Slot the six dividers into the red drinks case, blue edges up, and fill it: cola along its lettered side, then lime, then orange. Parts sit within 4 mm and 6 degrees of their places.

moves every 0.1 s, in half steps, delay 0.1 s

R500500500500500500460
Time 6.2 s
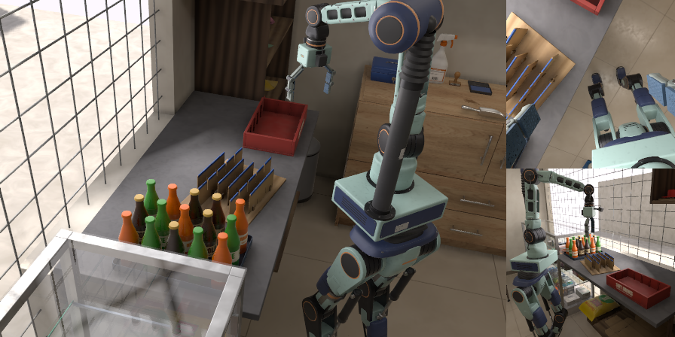C534 R560698657499600500588501548138e617606593

R493504496500500500460
R483510489500500500460
R463520478500506500460
R442532468500512500460
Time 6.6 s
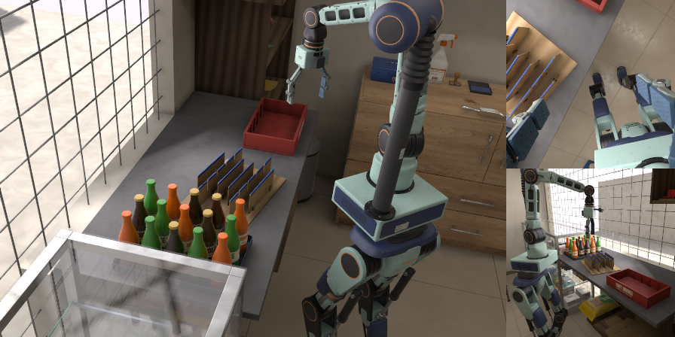C534 R557699655499600500588501548111e617606594

R422542457500522500460
R412548450500530500460
R406550447501536501460
R405552446501538501460
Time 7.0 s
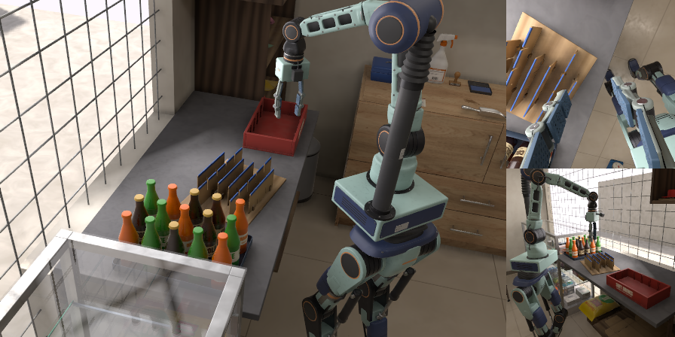C534 R540709646500600500595500531053e612608602

R405552446501538501471
R406550447500538503500
R405550446500540503500
R403552447500540503500
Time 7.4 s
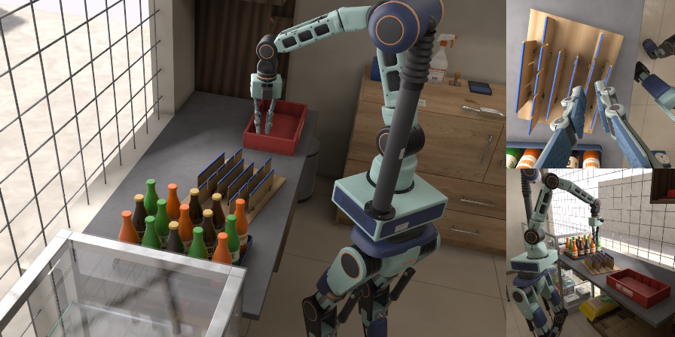C534 R519720634501600500600499502016e599613613

R405550449500538503500
R405550446500538503500
R403552444500538503500
R406552447500538503500
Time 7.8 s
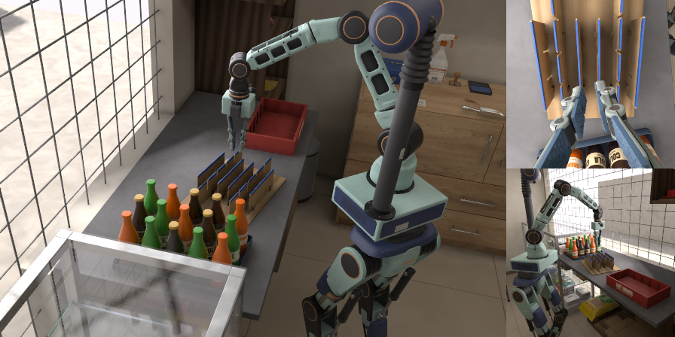C534 R499732622501600500596499473016e580622617

R409548450500530503500
R418544456500520503500e429558487
R437534467501510501500e448548491
R460520481500504503500
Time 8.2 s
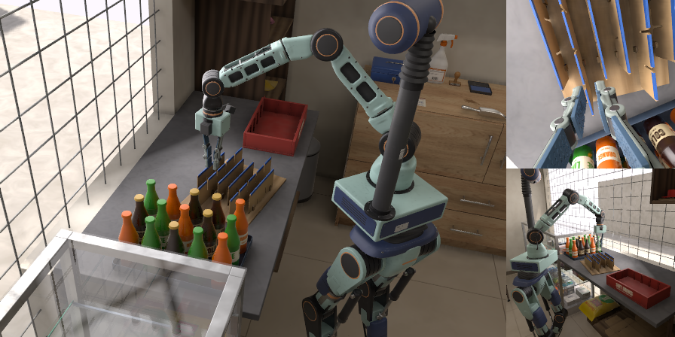C534 R480742611501600500589499455016e562635614

R479510490
hold
hold
hold
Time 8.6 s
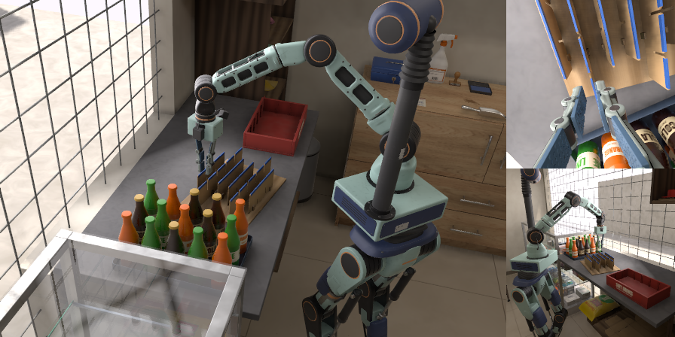C534 R476744609500600500589500454016e557640613

R500500503
R507504513
R514510525
R523524539
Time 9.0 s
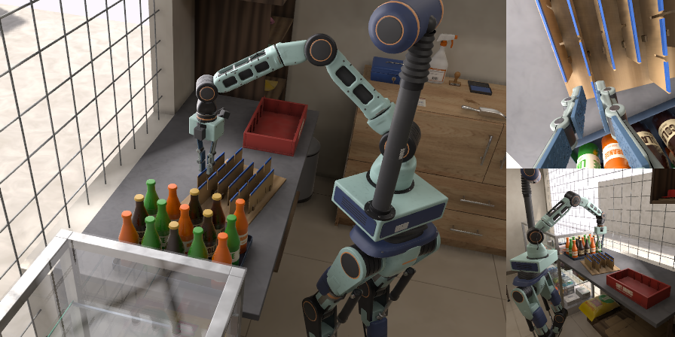C534 R477745611500600500589500454016e558639614

R526538545
R516544530
R506542511
R500538500
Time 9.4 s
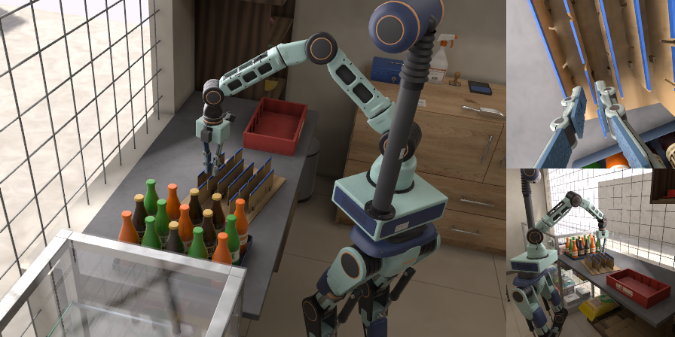C534 R482753618500600499589500454016e559640618

R499530499
R500516500
hold
hold
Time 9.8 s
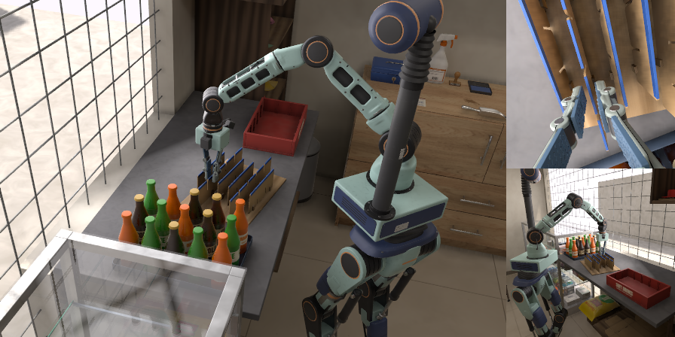C534 R481758618500600500589500454016e557642618

R500500500500500500484
hold
hold
hold
hold
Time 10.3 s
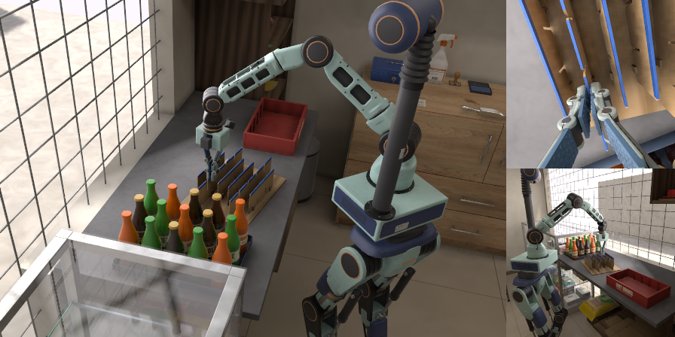C534 R482758618500600500589500454002e557642618

hold
hold
hold
R501486499
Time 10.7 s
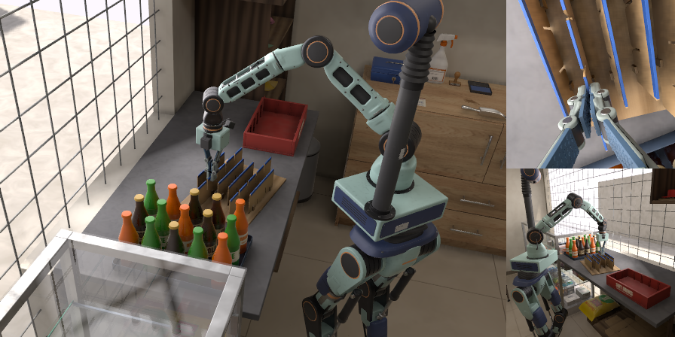C534 R481758618500600500589500454002e557642618

R501468499
R501446499
R500430500
R500408503501500499500e528470494
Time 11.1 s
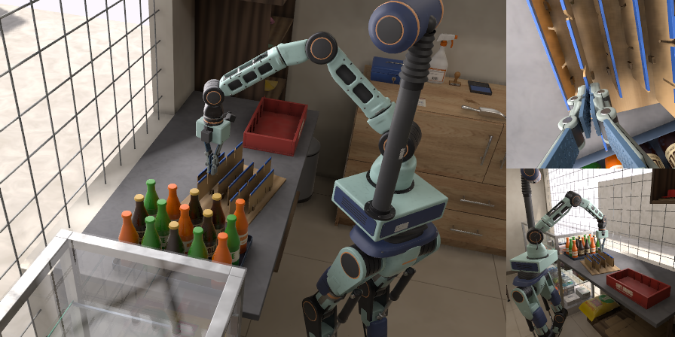C534 R482749618500600500589500454002e559639617

R506396511e534466497
R522412544501498499500e540466508
R538442579500496500500e543474525
R548474600499494499500
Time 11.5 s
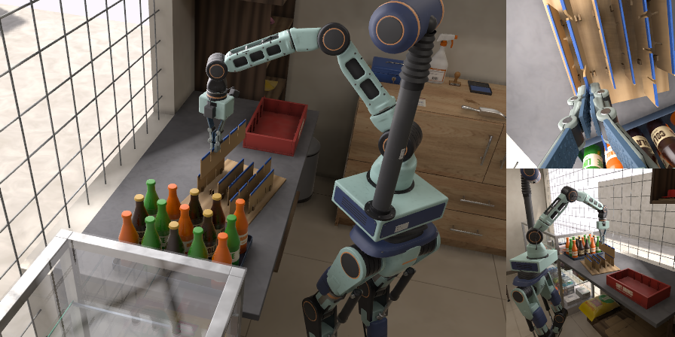C534 R485730624500600501589501455002e567632617

R551492608499494499500
R551500608501492499500
R551500608501492499500
R552500610501492499500
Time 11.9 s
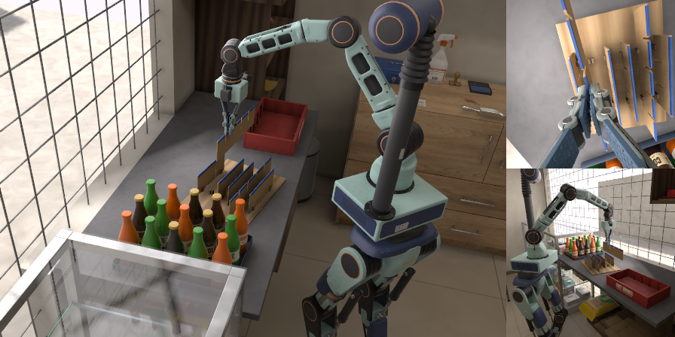C534 R496728648500600500592500460002e575629625

R552500613500492500500
R551500608500492500500
R552500610501492499500e527514546
R552500613501492499500
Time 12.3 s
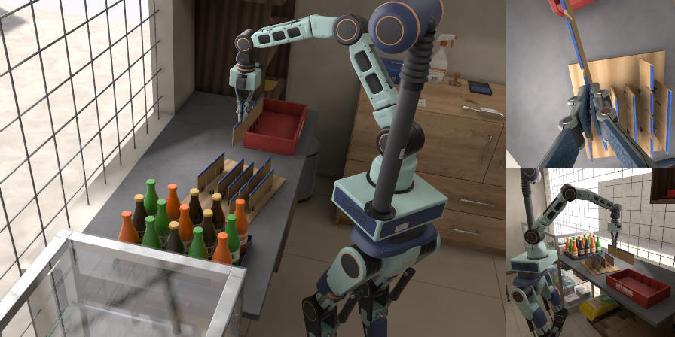C534 R507728672500600500594500466002e582630634

R551500611500492500500
R551500608503492500500
R552500610503492500500
R551500608500494500500
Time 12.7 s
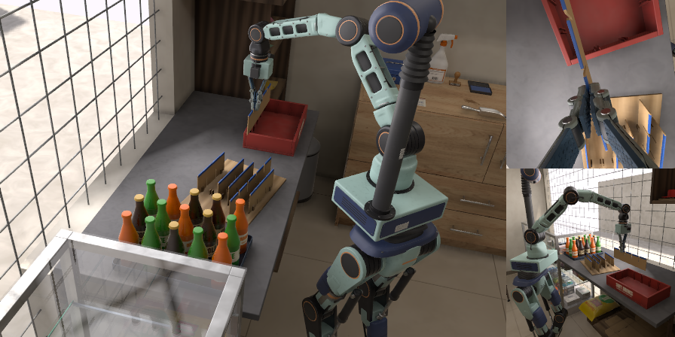C534 R518728696500600500596500472002e587635644

R552504610500494500500
R546518596
R538530579503498500500
R522536549
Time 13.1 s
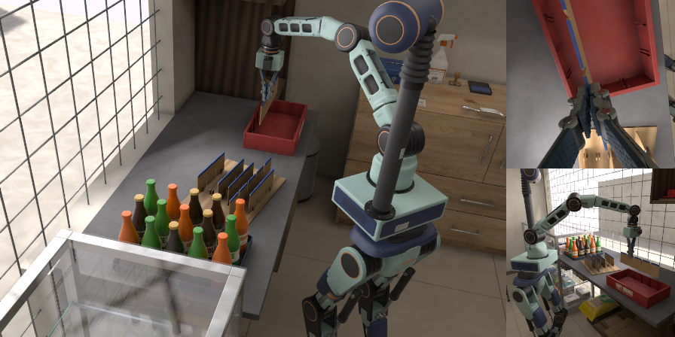C534 R529730718500600499597500476002e589644654

R507532521
R500516503
hold
hold
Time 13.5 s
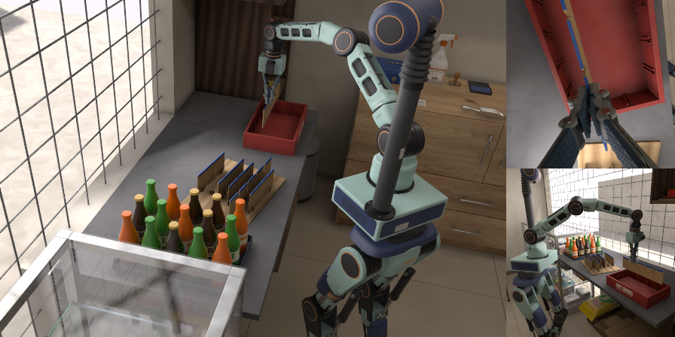C534 R531736722500600500597500476002e589649658

hold
R497514497507498499500
R499526496511498497500
R500526494508498497500e504492496
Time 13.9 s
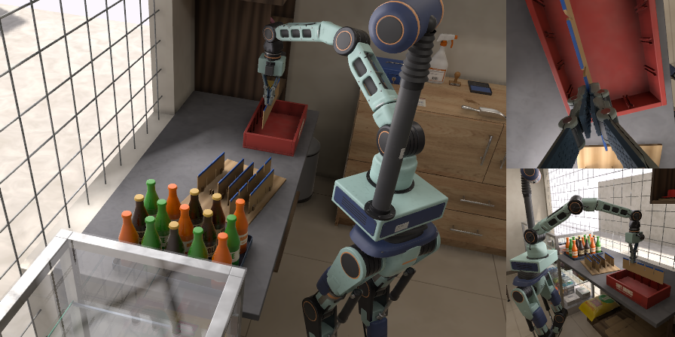C534 R531738722501600503597500477002e589648657

R500520500504500499500
R501518501
R500516497
R499514496
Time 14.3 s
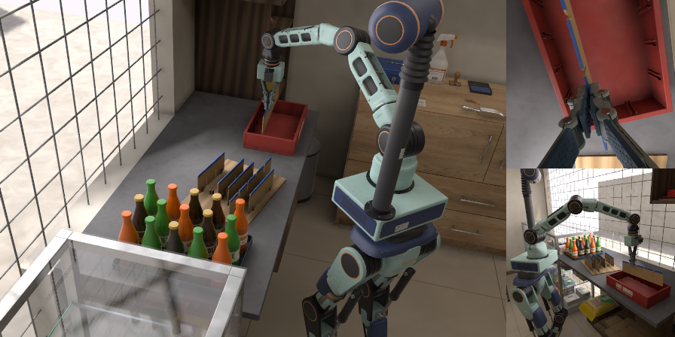C534 R531742721502600506597500477002e589648657

R499510496499500501500
R499508496
R500508500496500501500
R499510501
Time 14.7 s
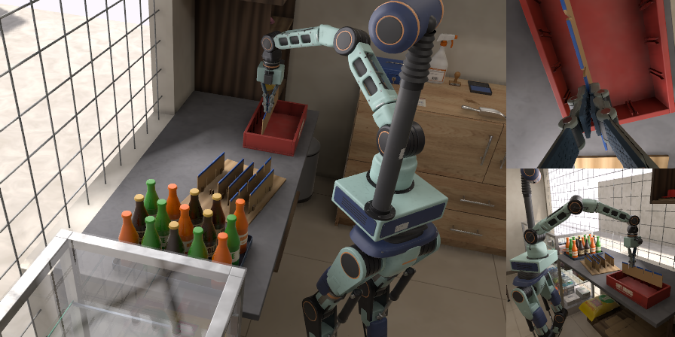C534 R531744721501600505597500477002e589648657

R500514503496500501500
R500514503496500501500
R500518503496500501500
R500522503
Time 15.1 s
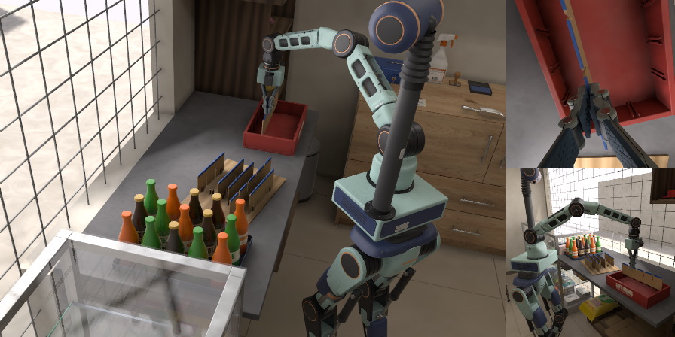C534 R531747722500600502597500477002e589652659

R500524503499500501500
R500528503
R500530503
R499526501500500500500
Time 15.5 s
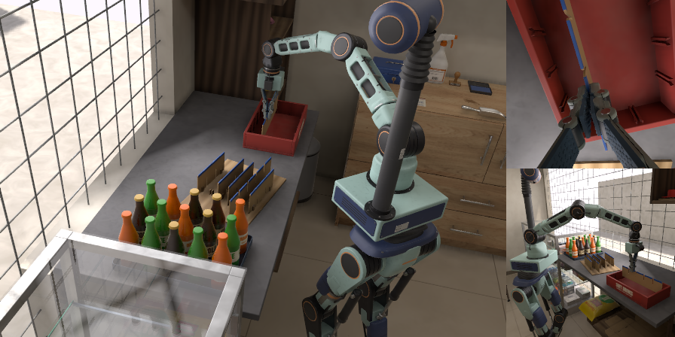C534 R531753722500600500597500477002e588655661

R499522499
R499516499
R499510501
R499504501
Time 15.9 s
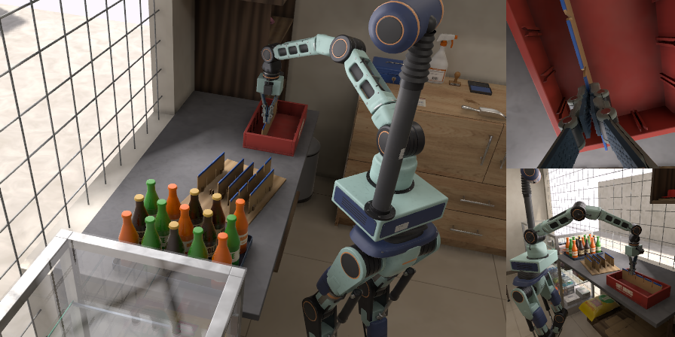C534 R531758722500600500597500477002e588657662

hold
hold
R500500500500500500510
R500500500500500500508
hold
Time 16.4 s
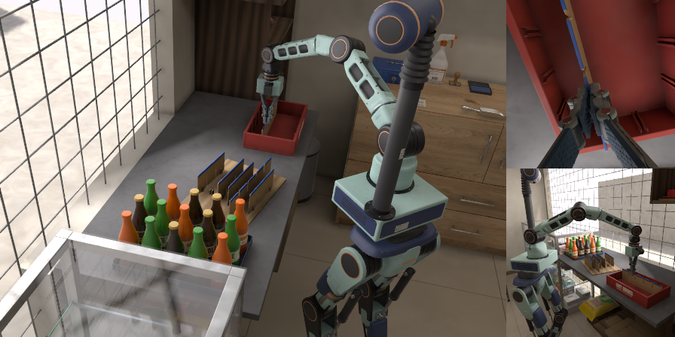C534 R531758722500600500597500477003e588658662

R500500500
hold
hold
hold
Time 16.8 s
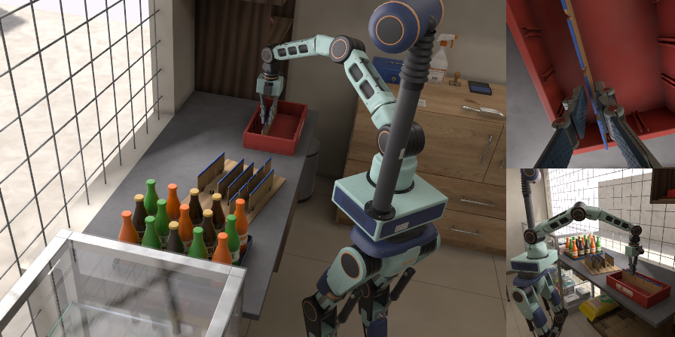C534 R531758722500600500597500477014e588658662

R500486500
R500470500500500500503
R501442496500500500503
R498422484500500500503
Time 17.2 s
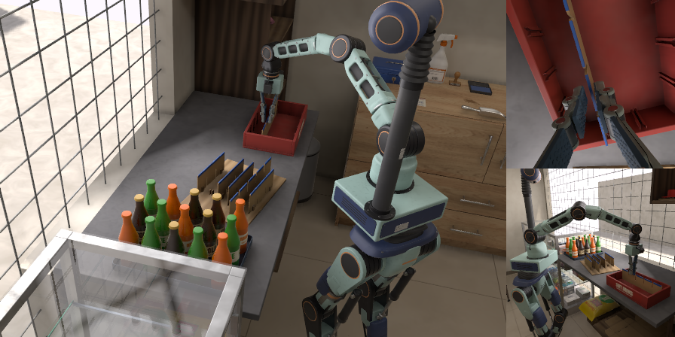C534 R531755722500600500597500477014e588656661

R491430449500502500500
R484450414503504500500
R480476394504506499500e509426445
R480492386506506497500e504436442
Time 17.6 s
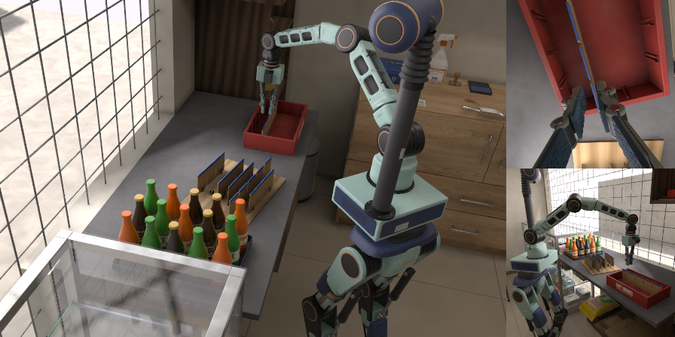C534 R529741712500600501597501476017e590643653

R480502386506508497500
R478502383504508499500
R479500384503508497500
R480502383503508497500
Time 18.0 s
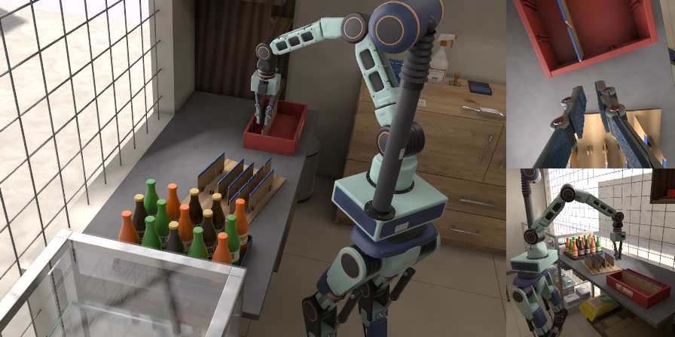C534 R524740687501600506595501470017e590630640

R480502383504508499500
R480502386506508497500
R479502384504508496500
R478504383503508497500e484486453
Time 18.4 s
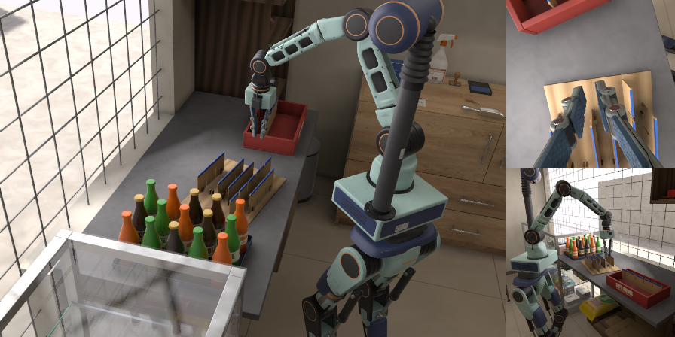C534 R520740662503599510593501464017e586623626

R479502384504508499500e484490456
R482502387506508497500
R480502383506508497500
R479502384503508497500
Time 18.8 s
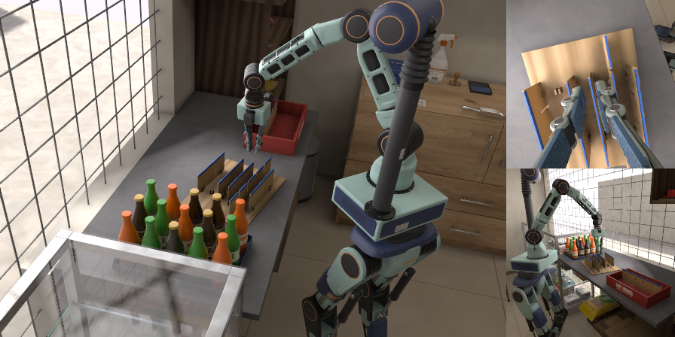C534 R516741636506599514591501459017e582620616

R481502397501506499500
R484502411
R488502435
R494500460
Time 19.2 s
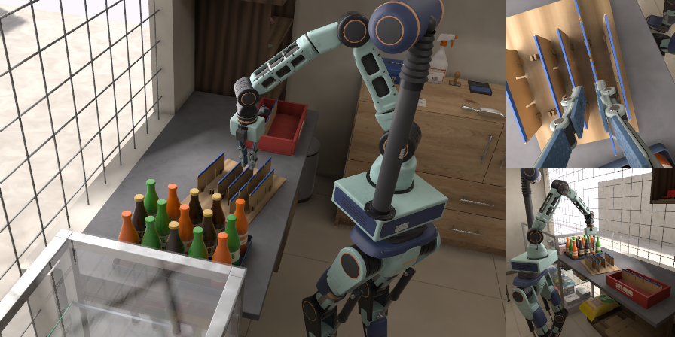C534 R511741613508598516589500455017e577621607

R497500483
hold
R500500500500500500500
hold
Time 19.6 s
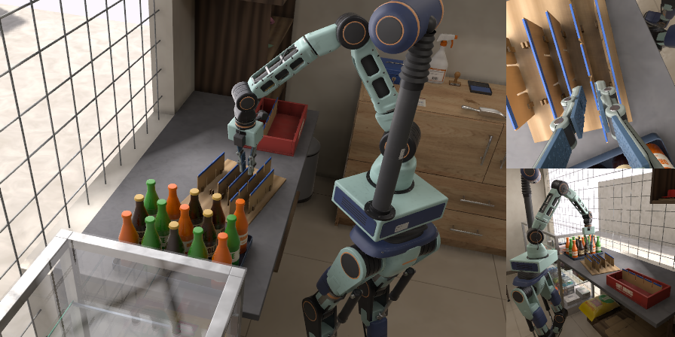C534 R510741608508599515589500455017e576621605

hold
R504504510
R510510521
R519522535
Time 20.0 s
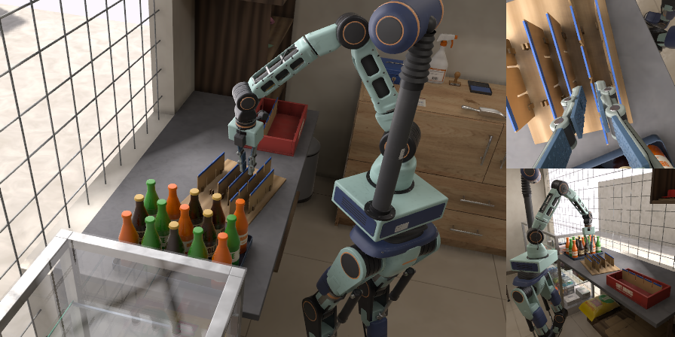C534 R511742609508598516589500455017e576621605

R522532544
R517540537
R510544521
R504542510
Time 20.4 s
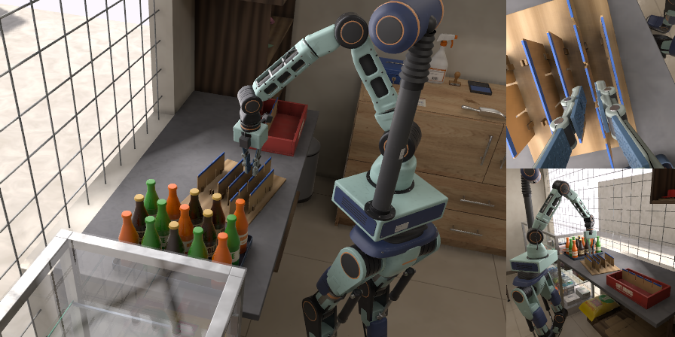C534 R515749617508599515589500455017e576622608

R501536501e482516513
R500528500
R500522500
R500512500
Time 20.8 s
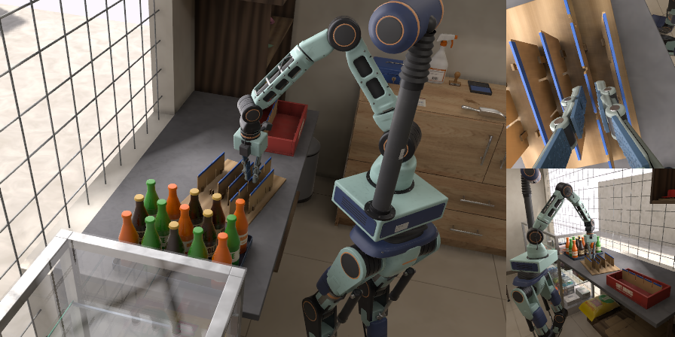C534 R515757618508598516589500455017e572625611

hold
R500500500
R499500499500500500483
hold
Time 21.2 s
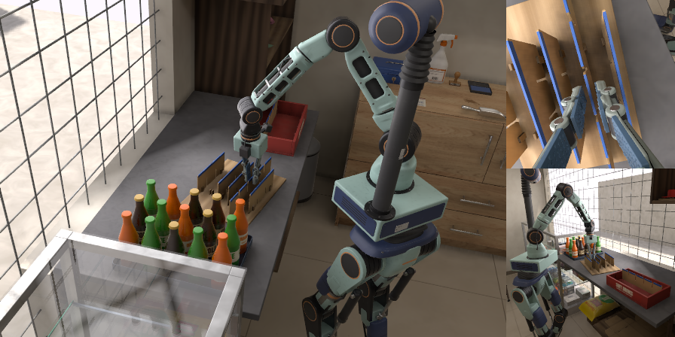C534 R515758618508598516589500455017e571626611

R500500500
hold
hold
hold
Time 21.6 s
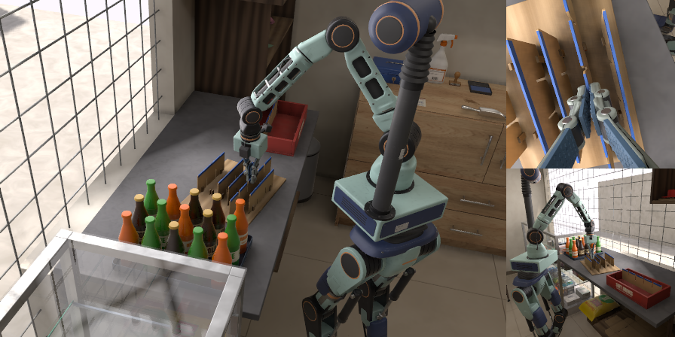C534 R515758618508598516589500455002e571626611

hold
hold
R500484500
R500468500
R500446500
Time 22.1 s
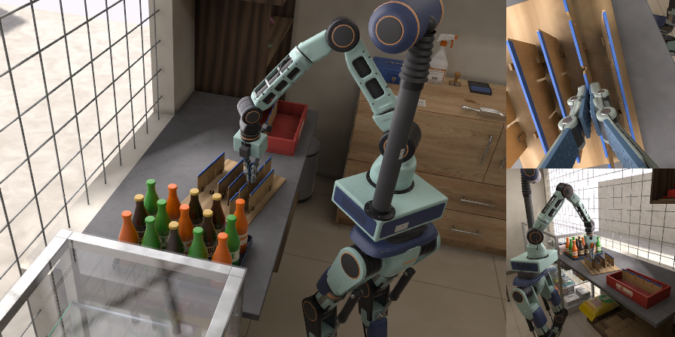C534 R515757618508598516589500455002e572625611

R501426501
R503404503
R506394514
R516414552
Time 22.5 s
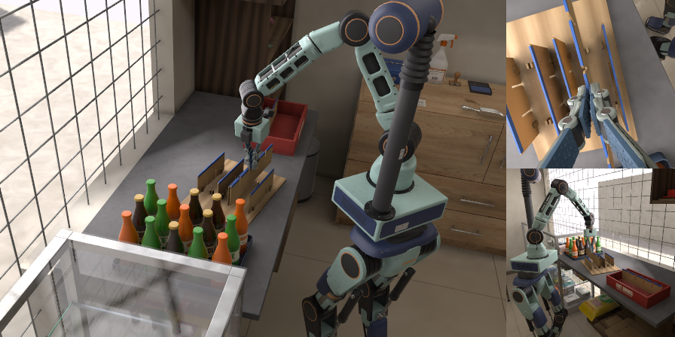C534 R515741618507599516589501455002e581619608

R528446592499498499500
R534478614499496499500
R534494620500494497500
R534500620501492499500
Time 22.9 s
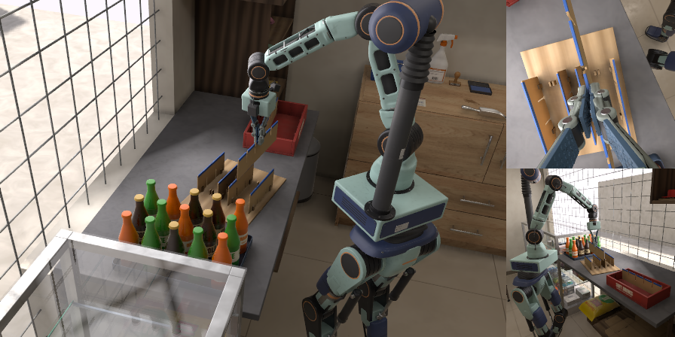C534 R521728635507599515590500456002e591615609

R535502618503492500500
R535500618501492501500e516508544
R537500620500492500500
R537500623500492500500
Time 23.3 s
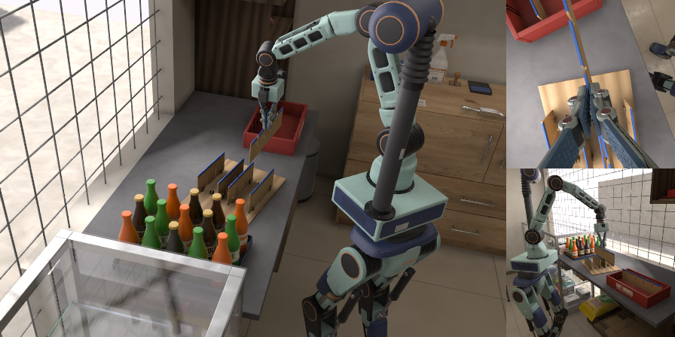C534 R528728661506599516593500462002e594616618

R535500621503490500500
R534500617503492500500
R535500618501492501500
R535500618500492500500
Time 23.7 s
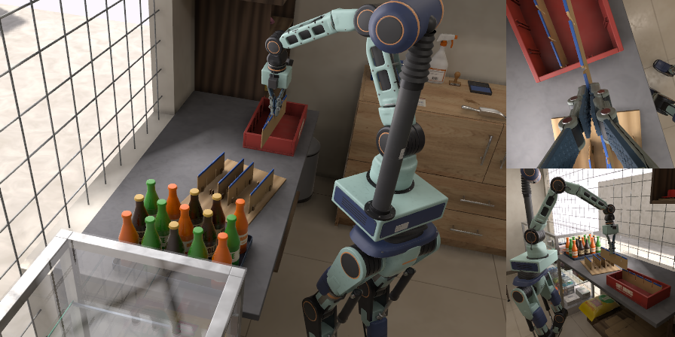C534 R536728688506599516595500468002e595620629

R537498620500492500500
R535500618503492500500
R535504616503494500500
R532516607501496501500
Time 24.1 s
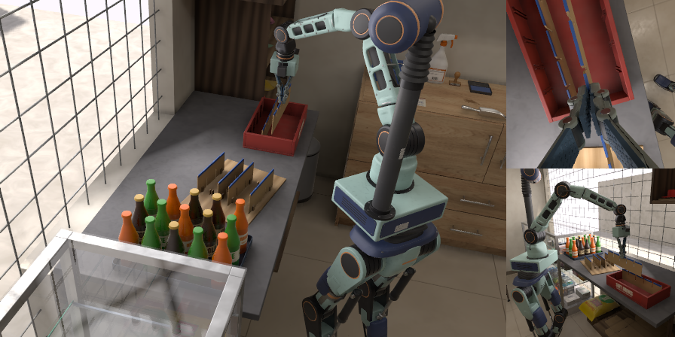C534 R544728714505599516597499474002e597628642

R525528592501496501500
R516534558e505538538
R506530523
R500516503
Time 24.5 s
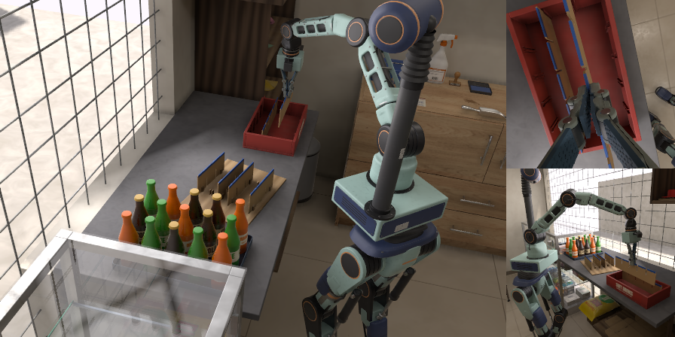C534 R550733733504599515597499477002e597639654

R499504499
hold
hold
R499512496507500499500
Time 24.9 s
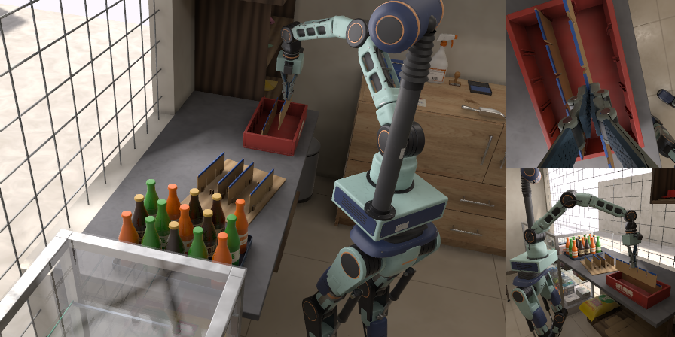C534 R550735734504599517597500477002e597640654

R497522492514500497500
R497522492511500497500
R500518497
R500518500500500500500
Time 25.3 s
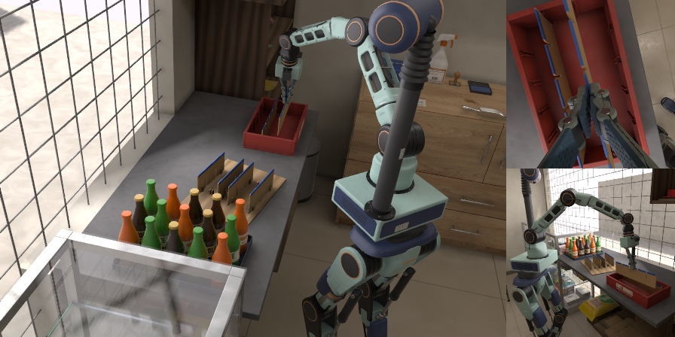C534 R550739732506597524597500477002e596637651

R499518499
R499512496
R500510494
R500508497497500500500
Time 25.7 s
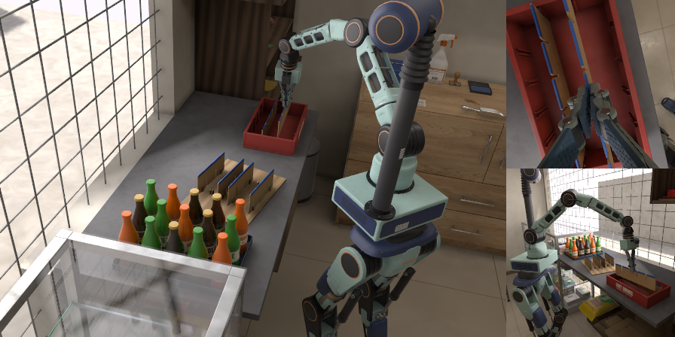C534 R550743732506597523597500477002e595638652

R499510501496500501500
R500512503496500501500
R501514501496500501500
R500516503496500501500
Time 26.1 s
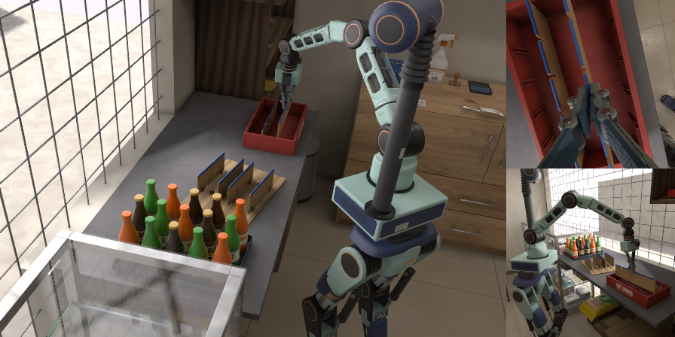C534 R550745732505598521597500477002e595640654

R501522504496500501500
R500526503496500501500
R500526503
R500528503
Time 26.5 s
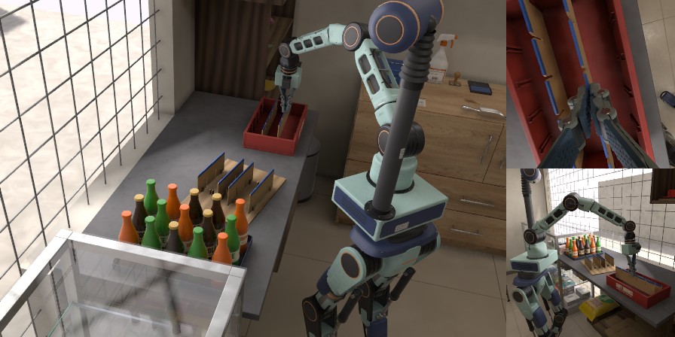C534 R550750733504598517597500477002e595644656

R500530500
R500526500
R500522500
R500516500
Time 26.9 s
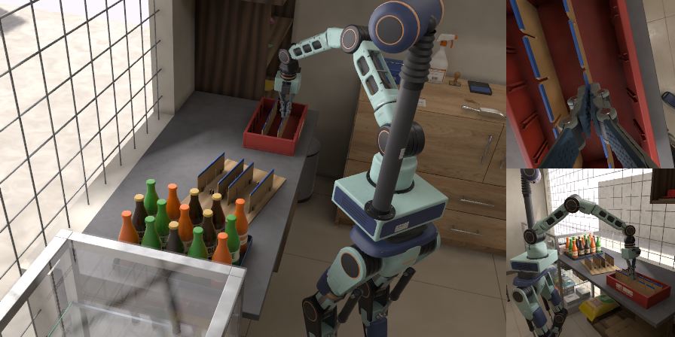C534 R550756733504598517597500477002e594646658

R500510500
hold
hold
R499500501500500500510
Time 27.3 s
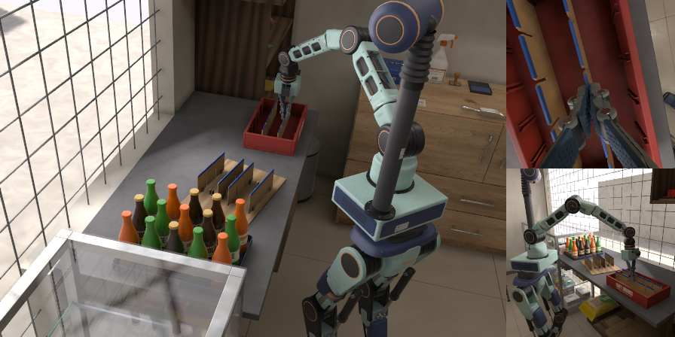C534 R550758733504598518597500477002e594647659

R499500501500500500508
hold
hold
hold
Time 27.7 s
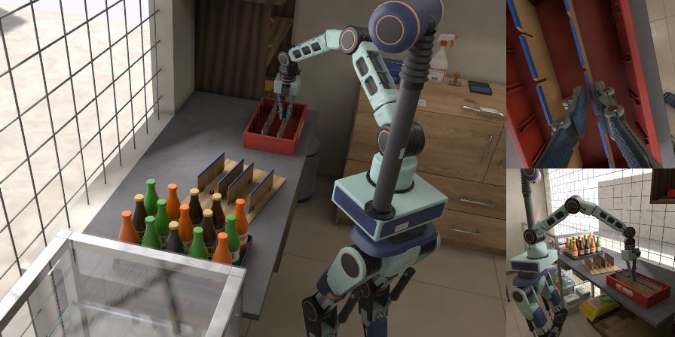C534 R550758733504598518597500477014e594647659

hold
R501486499
R501470499
R499442496500500500503
R493424485
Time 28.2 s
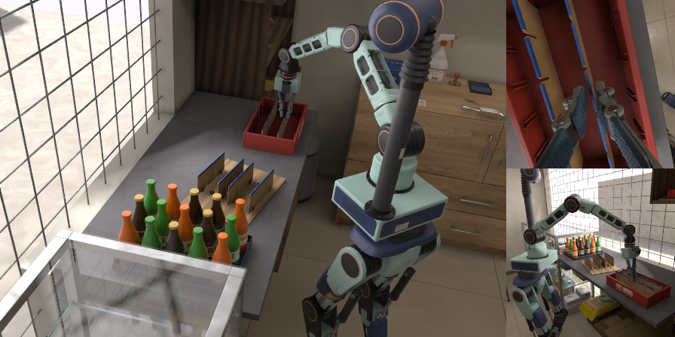C534 R550753733504598518597500477014e594646658

R477428452500502500500e504454462
R460450418501504499500e494448449
R449478400506506497500e480450441
R447494394507506496500
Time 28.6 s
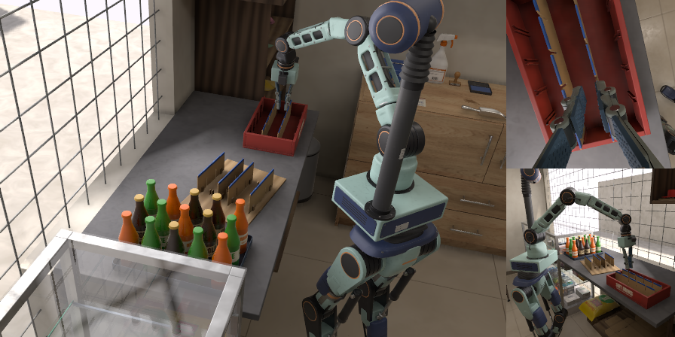C534 R544740721504598519597501475017e595636650

R448502393507506496500
R448502396507508499500
R448502393507508499500
R449500397507508496500
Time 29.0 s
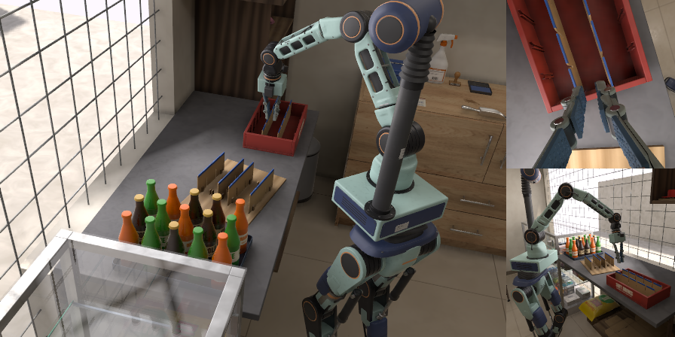C534 R532740697507597525595501470017e588628636

R447502394507508496500
R445502393508508497500
R448502393507508499500
R449500397506508497500e466504461
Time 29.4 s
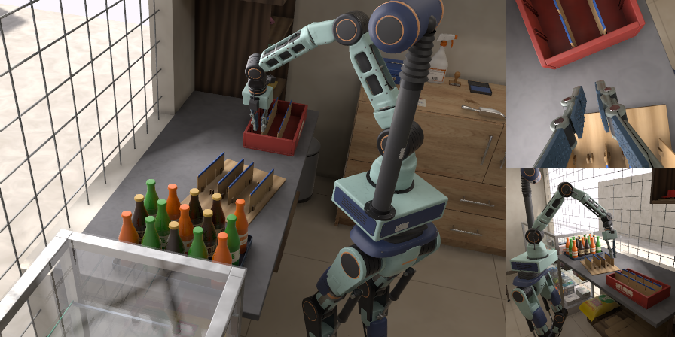C534 R520741674511595530593500464017e580625623

R449502397507506496500e463510464
R448502396507506496500
R447502392506508497500
R447500394507508499500
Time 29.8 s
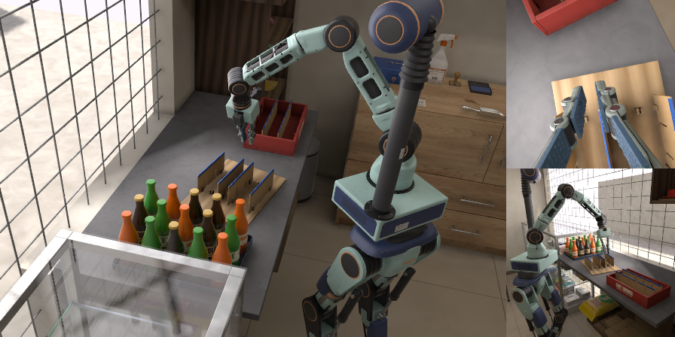C534 R509741651515593535591500459017e571627614

R447502394507506496500
R447502394506506497500
R454502404504504499500
R461502417501502499500
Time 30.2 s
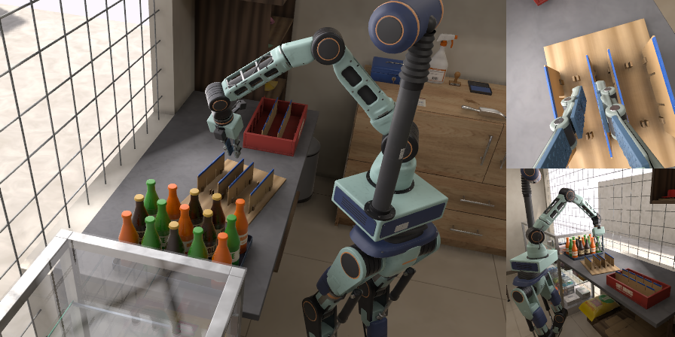C534 R497741628519590538589500455017e561632604

R471502441
R481502462
R493500485
R499500496
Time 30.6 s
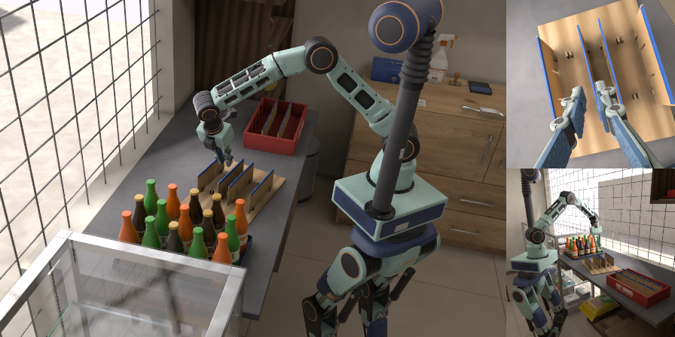C534 R492741616520590539589500454017e555637597

hold
hold
R504504510
R510510521
R517520537
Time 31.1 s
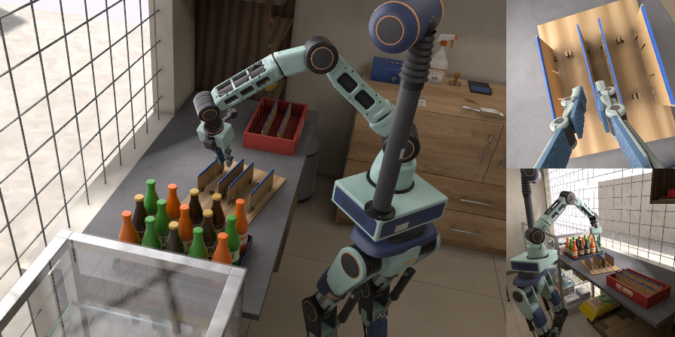C534 R492742618520590539589500454017e555637597

R523532545
R520542537
R512546523
R503542508e487516510
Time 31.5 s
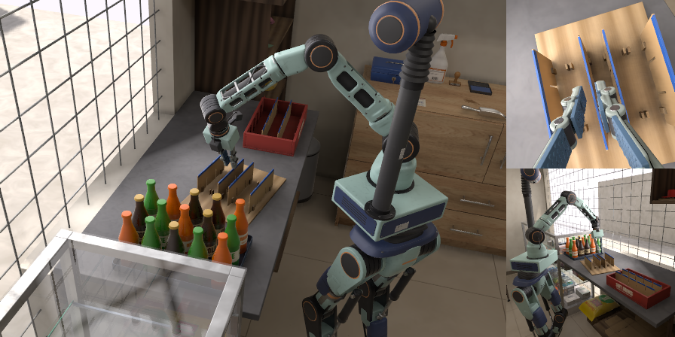C534 R497749626520590538589500454017e556637601

R500536503e487516507
R500528500501500501500e490514502
R501522499
R501512499
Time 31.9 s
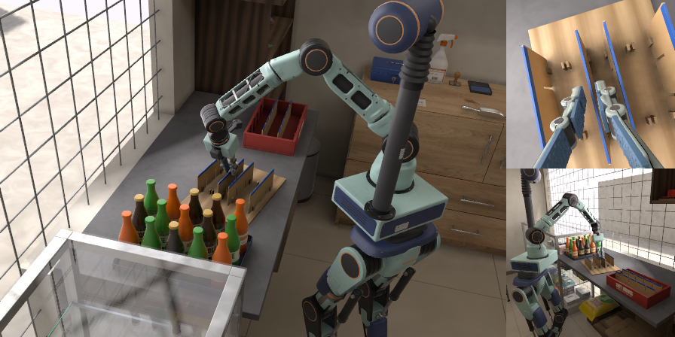C534 R497757626520590539589500454017e553640602

hold
hold
R500500500500500500483
hold
hold
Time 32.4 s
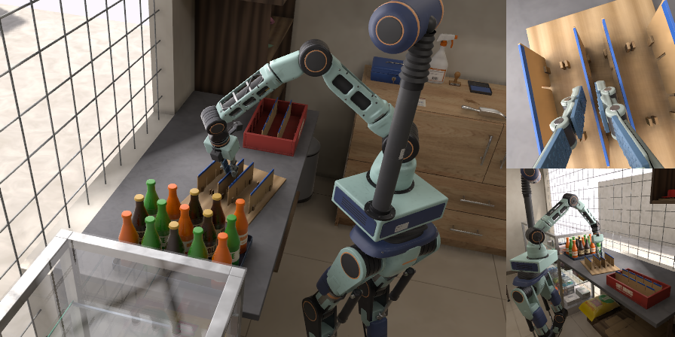C534 R497758626520590539589500454016e553641602

hold
hold
hold
hold
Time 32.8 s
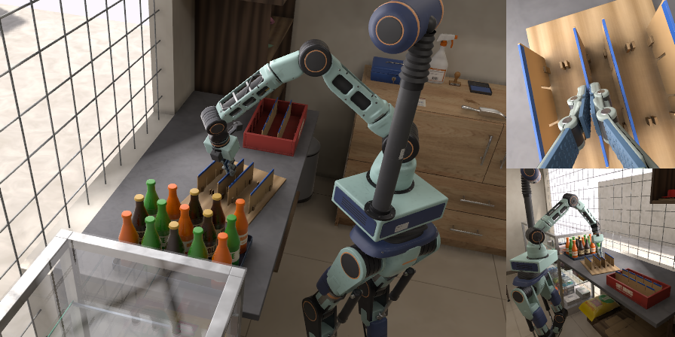C534 R497758626520590539589500454002e553641602

hold
R499486501
R499470501
R500448500
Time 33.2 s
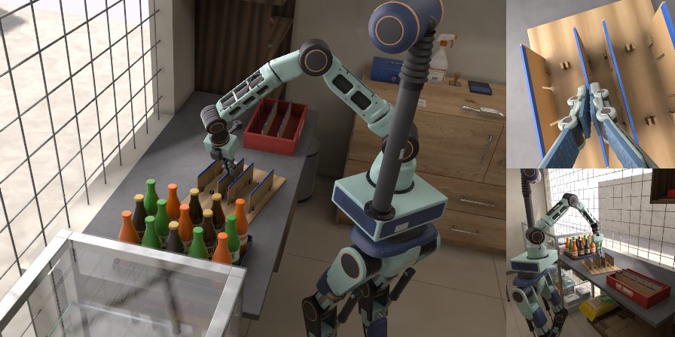C534 R497756626520590539589500455002e553641602

R500430500
R501408501
R506396508
R517410542500494497500
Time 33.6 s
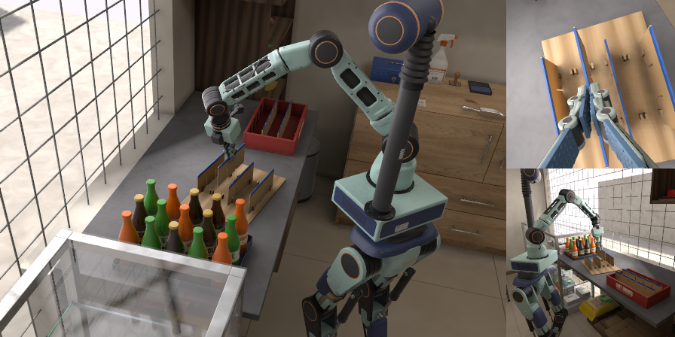C534 R497739627519590539589501455002e559634601

R531440580500486497500
R541472607500472500500
R544490613500460500500
R544498613501452499500e564466538
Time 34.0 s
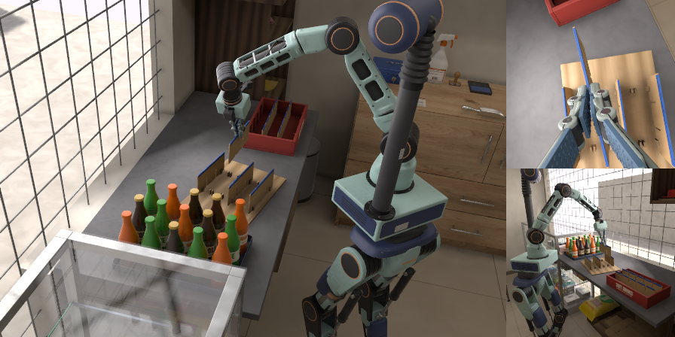C534 R504728645513590541595500469002e570625605

R544500613501448499500
R545502614500448500500
R544500613500448500500
R544500613500448500500
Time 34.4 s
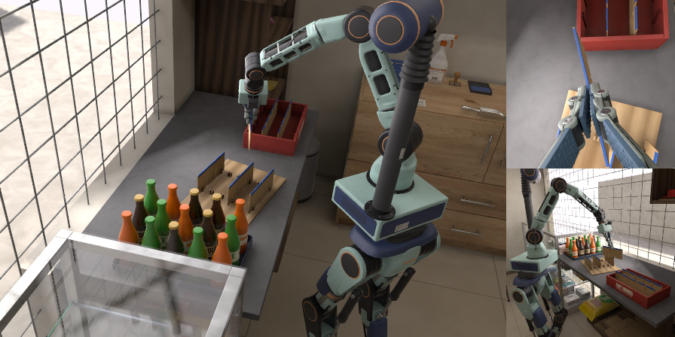C534 R514728669497590544600500507002e584618613

R544500613500448500500
R542498611500448500500
R542500608500448500500
R544500613500446500500
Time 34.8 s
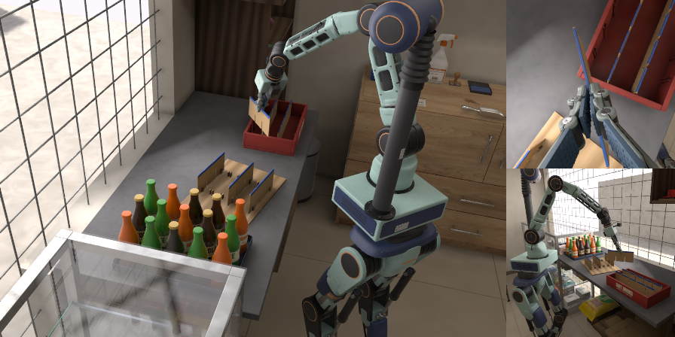C534 R523728693481590539590500544002e596617622

R545500614500446500500e580536598
R545500614500446500500
R546498615501448501500
R546498613501448501500
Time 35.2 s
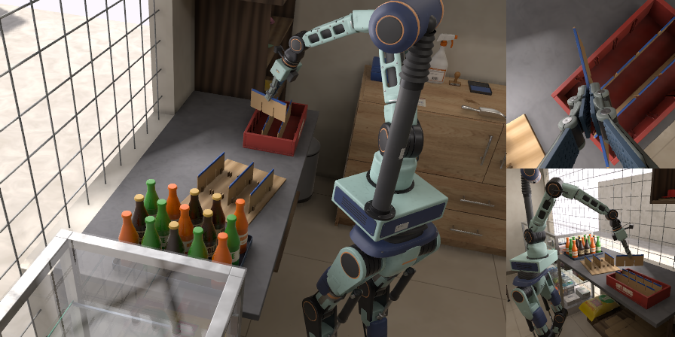C534 R533728718467590528565500576002e612625642

R545500611501448501500
R544502613501452501500
R545504614501458501500
R542514603501472501500
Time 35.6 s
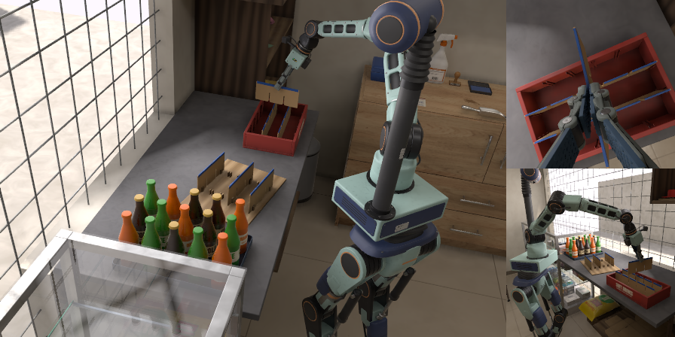C534 R543728743459590514533501594002e625644662

R532524582503486500500
R520528554
R507528527
R502516510
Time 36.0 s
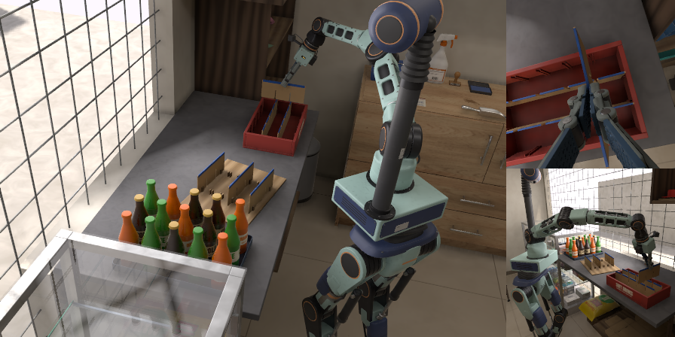C534 R549733758457590510523501597002e620664673

R499504501500500500500
hold
hold
hold
hold
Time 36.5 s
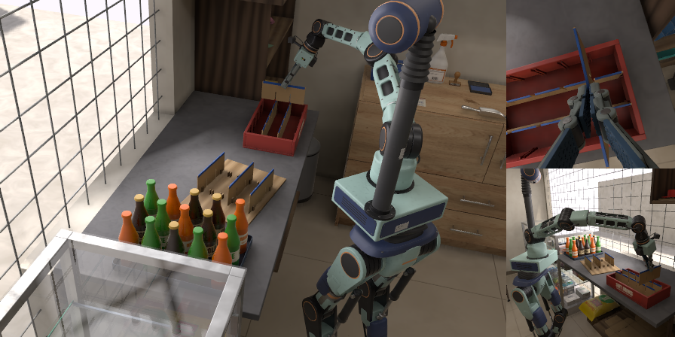C534 R549734758457590510523500597002e619666673

R501510499
R501522499
R503528500
R501526499
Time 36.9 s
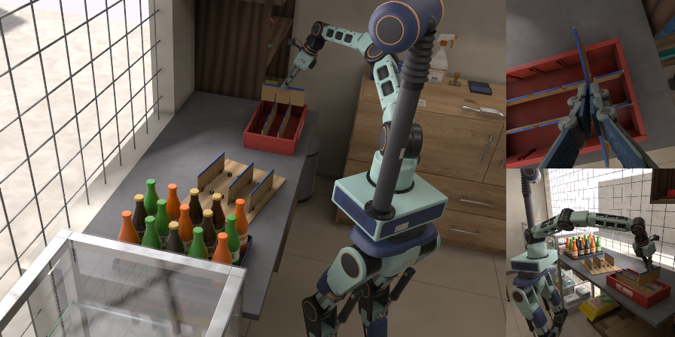C534 R549737758457590510523500597002e620666673

R500524500
R500524500
R500526500
R501526501
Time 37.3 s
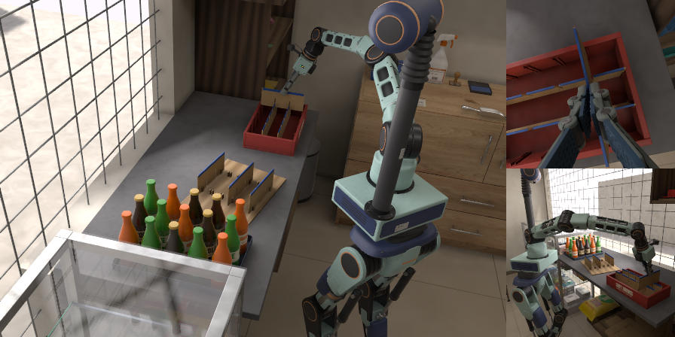C534 R549743758457590510523500597002e621668674

R501528501
R500530500
R500532500
R500530500e507518504
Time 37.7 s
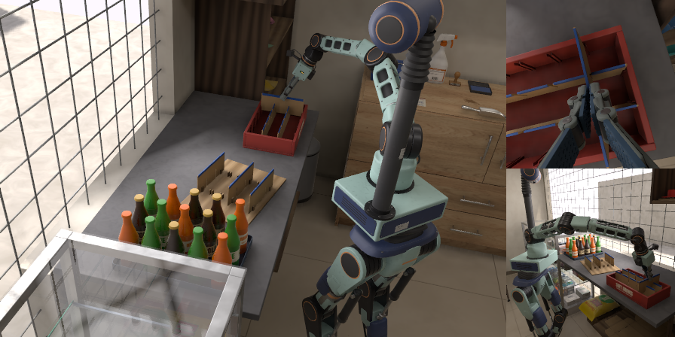C534 R549749758457590510523500597002e621670675

R500530500
R500530500
R500528500
R500524500
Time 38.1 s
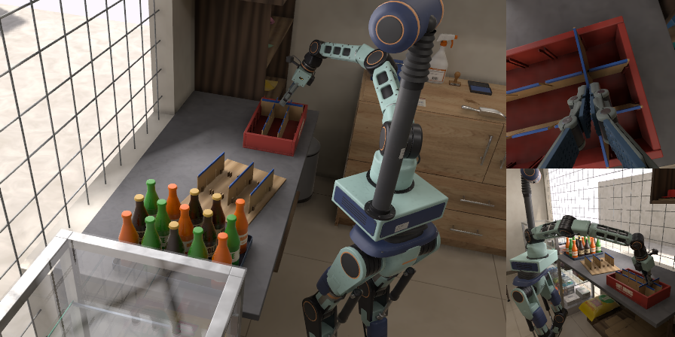C534 R549756758457590510523500597002e621674676

R500516500
R499510499
hold
hold
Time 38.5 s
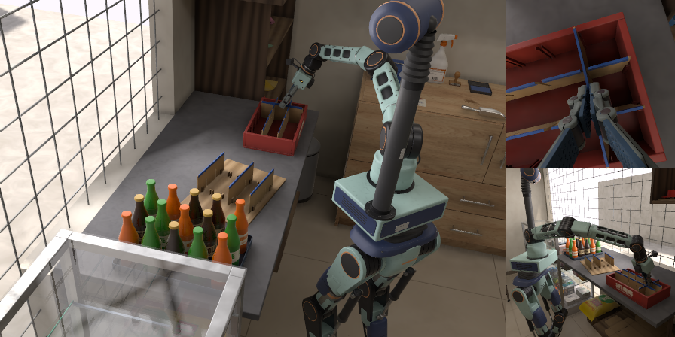C534 R549758758457590510523500597002e622676676

R499502501500500500500
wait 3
R500500500
hold
hold
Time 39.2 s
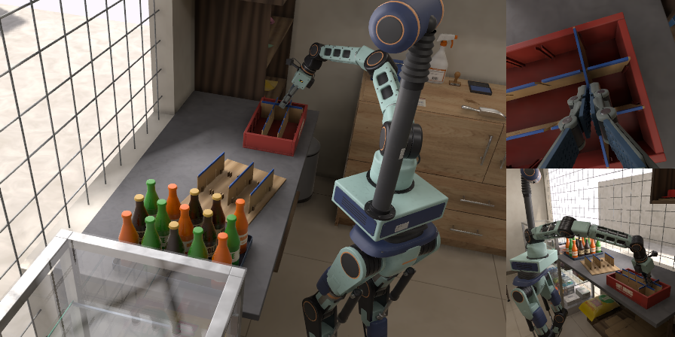C534 R549758758457590510523500597002e622675676

hold
R500500500500500500510
R500500500500500500508
hold
hold
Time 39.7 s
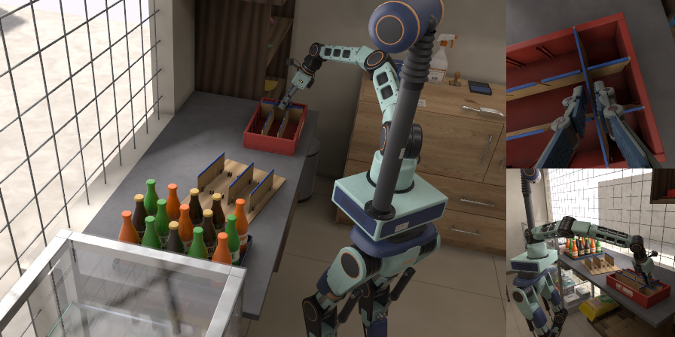C534 R549758758457590510523500597014e622675676

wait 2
R500490500
R500474497499500499503
R496442490
R486418478500498500500
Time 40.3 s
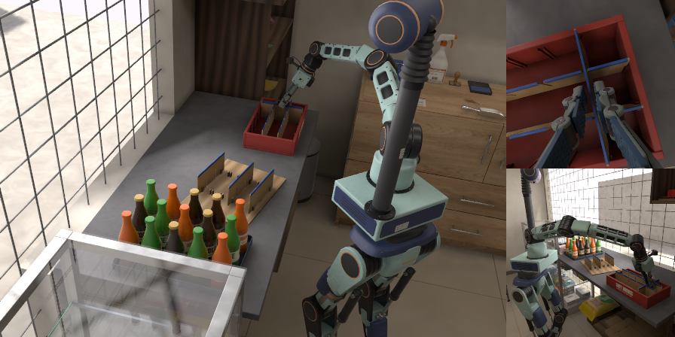C534 R550755758457590510523500597014e622674676

R467428445501488499500
R448458410500476497500
R435484392499466496500
R437498390499458496500
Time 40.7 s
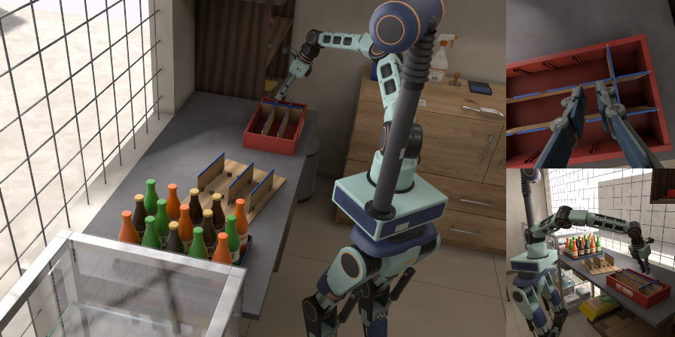C534 R543742747457590507515499599017e623661672

R437502388499454496500e483488495
R437502388497454494500e479494496
R437502390500456494500
R435504389500454494500
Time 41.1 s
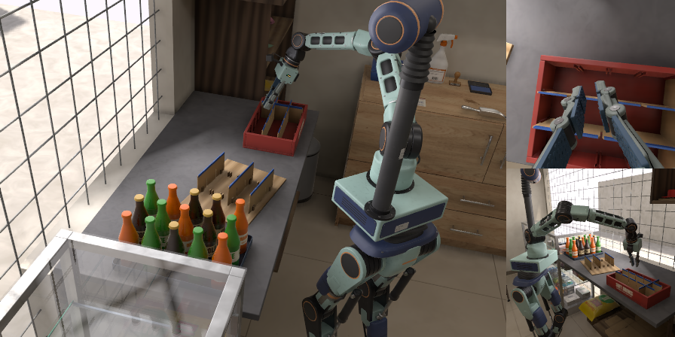C534 R529742722461592493482500598017e619656669

R437504390500454494500
R437502390500456497500
R438502389500456497500
R437502390501456496500
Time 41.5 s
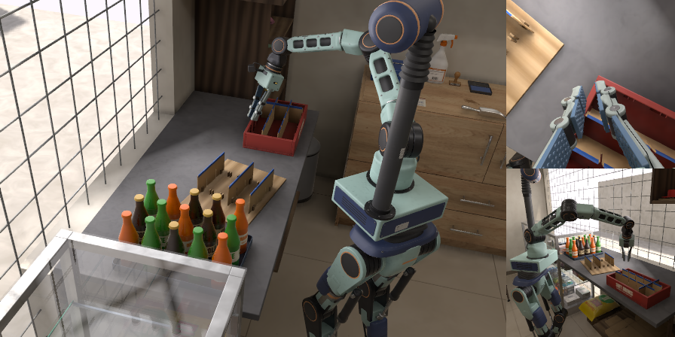C534 R515742698469593482451500587017e610655668

R437502390503456497500e442510491
R438502392503456497500
R438502392503456497500
R437502393503460497500
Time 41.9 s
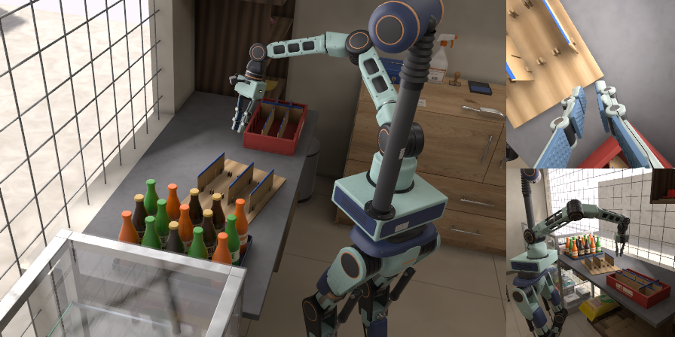C534 R501743674479594475424500565017e597656665

R440502396501470499500
R450502411501484499500
R463500435500492500500
R476500459
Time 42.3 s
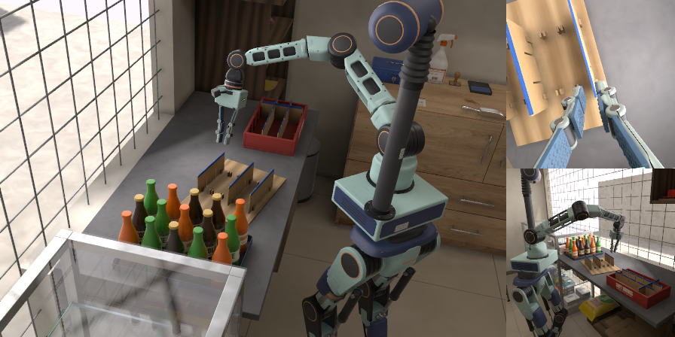C534 R488743652487595473411501547017e582657659

R490500482
R497500494
hold
hold
R496504487
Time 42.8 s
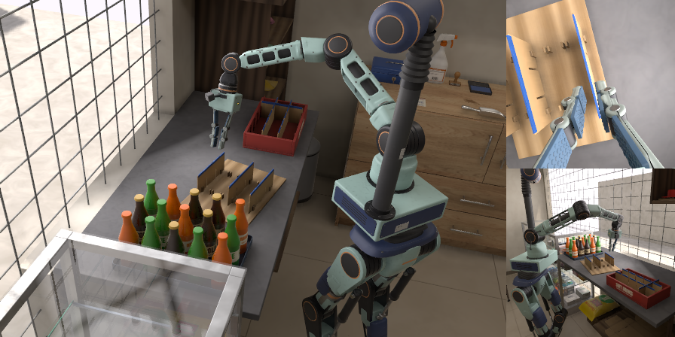C534 R485743646487595472411501545017e579657657

R487512473
R478530459501500501500
R478544456500500503500
R487548470e486524503
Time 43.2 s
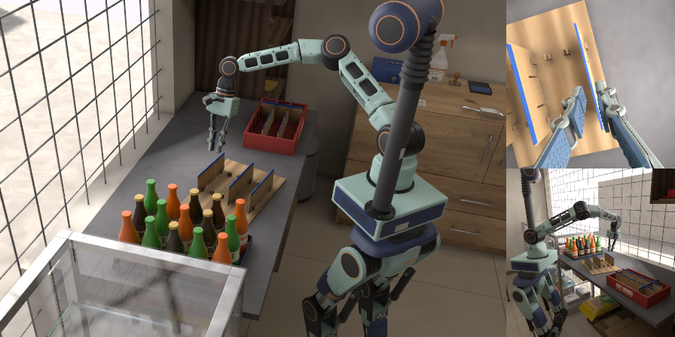C534 R482746641486595472411500545017e577657656

R494544492e493524507
R499538499e494520506
R500530500e496514504
R500516500e500506503
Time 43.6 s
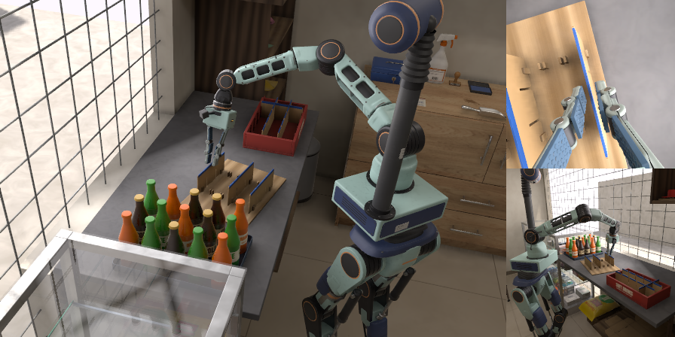C534 R480756637486595472411500545017e574662656

Re501502501
hold
R500500500500500500483
hold
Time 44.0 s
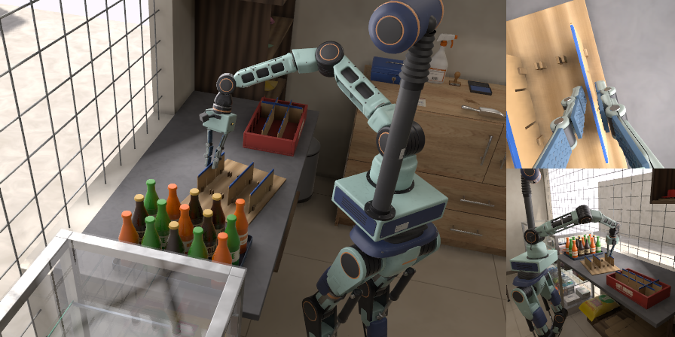C534 R480758637486595472411500545017e574663657

hold
hold
hold
hold
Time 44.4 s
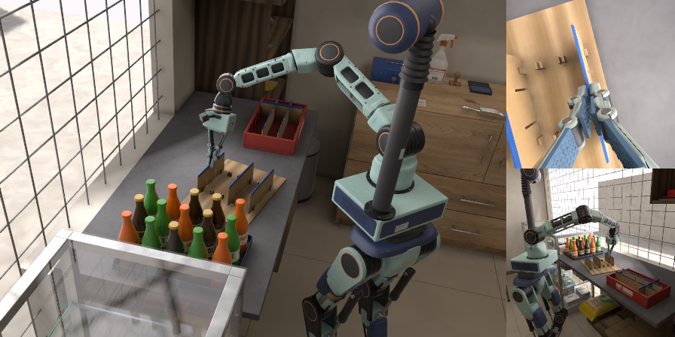C534 R480758637486595472411500545002e574663657

hold
hold
R501484501
R501468501
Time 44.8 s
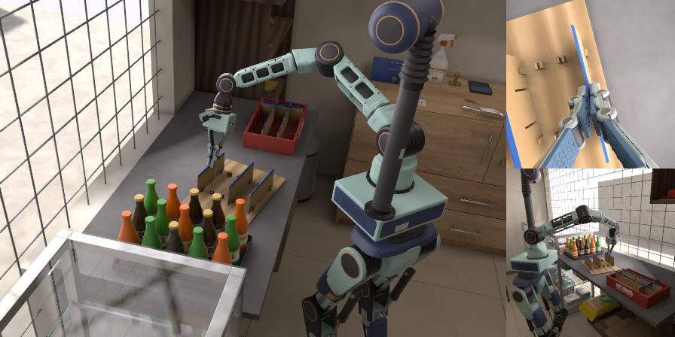C534 R480758637486595472411500545002e574663657

R500446500
R500426500501500499500
R504402504
R510390513500502500500
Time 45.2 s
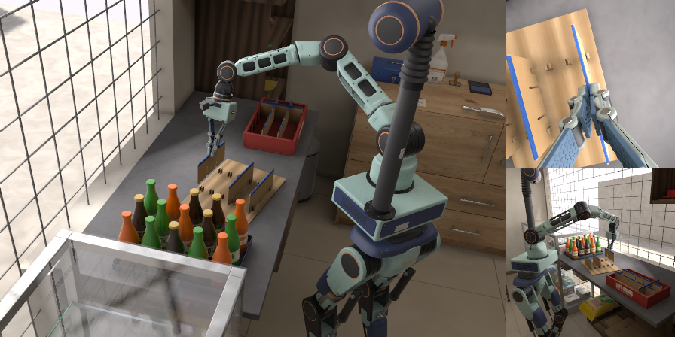C534 R480744638486595473411500546002e576658655

R530416546500508500500
R552448584499518499500e560476522
R563478604497530500500
R568494611500540500500
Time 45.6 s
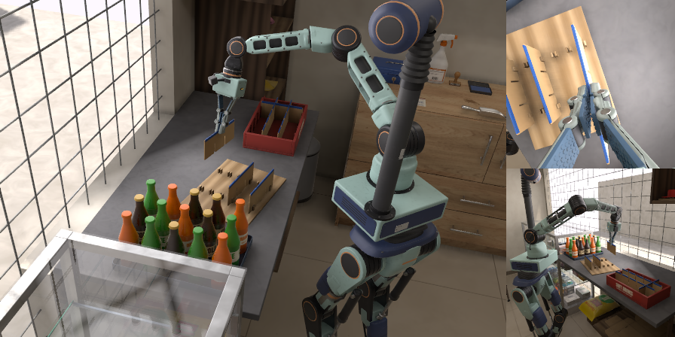C534 R488728650483595474416500554002e584649655

R568500608500544500500
R565502605499546499500
R566502610500546497500
R568500608501546499500e557490508
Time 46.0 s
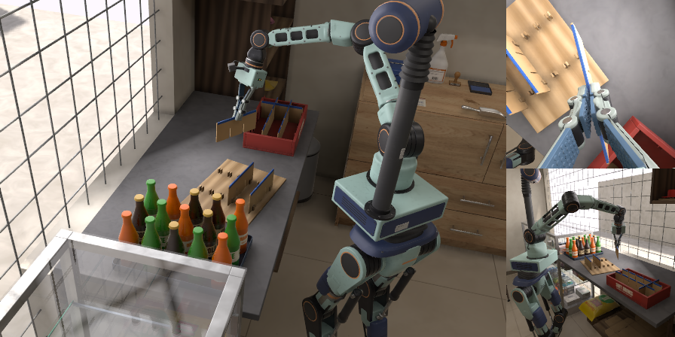C534 R503728674475595480439500579002e600644659

R568498608503546500500
R566500607500546500500
R563502607500546500500
R563502607501546499500
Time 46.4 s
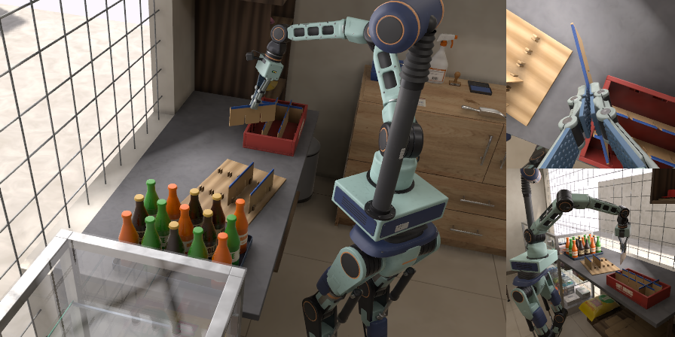C534 R518728698470595490470500595002e611643660

R566498610501548499500
R568498608500546500500
R569502610501544501500
R566504607503540500500
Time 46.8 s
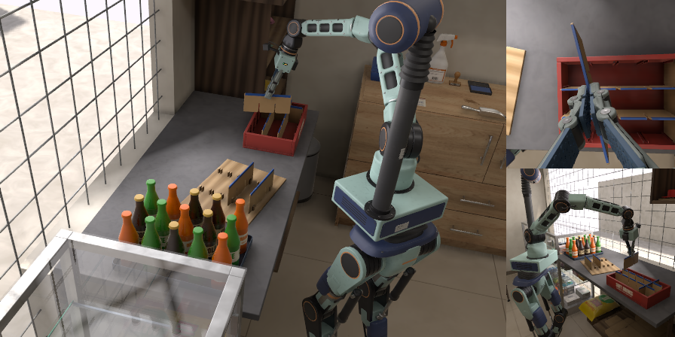C534 R532728721469595501504501600002e616643661

R562512600501530499500e507536524
R550522583501518499500
R532530553
R514528525
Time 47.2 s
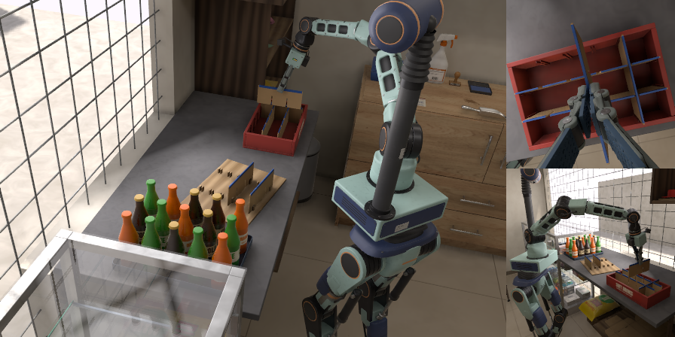C534 R545731741470595507523500597002e618651666

R504518507
R501506501
hold
hold
R499506499499500501500
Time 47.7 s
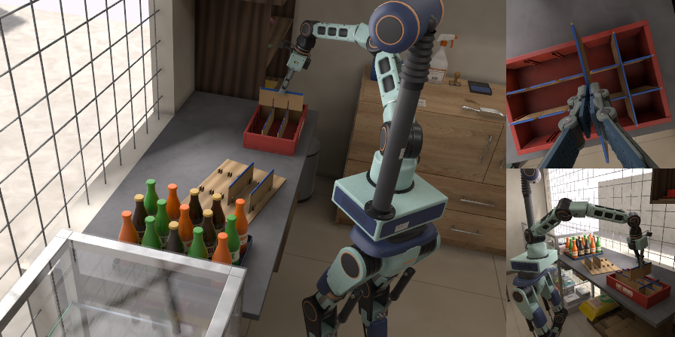C534 R546735743470595508523499597002e618653668

R497514500
R499520501
R500522500
R500522500
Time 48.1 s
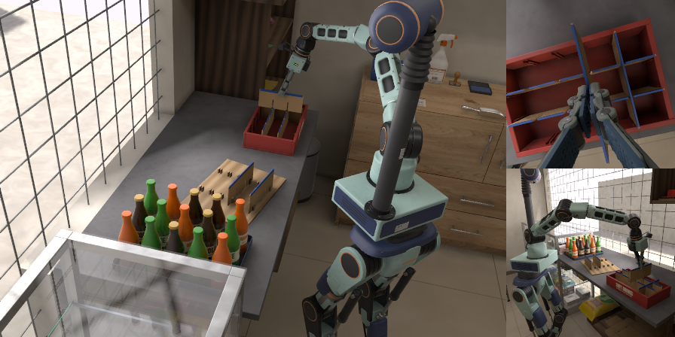C534 R546737743470595507523500597002e618655669

R500524500
R500526500
R500528500
R500528500
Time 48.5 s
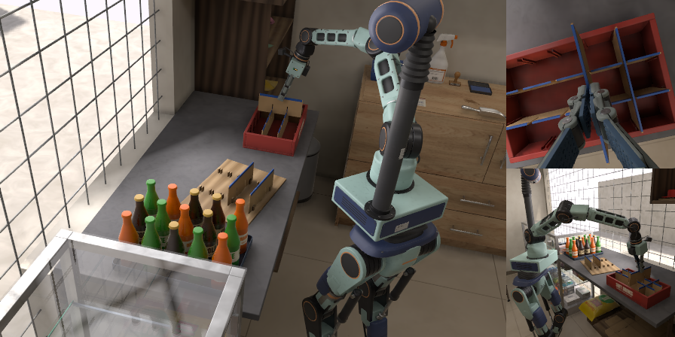C534 R546743743470595507523500597002e618657669

R500530500
R500530500
R500530500
R500532500
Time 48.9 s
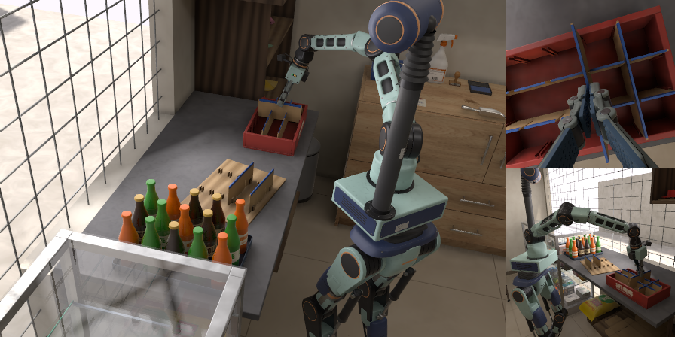C534 R546749743470595507523500597002e618659671

R500532500
R500528500
R500522500
R500516500
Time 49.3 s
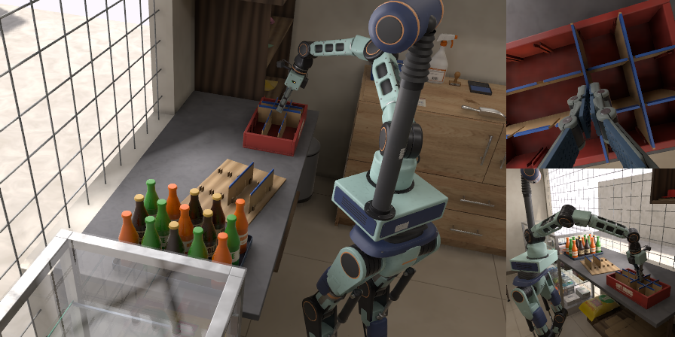C534 R546756743470595507523500597002e618662672

R500510500
hold
hold
R500500500500500500510
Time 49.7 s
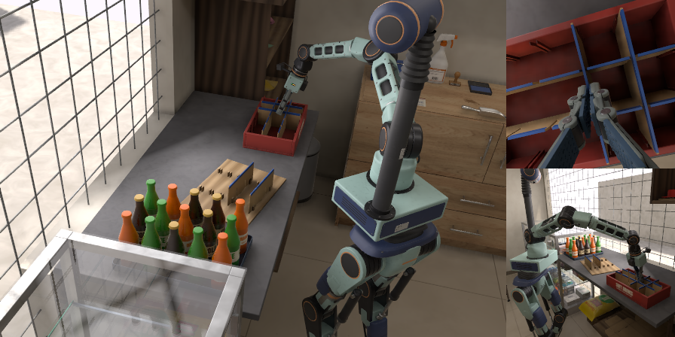C534 R546758743470595507523500597002e618663672

R500500500500500500508
hold
hold
hold
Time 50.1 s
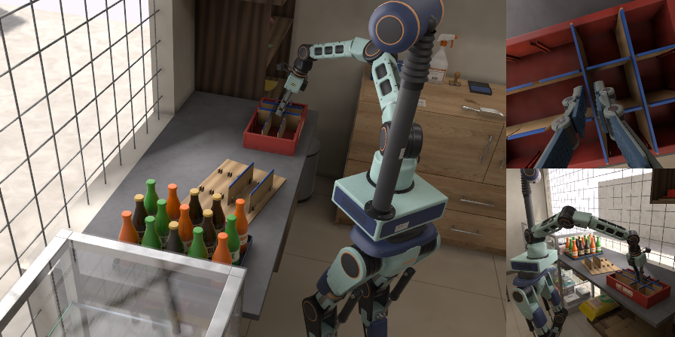C534 R546758743470595507523500597014e618663672

hold
hold
R500486500
R500466500500500500503
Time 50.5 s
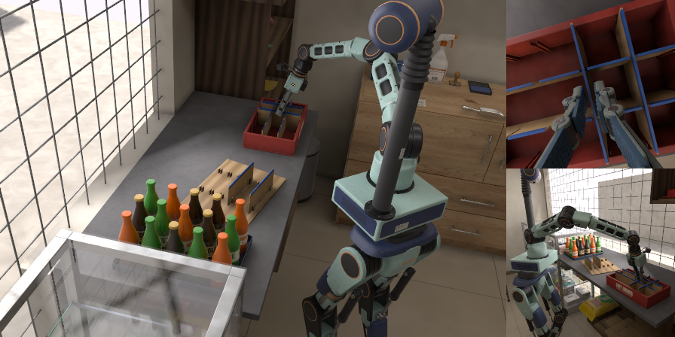C534 R546758743470595507523500597014e618663672

R497434492500500500503
R493418476500498500500e510456482
R482430438499486499500
R472460406499472496500
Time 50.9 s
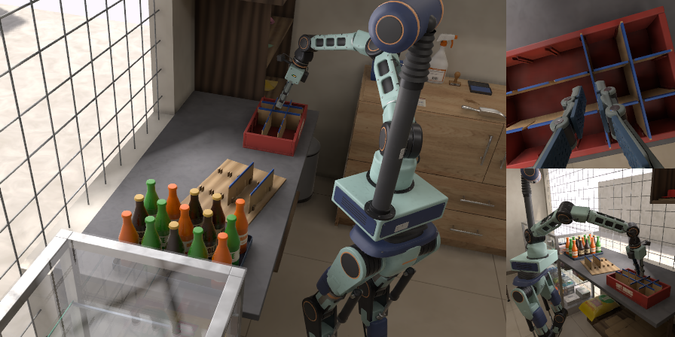C534 R545745741469595507522500597017e619656669

R463482383500458494500
R462498379500452494500
R463504377499450496500
R462504379499450496500
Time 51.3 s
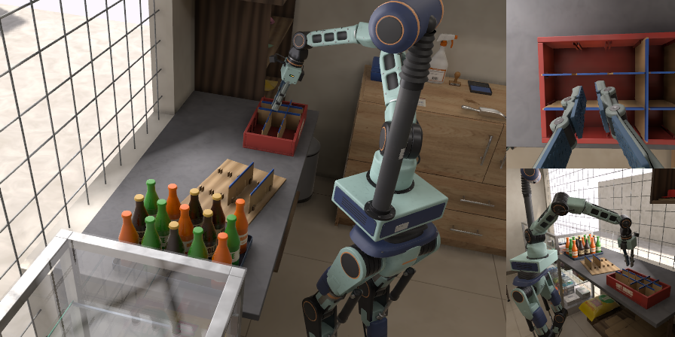C534 R538740717472596500495499600017e621645663

R462502379500450494500
R462502379500450494500e482488490
R463502380500450494500e479492493
R463502380500450494500e470492490
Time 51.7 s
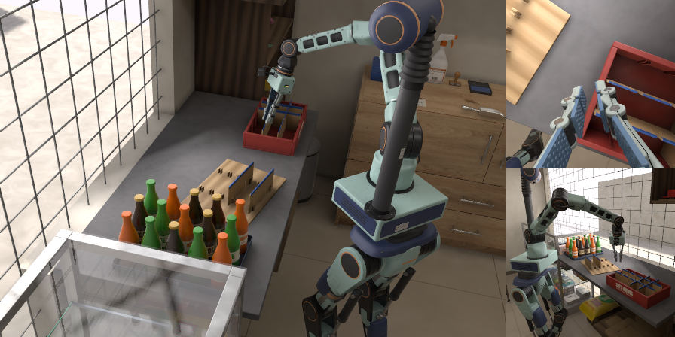C534 R529741691477597491458499591017e618641659

R463502377503448494500e465492488
R463502377503450497500
R462502379503450497500
R463502383501454496500
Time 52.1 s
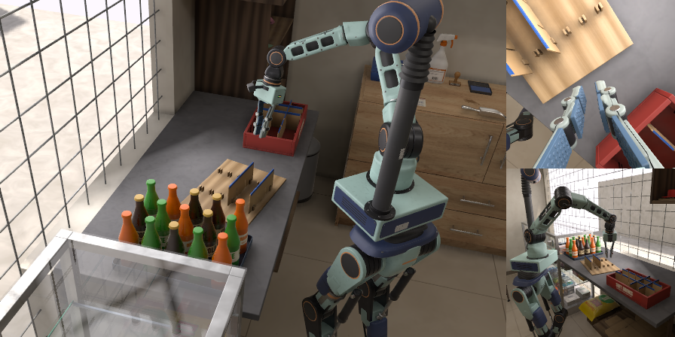C534 R521741664486598486427499569017e611638657

R465502387503464497500
R468502399501478499500
R478500428500490500500
R487502456
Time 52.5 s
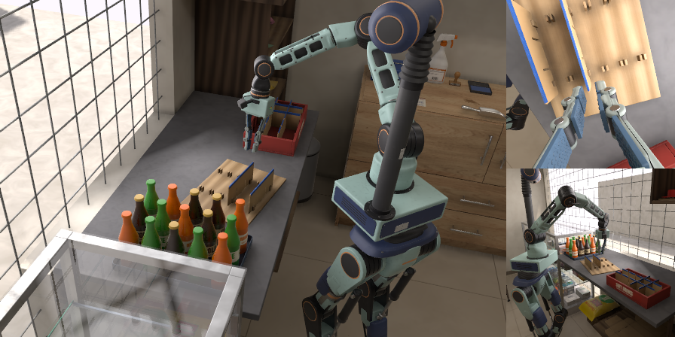C534 R514741640492599485412500547017e600637652

R494500480
hold
hold
hold
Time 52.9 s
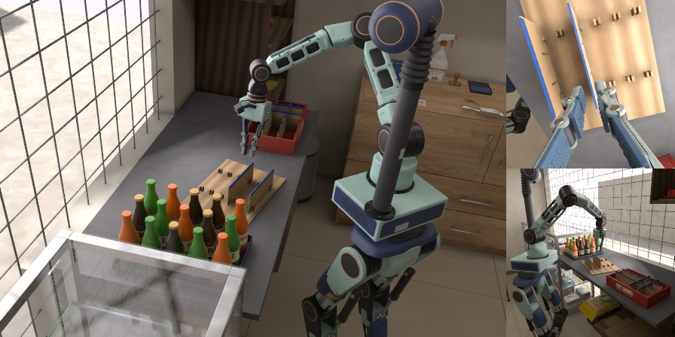C534 R512741634492599485411500545017e597636650

R496504490
R490510479
R481520462
R477532452
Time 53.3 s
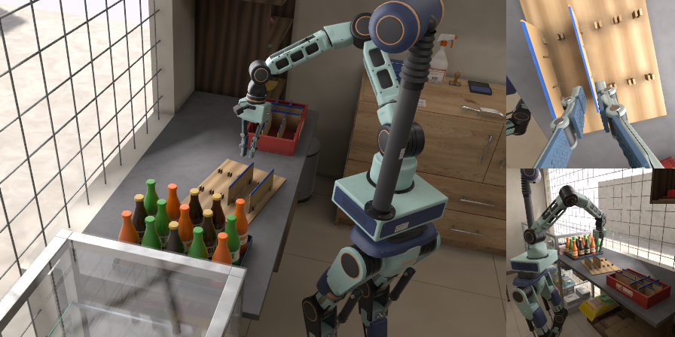C534 R511742632492598484411500546017e596636650

R481540462
R488542477
R496540490
R499536499e489520511
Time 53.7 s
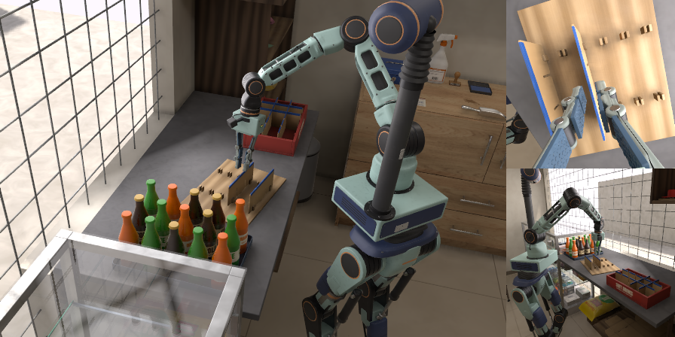C534 R507750624492598485411500546017e588639649

R499528501
R500522500
R501514499
R500504500
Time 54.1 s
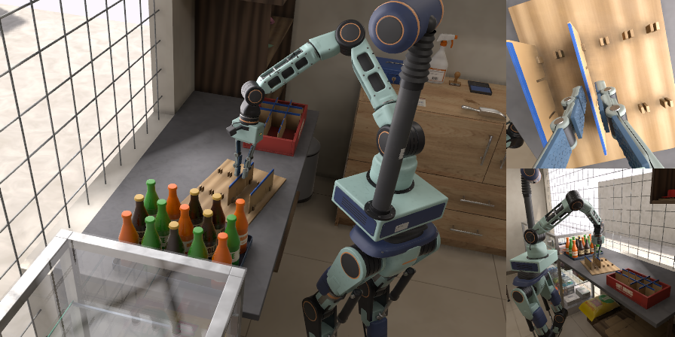C534 R507757623492598484411500546017e586643651

hold
R500498500500500500483
R500500500
hold
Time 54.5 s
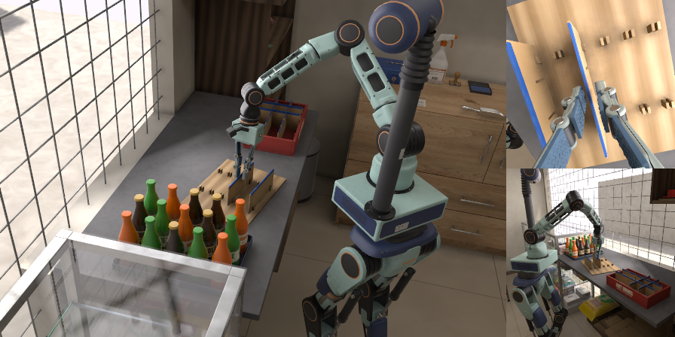C534 R507758623492598484411500546015e586643651

hold
hold
hold
R500484500
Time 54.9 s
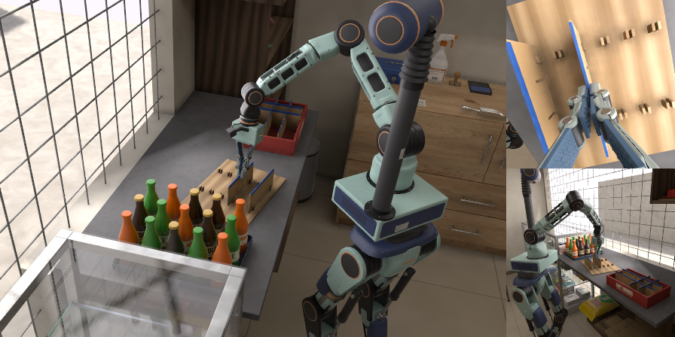C534 R507758623492598484411500546002e586643651

R500466500
R500444500
R501426501
R503402506
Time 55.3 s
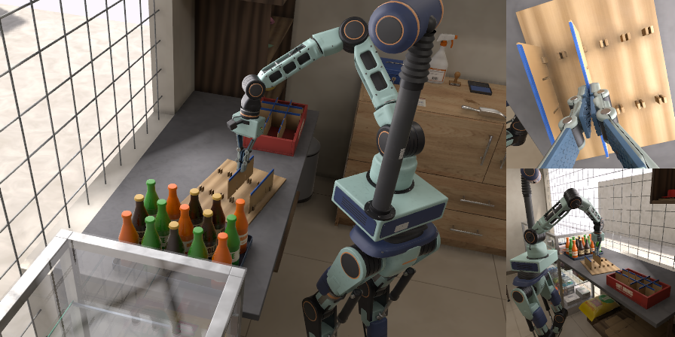C534 R507749623492598485411500546002e588640649

R507392515500502500500e542464485
R520416554499512499500
R531450594499522499500
R538480616497536500500
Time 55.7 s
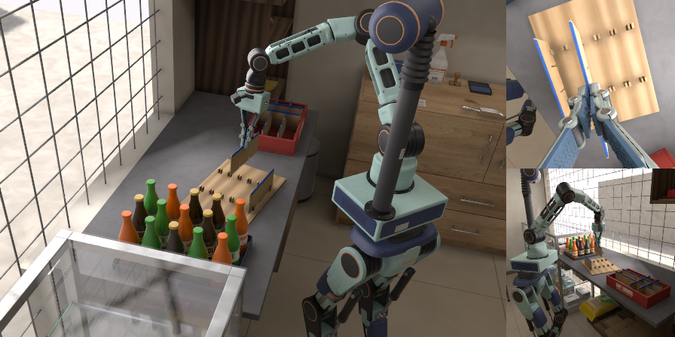C534 R510729631491598486414499551002e598632646

R539494620499546499500
R539500623500552500500
R539502623501554499500
R541502621501552499500
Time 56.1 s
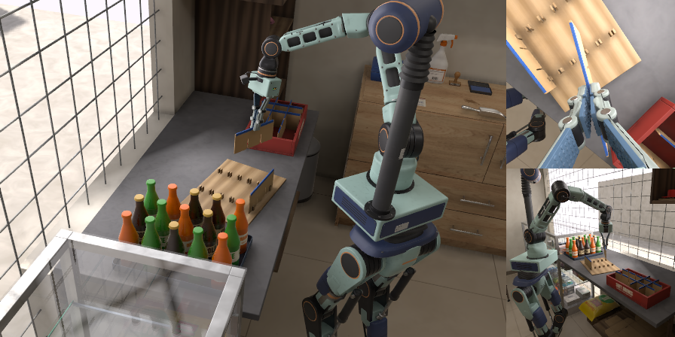C534 R518728658486598488437500577002e608630648

R541500621501552499500
R539500620501552499500e520510514
R539500623503554500500
R541502621501552501500
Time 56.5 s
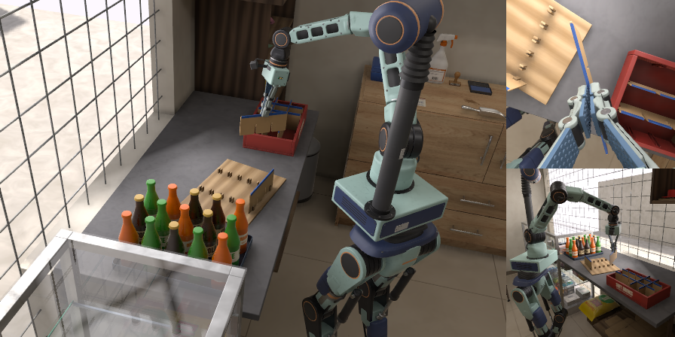C534 R527728684483598494471501596002e613631651

R539500620501550501500
R538502618501550499500
R538502618501548499500
R537514609501536499500
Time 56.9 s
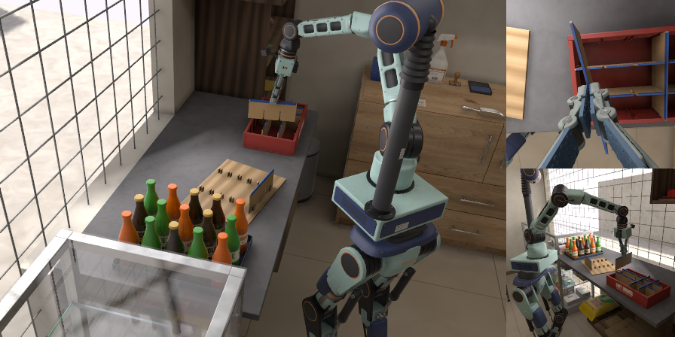C534 R536728711483598501510501600002e614636655

R531524592503520500500
R518530559503510500500
R506530528
R501518507
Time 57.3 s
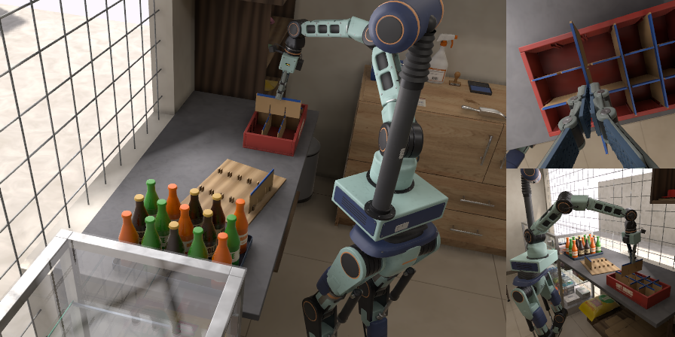C534 R542733728483599503524501597002e612645662

hold
hold
hold
R499502501
R500504503500498500500
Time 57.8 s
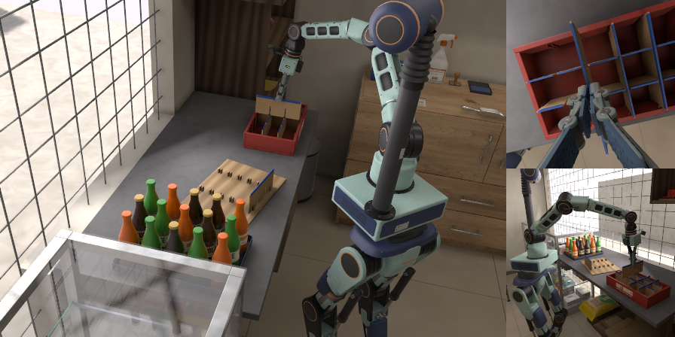C534 R542735728483598504524500597002e612646662

R501512501
R500518500e506512508
R500524500e504514510
R500526500
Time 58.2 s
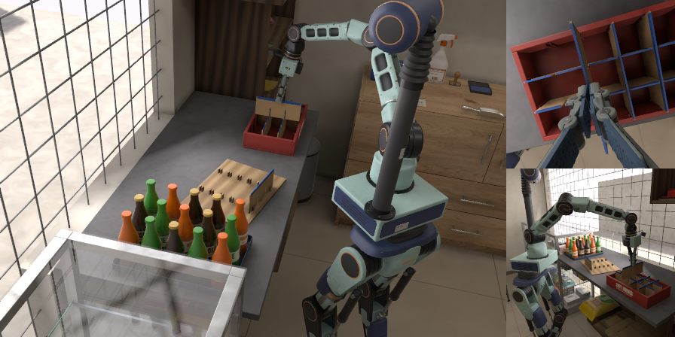C534 R542737728483598504523500597002e613647663

R499526499
R499526499
R500528500
R501530501
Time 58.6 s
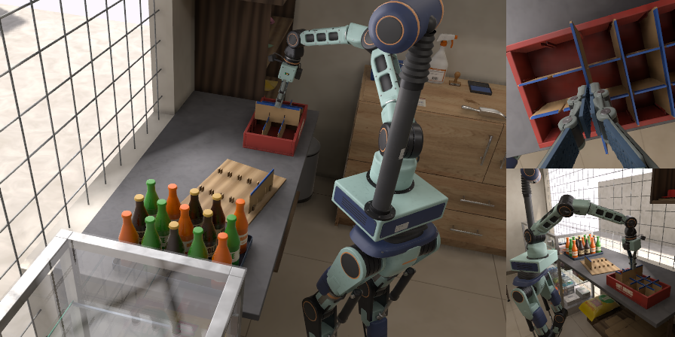C534 R542743728483598504523500597002e613649665

R501532501
R501532501
R501532501
R501532501
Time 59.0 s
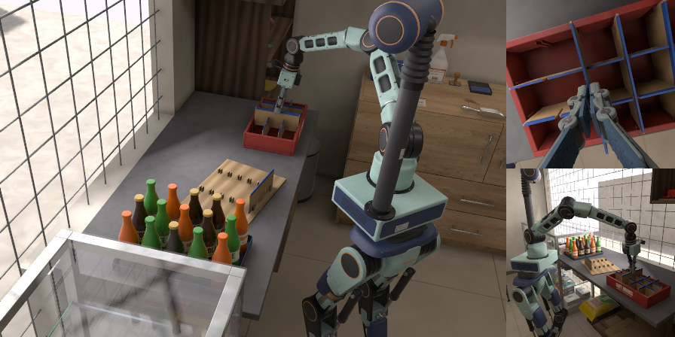C534 R542750728483598504523500597002e612652666

R500528503
R500522503
R500516503
R501510501
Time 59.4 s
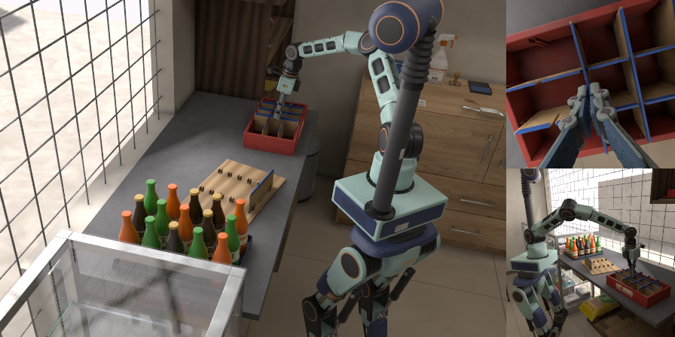C534 R542756728483598503523501597002e612654668

R503506503
hold
hold
R500500500
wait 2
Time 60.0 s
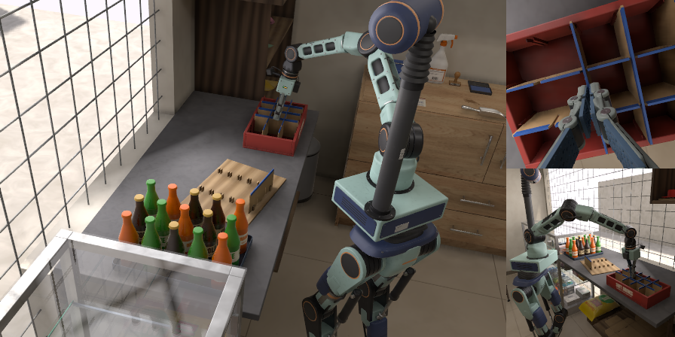C534 R542756728483599504523500597002e611655668

hold
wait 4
R500500500500500500510
R500500500500500500508
hold
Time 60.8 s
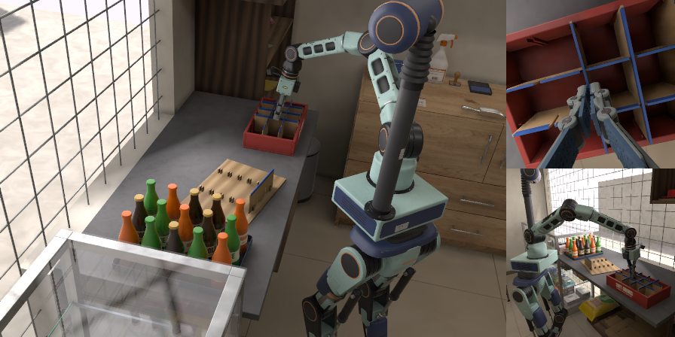C534 R542756728483599504523500597007e611654668

hold
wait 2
R501492501
R504480504
R501450499500498500503
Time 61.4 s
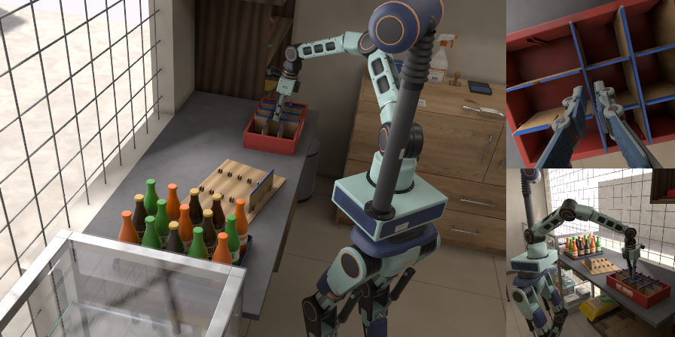C534 R542756728483599504523500597014e611654667

R498428482500496500500
R494432443500486497500
R491458407499474496500
R486480388499462496500
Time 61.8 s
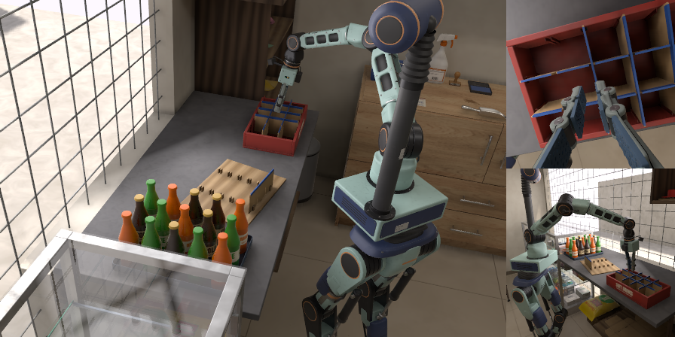C534 R542743723484599503518500598017e613646663

R489494383500454494500
R487502384500450492500e507470476
R486504380500446492500
R487504384499448493500
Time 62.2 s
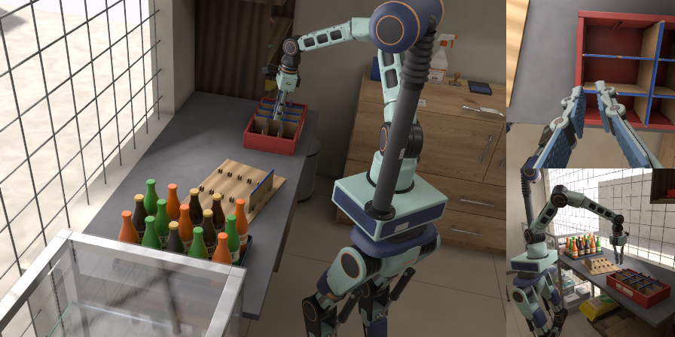C534 R539741698487599499486499599017e615636655

R487504379500448494500
R487502381501448493500
R486502383501448493500
R486502383503450494500
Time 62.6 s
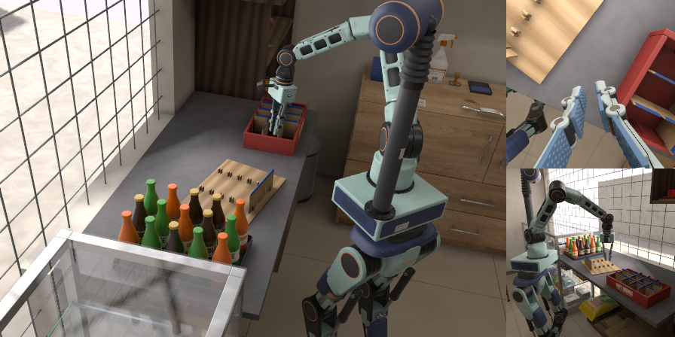C534 R536741672493600497449499586017e614630649

R487504381503450494500e479486476
R487502384503450494500e476490479
R486502386504452496500e471490478
R488502395503466497500
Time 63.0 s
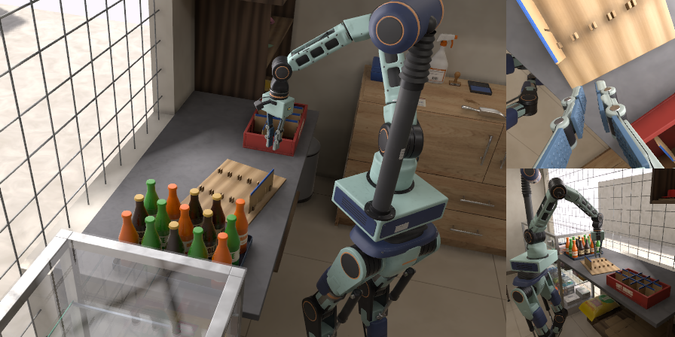C534 R533742646498600499420500560017e609626643

R491502407501480499500
R492502434
R495500462497498500500
R498500484
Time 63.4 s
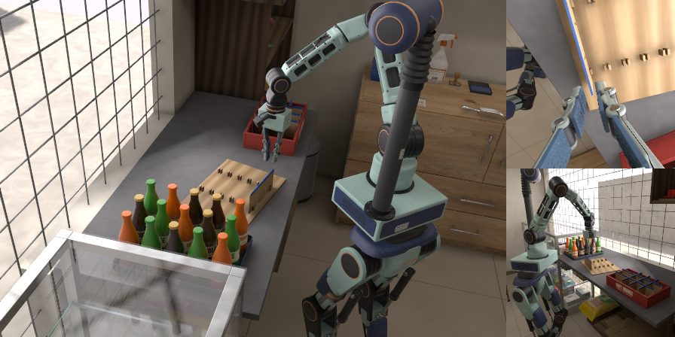C534 R531742626500600501411499545017e603623637

hold
R499500499
hold
R499502499
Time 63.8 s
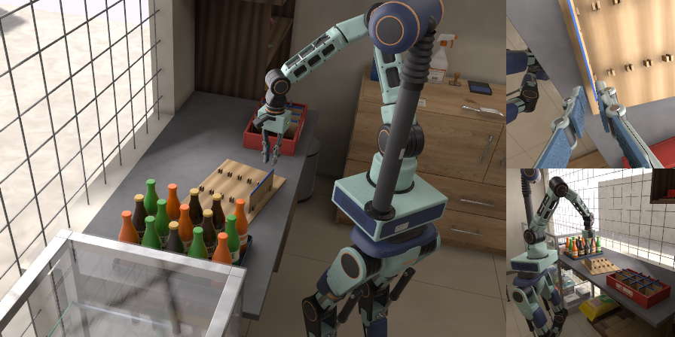C534 R530742624500600500411500545017e602623637

R497504492
R491508480
R481518462
R474528452
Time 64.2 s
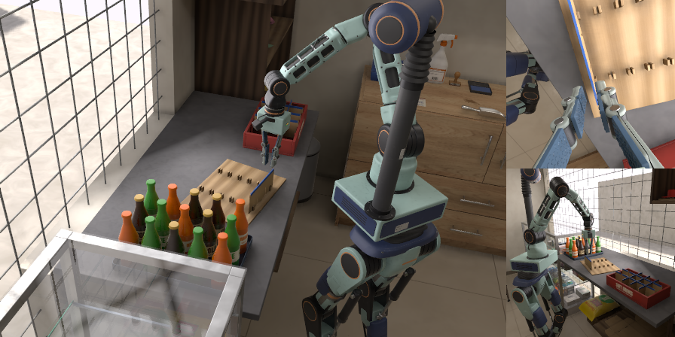C534 R529743622500600500411500545017e601623637

R480538461
R487542476
R496540490
R499534499
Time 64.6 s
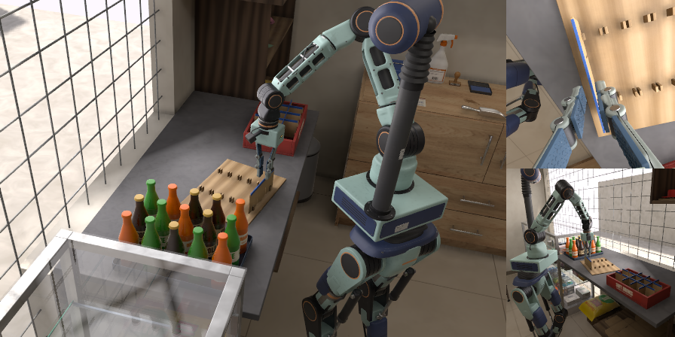C534 R525751614500600500411500545017e591627637

R500528500
R500524500
R500514500
hold
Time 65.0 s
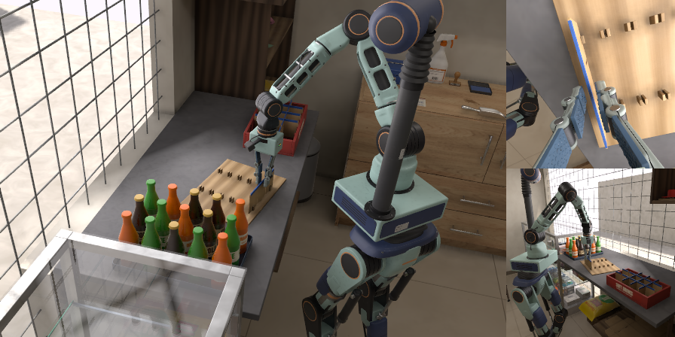C534 R525757614500600500411500545017e587630638

hold
R500498500501500501483
R500500500
hold
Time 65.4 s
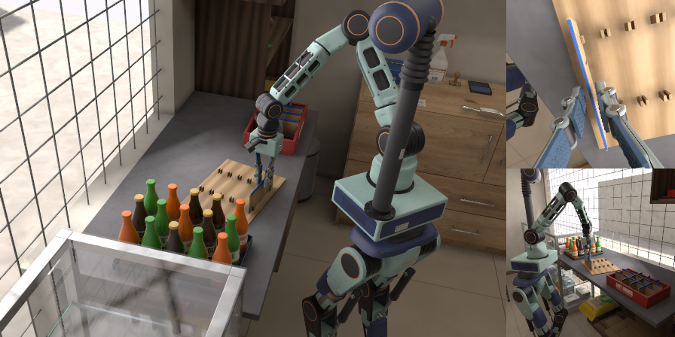C534 R525758614500600500411500545015e587630638

hold
hold
hold
hold
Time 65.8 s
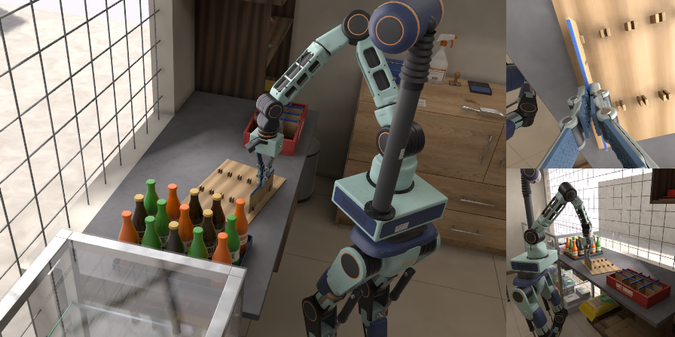C534 R525758614500600500411500545002e587630637

hold
R499486499
R499470499499502499500
R500450500
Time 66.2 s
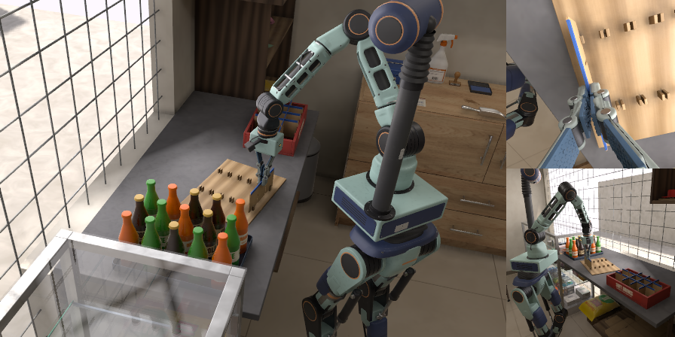C534 R525756613500600500411500545002e587629637

R501434501e537476491
R501410501e548468485
R503396508e555466478
R506408542500508500500e555474484
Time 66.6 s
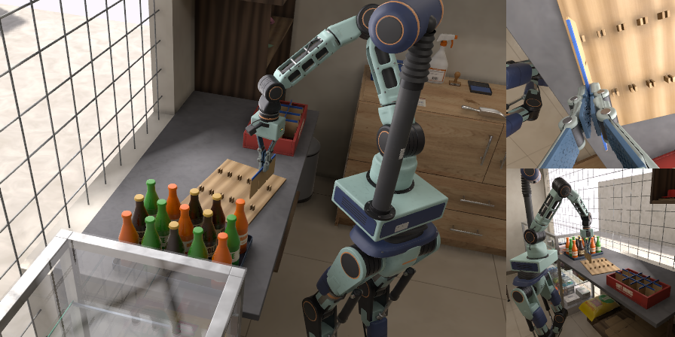C534 R525739614499600500411500546002e595624634

R511438581499518499500
R512468607499534499500
R514490614500546497500
R514498617501552499500
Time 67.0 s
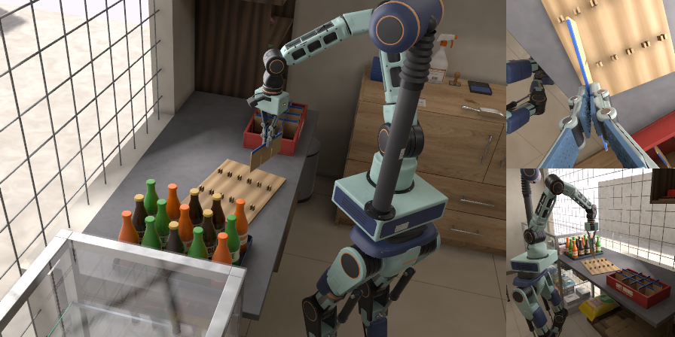C534 R527728632500600499421500562002e606620633

R515500619503554500500
R517500620501554501500
R515500616501552501500
R515502619503552500500e502524535
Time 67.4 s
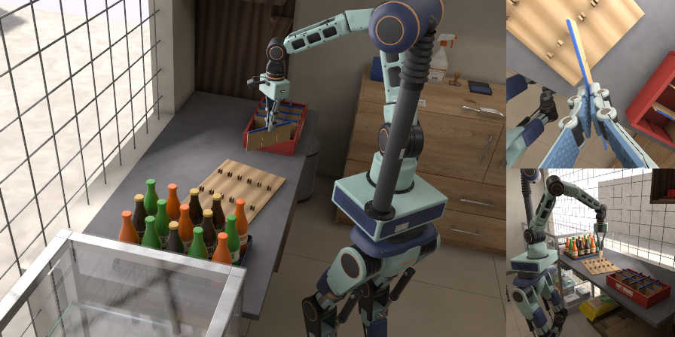C534 R531728658500600499452501588002e609622638

R515500619501554499500
R514500617501554499500
R513500619503554500500
R514502617503550500500
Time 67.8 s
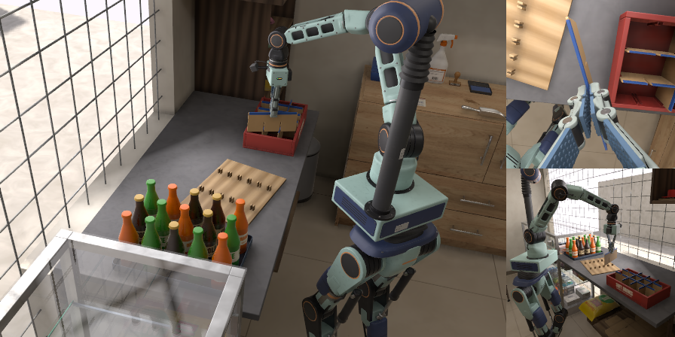C534 R534728684501600499491501600002e608628646

R515504613501546501500
R512516602501534501500
R511526586503520500500
R505530552
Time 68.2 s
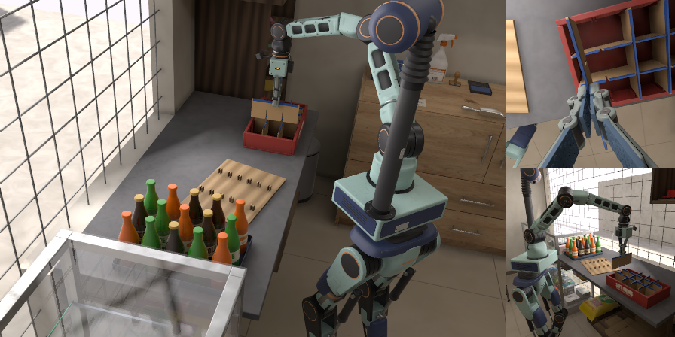C534 R537730708500600499521501598002e605637654

R502526521
R500516506
hold
hold
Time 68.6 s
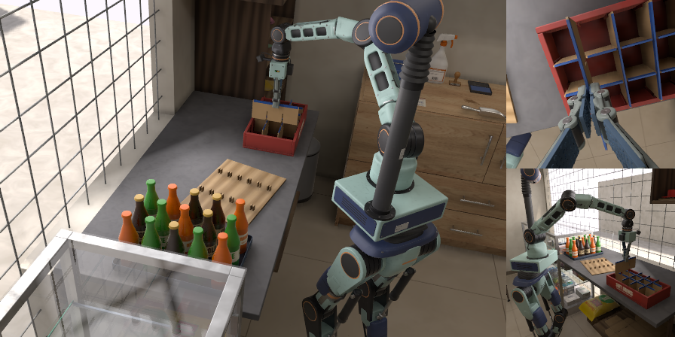C534 R538735713500600500523500597002e603642658

hold
R499506499
R497514497
R499520499
R500522500
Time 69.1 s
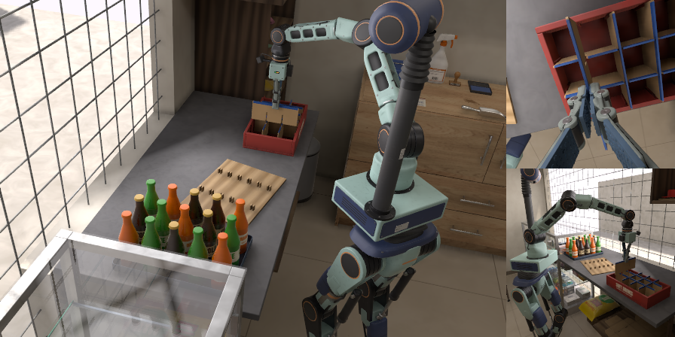C534 R538736713500600500523500597002e603643658

R500524500e503512508
R500524500
R500524500
R500526500
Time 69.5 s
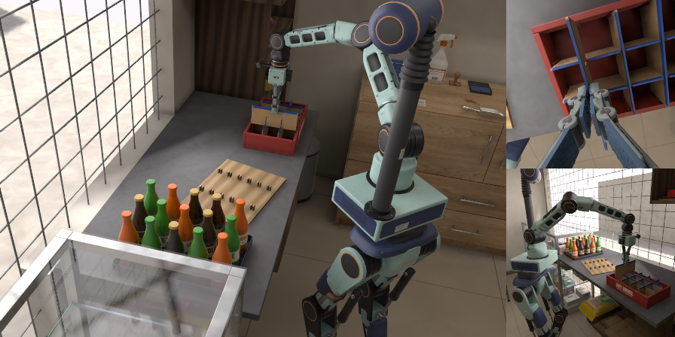C534 R537741713500600500522500597002e603645660

R500530500
R500530500
R500530500
R500530500
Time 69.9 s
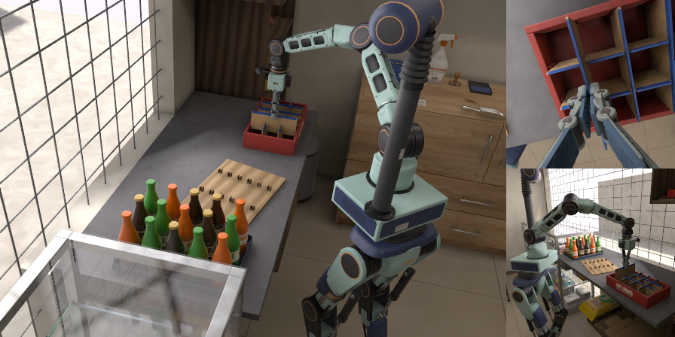C534 R537748712500600500523500597002e602647661

R500532500
R500532500
R500528500
R500522500
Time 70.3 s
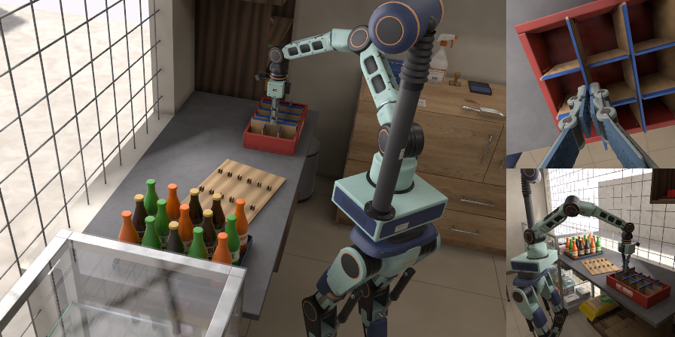C534 R538755712500600500523500597002e601650663

R500516500
R500508500
R500504500
hold
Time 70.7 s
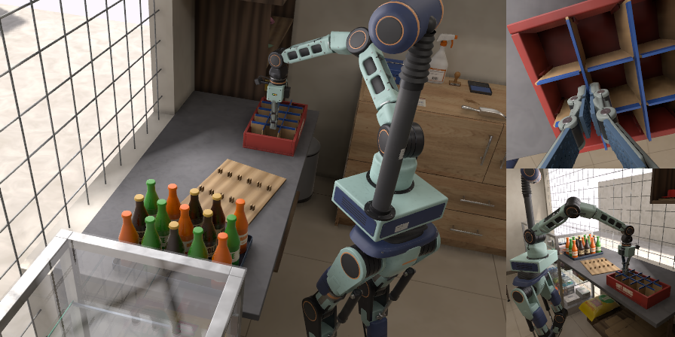C534 R538758712500600500523500597002e601652663

hold
R499502501500500500510
R499502501500500500508
hold
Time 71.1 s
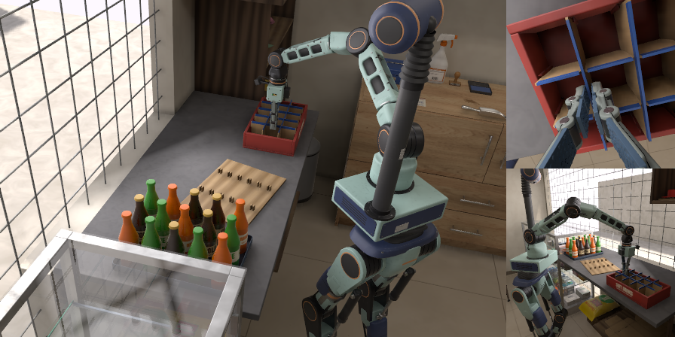C534 R537759712501600500523500597013e600652664

hold
hold
hold
R500486500
R500466497500500500532
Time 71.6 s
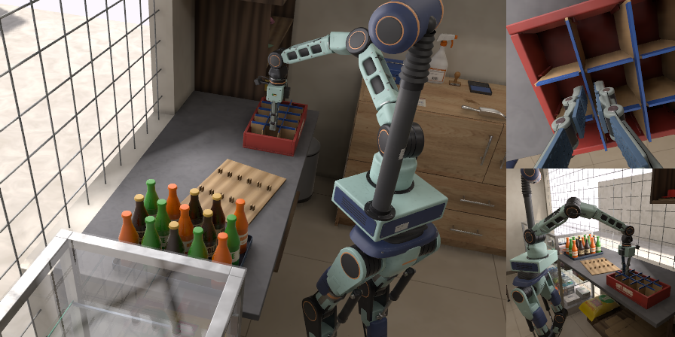C534 R537758712501600500523500597014e600652664

R497438492
R494420477e513462479
R480428446500498500500
R467448414500496503500
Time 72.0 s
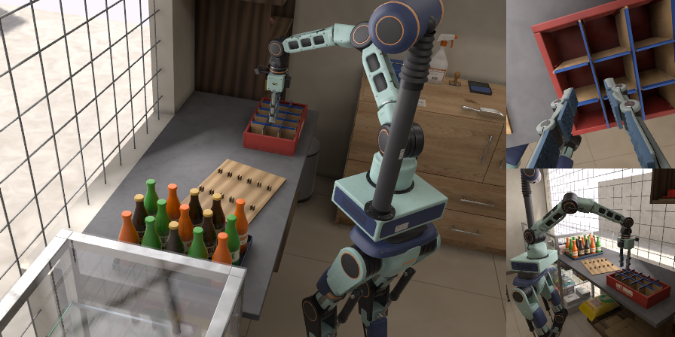C534 R536744709500600500523500597046e602646660

R456466390500492503500
R456478387501490504500
R455486386500490506500
R456486387499488507500
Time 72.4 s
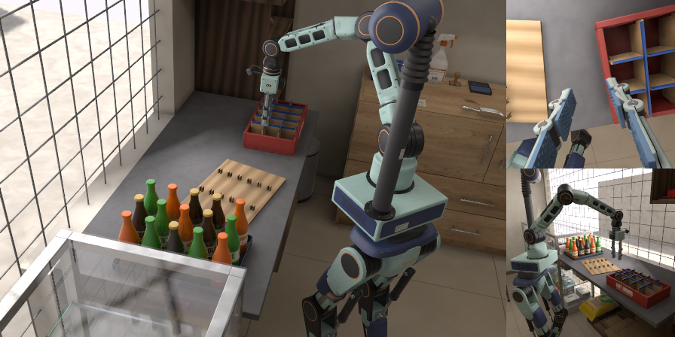C534 R527737686497600502517499599046e602634650

R456486387499488507500
R458486389499488507500e494474466
R456486387499486507500e491478469
R455484386499486507500e487480465
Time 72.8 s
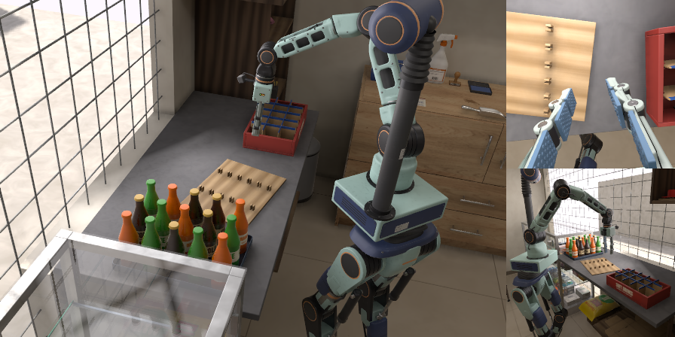C534 R517734661491600501508500600046e600627641

R455484386499488507500e483482463
R456484384499488507500e481484465
R455486383499488507500e478488468
R456486387499488507500
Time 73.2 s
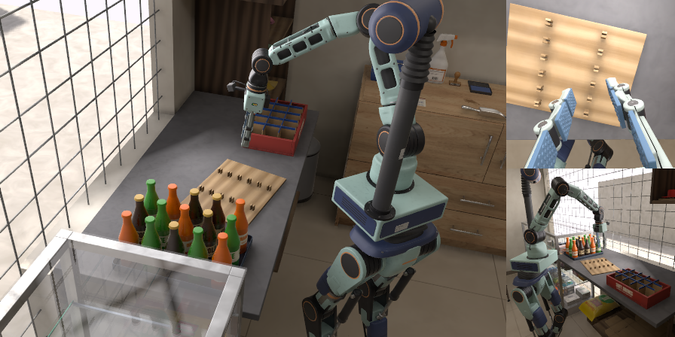C534 R508731636486599500498500600046e596622633

R455486389499486507500
R458486389499486507500
R456484387497488509500
R456484387497488509500
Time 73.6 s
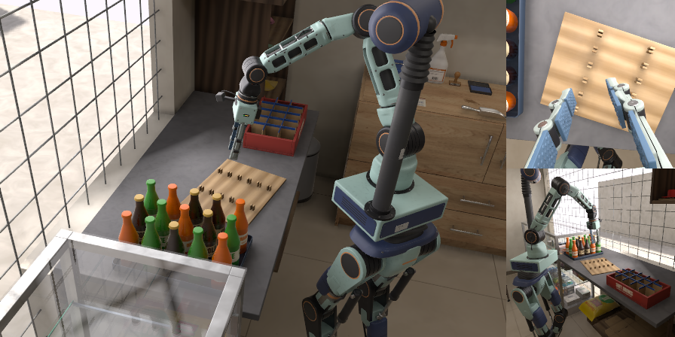C534 R498728611481598498488500599046e590621625

R456484387497488509500
R455486386497488509500
R455486386499486507500e456514474
R455484386499486507500
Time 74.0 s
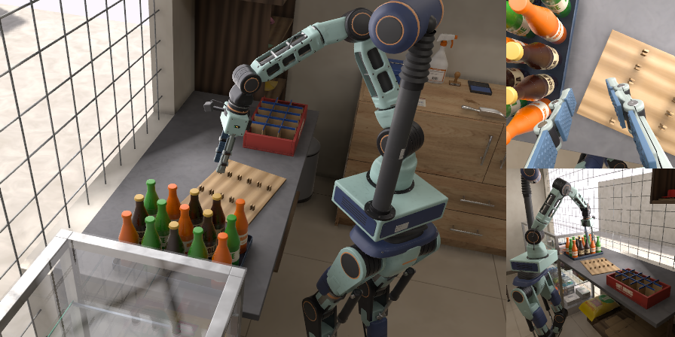C534 R488724586476597495479500598046e582621618

R455484389497488509500
R456484384497488509500
R456486384497488509500
R455484386496488507500
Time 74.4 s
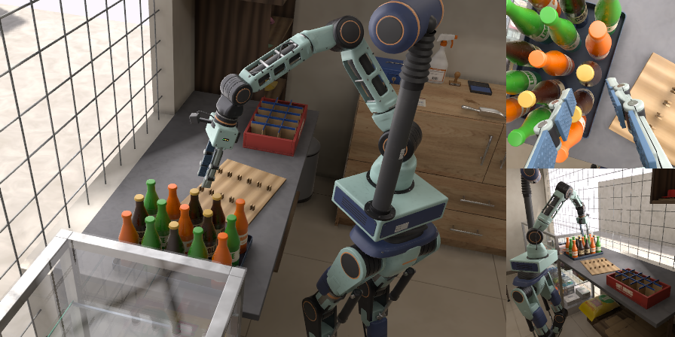C534 R478721561472596492470499595046e571625610

R456484384496488507500
R455486386497492506500
R459486393497494506500
R465488407e460536447
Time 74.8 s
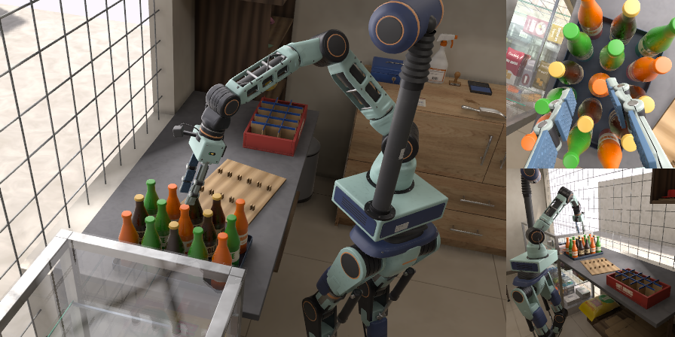C534 R469718536470595488463500593046e560632598

R475490434
R484494459
hold
R499498496
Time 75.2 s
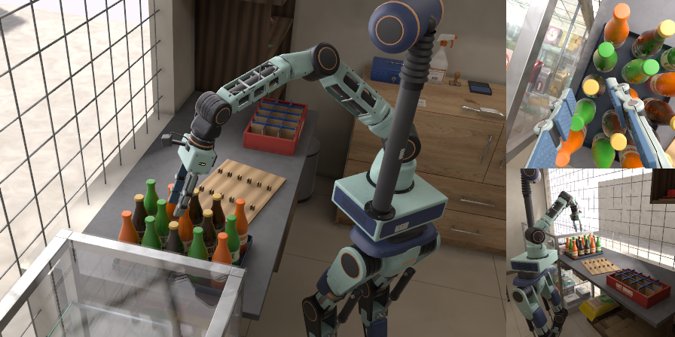C534 R464716523469594487462500593046e553639588

hold
hold
R497514497
R494532497
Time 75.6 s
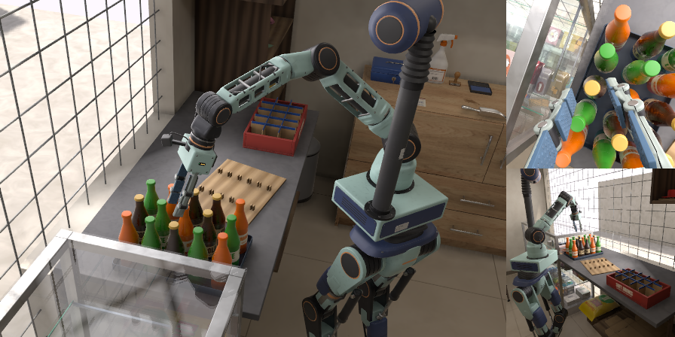C534 R464716523468594487462500593046e553639588

R493556496
R494568497
R499556499
R500536500
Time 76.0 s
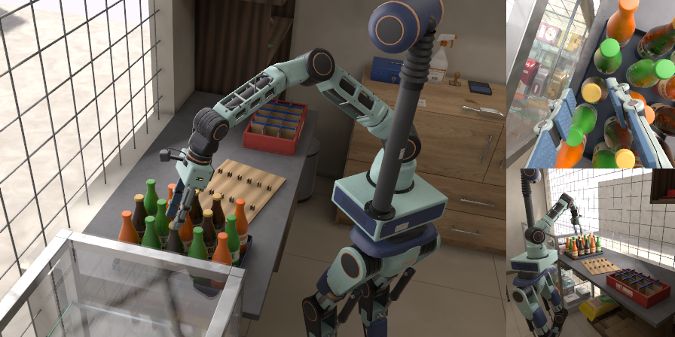C534 R462728523468594487462500593046e550642587

R500518500
hold
hold
R500498500500498500460
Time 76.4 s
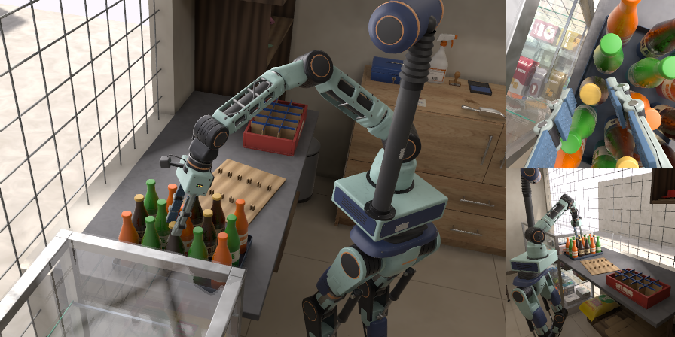C534 R463732523468594487462500593046e550644587

R500498500500500500460
R500500500500500500460
R500500500500500500464
R500500500
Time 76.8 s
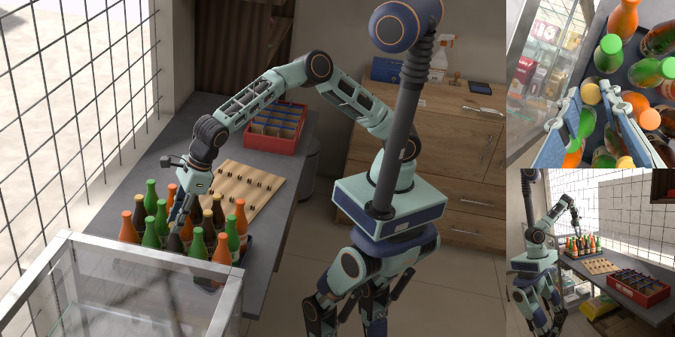C534 R463732523468594487462500592027e550643587

hold
hold
hold
R500484500
R500464500
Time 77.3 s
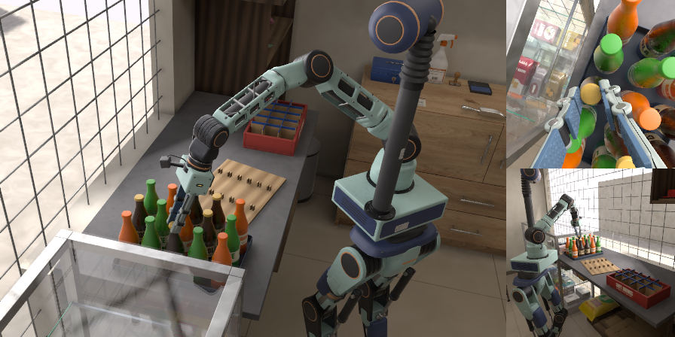C534 R463732523468594487462500593027e550643587

R500428500
R503398500
R501378501e520476497
R501374499e518480493
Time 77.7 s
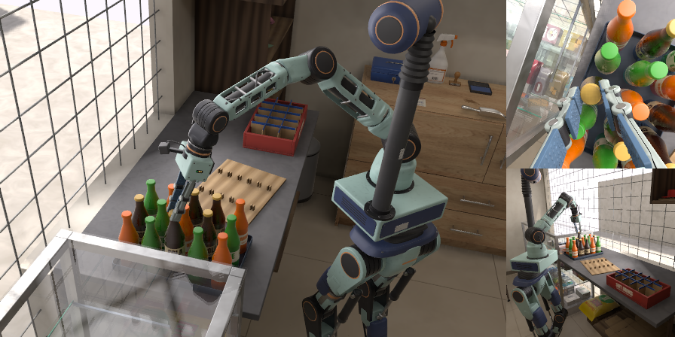C534 R463718523469594487462500593027e552640587

R500370503500504503500e518480484
R507376510499508501500
R517396539499512501500
R530420575500516503500
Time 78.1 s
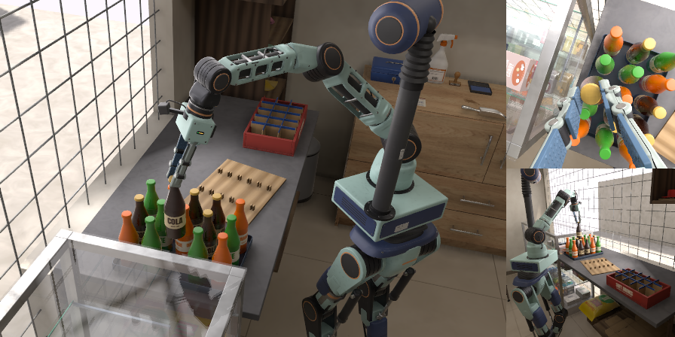C534 R463691524469594488465500594027e556636583

R542452606500520503500
R551482617501522501500
R551502620501524499500
R551504617503526497500
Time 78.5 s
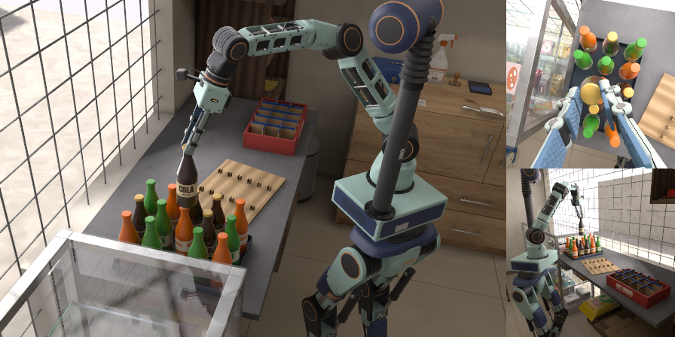C534 R471680544465593492478500598027e570623595

R551504617503526497500e578462532
R552504615501524499500
R552506618501524499500
R549504615503524497500
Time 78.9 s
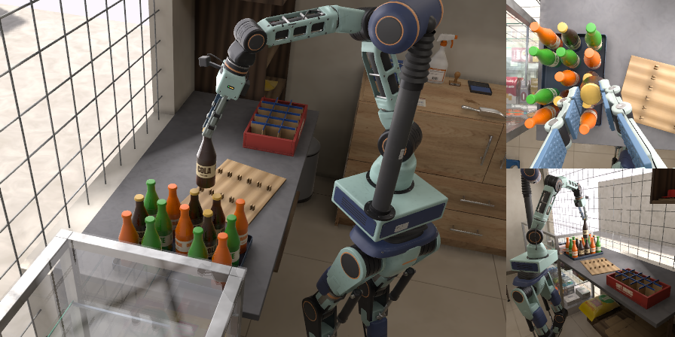C534 R482682570465594498497501600027e589614603

R549506615503526497500
R549506615501526499500
R552506618501526499500
R551504617503524500500
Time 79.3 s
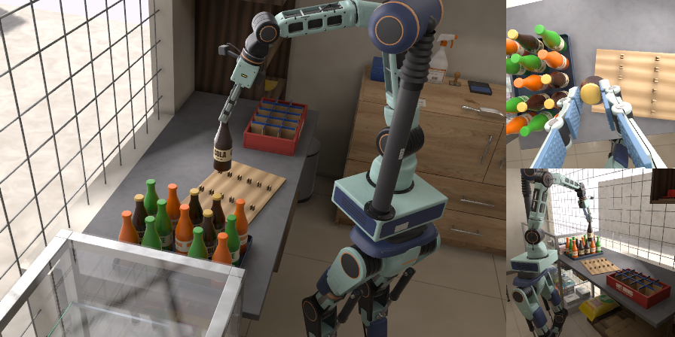C534 R493684595466594504516501599027e605609600

R549504615504524499500
R551504617501526499500
R551506617501526499500
R549506618501526499500
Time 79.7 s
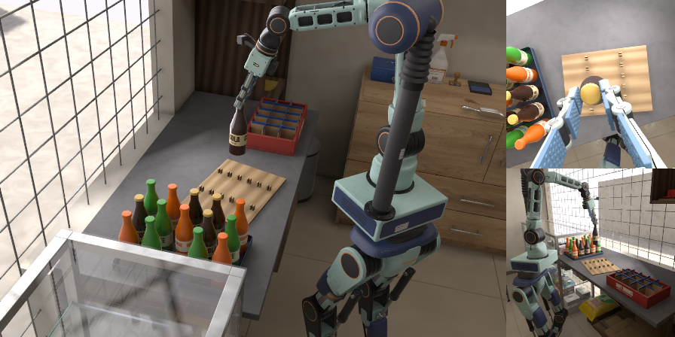C534 R504685621467594511534501594027e612607594

R549504615501524499500
R551504617500524500500
R552504618500526500500
R551504620501526499500
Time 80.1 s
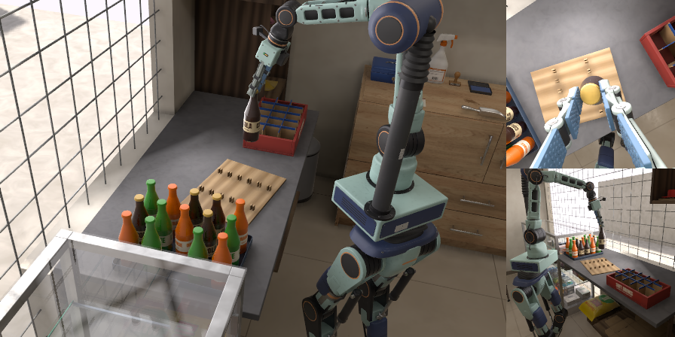C534 R515687646470594517551501586027e614607596

R549506618503526500500
R549504618501526501500
R551504614500524500500
R551504620500524500500
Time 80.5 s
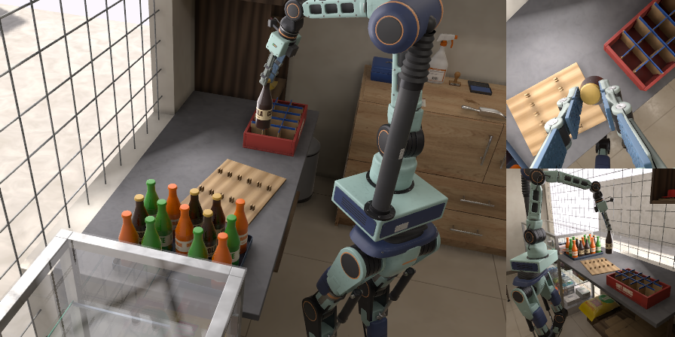C534 R526689672474594522567501575027e613608604

R549504618501526501500e501514559
R549504615503526500500
R551504617503526500500
R549504615501524501500
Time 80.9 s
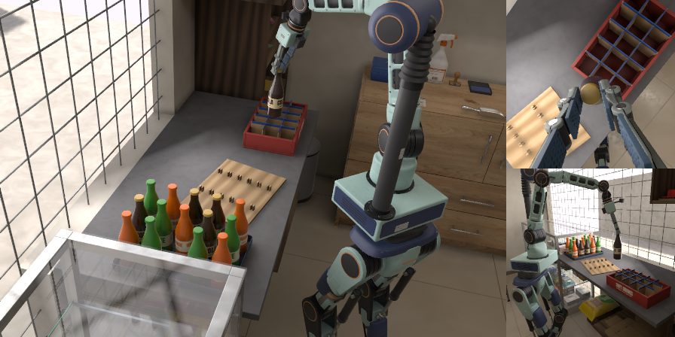C534 R538690698480594527580500560027e613611617

R551504617501524501500
R549504615501524501500
R548504614501522501500
R551504617503520500500
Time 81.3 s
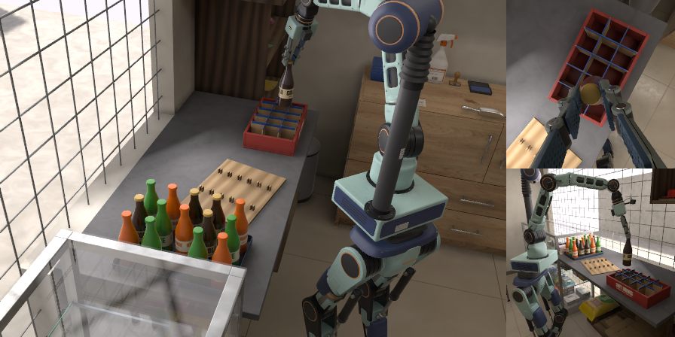C534 R549692724485594529589501545027e611618632

R549506615503516500500
R546510613504512501500
R542522603504508501500
R536532586
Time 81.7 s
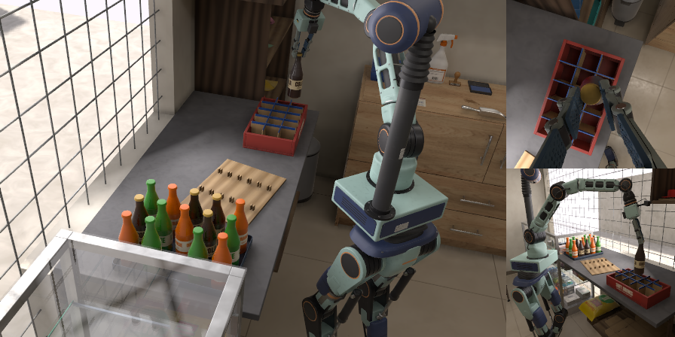C534 R560694749489594531594500534027e608631650

R523534556503502500500
R509528523
R500512503
hold
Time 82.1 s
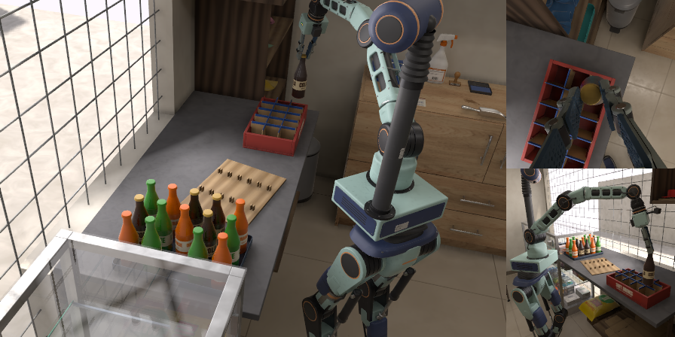C534 R565703762489594532595500532027e607642659

hold
hold
hold
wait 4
R503506497
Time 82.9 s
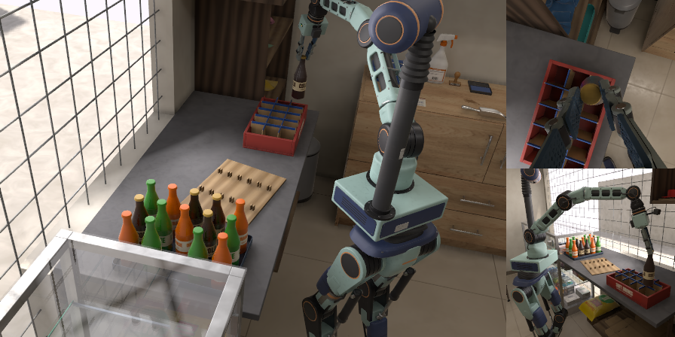C534 R565703762489594532595500532027e607642659

R504520499
R504532499
R501536499
R501538499
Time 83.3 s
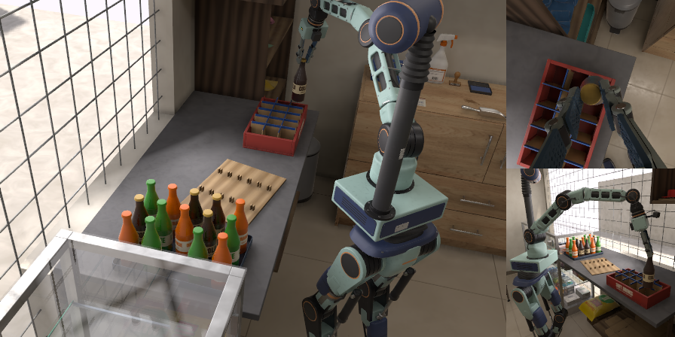C534 R566707762489594533595500532027e608641659

R501540499
R501550499
R499558499e507512510
R499566499
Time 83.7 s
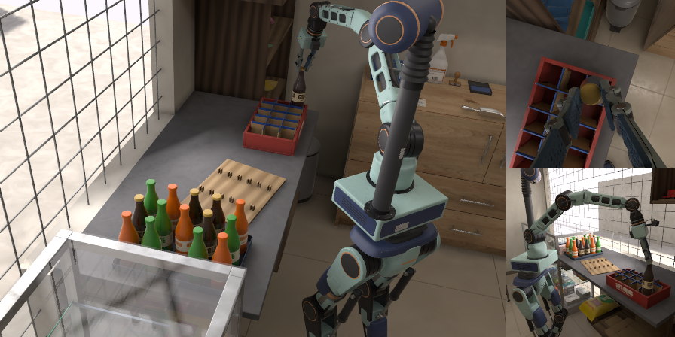C534 R566717762489594533595500532027e609642659

R500554500
R501538499
R501524499500500500514
hold
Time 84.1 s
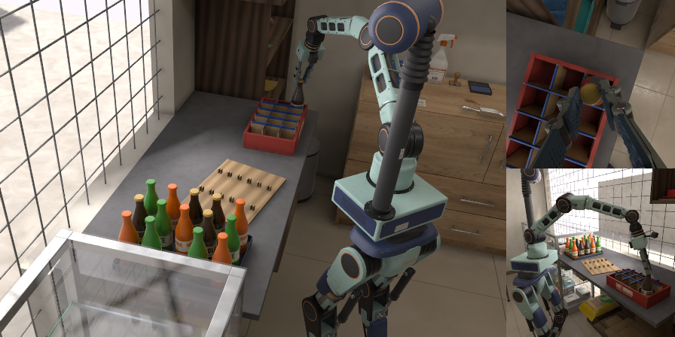C534 R566730762489594533595500532027e610645662

R501504499
hold
hold
hold
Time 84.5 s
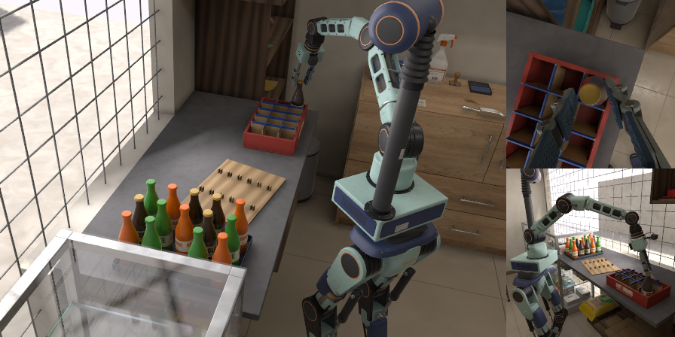C534 R566731762489594533595500532041e610645662

hold
hold
hold
R500502500
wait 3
R500486500
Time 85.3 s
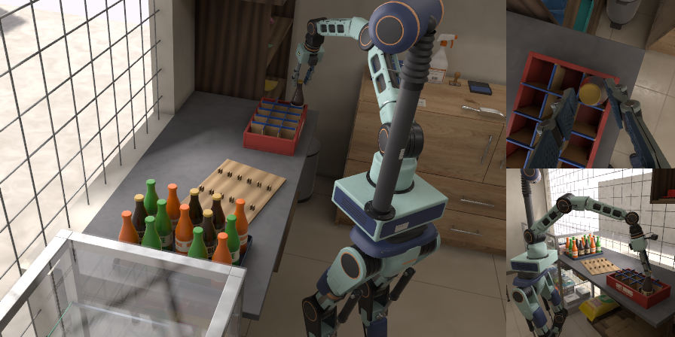C534 R566732762489594533595500532041e610646662

R499468499500500500505
R494440489
R484424473
R463438441500496500500
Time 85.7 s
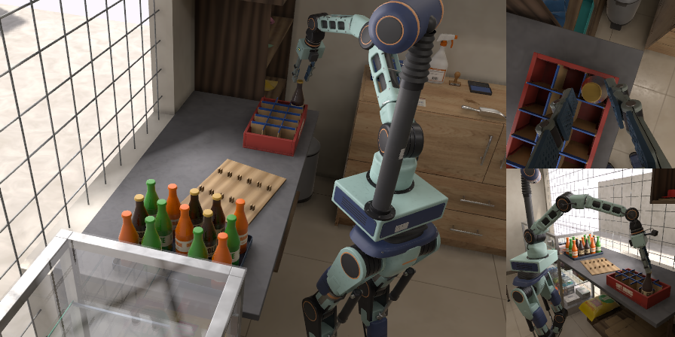C534 R565725761489594533595500532046e610643660

R445468410500492500500
R437488396500488500500
R437496396500484500500
R435500397500480500500
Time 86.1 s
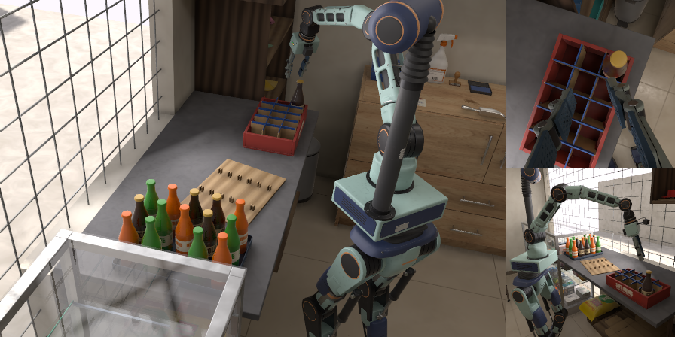C534 R555716744487594533593500537046e608630648

R434500393501476501500e501462450
R435500395501476501500e502468455
R438500397500476500500
R435502397500476500500
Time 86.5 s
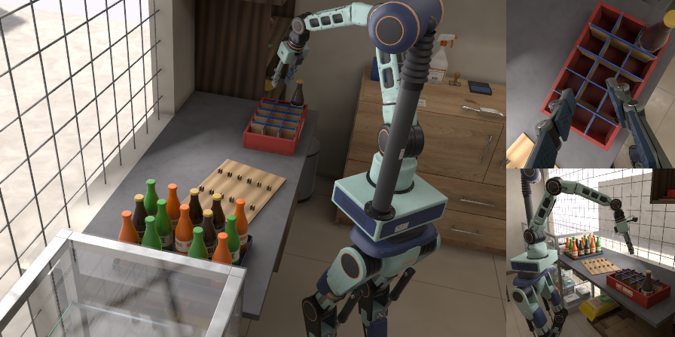C534 R540716721481593532586500552046e608621636

R435502395500476503500
R437500393500474503500
R437500396500474500500
R435500397500476500500
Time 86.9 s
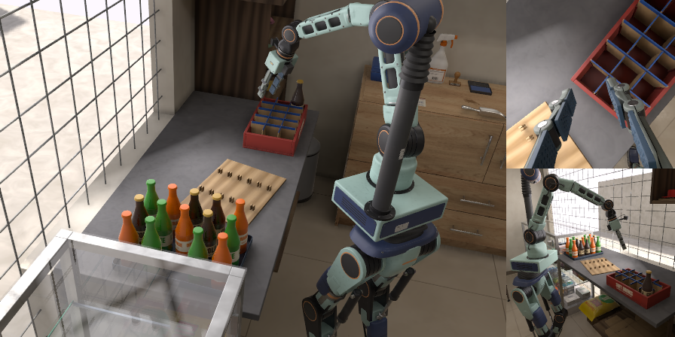C534 R526716698475592529575500567046e607616627

R434502396500476503500
R437500396500476503500
R438500397500476503500
R435500395500474503500
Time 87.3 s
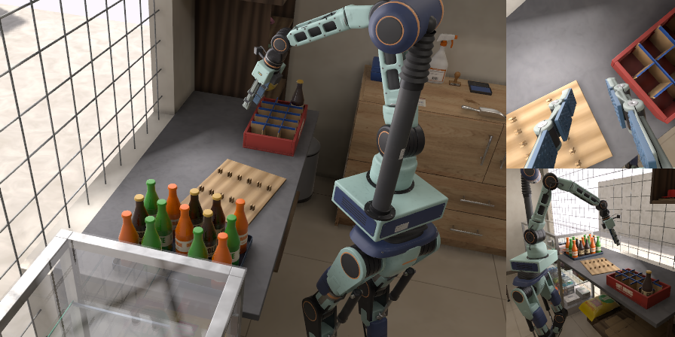C534 R512716676469592525561500579046e604614620

R434500393501474501500
R434500393501476501500e477504495
R435502395500476503500e476506499
R438500397500476503500
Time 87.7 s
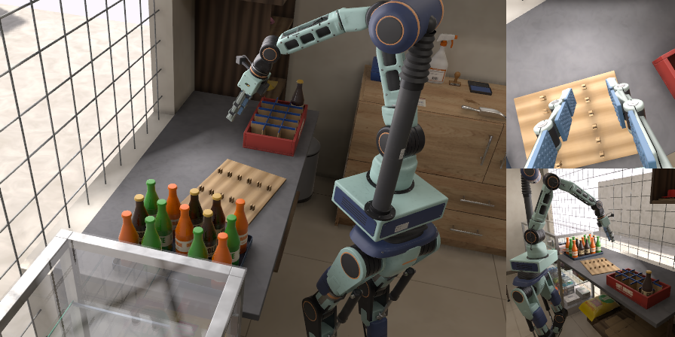C534 R497716652464591520545499589046e599614617

R437500396500476503500
R435500395500476503500
R437500396499476504500
R437500396497476503500
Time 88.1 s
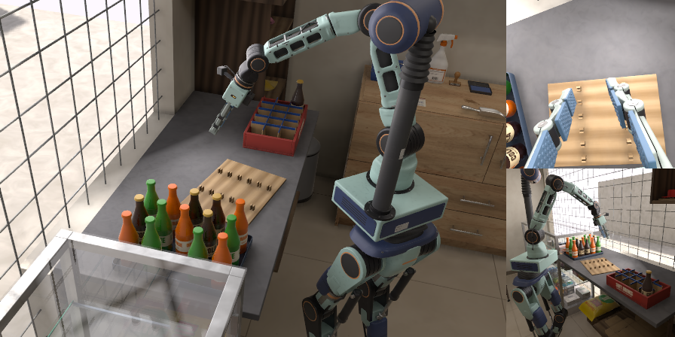C534 R483716629459590513528499596046e592616615

R437500396500474503500
R437500396500474503500
R435500395499476504500
R434500393499476504500
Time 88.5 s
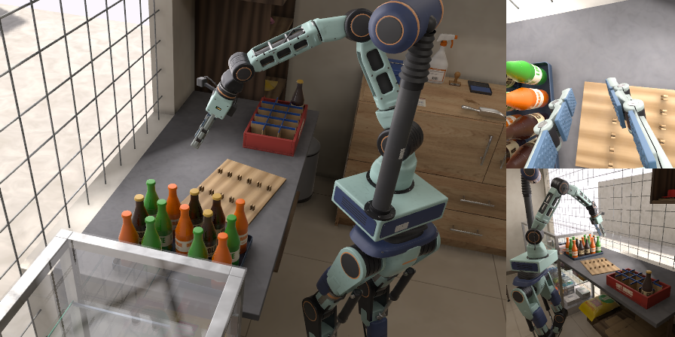C534 R469716606456590505510499600046e581620614

R435500392500476503500
R437500393500476503500
R437500393499478504500e438546478
R437500399499484504500
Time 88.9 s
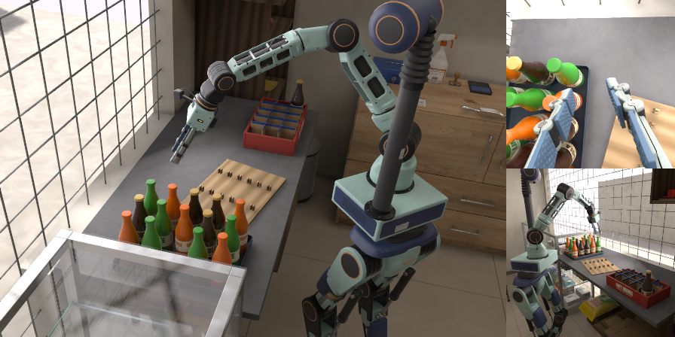C534 R455716583455589497492500600046e567628609

R435500397499486504500
R440500402
R448500416499496501500
R463500438
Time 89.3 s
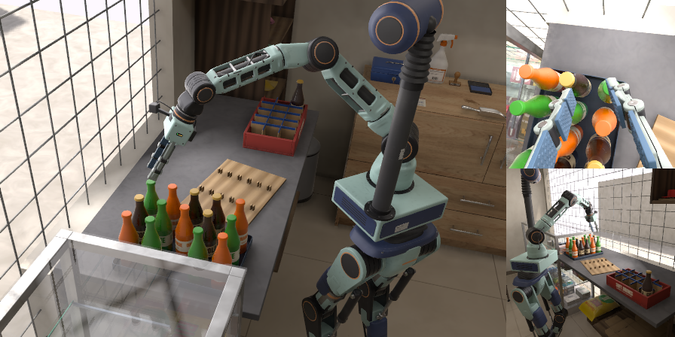C534 R441716561455589492482500598046e554640600

R477500463
R490498485500500503500
hold
hold
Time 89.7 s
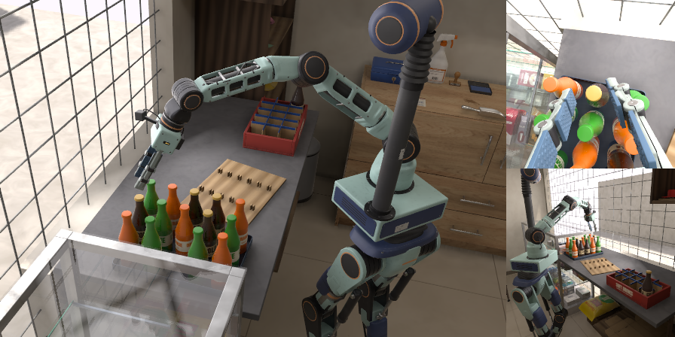C534 R436717551455589491481500598046e548646592

hold
R499514499
R496532499
R494554497
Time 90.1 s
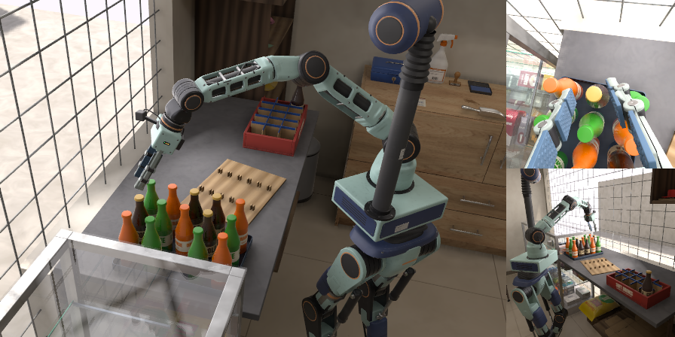C534 R436717551454588491481500598046e548646593

R494566497
R499556499
R500538500
R500516500
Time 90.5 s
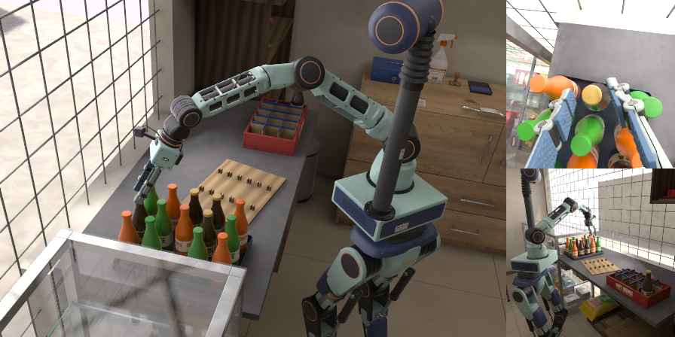C534 R435730551454588491481500598046e546650592

R500506500
hold
R501500501500500500460
R501500501500500500460
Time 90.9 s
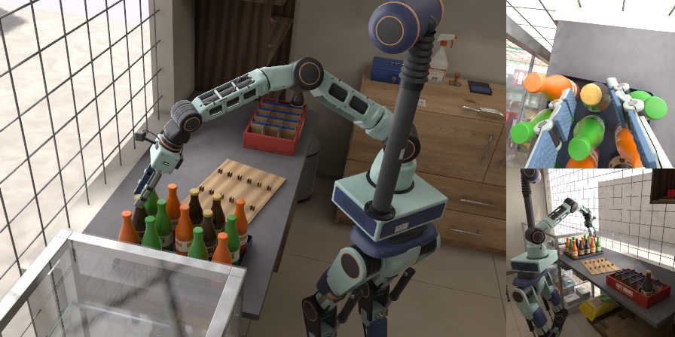C534 R435732551454588491481500598046e545650592

R500500500500500500460
R499500501500500500461
R500500500
hold
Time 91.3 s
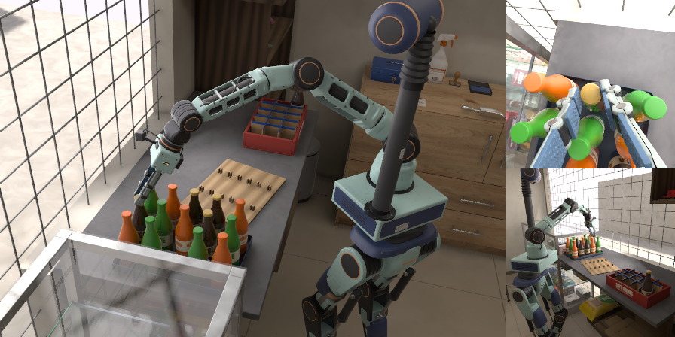C534 R435732551454588491481500598028e545650593

hold
hold
R500486500
R500466500
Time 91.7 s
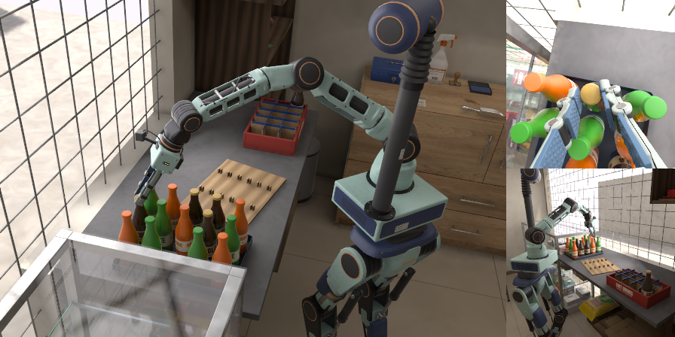C534 R435732551454588491481500598027e545650592

R500434500
R501406499e511480503
R500394500
R500394503
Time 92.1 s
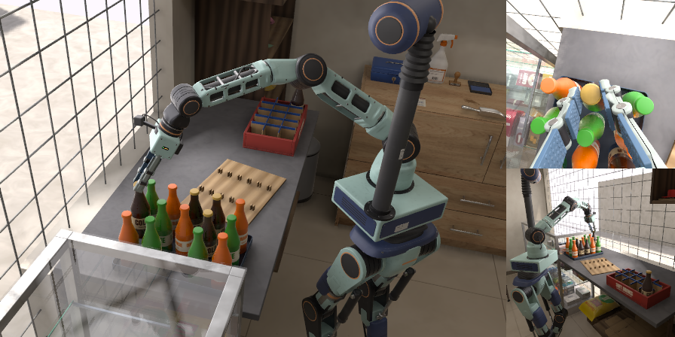C534 R435717551454589491481500598027e547648592

R503398500
R506396506500504503500
R514398520500506503500
R523404531499508501500
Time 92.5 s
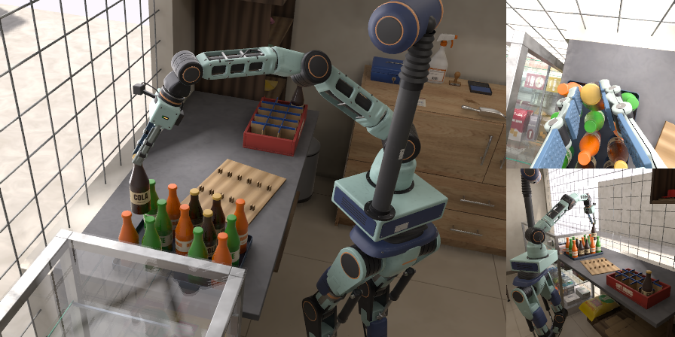C534 R436695552454588492482500598027e549644589

R534414548500512500500
R543430559501514501500
R552446570501518501500
R556456577500518500500
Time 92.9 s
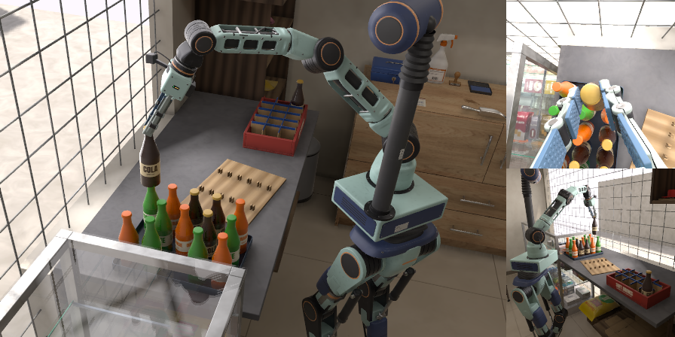C534 R443678563453588496491500600027e556635592

R559468583500518500500
R556480580500518500500
R557488584501520499500e563462530
R557494584501520499500e561466526
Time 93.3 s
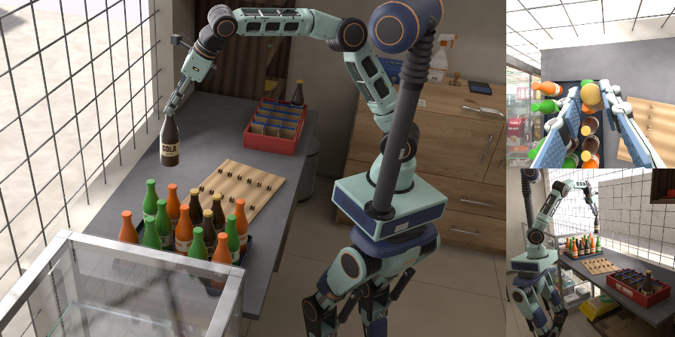C534 R456673581452588502505501600027e572623601

R556502586501518499500e562466516
R556506586501518499500
R557508587501520499500
R556508586501520499500
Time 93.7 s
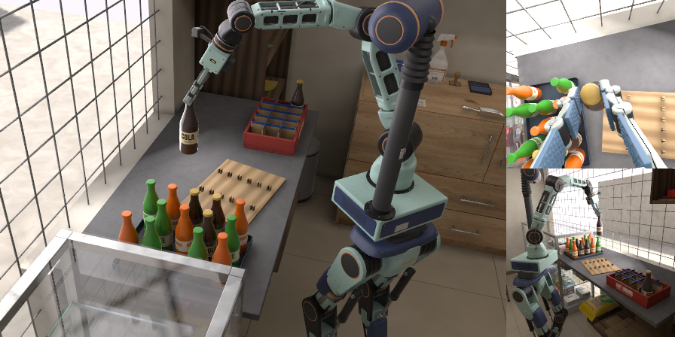C534 R468674599453588509520501598027e586615605

R556508586501518499500
R555508584501518499500
R555508584501520499500
R555508587501520499500
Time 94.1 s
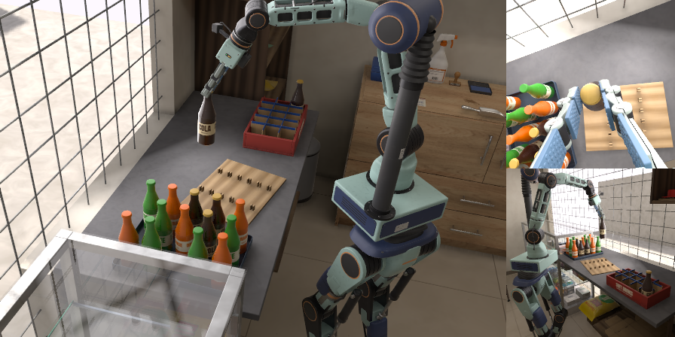C534 R480676618455588515533500594027e598611604

R556508586500518497500
R557508587500520500500
R555508584500520500500
R556508586501520499500
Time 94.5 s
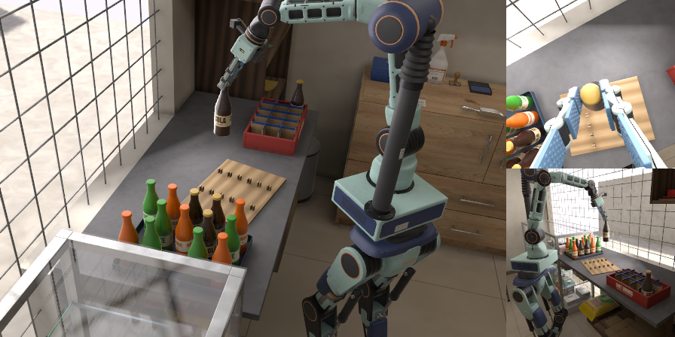C534 R492679637458588521547501588027e606609601

R555508587503518497500
R555510584501518499500
R553508583500518500500
R555506584500520500500
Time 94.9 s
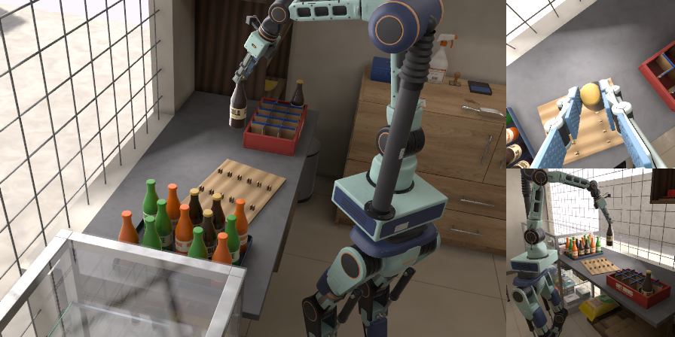C534 R504681656462588527559500581027e610608600

R555508584500520500500
R553508583501518499500
R556508586501518499500
R555508584501518501500
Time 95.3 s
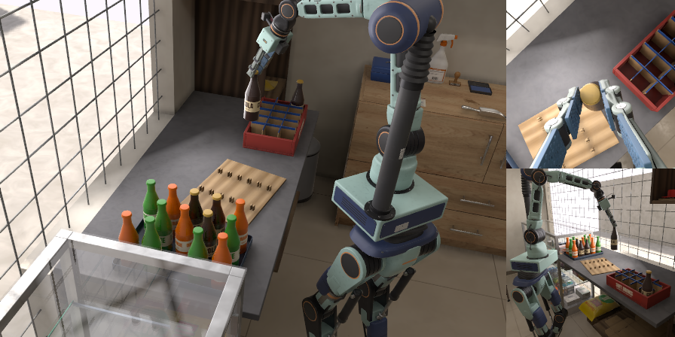C534 R516684675467589532569500572027e611608602

R556508586501520501500
R556508586500520500500
R555506587500520500500
R555508584501518499500
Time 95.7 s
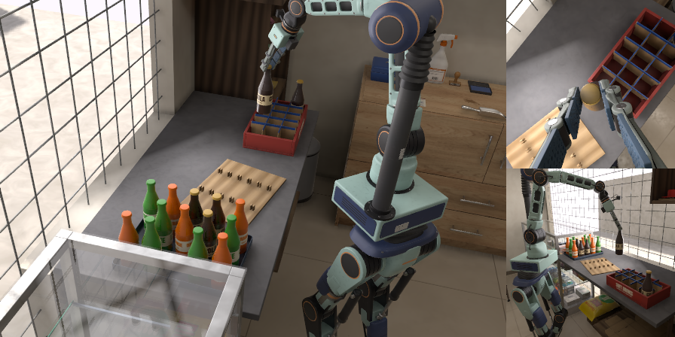C534 R528686694471589537579501561027e611609607

R555508584501518499500
R555508584501518501500
R556508586501520501500e505514544
R556508586501518501500
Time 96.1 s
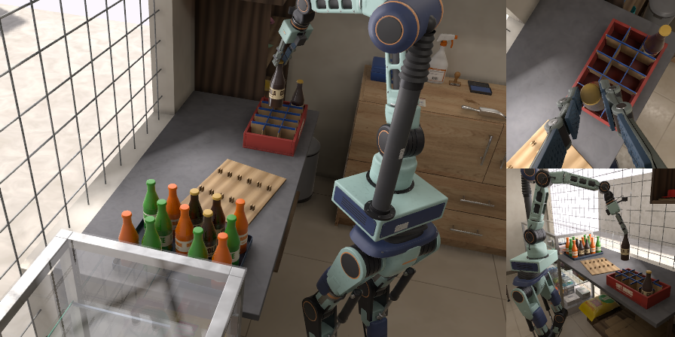C534 R540689712477588540587500550027e611611615

R556506586501516501500
R552506579500514500500
R530502546
R511500517503502500500
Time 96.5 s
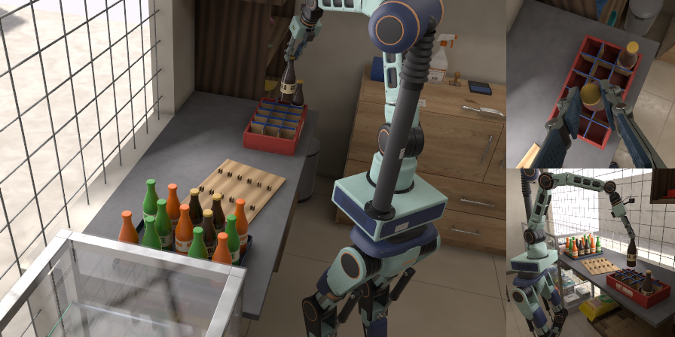C534 R551691730482589542592500540027e611615626

hold
hold
hold
hold
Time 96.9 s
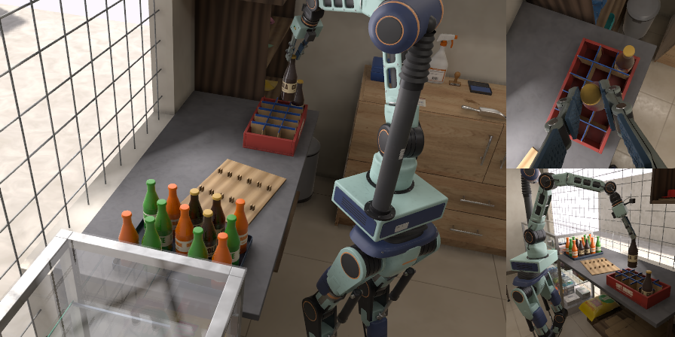C534 R552691731482588543592500540027e611615627

R522504532500504500500
R543516567500506500500
R553538580500506500500
R542548563501504501500
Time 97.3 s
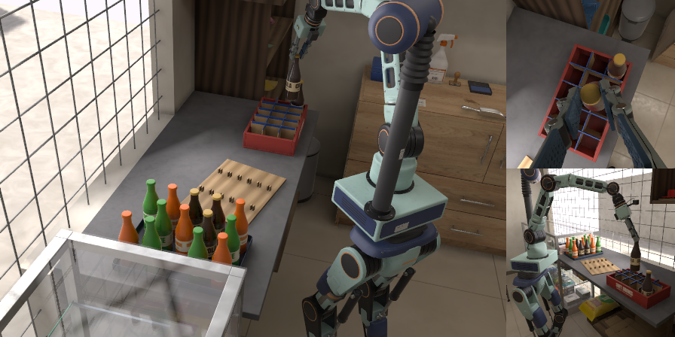C534 R557694740483589543593500537027e611618632

R523542534
R509530511
R501516501
hold
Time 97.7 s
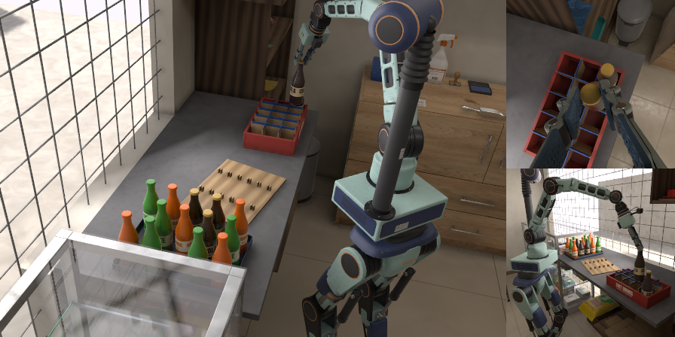C534 R562703747483588544593500536027e612622639

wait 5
R501496499
hold
hold
R500508497
R501520496
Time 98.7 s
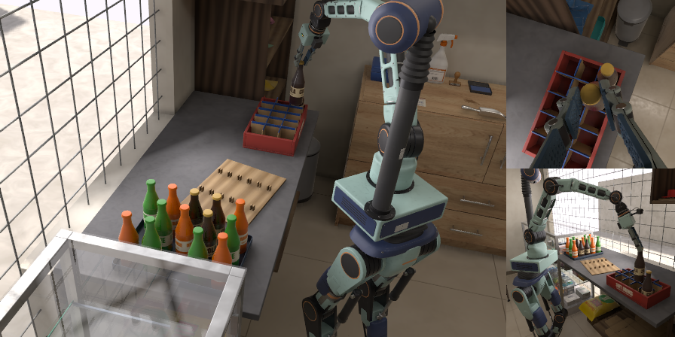C534 R562703747483588544593500536027e612622639

R503532497
R503534500499500499500
R501538499
R499540499
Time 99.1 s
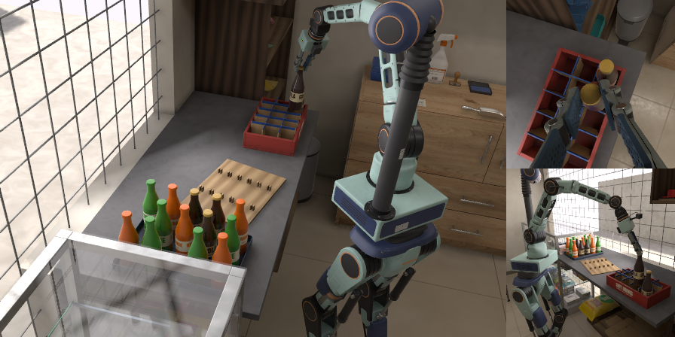C534 R563710747484589544593500536027e612623640

R500550497
R501560499
R500560500
R500556497
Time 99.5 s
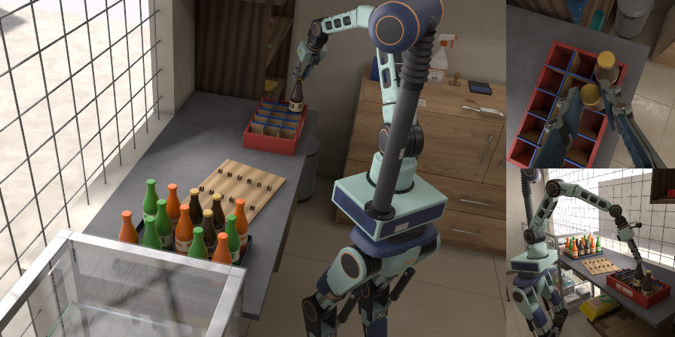C534 R562721747484588544593500536027e610626643

R499538499
R501526499500500500514
R500510500
hold
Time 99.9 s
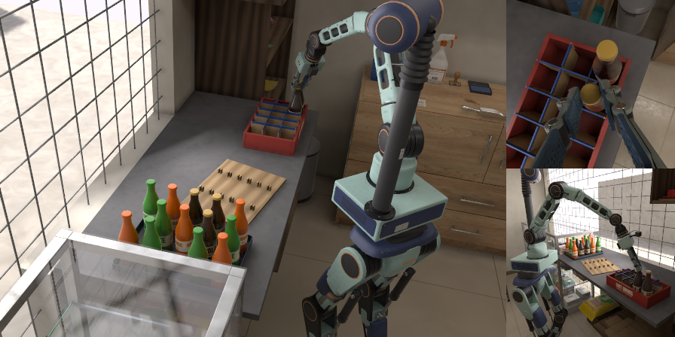C534 R562731747483588544593500536027e609628646

hold
hold
R501500499
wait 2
R500486500
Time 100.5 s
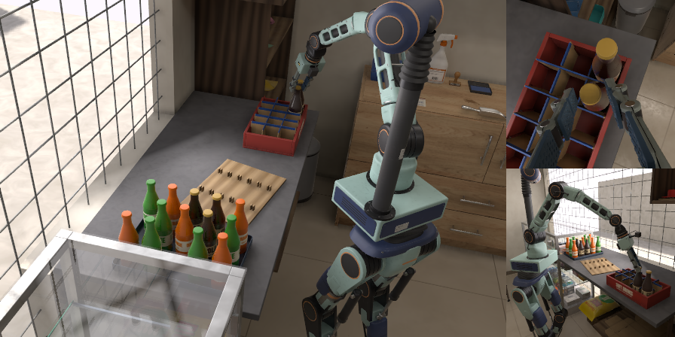C534 R562731746484588544593499536041e609628646

R500468500500500500505
R497440492
R493424476
R478436442499494499500
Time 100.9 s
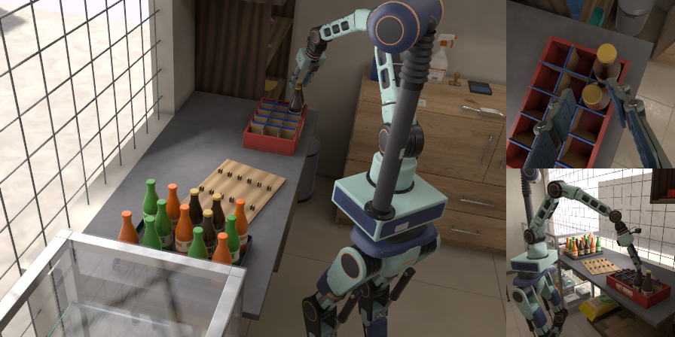C534 R562724746484588544593500536046e610626643

R464462408497488500500
R458486392496484499500
R458496386494478497500
R455502386494474497500
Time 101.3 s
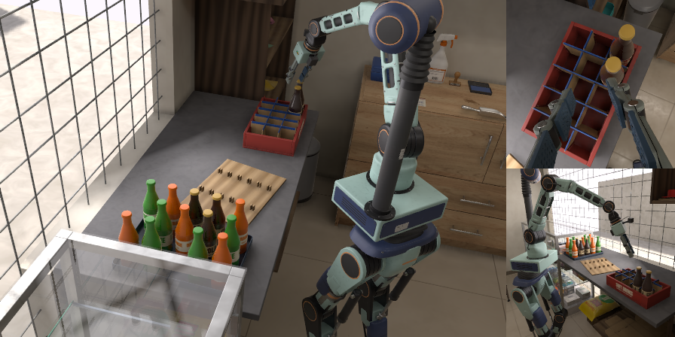C534 R556715728481589541590500543046e611617630

R456502387494472497500
R456502384493470496500
R458502386493470496500
R456502384493470496500
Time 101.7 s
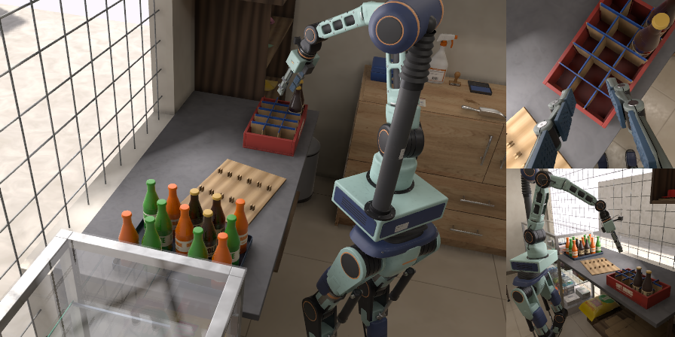C534 R546715703475591534580499560046e613612618

R456502384494470497500
R456502384496470496500
R456502384494470494500
R456502384494470494500
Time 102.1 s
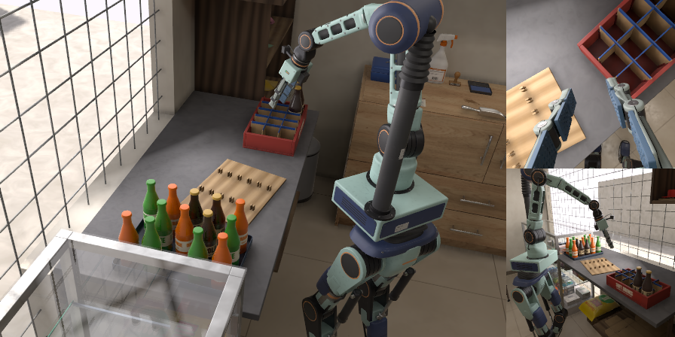C534 R536715679471592525565499576046e613609608

R456500384496470496500
R458500386496470496500
R458502386496470496500
R456502387496472496500
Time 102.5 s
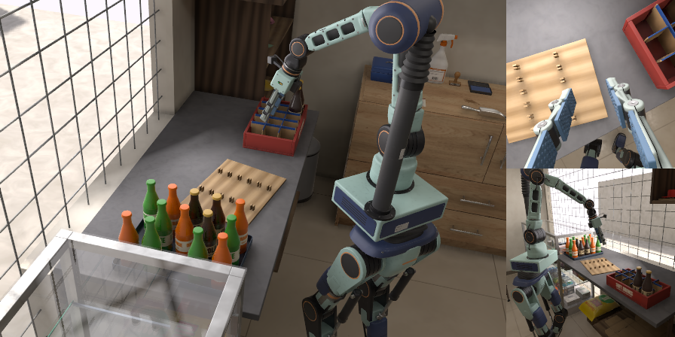C534 R527715653470594516546499589046e613607600

R458500386496472493500
R458500389497470494500
R458500389496470496500
R458500389497472494500e479504519
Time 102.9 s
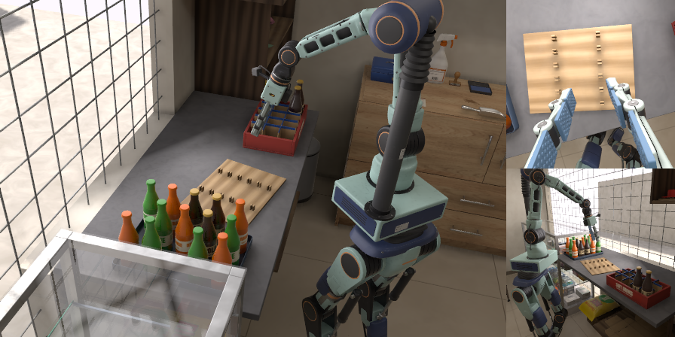C534 R517715628472596508525499597046e611607598

R458500389499472496500
R455500386499470496500
R458502386499470496500
R456502387499472496500
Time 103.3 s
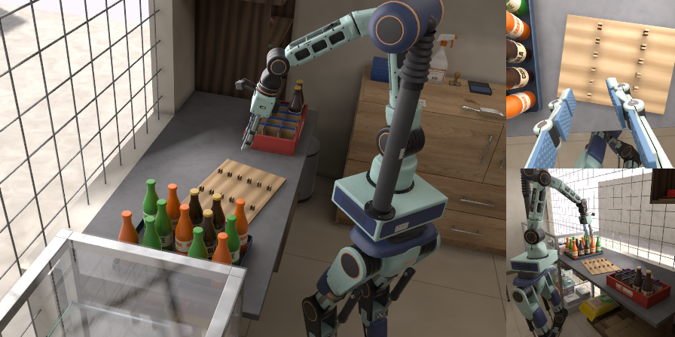C534 R508715604475597502504499600046e605609602

R456500387499472496500
R456500387499476496500
R458500389500482497500
R462500399499488499500
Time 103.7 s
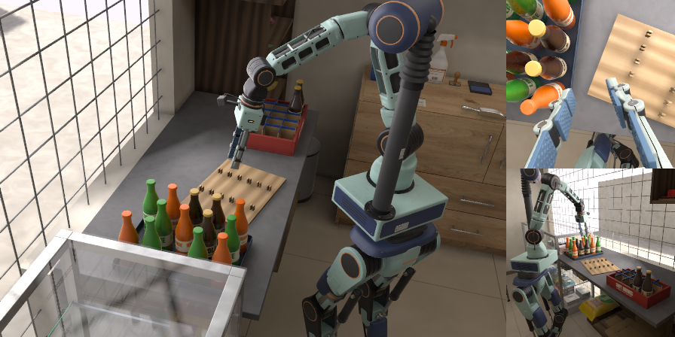C534 R498715579479598497483500599046e591613605

R468498410
R475500434499498501500
R484500459
R494500483
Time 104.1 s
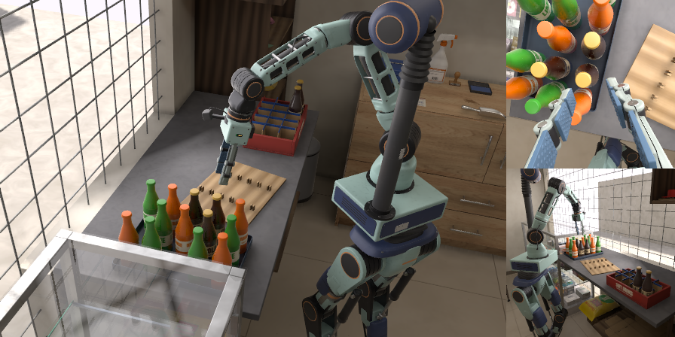C534 R491715559480598495478500597046e579618601

hold
hold
hold
hold
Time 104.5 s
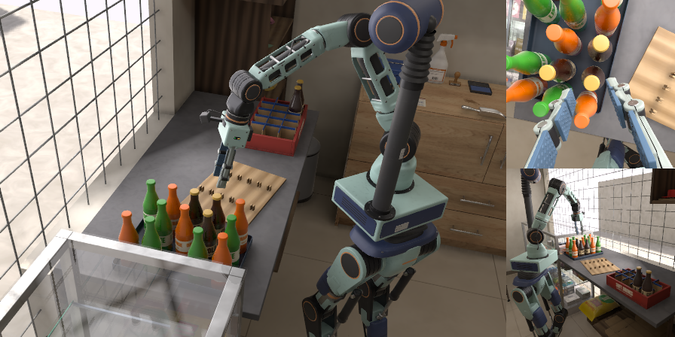C534 R490716557480598495478500597046e578619601

R496514499
R493532499
R493554499500498500500
R493566499
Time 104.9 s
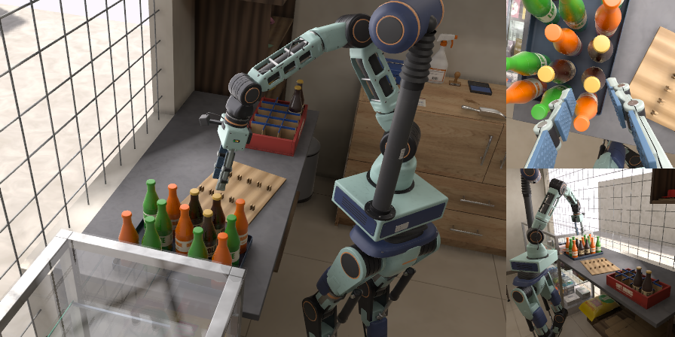C534 R490719557480598495478500597046e576620601

R497556497
R499538499
R500518500
hold
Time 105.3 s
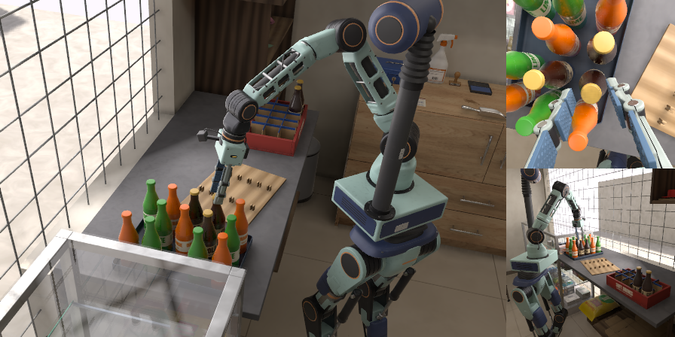C534 R489730556480598495477500597046e571623601

hold
R500498500500500500460
R500500500500500500460
R500500500500500500460
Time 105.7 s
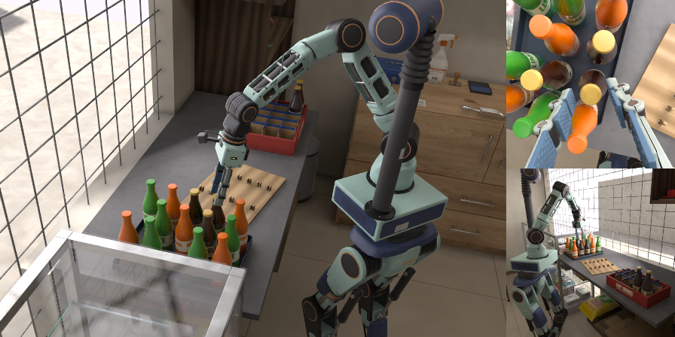C534 R489731557480598495477500597045e571623601

R500500500500500500465
hold
hold
hold
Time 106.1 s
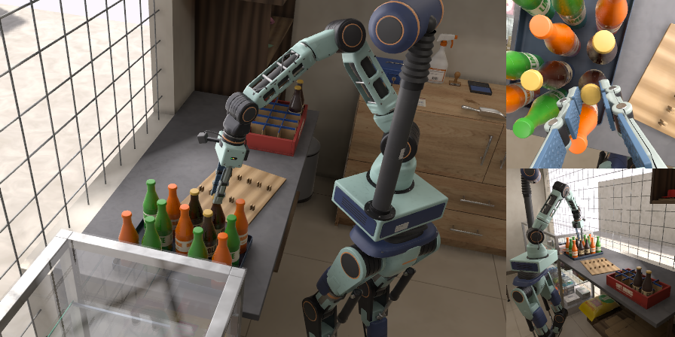C534 R489731557480598495477500597027e571623601

hold
R501486501
R501468501e511494506
R501436501e523486505
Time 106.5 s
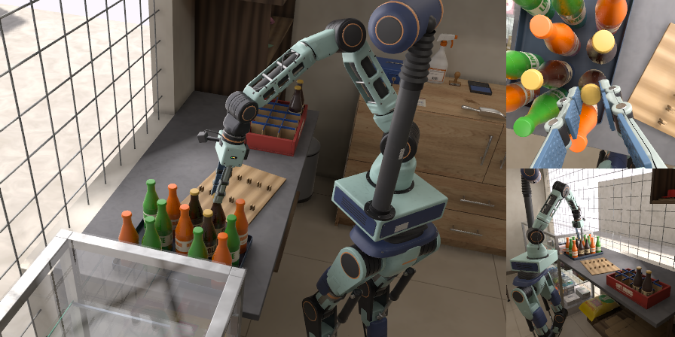C534 R489730557480598495477500597027e571623601

R504408504e534478502
R510394521
R519396546501502501500
R529416573500508500500
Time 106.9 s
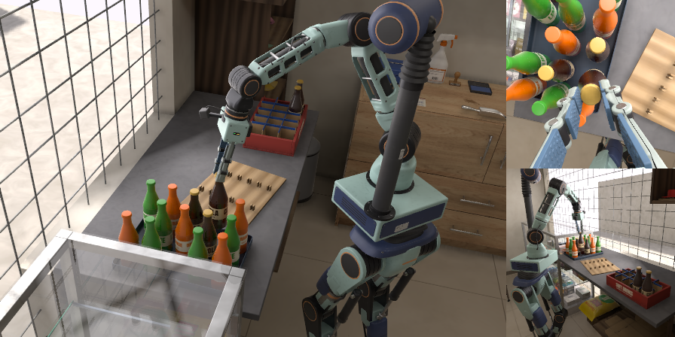C534 R491711560480598495477501597027e578619602

R536440592500512500500
R542466606503518500500
R545482611503524500500
R545490611501528499500
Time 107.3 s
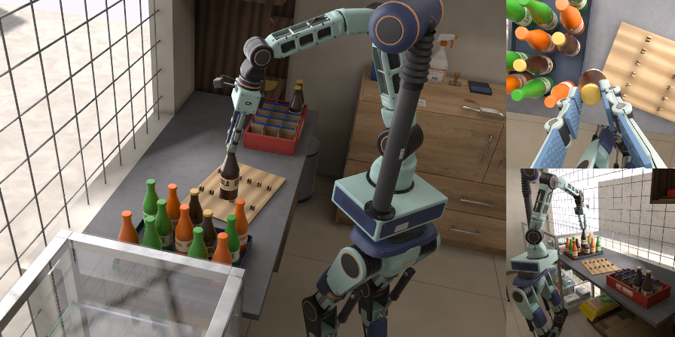C534 R499700581479598497488501599027e595612603

R544494613501530499500
R545494611501530499500
R545494611503530500500
R545494611504530499500
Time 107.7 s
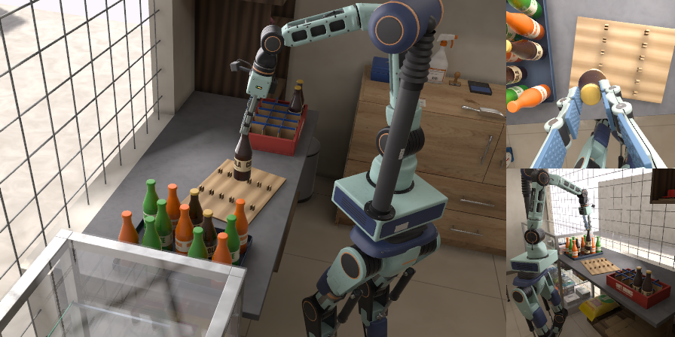C534 R508698605479598501510502600027e607608598

R545494614501530499500
R544494613501530499500
R544494613501530499500
R544492610501530499500
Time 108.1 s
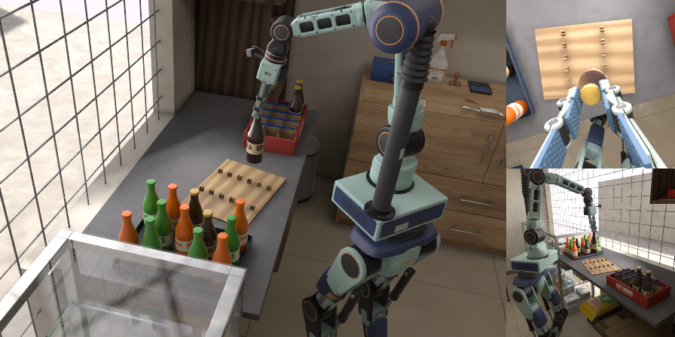C534 R518698630480598506532500595027e612607596

R545492614500532500500
R545494611501530501500
R544494613503530500500
R544492610501530499500
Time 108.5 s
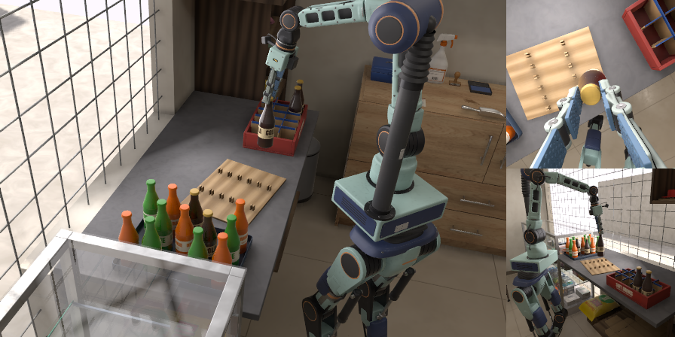C534 R528697655482598510553501585027e613607600

R544492610500530500500
R545494614501530501500
R545494614501530501500
R544492610503530500500
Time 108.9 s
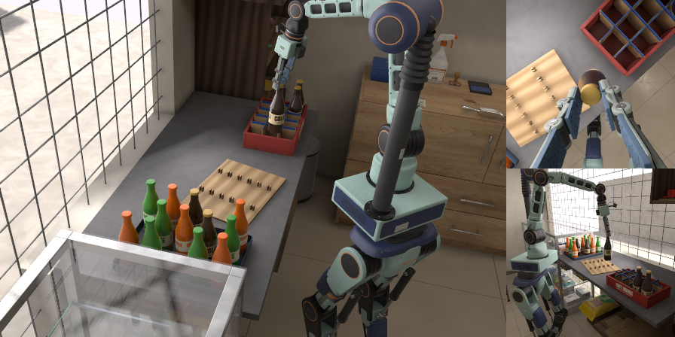C534 R538696679485598514571501571027e612609610

R544492613503532500500
R544494610501530501500e498522562
R545494611501528501500
R545498611501524501500
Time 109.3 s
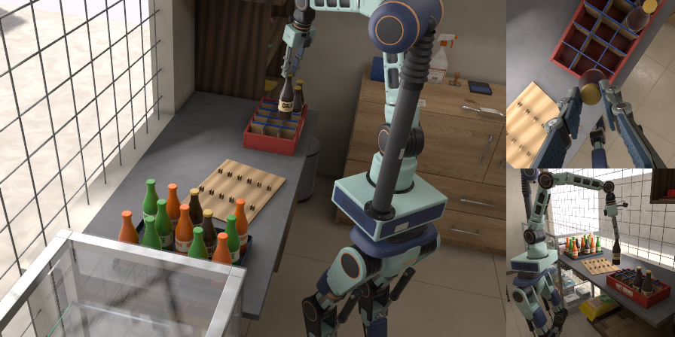C534 R548695704489598517585500553027e610614622

R542504608501520501500
R541514601503514500500
R532526585503506500500
R519528549
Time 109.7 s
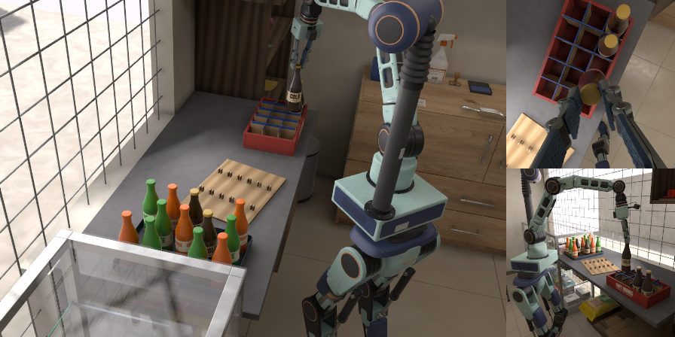C534 R557698727492598518591500541027e609622637

R507524521
R501512504
R500502497500500500500
R500498497
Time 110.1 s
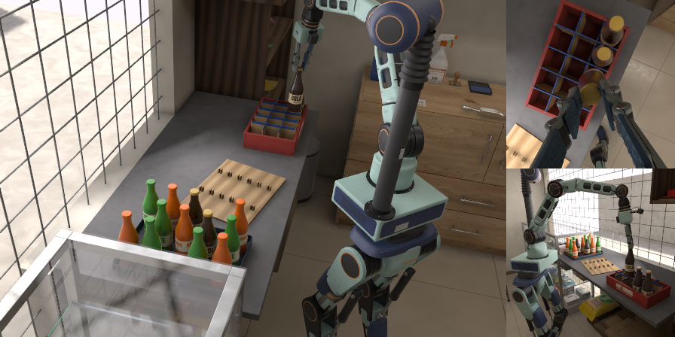C534 R559703732492598519591500541027e609625643

hold
hold
R499508499
R497520500
R499532501503500500500
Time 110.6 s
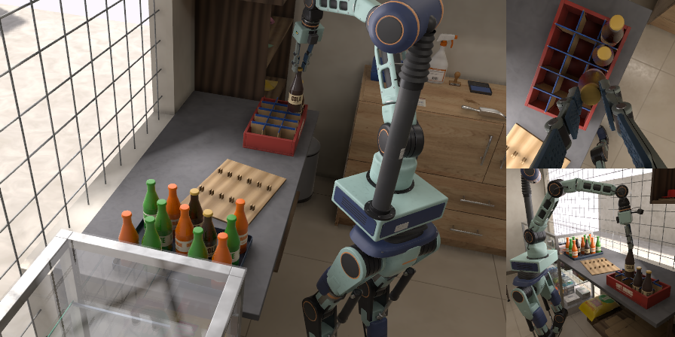C534 R559703732491598519591500541027e609626643

R500536500
R500536497
R499538499
R500552500
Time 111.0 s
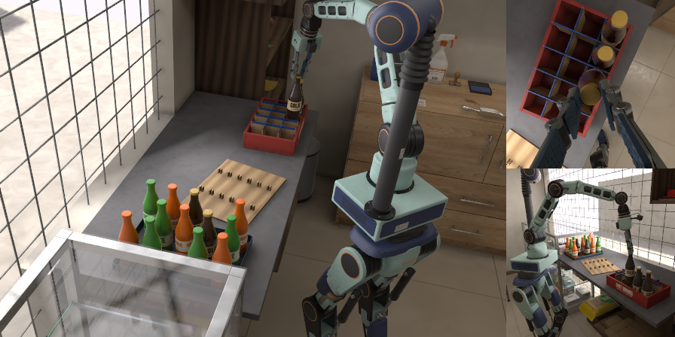C534 R558711732491598520591500541027e609626643

R500560500
R501562499
R500556500
R500540500
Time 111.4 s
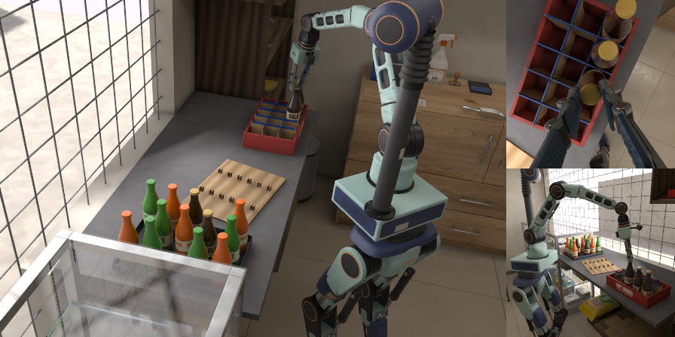C534 R558725732491598520591500541027e608629646

R500522497500500500514
R500508497
hold
hold
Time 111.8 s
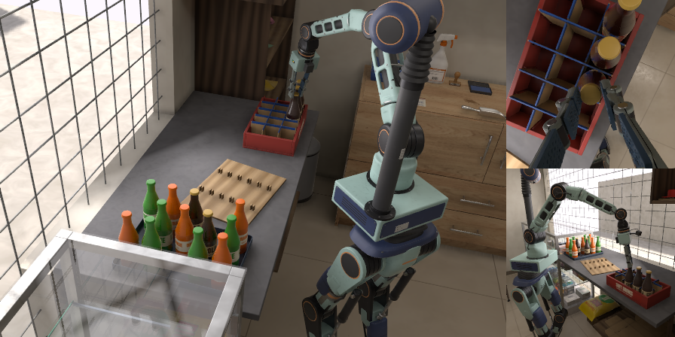C534 R558731732491597521591500541034e607630648

hold
hold
R500486500
R501468499500500500505
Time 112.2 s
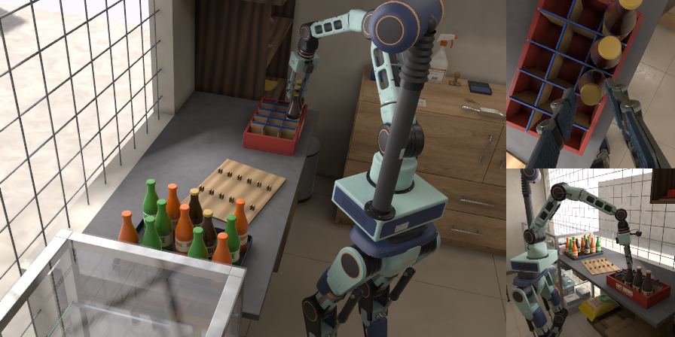C534 R558731732491598520591499541041e607630648

R497440489e511482483
R488424472500498500500
R477436435500494500500
R465466401499488499500
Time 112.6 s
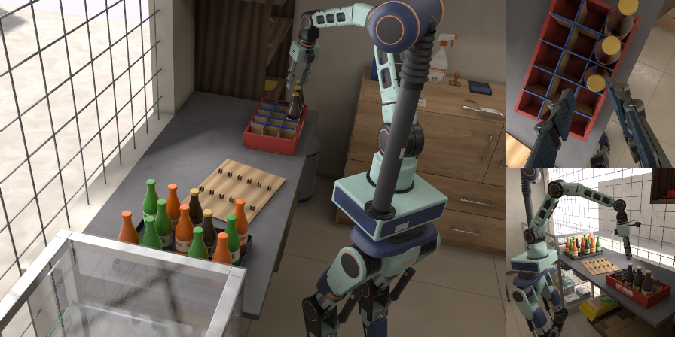C534 R557718727491597521591500542046e609626643

R458488389499482499500
R455498383497476500500
R458500386497474500500
R458500386499470499500
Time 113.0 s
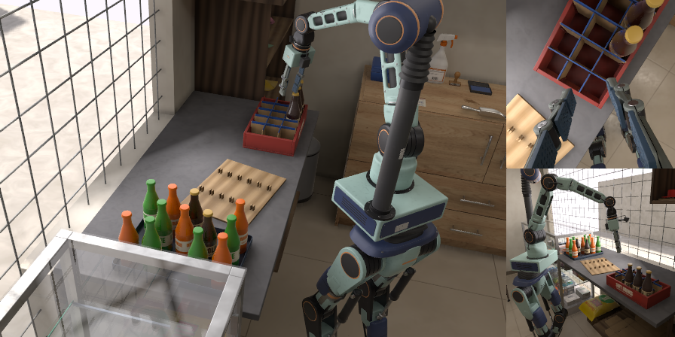C534 R548715703488598519584500555046e609617629

R456502382499468499500
R456502382497470500500
R458500386497470500500
R456500384497470500500
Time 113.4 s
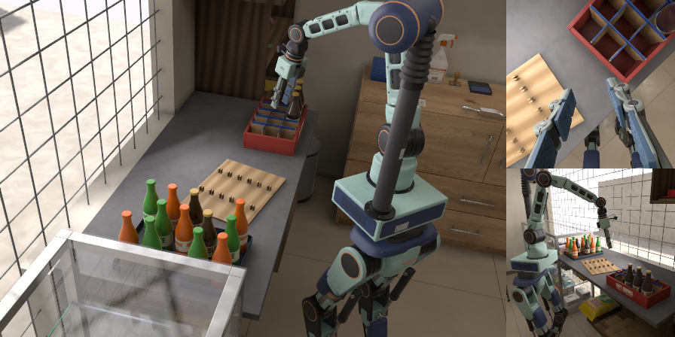C534 R538715677485598515569499572046e610611616

R458500386500470500500
R455500383500470500500
R456500384497470500500
R458502386497470500500
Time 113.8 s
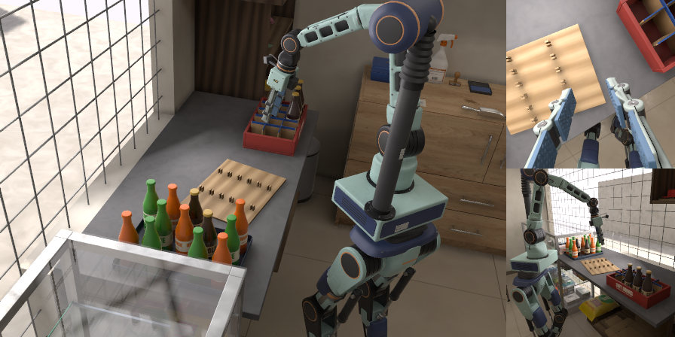C534 R528715652482598512551499586046e610609606

R459502387497470500500
R456500384497470500500
R455500383499470499500
R458500386500470500500
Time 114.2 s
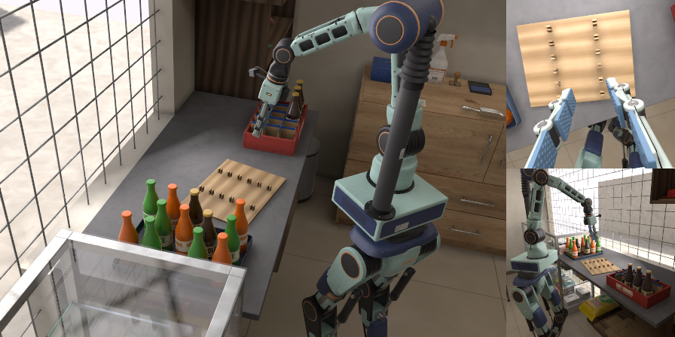C534 R519715627480598507530499595046e609608601

R458500386499470501500
R458500389497470500500
R456502384497468500500
R455502386499470501500e456514519
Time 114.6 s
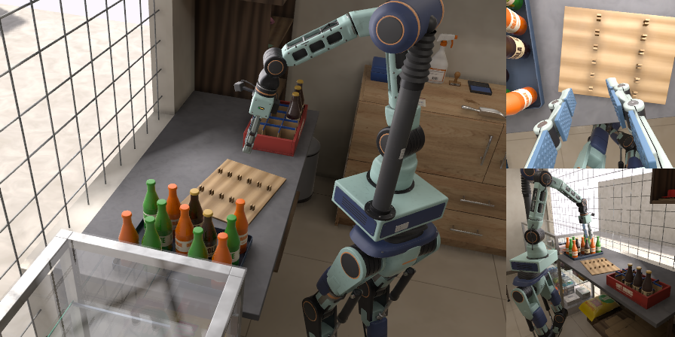C534 R509715602479598502507500600046e604609601

R456500384499470501500
R458500386499470501500
R455500383499470501500
R456500384500472500500
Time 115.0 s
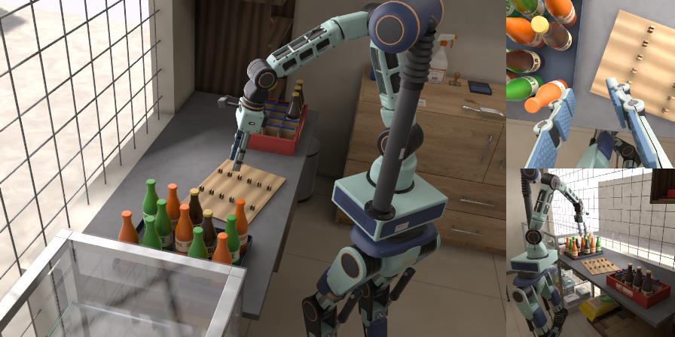C534 R500716576479598497484500599046e593613604

R456500384499476501500
R458500389499480501500
R461498394499486501500
R465500404
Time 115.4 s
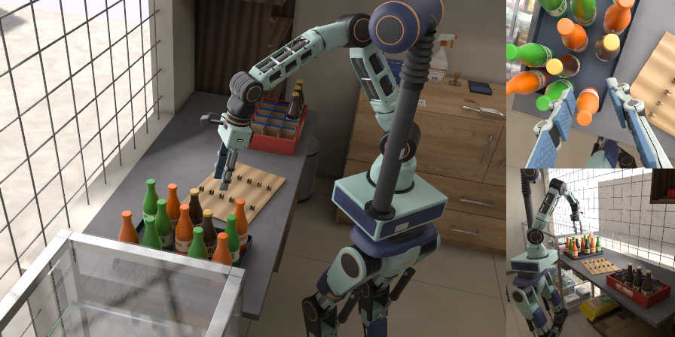C534 R490716551481598494467499595046e577619601

R477500432499498501500
R484500459
R493500485
hold
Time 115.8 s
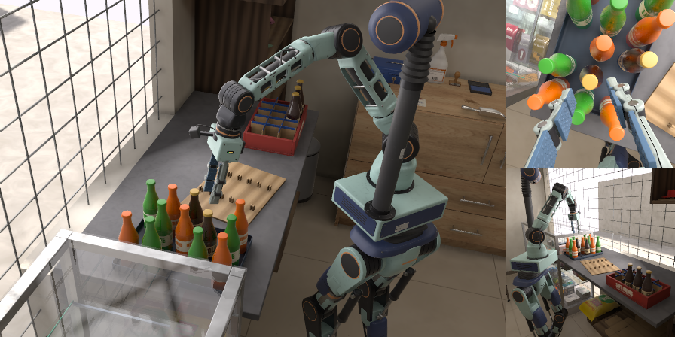C534 R485716538481598493466500594046e567625594

R500500500
hold
R500502500
R497514500
R494530497
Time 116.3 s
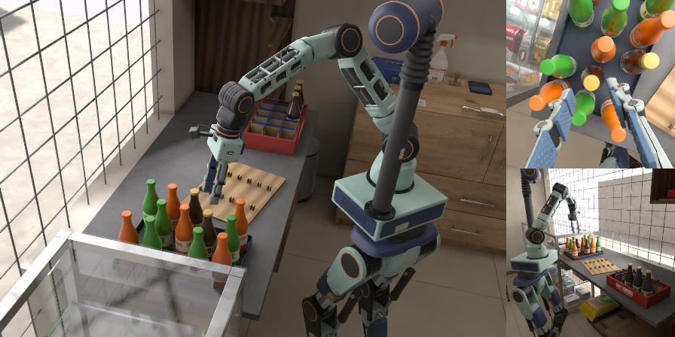C534 R485716538480598493466500594046e567625594

R493552496
R494566497
R497556497
R500538500
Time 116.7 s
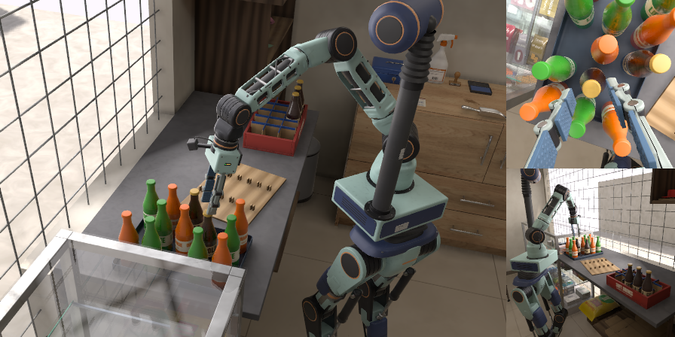C534 R484726537480598493466500594046e563628593

R500516500
hold
hold
R500500500500500500460
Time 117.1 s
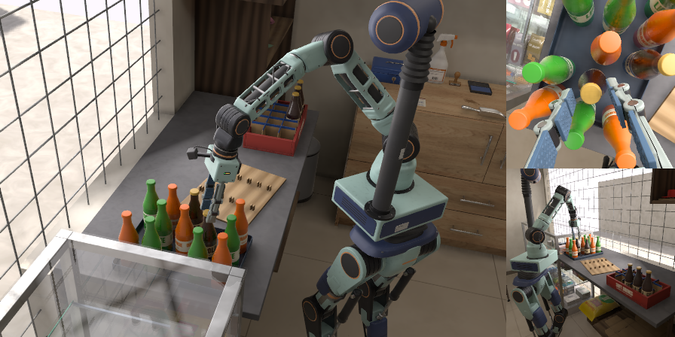C534 R484731537480598493466500594046e562630593

R500500500500500500460
R500500500500500500460
R500500500500500500467
hold
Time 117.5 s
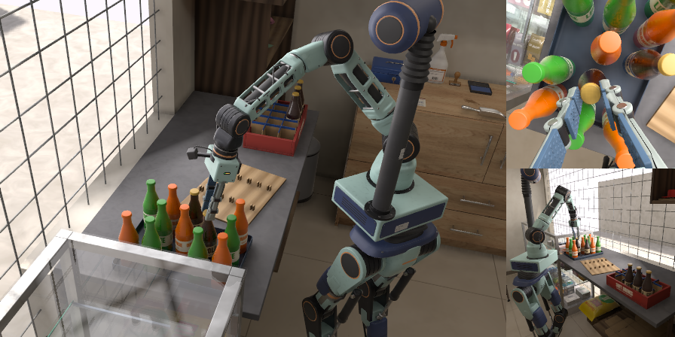C534 R484731537480598493466500594028e562630593

hold
hold
hold
R500486500
R500468500e507496510
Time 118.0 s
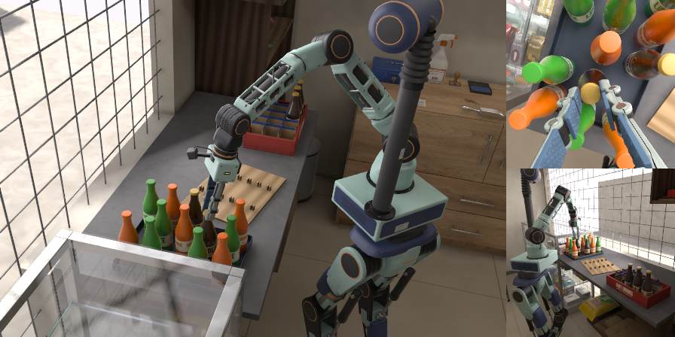C534 R484731537480598493466500594027e562630593

R500434500e517486511
R504406507
R512392525
R520396551
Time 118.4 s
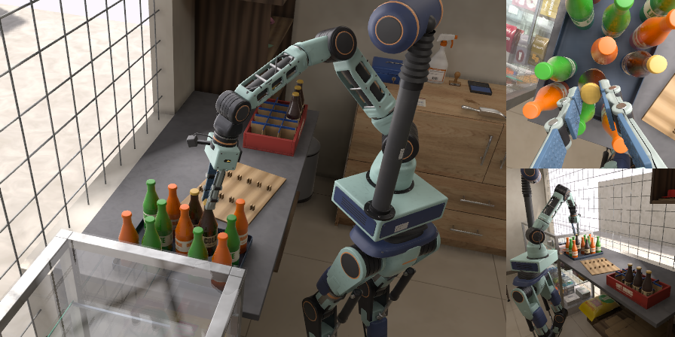C534 R484719538481598493466500594027e565627594

R531418577500506500500
R538442599500512500500
R544468610500520500500
R545484614501526499500
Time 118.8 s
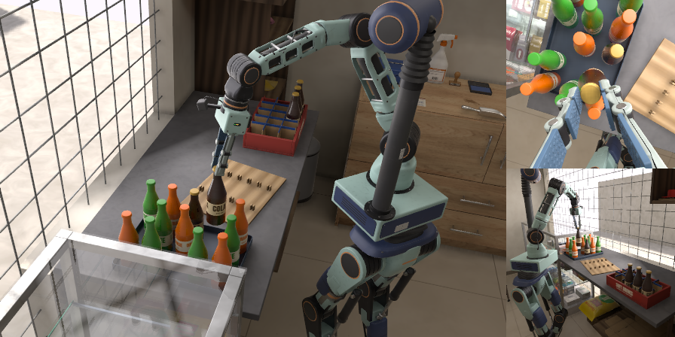C534 R490701553480598493470501595027e580618600

R545494614504528499500
R545494617504530499500
R546494613501532499500
R545494614501532499500
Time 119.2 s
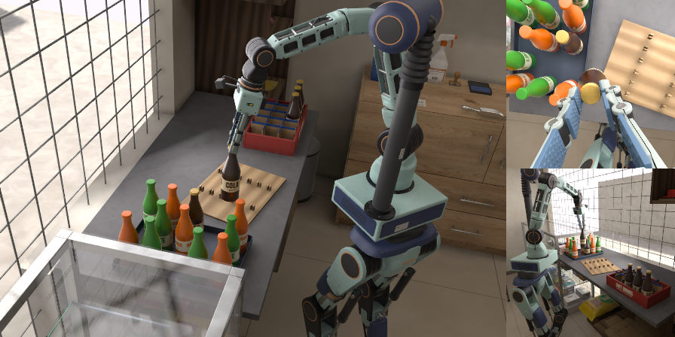C534 R500699578479598497490501599027e598610601

R545496617501532499500
R545494617501532499500
R546494615501532499500
R546494615503532500500
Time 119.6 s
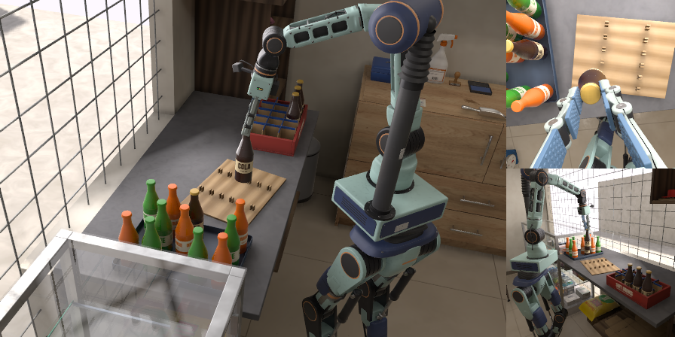C534 R510698603479598501514502599027e609607596

R546494615503532500500
R545492614501530499500
R544494616501532499500
R544494616501532499500
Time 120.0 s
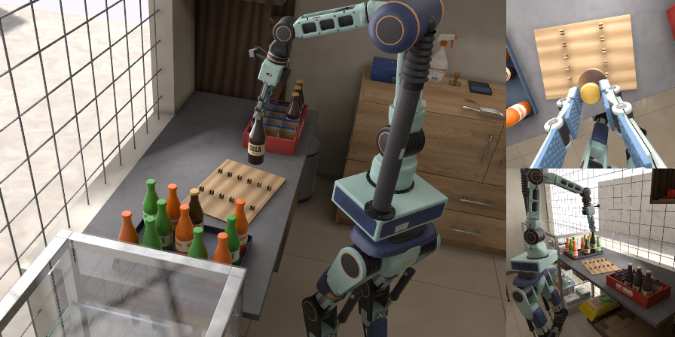C534 R520697628480598507537501593027e613607594

R546494615501532499500
R545494614500532500500
R545494614501532501500
R544492616503530500500
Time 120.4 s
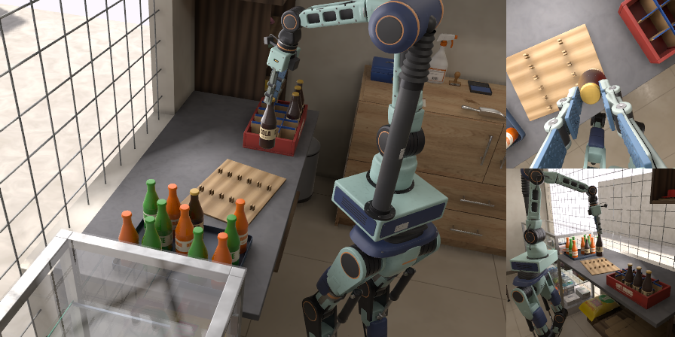C534 R530697653483598511558501581027e613607599

R544492613503530500500
R544494616501532501500
R545494614500532500500
R544494613501530499500e496518561
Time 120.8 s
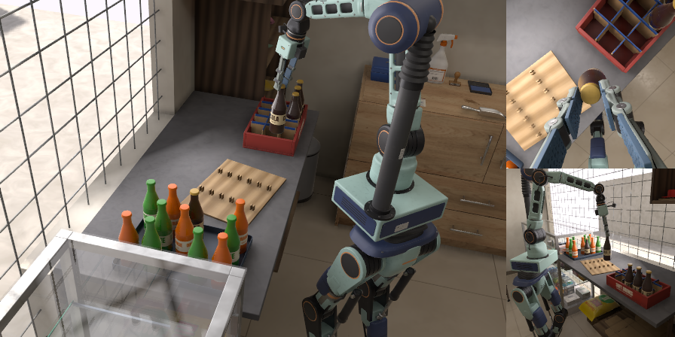C534 R539696679486598515576501565027e612609609

R544498613503524500500
R544502610503520503500
R541514601501514501500
R533526586
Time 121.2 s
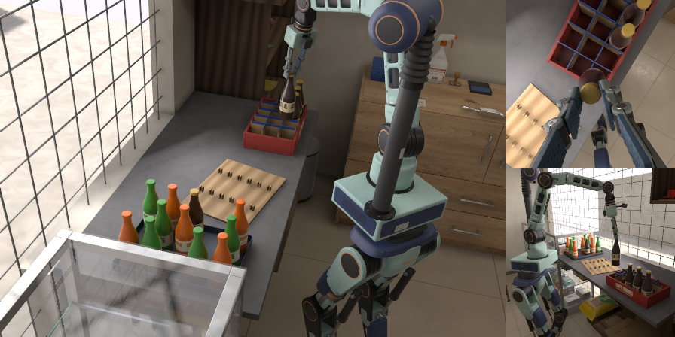C534 R549696704490598517587500550027e611614623

R520530554
R510524524
R503512503
R499502499
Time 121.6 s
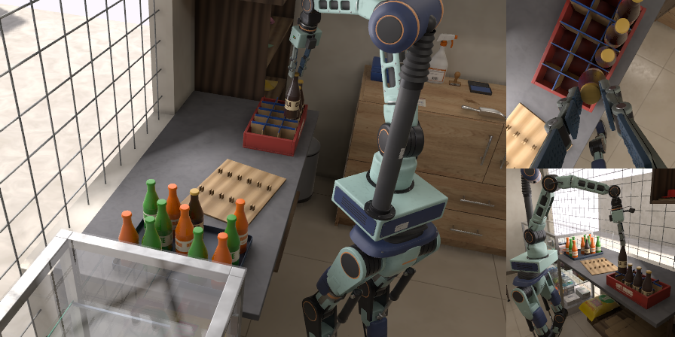C534 R555702717490598518588500547027e610618632

R499496499500502500500
hold
hold
R500508497
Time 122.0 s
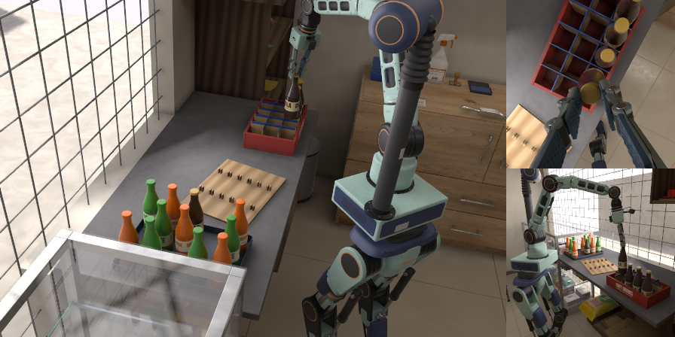C534 R555703717491598518588500547027e610619633

R501522496
R501532496
R501534496503500500500
R501538499
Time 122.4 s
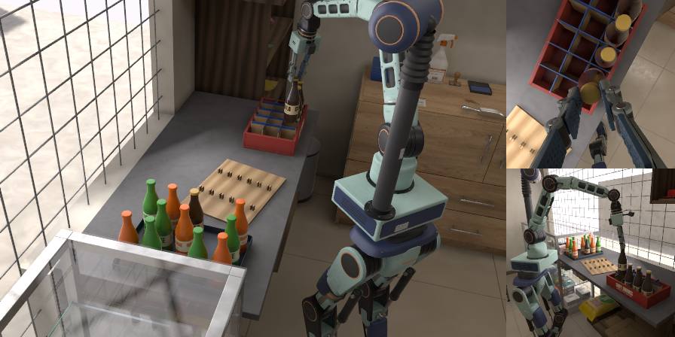C534 R555707716490598518588500547027e610619633

R501540499
R500550500
R500560500
R501562499
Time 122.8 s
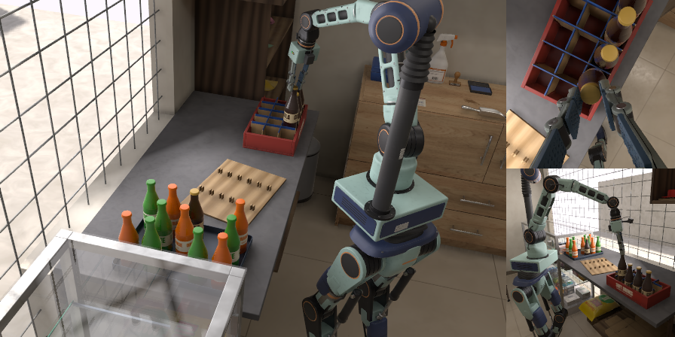C534 R555718716490598520588499547027e609620634

R501556499
R500538497
R500522497499500501514
R500510500
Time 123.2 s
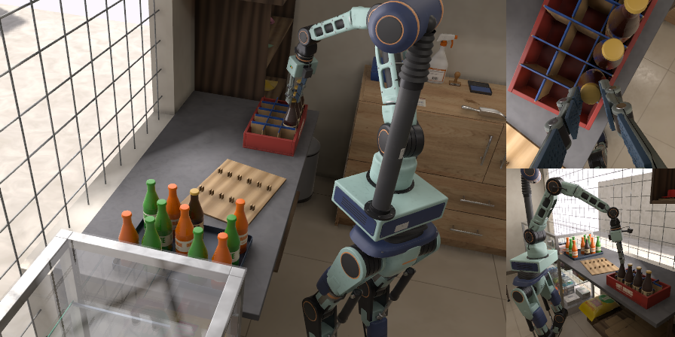C534 R555730716490598519588499547027e608622638

hold
R500502500
hold
hold
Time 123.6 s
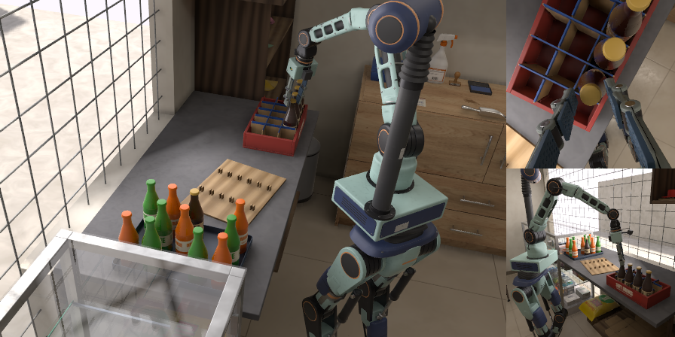C534 R555731716490598519588500547041e608623639

hold
hold
hold
R500486500
R499468499500500500505
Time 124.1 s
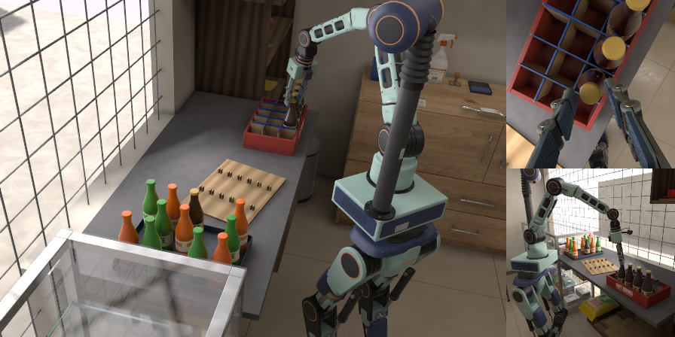C534 R555731716490598519588500547041e608623639

R496442490
R487428476499498499500
R471440444499492499500
R454466413500488500500
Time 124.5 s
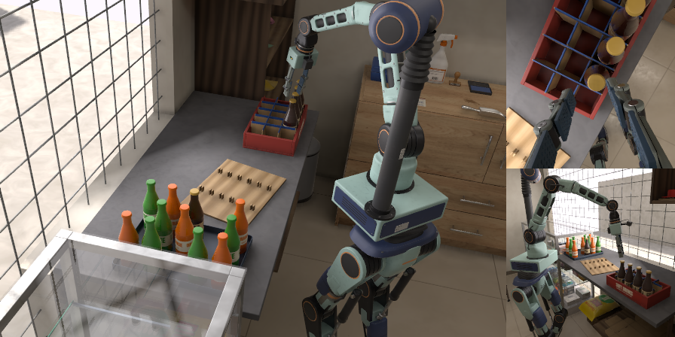C534 R553718712490598519588500548046e609619634

R447486397501482499500
R445496393500474500500
R445502393499472499500
R445502393499472499500
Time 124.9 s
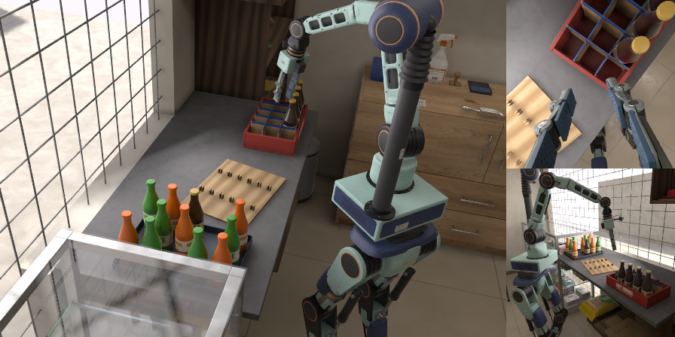C534 R541715690487598518579500561046e608614622

R445500390499470499500
R447500394497470500500e503492475
R445500393497470500500
R445502393499470501500
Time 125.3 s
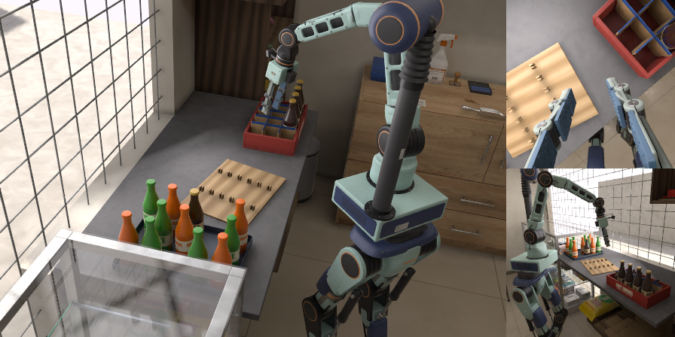C534 R529715666484598514564499577046e608611614

R444502392499470501500
R447500394499472499500
R447500397499472499500
R445502396499470501500
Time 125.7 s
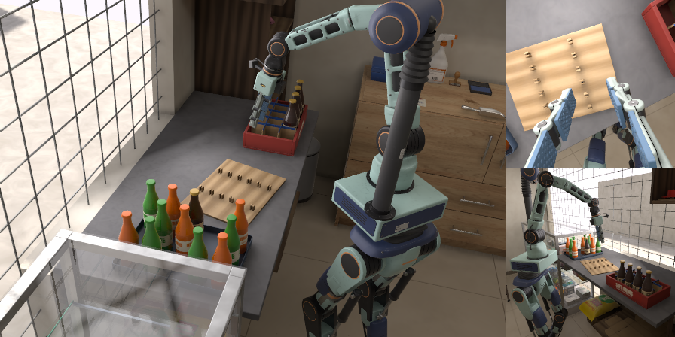C534 R517715643482598510545499589046e605610609

R445502393499470501500
R444500392497470500500
R444500395497472500500
R445500393499470501500
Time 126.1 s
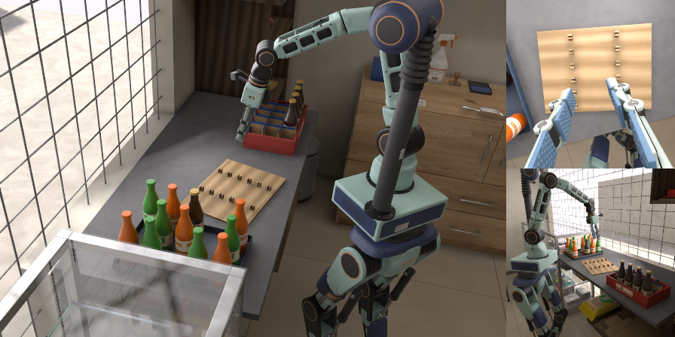C534 R504716620480598505524500597046e600611609

R445500393499470501500
R445500396500472500500
R445500396500472500500
R444500392499470501500
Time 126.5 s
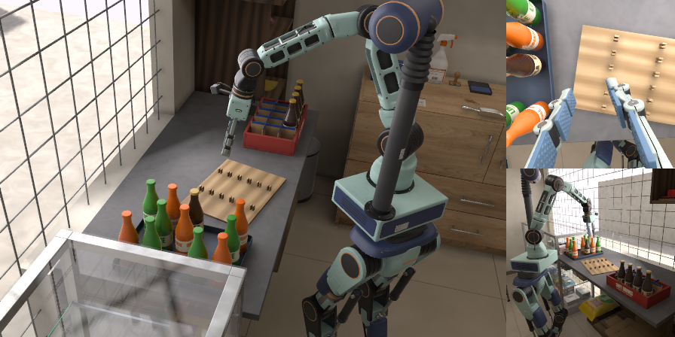C534 R492716596480598501502500600046e589615609

R445500393499474501500e438532495
R447500397499480501500
R451502404499486501500
R458500414499492501500
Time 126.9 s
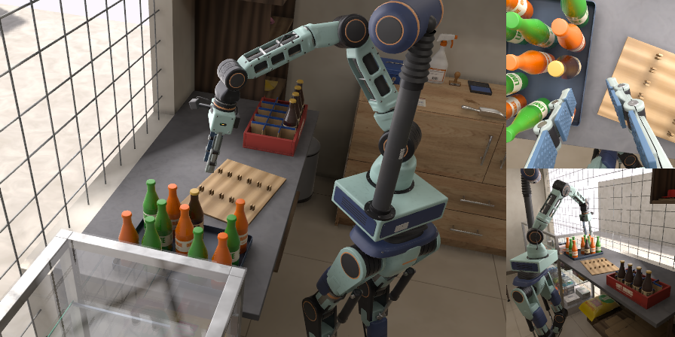C534 R480716573480598497484500599046e575622607

R470500440
R480500463
R490500485
hold
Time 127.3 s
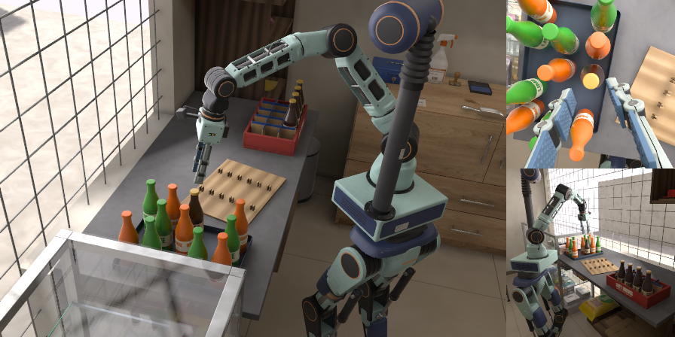C534 R474716561480598496482500598046e566628601

hold
hold
hold
R497514497
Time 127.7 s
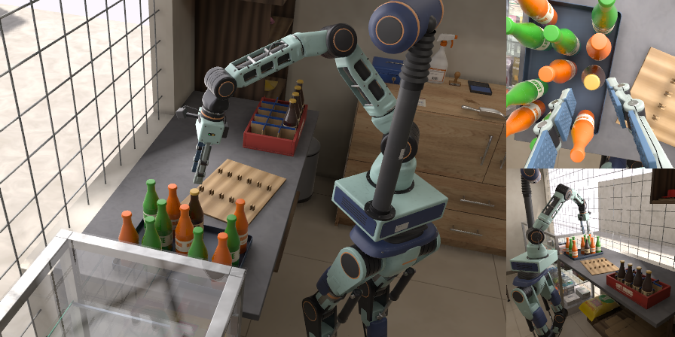C534 R474716561480598496482500598046e566628601

R494532497
R493554499
R493564499
R497554500
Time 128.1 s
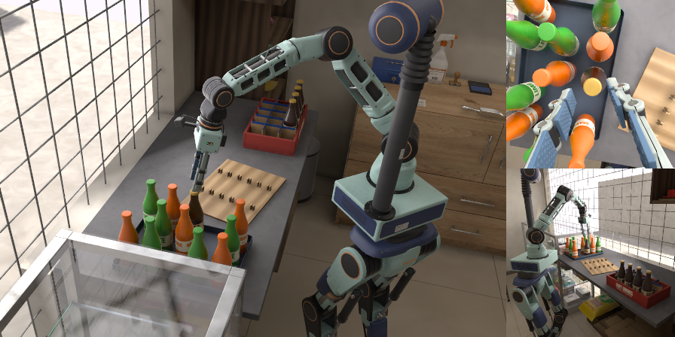C534 R473725561480598496482500598046e563630601

R500538500
R500518500
hold
hold
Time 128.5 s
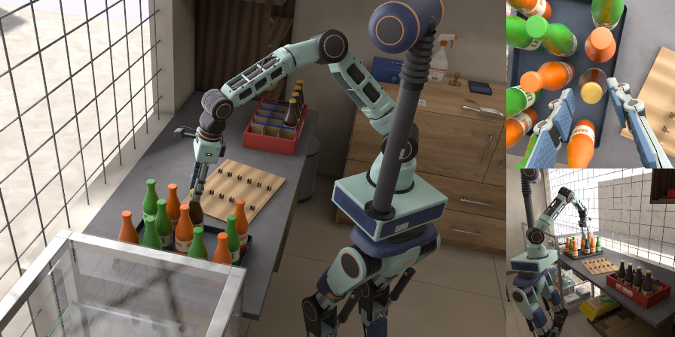C534 R473732561480598496482500598046e560632601

R500498500500500500460
R500500500500500500460
R500500500500498500460
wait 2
R500500500500500500460
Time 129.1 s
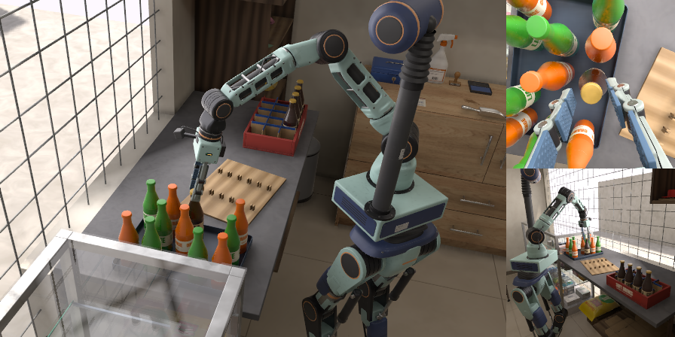C534 R473732561480598496481500598042e560632601

R500500500500500500468
hold
hold
hold
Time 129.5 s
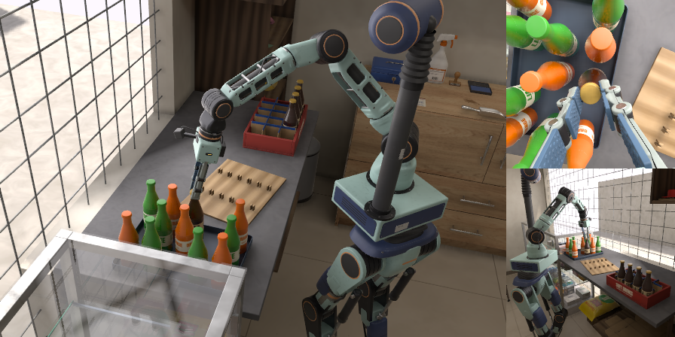C534 R473732561480598496481500598027e560632601

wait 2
R500486500501502501500
R500468500
R500434500
R504408504
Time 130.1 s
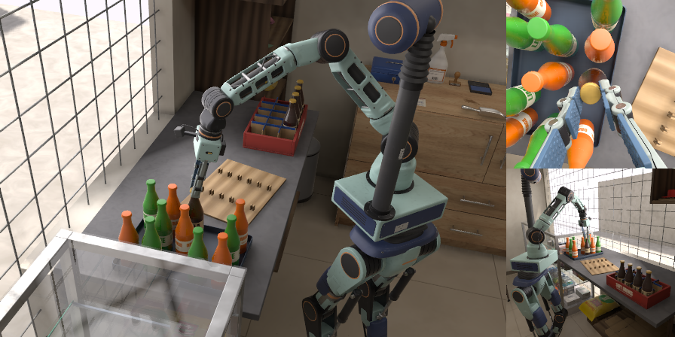C534 R473729561480598497482500598027e561631600

R513394521e538470512
R524394541499502501500
R538414570499506501500
R549440587500512500500
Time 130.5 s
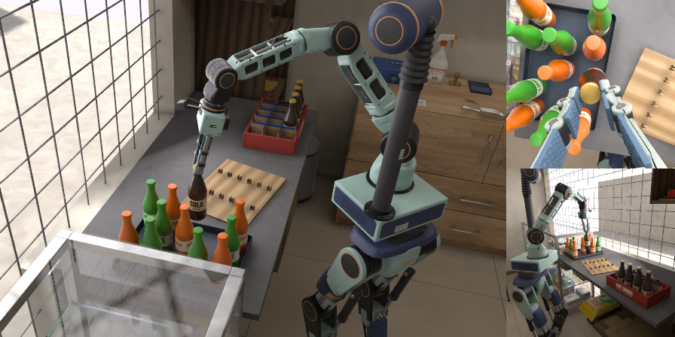C534 R475708565480598496483500599027e569625603

R556464600503520500500
R558480601503526500500
R559488605501530499500
R559492605501530499500
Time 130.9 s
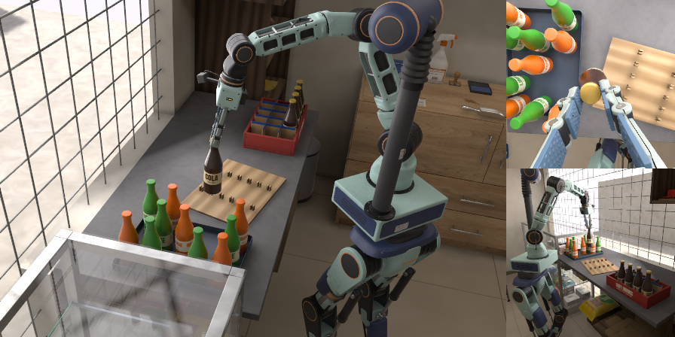C534 R487700586478598499497501600027e587616606

R558494604501530499500
R559494605501530499500
R559492605501530499500
R559492605501530499500
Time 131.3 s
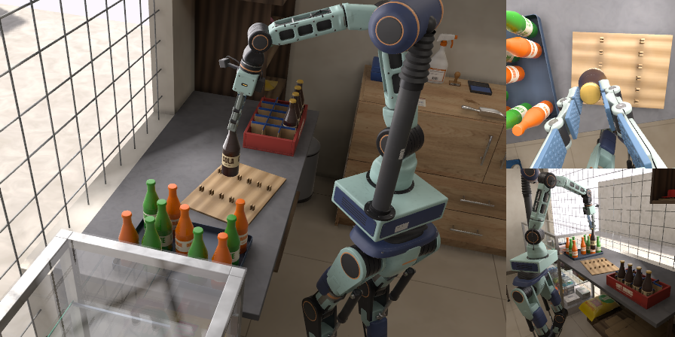C534 R500698609479598503519501598027e600610604

R559492603501530499500
R559494605501532499500
R556494603501530499500
R556494603501530499500
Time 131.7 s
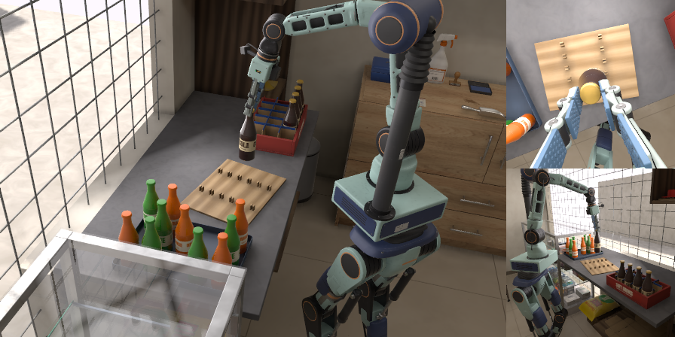C534 R513697632480598508542501591027e608608601

R561492607501530499500
R559492603503530500500
R558492604503530500500
R558492604500530500500
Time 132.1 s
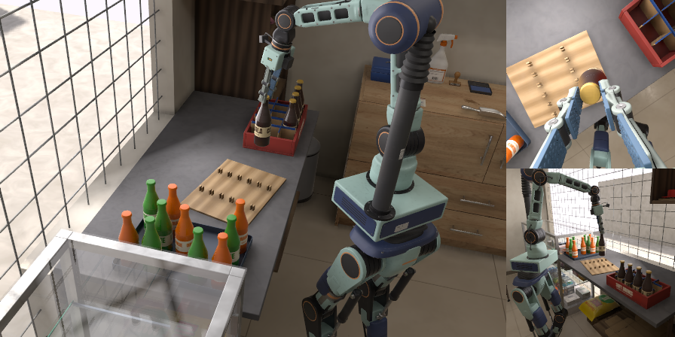C534 R525696655483598512561501579027e611608602

R559492605500530500500
R558494604501530499500
R556496603503526500500
R558502604501522501500
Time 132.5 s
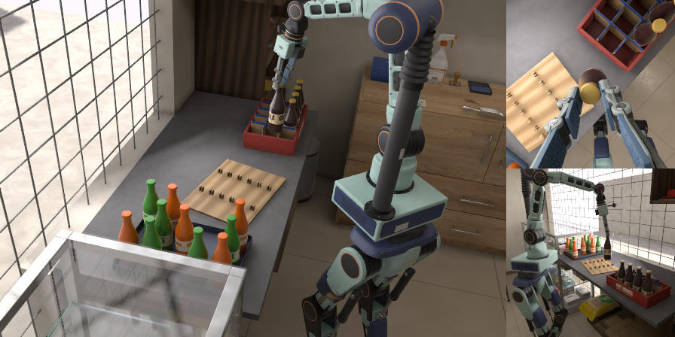C534 R538695678487598515577501564027e611609609

R552516593501514501500
R545526577501508499500e505514549
R525528546
R510524521
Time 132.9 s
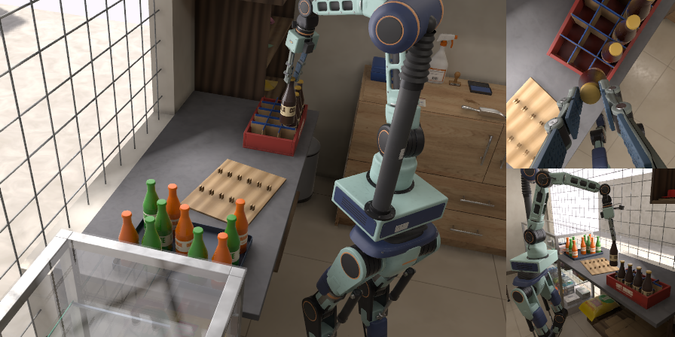C534 R550699698489598517584500554027e611612619

R503514503
hold
hold
hold
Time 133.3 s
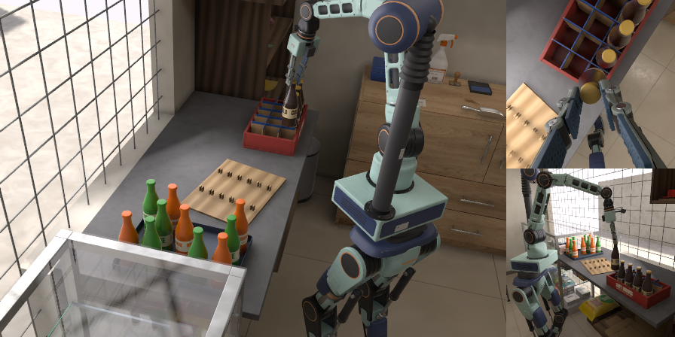C534 R551703701489598517584500554027e612613621

R499508499
R500522497
R501532499499500501500
R500534500
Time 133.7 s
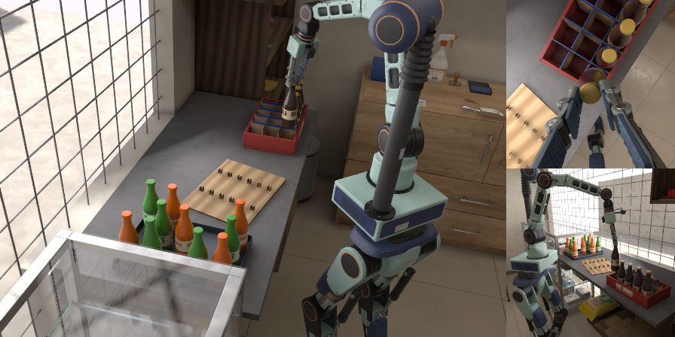C534 R551706701489598518584500554027e611613622

R500536500
R500542497
R500550500
R500560500
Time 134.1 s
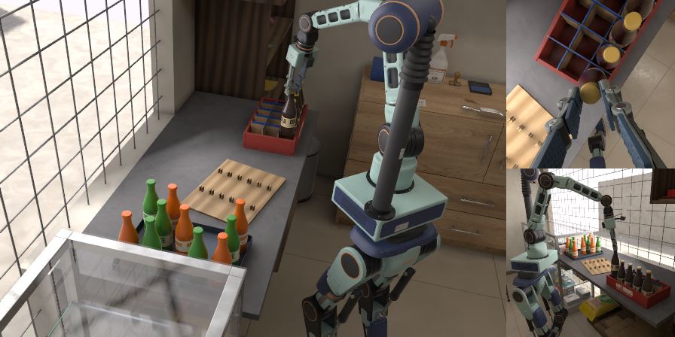C534 R551714701488598517584501554027e611614624

R500562500
R500554497
R501538499
R500524500499500501514
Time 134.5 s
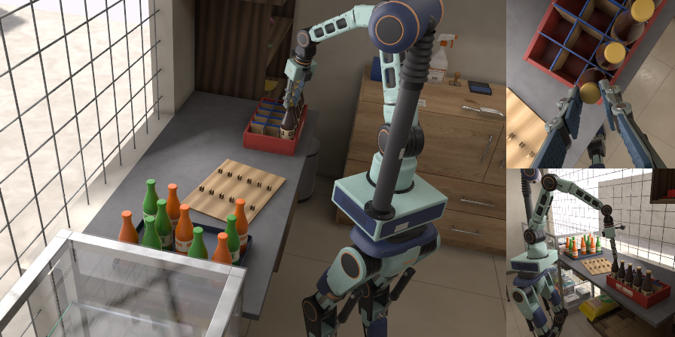C534 R551728701488598517584501554027e609617629

hold
R501504496
hold
hold
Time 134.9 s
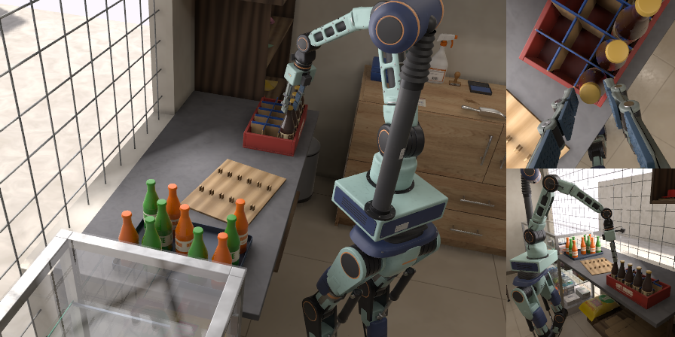C534 R551731701488598517584501554041e608618631

hold
R500486500
R499466499500500500505
R490442487
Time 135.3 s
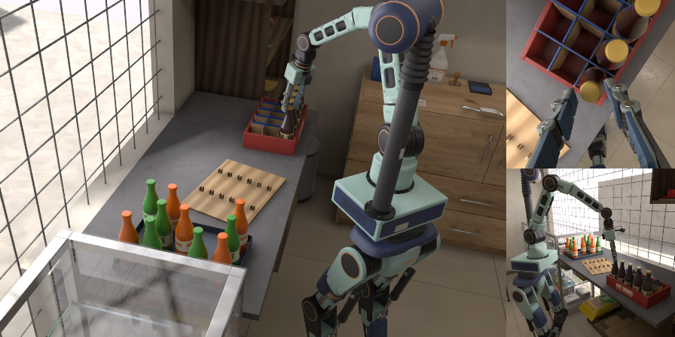C534 R551729701488598517584501554041e608618630

R476428471501498499500
R451444441503492500500
R431474416504486501500
R420492405504480504500
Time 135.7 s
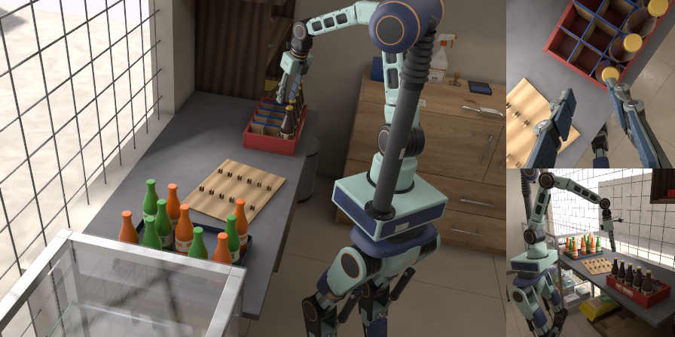C534 R544717692487598518582501557046e609614622

R417498402506476506500
R418502403507474507500
R420502402507472507500
R420500402506472508500
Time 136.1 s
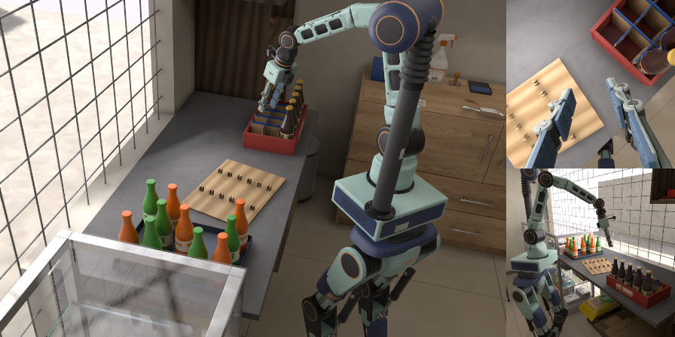C534 R526716671480596520570500571046e606611614

R418500403506472508500
R420500405506472508500
R420502405506472508500
R420502405504472510500
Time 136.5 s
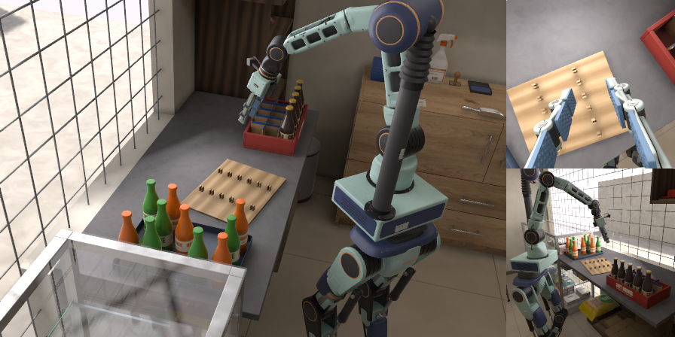C534 R508716649470593519554500584046e603611609

R421500406504474510500
R421500406503474508500
R420500405502472510500
R418500403503472511500e462516507
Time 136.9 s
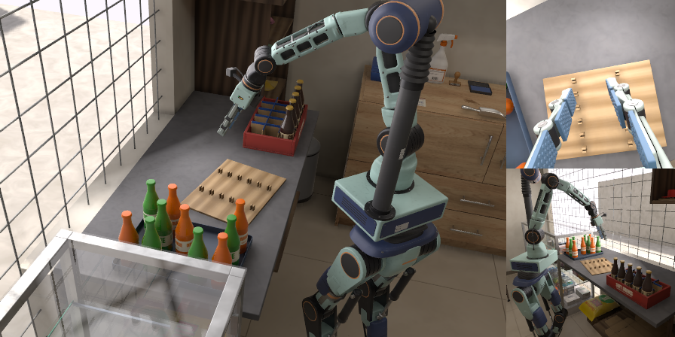C534 R490716628461591515535500594046e596612608

R420500405503472511500e458518506
R420500405500472511500
R418500403500472511500
R420500402500472511500
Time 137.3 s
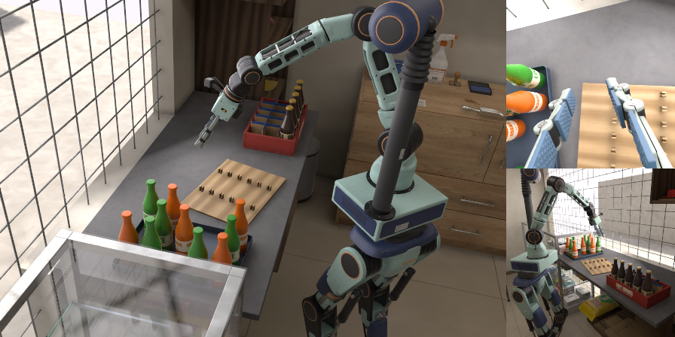C534 R472717607452587507515500599046e586616609

R421498403500474511500
R421498406500476511500
R421500406499478510500
R426500413499484507500
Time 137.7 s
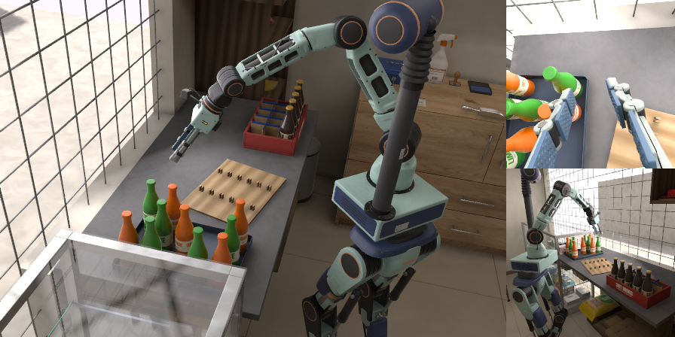C534 R455717586445584498496500600046e574623607

R433500420500492506500
R454500444
R471500466
R487498490
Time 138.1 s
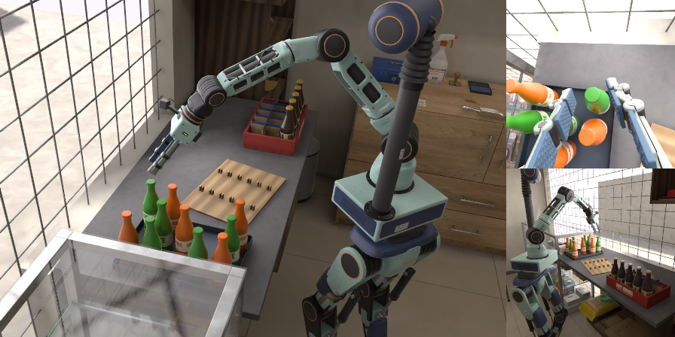C534 R442717571443582495490499600046e562631601

R496498499
hold
hold
hold
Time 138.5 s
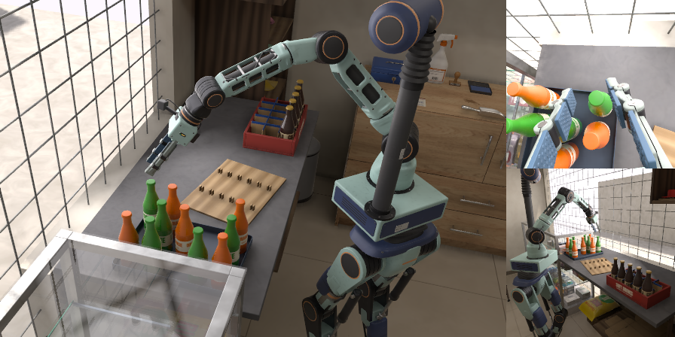C534 R441717570443582495491500600046e560632600

hold
R500502500500498500500
R499502501
hold
hold
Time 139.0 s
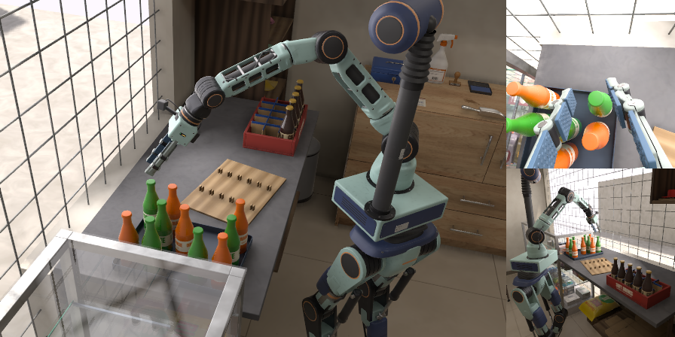C534 R441717570443582494490500599046e560632601

hold
R500514500
R499532501
R497554500
R497566500
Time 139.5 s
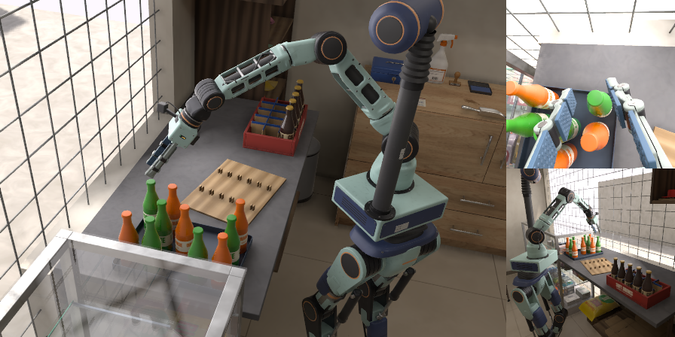C534 R441720570443582494490500599046e559633601

R499554499
R500538500e487514502
R500516500
hold
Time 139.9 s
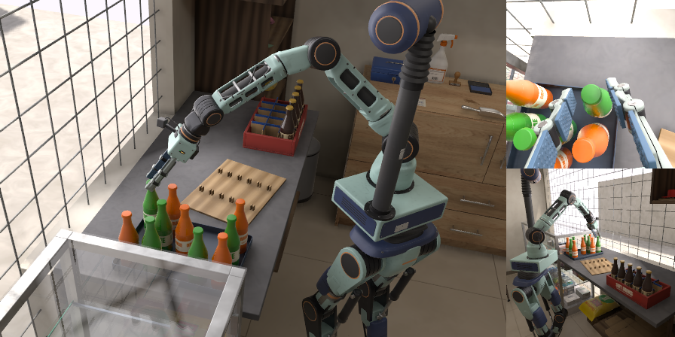C534 R440732570443582494490500599046e556637600

hold
R500500500500502500460
R500500500500502500460
R500500500500500500460
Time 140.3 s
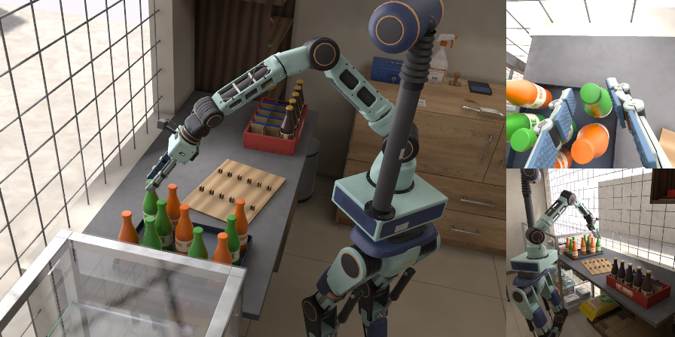C534 R441732570443582495490500600046e556637600

hold
R500500500499500499460
R500500500500500500466
hold
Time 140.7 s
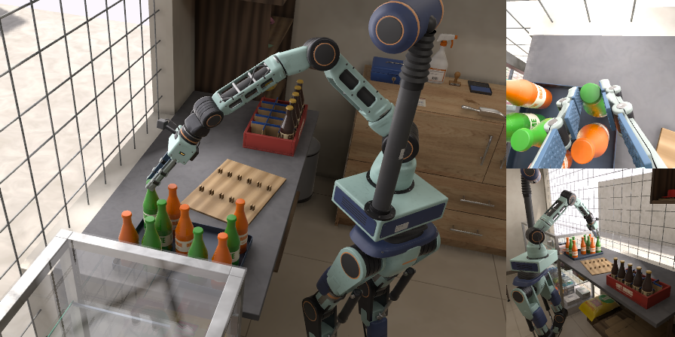C534 R441732570443582494490500600028e556637600

hold
hold
hold
R500484500500500500500
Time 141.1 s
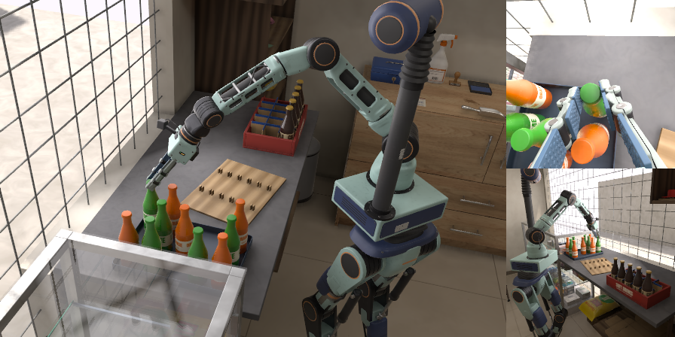C534 R441732570443582495490500600027e556637600

R500464500
R499428501
R501400501
R500378500
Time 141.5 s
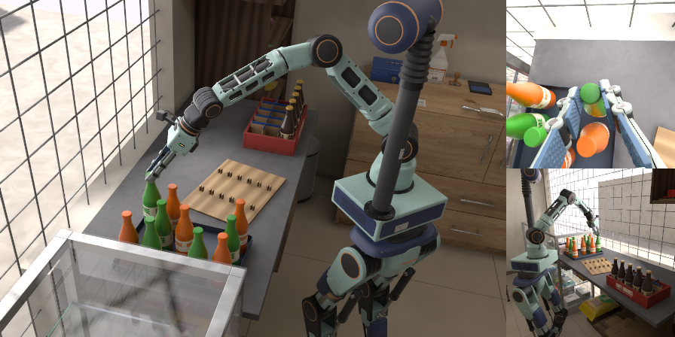C534 R440722570444582495490500600027e558635601

R504378501
R513380521499504501500
R527396546499508501500
R543428579500512503500
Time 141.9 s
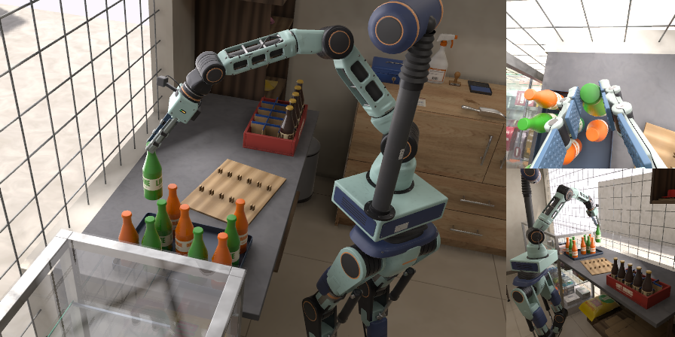C534 R442697573444583495492501600027e564629602

R555464598501516501500
R561488610501520501500e568462525
R561498610501522499500
R561502610501524499500
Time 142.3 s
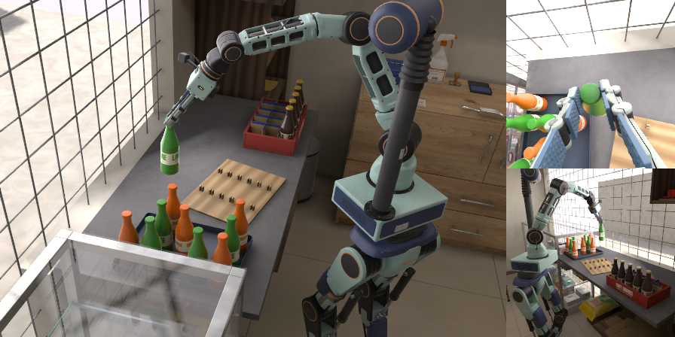C534 R454690595442581502505501600027e579620607

R562502611501524499500
R563500610501524499500
R562500608501524499500
R562500611501524499500
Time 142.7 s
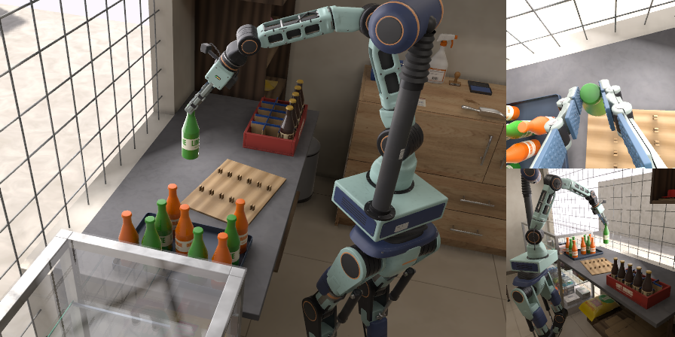C534 R468691619444582513523500597027e591614608

R562502608501522499500
R562502608500522500500
R563500610500524500500
R562500608501524499500
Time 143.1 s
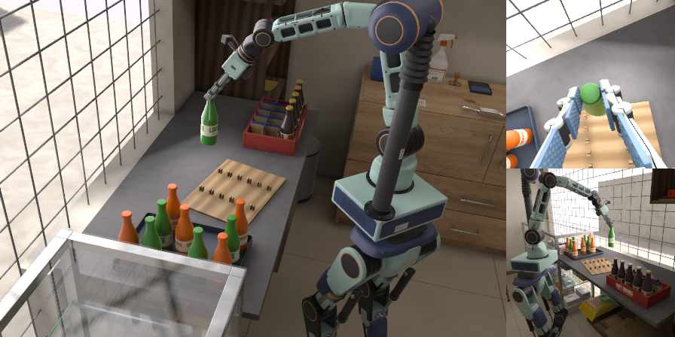C534 R481692643447582522539501592027e600611608

R562500611501524499500
R561500610500522500500
R562500611500524500500
R561500607501524501500
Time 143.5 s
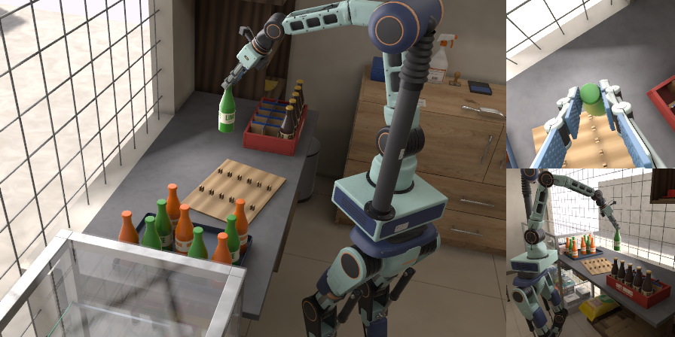C534 R495693667452582530554501584027e605610609

R562500608503524500500
R561498607501522499500
R563500610500522500500
R562500611501524501500
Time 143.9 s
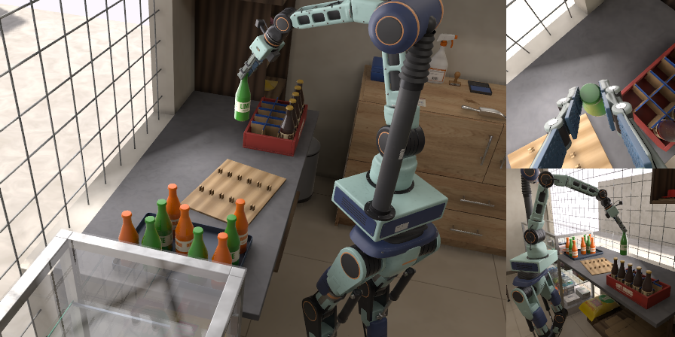C534 R508693691459582539568500573027e606611613

R562500608501524501500e503512540
R559498605500522500500
R563500610500524500500
R562500608501524501500
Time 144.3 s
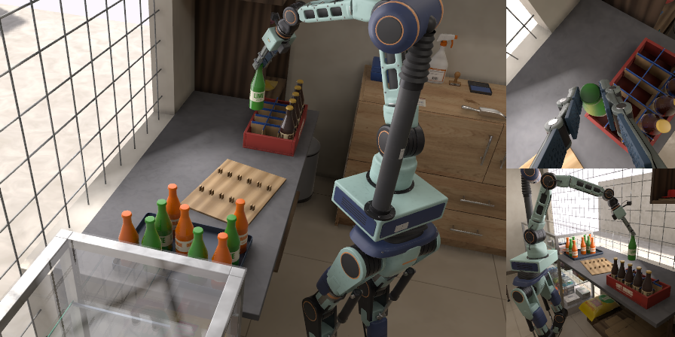C534 R522694715466583545580500560027e606614622

R562500605503522500500
R561498607503522500500
R562500608501520501500
R562502611501518501500
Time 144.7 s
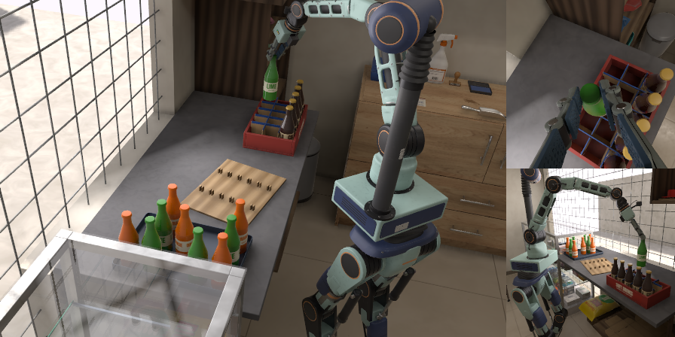C534 R535694739474583550589500546027e605620633

R562506608503514500500
R555518596504508501500
R543530576503504503500
R530534549
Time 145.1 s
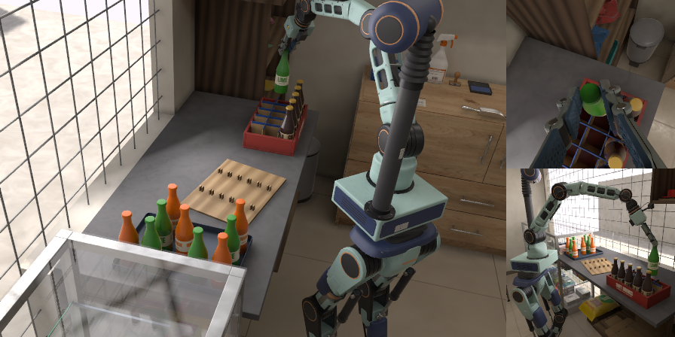C534 R548698761478582552592500538027e605629646

R512528520
R501514501
hold
hold
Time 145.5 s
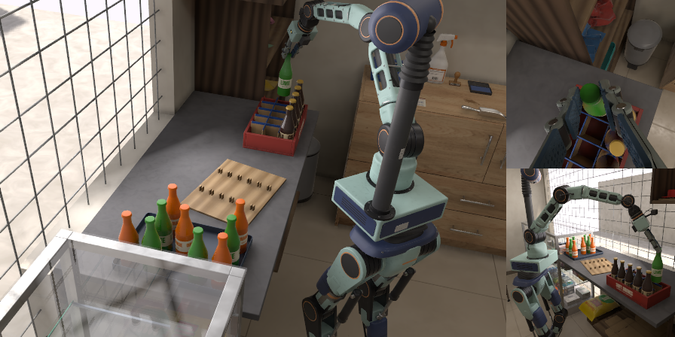C534 R551704766478582553593500538027e606634651

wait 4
R500496497
hold
hold
hold
R501508499500500497500
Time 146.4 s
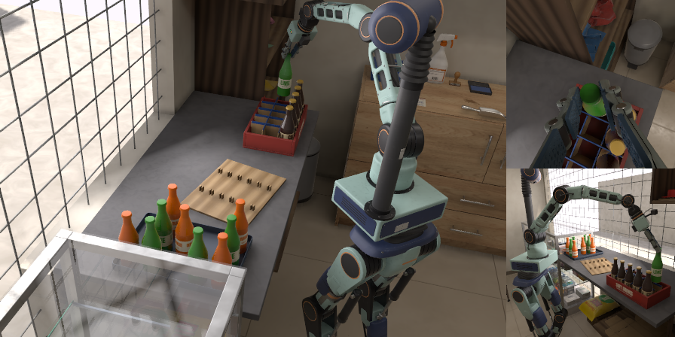C534 R551704766478582553593500538027e606634651

R501520499500500494500
R499532499500500494500
R499534499499500496500
R501538499499500496500
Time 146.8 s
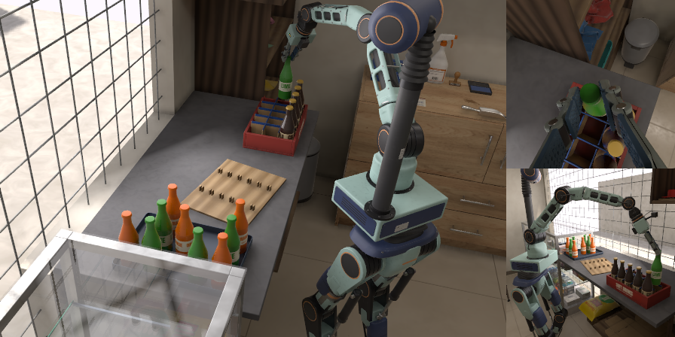C534 R551708766481583553593497538027e604635652

R501540499
R501550499
R500560500e502516516
R504568501
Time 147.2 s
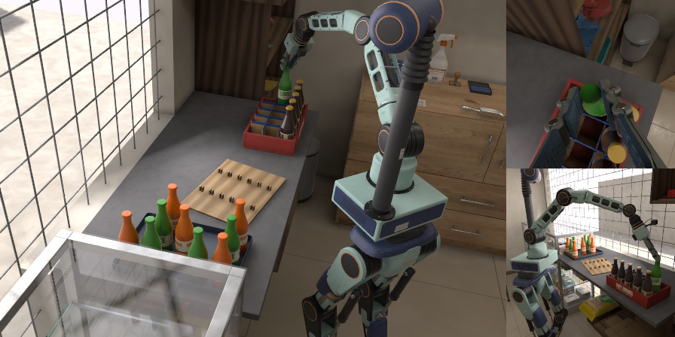C534 R550717765482584552592497538027e603637654

R503558500
R501536499
R501522499
R501508499
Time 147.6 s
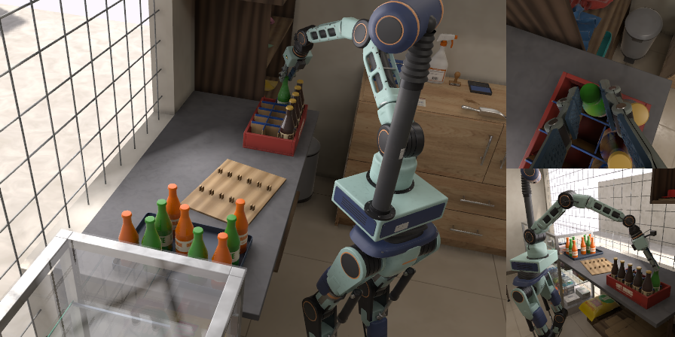C534 R550730765482584552592497538027e603641657

hold
hold
hold
R500498500500500500500
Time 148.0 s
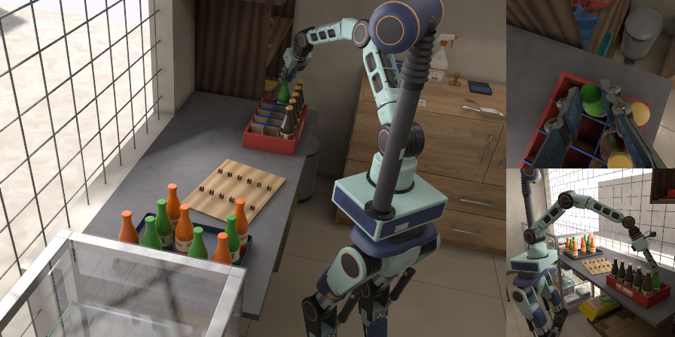C534 R550731765482583552592497538027e603641657

hold
hold
hold
R500498500
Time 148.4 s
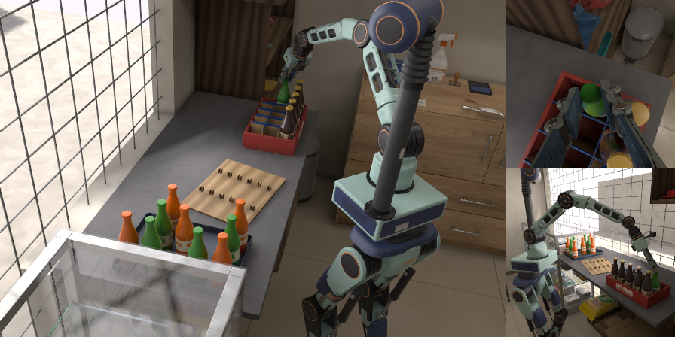C534 R551731765481583552592497538027e603641657

hold
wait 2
R500498500500500500514
R500500500
hold
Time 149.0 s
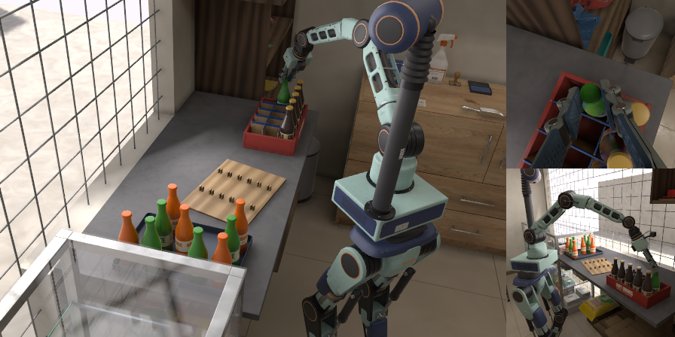C534 R551731765481583552592497538029e603641657

hold
hold
hold
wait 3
R501502501500500497500
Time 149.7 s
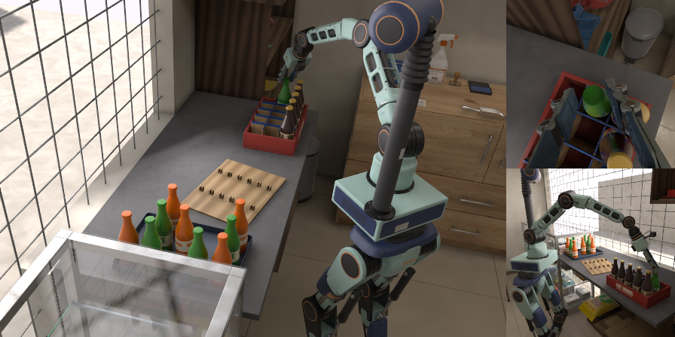C534 R551731765481583552592497538041e603641657

hold
hold
hold
R500488500
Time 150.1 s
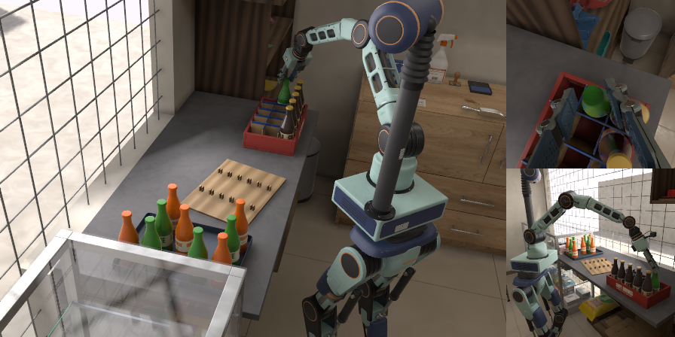C534 R551731766482584552592496538041e602641657

R499474499500500500505
R496444490
R488426475
R472438439500496500500
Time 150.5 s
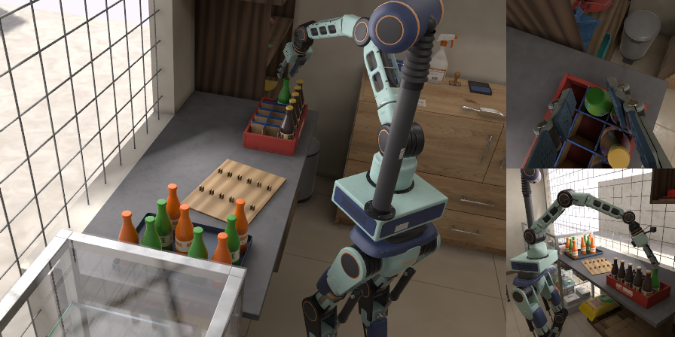C534 R550723764482584552592496538046e603639655

R457464404497492500500
R451486390497490500500
R451496387499486499500
R451502387499480499500
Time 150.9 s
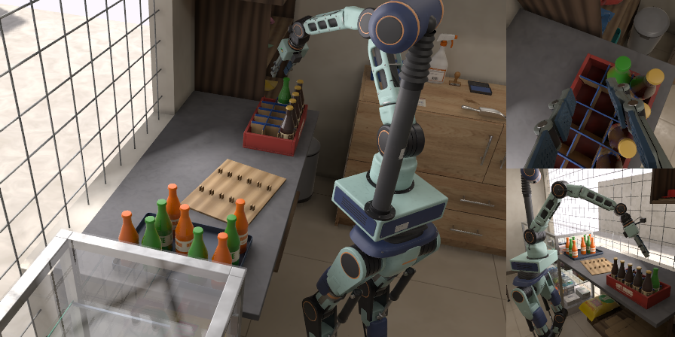C534 R541716744479584550590496544046e603627642

R452502389497478500500
R452502389497476500500
R449502386496474499500
R448502385496474499500
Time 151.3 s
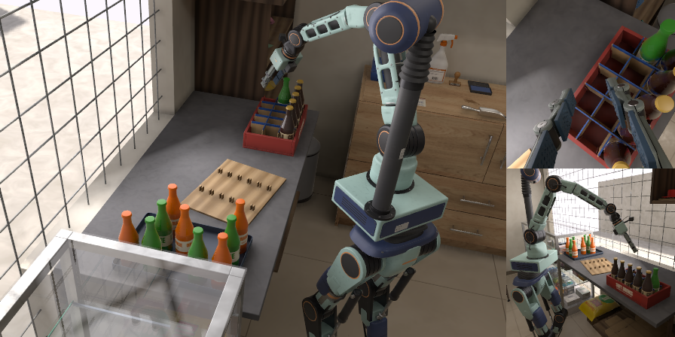C534 R530716719471584546581496558046e603619630

R449502386496476499500
R451500387497476500500
R451500387497476500500
R451502385496474499500
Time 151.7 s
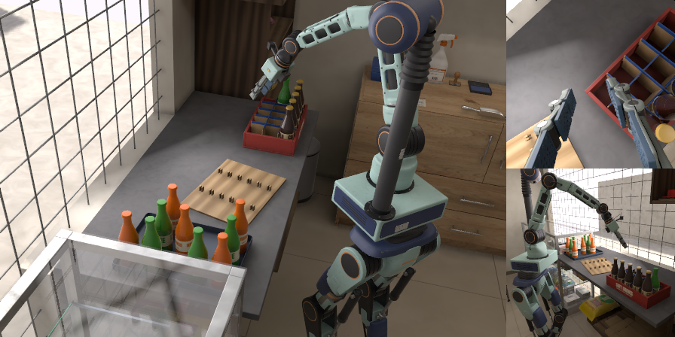C534 R519716695464585539569497572046e604614620

R449502386497474497500
R451502387499476499500
R452500389497476500500
R452500389497476500500
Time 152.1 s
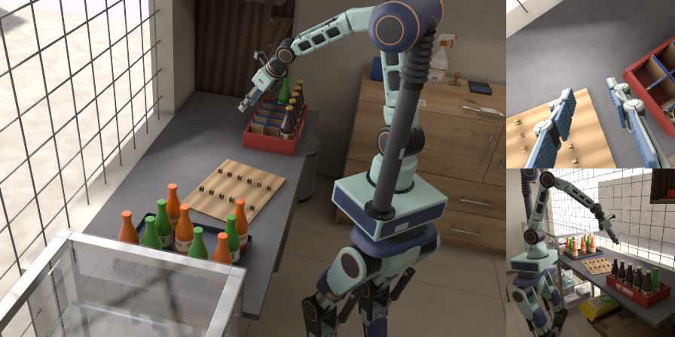C534 R509716670458586531555497584046e604611613

R451500387497476500500
R449502386499474499500
R451502387497476497500e486502497
R452502389496476499500
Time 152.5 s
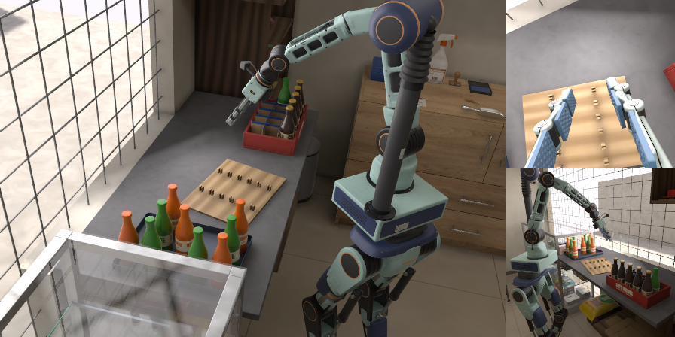C534 R498716645454586521538497592046e603611608

R452500392497476500500
R452500389499476499500
R449500383499474499500
R451500390499476499500
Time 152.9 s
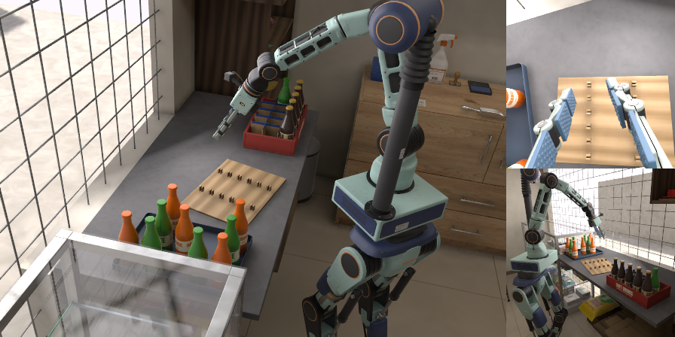C534 R487716620452587512521498598046e598612607

R454500390497476500500
R452500389497476500500
R451500385497474500500
R452500389500476500500
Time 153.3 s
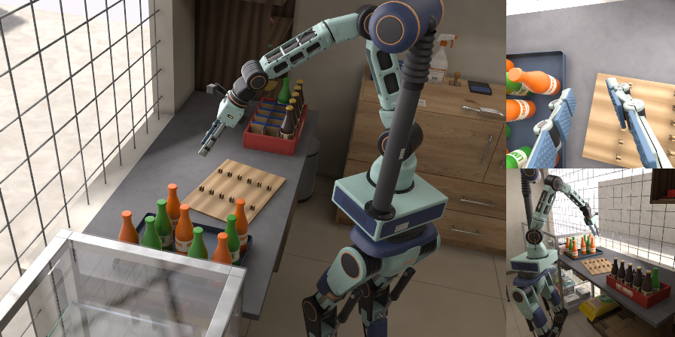C534 R476716596452588502503499600046e589615606

R451500387500476500500
R451500387499476499500
R451500387497476500500
R454500390499478501500
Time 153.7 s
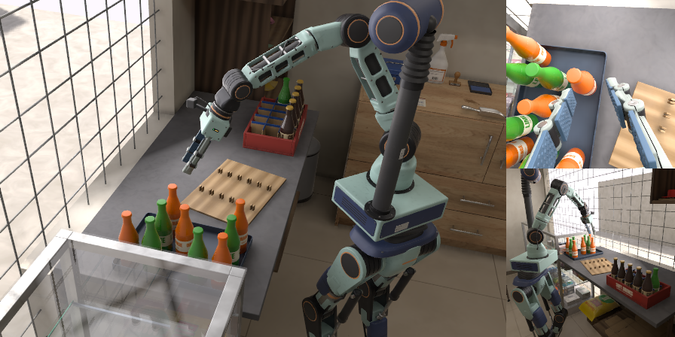C534 R465717571454588493485500599046e576620604

R454500387499480501500
R451500385500482500500
R451500387500486500500e436554457
R455500397499492501500
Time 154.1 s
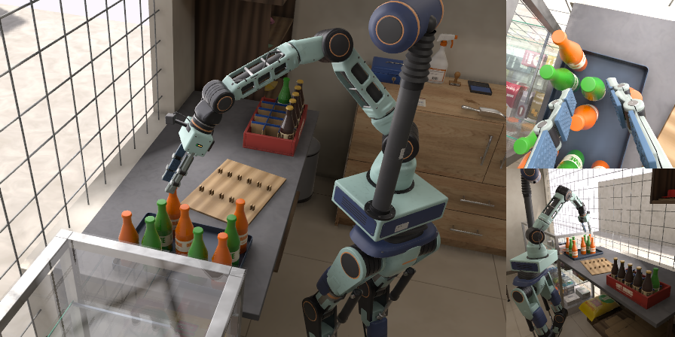C534 R455717546456589487470500596046e563630597

R461500411499496501500
R472498437
R483498461
R491498483
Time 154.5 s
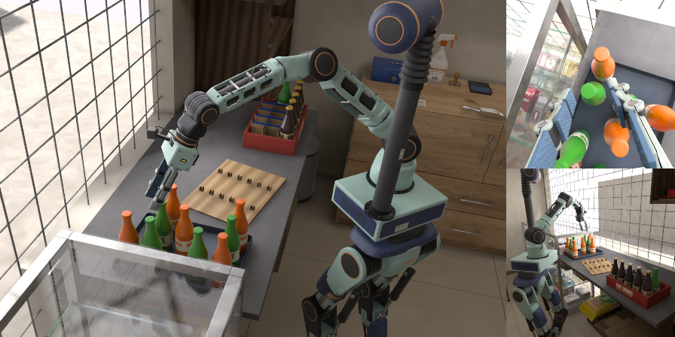C534 R447717529457589485468500595046e552640586

hold
R500500500499500501500
hold
R500502500
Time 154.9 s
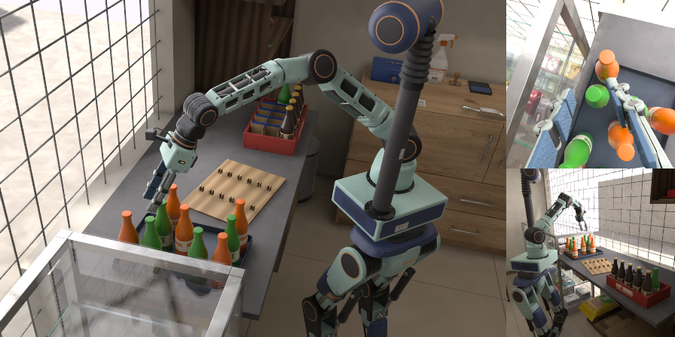C534 R447717528456588485468500595046e551641584

R497514500
R496532499
R496554499
R497566497
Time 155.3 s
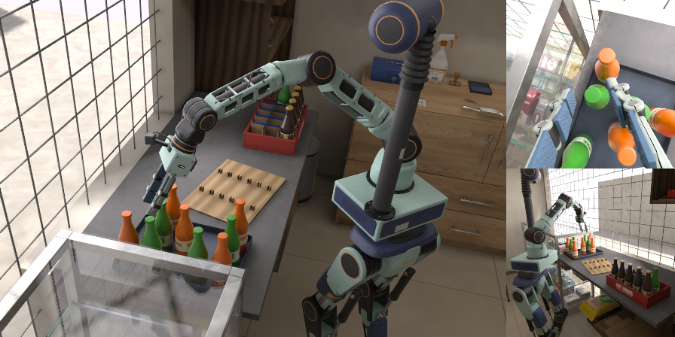C534 R446721528456588485468500595046e551642584

R499556499
R500534500
R501516499
hold
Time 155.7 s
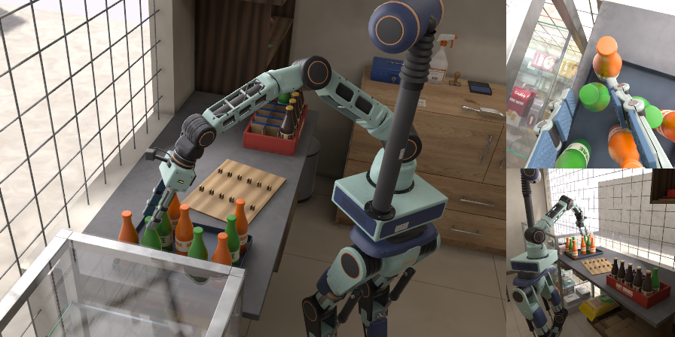C534 R446732528456588485468500595046e548645584

R500500500
R501500501500500500460
R500500500500500500460
R500500500500500500460
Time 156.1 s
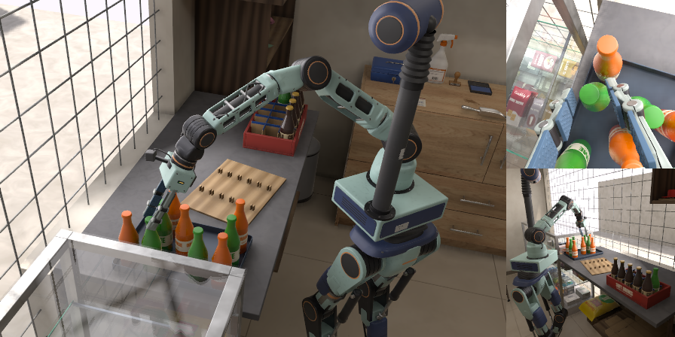C534 R446732527456588485468500595040e548645584

R500500500500500500465
hold
hold
hold
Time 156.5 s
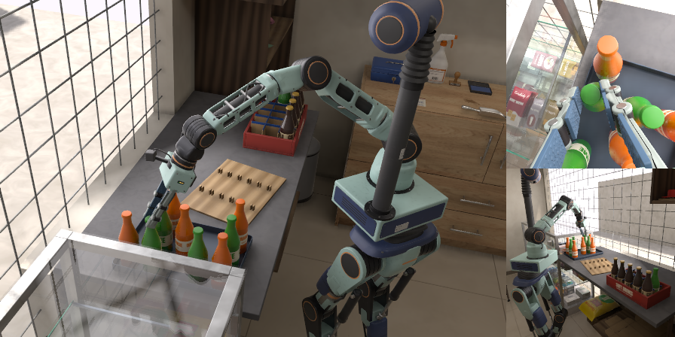C534 R446732527456588485468500595027e548645584

hold
R500486500
R500466500
R500428500
R503396500
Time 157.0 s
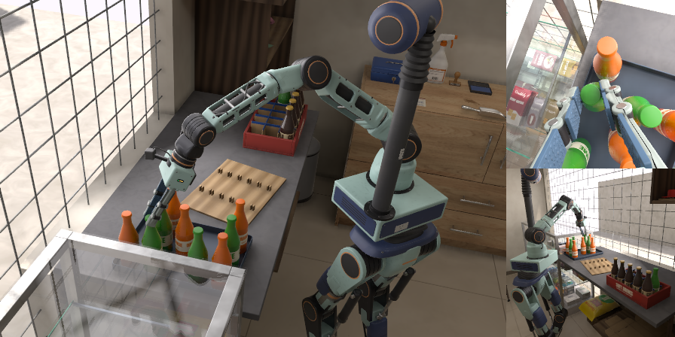C534 R446729527456589485468500595027e549645584

R503378500
R501374501
R500368503499504501500
R504372510499508501500
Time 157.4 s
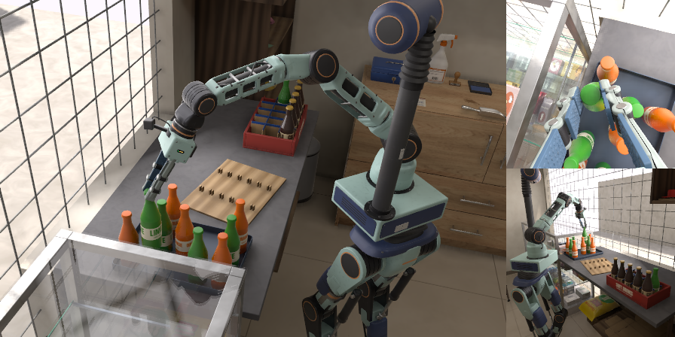C534 R446705528456589485468500595027e553640583

R519394538500512503500
R532416570500516503500e544450541
R544454601501518501500e557440562
R549484613500520500500
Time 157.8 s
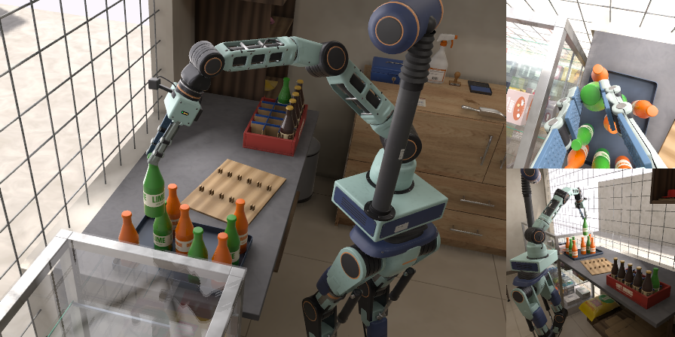C534 R450682535454588489476500597027e559633585

R554502617500522500500
R555504618501524499500
R554506620503524497500
R552506615503524497500
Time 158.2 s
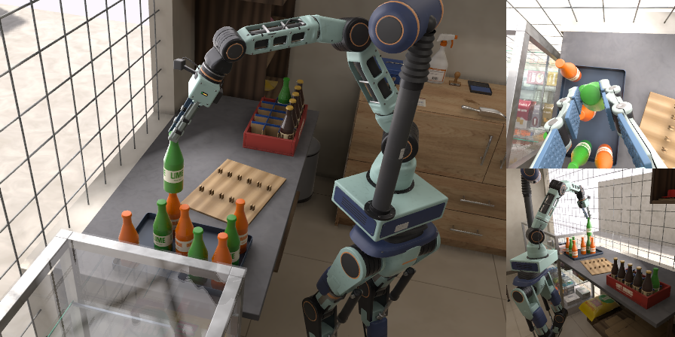C534 R461681561452588495492501600027e576619597

R552506615501524499500
R554506617501524499500
R554506617501524499500
R552506613501524499500
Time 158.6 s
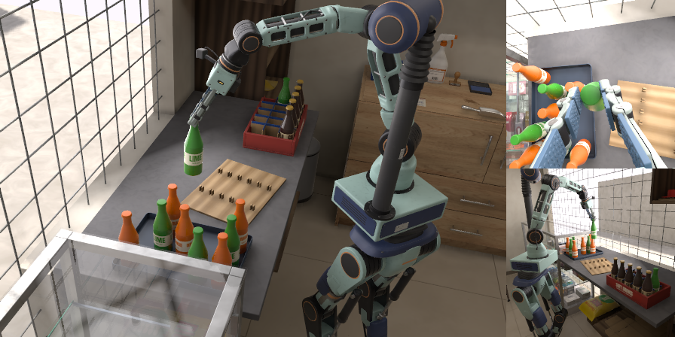C534 R472683586452588504510501600027e592612600

R552506615501524499500
R552504615501524499500
R552504618501524499500
R554506617501524499500
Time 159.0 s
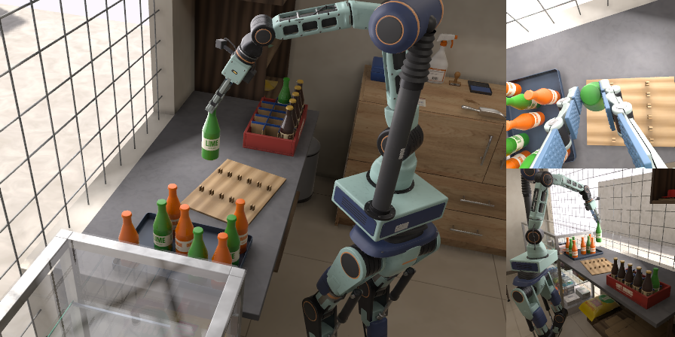C534 R483685611454588512527501596027e602609599

R552506615501524499500
R554506617501524499500
R554506617501524499500
R552506615500524500500
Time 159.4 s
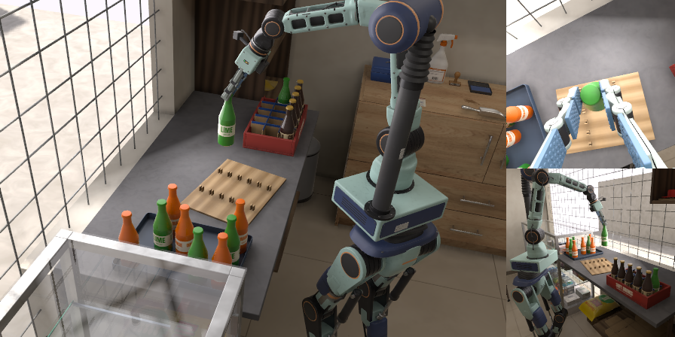C534 R495687637458588520544501590027e608608599

R552506615500524500500
R554504614501524499500
R554504614501524499500
R551506614501524501500
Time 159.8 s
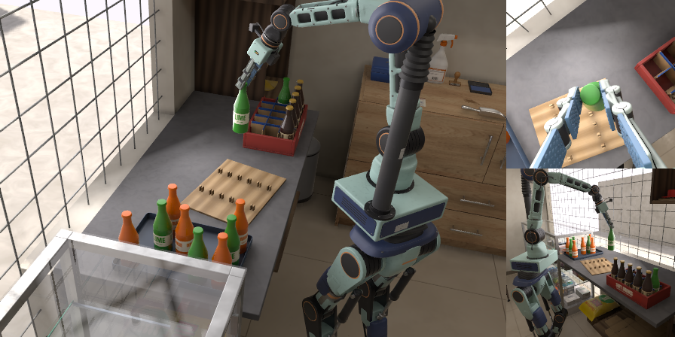C534 R507689662462589527559500581027e609608602

R551506617501524501500
R552504613500524500500
R555504615500524500500
R551506614501522501500
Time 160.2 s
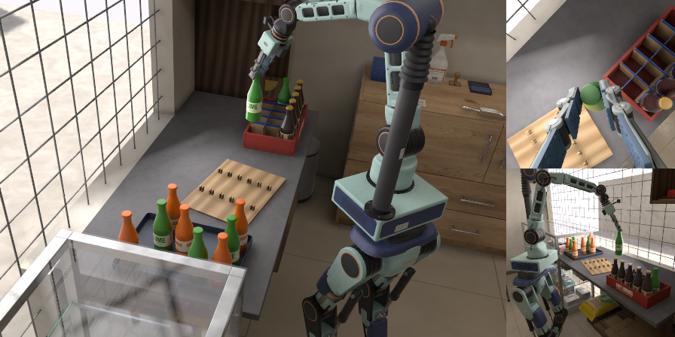C534 R518691688468589533573501568027e607610610

R552504615503524500500
R551504611503524500500
R552504613503522500500
R552506615501520501500e496532567
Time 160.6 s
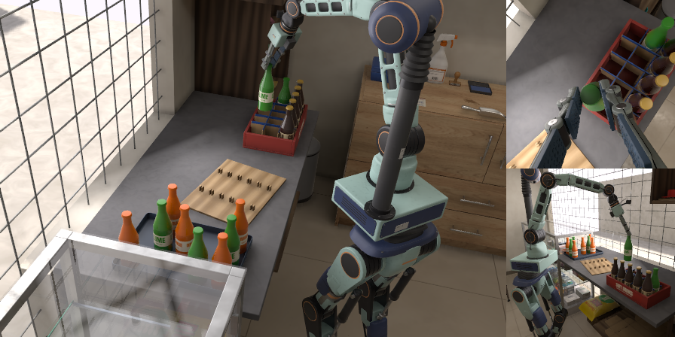C534 R529693713475589539584500555027e605614621

R552508618501516501500
R551512614501512501500
R546522599
R539534583503504500500
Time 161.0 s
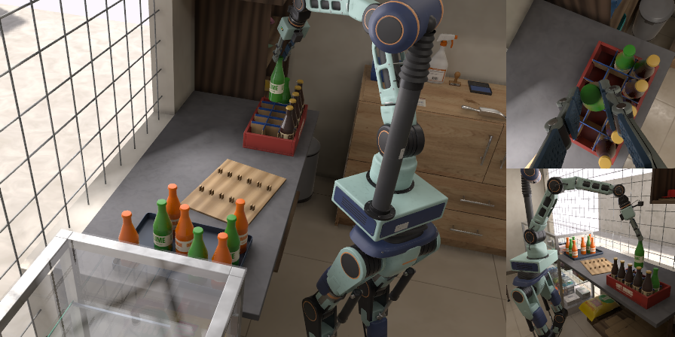C534 R541695738479589541590501544027e604622636

R525538552
R507530521
R500514503
hold
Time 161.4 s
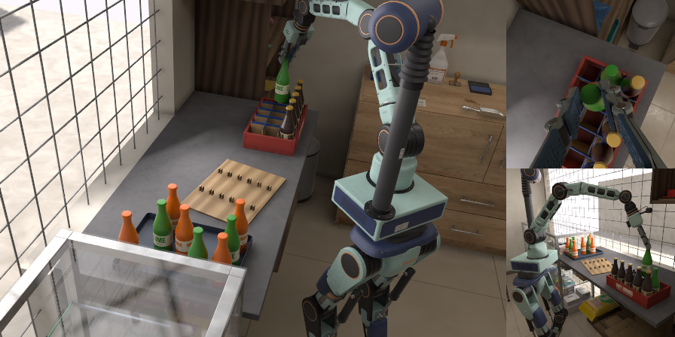C534 R547703751480589542591500542027e604629645

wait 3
R500496497
hold
R500494497
hold
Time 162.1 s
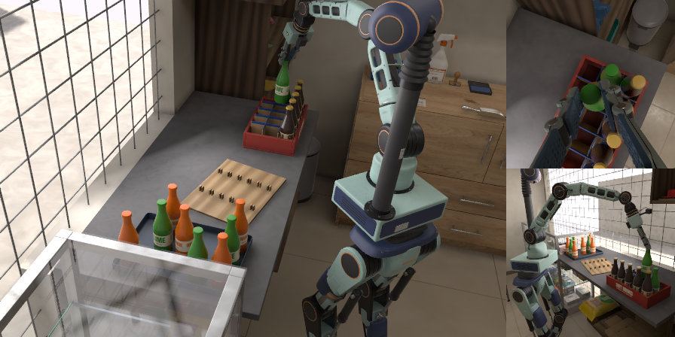C534 R547704751480589542591500542027e603629645

hold
hold
R503508500
R504522499
R504532499
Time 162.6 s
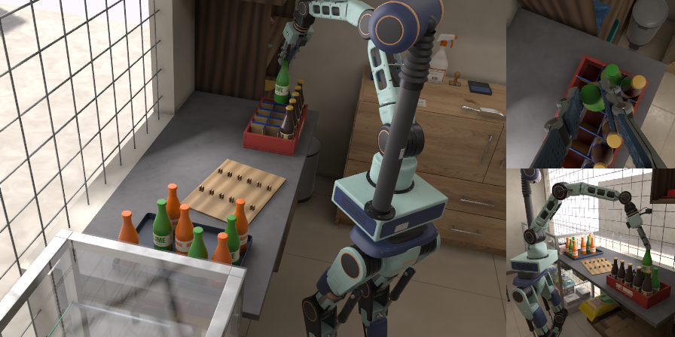C534 R547704751480588542591500543027e603629645

R503536497
R503538497
R501540499
R500550500
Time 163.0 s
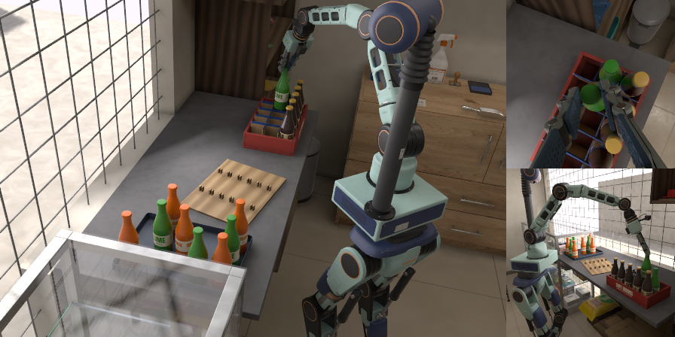C534 R547713750480588542591500542027e603630646

R499558499
R500562497
R500556497
R501540499
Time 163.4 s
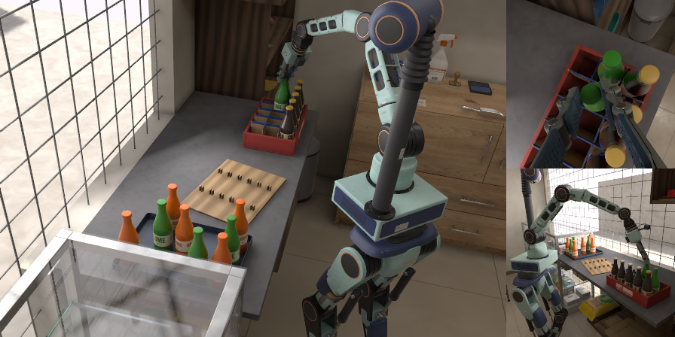C534 R547725751480588543591500542027e602633649

R500524500500500500513
hold
hold
R501502499
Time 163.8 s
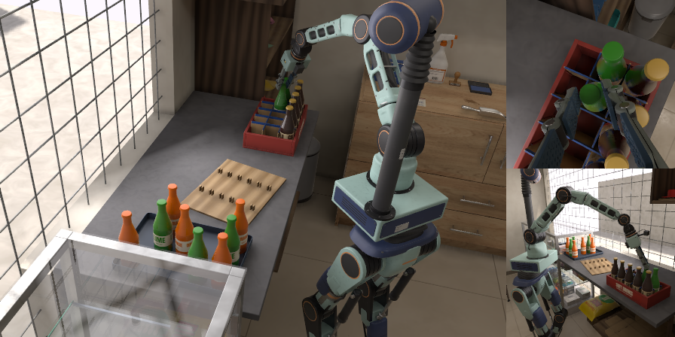C534 R547732751480588543591500542038e601635651

hold
hold
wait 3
R499502501
hold
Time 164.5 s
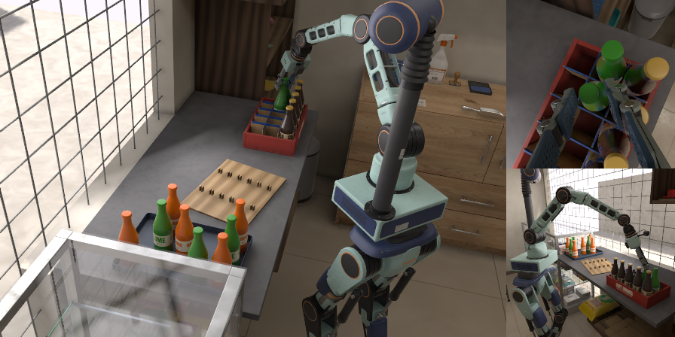C534 R547732750480588543591500542040e601634650

hold
hold
R501484499
R500466497500500500505
R496438490
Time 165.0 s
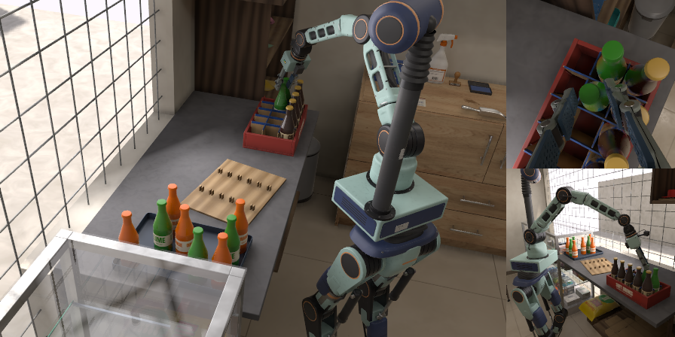C534 R547731750480588542591500542040e601634650

R487422473499498499500
R471436438499494499500
R457466404499490499500
R449488389499486499500
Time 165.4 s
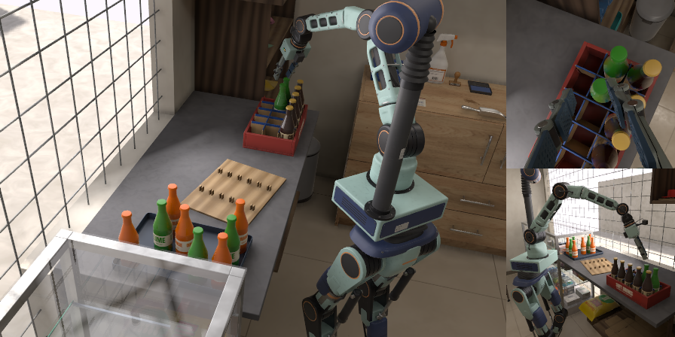C534 R544717744479588542590500544045e602627643

R445496385497482500500
R446500386496478499500
R448502387497474497500
R446502386497474497500
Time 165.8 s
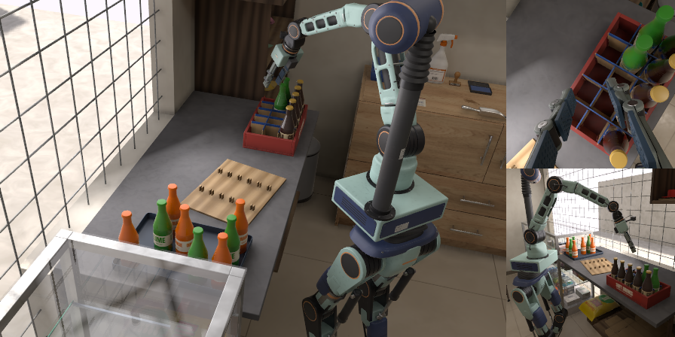C534 R532715719475589538583500556045e602619630

R446500386496474499500
R448500387496474499500
R448502387497474497500
R448502385497474497500
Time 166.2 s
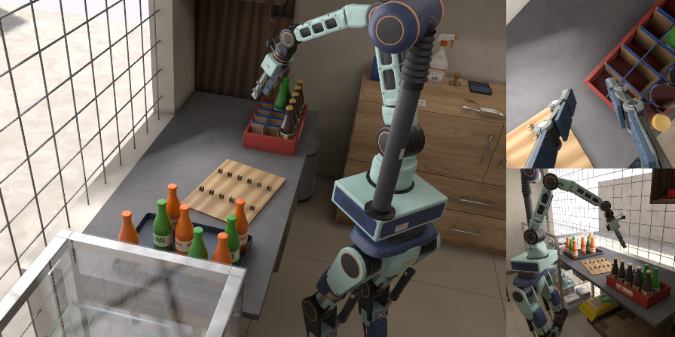C534 R521715694469590531571500571045e603614620

R446502383496474499500
R446500386496474499500
R449500389497474497500
R446500386497472497500
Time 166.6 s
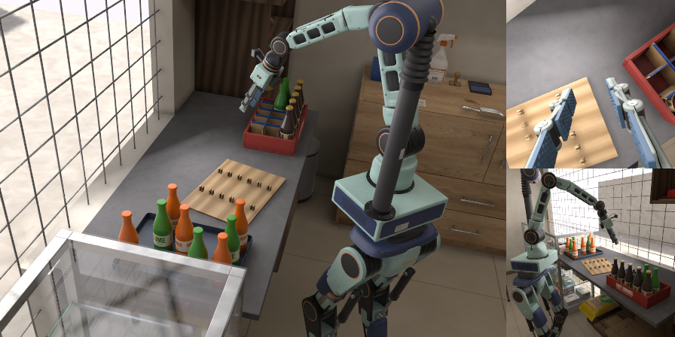C534 R509716669465591523556500583045e602612614

R446500383499474499500
R446502386499474499500
R446500383497472497500e480506497
R448500387497474497500e475508500
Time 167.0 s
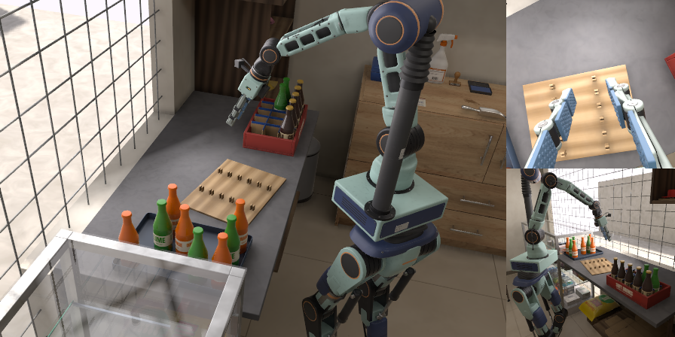C534 R497716644463592516538500593045e598612610

R448500390499476499500e469508498
R448502387499474499500
R448500387499474499500
R449500389499474499500
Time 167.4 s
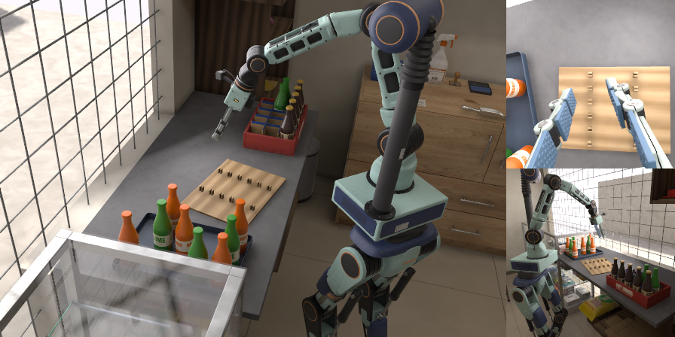C534 R486716619463593507519500598045e591614609

R449500386499474499500
R448500385499474499500
R446500386500474497500
R448500387500474497500
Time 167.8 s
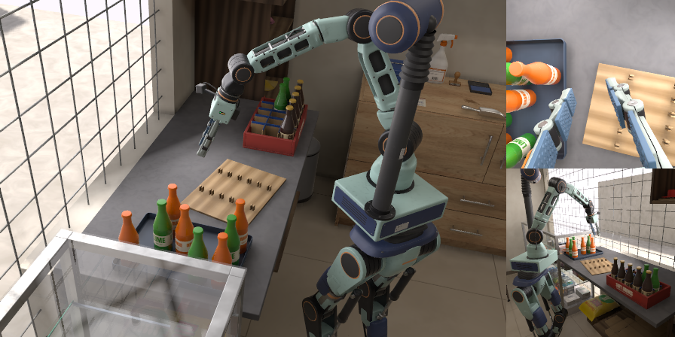C534 R474716594464593500499500600045e581619607

R448500387499476499500
R448500387499480501500
R448500387500484500500
R452502394500490500500
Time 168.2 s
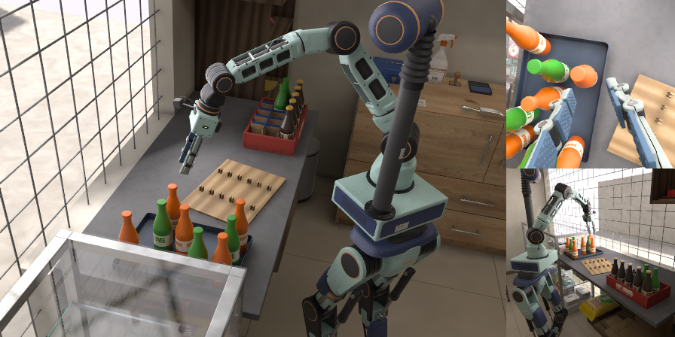C534 R463716569466594493481500598045e566627601

R457500404499494501500
R470500434
R481500462
R490498485
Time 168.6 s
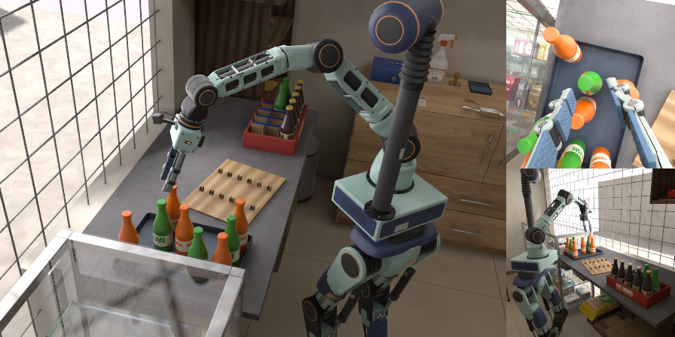C534 R454716549468594492476500597045e555636591

hold
hold
hold
R497514500
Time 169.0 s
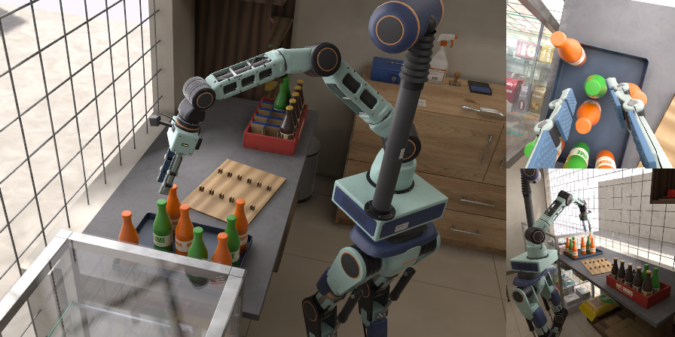C534 R452716547467594492476500597045e554637589

R496532499
R494556497
R494566497
R497556500
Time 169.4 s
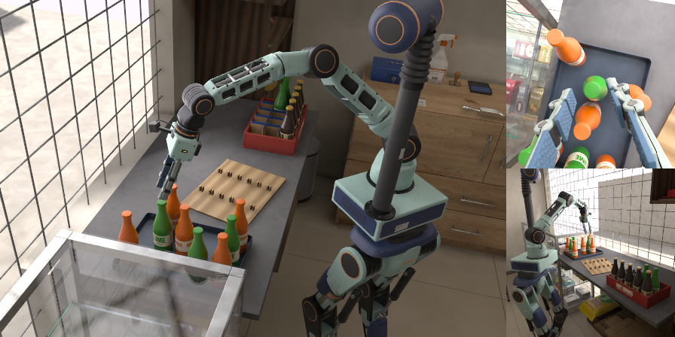C534 R451723547467594492476500597045e553639589

R499536501
R500518500
hold
hold
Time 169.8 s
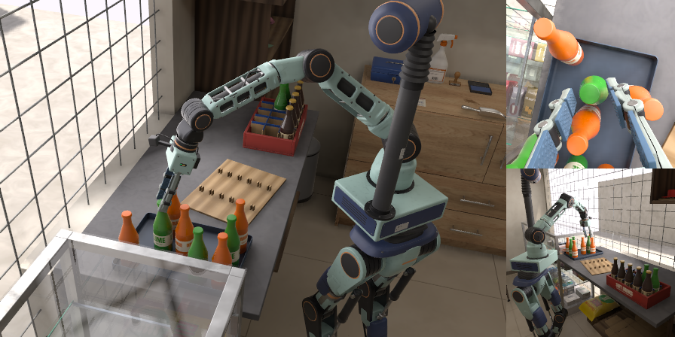C534 R451732547467594492476500597045e551642589

R500498500500500500460
R500500500500500500460
R500500500500500500460
R500500500500500500464
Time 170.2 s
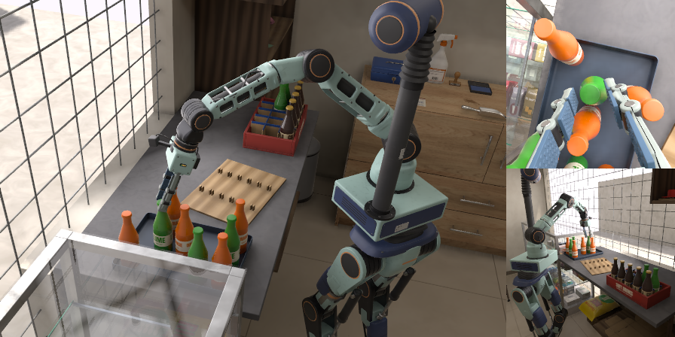C534 R451732547467594492476500597035e551642589

hold
hold
hold
hold
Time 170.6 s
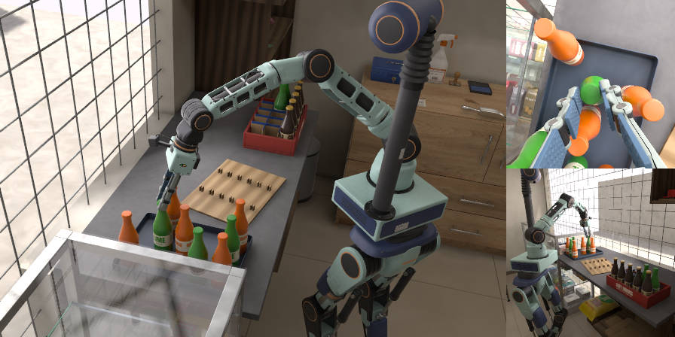C534 R451732546467594492476500597027e551642589

R500486500
R500466500
R500430500
R503400500
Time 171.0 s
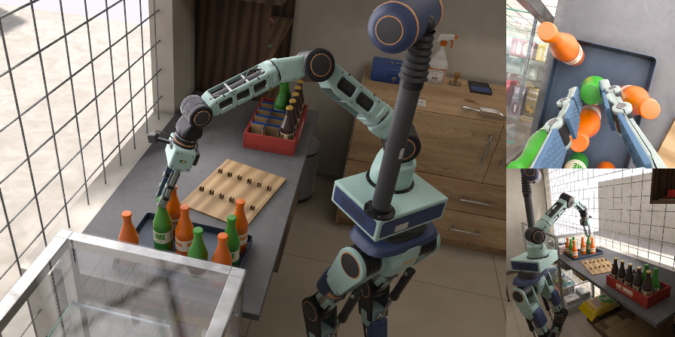C534 R451727547467594492476500597027e551641589

R503382500e517480500
R500374500
R500372503500504500500
R504376507499508501500
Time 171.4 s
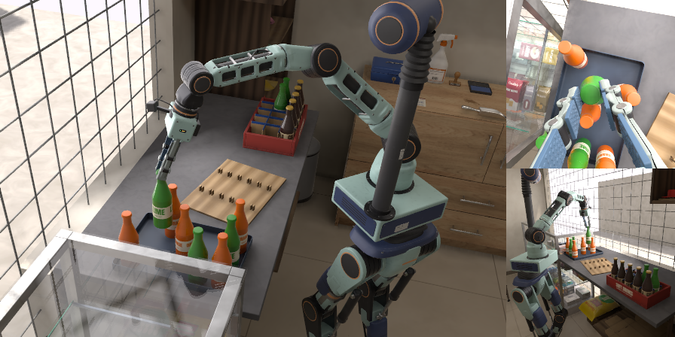C534 R451702547467594492477500597027e555637588

R517394531500514503500
R530412563500518503500
R545448591501520501500
R551480608500522500500
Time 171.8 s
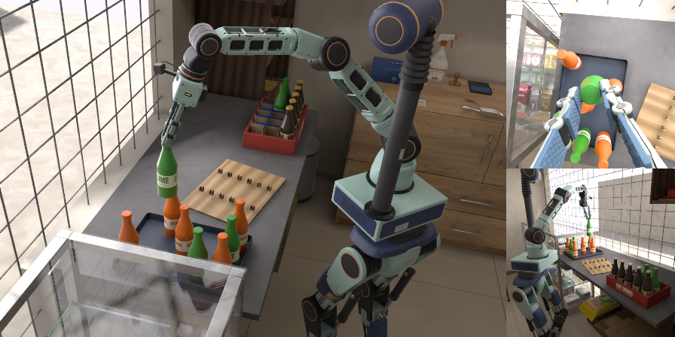C534 R456681556466594495487500599027e559632588

R556500611501522499500
R555504613501524499500
R555506610501524499500
R555506613503524497500
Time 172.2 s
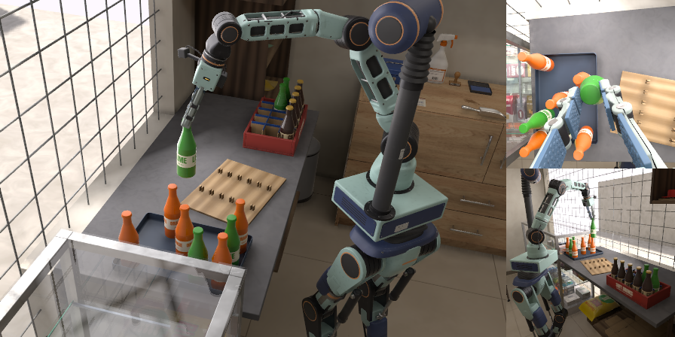C534 R467682580465594501505501600027e576620598

R556506611503524497500
R556506611501524499500
R556506611501524499500
R555506610501524499500
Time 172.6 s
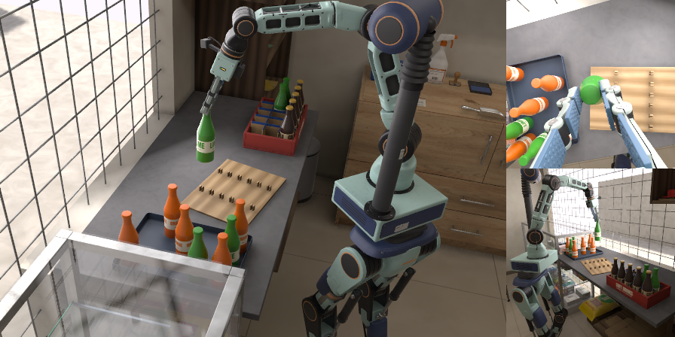C534 R479684605466594507523501597027e590613601

R555506613501524499500
R555506610501522499500
R555506613501524499500
R553506608500524500500
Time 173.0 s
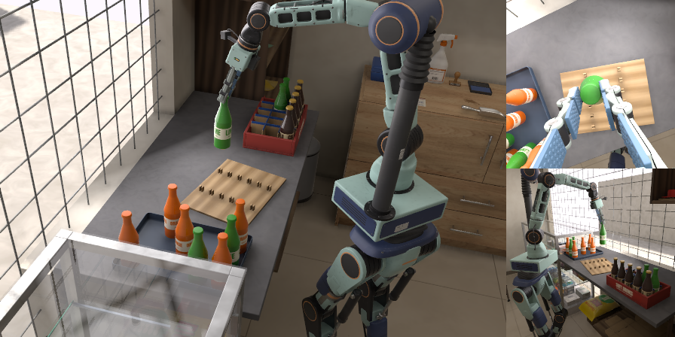C534 R492686629468594513539500592027e599610602

R553506608501524499500
R554506611501524499500
R554508611500524500500
R555506610500524500500
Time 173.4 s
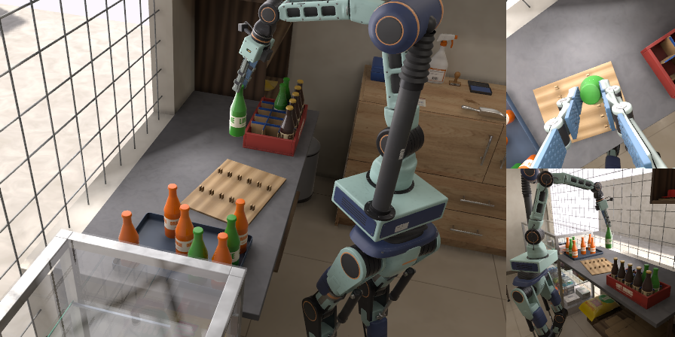C534 R503688654472594518555501583027e603610604

R556506611501524499500
R555506610503524500500
R554506611503524500500
R556504611500524500500
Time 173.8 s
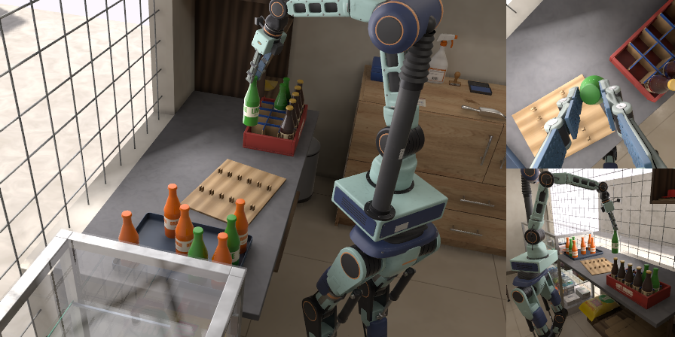C534 R515690678475594524570500572027e603611609

R555506610500522500500
R554506611503522500500e498516548
R554506611503522500500
R555506610501522501500
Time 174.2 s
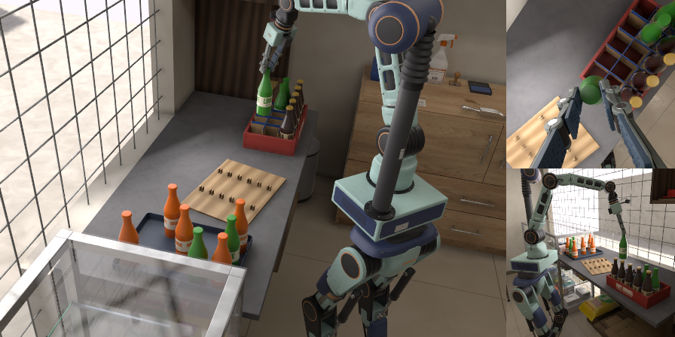C534 R527692702480594527581500559027e602614619

R555508610501518501500
R552512604501514501500
R548526597
R540538582503504500500
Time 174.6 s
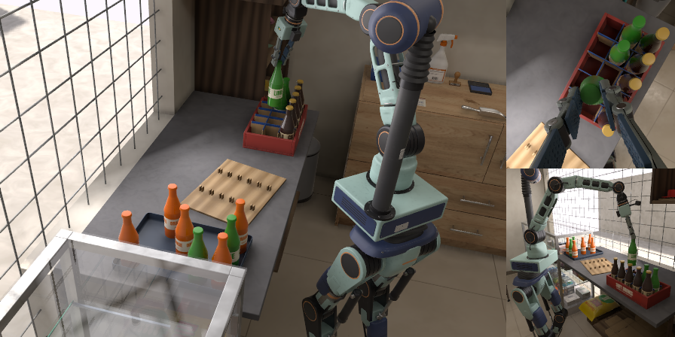C534 R539695726483594529587501549027e601620632

R525538549
R510528518
R501512501500500500500
hold
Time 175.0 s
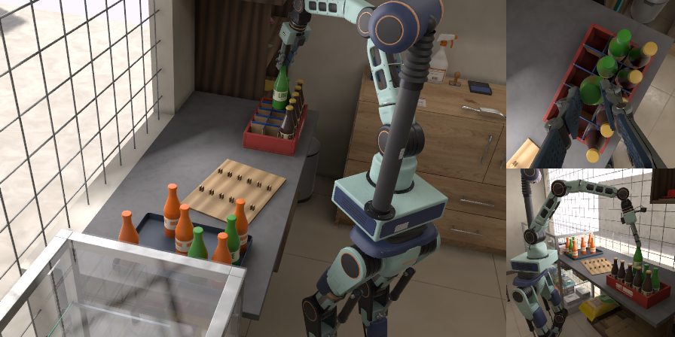C534 R544703735484594530588500548027e601625639

hold
R499498499
hold
hold
R500508497
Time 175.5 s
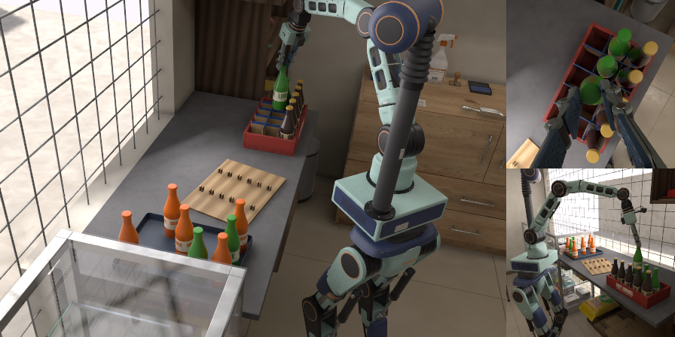C534 R544703735484594530588500548027e601626640

R500522497
R501532499
R500534500
R500538500
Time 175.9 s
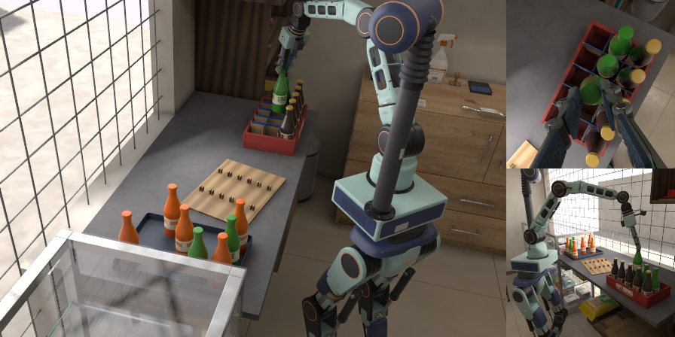C534 R544708735484594530588500548027e601626640

R500540500
R501550499
R501558499
R501562499
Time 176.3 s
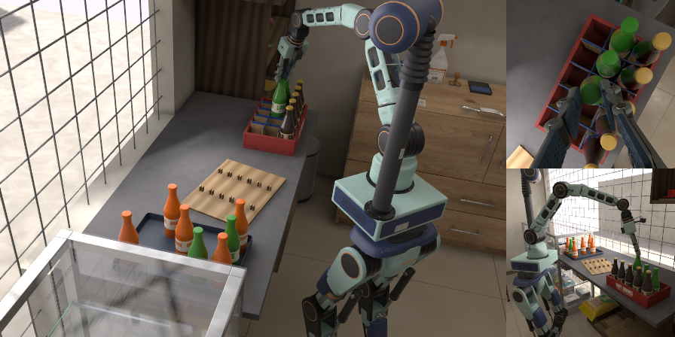C534 R543718735484594530588500548027e600628642

R500556500
R500538500
R501524499499500499513
R501508499
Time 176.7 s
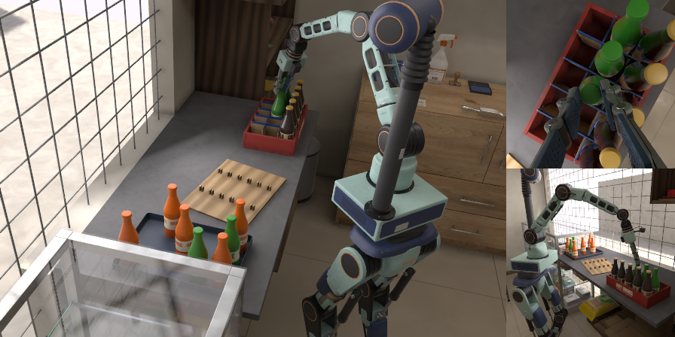C534 R544730736484594530588500548027e598631645

hold
R500504497499500501500
hold
R500500500
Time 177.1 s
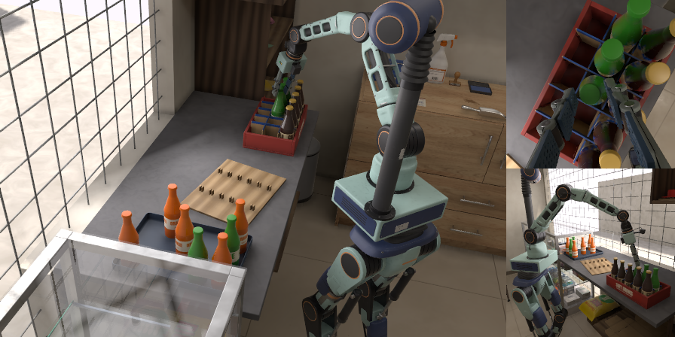C534 R544731735484594530588500548040e598631646

hold
hold
hold
R500486500
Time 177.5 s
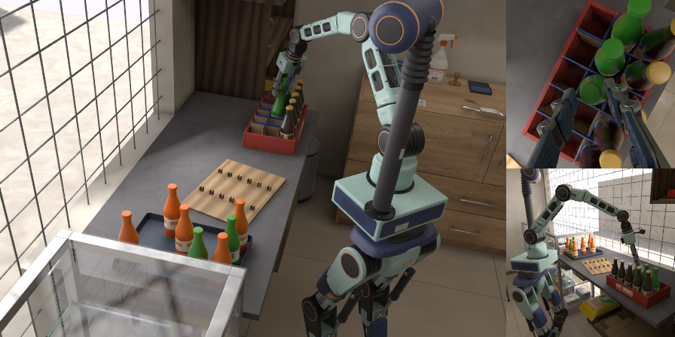C534 R544731735484594529588501548040e598631646

R500466497500500500505
R497438486
R491422469500498500500
R479440432500494500500
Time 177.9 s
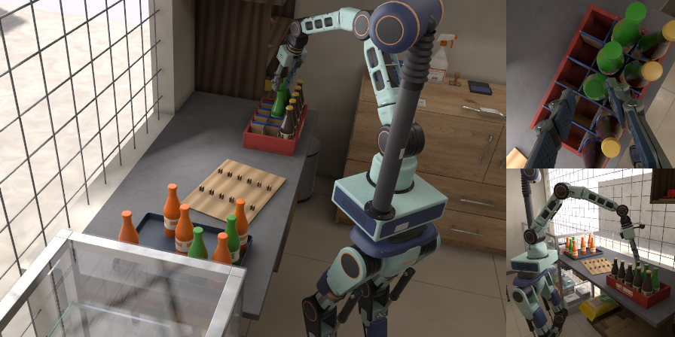C534 R543722733483594529588501548046e599629643

R471470398499490499500
R465488382500484497500
R463496377497478497500
R465500376497474497500
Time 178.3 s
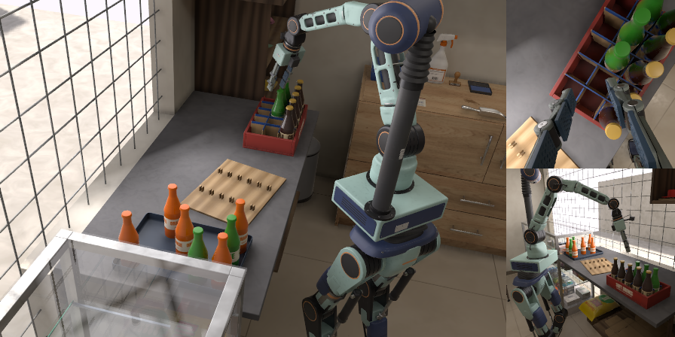C534 R536715711481594528583500556045e601619630

R466502380497472497500
R465502379496472499500
R465502379496470499500
R465502379497470497500
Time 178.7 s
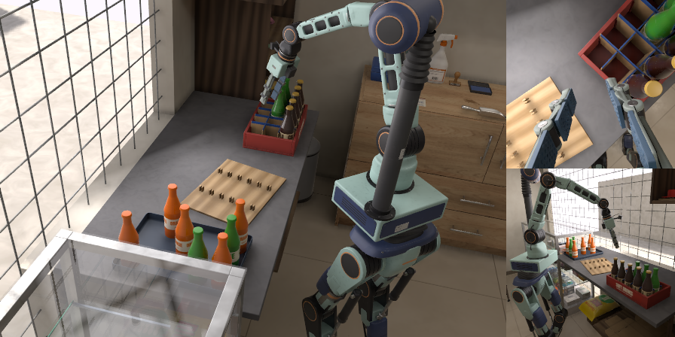C534 R529715685477595522570500572045e604613617

R463500377497470497500
R463500377496472496500
R466502380496472496500
R466502380497470497500
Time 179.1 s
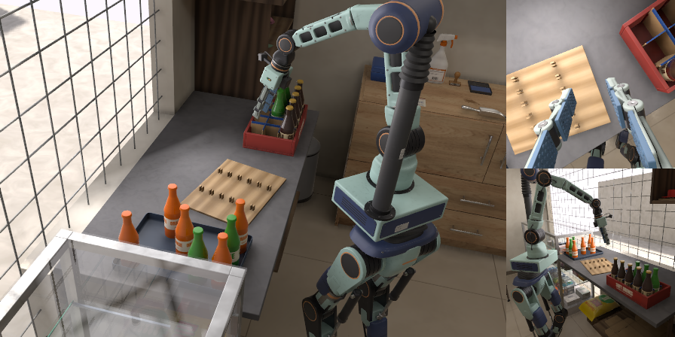C534 R521715658475596516552499585045e606610608

R465500379497470497500
R465500379497470497500
R465502382499472499500
R465500379499472499500
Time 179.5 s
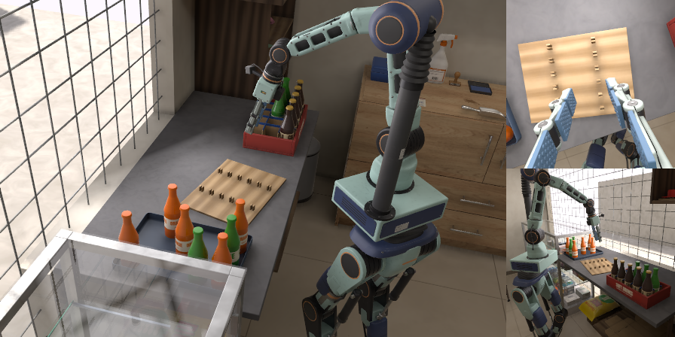C534 R513716632474596509532499595045e606609602

R465500379497472497500
R465500379497470497500
R465502379499470499500
R465502379499470499500
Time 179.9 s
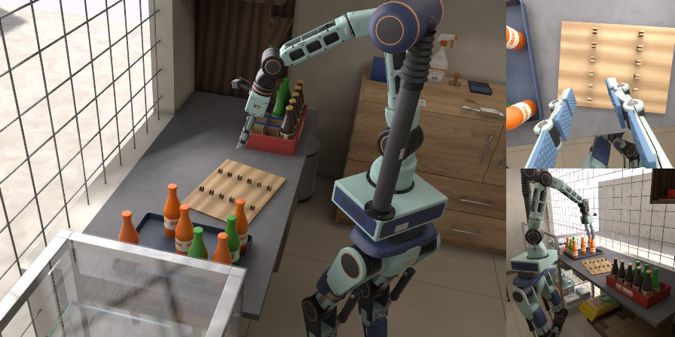C534 R505716606475597504511499599045e603609599

R463500377497472497500
R465500382497472497500
R466500380499472499500e446520503
R465500379500470500500
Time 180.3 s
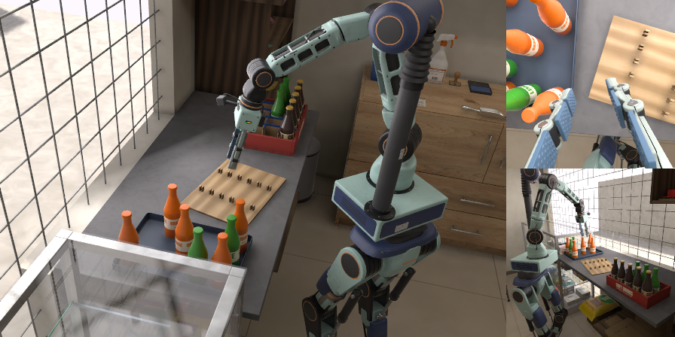C534 R498716579477597498489500599045e594612599

R465500379499470499500
R466500380500472497500
R465500382500474497500
R465502379500478500500
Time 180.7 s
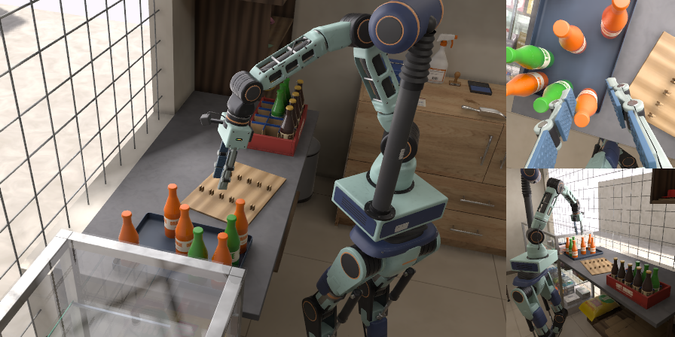C534 R490716552480598494468500595045e579618597

R465502379499482501500
R468500387499488501500
R471500401499494501500
R478500428
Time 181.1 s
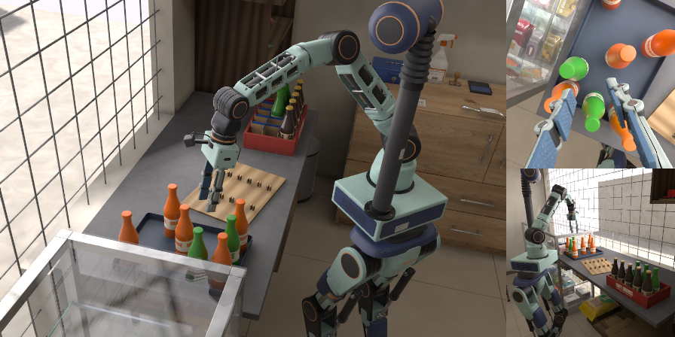C534 R483716527482598492457500590045e565627587

R487500456
R496500482499500501500
R499500496
hold
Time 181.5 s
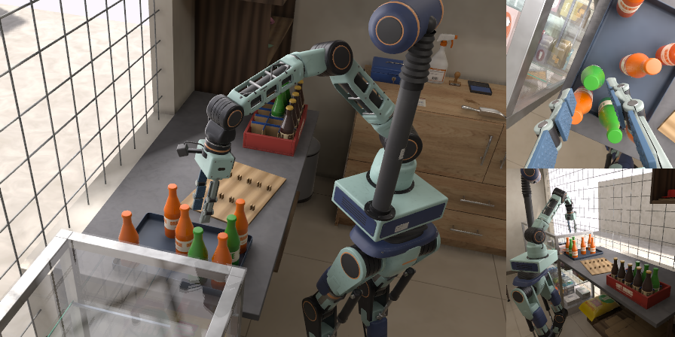C534 R480716519482598491457500590045e560632580

hold
R499514499
R494530497
R493554496
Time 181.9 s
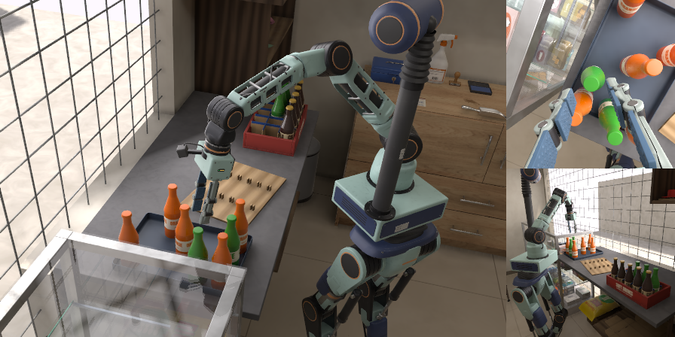C534 R480718519481598491456500590045e560632580

R494566497
R497558497
R499534499
R501516501
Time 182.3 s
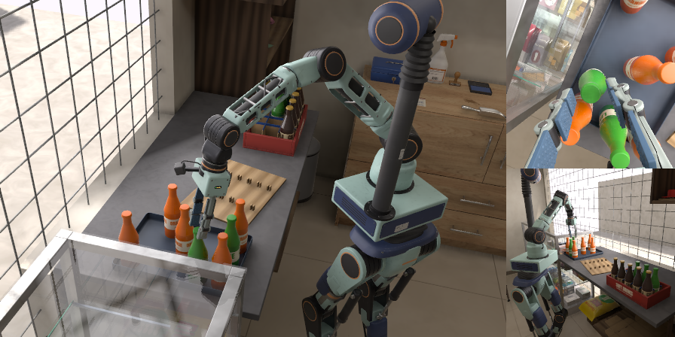C534 R478730518481598491456500590045e556636579

R501506501
hold
R500498500500500500460
R500500500500500500460
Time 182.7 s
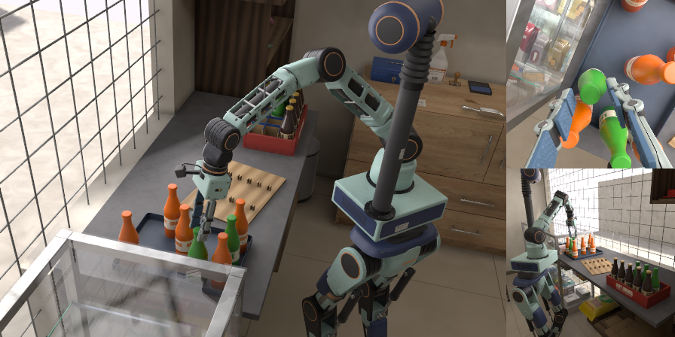C534 R479732518481598491456500590045e556637579

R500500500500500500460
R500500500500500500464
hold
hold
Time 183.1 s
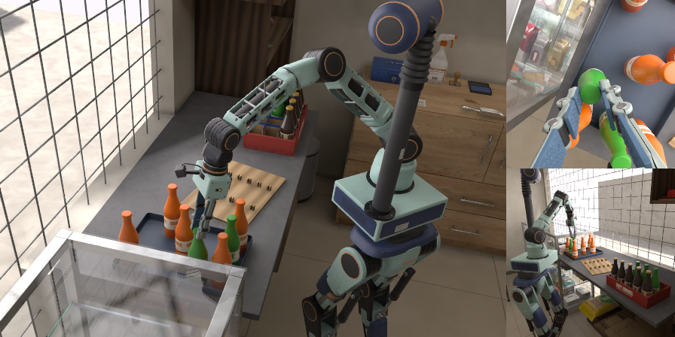C534 R479732518481598491456500590027e556637579

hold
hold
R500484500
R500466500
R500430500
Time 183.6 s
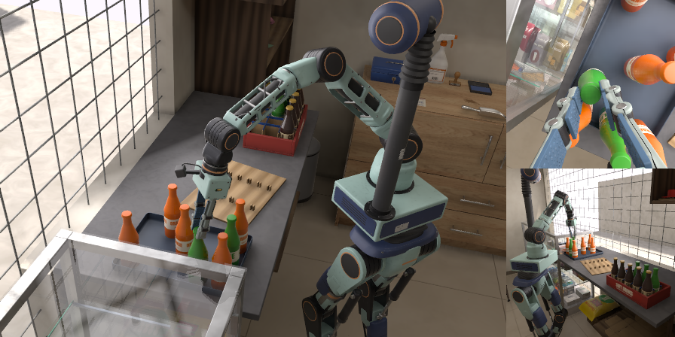C534 R479731518482598491456500590027e556636579

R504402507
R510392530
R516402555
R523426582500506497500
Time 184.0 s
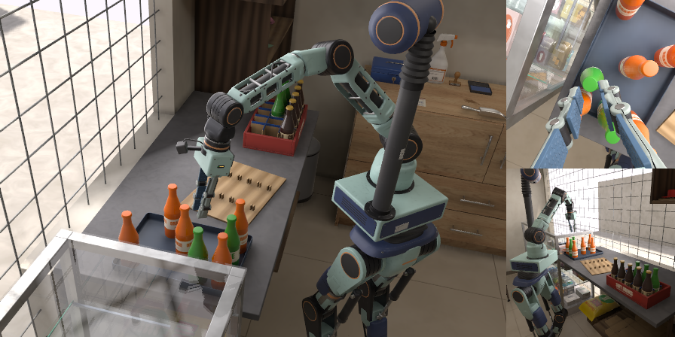C534 R480712521481598491456500590020e561631581

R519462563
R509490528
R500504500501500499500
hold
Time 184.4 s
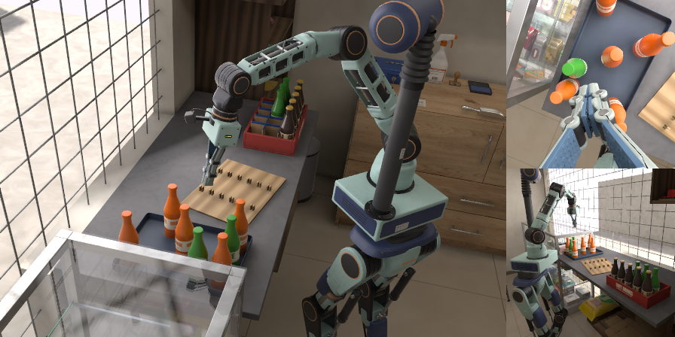C534 R483702533481598491459501591000e569624588

hold
R500500500500500500540
R499508493500500500540
R498516484500500500540
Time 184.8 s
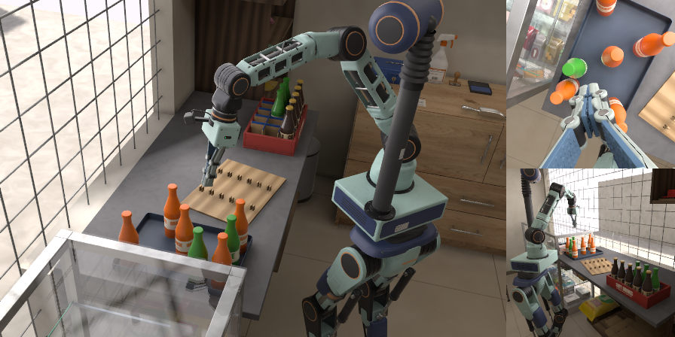C534 R483702532481598491459500591000e569624587

R494530472500498500540
R491542460500496500529
R491546455
R492546456500496500500
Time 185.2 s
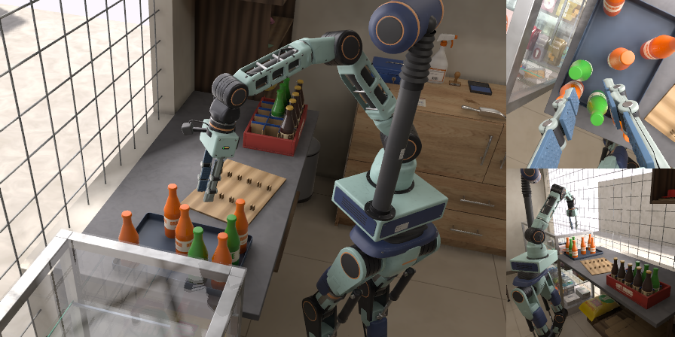C534 R482708527482598491458500591045e565627584

R495534468
R496520482
R499508493
hold
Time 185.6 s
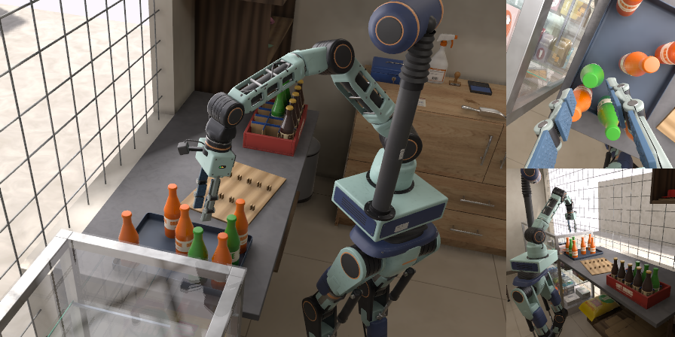C534 R481716519482598491456500590046e561631580

hold
hold
R496514496
R491532494
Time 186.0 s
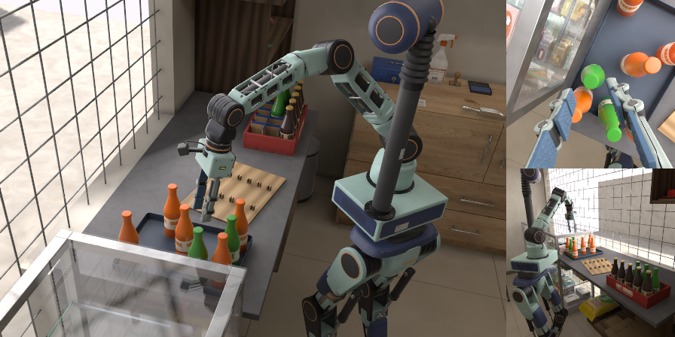C534 R481716519482598491456500590046e561631580

R490554496
R493566496
R497554497500500503500
R499536499
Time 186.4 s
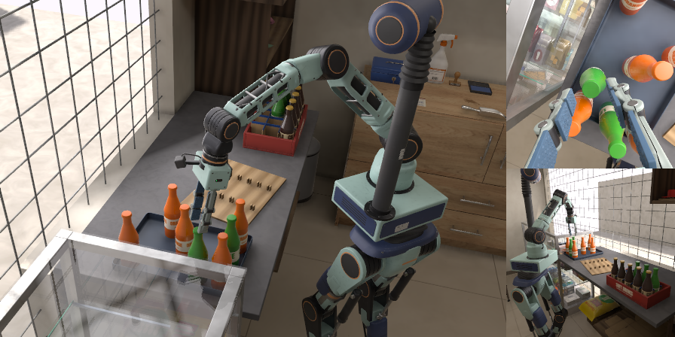C534 R479727518482598491456500590046e557635579

R500516500
hold
hold
R500500500500500500460
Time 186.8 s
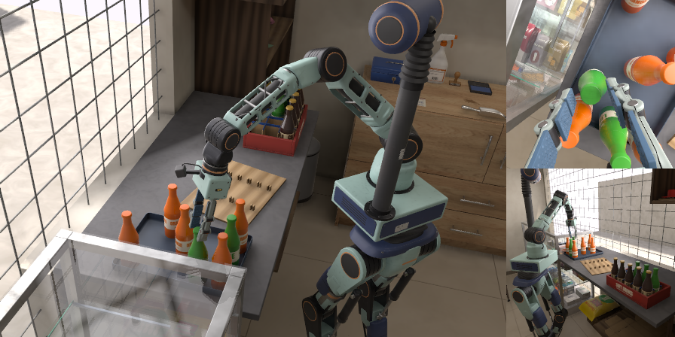C534 R479731518481598491456500590046e556636578

R500500500500500500460
R500500500500500500460
R500500500500500500467
hold
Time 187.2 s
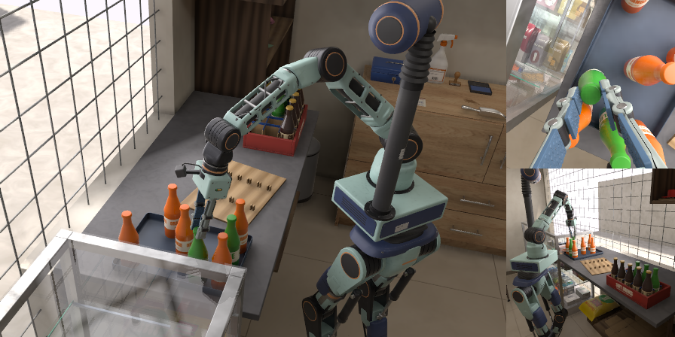C534 R479731518481598491456500590028e556636578

hold
hold
hold
R500486500
R501466501
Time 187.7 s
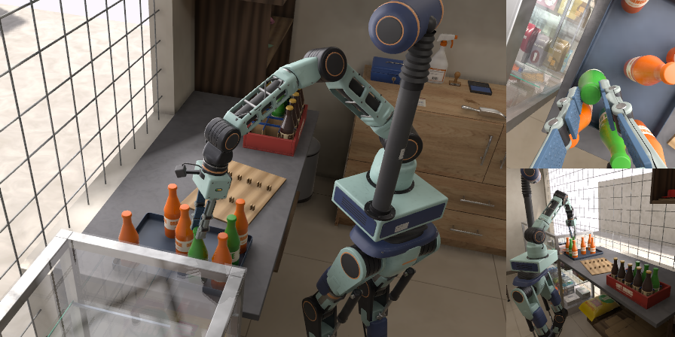C534 R479731518481598491456500590027e556636578

R500430503
R503400508
R509388528499502501500
R518398554
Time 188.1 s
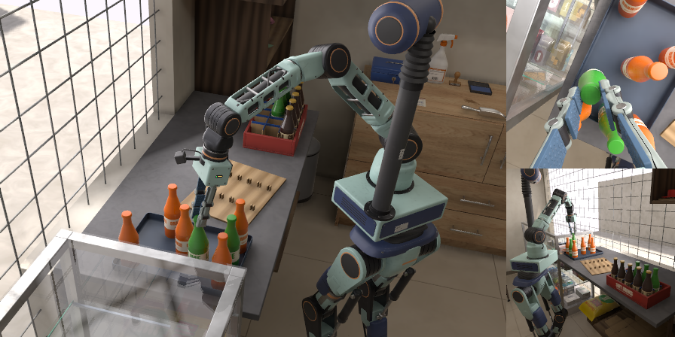C534 R479718519481598491456500590027e560633579

R525420583500506500500
R532444604501512499500
R537470617501518499500
R537484617503522500500
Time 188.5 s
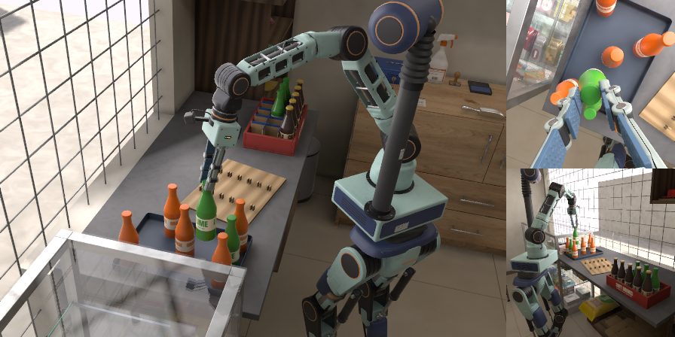C534 R484701536481598491461501592027e571622588

R537492623503528500500
R538492621501530499500
R538494621501530499500
R537494620503530500500
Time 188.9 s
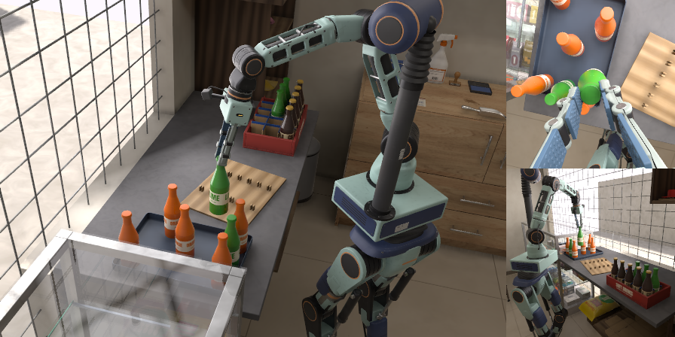C534 R492699561479598495479501598027e588614595

R537494620501530499500
R537494620501530499500
R537494620501528499500
R537494623504530499500
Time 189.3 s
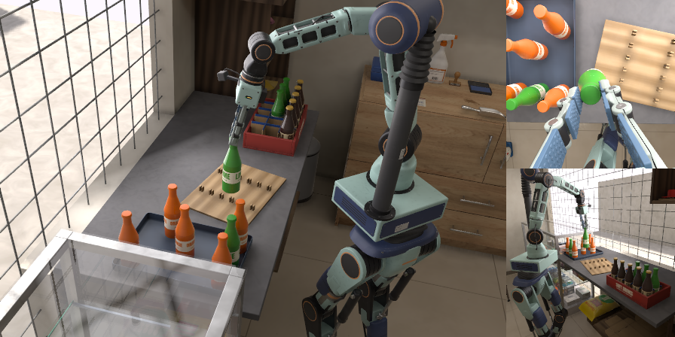C534 R500698588479598499502501600027e600609596

R537494620501530499500
R537494620501530499500
R537494620501528499500
R537494620503530500500
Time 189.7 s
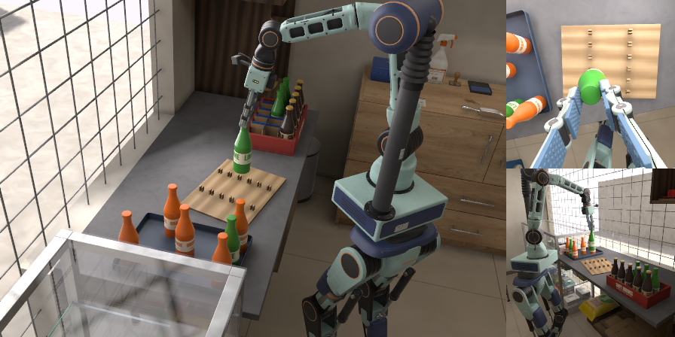C534 R508697614480598504524501597027e606608596

R535494618501530501500
R537494620500530500500
R535494618500528500500
R535492621503530500500
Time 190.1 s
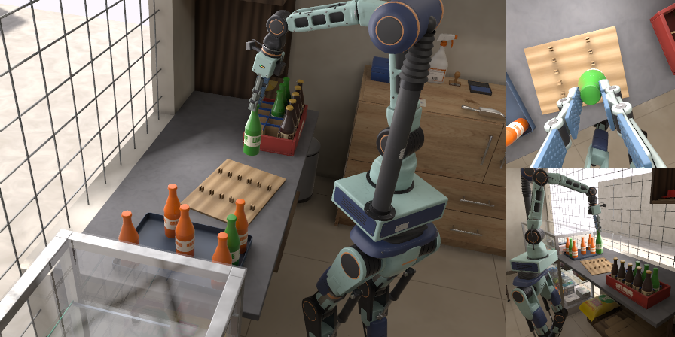C534 R516697641481598509545501589027e608608600

R538492621503530500500
R537494620500530500500
R535494618500530500500
R535494621501530501500
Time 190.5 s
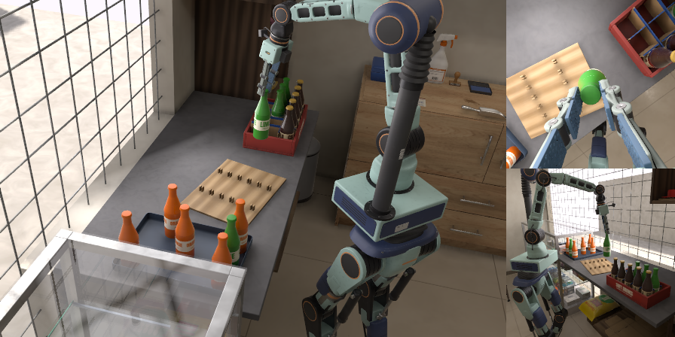C534 R524696667484598512564501577027e605610607

R537494620503528500500
R538494621503528500500e486524560
R535496618501524501500
R537502617501518501500
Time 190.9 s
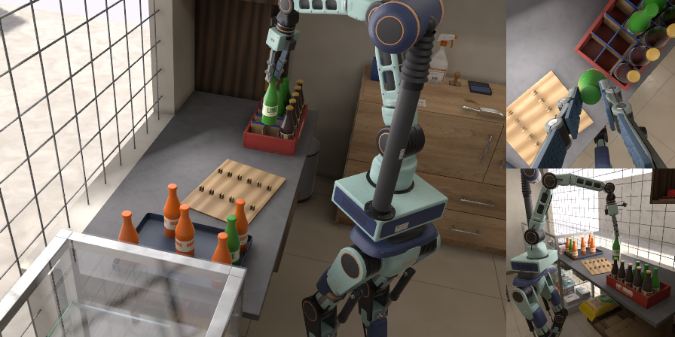C534 R532695693488598515579500562027e601615620

R532514607503512500500
R528526592503508500500
R516530558
R509526525
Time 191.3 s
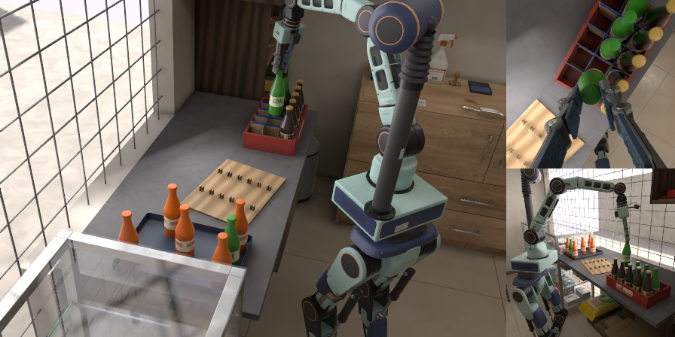C534 R539699717489598517585500553027e598622634

R500512503
R500502497
hold
hold
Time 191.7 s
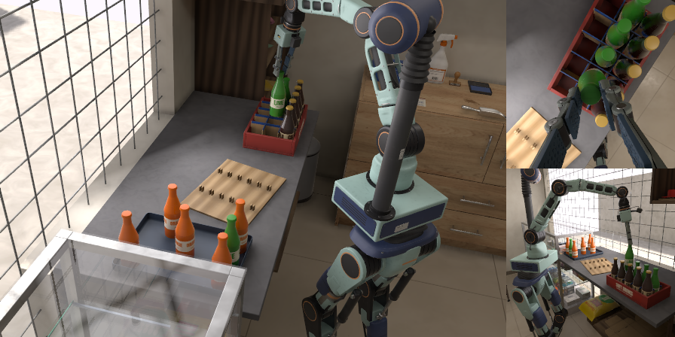C534 R540703720489598518585500553027e598624636

hold
R500496500
R500502500
R499514499
R499526499
R499534499503500500500
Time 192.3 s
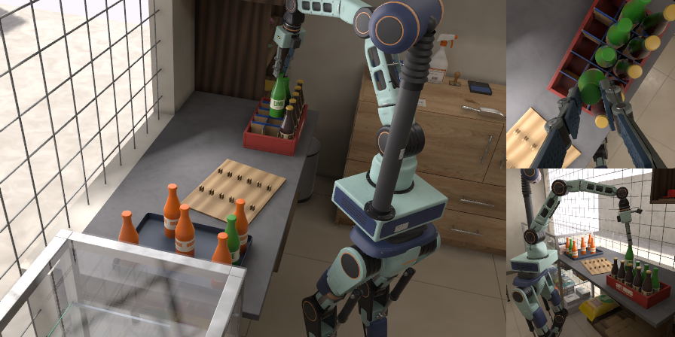C534 R540704720489598518585500553027e598624636

R499538499
R499536499
R499542499
R500556500
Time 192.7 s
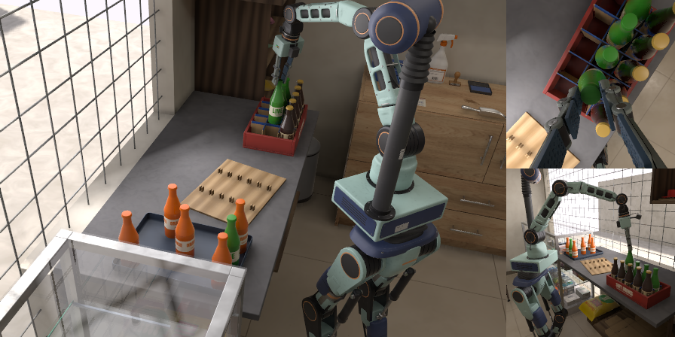C534 R540713720489598519585499553027e597625637

R501562499
R501560499
R501546499
R499528499
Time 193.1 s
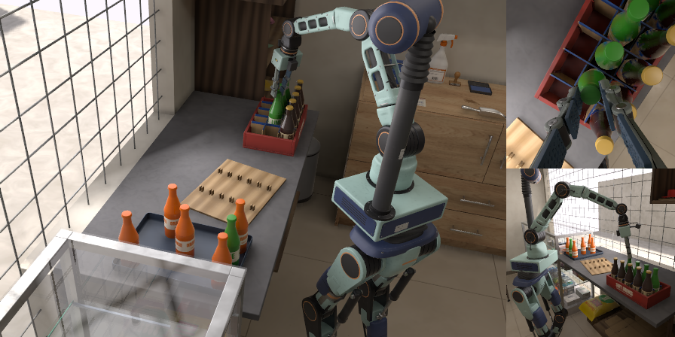C534 R540726720489598519585499553027e596627640

R500516500500500500514
R500504500
hold
R501502499
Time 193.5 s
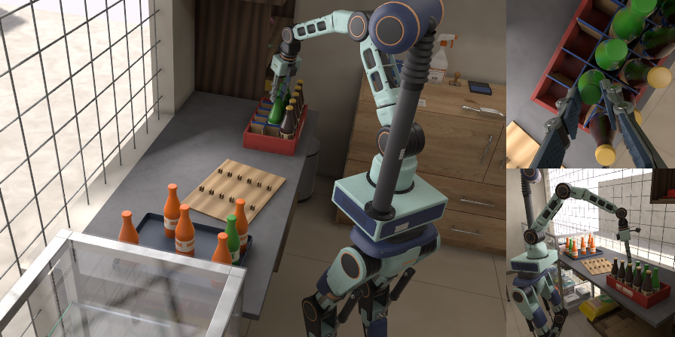C534 R540731720489598519585499553034e595629641

hold
hold
hold
hold
R500486500
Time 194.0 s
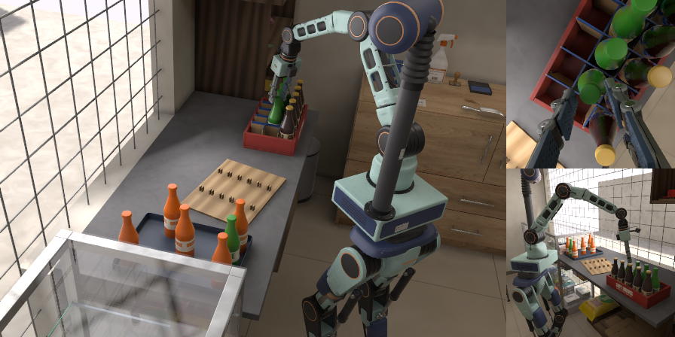C534 R540731720489598519585499553041e595629641

R499468499500500500505
R497442489
R495428470499498499500
R487440434499494499500
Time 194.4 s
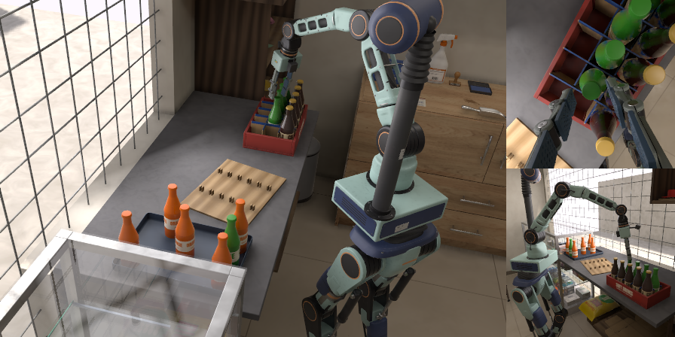C534 R540724719489598519585499553046e596626639

R479466401500488500500
R476486384500480500500
R478496383500476500500
R478502380499472499500
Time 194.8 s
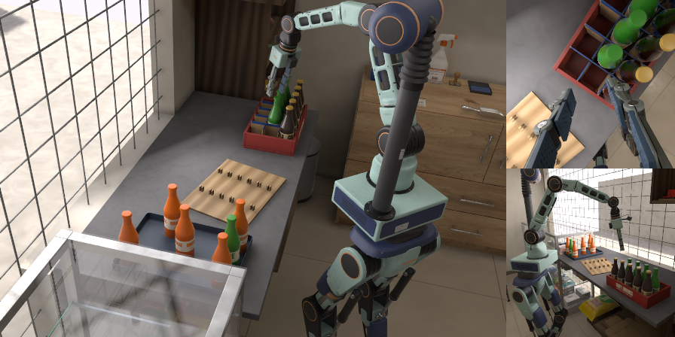C534 R536715700487598518580499560046e600617625

R478502383499470499500
R476502381497468500500
R476500381497468500500
R478500383499470499500
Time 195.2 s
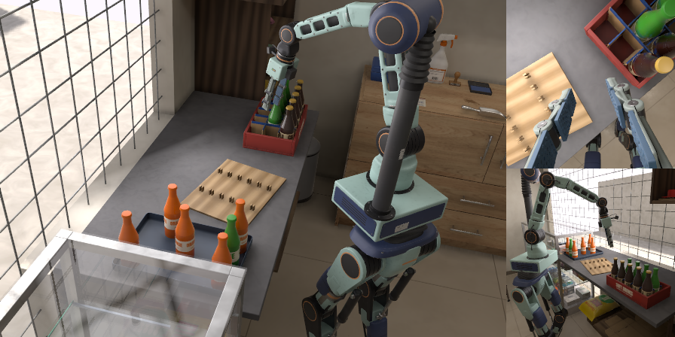C534 R530715674484597515564499577046e604611612

R476502379499468499500
R475500380497468500500
R476500381497468500500
R478500383499468499500
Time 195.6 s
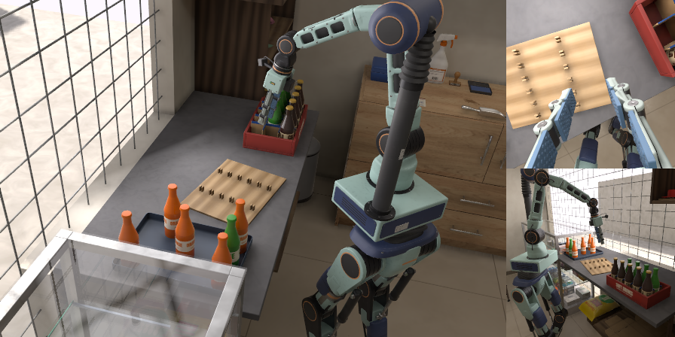C534 R525715648481598511544499590046e608609602

R476500381499470499500
R476502379497470500500
R478502383497470500500
R476500381497468500500
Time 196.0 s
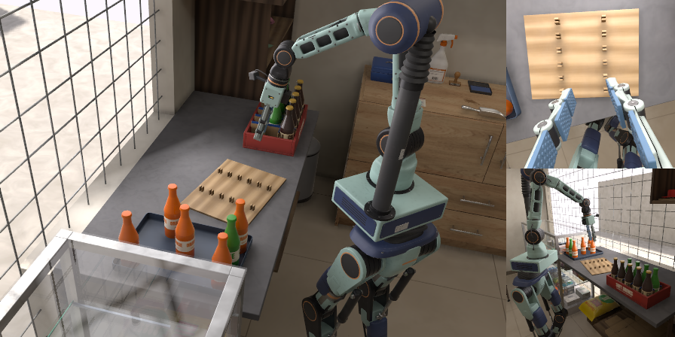C534 R520715622479598506523499597046e610607596

R476500384499468499500
R476500381499468499500
R476500379497468500500
R476500381499470501500
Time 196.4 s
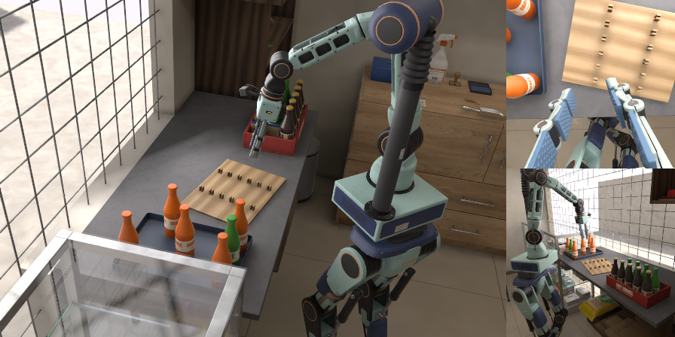C534 R514716596480598501498499600046e608608594

R476502379499470501500
R476500381497470500500
R476500381497470500500
R476500381499474501500
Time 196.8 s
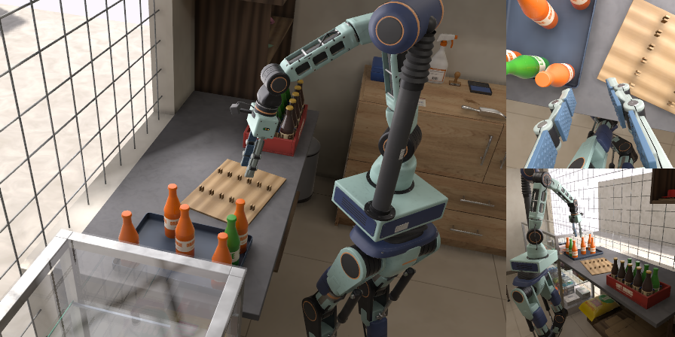C534 R509716569480598495476500597046e600609594

R476500381499478501500
R478500389499484501500
R481500408
R485500432499498501500
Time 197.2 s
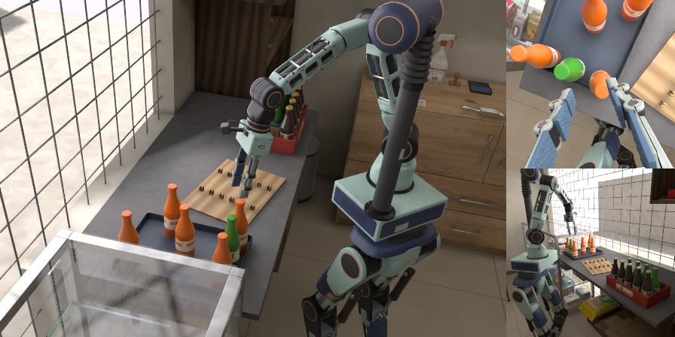C534 R504716544481598492460500592046e587614592

R492500459
R497500483
R499500496
hold
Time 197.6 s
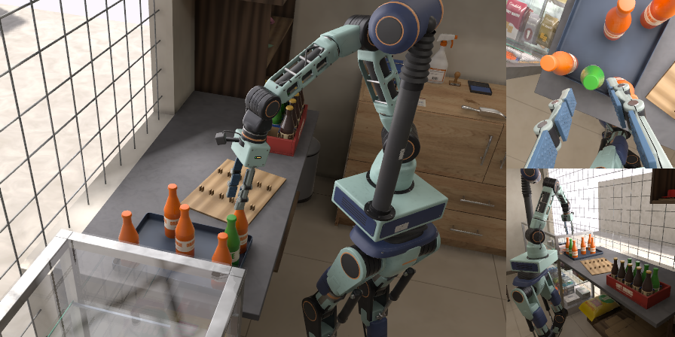C534 R502716534481598492459499591046e582616589

R500500500
R500502500
R496514499
R494530497
R493552496
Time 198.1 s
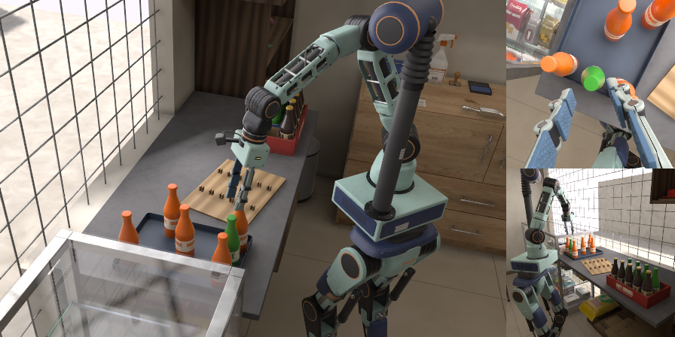C534 R502717534481598492459500591046e581617589

R494566497500498500500
R496556499
R499536499
R500518500
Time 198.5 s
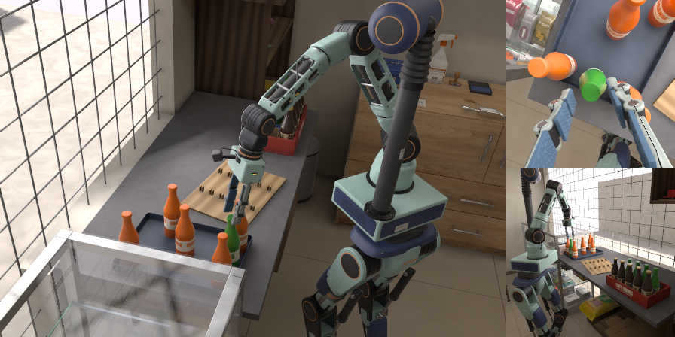C534 R500729533481598492458500591046e575620588

hold
hold
R500498500500500500460
R501498499500500500460
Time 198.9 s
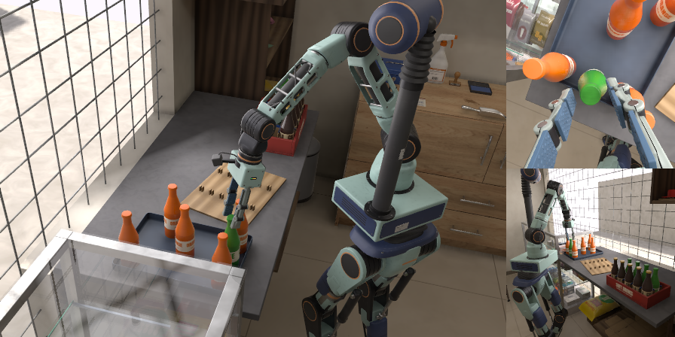C534 R500732533481598491458500591046e574621587

R500500500500500500460
R500500500500500500462
hold
hold
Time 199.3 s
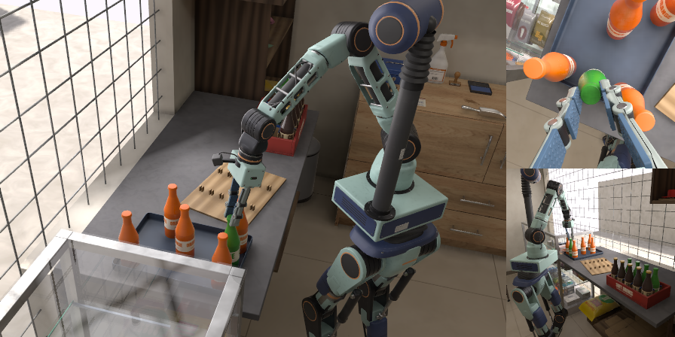C534 R501731533481598491458500591028e574621588

hold
hold
Re490506516
Re481512531
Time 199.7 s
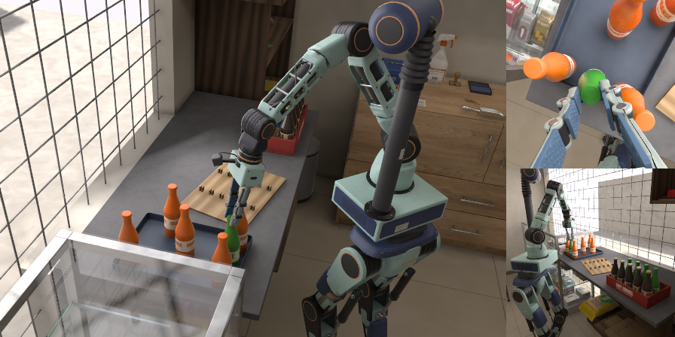C534 R501731533481598491458500591027e574621588

Re476518538
Re475522543
R499500501e472524546
Re471528544
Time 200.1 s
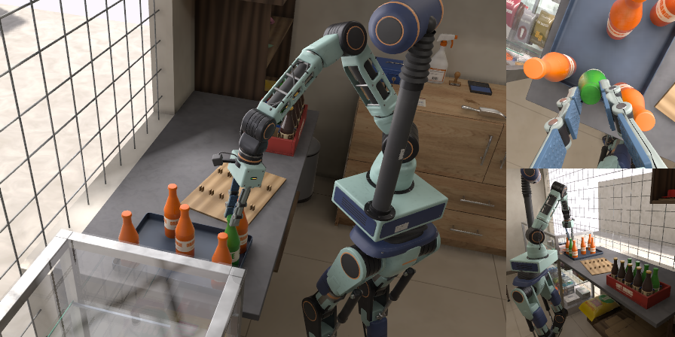C534 R501731533481598492458500591027e569624595

R499500501e471532544
R499500501e469538546
R499496501e472534540
R499482501e488516524
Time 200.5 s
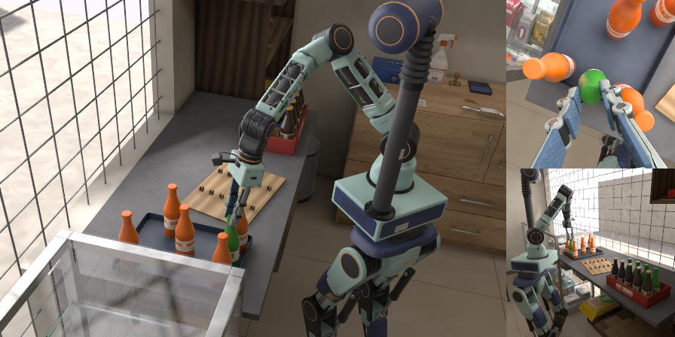C534 R501731533481598492458500591027e563631604

R499462499e506496511
R503428497499502501500e521482504
R503402500
R501386501
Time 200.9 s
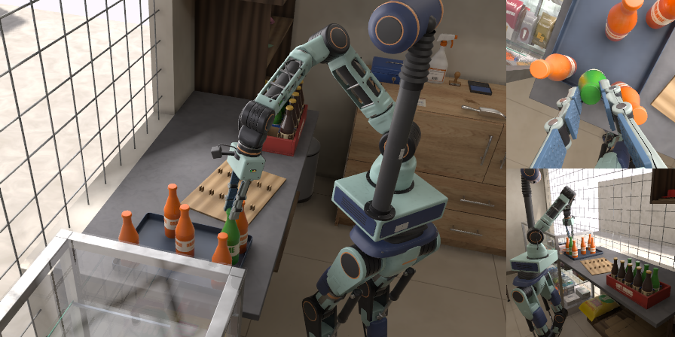C534 R500723533481598491459500591027e563632608

R500380500500502500500
R503376500500506500500e527476487
R504378507500510500500
R507386530500516500500
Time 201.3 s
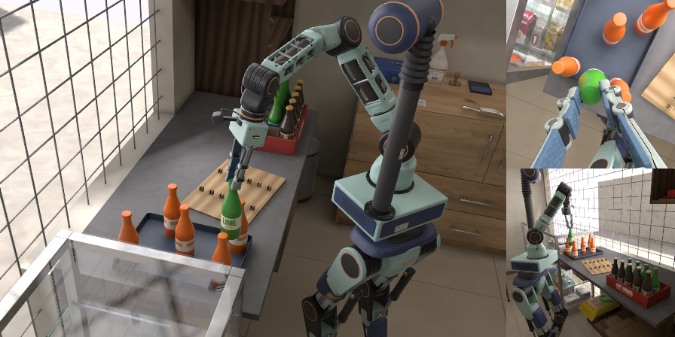C534 R500698533481598492461500592027e570626606

R512400556500522503500
R518432587501526501500e565468528
R524462607501528501500e570472540
R522490614500528500500e575476540
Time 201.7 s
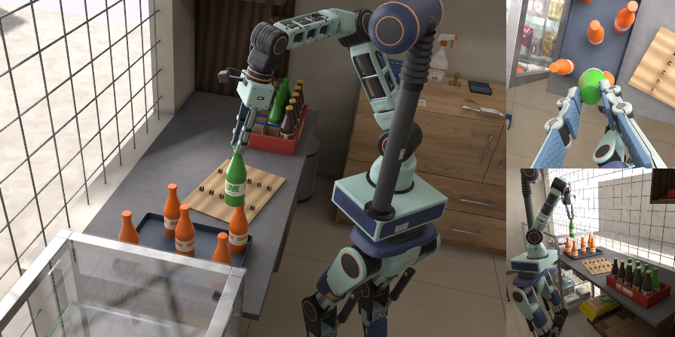C534 R503677545480598494476500597027e581619608

R525506620501528499500e577480536
R527512621503528497500e571486533
R524512619501526499500e567488523
R524512621501528499500
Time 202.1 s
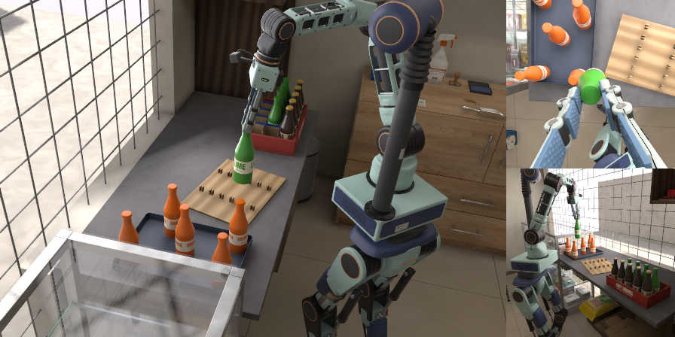C534 R508677570479598498496501600027e598615617

R525512617501528499500
R525514617501528499500
R524514619501528499500
R524512621501528499500
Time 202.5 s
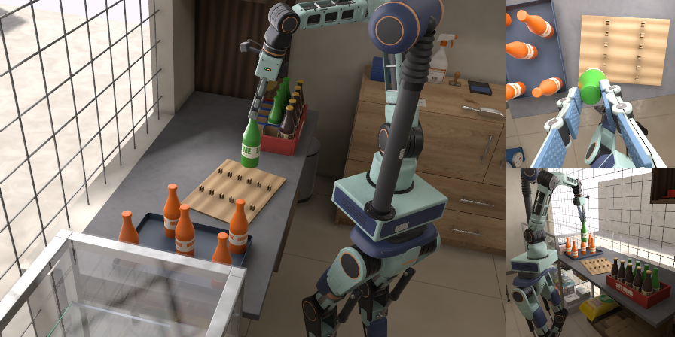C534 R513681596479598503517501599027e611614623

R524510619501528499500
R525512617501528499500e533510527
R525512620503528500500
R525512620501528501500
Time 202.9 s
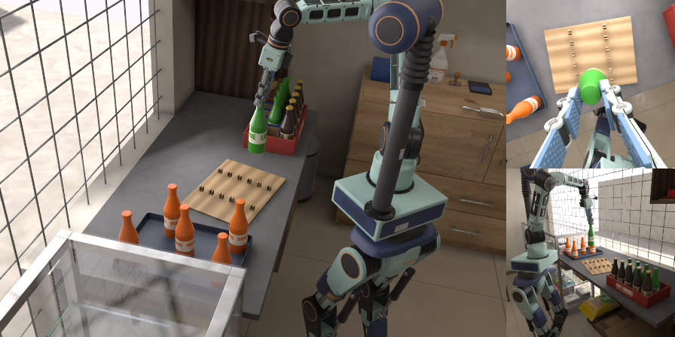C534 R519684622481598507537500593027e619616628

R524512616500528500500
R525512617500528500500e512512523
R524510616500526500500e509514525
R525510620500528500500e505516527
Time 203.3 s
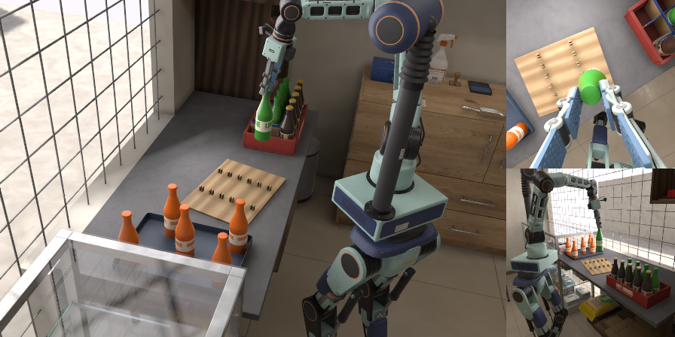C534 R524687648483598511556501583027e624618633

R524510619503528500500e499518527
R524512616503526500500
R524512619501524501500
R524516619501522501500
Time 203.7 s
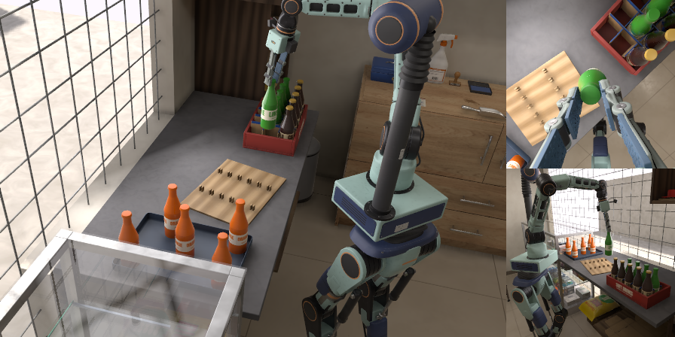C534 R530690675486598514572500570027e624622640

R524524613501516501500e493534544
R519534597503510500500e495538545
R516538575
R508534544
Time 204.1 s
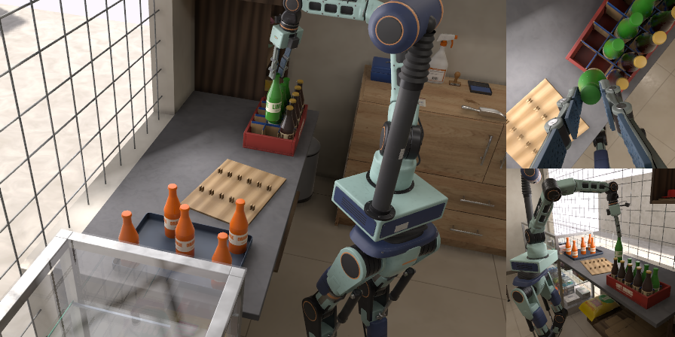C534 R535697699488598516580500560027e622630649

R503526517
R500512503500500500500
hold
hold
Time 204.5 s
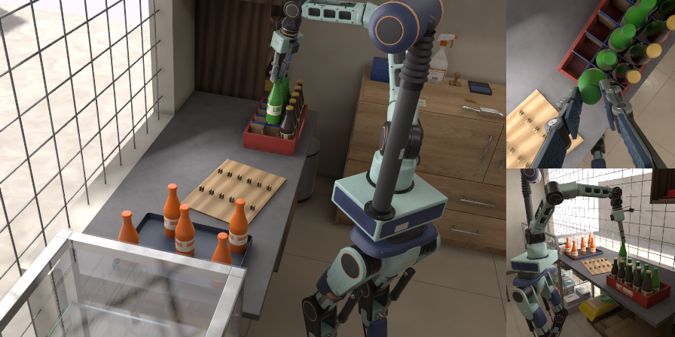C534 R536703705488598517580500560027e622633652

hold
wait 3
R500496497
hold
R501496499
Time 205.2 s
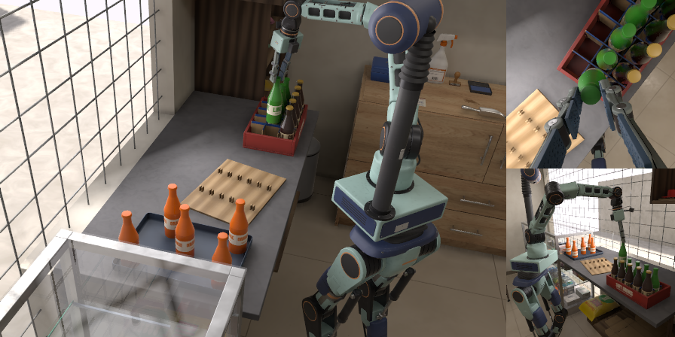C534 R536703705488598516580500560027e622633653

hold
hold
R500504497
R497516494
R497528497
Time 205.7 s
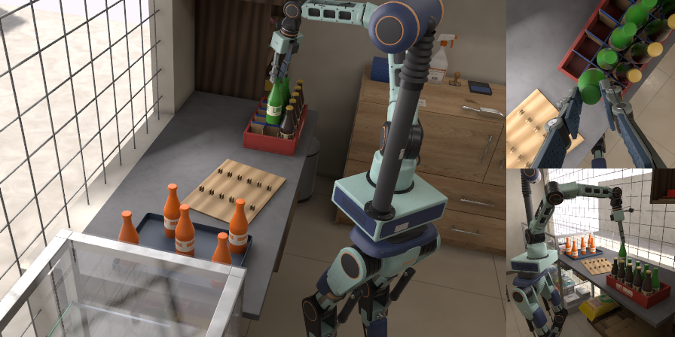C534 R536704705488598516580500560027e622633652

R497534497
R500538497
R500538497
R500546500e502516516
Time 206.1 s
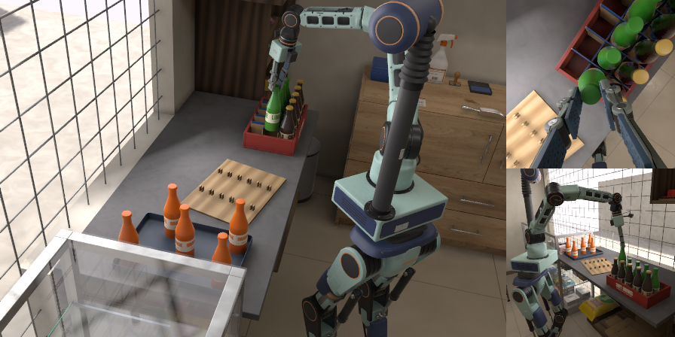C534 R535712704488598516580500560027e622634654

R501558501e500522520
R500564500e499520518
R501558499e497518517
R500544500
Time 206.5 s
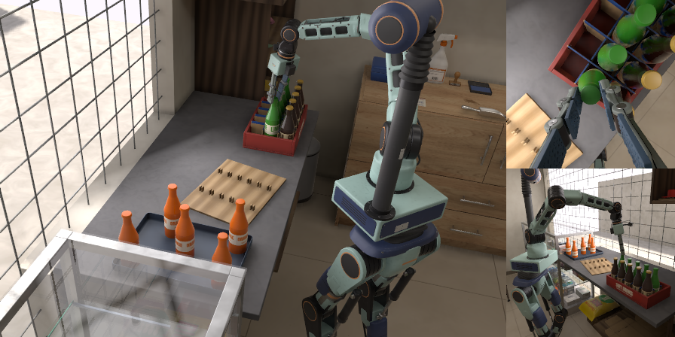C534 R535725704488598516580500560027e622638657

R501530499500500500513
R499512499
hold
R501502499
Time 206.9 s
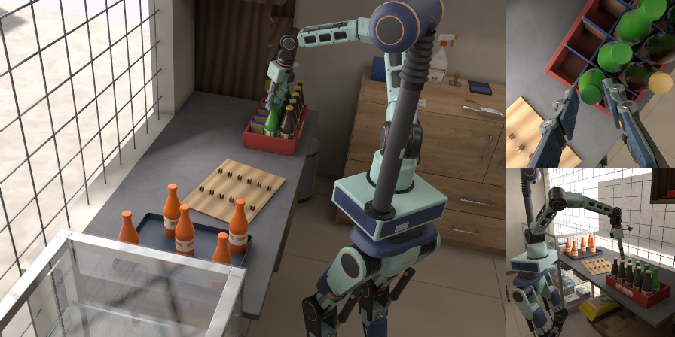C534 R535731704488598517580500560041e622640659

hold
hold
R500500500
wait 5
R499500501
hold
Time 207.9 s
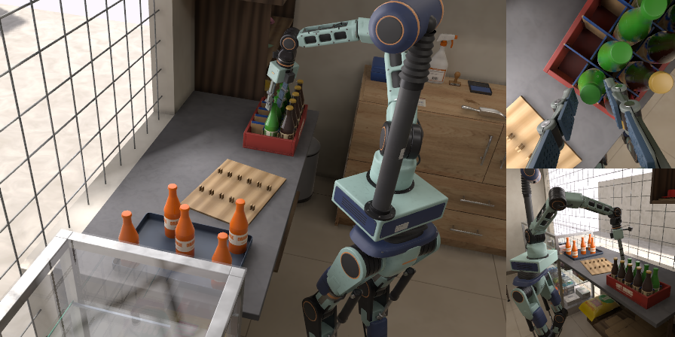C534 R535731704488598516580500560040e622640659

R500502500
hold
hold
R500488500
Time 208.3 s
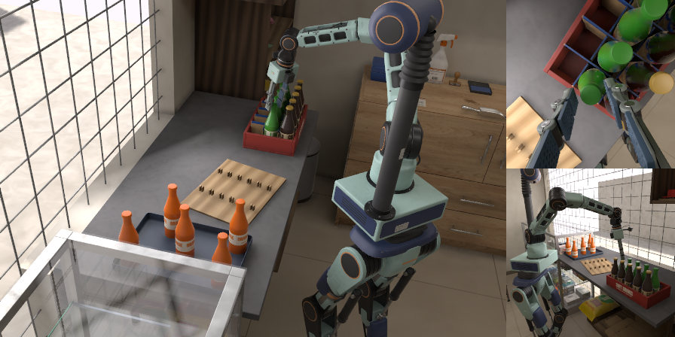C534 R535731704488598516580500560040e622640659

R500474500500500500505
R494450489
R484430470500498500500e498474476
R467440440503492503500e494470472
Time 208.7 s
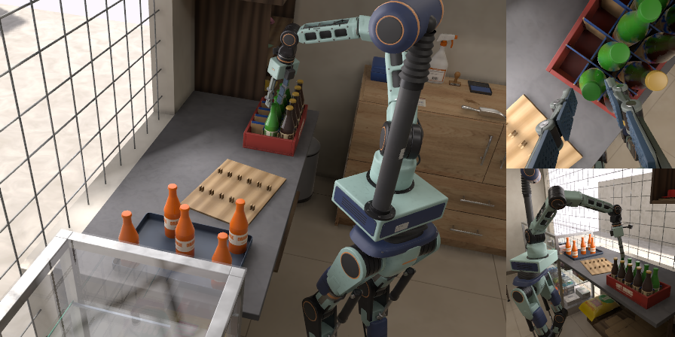C534 R535726703488598516580500560046e622638657

R450466411507488504500e488466466
R441488395510482507500e485466466
R437498388510474510500e488468466
R438500389510470513500e488474469
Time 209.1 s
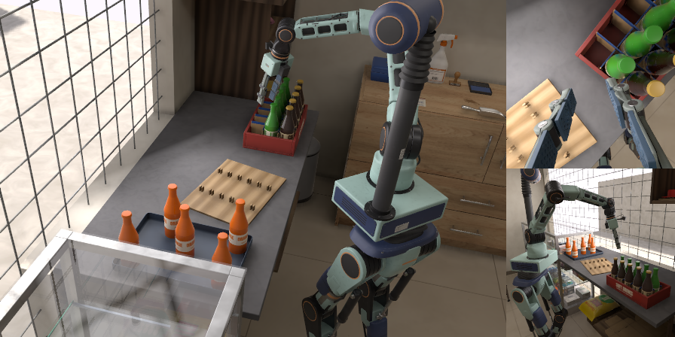C534 R525717686483597520575499567045e620631650

R437500390510470513500e486478472
R438500389509472514500e481480473
R438502392509472514500e480482475
R439502393507470515500e474486478
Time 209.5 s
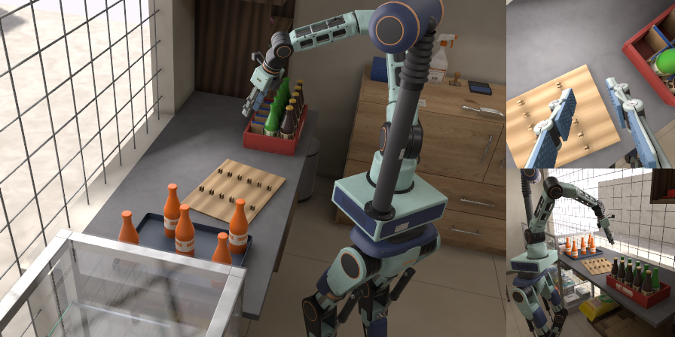C534 R511717662470593523558499581045e616625643

R437500388507470515500e470488476
R438498389506472517500e467490476
R437500390506470517500e464492476
R438500392506470517500e460494478
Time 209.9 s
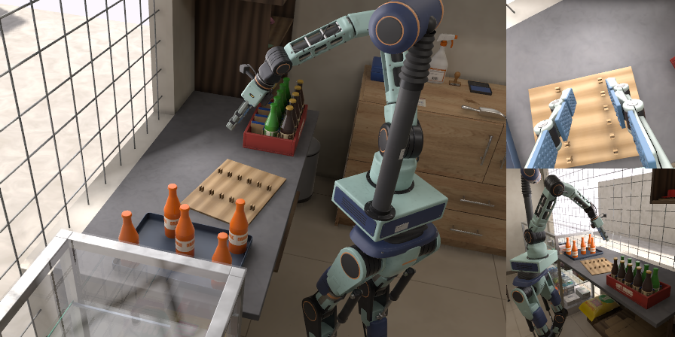C534 R498717638455587520540500592045e609622637

R437500388503470517500
R438498392502470518500
R439498393502472518500e452504481
R438498389502472518500e446512486
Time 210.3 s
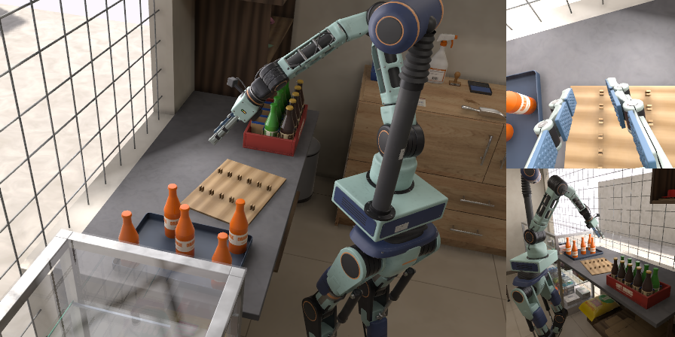C534 R484717614441580511518500598045e599621632

R437500388500470517500
R438498392500472517500
R437498390497474517500
R438498395497480514500e429536492
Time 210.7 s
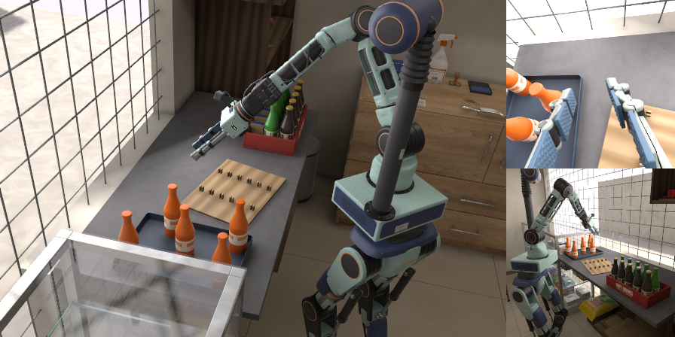C534 R471717589431572498497499600045e587624629

R445500407497488509500e432536487
R458498431e445528482
R473498456
R484498479
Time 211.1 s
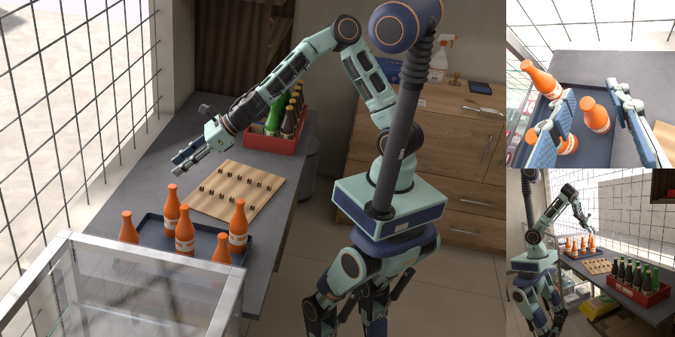C534 R460717569427567490486500599045e573631625

hold
hold
hold
R503514500
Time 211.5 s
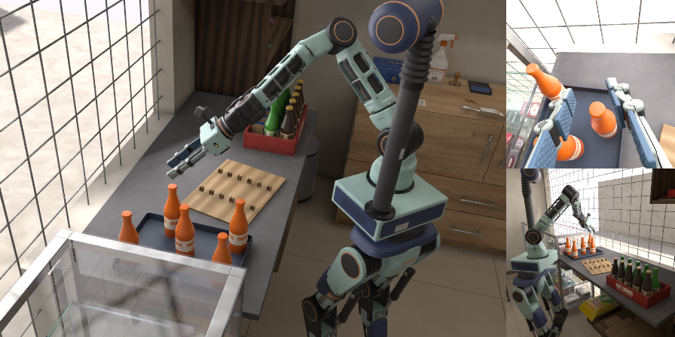C534 R458717566427567490487500599045e570632624

R506532497
R506554497501500501500
R504566499
R501558499
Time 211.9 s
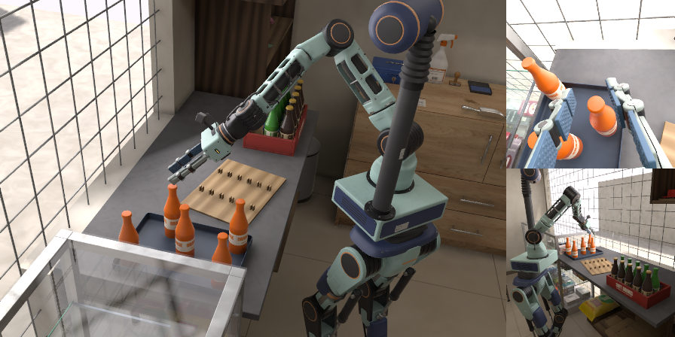C534 R459723565426567490487500599045e568635625

R500538500
R500516500
hold
R501500501
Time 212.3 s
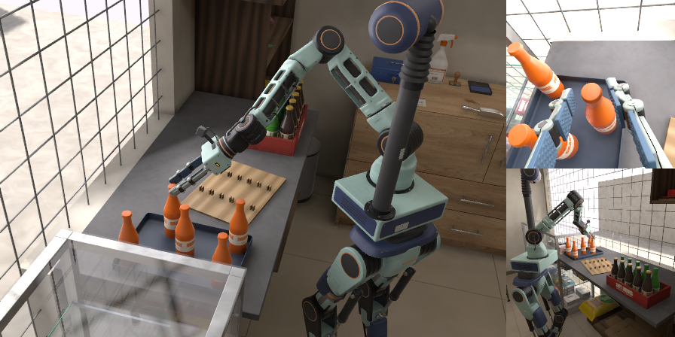C534 R459732565426567490486500599045e563640627

R501500501500498500460
R500500500500498500460
R500500500500500500460
R500500500500500500463
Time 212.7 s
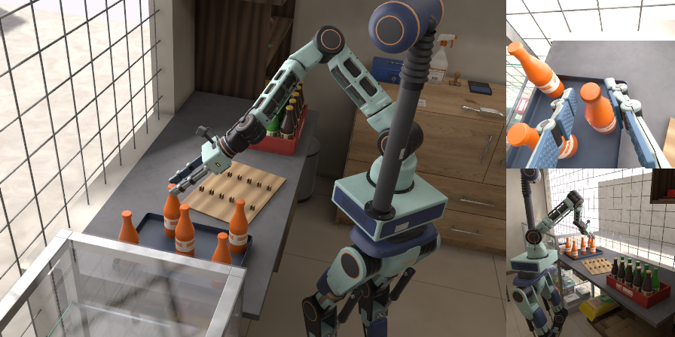C534 R459732565426567490486500599037e563640627

hold
hold
hold
hold
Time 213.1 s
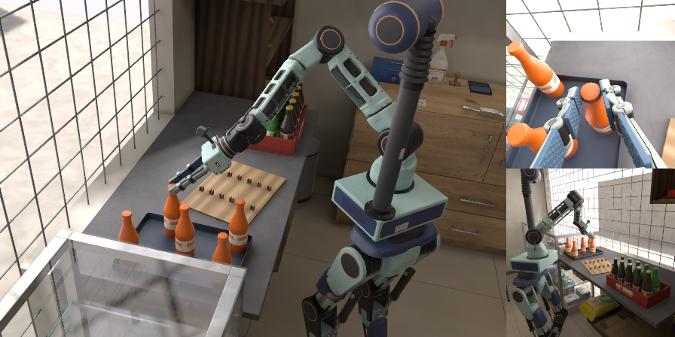C534 R459732565426567490486500599028e563640627

R500486500
R500464500
R500428500
R506400508500502500500e551446485
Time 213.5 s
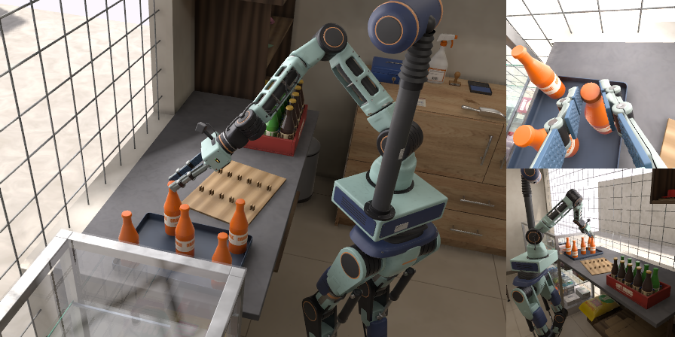C534 R459728565427567489485500599028e565638626

R513388530
R523396556
R531420586500506503500
R538448607501510501500e587468523
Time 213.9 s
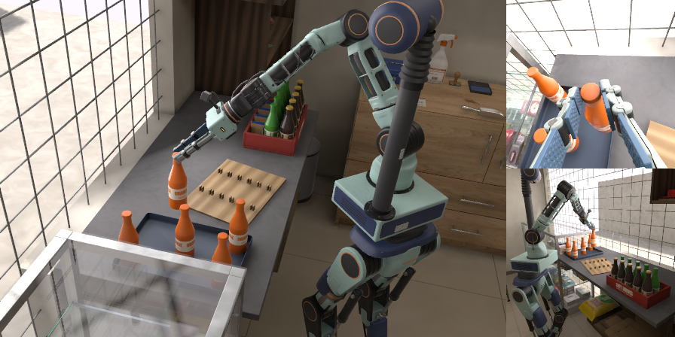C534 R463706574427567490487501599028e580626625

R542472617501516501500e581474518
R542486623501522501500e576474508
R545494620501524501500e569476498
R547496624501526501500
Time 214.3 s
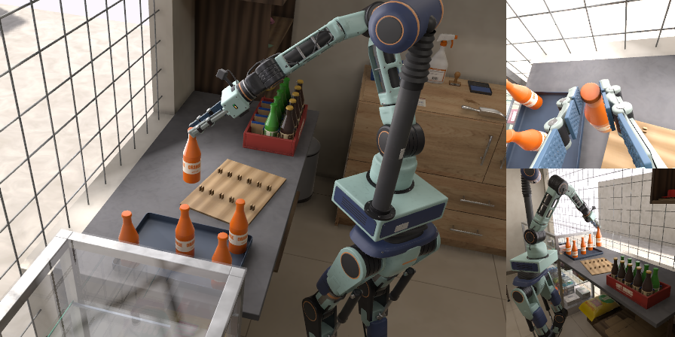C534 R472700599426567499500500600028e597620629

R547496627500526500500
R545496623501526499500
R544494621500526500500e545492497
R545494623501526501500e542494500
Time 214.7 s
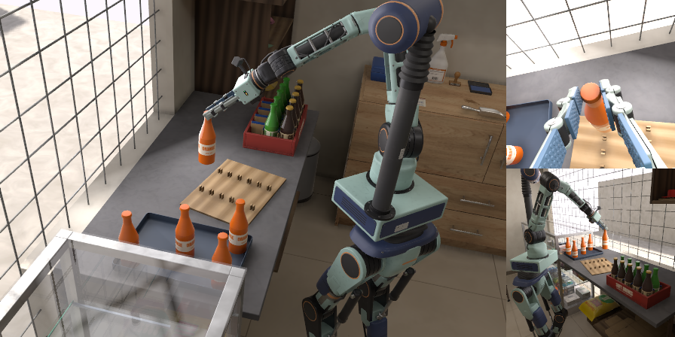C534 R481700626427567514519500598028e610616628

R545494620501526501500e535498501
R547494621500526500500e531498500
R544494618500526500500e527502504
R544492618501526501500e521504507
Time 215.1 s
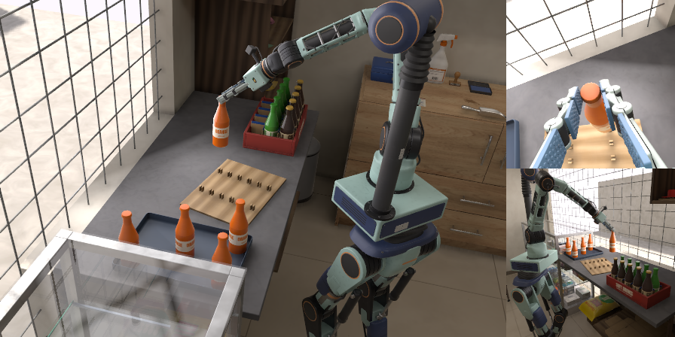C534 R491699653431567527537501593028e619616629

R544494618500526500500
R547494621500526500500
R547494621501526501500
R547492618501526501500e512512520
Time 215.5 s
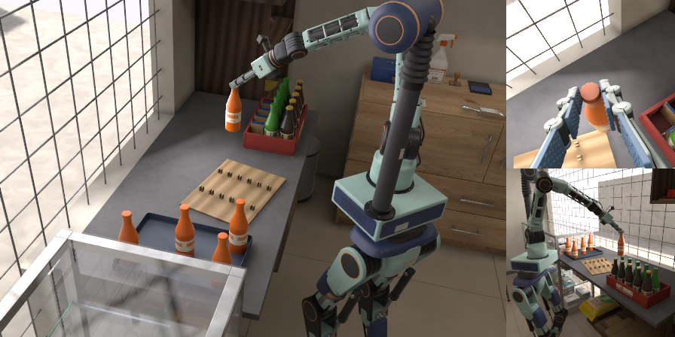C534 R501698679438567540554501584028e624617632

R545492617500526500500
R545494620500524500500
R545492617501524501500
R546492615501526501500e499522530
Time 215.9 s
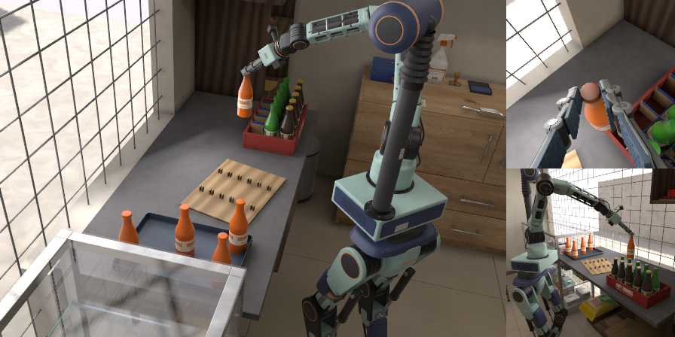C534 R511697706446568551569501572028e626621638

R547492618501526501500e498526537
R544492618501526501500e493528538
R545492620501526501500e491532538
R545492617501524501500e489536540
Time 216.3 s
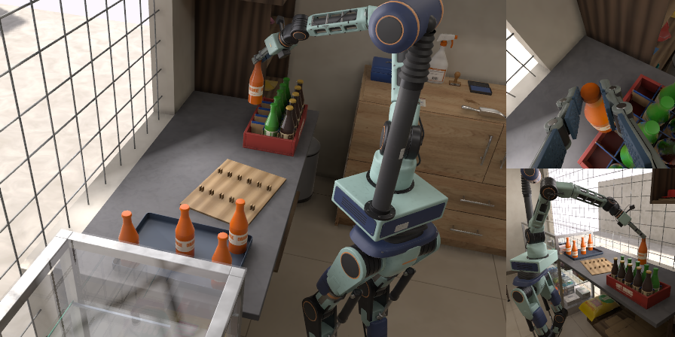C534 R521697732458568560582500557028e625627646

R545496617501520501500e489542543
R545500617501516501500e492548545
R542512608501510501500e493552547
R536524592e496550541
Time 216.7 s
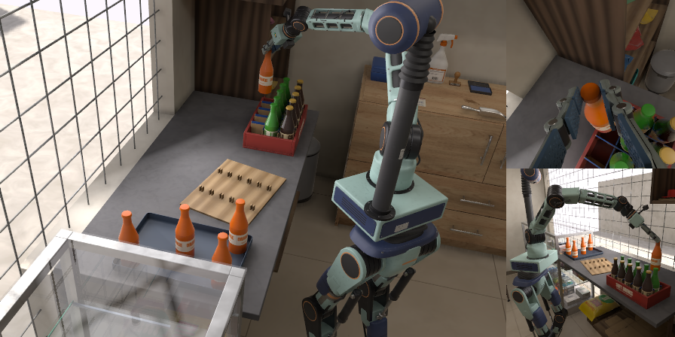C534 R531697757467568565589500545028e623637656

R523528559504502501500e497538528
R506524525
R499510504
R499500496500500500500
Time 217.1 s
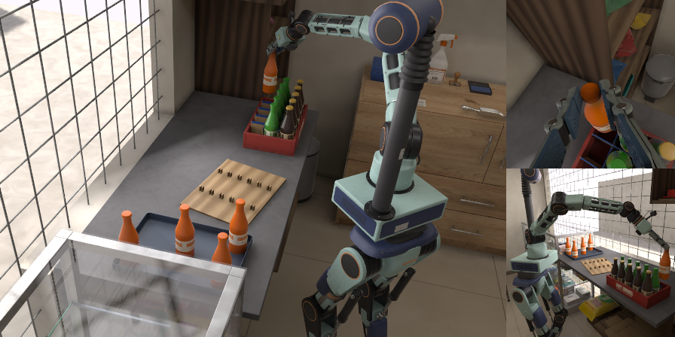C534 R535704769467567567590500544028e622646663

R500496497
hold
hold
hold
hold
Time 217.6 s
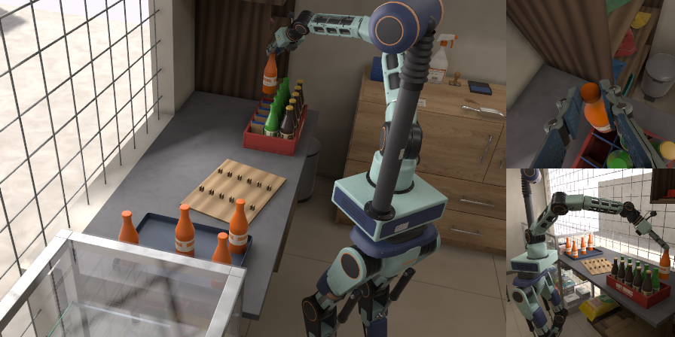C534 R535704769467567567590500544028e622646663

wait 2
R503506494
R507518490501500499500
R507528490
R504532493501500499500
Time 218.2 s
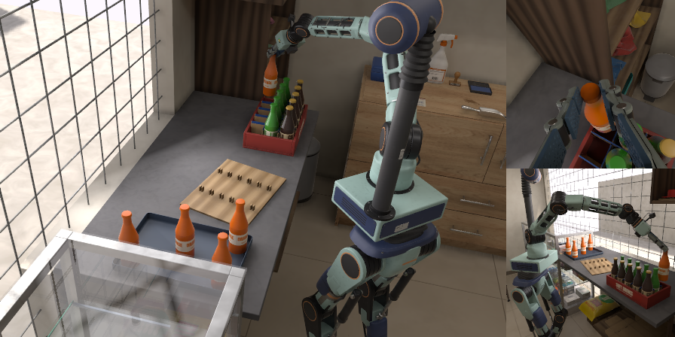C534 R535707767468567567590499544028e623645663

R501532496501500499500
R501536496
R500548497
R503560500e494520514
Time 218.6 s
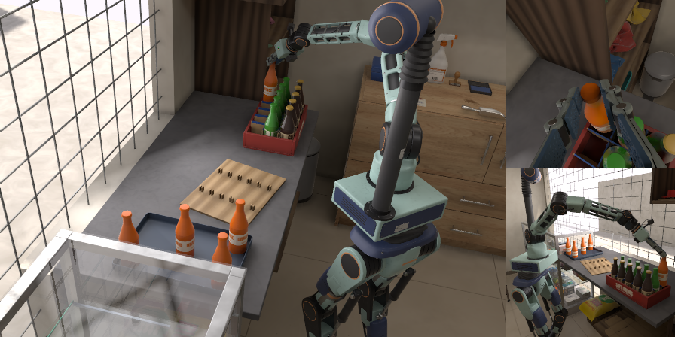C534 R536716767468567567590499544028e622645663

R501568499e495526517
R499562501
R500542497
R503524497
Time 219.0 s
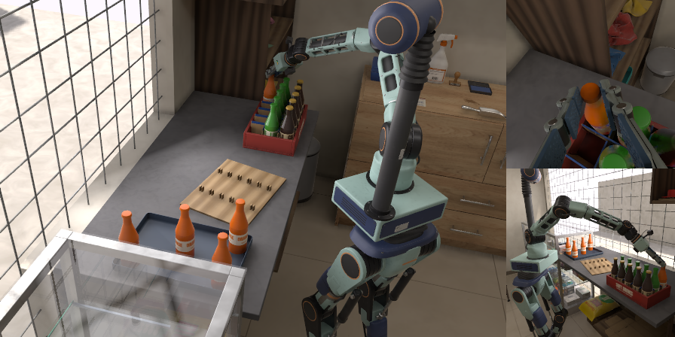C534 R536730767468567567590499544028e620650666

R501508499
hold
hold
R500498500
hold
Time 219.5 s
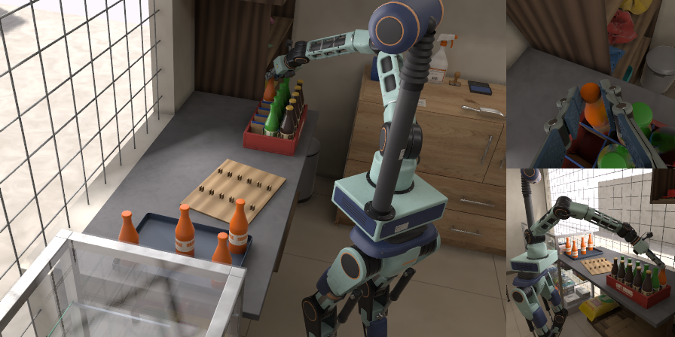C534 R536731767468567567590499544028e620651666

hold
hold
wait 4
R500500500500500500513
hold
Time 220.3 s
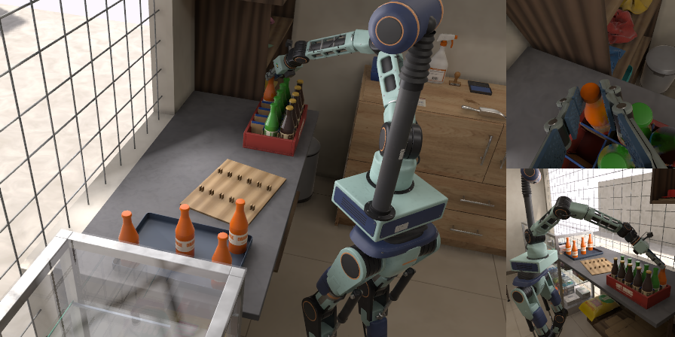C534 R536731767468567567590499544028e620651666

hold
hold
hold
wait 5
R500488500
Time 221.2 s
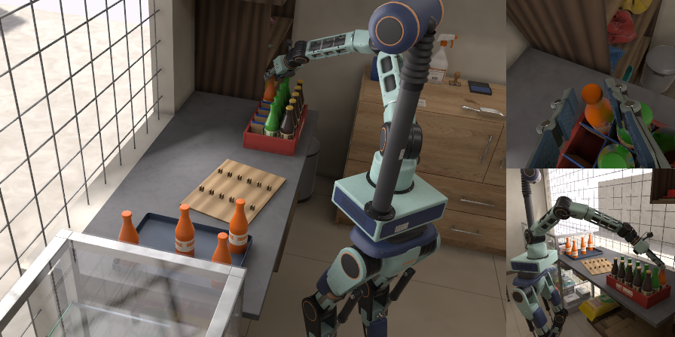C534 R536731767468567567590499544041e620651666

R500472497500500500505
R494444483
R485426463500498500500
R468440430500496500500e501450465
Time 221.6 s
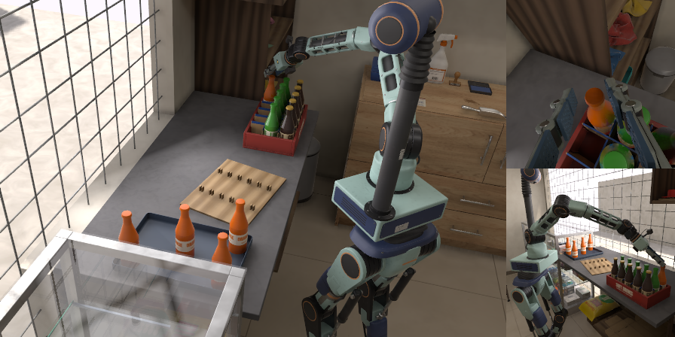C534 R535725766468567567590499544046e620648664

R455470400499492499500e495448459
R446492386499488499500e490452459
R446498386499484499500e491458463
R446502386499480499500e494464466
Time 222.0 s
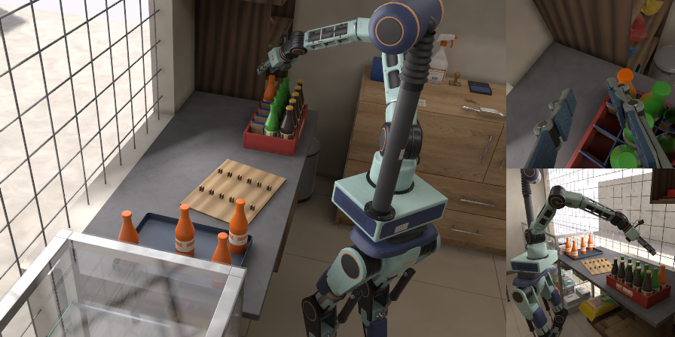C534 R527716746465567565587498549046e620636655

R446504383499478499500e494470469
R444504380496476499500
R445502385496476499500
R446502383499476499500
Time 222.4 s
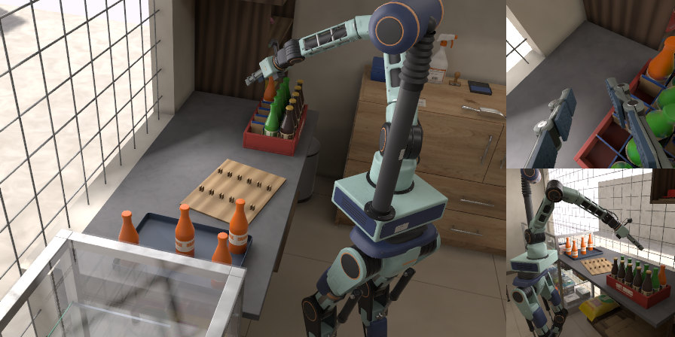C534 R515717721455568558578498562046e618629648

R448502385499476499500e488482477
R446502383496476499500e489488483
R446502383496476499500e484490485
R448502385499476499500e480492483
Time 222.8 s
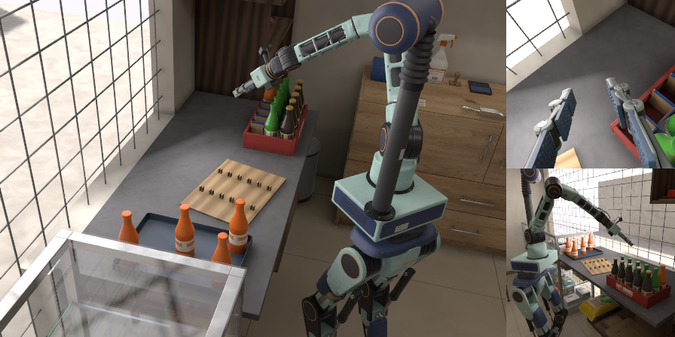C534 R503717695446569548566499575046e615625643

R446502383499476499500e477494486
R446502380499476499500e473496490
R446502383499476499500
R446502383497476497500
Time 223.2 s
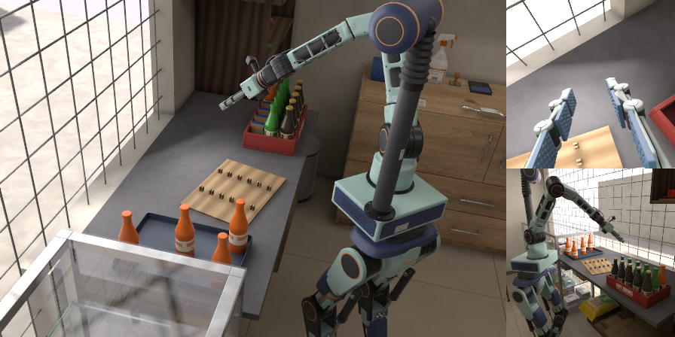C534 R492717670440570538552498585046e610623639

R448502382497476497500
R449500386499476499500
R449500383497476500500e459514502
R446502383497476500500
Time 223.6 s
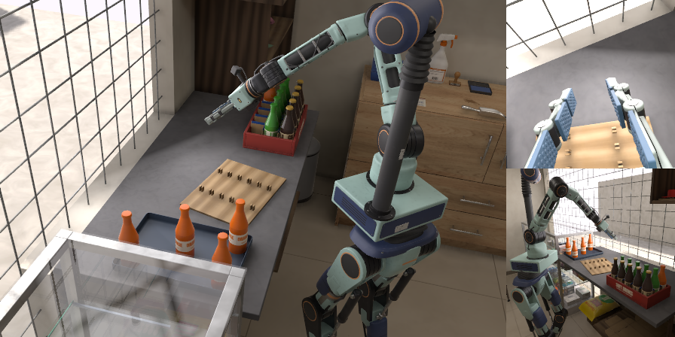C534 R480717644435571526536498593046e601624637

R448502385499476499500
R448500382499474499500
R448500382499476499500e442526494
R448500385499476499500e438530492
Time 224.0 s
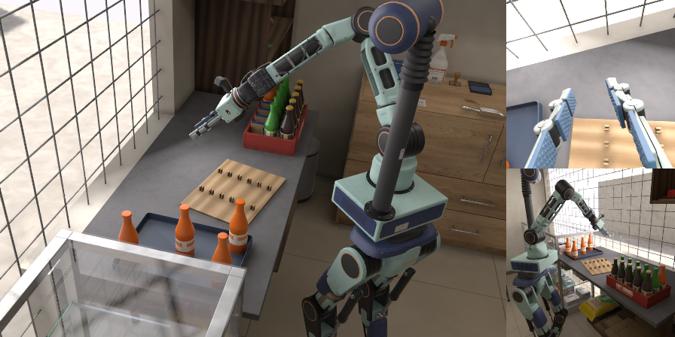C534 R469718619432572513518499598046e590627636

R448500382499476499500e436530488
R449500383499476499500e433532482
R449502383499476499500e432536478
R448500382500476500500e430540474
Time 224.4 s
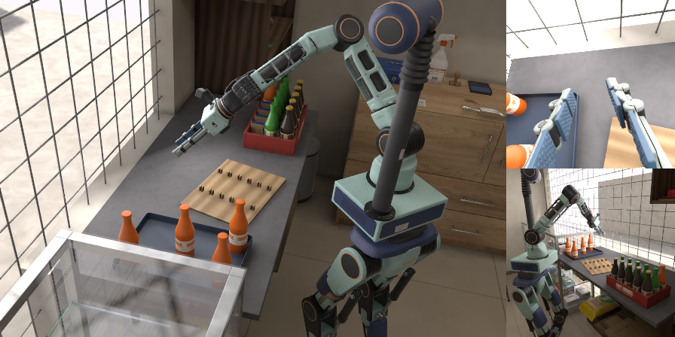C534 R458718593432574501501499600046e576634634

R449500383500476500500
R451500385499478499500
R449500386499480499500
R448500385499482501500e436548443
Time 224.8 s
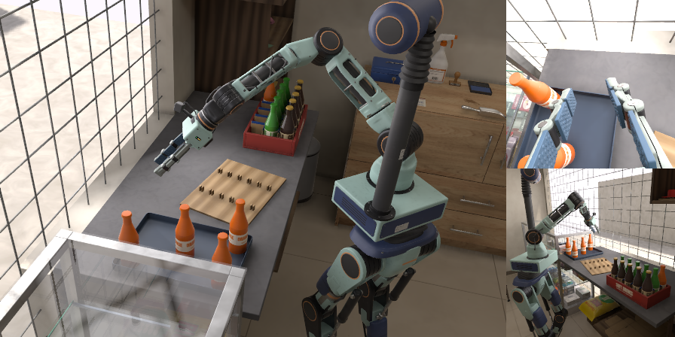C534 R446718567434575489483500599046e560643626

R449500386499486501500e438550434
R454500393499492501500e445544424
R458500403499496501500e455538423
R468500430
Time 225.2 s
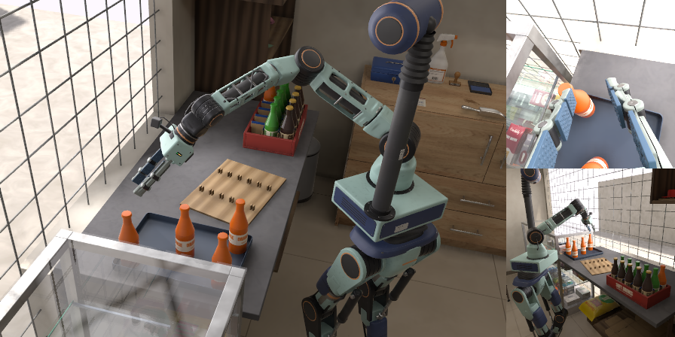C534 R435718543436575482473500596046e547654611

R481498462
R490496485500500503500
hold
hold
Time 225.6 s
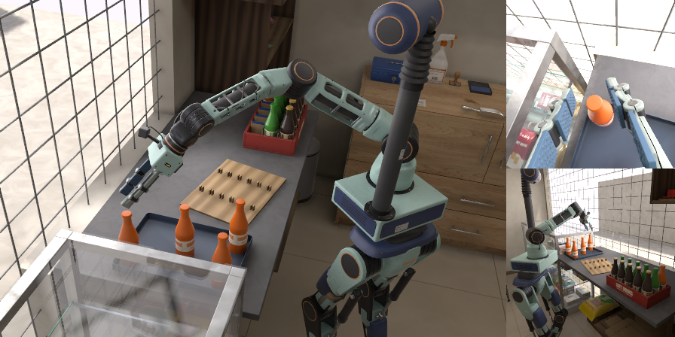C534 R430718532436575482472500596046e542658601

hold
hold
R500500500
R499508499
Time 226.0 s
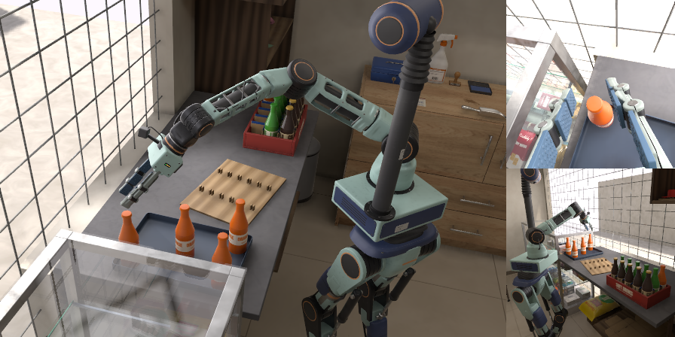C534 R430718532436575482472500596046e542658601

R499520496
R499540493500498500500
R499558496
R499560499
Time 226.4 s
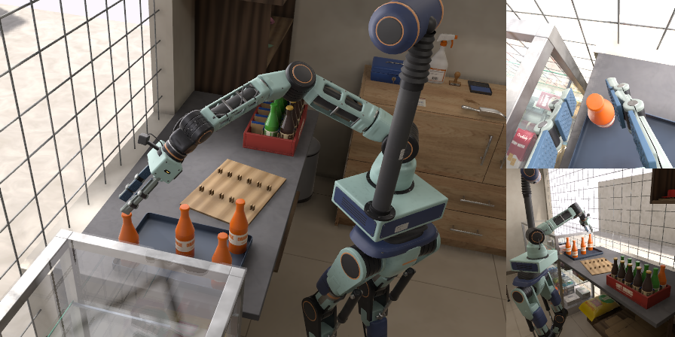C534 R430724531436575481471500596046e541660601

R499548499499500501500e493520504
R500526500e494514506
R501510501
hold
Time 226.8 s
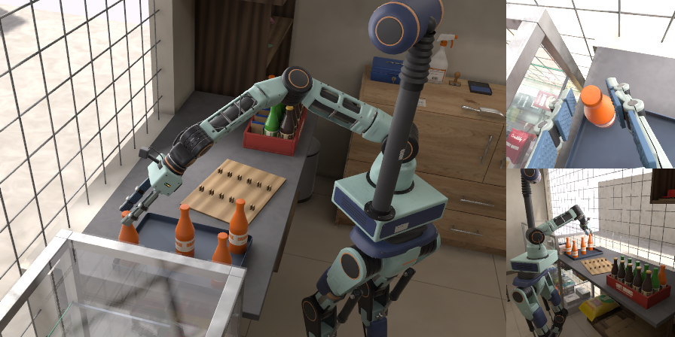C534 R430733531436574481472500596046e540664601

hold
R500500500500500500460
R500500500500500500460
R500500500500500500460
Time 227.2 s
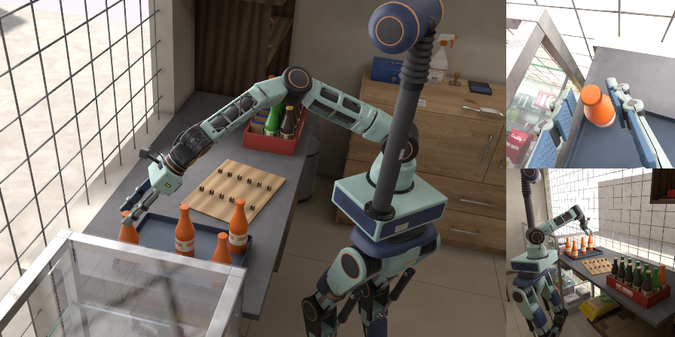C534 R430733531436574481472500596042e540664602

R500500500500500500463
hold
hold
hold
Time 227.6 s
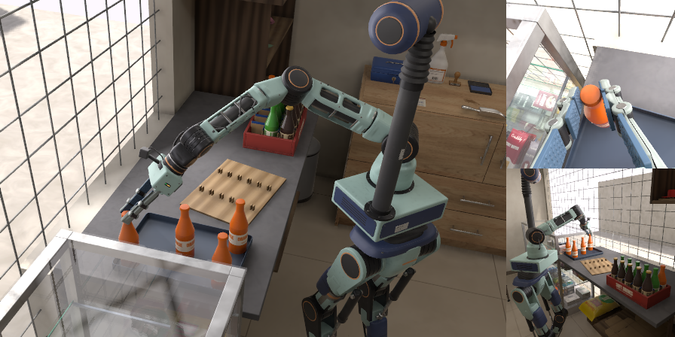C534 R430733531436574481472500596027e540664602

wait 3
R500484500
R500464500501500499500
R500426500
R506398506
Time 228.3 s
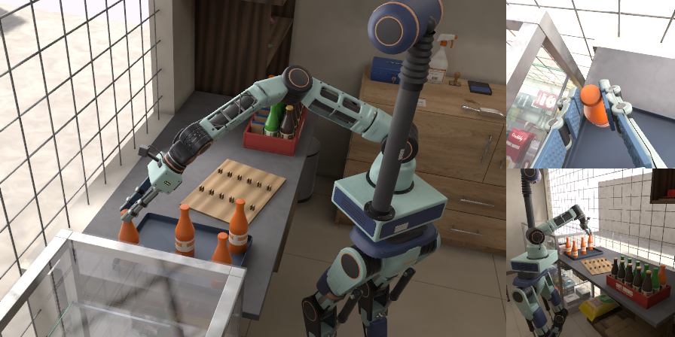C534 R430730531436575481471500596027e540662601

R514384528e526454525
R525392555
R535418582500504503500
R545444603500508503500
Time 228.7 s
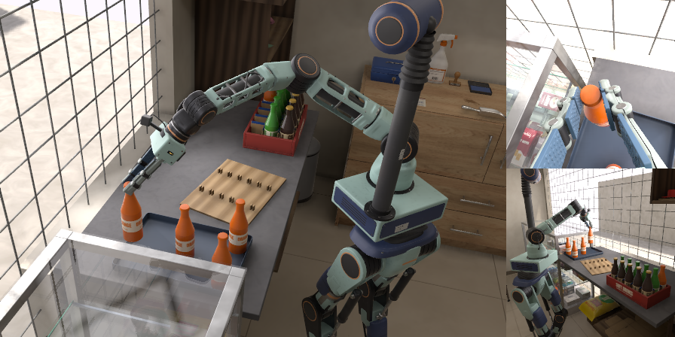C534 R433708537436575481472500596027e546653606

R551470611500514500500e563452576
R551484617500518500500e566458570
R554494620501522499500
R555496621501524499500
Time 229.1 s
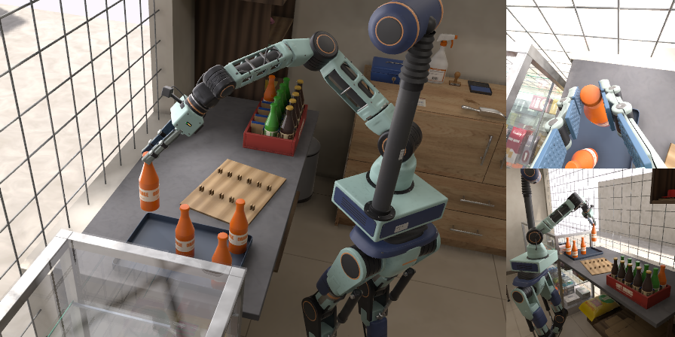C534 R443700560434574487481500598027e559642622

R554496617500524500500
R552498621500526500500e575464537
R554496620501524499500e570470532
R554494617501524499500e570470523
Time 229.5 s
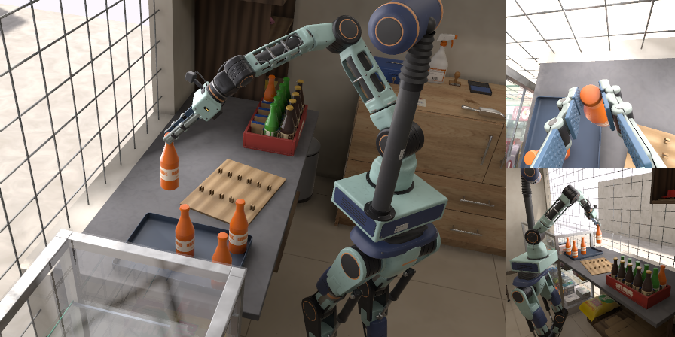C534 R455699586433574499499501600027e576632631

R554496620500526500500e571470519
R555496621500526500500e569476515
R554496617501524499500
R554494617501524499500
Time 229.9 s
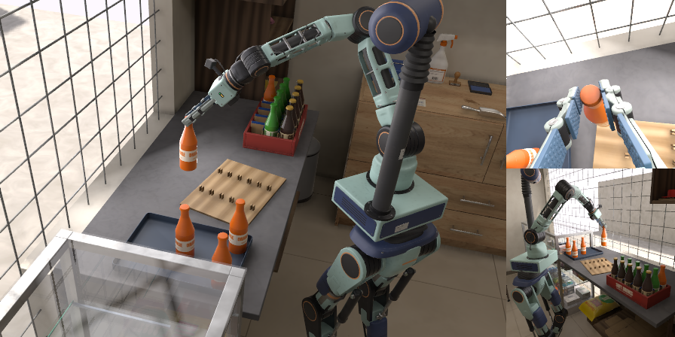C534 R466699612434574511517501599027e592626636

R554494617500524500500e557486508
R552496618500524500500e554490508
R554496620501526501500e548492505
R552494615503526500500
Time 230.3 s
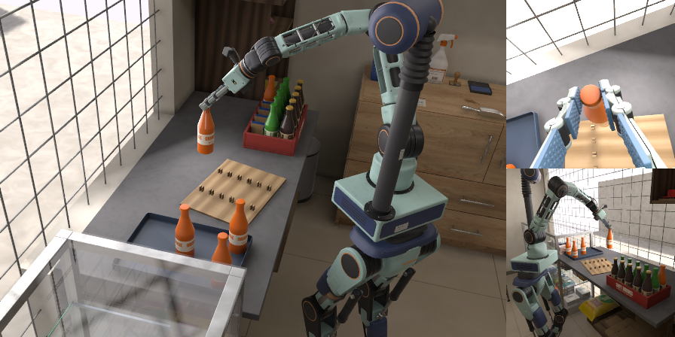C534 R478698637437574522534501594027e605623638

R555494618501526499500
R554494620500524500500
R555494618500524500500e534504511
R555494618501524501500e530506512
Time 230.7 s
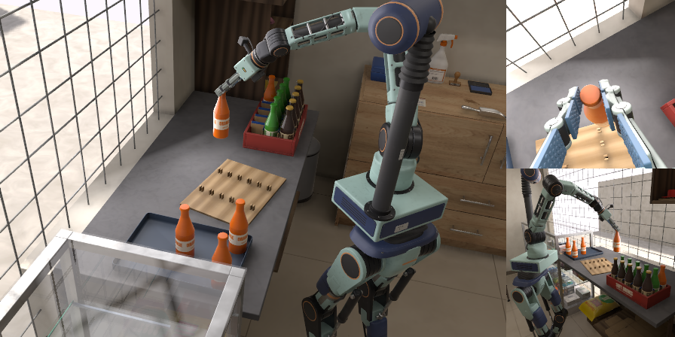C534 R489697663442575534551501586027e615622639

R552494613501524501500e523506511
R554494617501526499500e519508513
R554492617500524500500e514512517
R554494614501524501500e513514518
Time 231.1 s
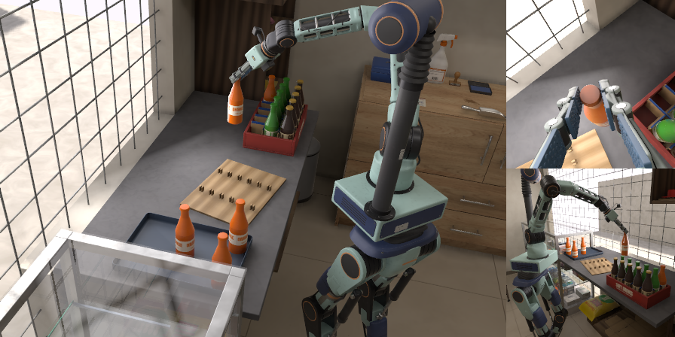C534 R501697689450575544566500575027e620624642

R556494617501524501500
R552494613500524500500
R552492615500524500500
R554494614501522501500e502526530
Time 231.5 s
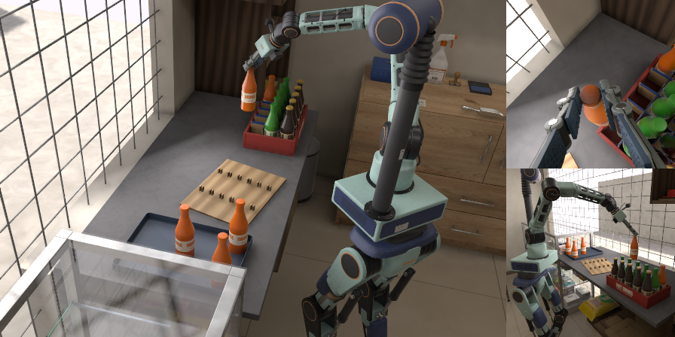C534 R513696714459575552578500562027e623628647

R555496615501518501500e506534537
R554502614501514501500e505538538
R548512606501508501500e503540537
R542526589503506500500e505542535
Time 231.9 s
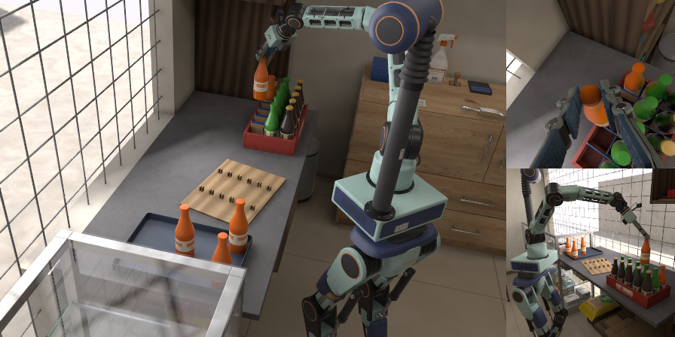C534 R524696740466575557586501551027e623635655

R526530553e504530524
R512528525e502516513
R503514506
hold
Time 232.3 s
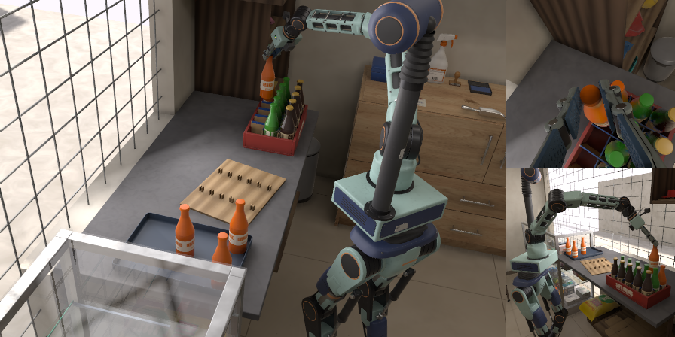C534 R531703754468574559587500549027e624643661

hold
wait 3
R500496497
R500494497
hold
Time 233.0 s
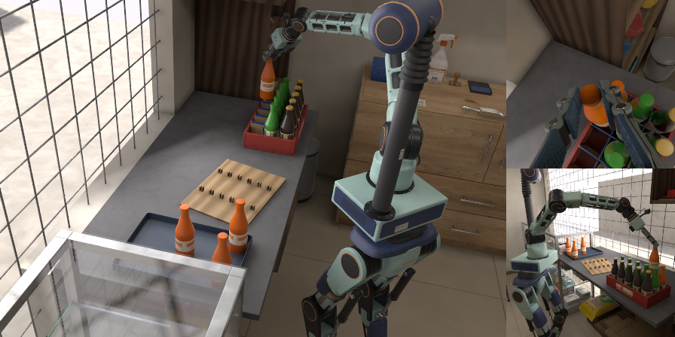C534 R530703753468574558587500549027e624643661

hold
hold
R501508499
R503518497
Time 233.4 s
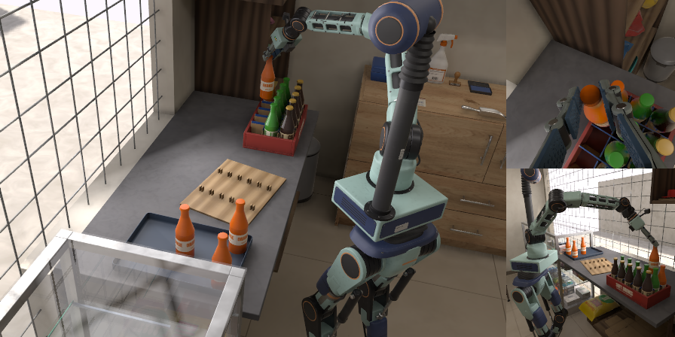C534 R530703753467574558587500549027e624642661

R504526499
R504528499501500499500
R501530499
R499532496
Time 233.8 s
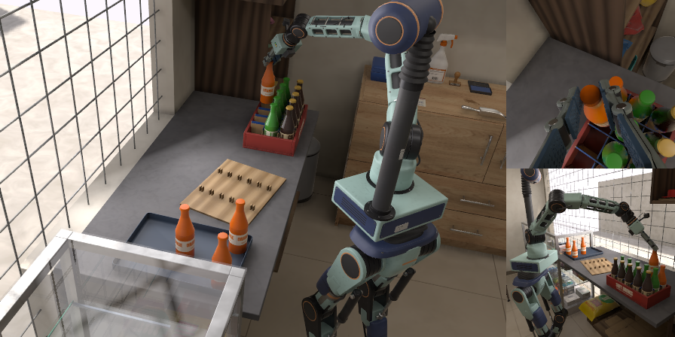C534 R531710753468574559587499549027e624643661

R501534499
R501536499
R501548499e499518513
R500556500
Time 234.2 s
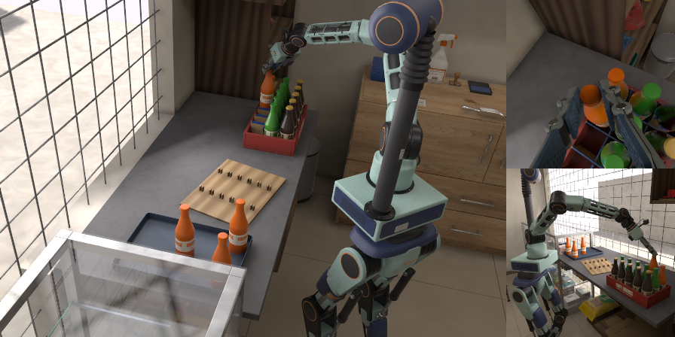C534 R531718753468574559587499549027e623645662

R500558500
R501550499
R500534497
R501518499
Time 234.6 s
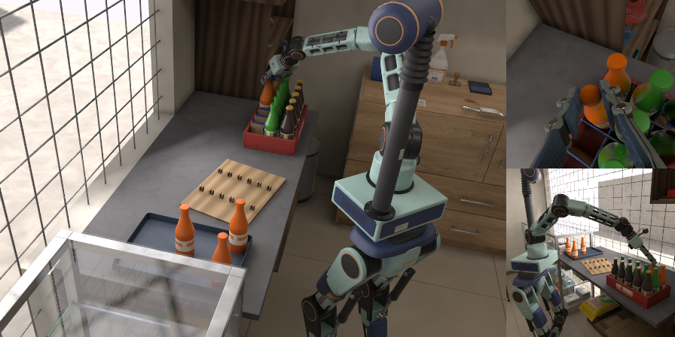C534 R531731753468574559587499549027e622648665

R501506499
hold
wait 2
R500502500500500500514
hold
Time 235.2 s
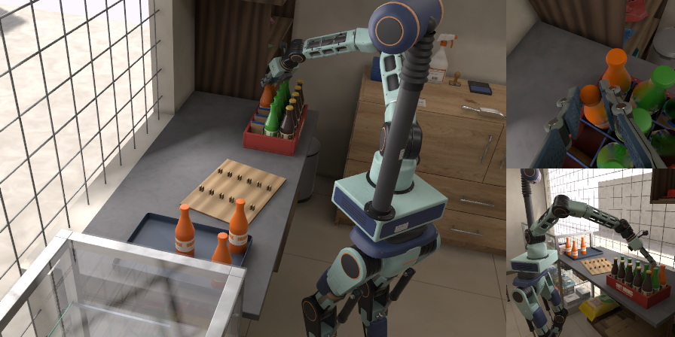C534 R531732753468574559587499549027e622649665

hold
hold
R501500499
hold
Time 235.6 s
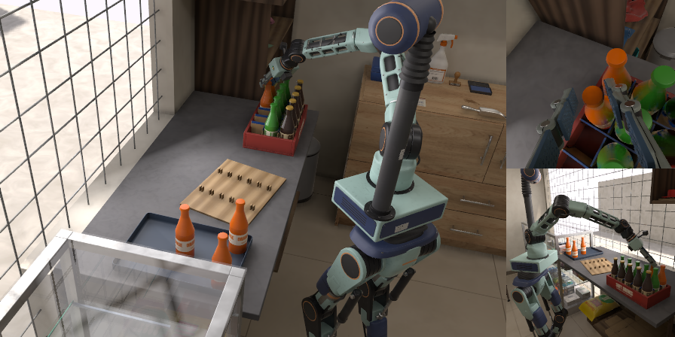C534 R531732753468574559587499549041e622649665

R500500500
hold
hold
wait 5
R500486500
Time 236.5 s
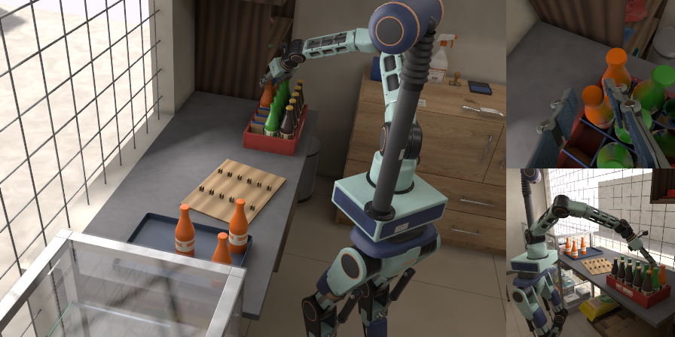C534 R531732753468574559587499549041e622649665

R499468499500500500505
R498440490e510480487
R494424475499498499500e514470480
R484436439499494499500e510456470
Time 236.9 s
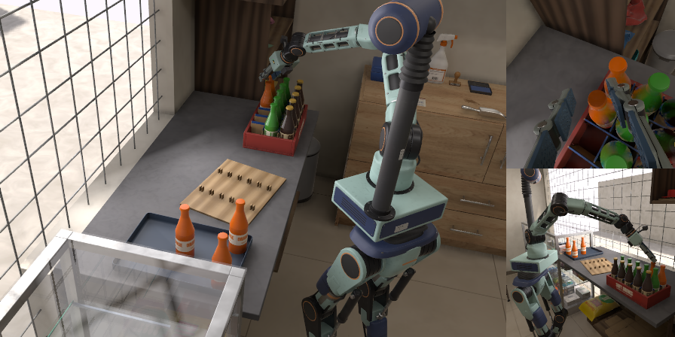C534 R531723752468574559587499549046e623647664

R471464404499490499500e505448460
R465486387497486497500e504454462
R463496380496482496500e504464467
R465502382493478496500
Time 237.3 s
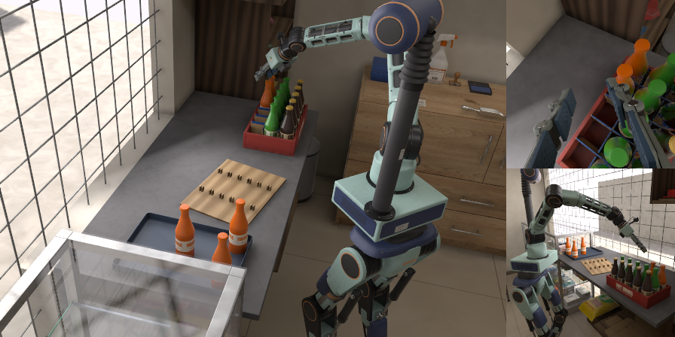C534 R524716731464575555583499556046e624637656

R465504382493476496500
R465504382493474496500
R463502383493474493500e501488487
R463502380493474493500e500492492
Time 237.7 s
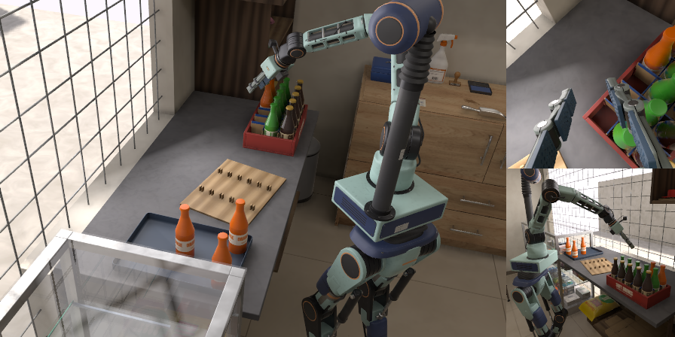C534 R517716705457579545571499570046e625630649

R463504380493472493500
R465504382494474494500
R465502379494474494500
R465502382494474494500e483500500
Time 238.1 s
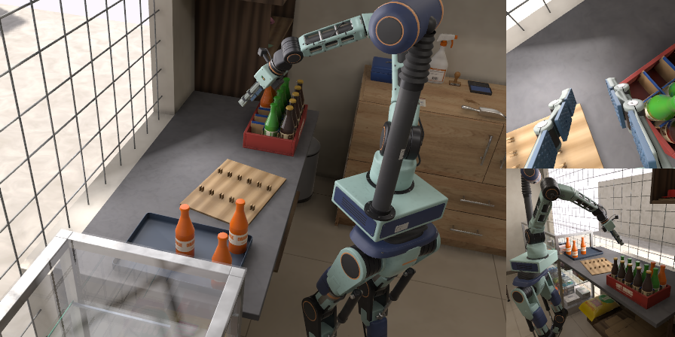C534 R509716679454582533556498583046e623627646

R465502382494474494500e477504506
R465502382496474493500e469504503
R463500380496474493500e463504500
R465502379496472493500
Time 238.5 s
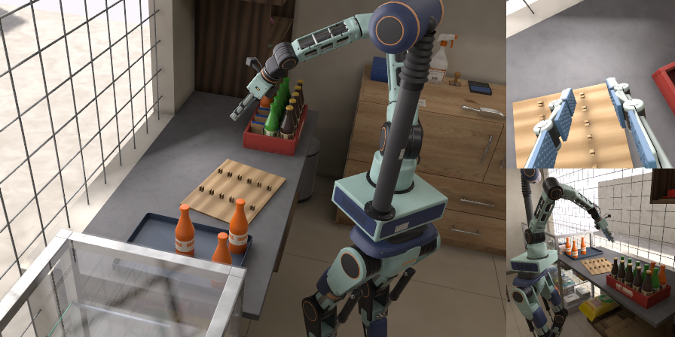C534 R501716653452585522539499592046e618627645

R466502383496474493500
R465502382496474493500
R465502382497474492500e441512498
R466500380497474492500e435516498
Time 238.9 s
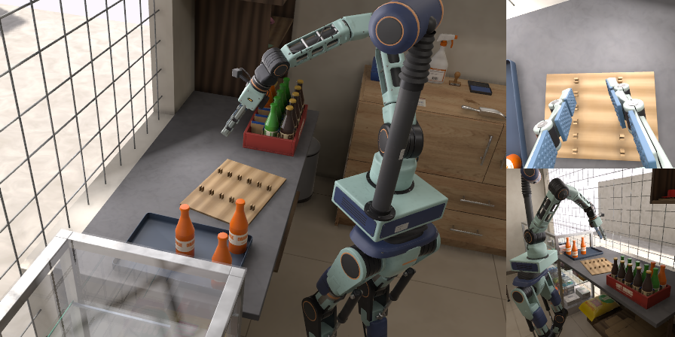C534 R494717627454588510520499598046e608627644

R466500383499474493500e432516489
R465500382497474494500e429516484
R465502382499474493500e425518480
R465500382499474493500e421520473
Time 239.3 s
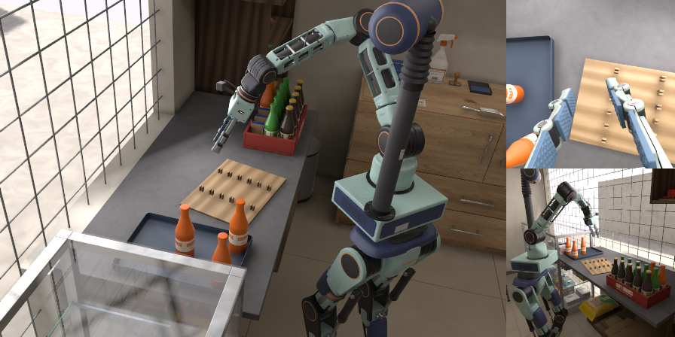C534 R486717601458591501501500600046e592630641

R466500383500474494500e423524467
R468500382500476494500e422526460
R468500382500478494500e422528451
R466500380500480494500e423528441
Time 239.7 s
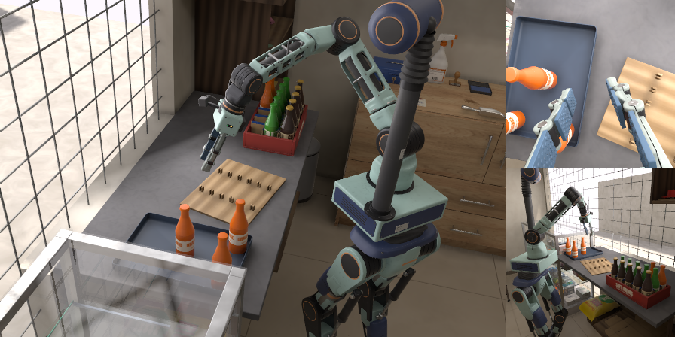C534 R479717575464593494482500598046e574635634

R466500386500484497500e431526436
R468500390499488499500e438524431
R472500403e451522435
R481500434
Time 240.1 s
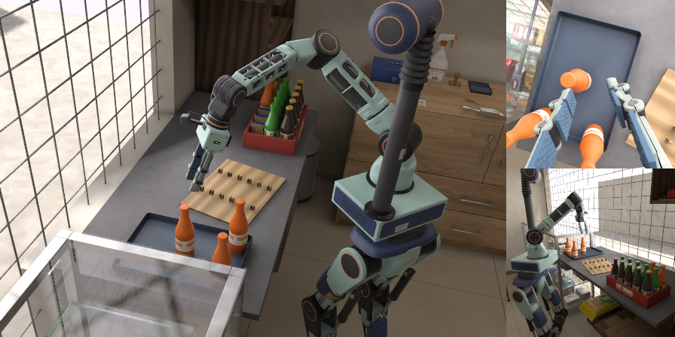C534 R471717550468594490471500596046e558642619

R490500459
R494498483
hold
hold
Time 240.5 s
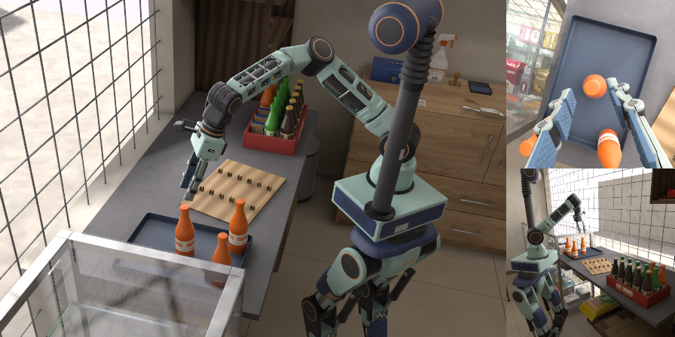C534 R469717542468594490472500596046e553644611

hold
R499514499500498500500
R496530496
R494552494
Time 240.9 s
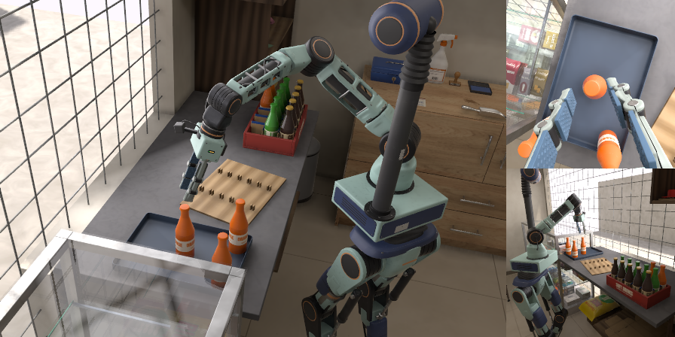C534 R469719542468594490471500596046e553644612

R494562497
R497554500e487520504
R500536500e492514506
R501516499e496508504
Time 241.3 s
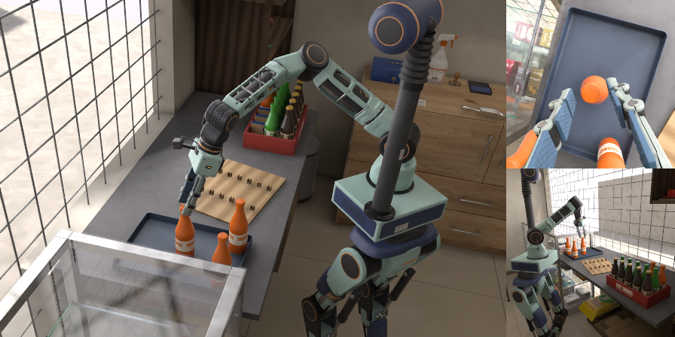C534 R468731541468594490471500596046e550648611

hold
R500500500
R499500501500500500460
R500500500500500500460
R500500500500500500460
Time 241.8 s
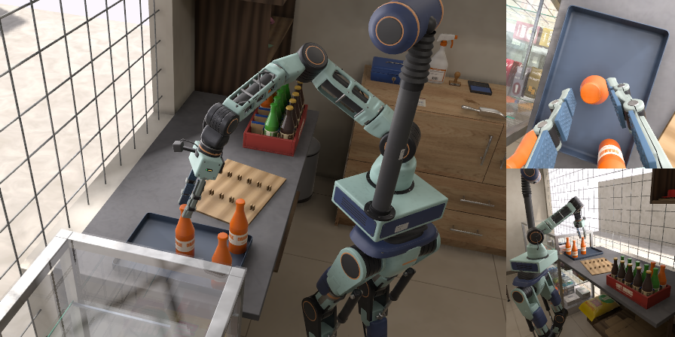C534 R468732541468594490471500596046e550649612

R500500500500500500462
hold
hold
hold
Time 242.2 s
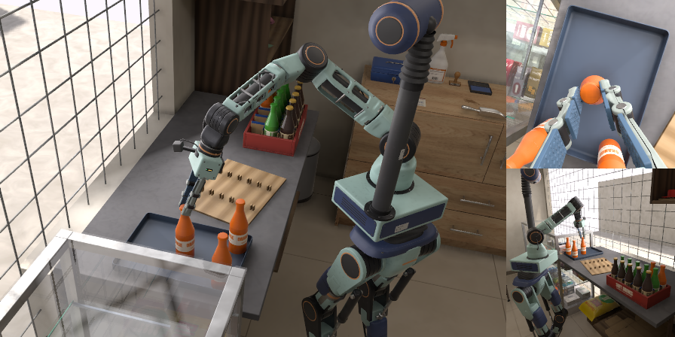C534 R468732541468594490471500596027e550649612

hold
R500486500501500501500
R500466500
R501432499
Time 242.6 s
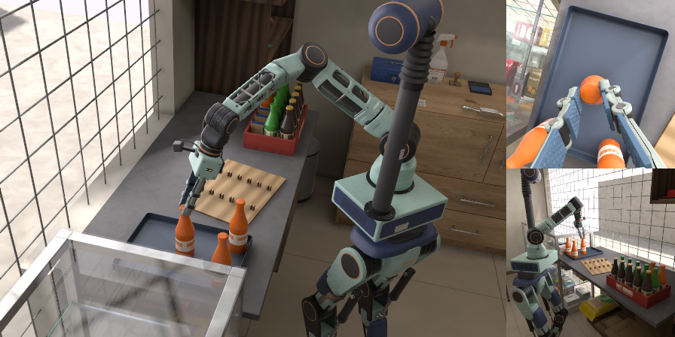C534 R468732542468594490471500596027e550649612

R504404504e521470501
R510392527e531464514
R516394552499502501500e543460528
R523418579499506501500e553460546
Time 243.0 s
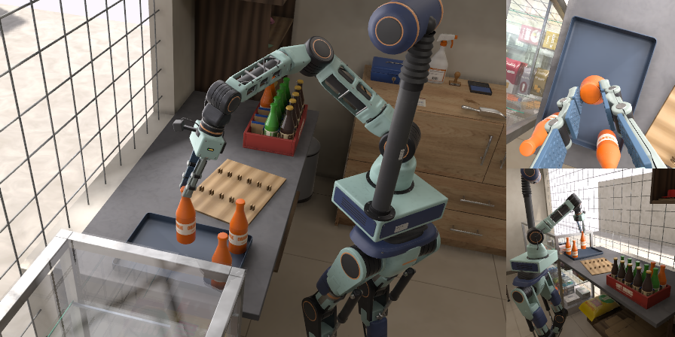C534 R469713543468594490471500596027e554643612

R528442600501510501500e561462557
R534466614501516501500e567466560
R535484616500520500500e568472556
R535492618501524499500e568476550
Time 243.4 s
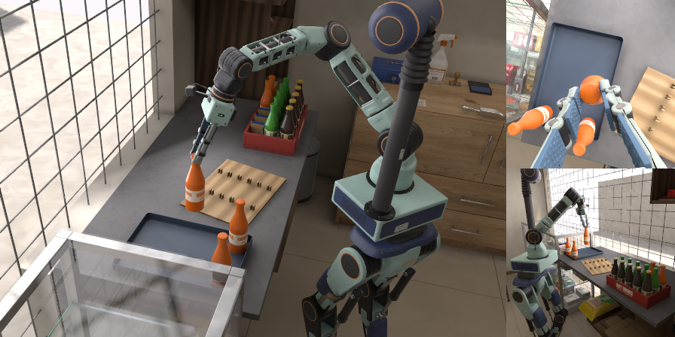C534 R475700564466594492478500598027e568635624

R535494618501526499500e568478545
R537494620501526499500e568480539
R535494616501526499500e565484533
R535494618500528500500e564486529
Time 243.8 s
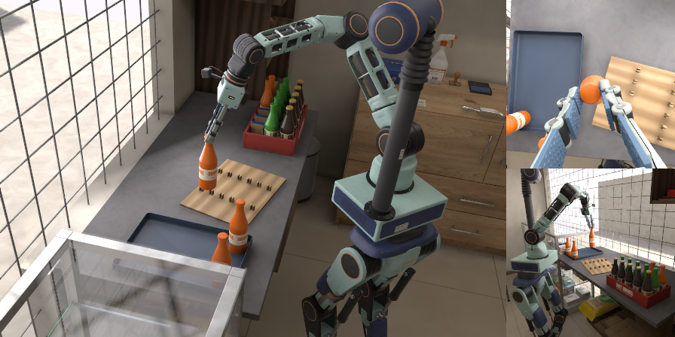C534 R483699590466594498496500600027e583630635

R534494620501528501500e564488526
R537494620503526500500
R537494620501526499500
R535494616500526500500
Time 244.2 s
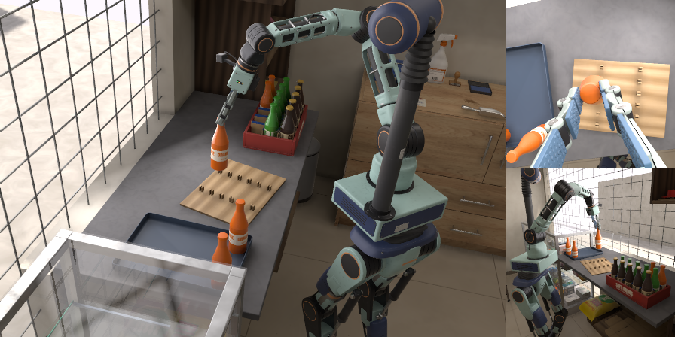C534 R490698616466594506516500599027e597628641

R535494618500528500500e547502518
R537494617501528499500e538506518
R535494616501526499500
R535492618501526501500
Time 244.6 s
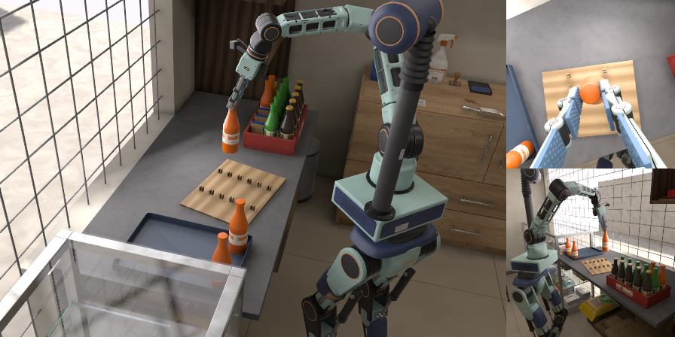C534 R498697641468594512536500593027e607628645

R537492620500526500500
R535492616500526500500e519510515
R535494618503528500500e516512518
R535494616501528501500
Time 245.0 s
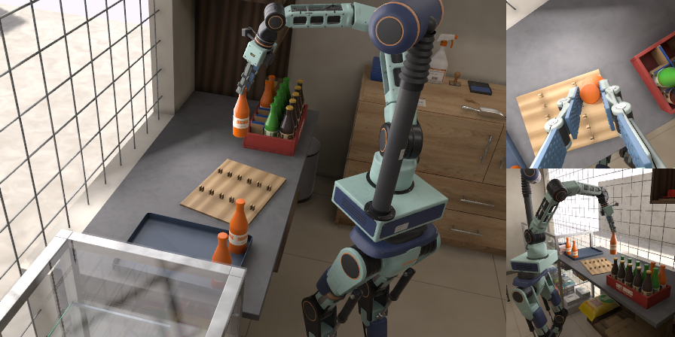C534 R506696667471594518553500585027e614629648

R537492617501526501500
R535494616500526500500
R535494616501526501500
R534494614501526501500e492526523
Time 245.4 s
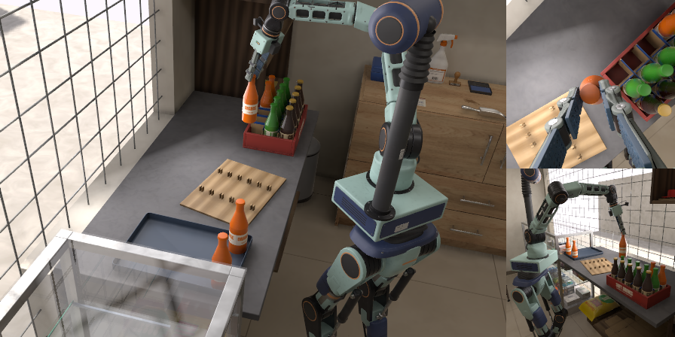C534 R514696693476594523569500572027e615633652

R534492614503524500500e485532527
R535496618503522500500
R534504614501516501500
R532514604501510501500
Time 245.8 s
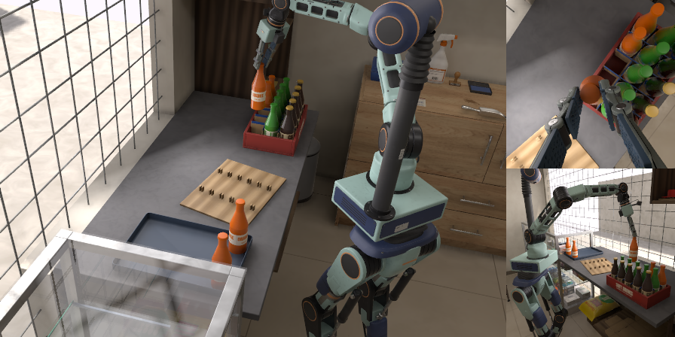C534 R521695719480594527581500558027e612640657

R526526587501506501500
R516530555
R507526524
R501512504503500500500
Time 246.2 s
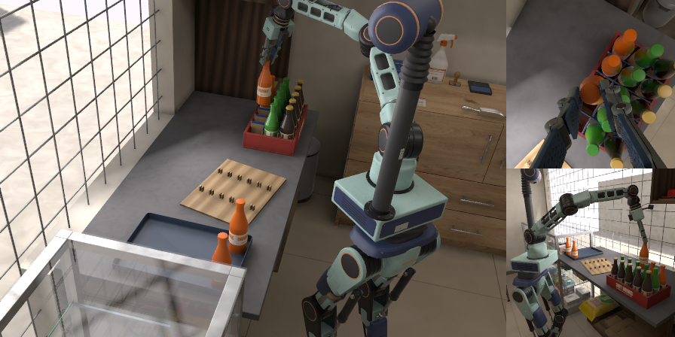C534 R527701738481594528584501554027e608648663

hold
R499494499
hold
R500498500
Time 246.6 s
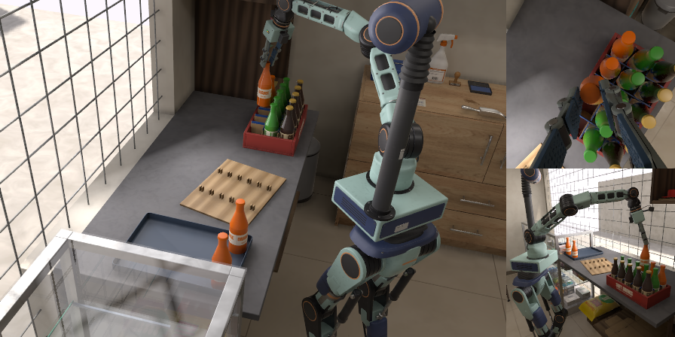C534 R527703738481594529584500554027e608648663

R501506499
R501516499
R503524500e510512510
R503528500e509514511
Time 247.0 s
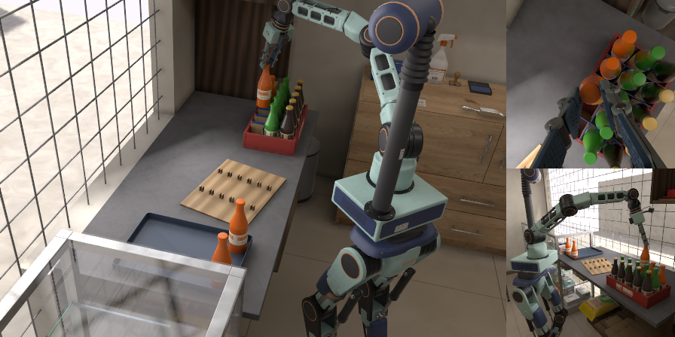C534 R527705738481594529584500554027e609649664

R501530499
R501530499
R501532499499500499500
R501538499
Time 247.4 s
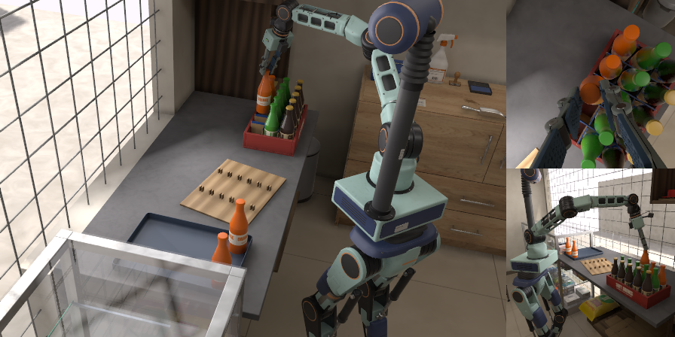C534 R527712738481594529584500554027e611651665

R499548499
R501556499
R503556500
R501546499
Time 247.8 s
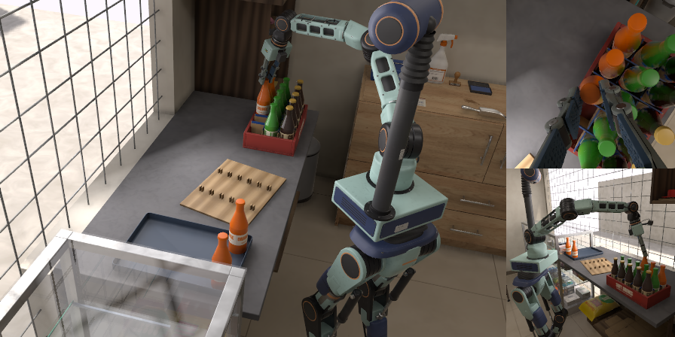C534 R527723738482594529584500554027e612654667

R501530499e504516510
R500516500
R501506499
hold
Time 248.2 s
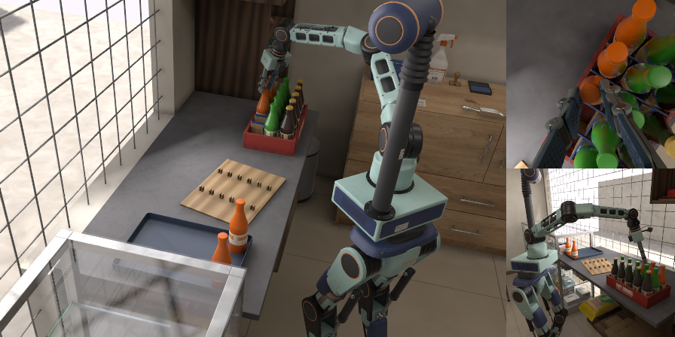C534 R528731739482594528584500554027e613657669

hold
hold
R500498500500500500500
hold
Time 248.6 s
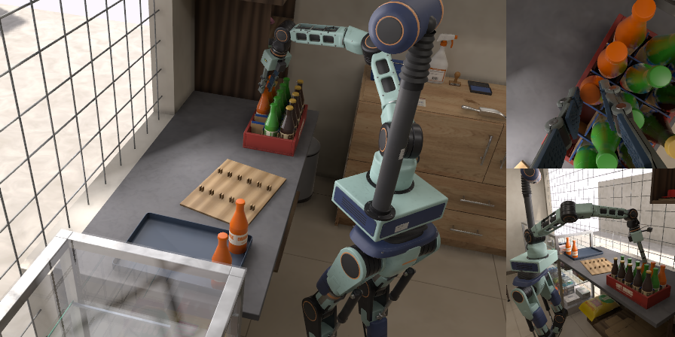C534 R528731738482594529584500554027e613657669

hold
hold
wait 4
R500498500500500500514
R500500500
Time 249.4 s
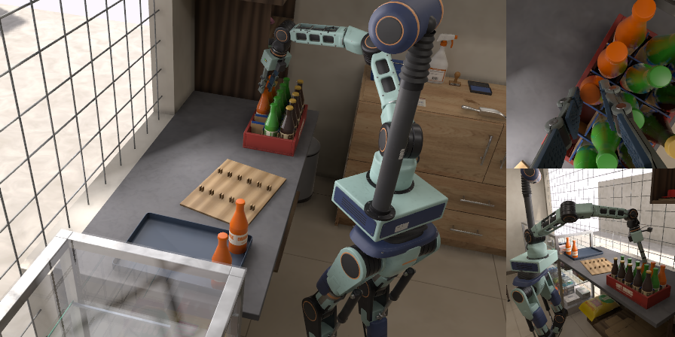C534 R528731738482594529584500554027e613657669

hold
hold
hold
hold
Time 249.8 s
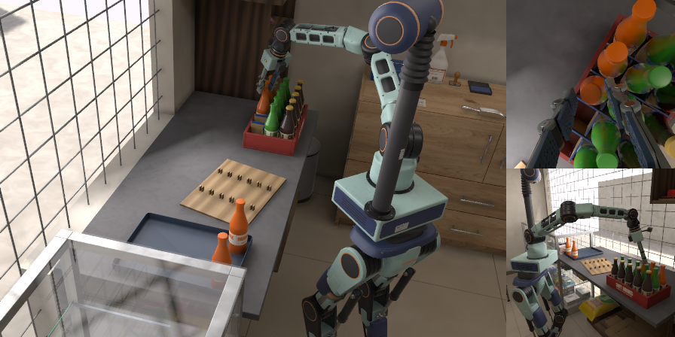C534 R528731738482594529584500554041e613657669

R500486500
R500470497500500500505
R497442483
R495424462500498500500
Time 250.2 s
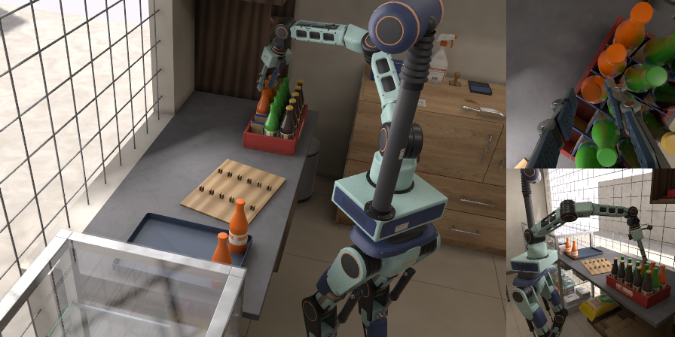C534 R528726738482594529584500554043e613655668

R494440424499492499500e524452473
R489468391499486499500e534452471
R487490379499480499500e536454471
R485498373497474497500e532460473
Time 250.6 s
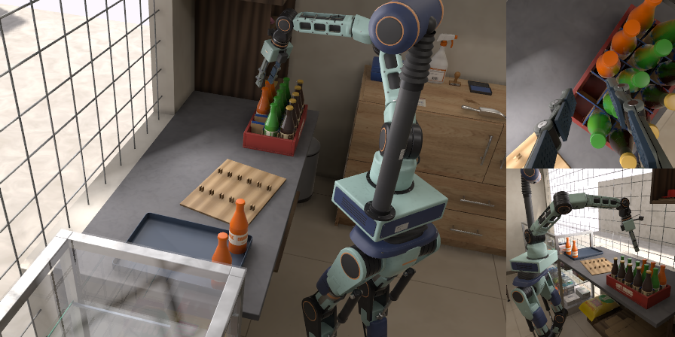C534 R525716720480594527580500560046e617645662

R486502371497470497500e524468476
R486502374494470497500e520474477
R486502371494470497500e514476480
R486502374497470497500e508480483
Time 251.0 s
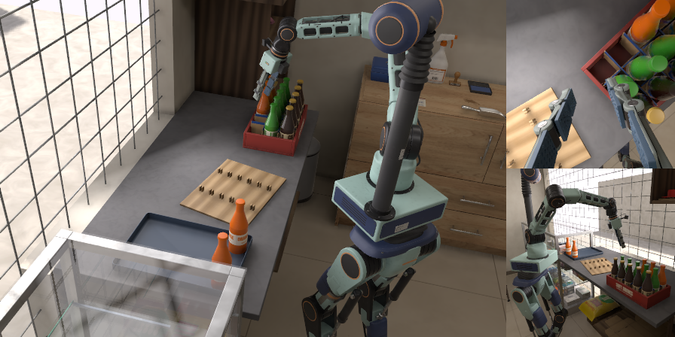C534 R523716692476595521565500576046e623637656

R486502371497468497500e504484484
R486502374496470496500e497486486
R486500374496470496500e490488487
R486500374496470496500e486490489
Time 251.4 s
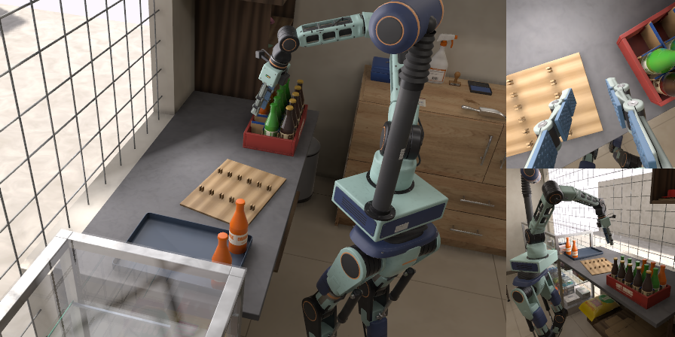C534 R520716664475596515547499589046e624632652

R485502373497468497500e480492492
R486502371497468497500e473492490
R486500374497470497500e467492490
R486500374497470497500e459494491
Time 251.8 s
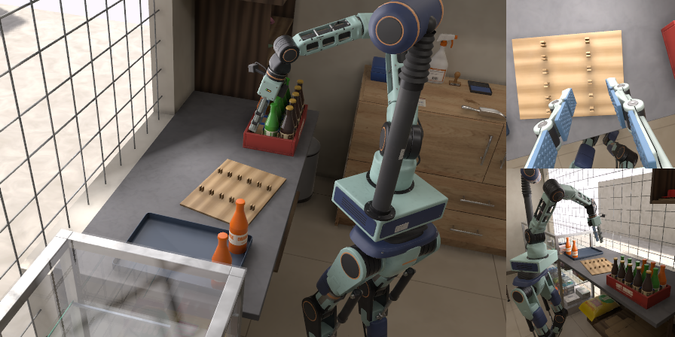C534 R517716636474596508525499597046e620629649

R487502373497470497500e450496488
R487502373499470496500e446496484
R486500374499470496500e439498479
R484500370497470497500e433500477
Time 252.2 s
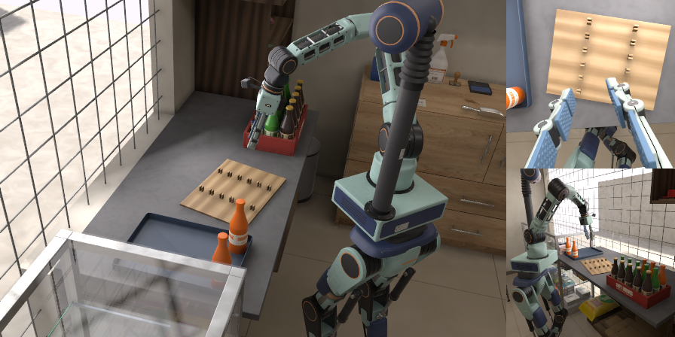C534 R514716608476597502502499600046e609627645

R486500374497470497500e433500474
R486500374497470497500e429502467
R487500376499474499500e427502460
R487500376499478499500e427504451
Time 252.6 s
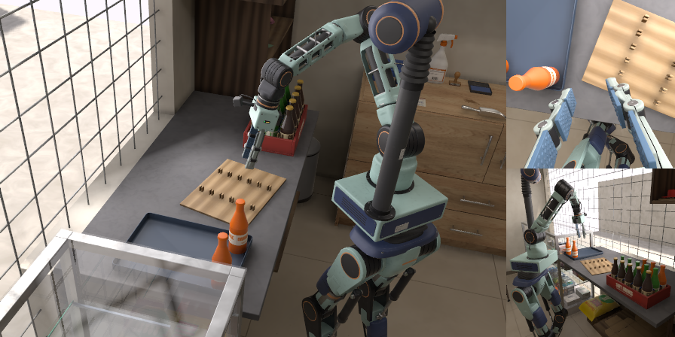C534 R511716580479598496480500598046e594627638

R487500384499484499500e434502447
R489500394500490500500e441502445
R492500422499496501500
R495500453
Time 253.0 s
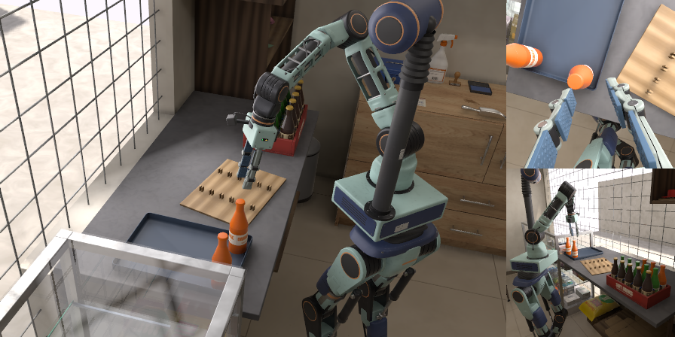C534 R508717556481598495470499595046e579627626

R497498480
hold
hold
hold
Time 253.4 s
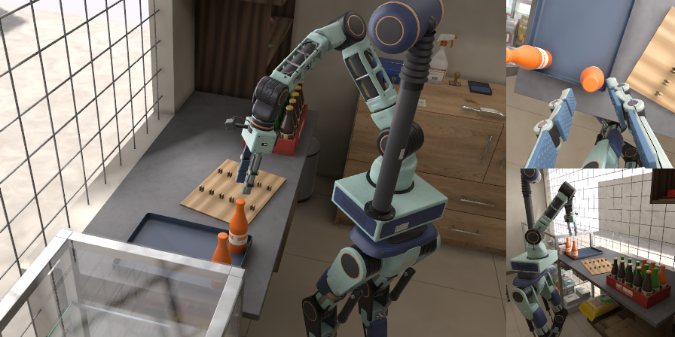C534 R508716552480598494470500595046e576628622

R499516499
R496532496
R494552494
R496564496e472520497
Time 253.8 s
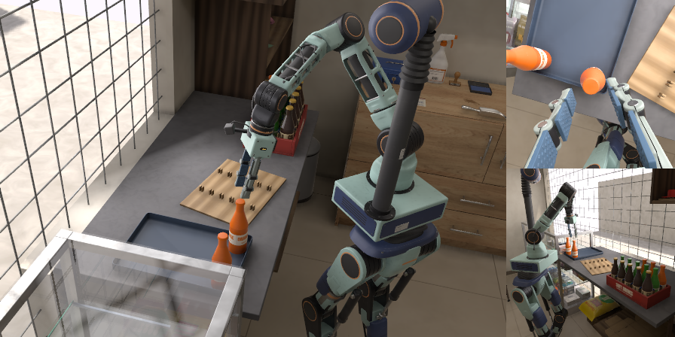C534 R507721551480598494470500595046e574628622

R499556499
R497536500
R501518499
hold
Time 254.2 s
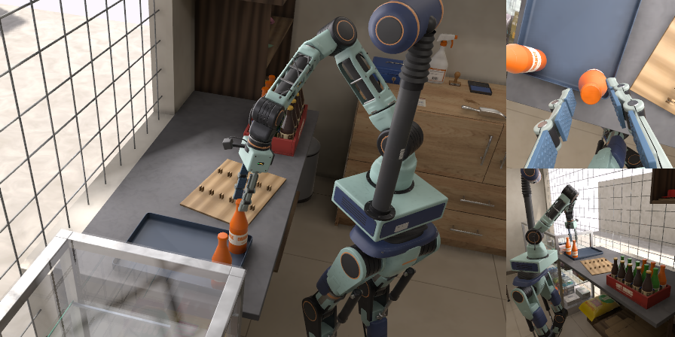C534 R507732551480598494470500595046e569632622

hold
R499498501500500500460
R499500501500498500460
R500500500500500500460
R500500500500500500461
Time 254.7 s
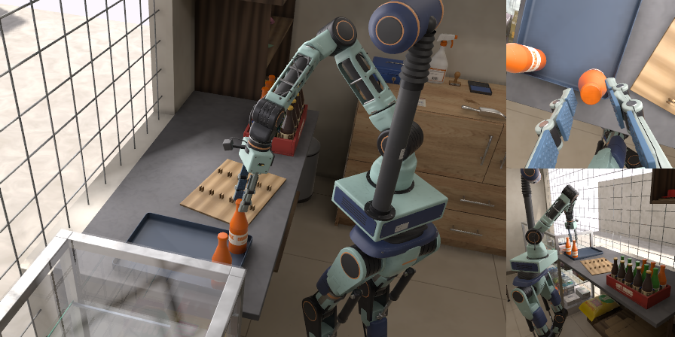C534 R507732551480598494469500595039e569632622

hold
hold
hold
hold
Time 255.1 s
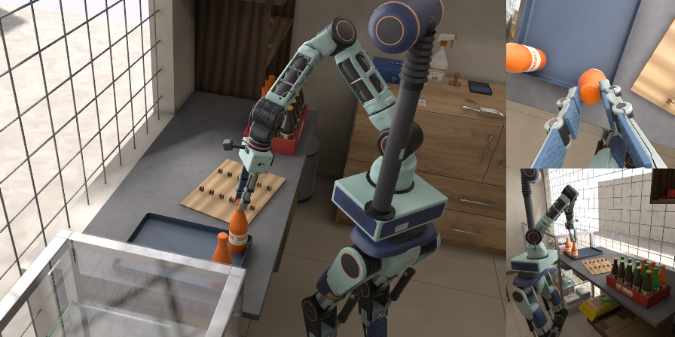C534 R507732551480598494469500595027e569632622

R500484500
R500462500
R501428501e526482505
R504402507e537478508
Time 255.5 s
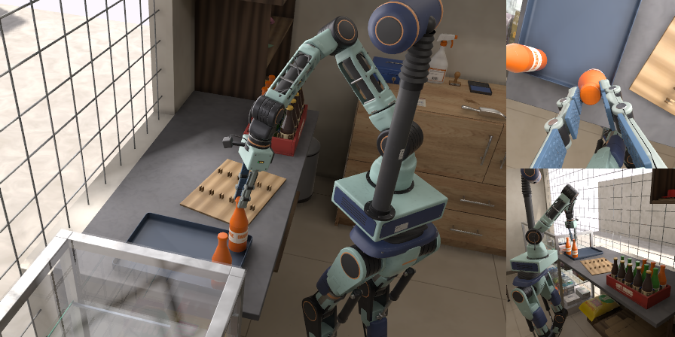C534 R507729551481598494469500595027e571631622

R505392532e550476518
R506396559500504500500e560478530
R509418590500510500500e567482543
R511444612501516501500e571488547
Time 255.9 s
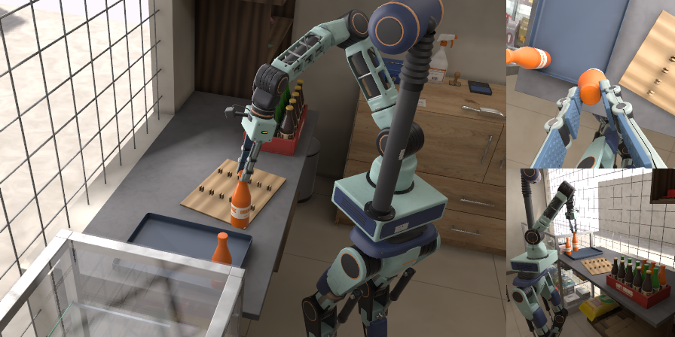C534 R507707557480598493470500595027e581626626

R511470623501522501500
R513486624500528500500
R513492627501530499500e563502536
R511494629501532499500e557504533
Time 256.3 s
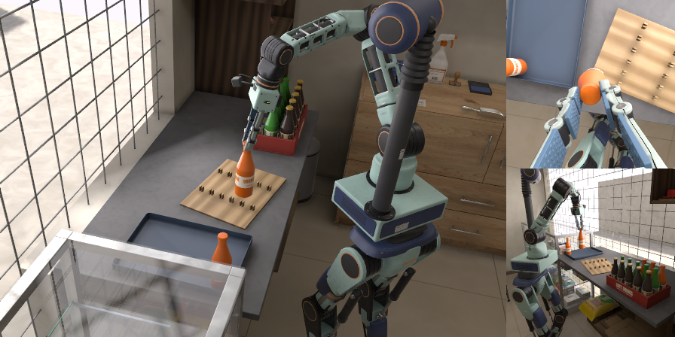C534 R510699583479598496486501599027e597625636

R513494627501532499500e554504528
R514494626501532501500e551504522
R513494624501530501500e547506518
R513492630501532499500e540506517
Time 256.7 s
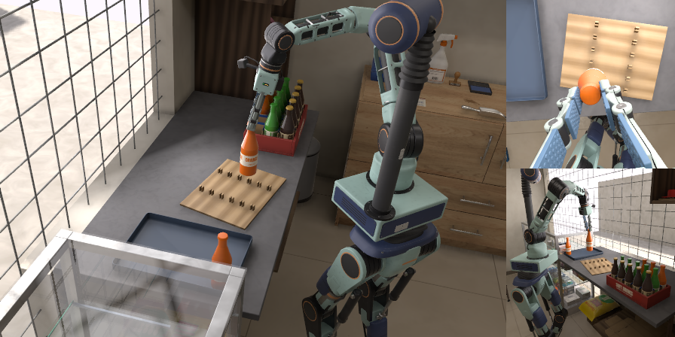C534 R513698611479598501509501600027e609626643

R513492627501532499500e531506514
R513494627501532501500e528508514
R514494626501532501500e521510513
R514492629500532500500e513510513
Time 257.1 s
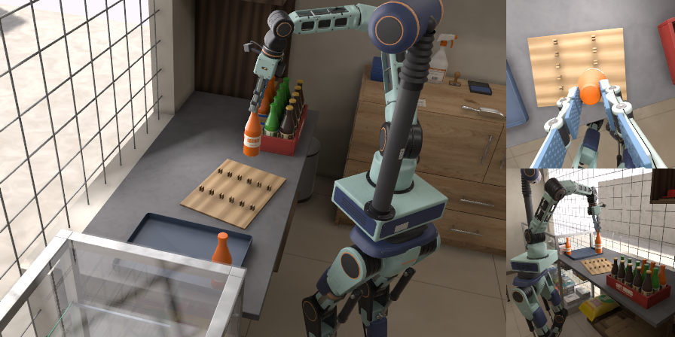C534 R515697639480598506532501595027e616628647

R511492626500530500500e506510514
R513492627503532500500e500514514
R513492624503532500500e495518517
R511492626501532501500
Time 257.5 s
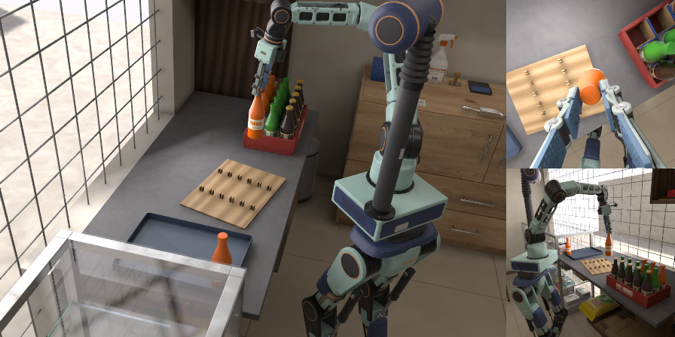C534 R518696667483598510554501584027e618631650

R511492626501532501500
R513494627501530501500
R511496623503526503500e469534526
R511500626503524500500e465544527
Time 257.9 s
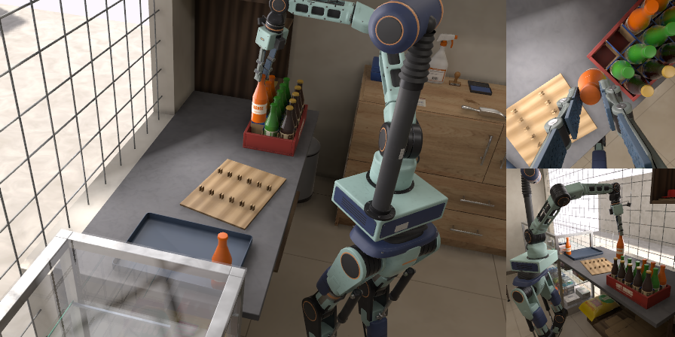C534 R521696694486598513572501569027e613636655

R510514613501516501500
R507524593501508501500
R505530561
R500526528
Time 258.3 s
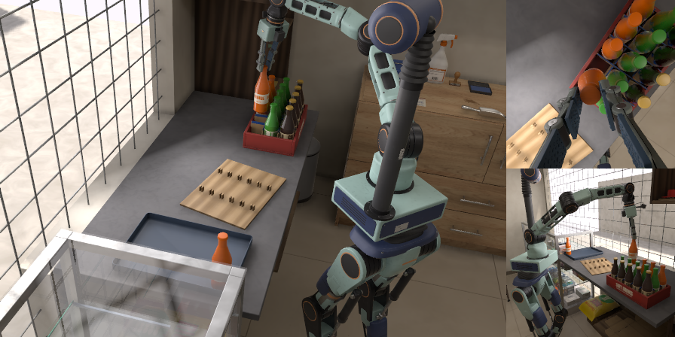C534 R524699719488598515580501560027e605646661

R500514506503500500500
R500500497
hold
hold
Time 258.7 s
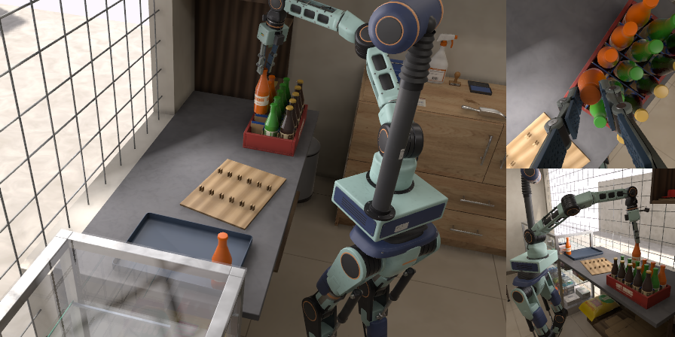C534 R524703723488598517581500559027e604648662

hold
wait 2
R500496497
hold
hold
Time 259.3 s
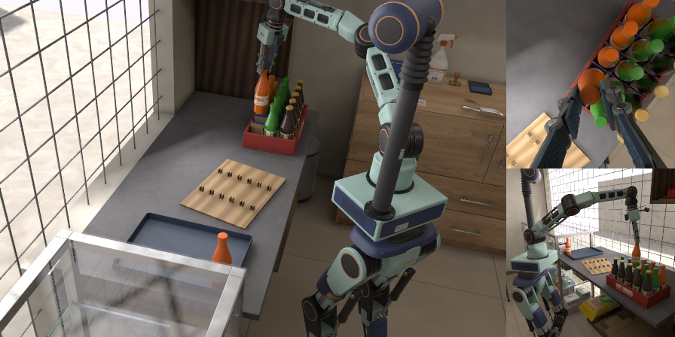C534 R524703723488598516581500559027e604648662

hold
R500508500
R501520501
R500532503
R501536501
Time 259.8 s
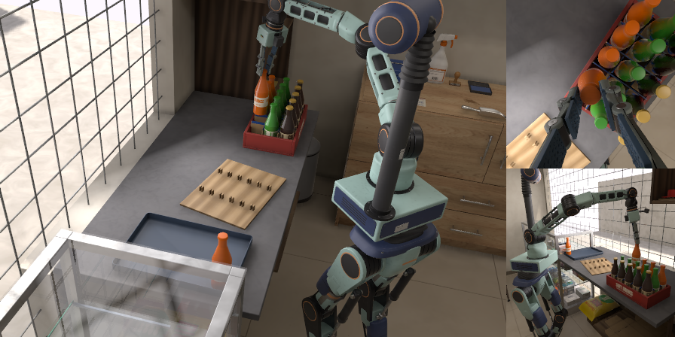C534 R524705723488598517580500559027e605649663

R500538500e509514511
R501540499e510516513
R499548499e509516511
R501560499e507520513
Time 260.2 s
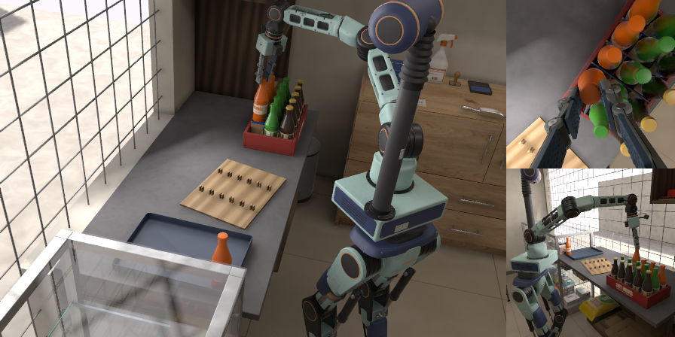C534 R523714723488598517581500559027e607651665

R501564501e507522513
R500556500e506518511
R500538497e501512507
R501522499501500499514e501508504
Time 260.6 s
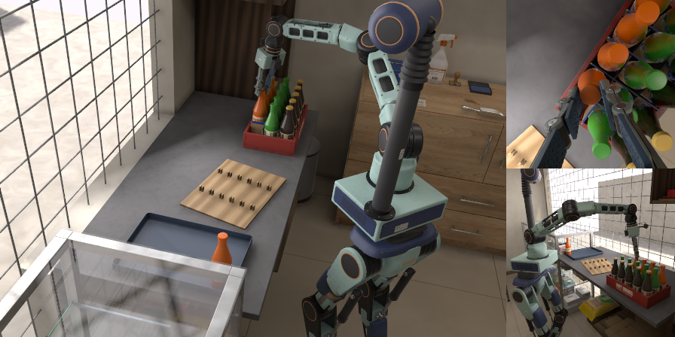C534 R523728723488598517581500559027e608656668

R501510499e500504503
hold
hold
hold
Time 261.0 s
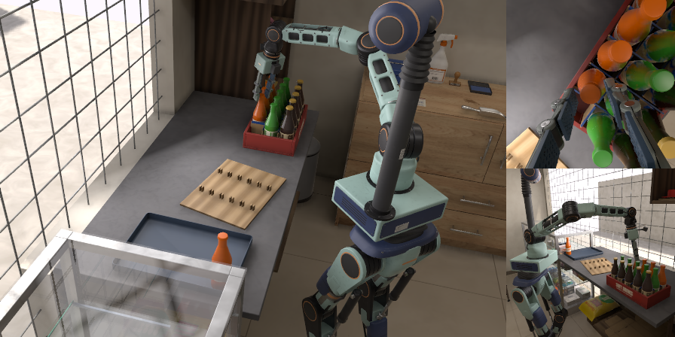C534 R524731723488598517581499559041e609657668

R500500500
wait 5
R500500503
hold
R500502500
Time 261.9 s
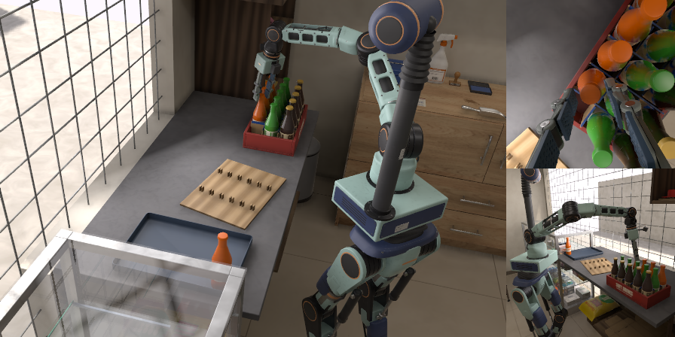C534 R524731723488598517581499559041e608657668

hold
hold
R500484500
R500466497500500500504
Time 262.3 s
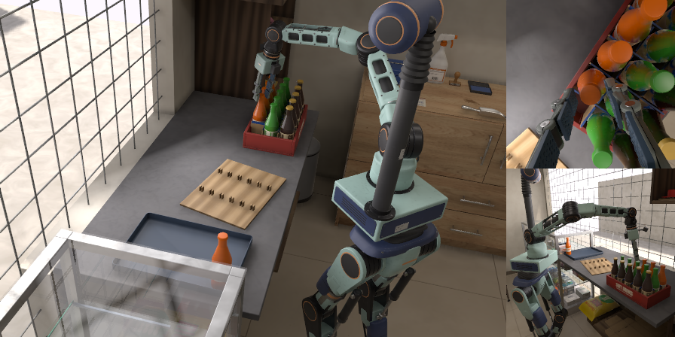C534 R524732723488598517581499559041e608657668

R498438487
R497422469500498500500
R492438431500494500500e517456477
R486466397500488500500e527456476
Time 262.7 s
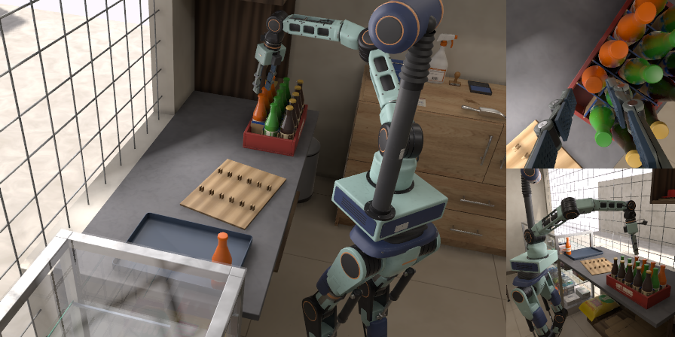C534 R523720720488598517580499560045e608651665

R485488379500482500500e528456474
R483498377499478499500e522464477
R485502376499474499500e517470480
R485502376497470500500e513476481
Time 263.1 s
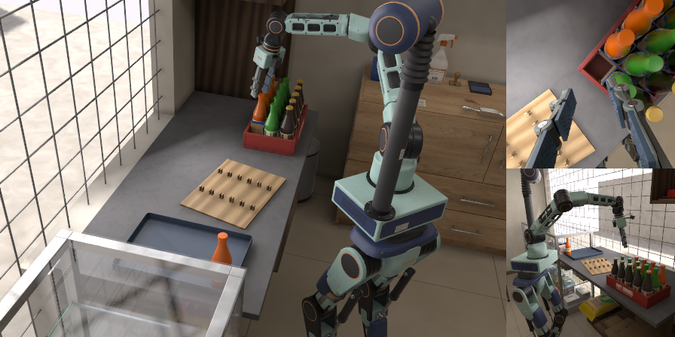C534 R520715696486598516572499569045e614642660

R485500373497470500500e507478482
R483500374497470500500e500482483
R483502374499470499500e493484485
R483502377499470499500e487486487
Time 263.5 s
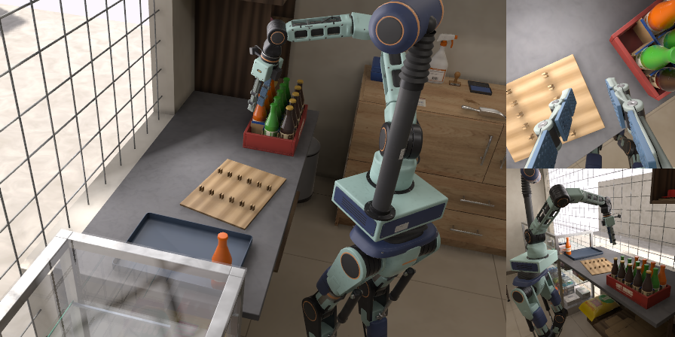C534 R516715668483598512555499583045e616636655

R482500376497470500500e483488486
R483500374497470500500e477490486
R485502376497470500500e472492486
R485500376499470501500e464492485
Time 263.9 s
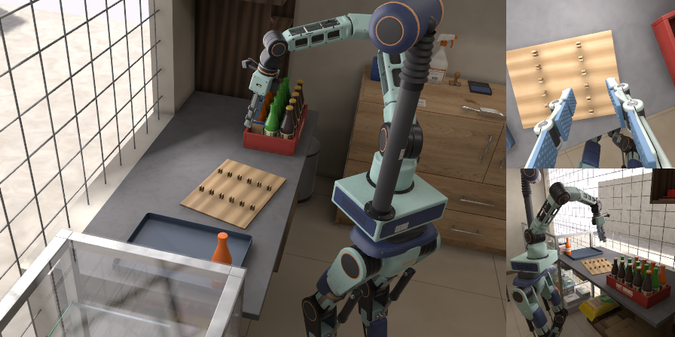C534 R513716641481598508535499593045e612633651

R483500377500470500500e457496483
R483500374499470499500e449498481
R483502374497470500500e446498478
R483500374497470500500e443498475
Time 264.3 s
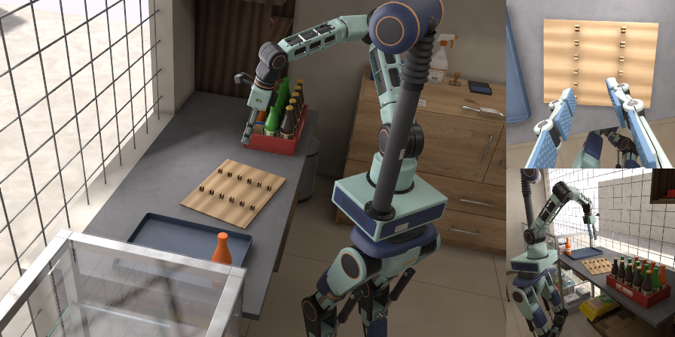C534 R509716614480598504514499599045e602631647

R485500379499472501500e439502471
R483500377499470501500e436504468
R485500376497470500500e433506463
R485500376497470500500e430508457
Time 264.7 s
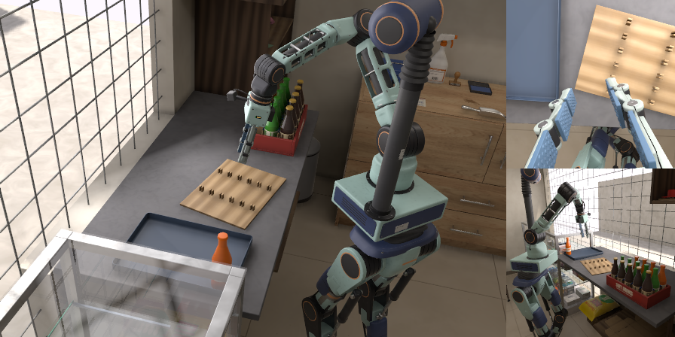C534 R506716586479598499491499600045e589631640

R485500376499470501500e429512453
R483500377499472501500e429516447
R483502374497472500500e429520439
R485500379499472501500e434520436
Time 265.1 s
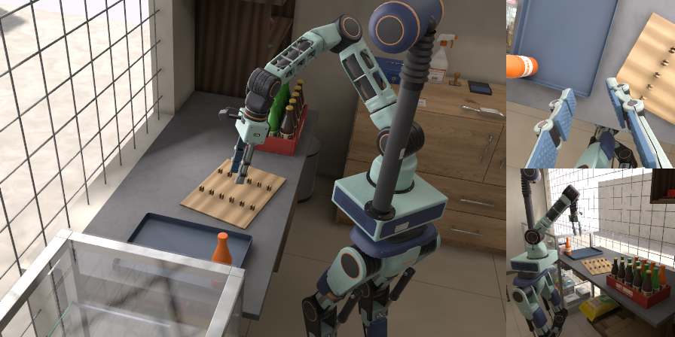C534 R502716559480598494469499595045e573633629

R486500374499474501500e436522426
R485500376499480501500e441522420
R485500384499488501500e451522418
R486498397499494501500e461520423
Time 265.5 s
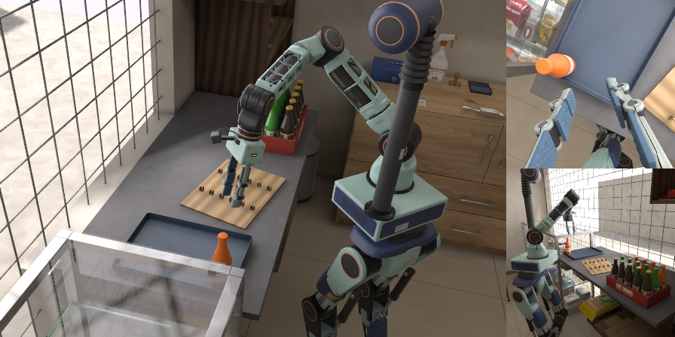C534 R499716532482598491452500588045e558638613

R491500429
R494500458
R497500480
hold
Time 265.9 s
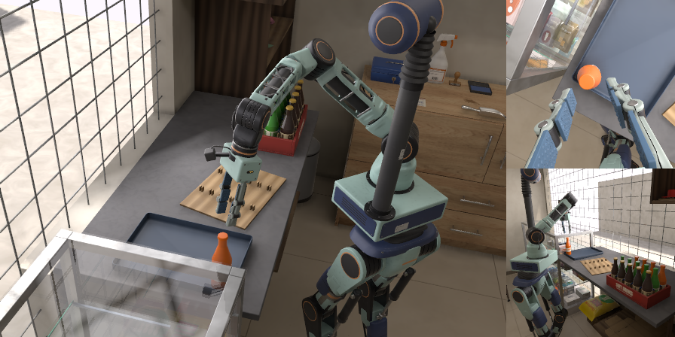C534 R497716515482598490450499586045e552641599

hold
hold
R499514499500498500500
R496532496
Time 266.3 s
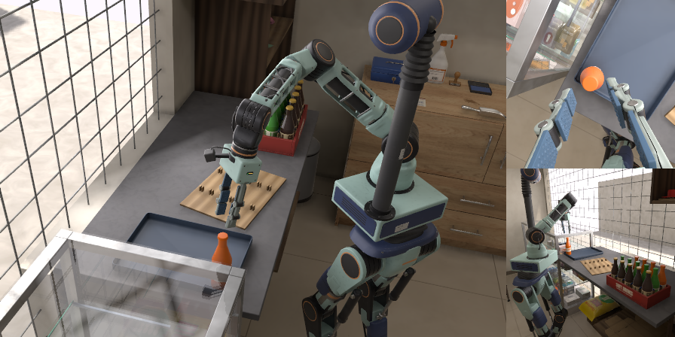C534 R497716514482598490450500587045e552641598

R494552494
R496564496499500501500e482526502
R497556497
R500538500
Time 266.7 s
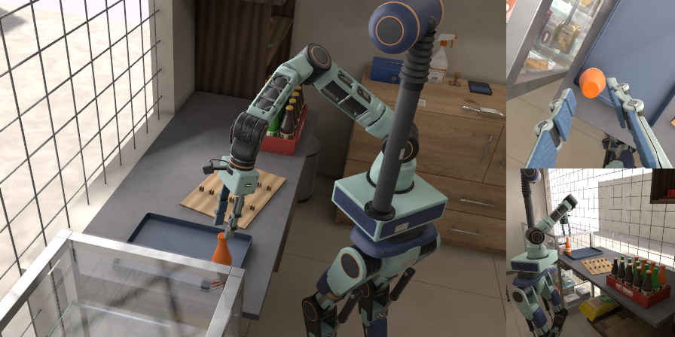C534 R496726513482598490449500586045e549645598

R500516500
hold
R500500500
R500500500500500500460
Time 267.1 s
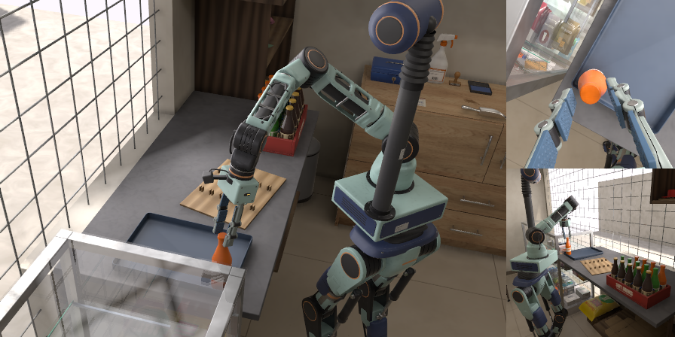C534 R496731513482598489449500586045e548647598

R500500500500500500460
R500500500500500500460
R500500500500500500463
hold
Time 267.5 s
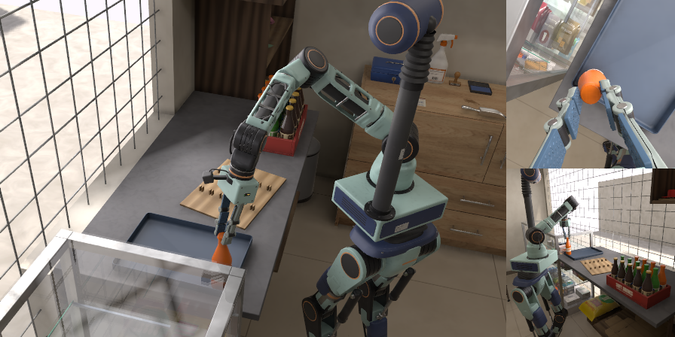C534 R496732513482598489449500586028e548647598

hold
hold
hold
R500486500
R500466500
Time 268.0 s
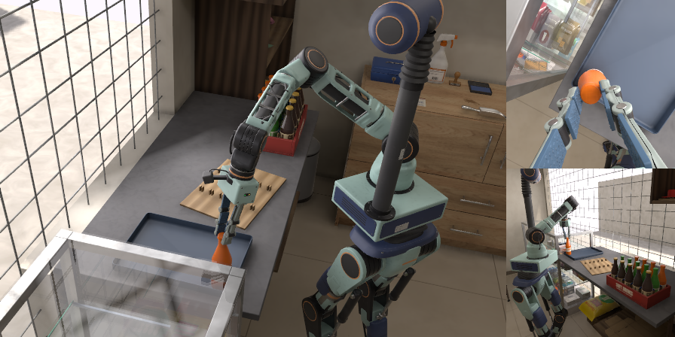C534 R496732513482598489449500586027e548647598

R501430501
R503402508e521472507
R505390530e530466521
R508396555500502500500
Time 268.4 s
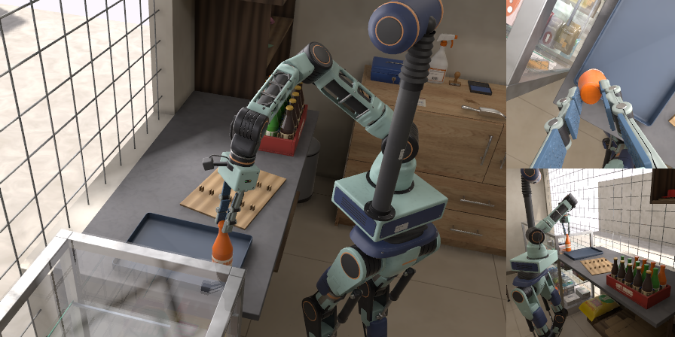C534 R496719514482598490449500586027e551643598

R511420586500506500500
R512444607500512500500
R514470620500520500500e556472580
R515484624501524499500
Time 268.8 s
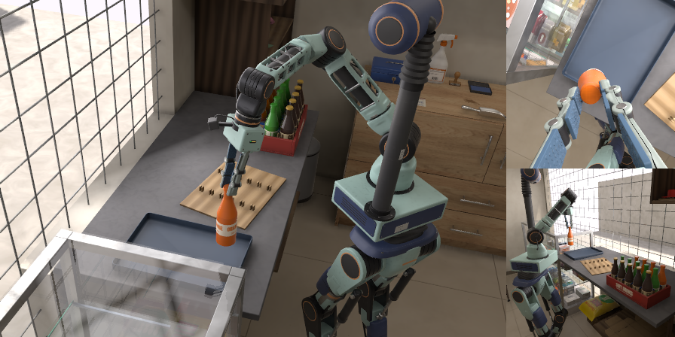C534 R498701531481598490453500588027e562634610

R515492627501528499500
R517494626501530499500e567480563
R515494621503530500500e566486556
R514496626503532500500e567490552
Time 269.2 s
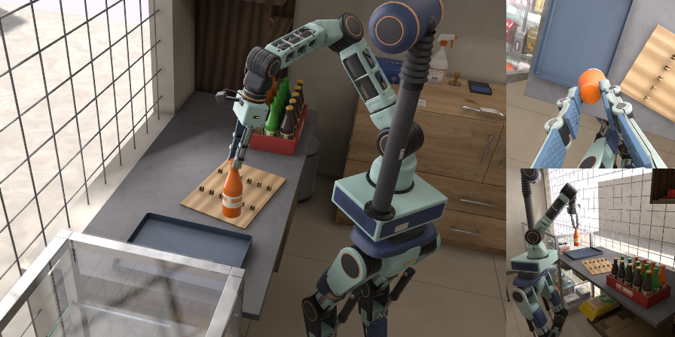C534 R501699558480598493472501596027e576629626

R515496624501530499500
R517496626501530499500
R515494624500530500500e561498538
R514494623500530500500e556502535
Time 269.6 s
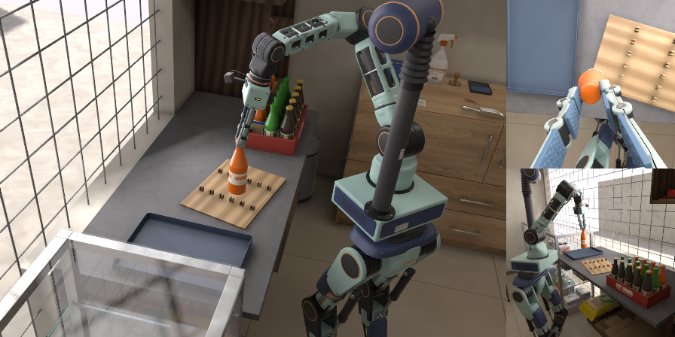C534 R505698585479598498495500600027e591627637

R515494627501532499500e553502529
R515494624501532499500e550502524
R514494620500530500500e545504519
R515494624501530501500e541506518
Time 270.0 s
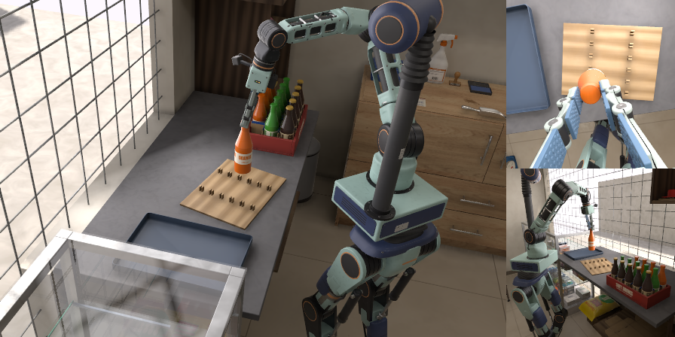C534 R508697612480598503518501598027e603628644

R515494624503530500500e536506515
R515492621501530499500e528506514
R515492621500530500500e523508514
R517494623501530501500e519510513
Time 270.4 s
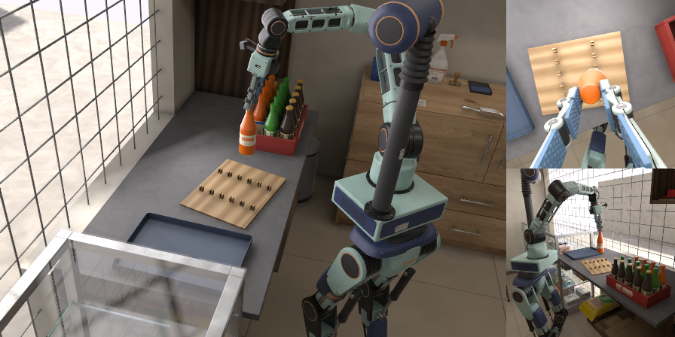C534 R511696640481598508540500592027e611630648

R517494626501530501500e511512514
R514492620501530501500e503512514
R515492624501532501500e496514516
R514494620500528500500e490518516
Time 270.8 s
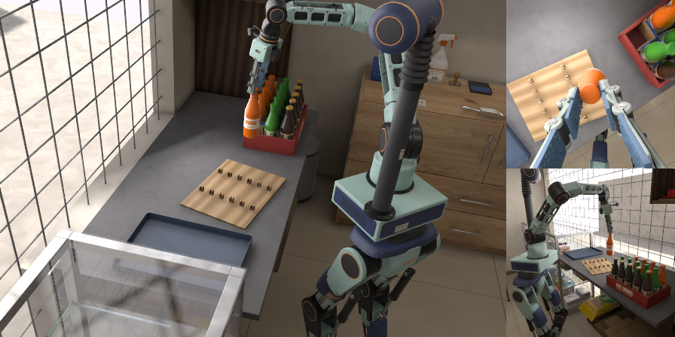C534 R515696667483598512560501580027e614633652

R514498620501524501500e483524520
R514504620503520500500e483530523
R514514612503514500500
R511524595501506501500
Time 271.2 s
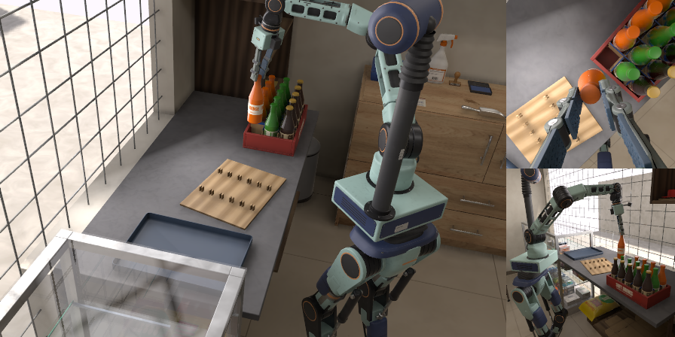C534 R518696694486598514574501568027e611639657

R506530559501502501500
R503528525
R499514504
hold
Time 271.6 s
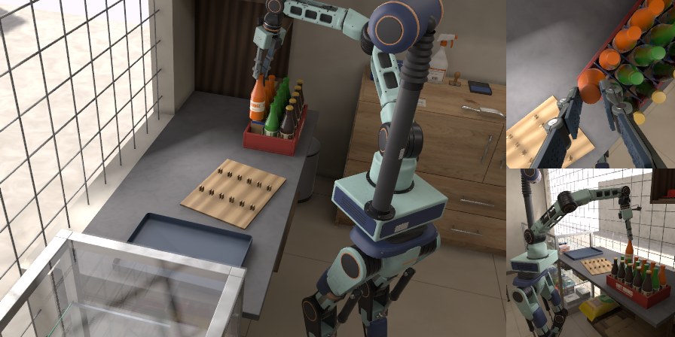C534 R520702709486598515576501565027e609644661

hold
hold
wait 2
R500496497
hold
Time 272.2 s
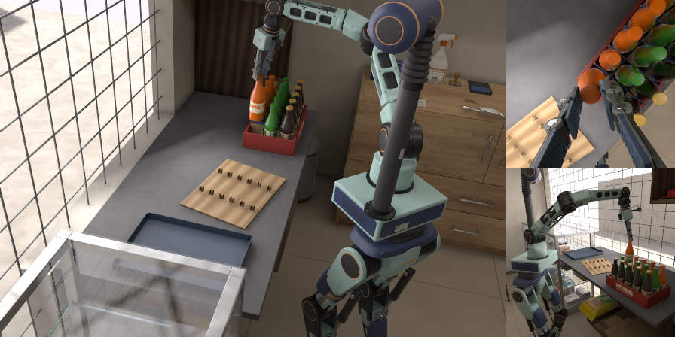C534 R520703708486598515576500565027e608645661

hold
R501496499
hold
R501498499
R501508499
R501520499501500499500
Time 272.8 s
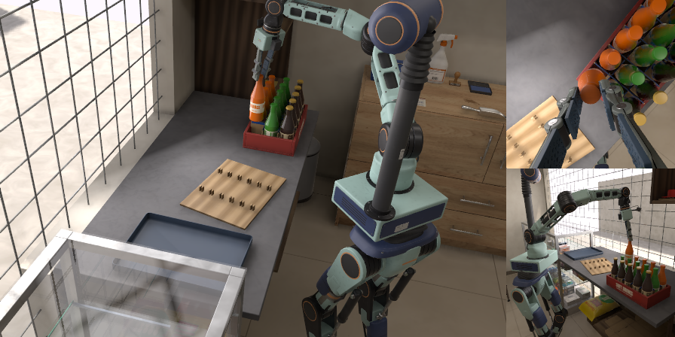C534 R520703708486598515576500565027e609644661

R501530499e507510507
R501534499501500499500e510514510
R503534500
R503536500
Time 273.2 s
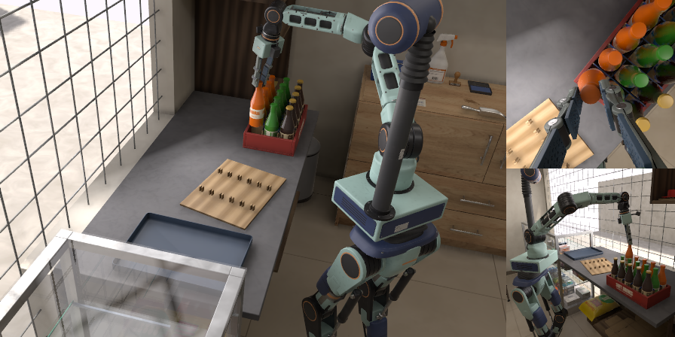C534 R520710708487598517576499566027e610646662

R500546500
R500560500
R500564500
R501562499e504524516
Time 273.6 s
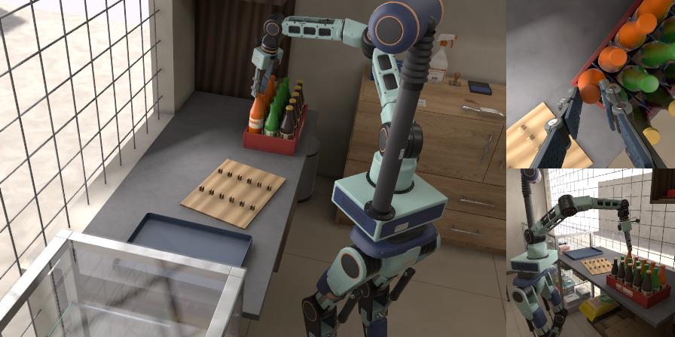C534 R520722708487598516576499566027e611649664

R500542500e504520513
R501522499
R501506499
hold
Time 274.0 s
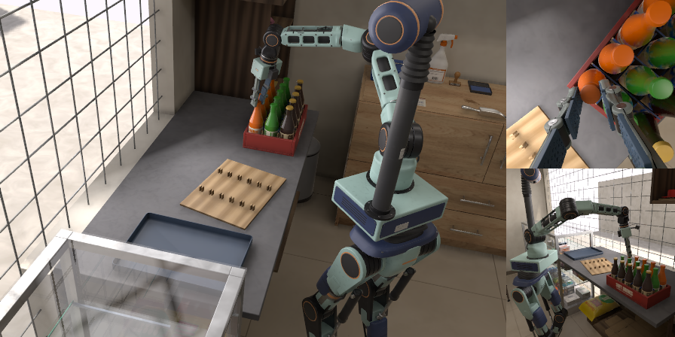C534 R520731708487598516576499565027e611653667

hold
R500498500500500500500
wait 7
R500498500500500500513
R500500500
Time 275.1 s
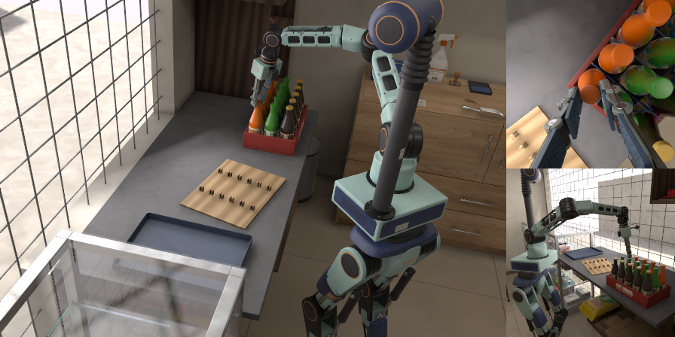C534 R520731708487598517576499565027e611653667

hold
hold
hold
hold
hold
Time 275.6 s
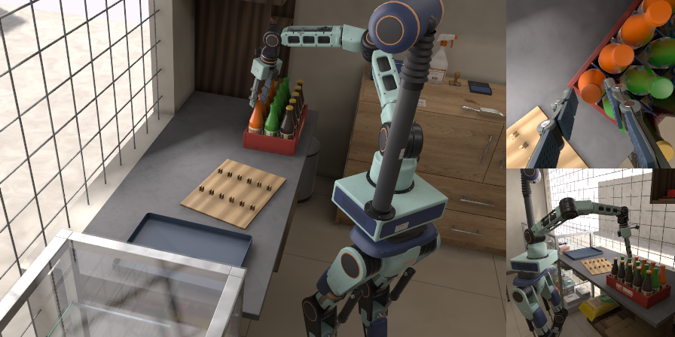C534 R520731708487598517576499565040e611653667

hold
hold
R501500501
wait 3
R500492500
R500478500
R500450497
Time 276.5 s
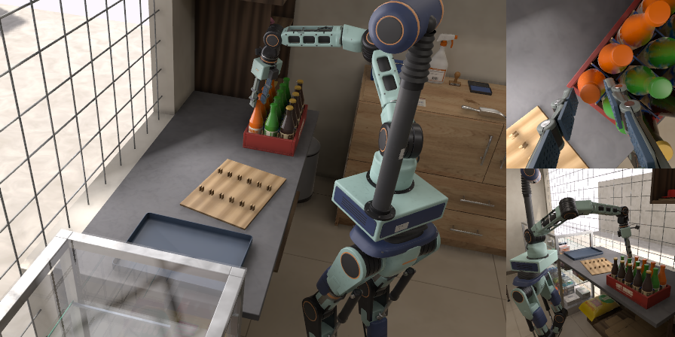C534 R520730708487598517576499565040e611652666

R503426494
R520418477e521462479
R539424454e545454474
R557448436e566448467
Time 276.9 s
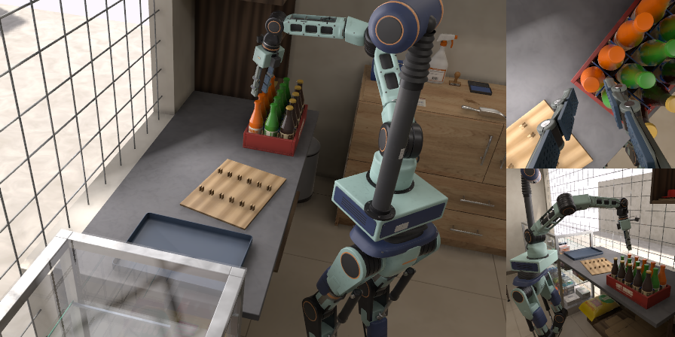C534 R522716706487598517576499565040e613646663

R568472421e577448461
R566490424e572458461
R556496434e560468464
R541498453
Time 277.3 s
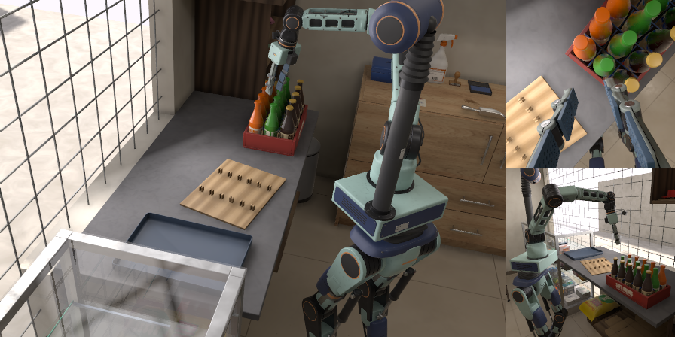C534 R535708691486598518576499565040e629635654

R525498471
R510500487
R501502496
hold
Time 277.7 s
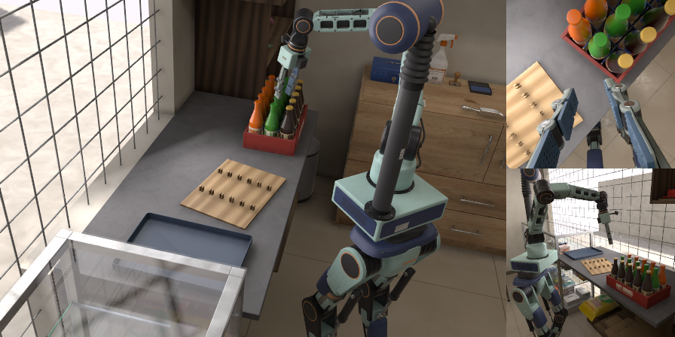C534 R541708683487598517576499565040e635631650

hold
hold
hold
hold
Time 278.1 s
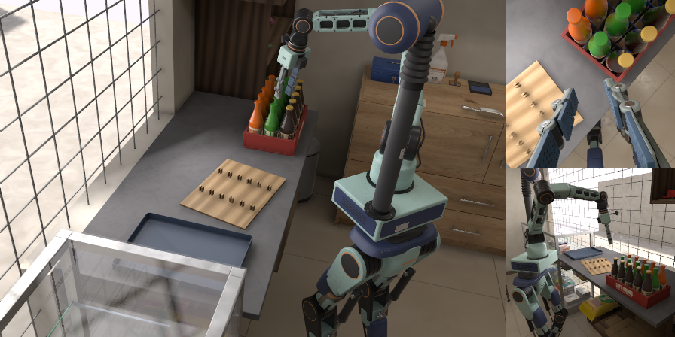C534 R541708683487598516576499565040e635632650

hold
hold
hold
hold
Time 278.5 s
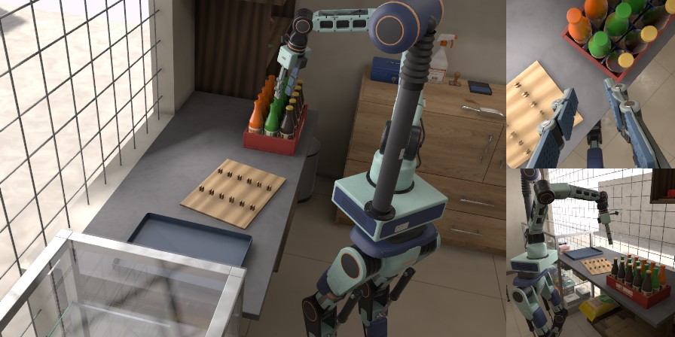C534 R541708683487598516576499565040e635632650

done
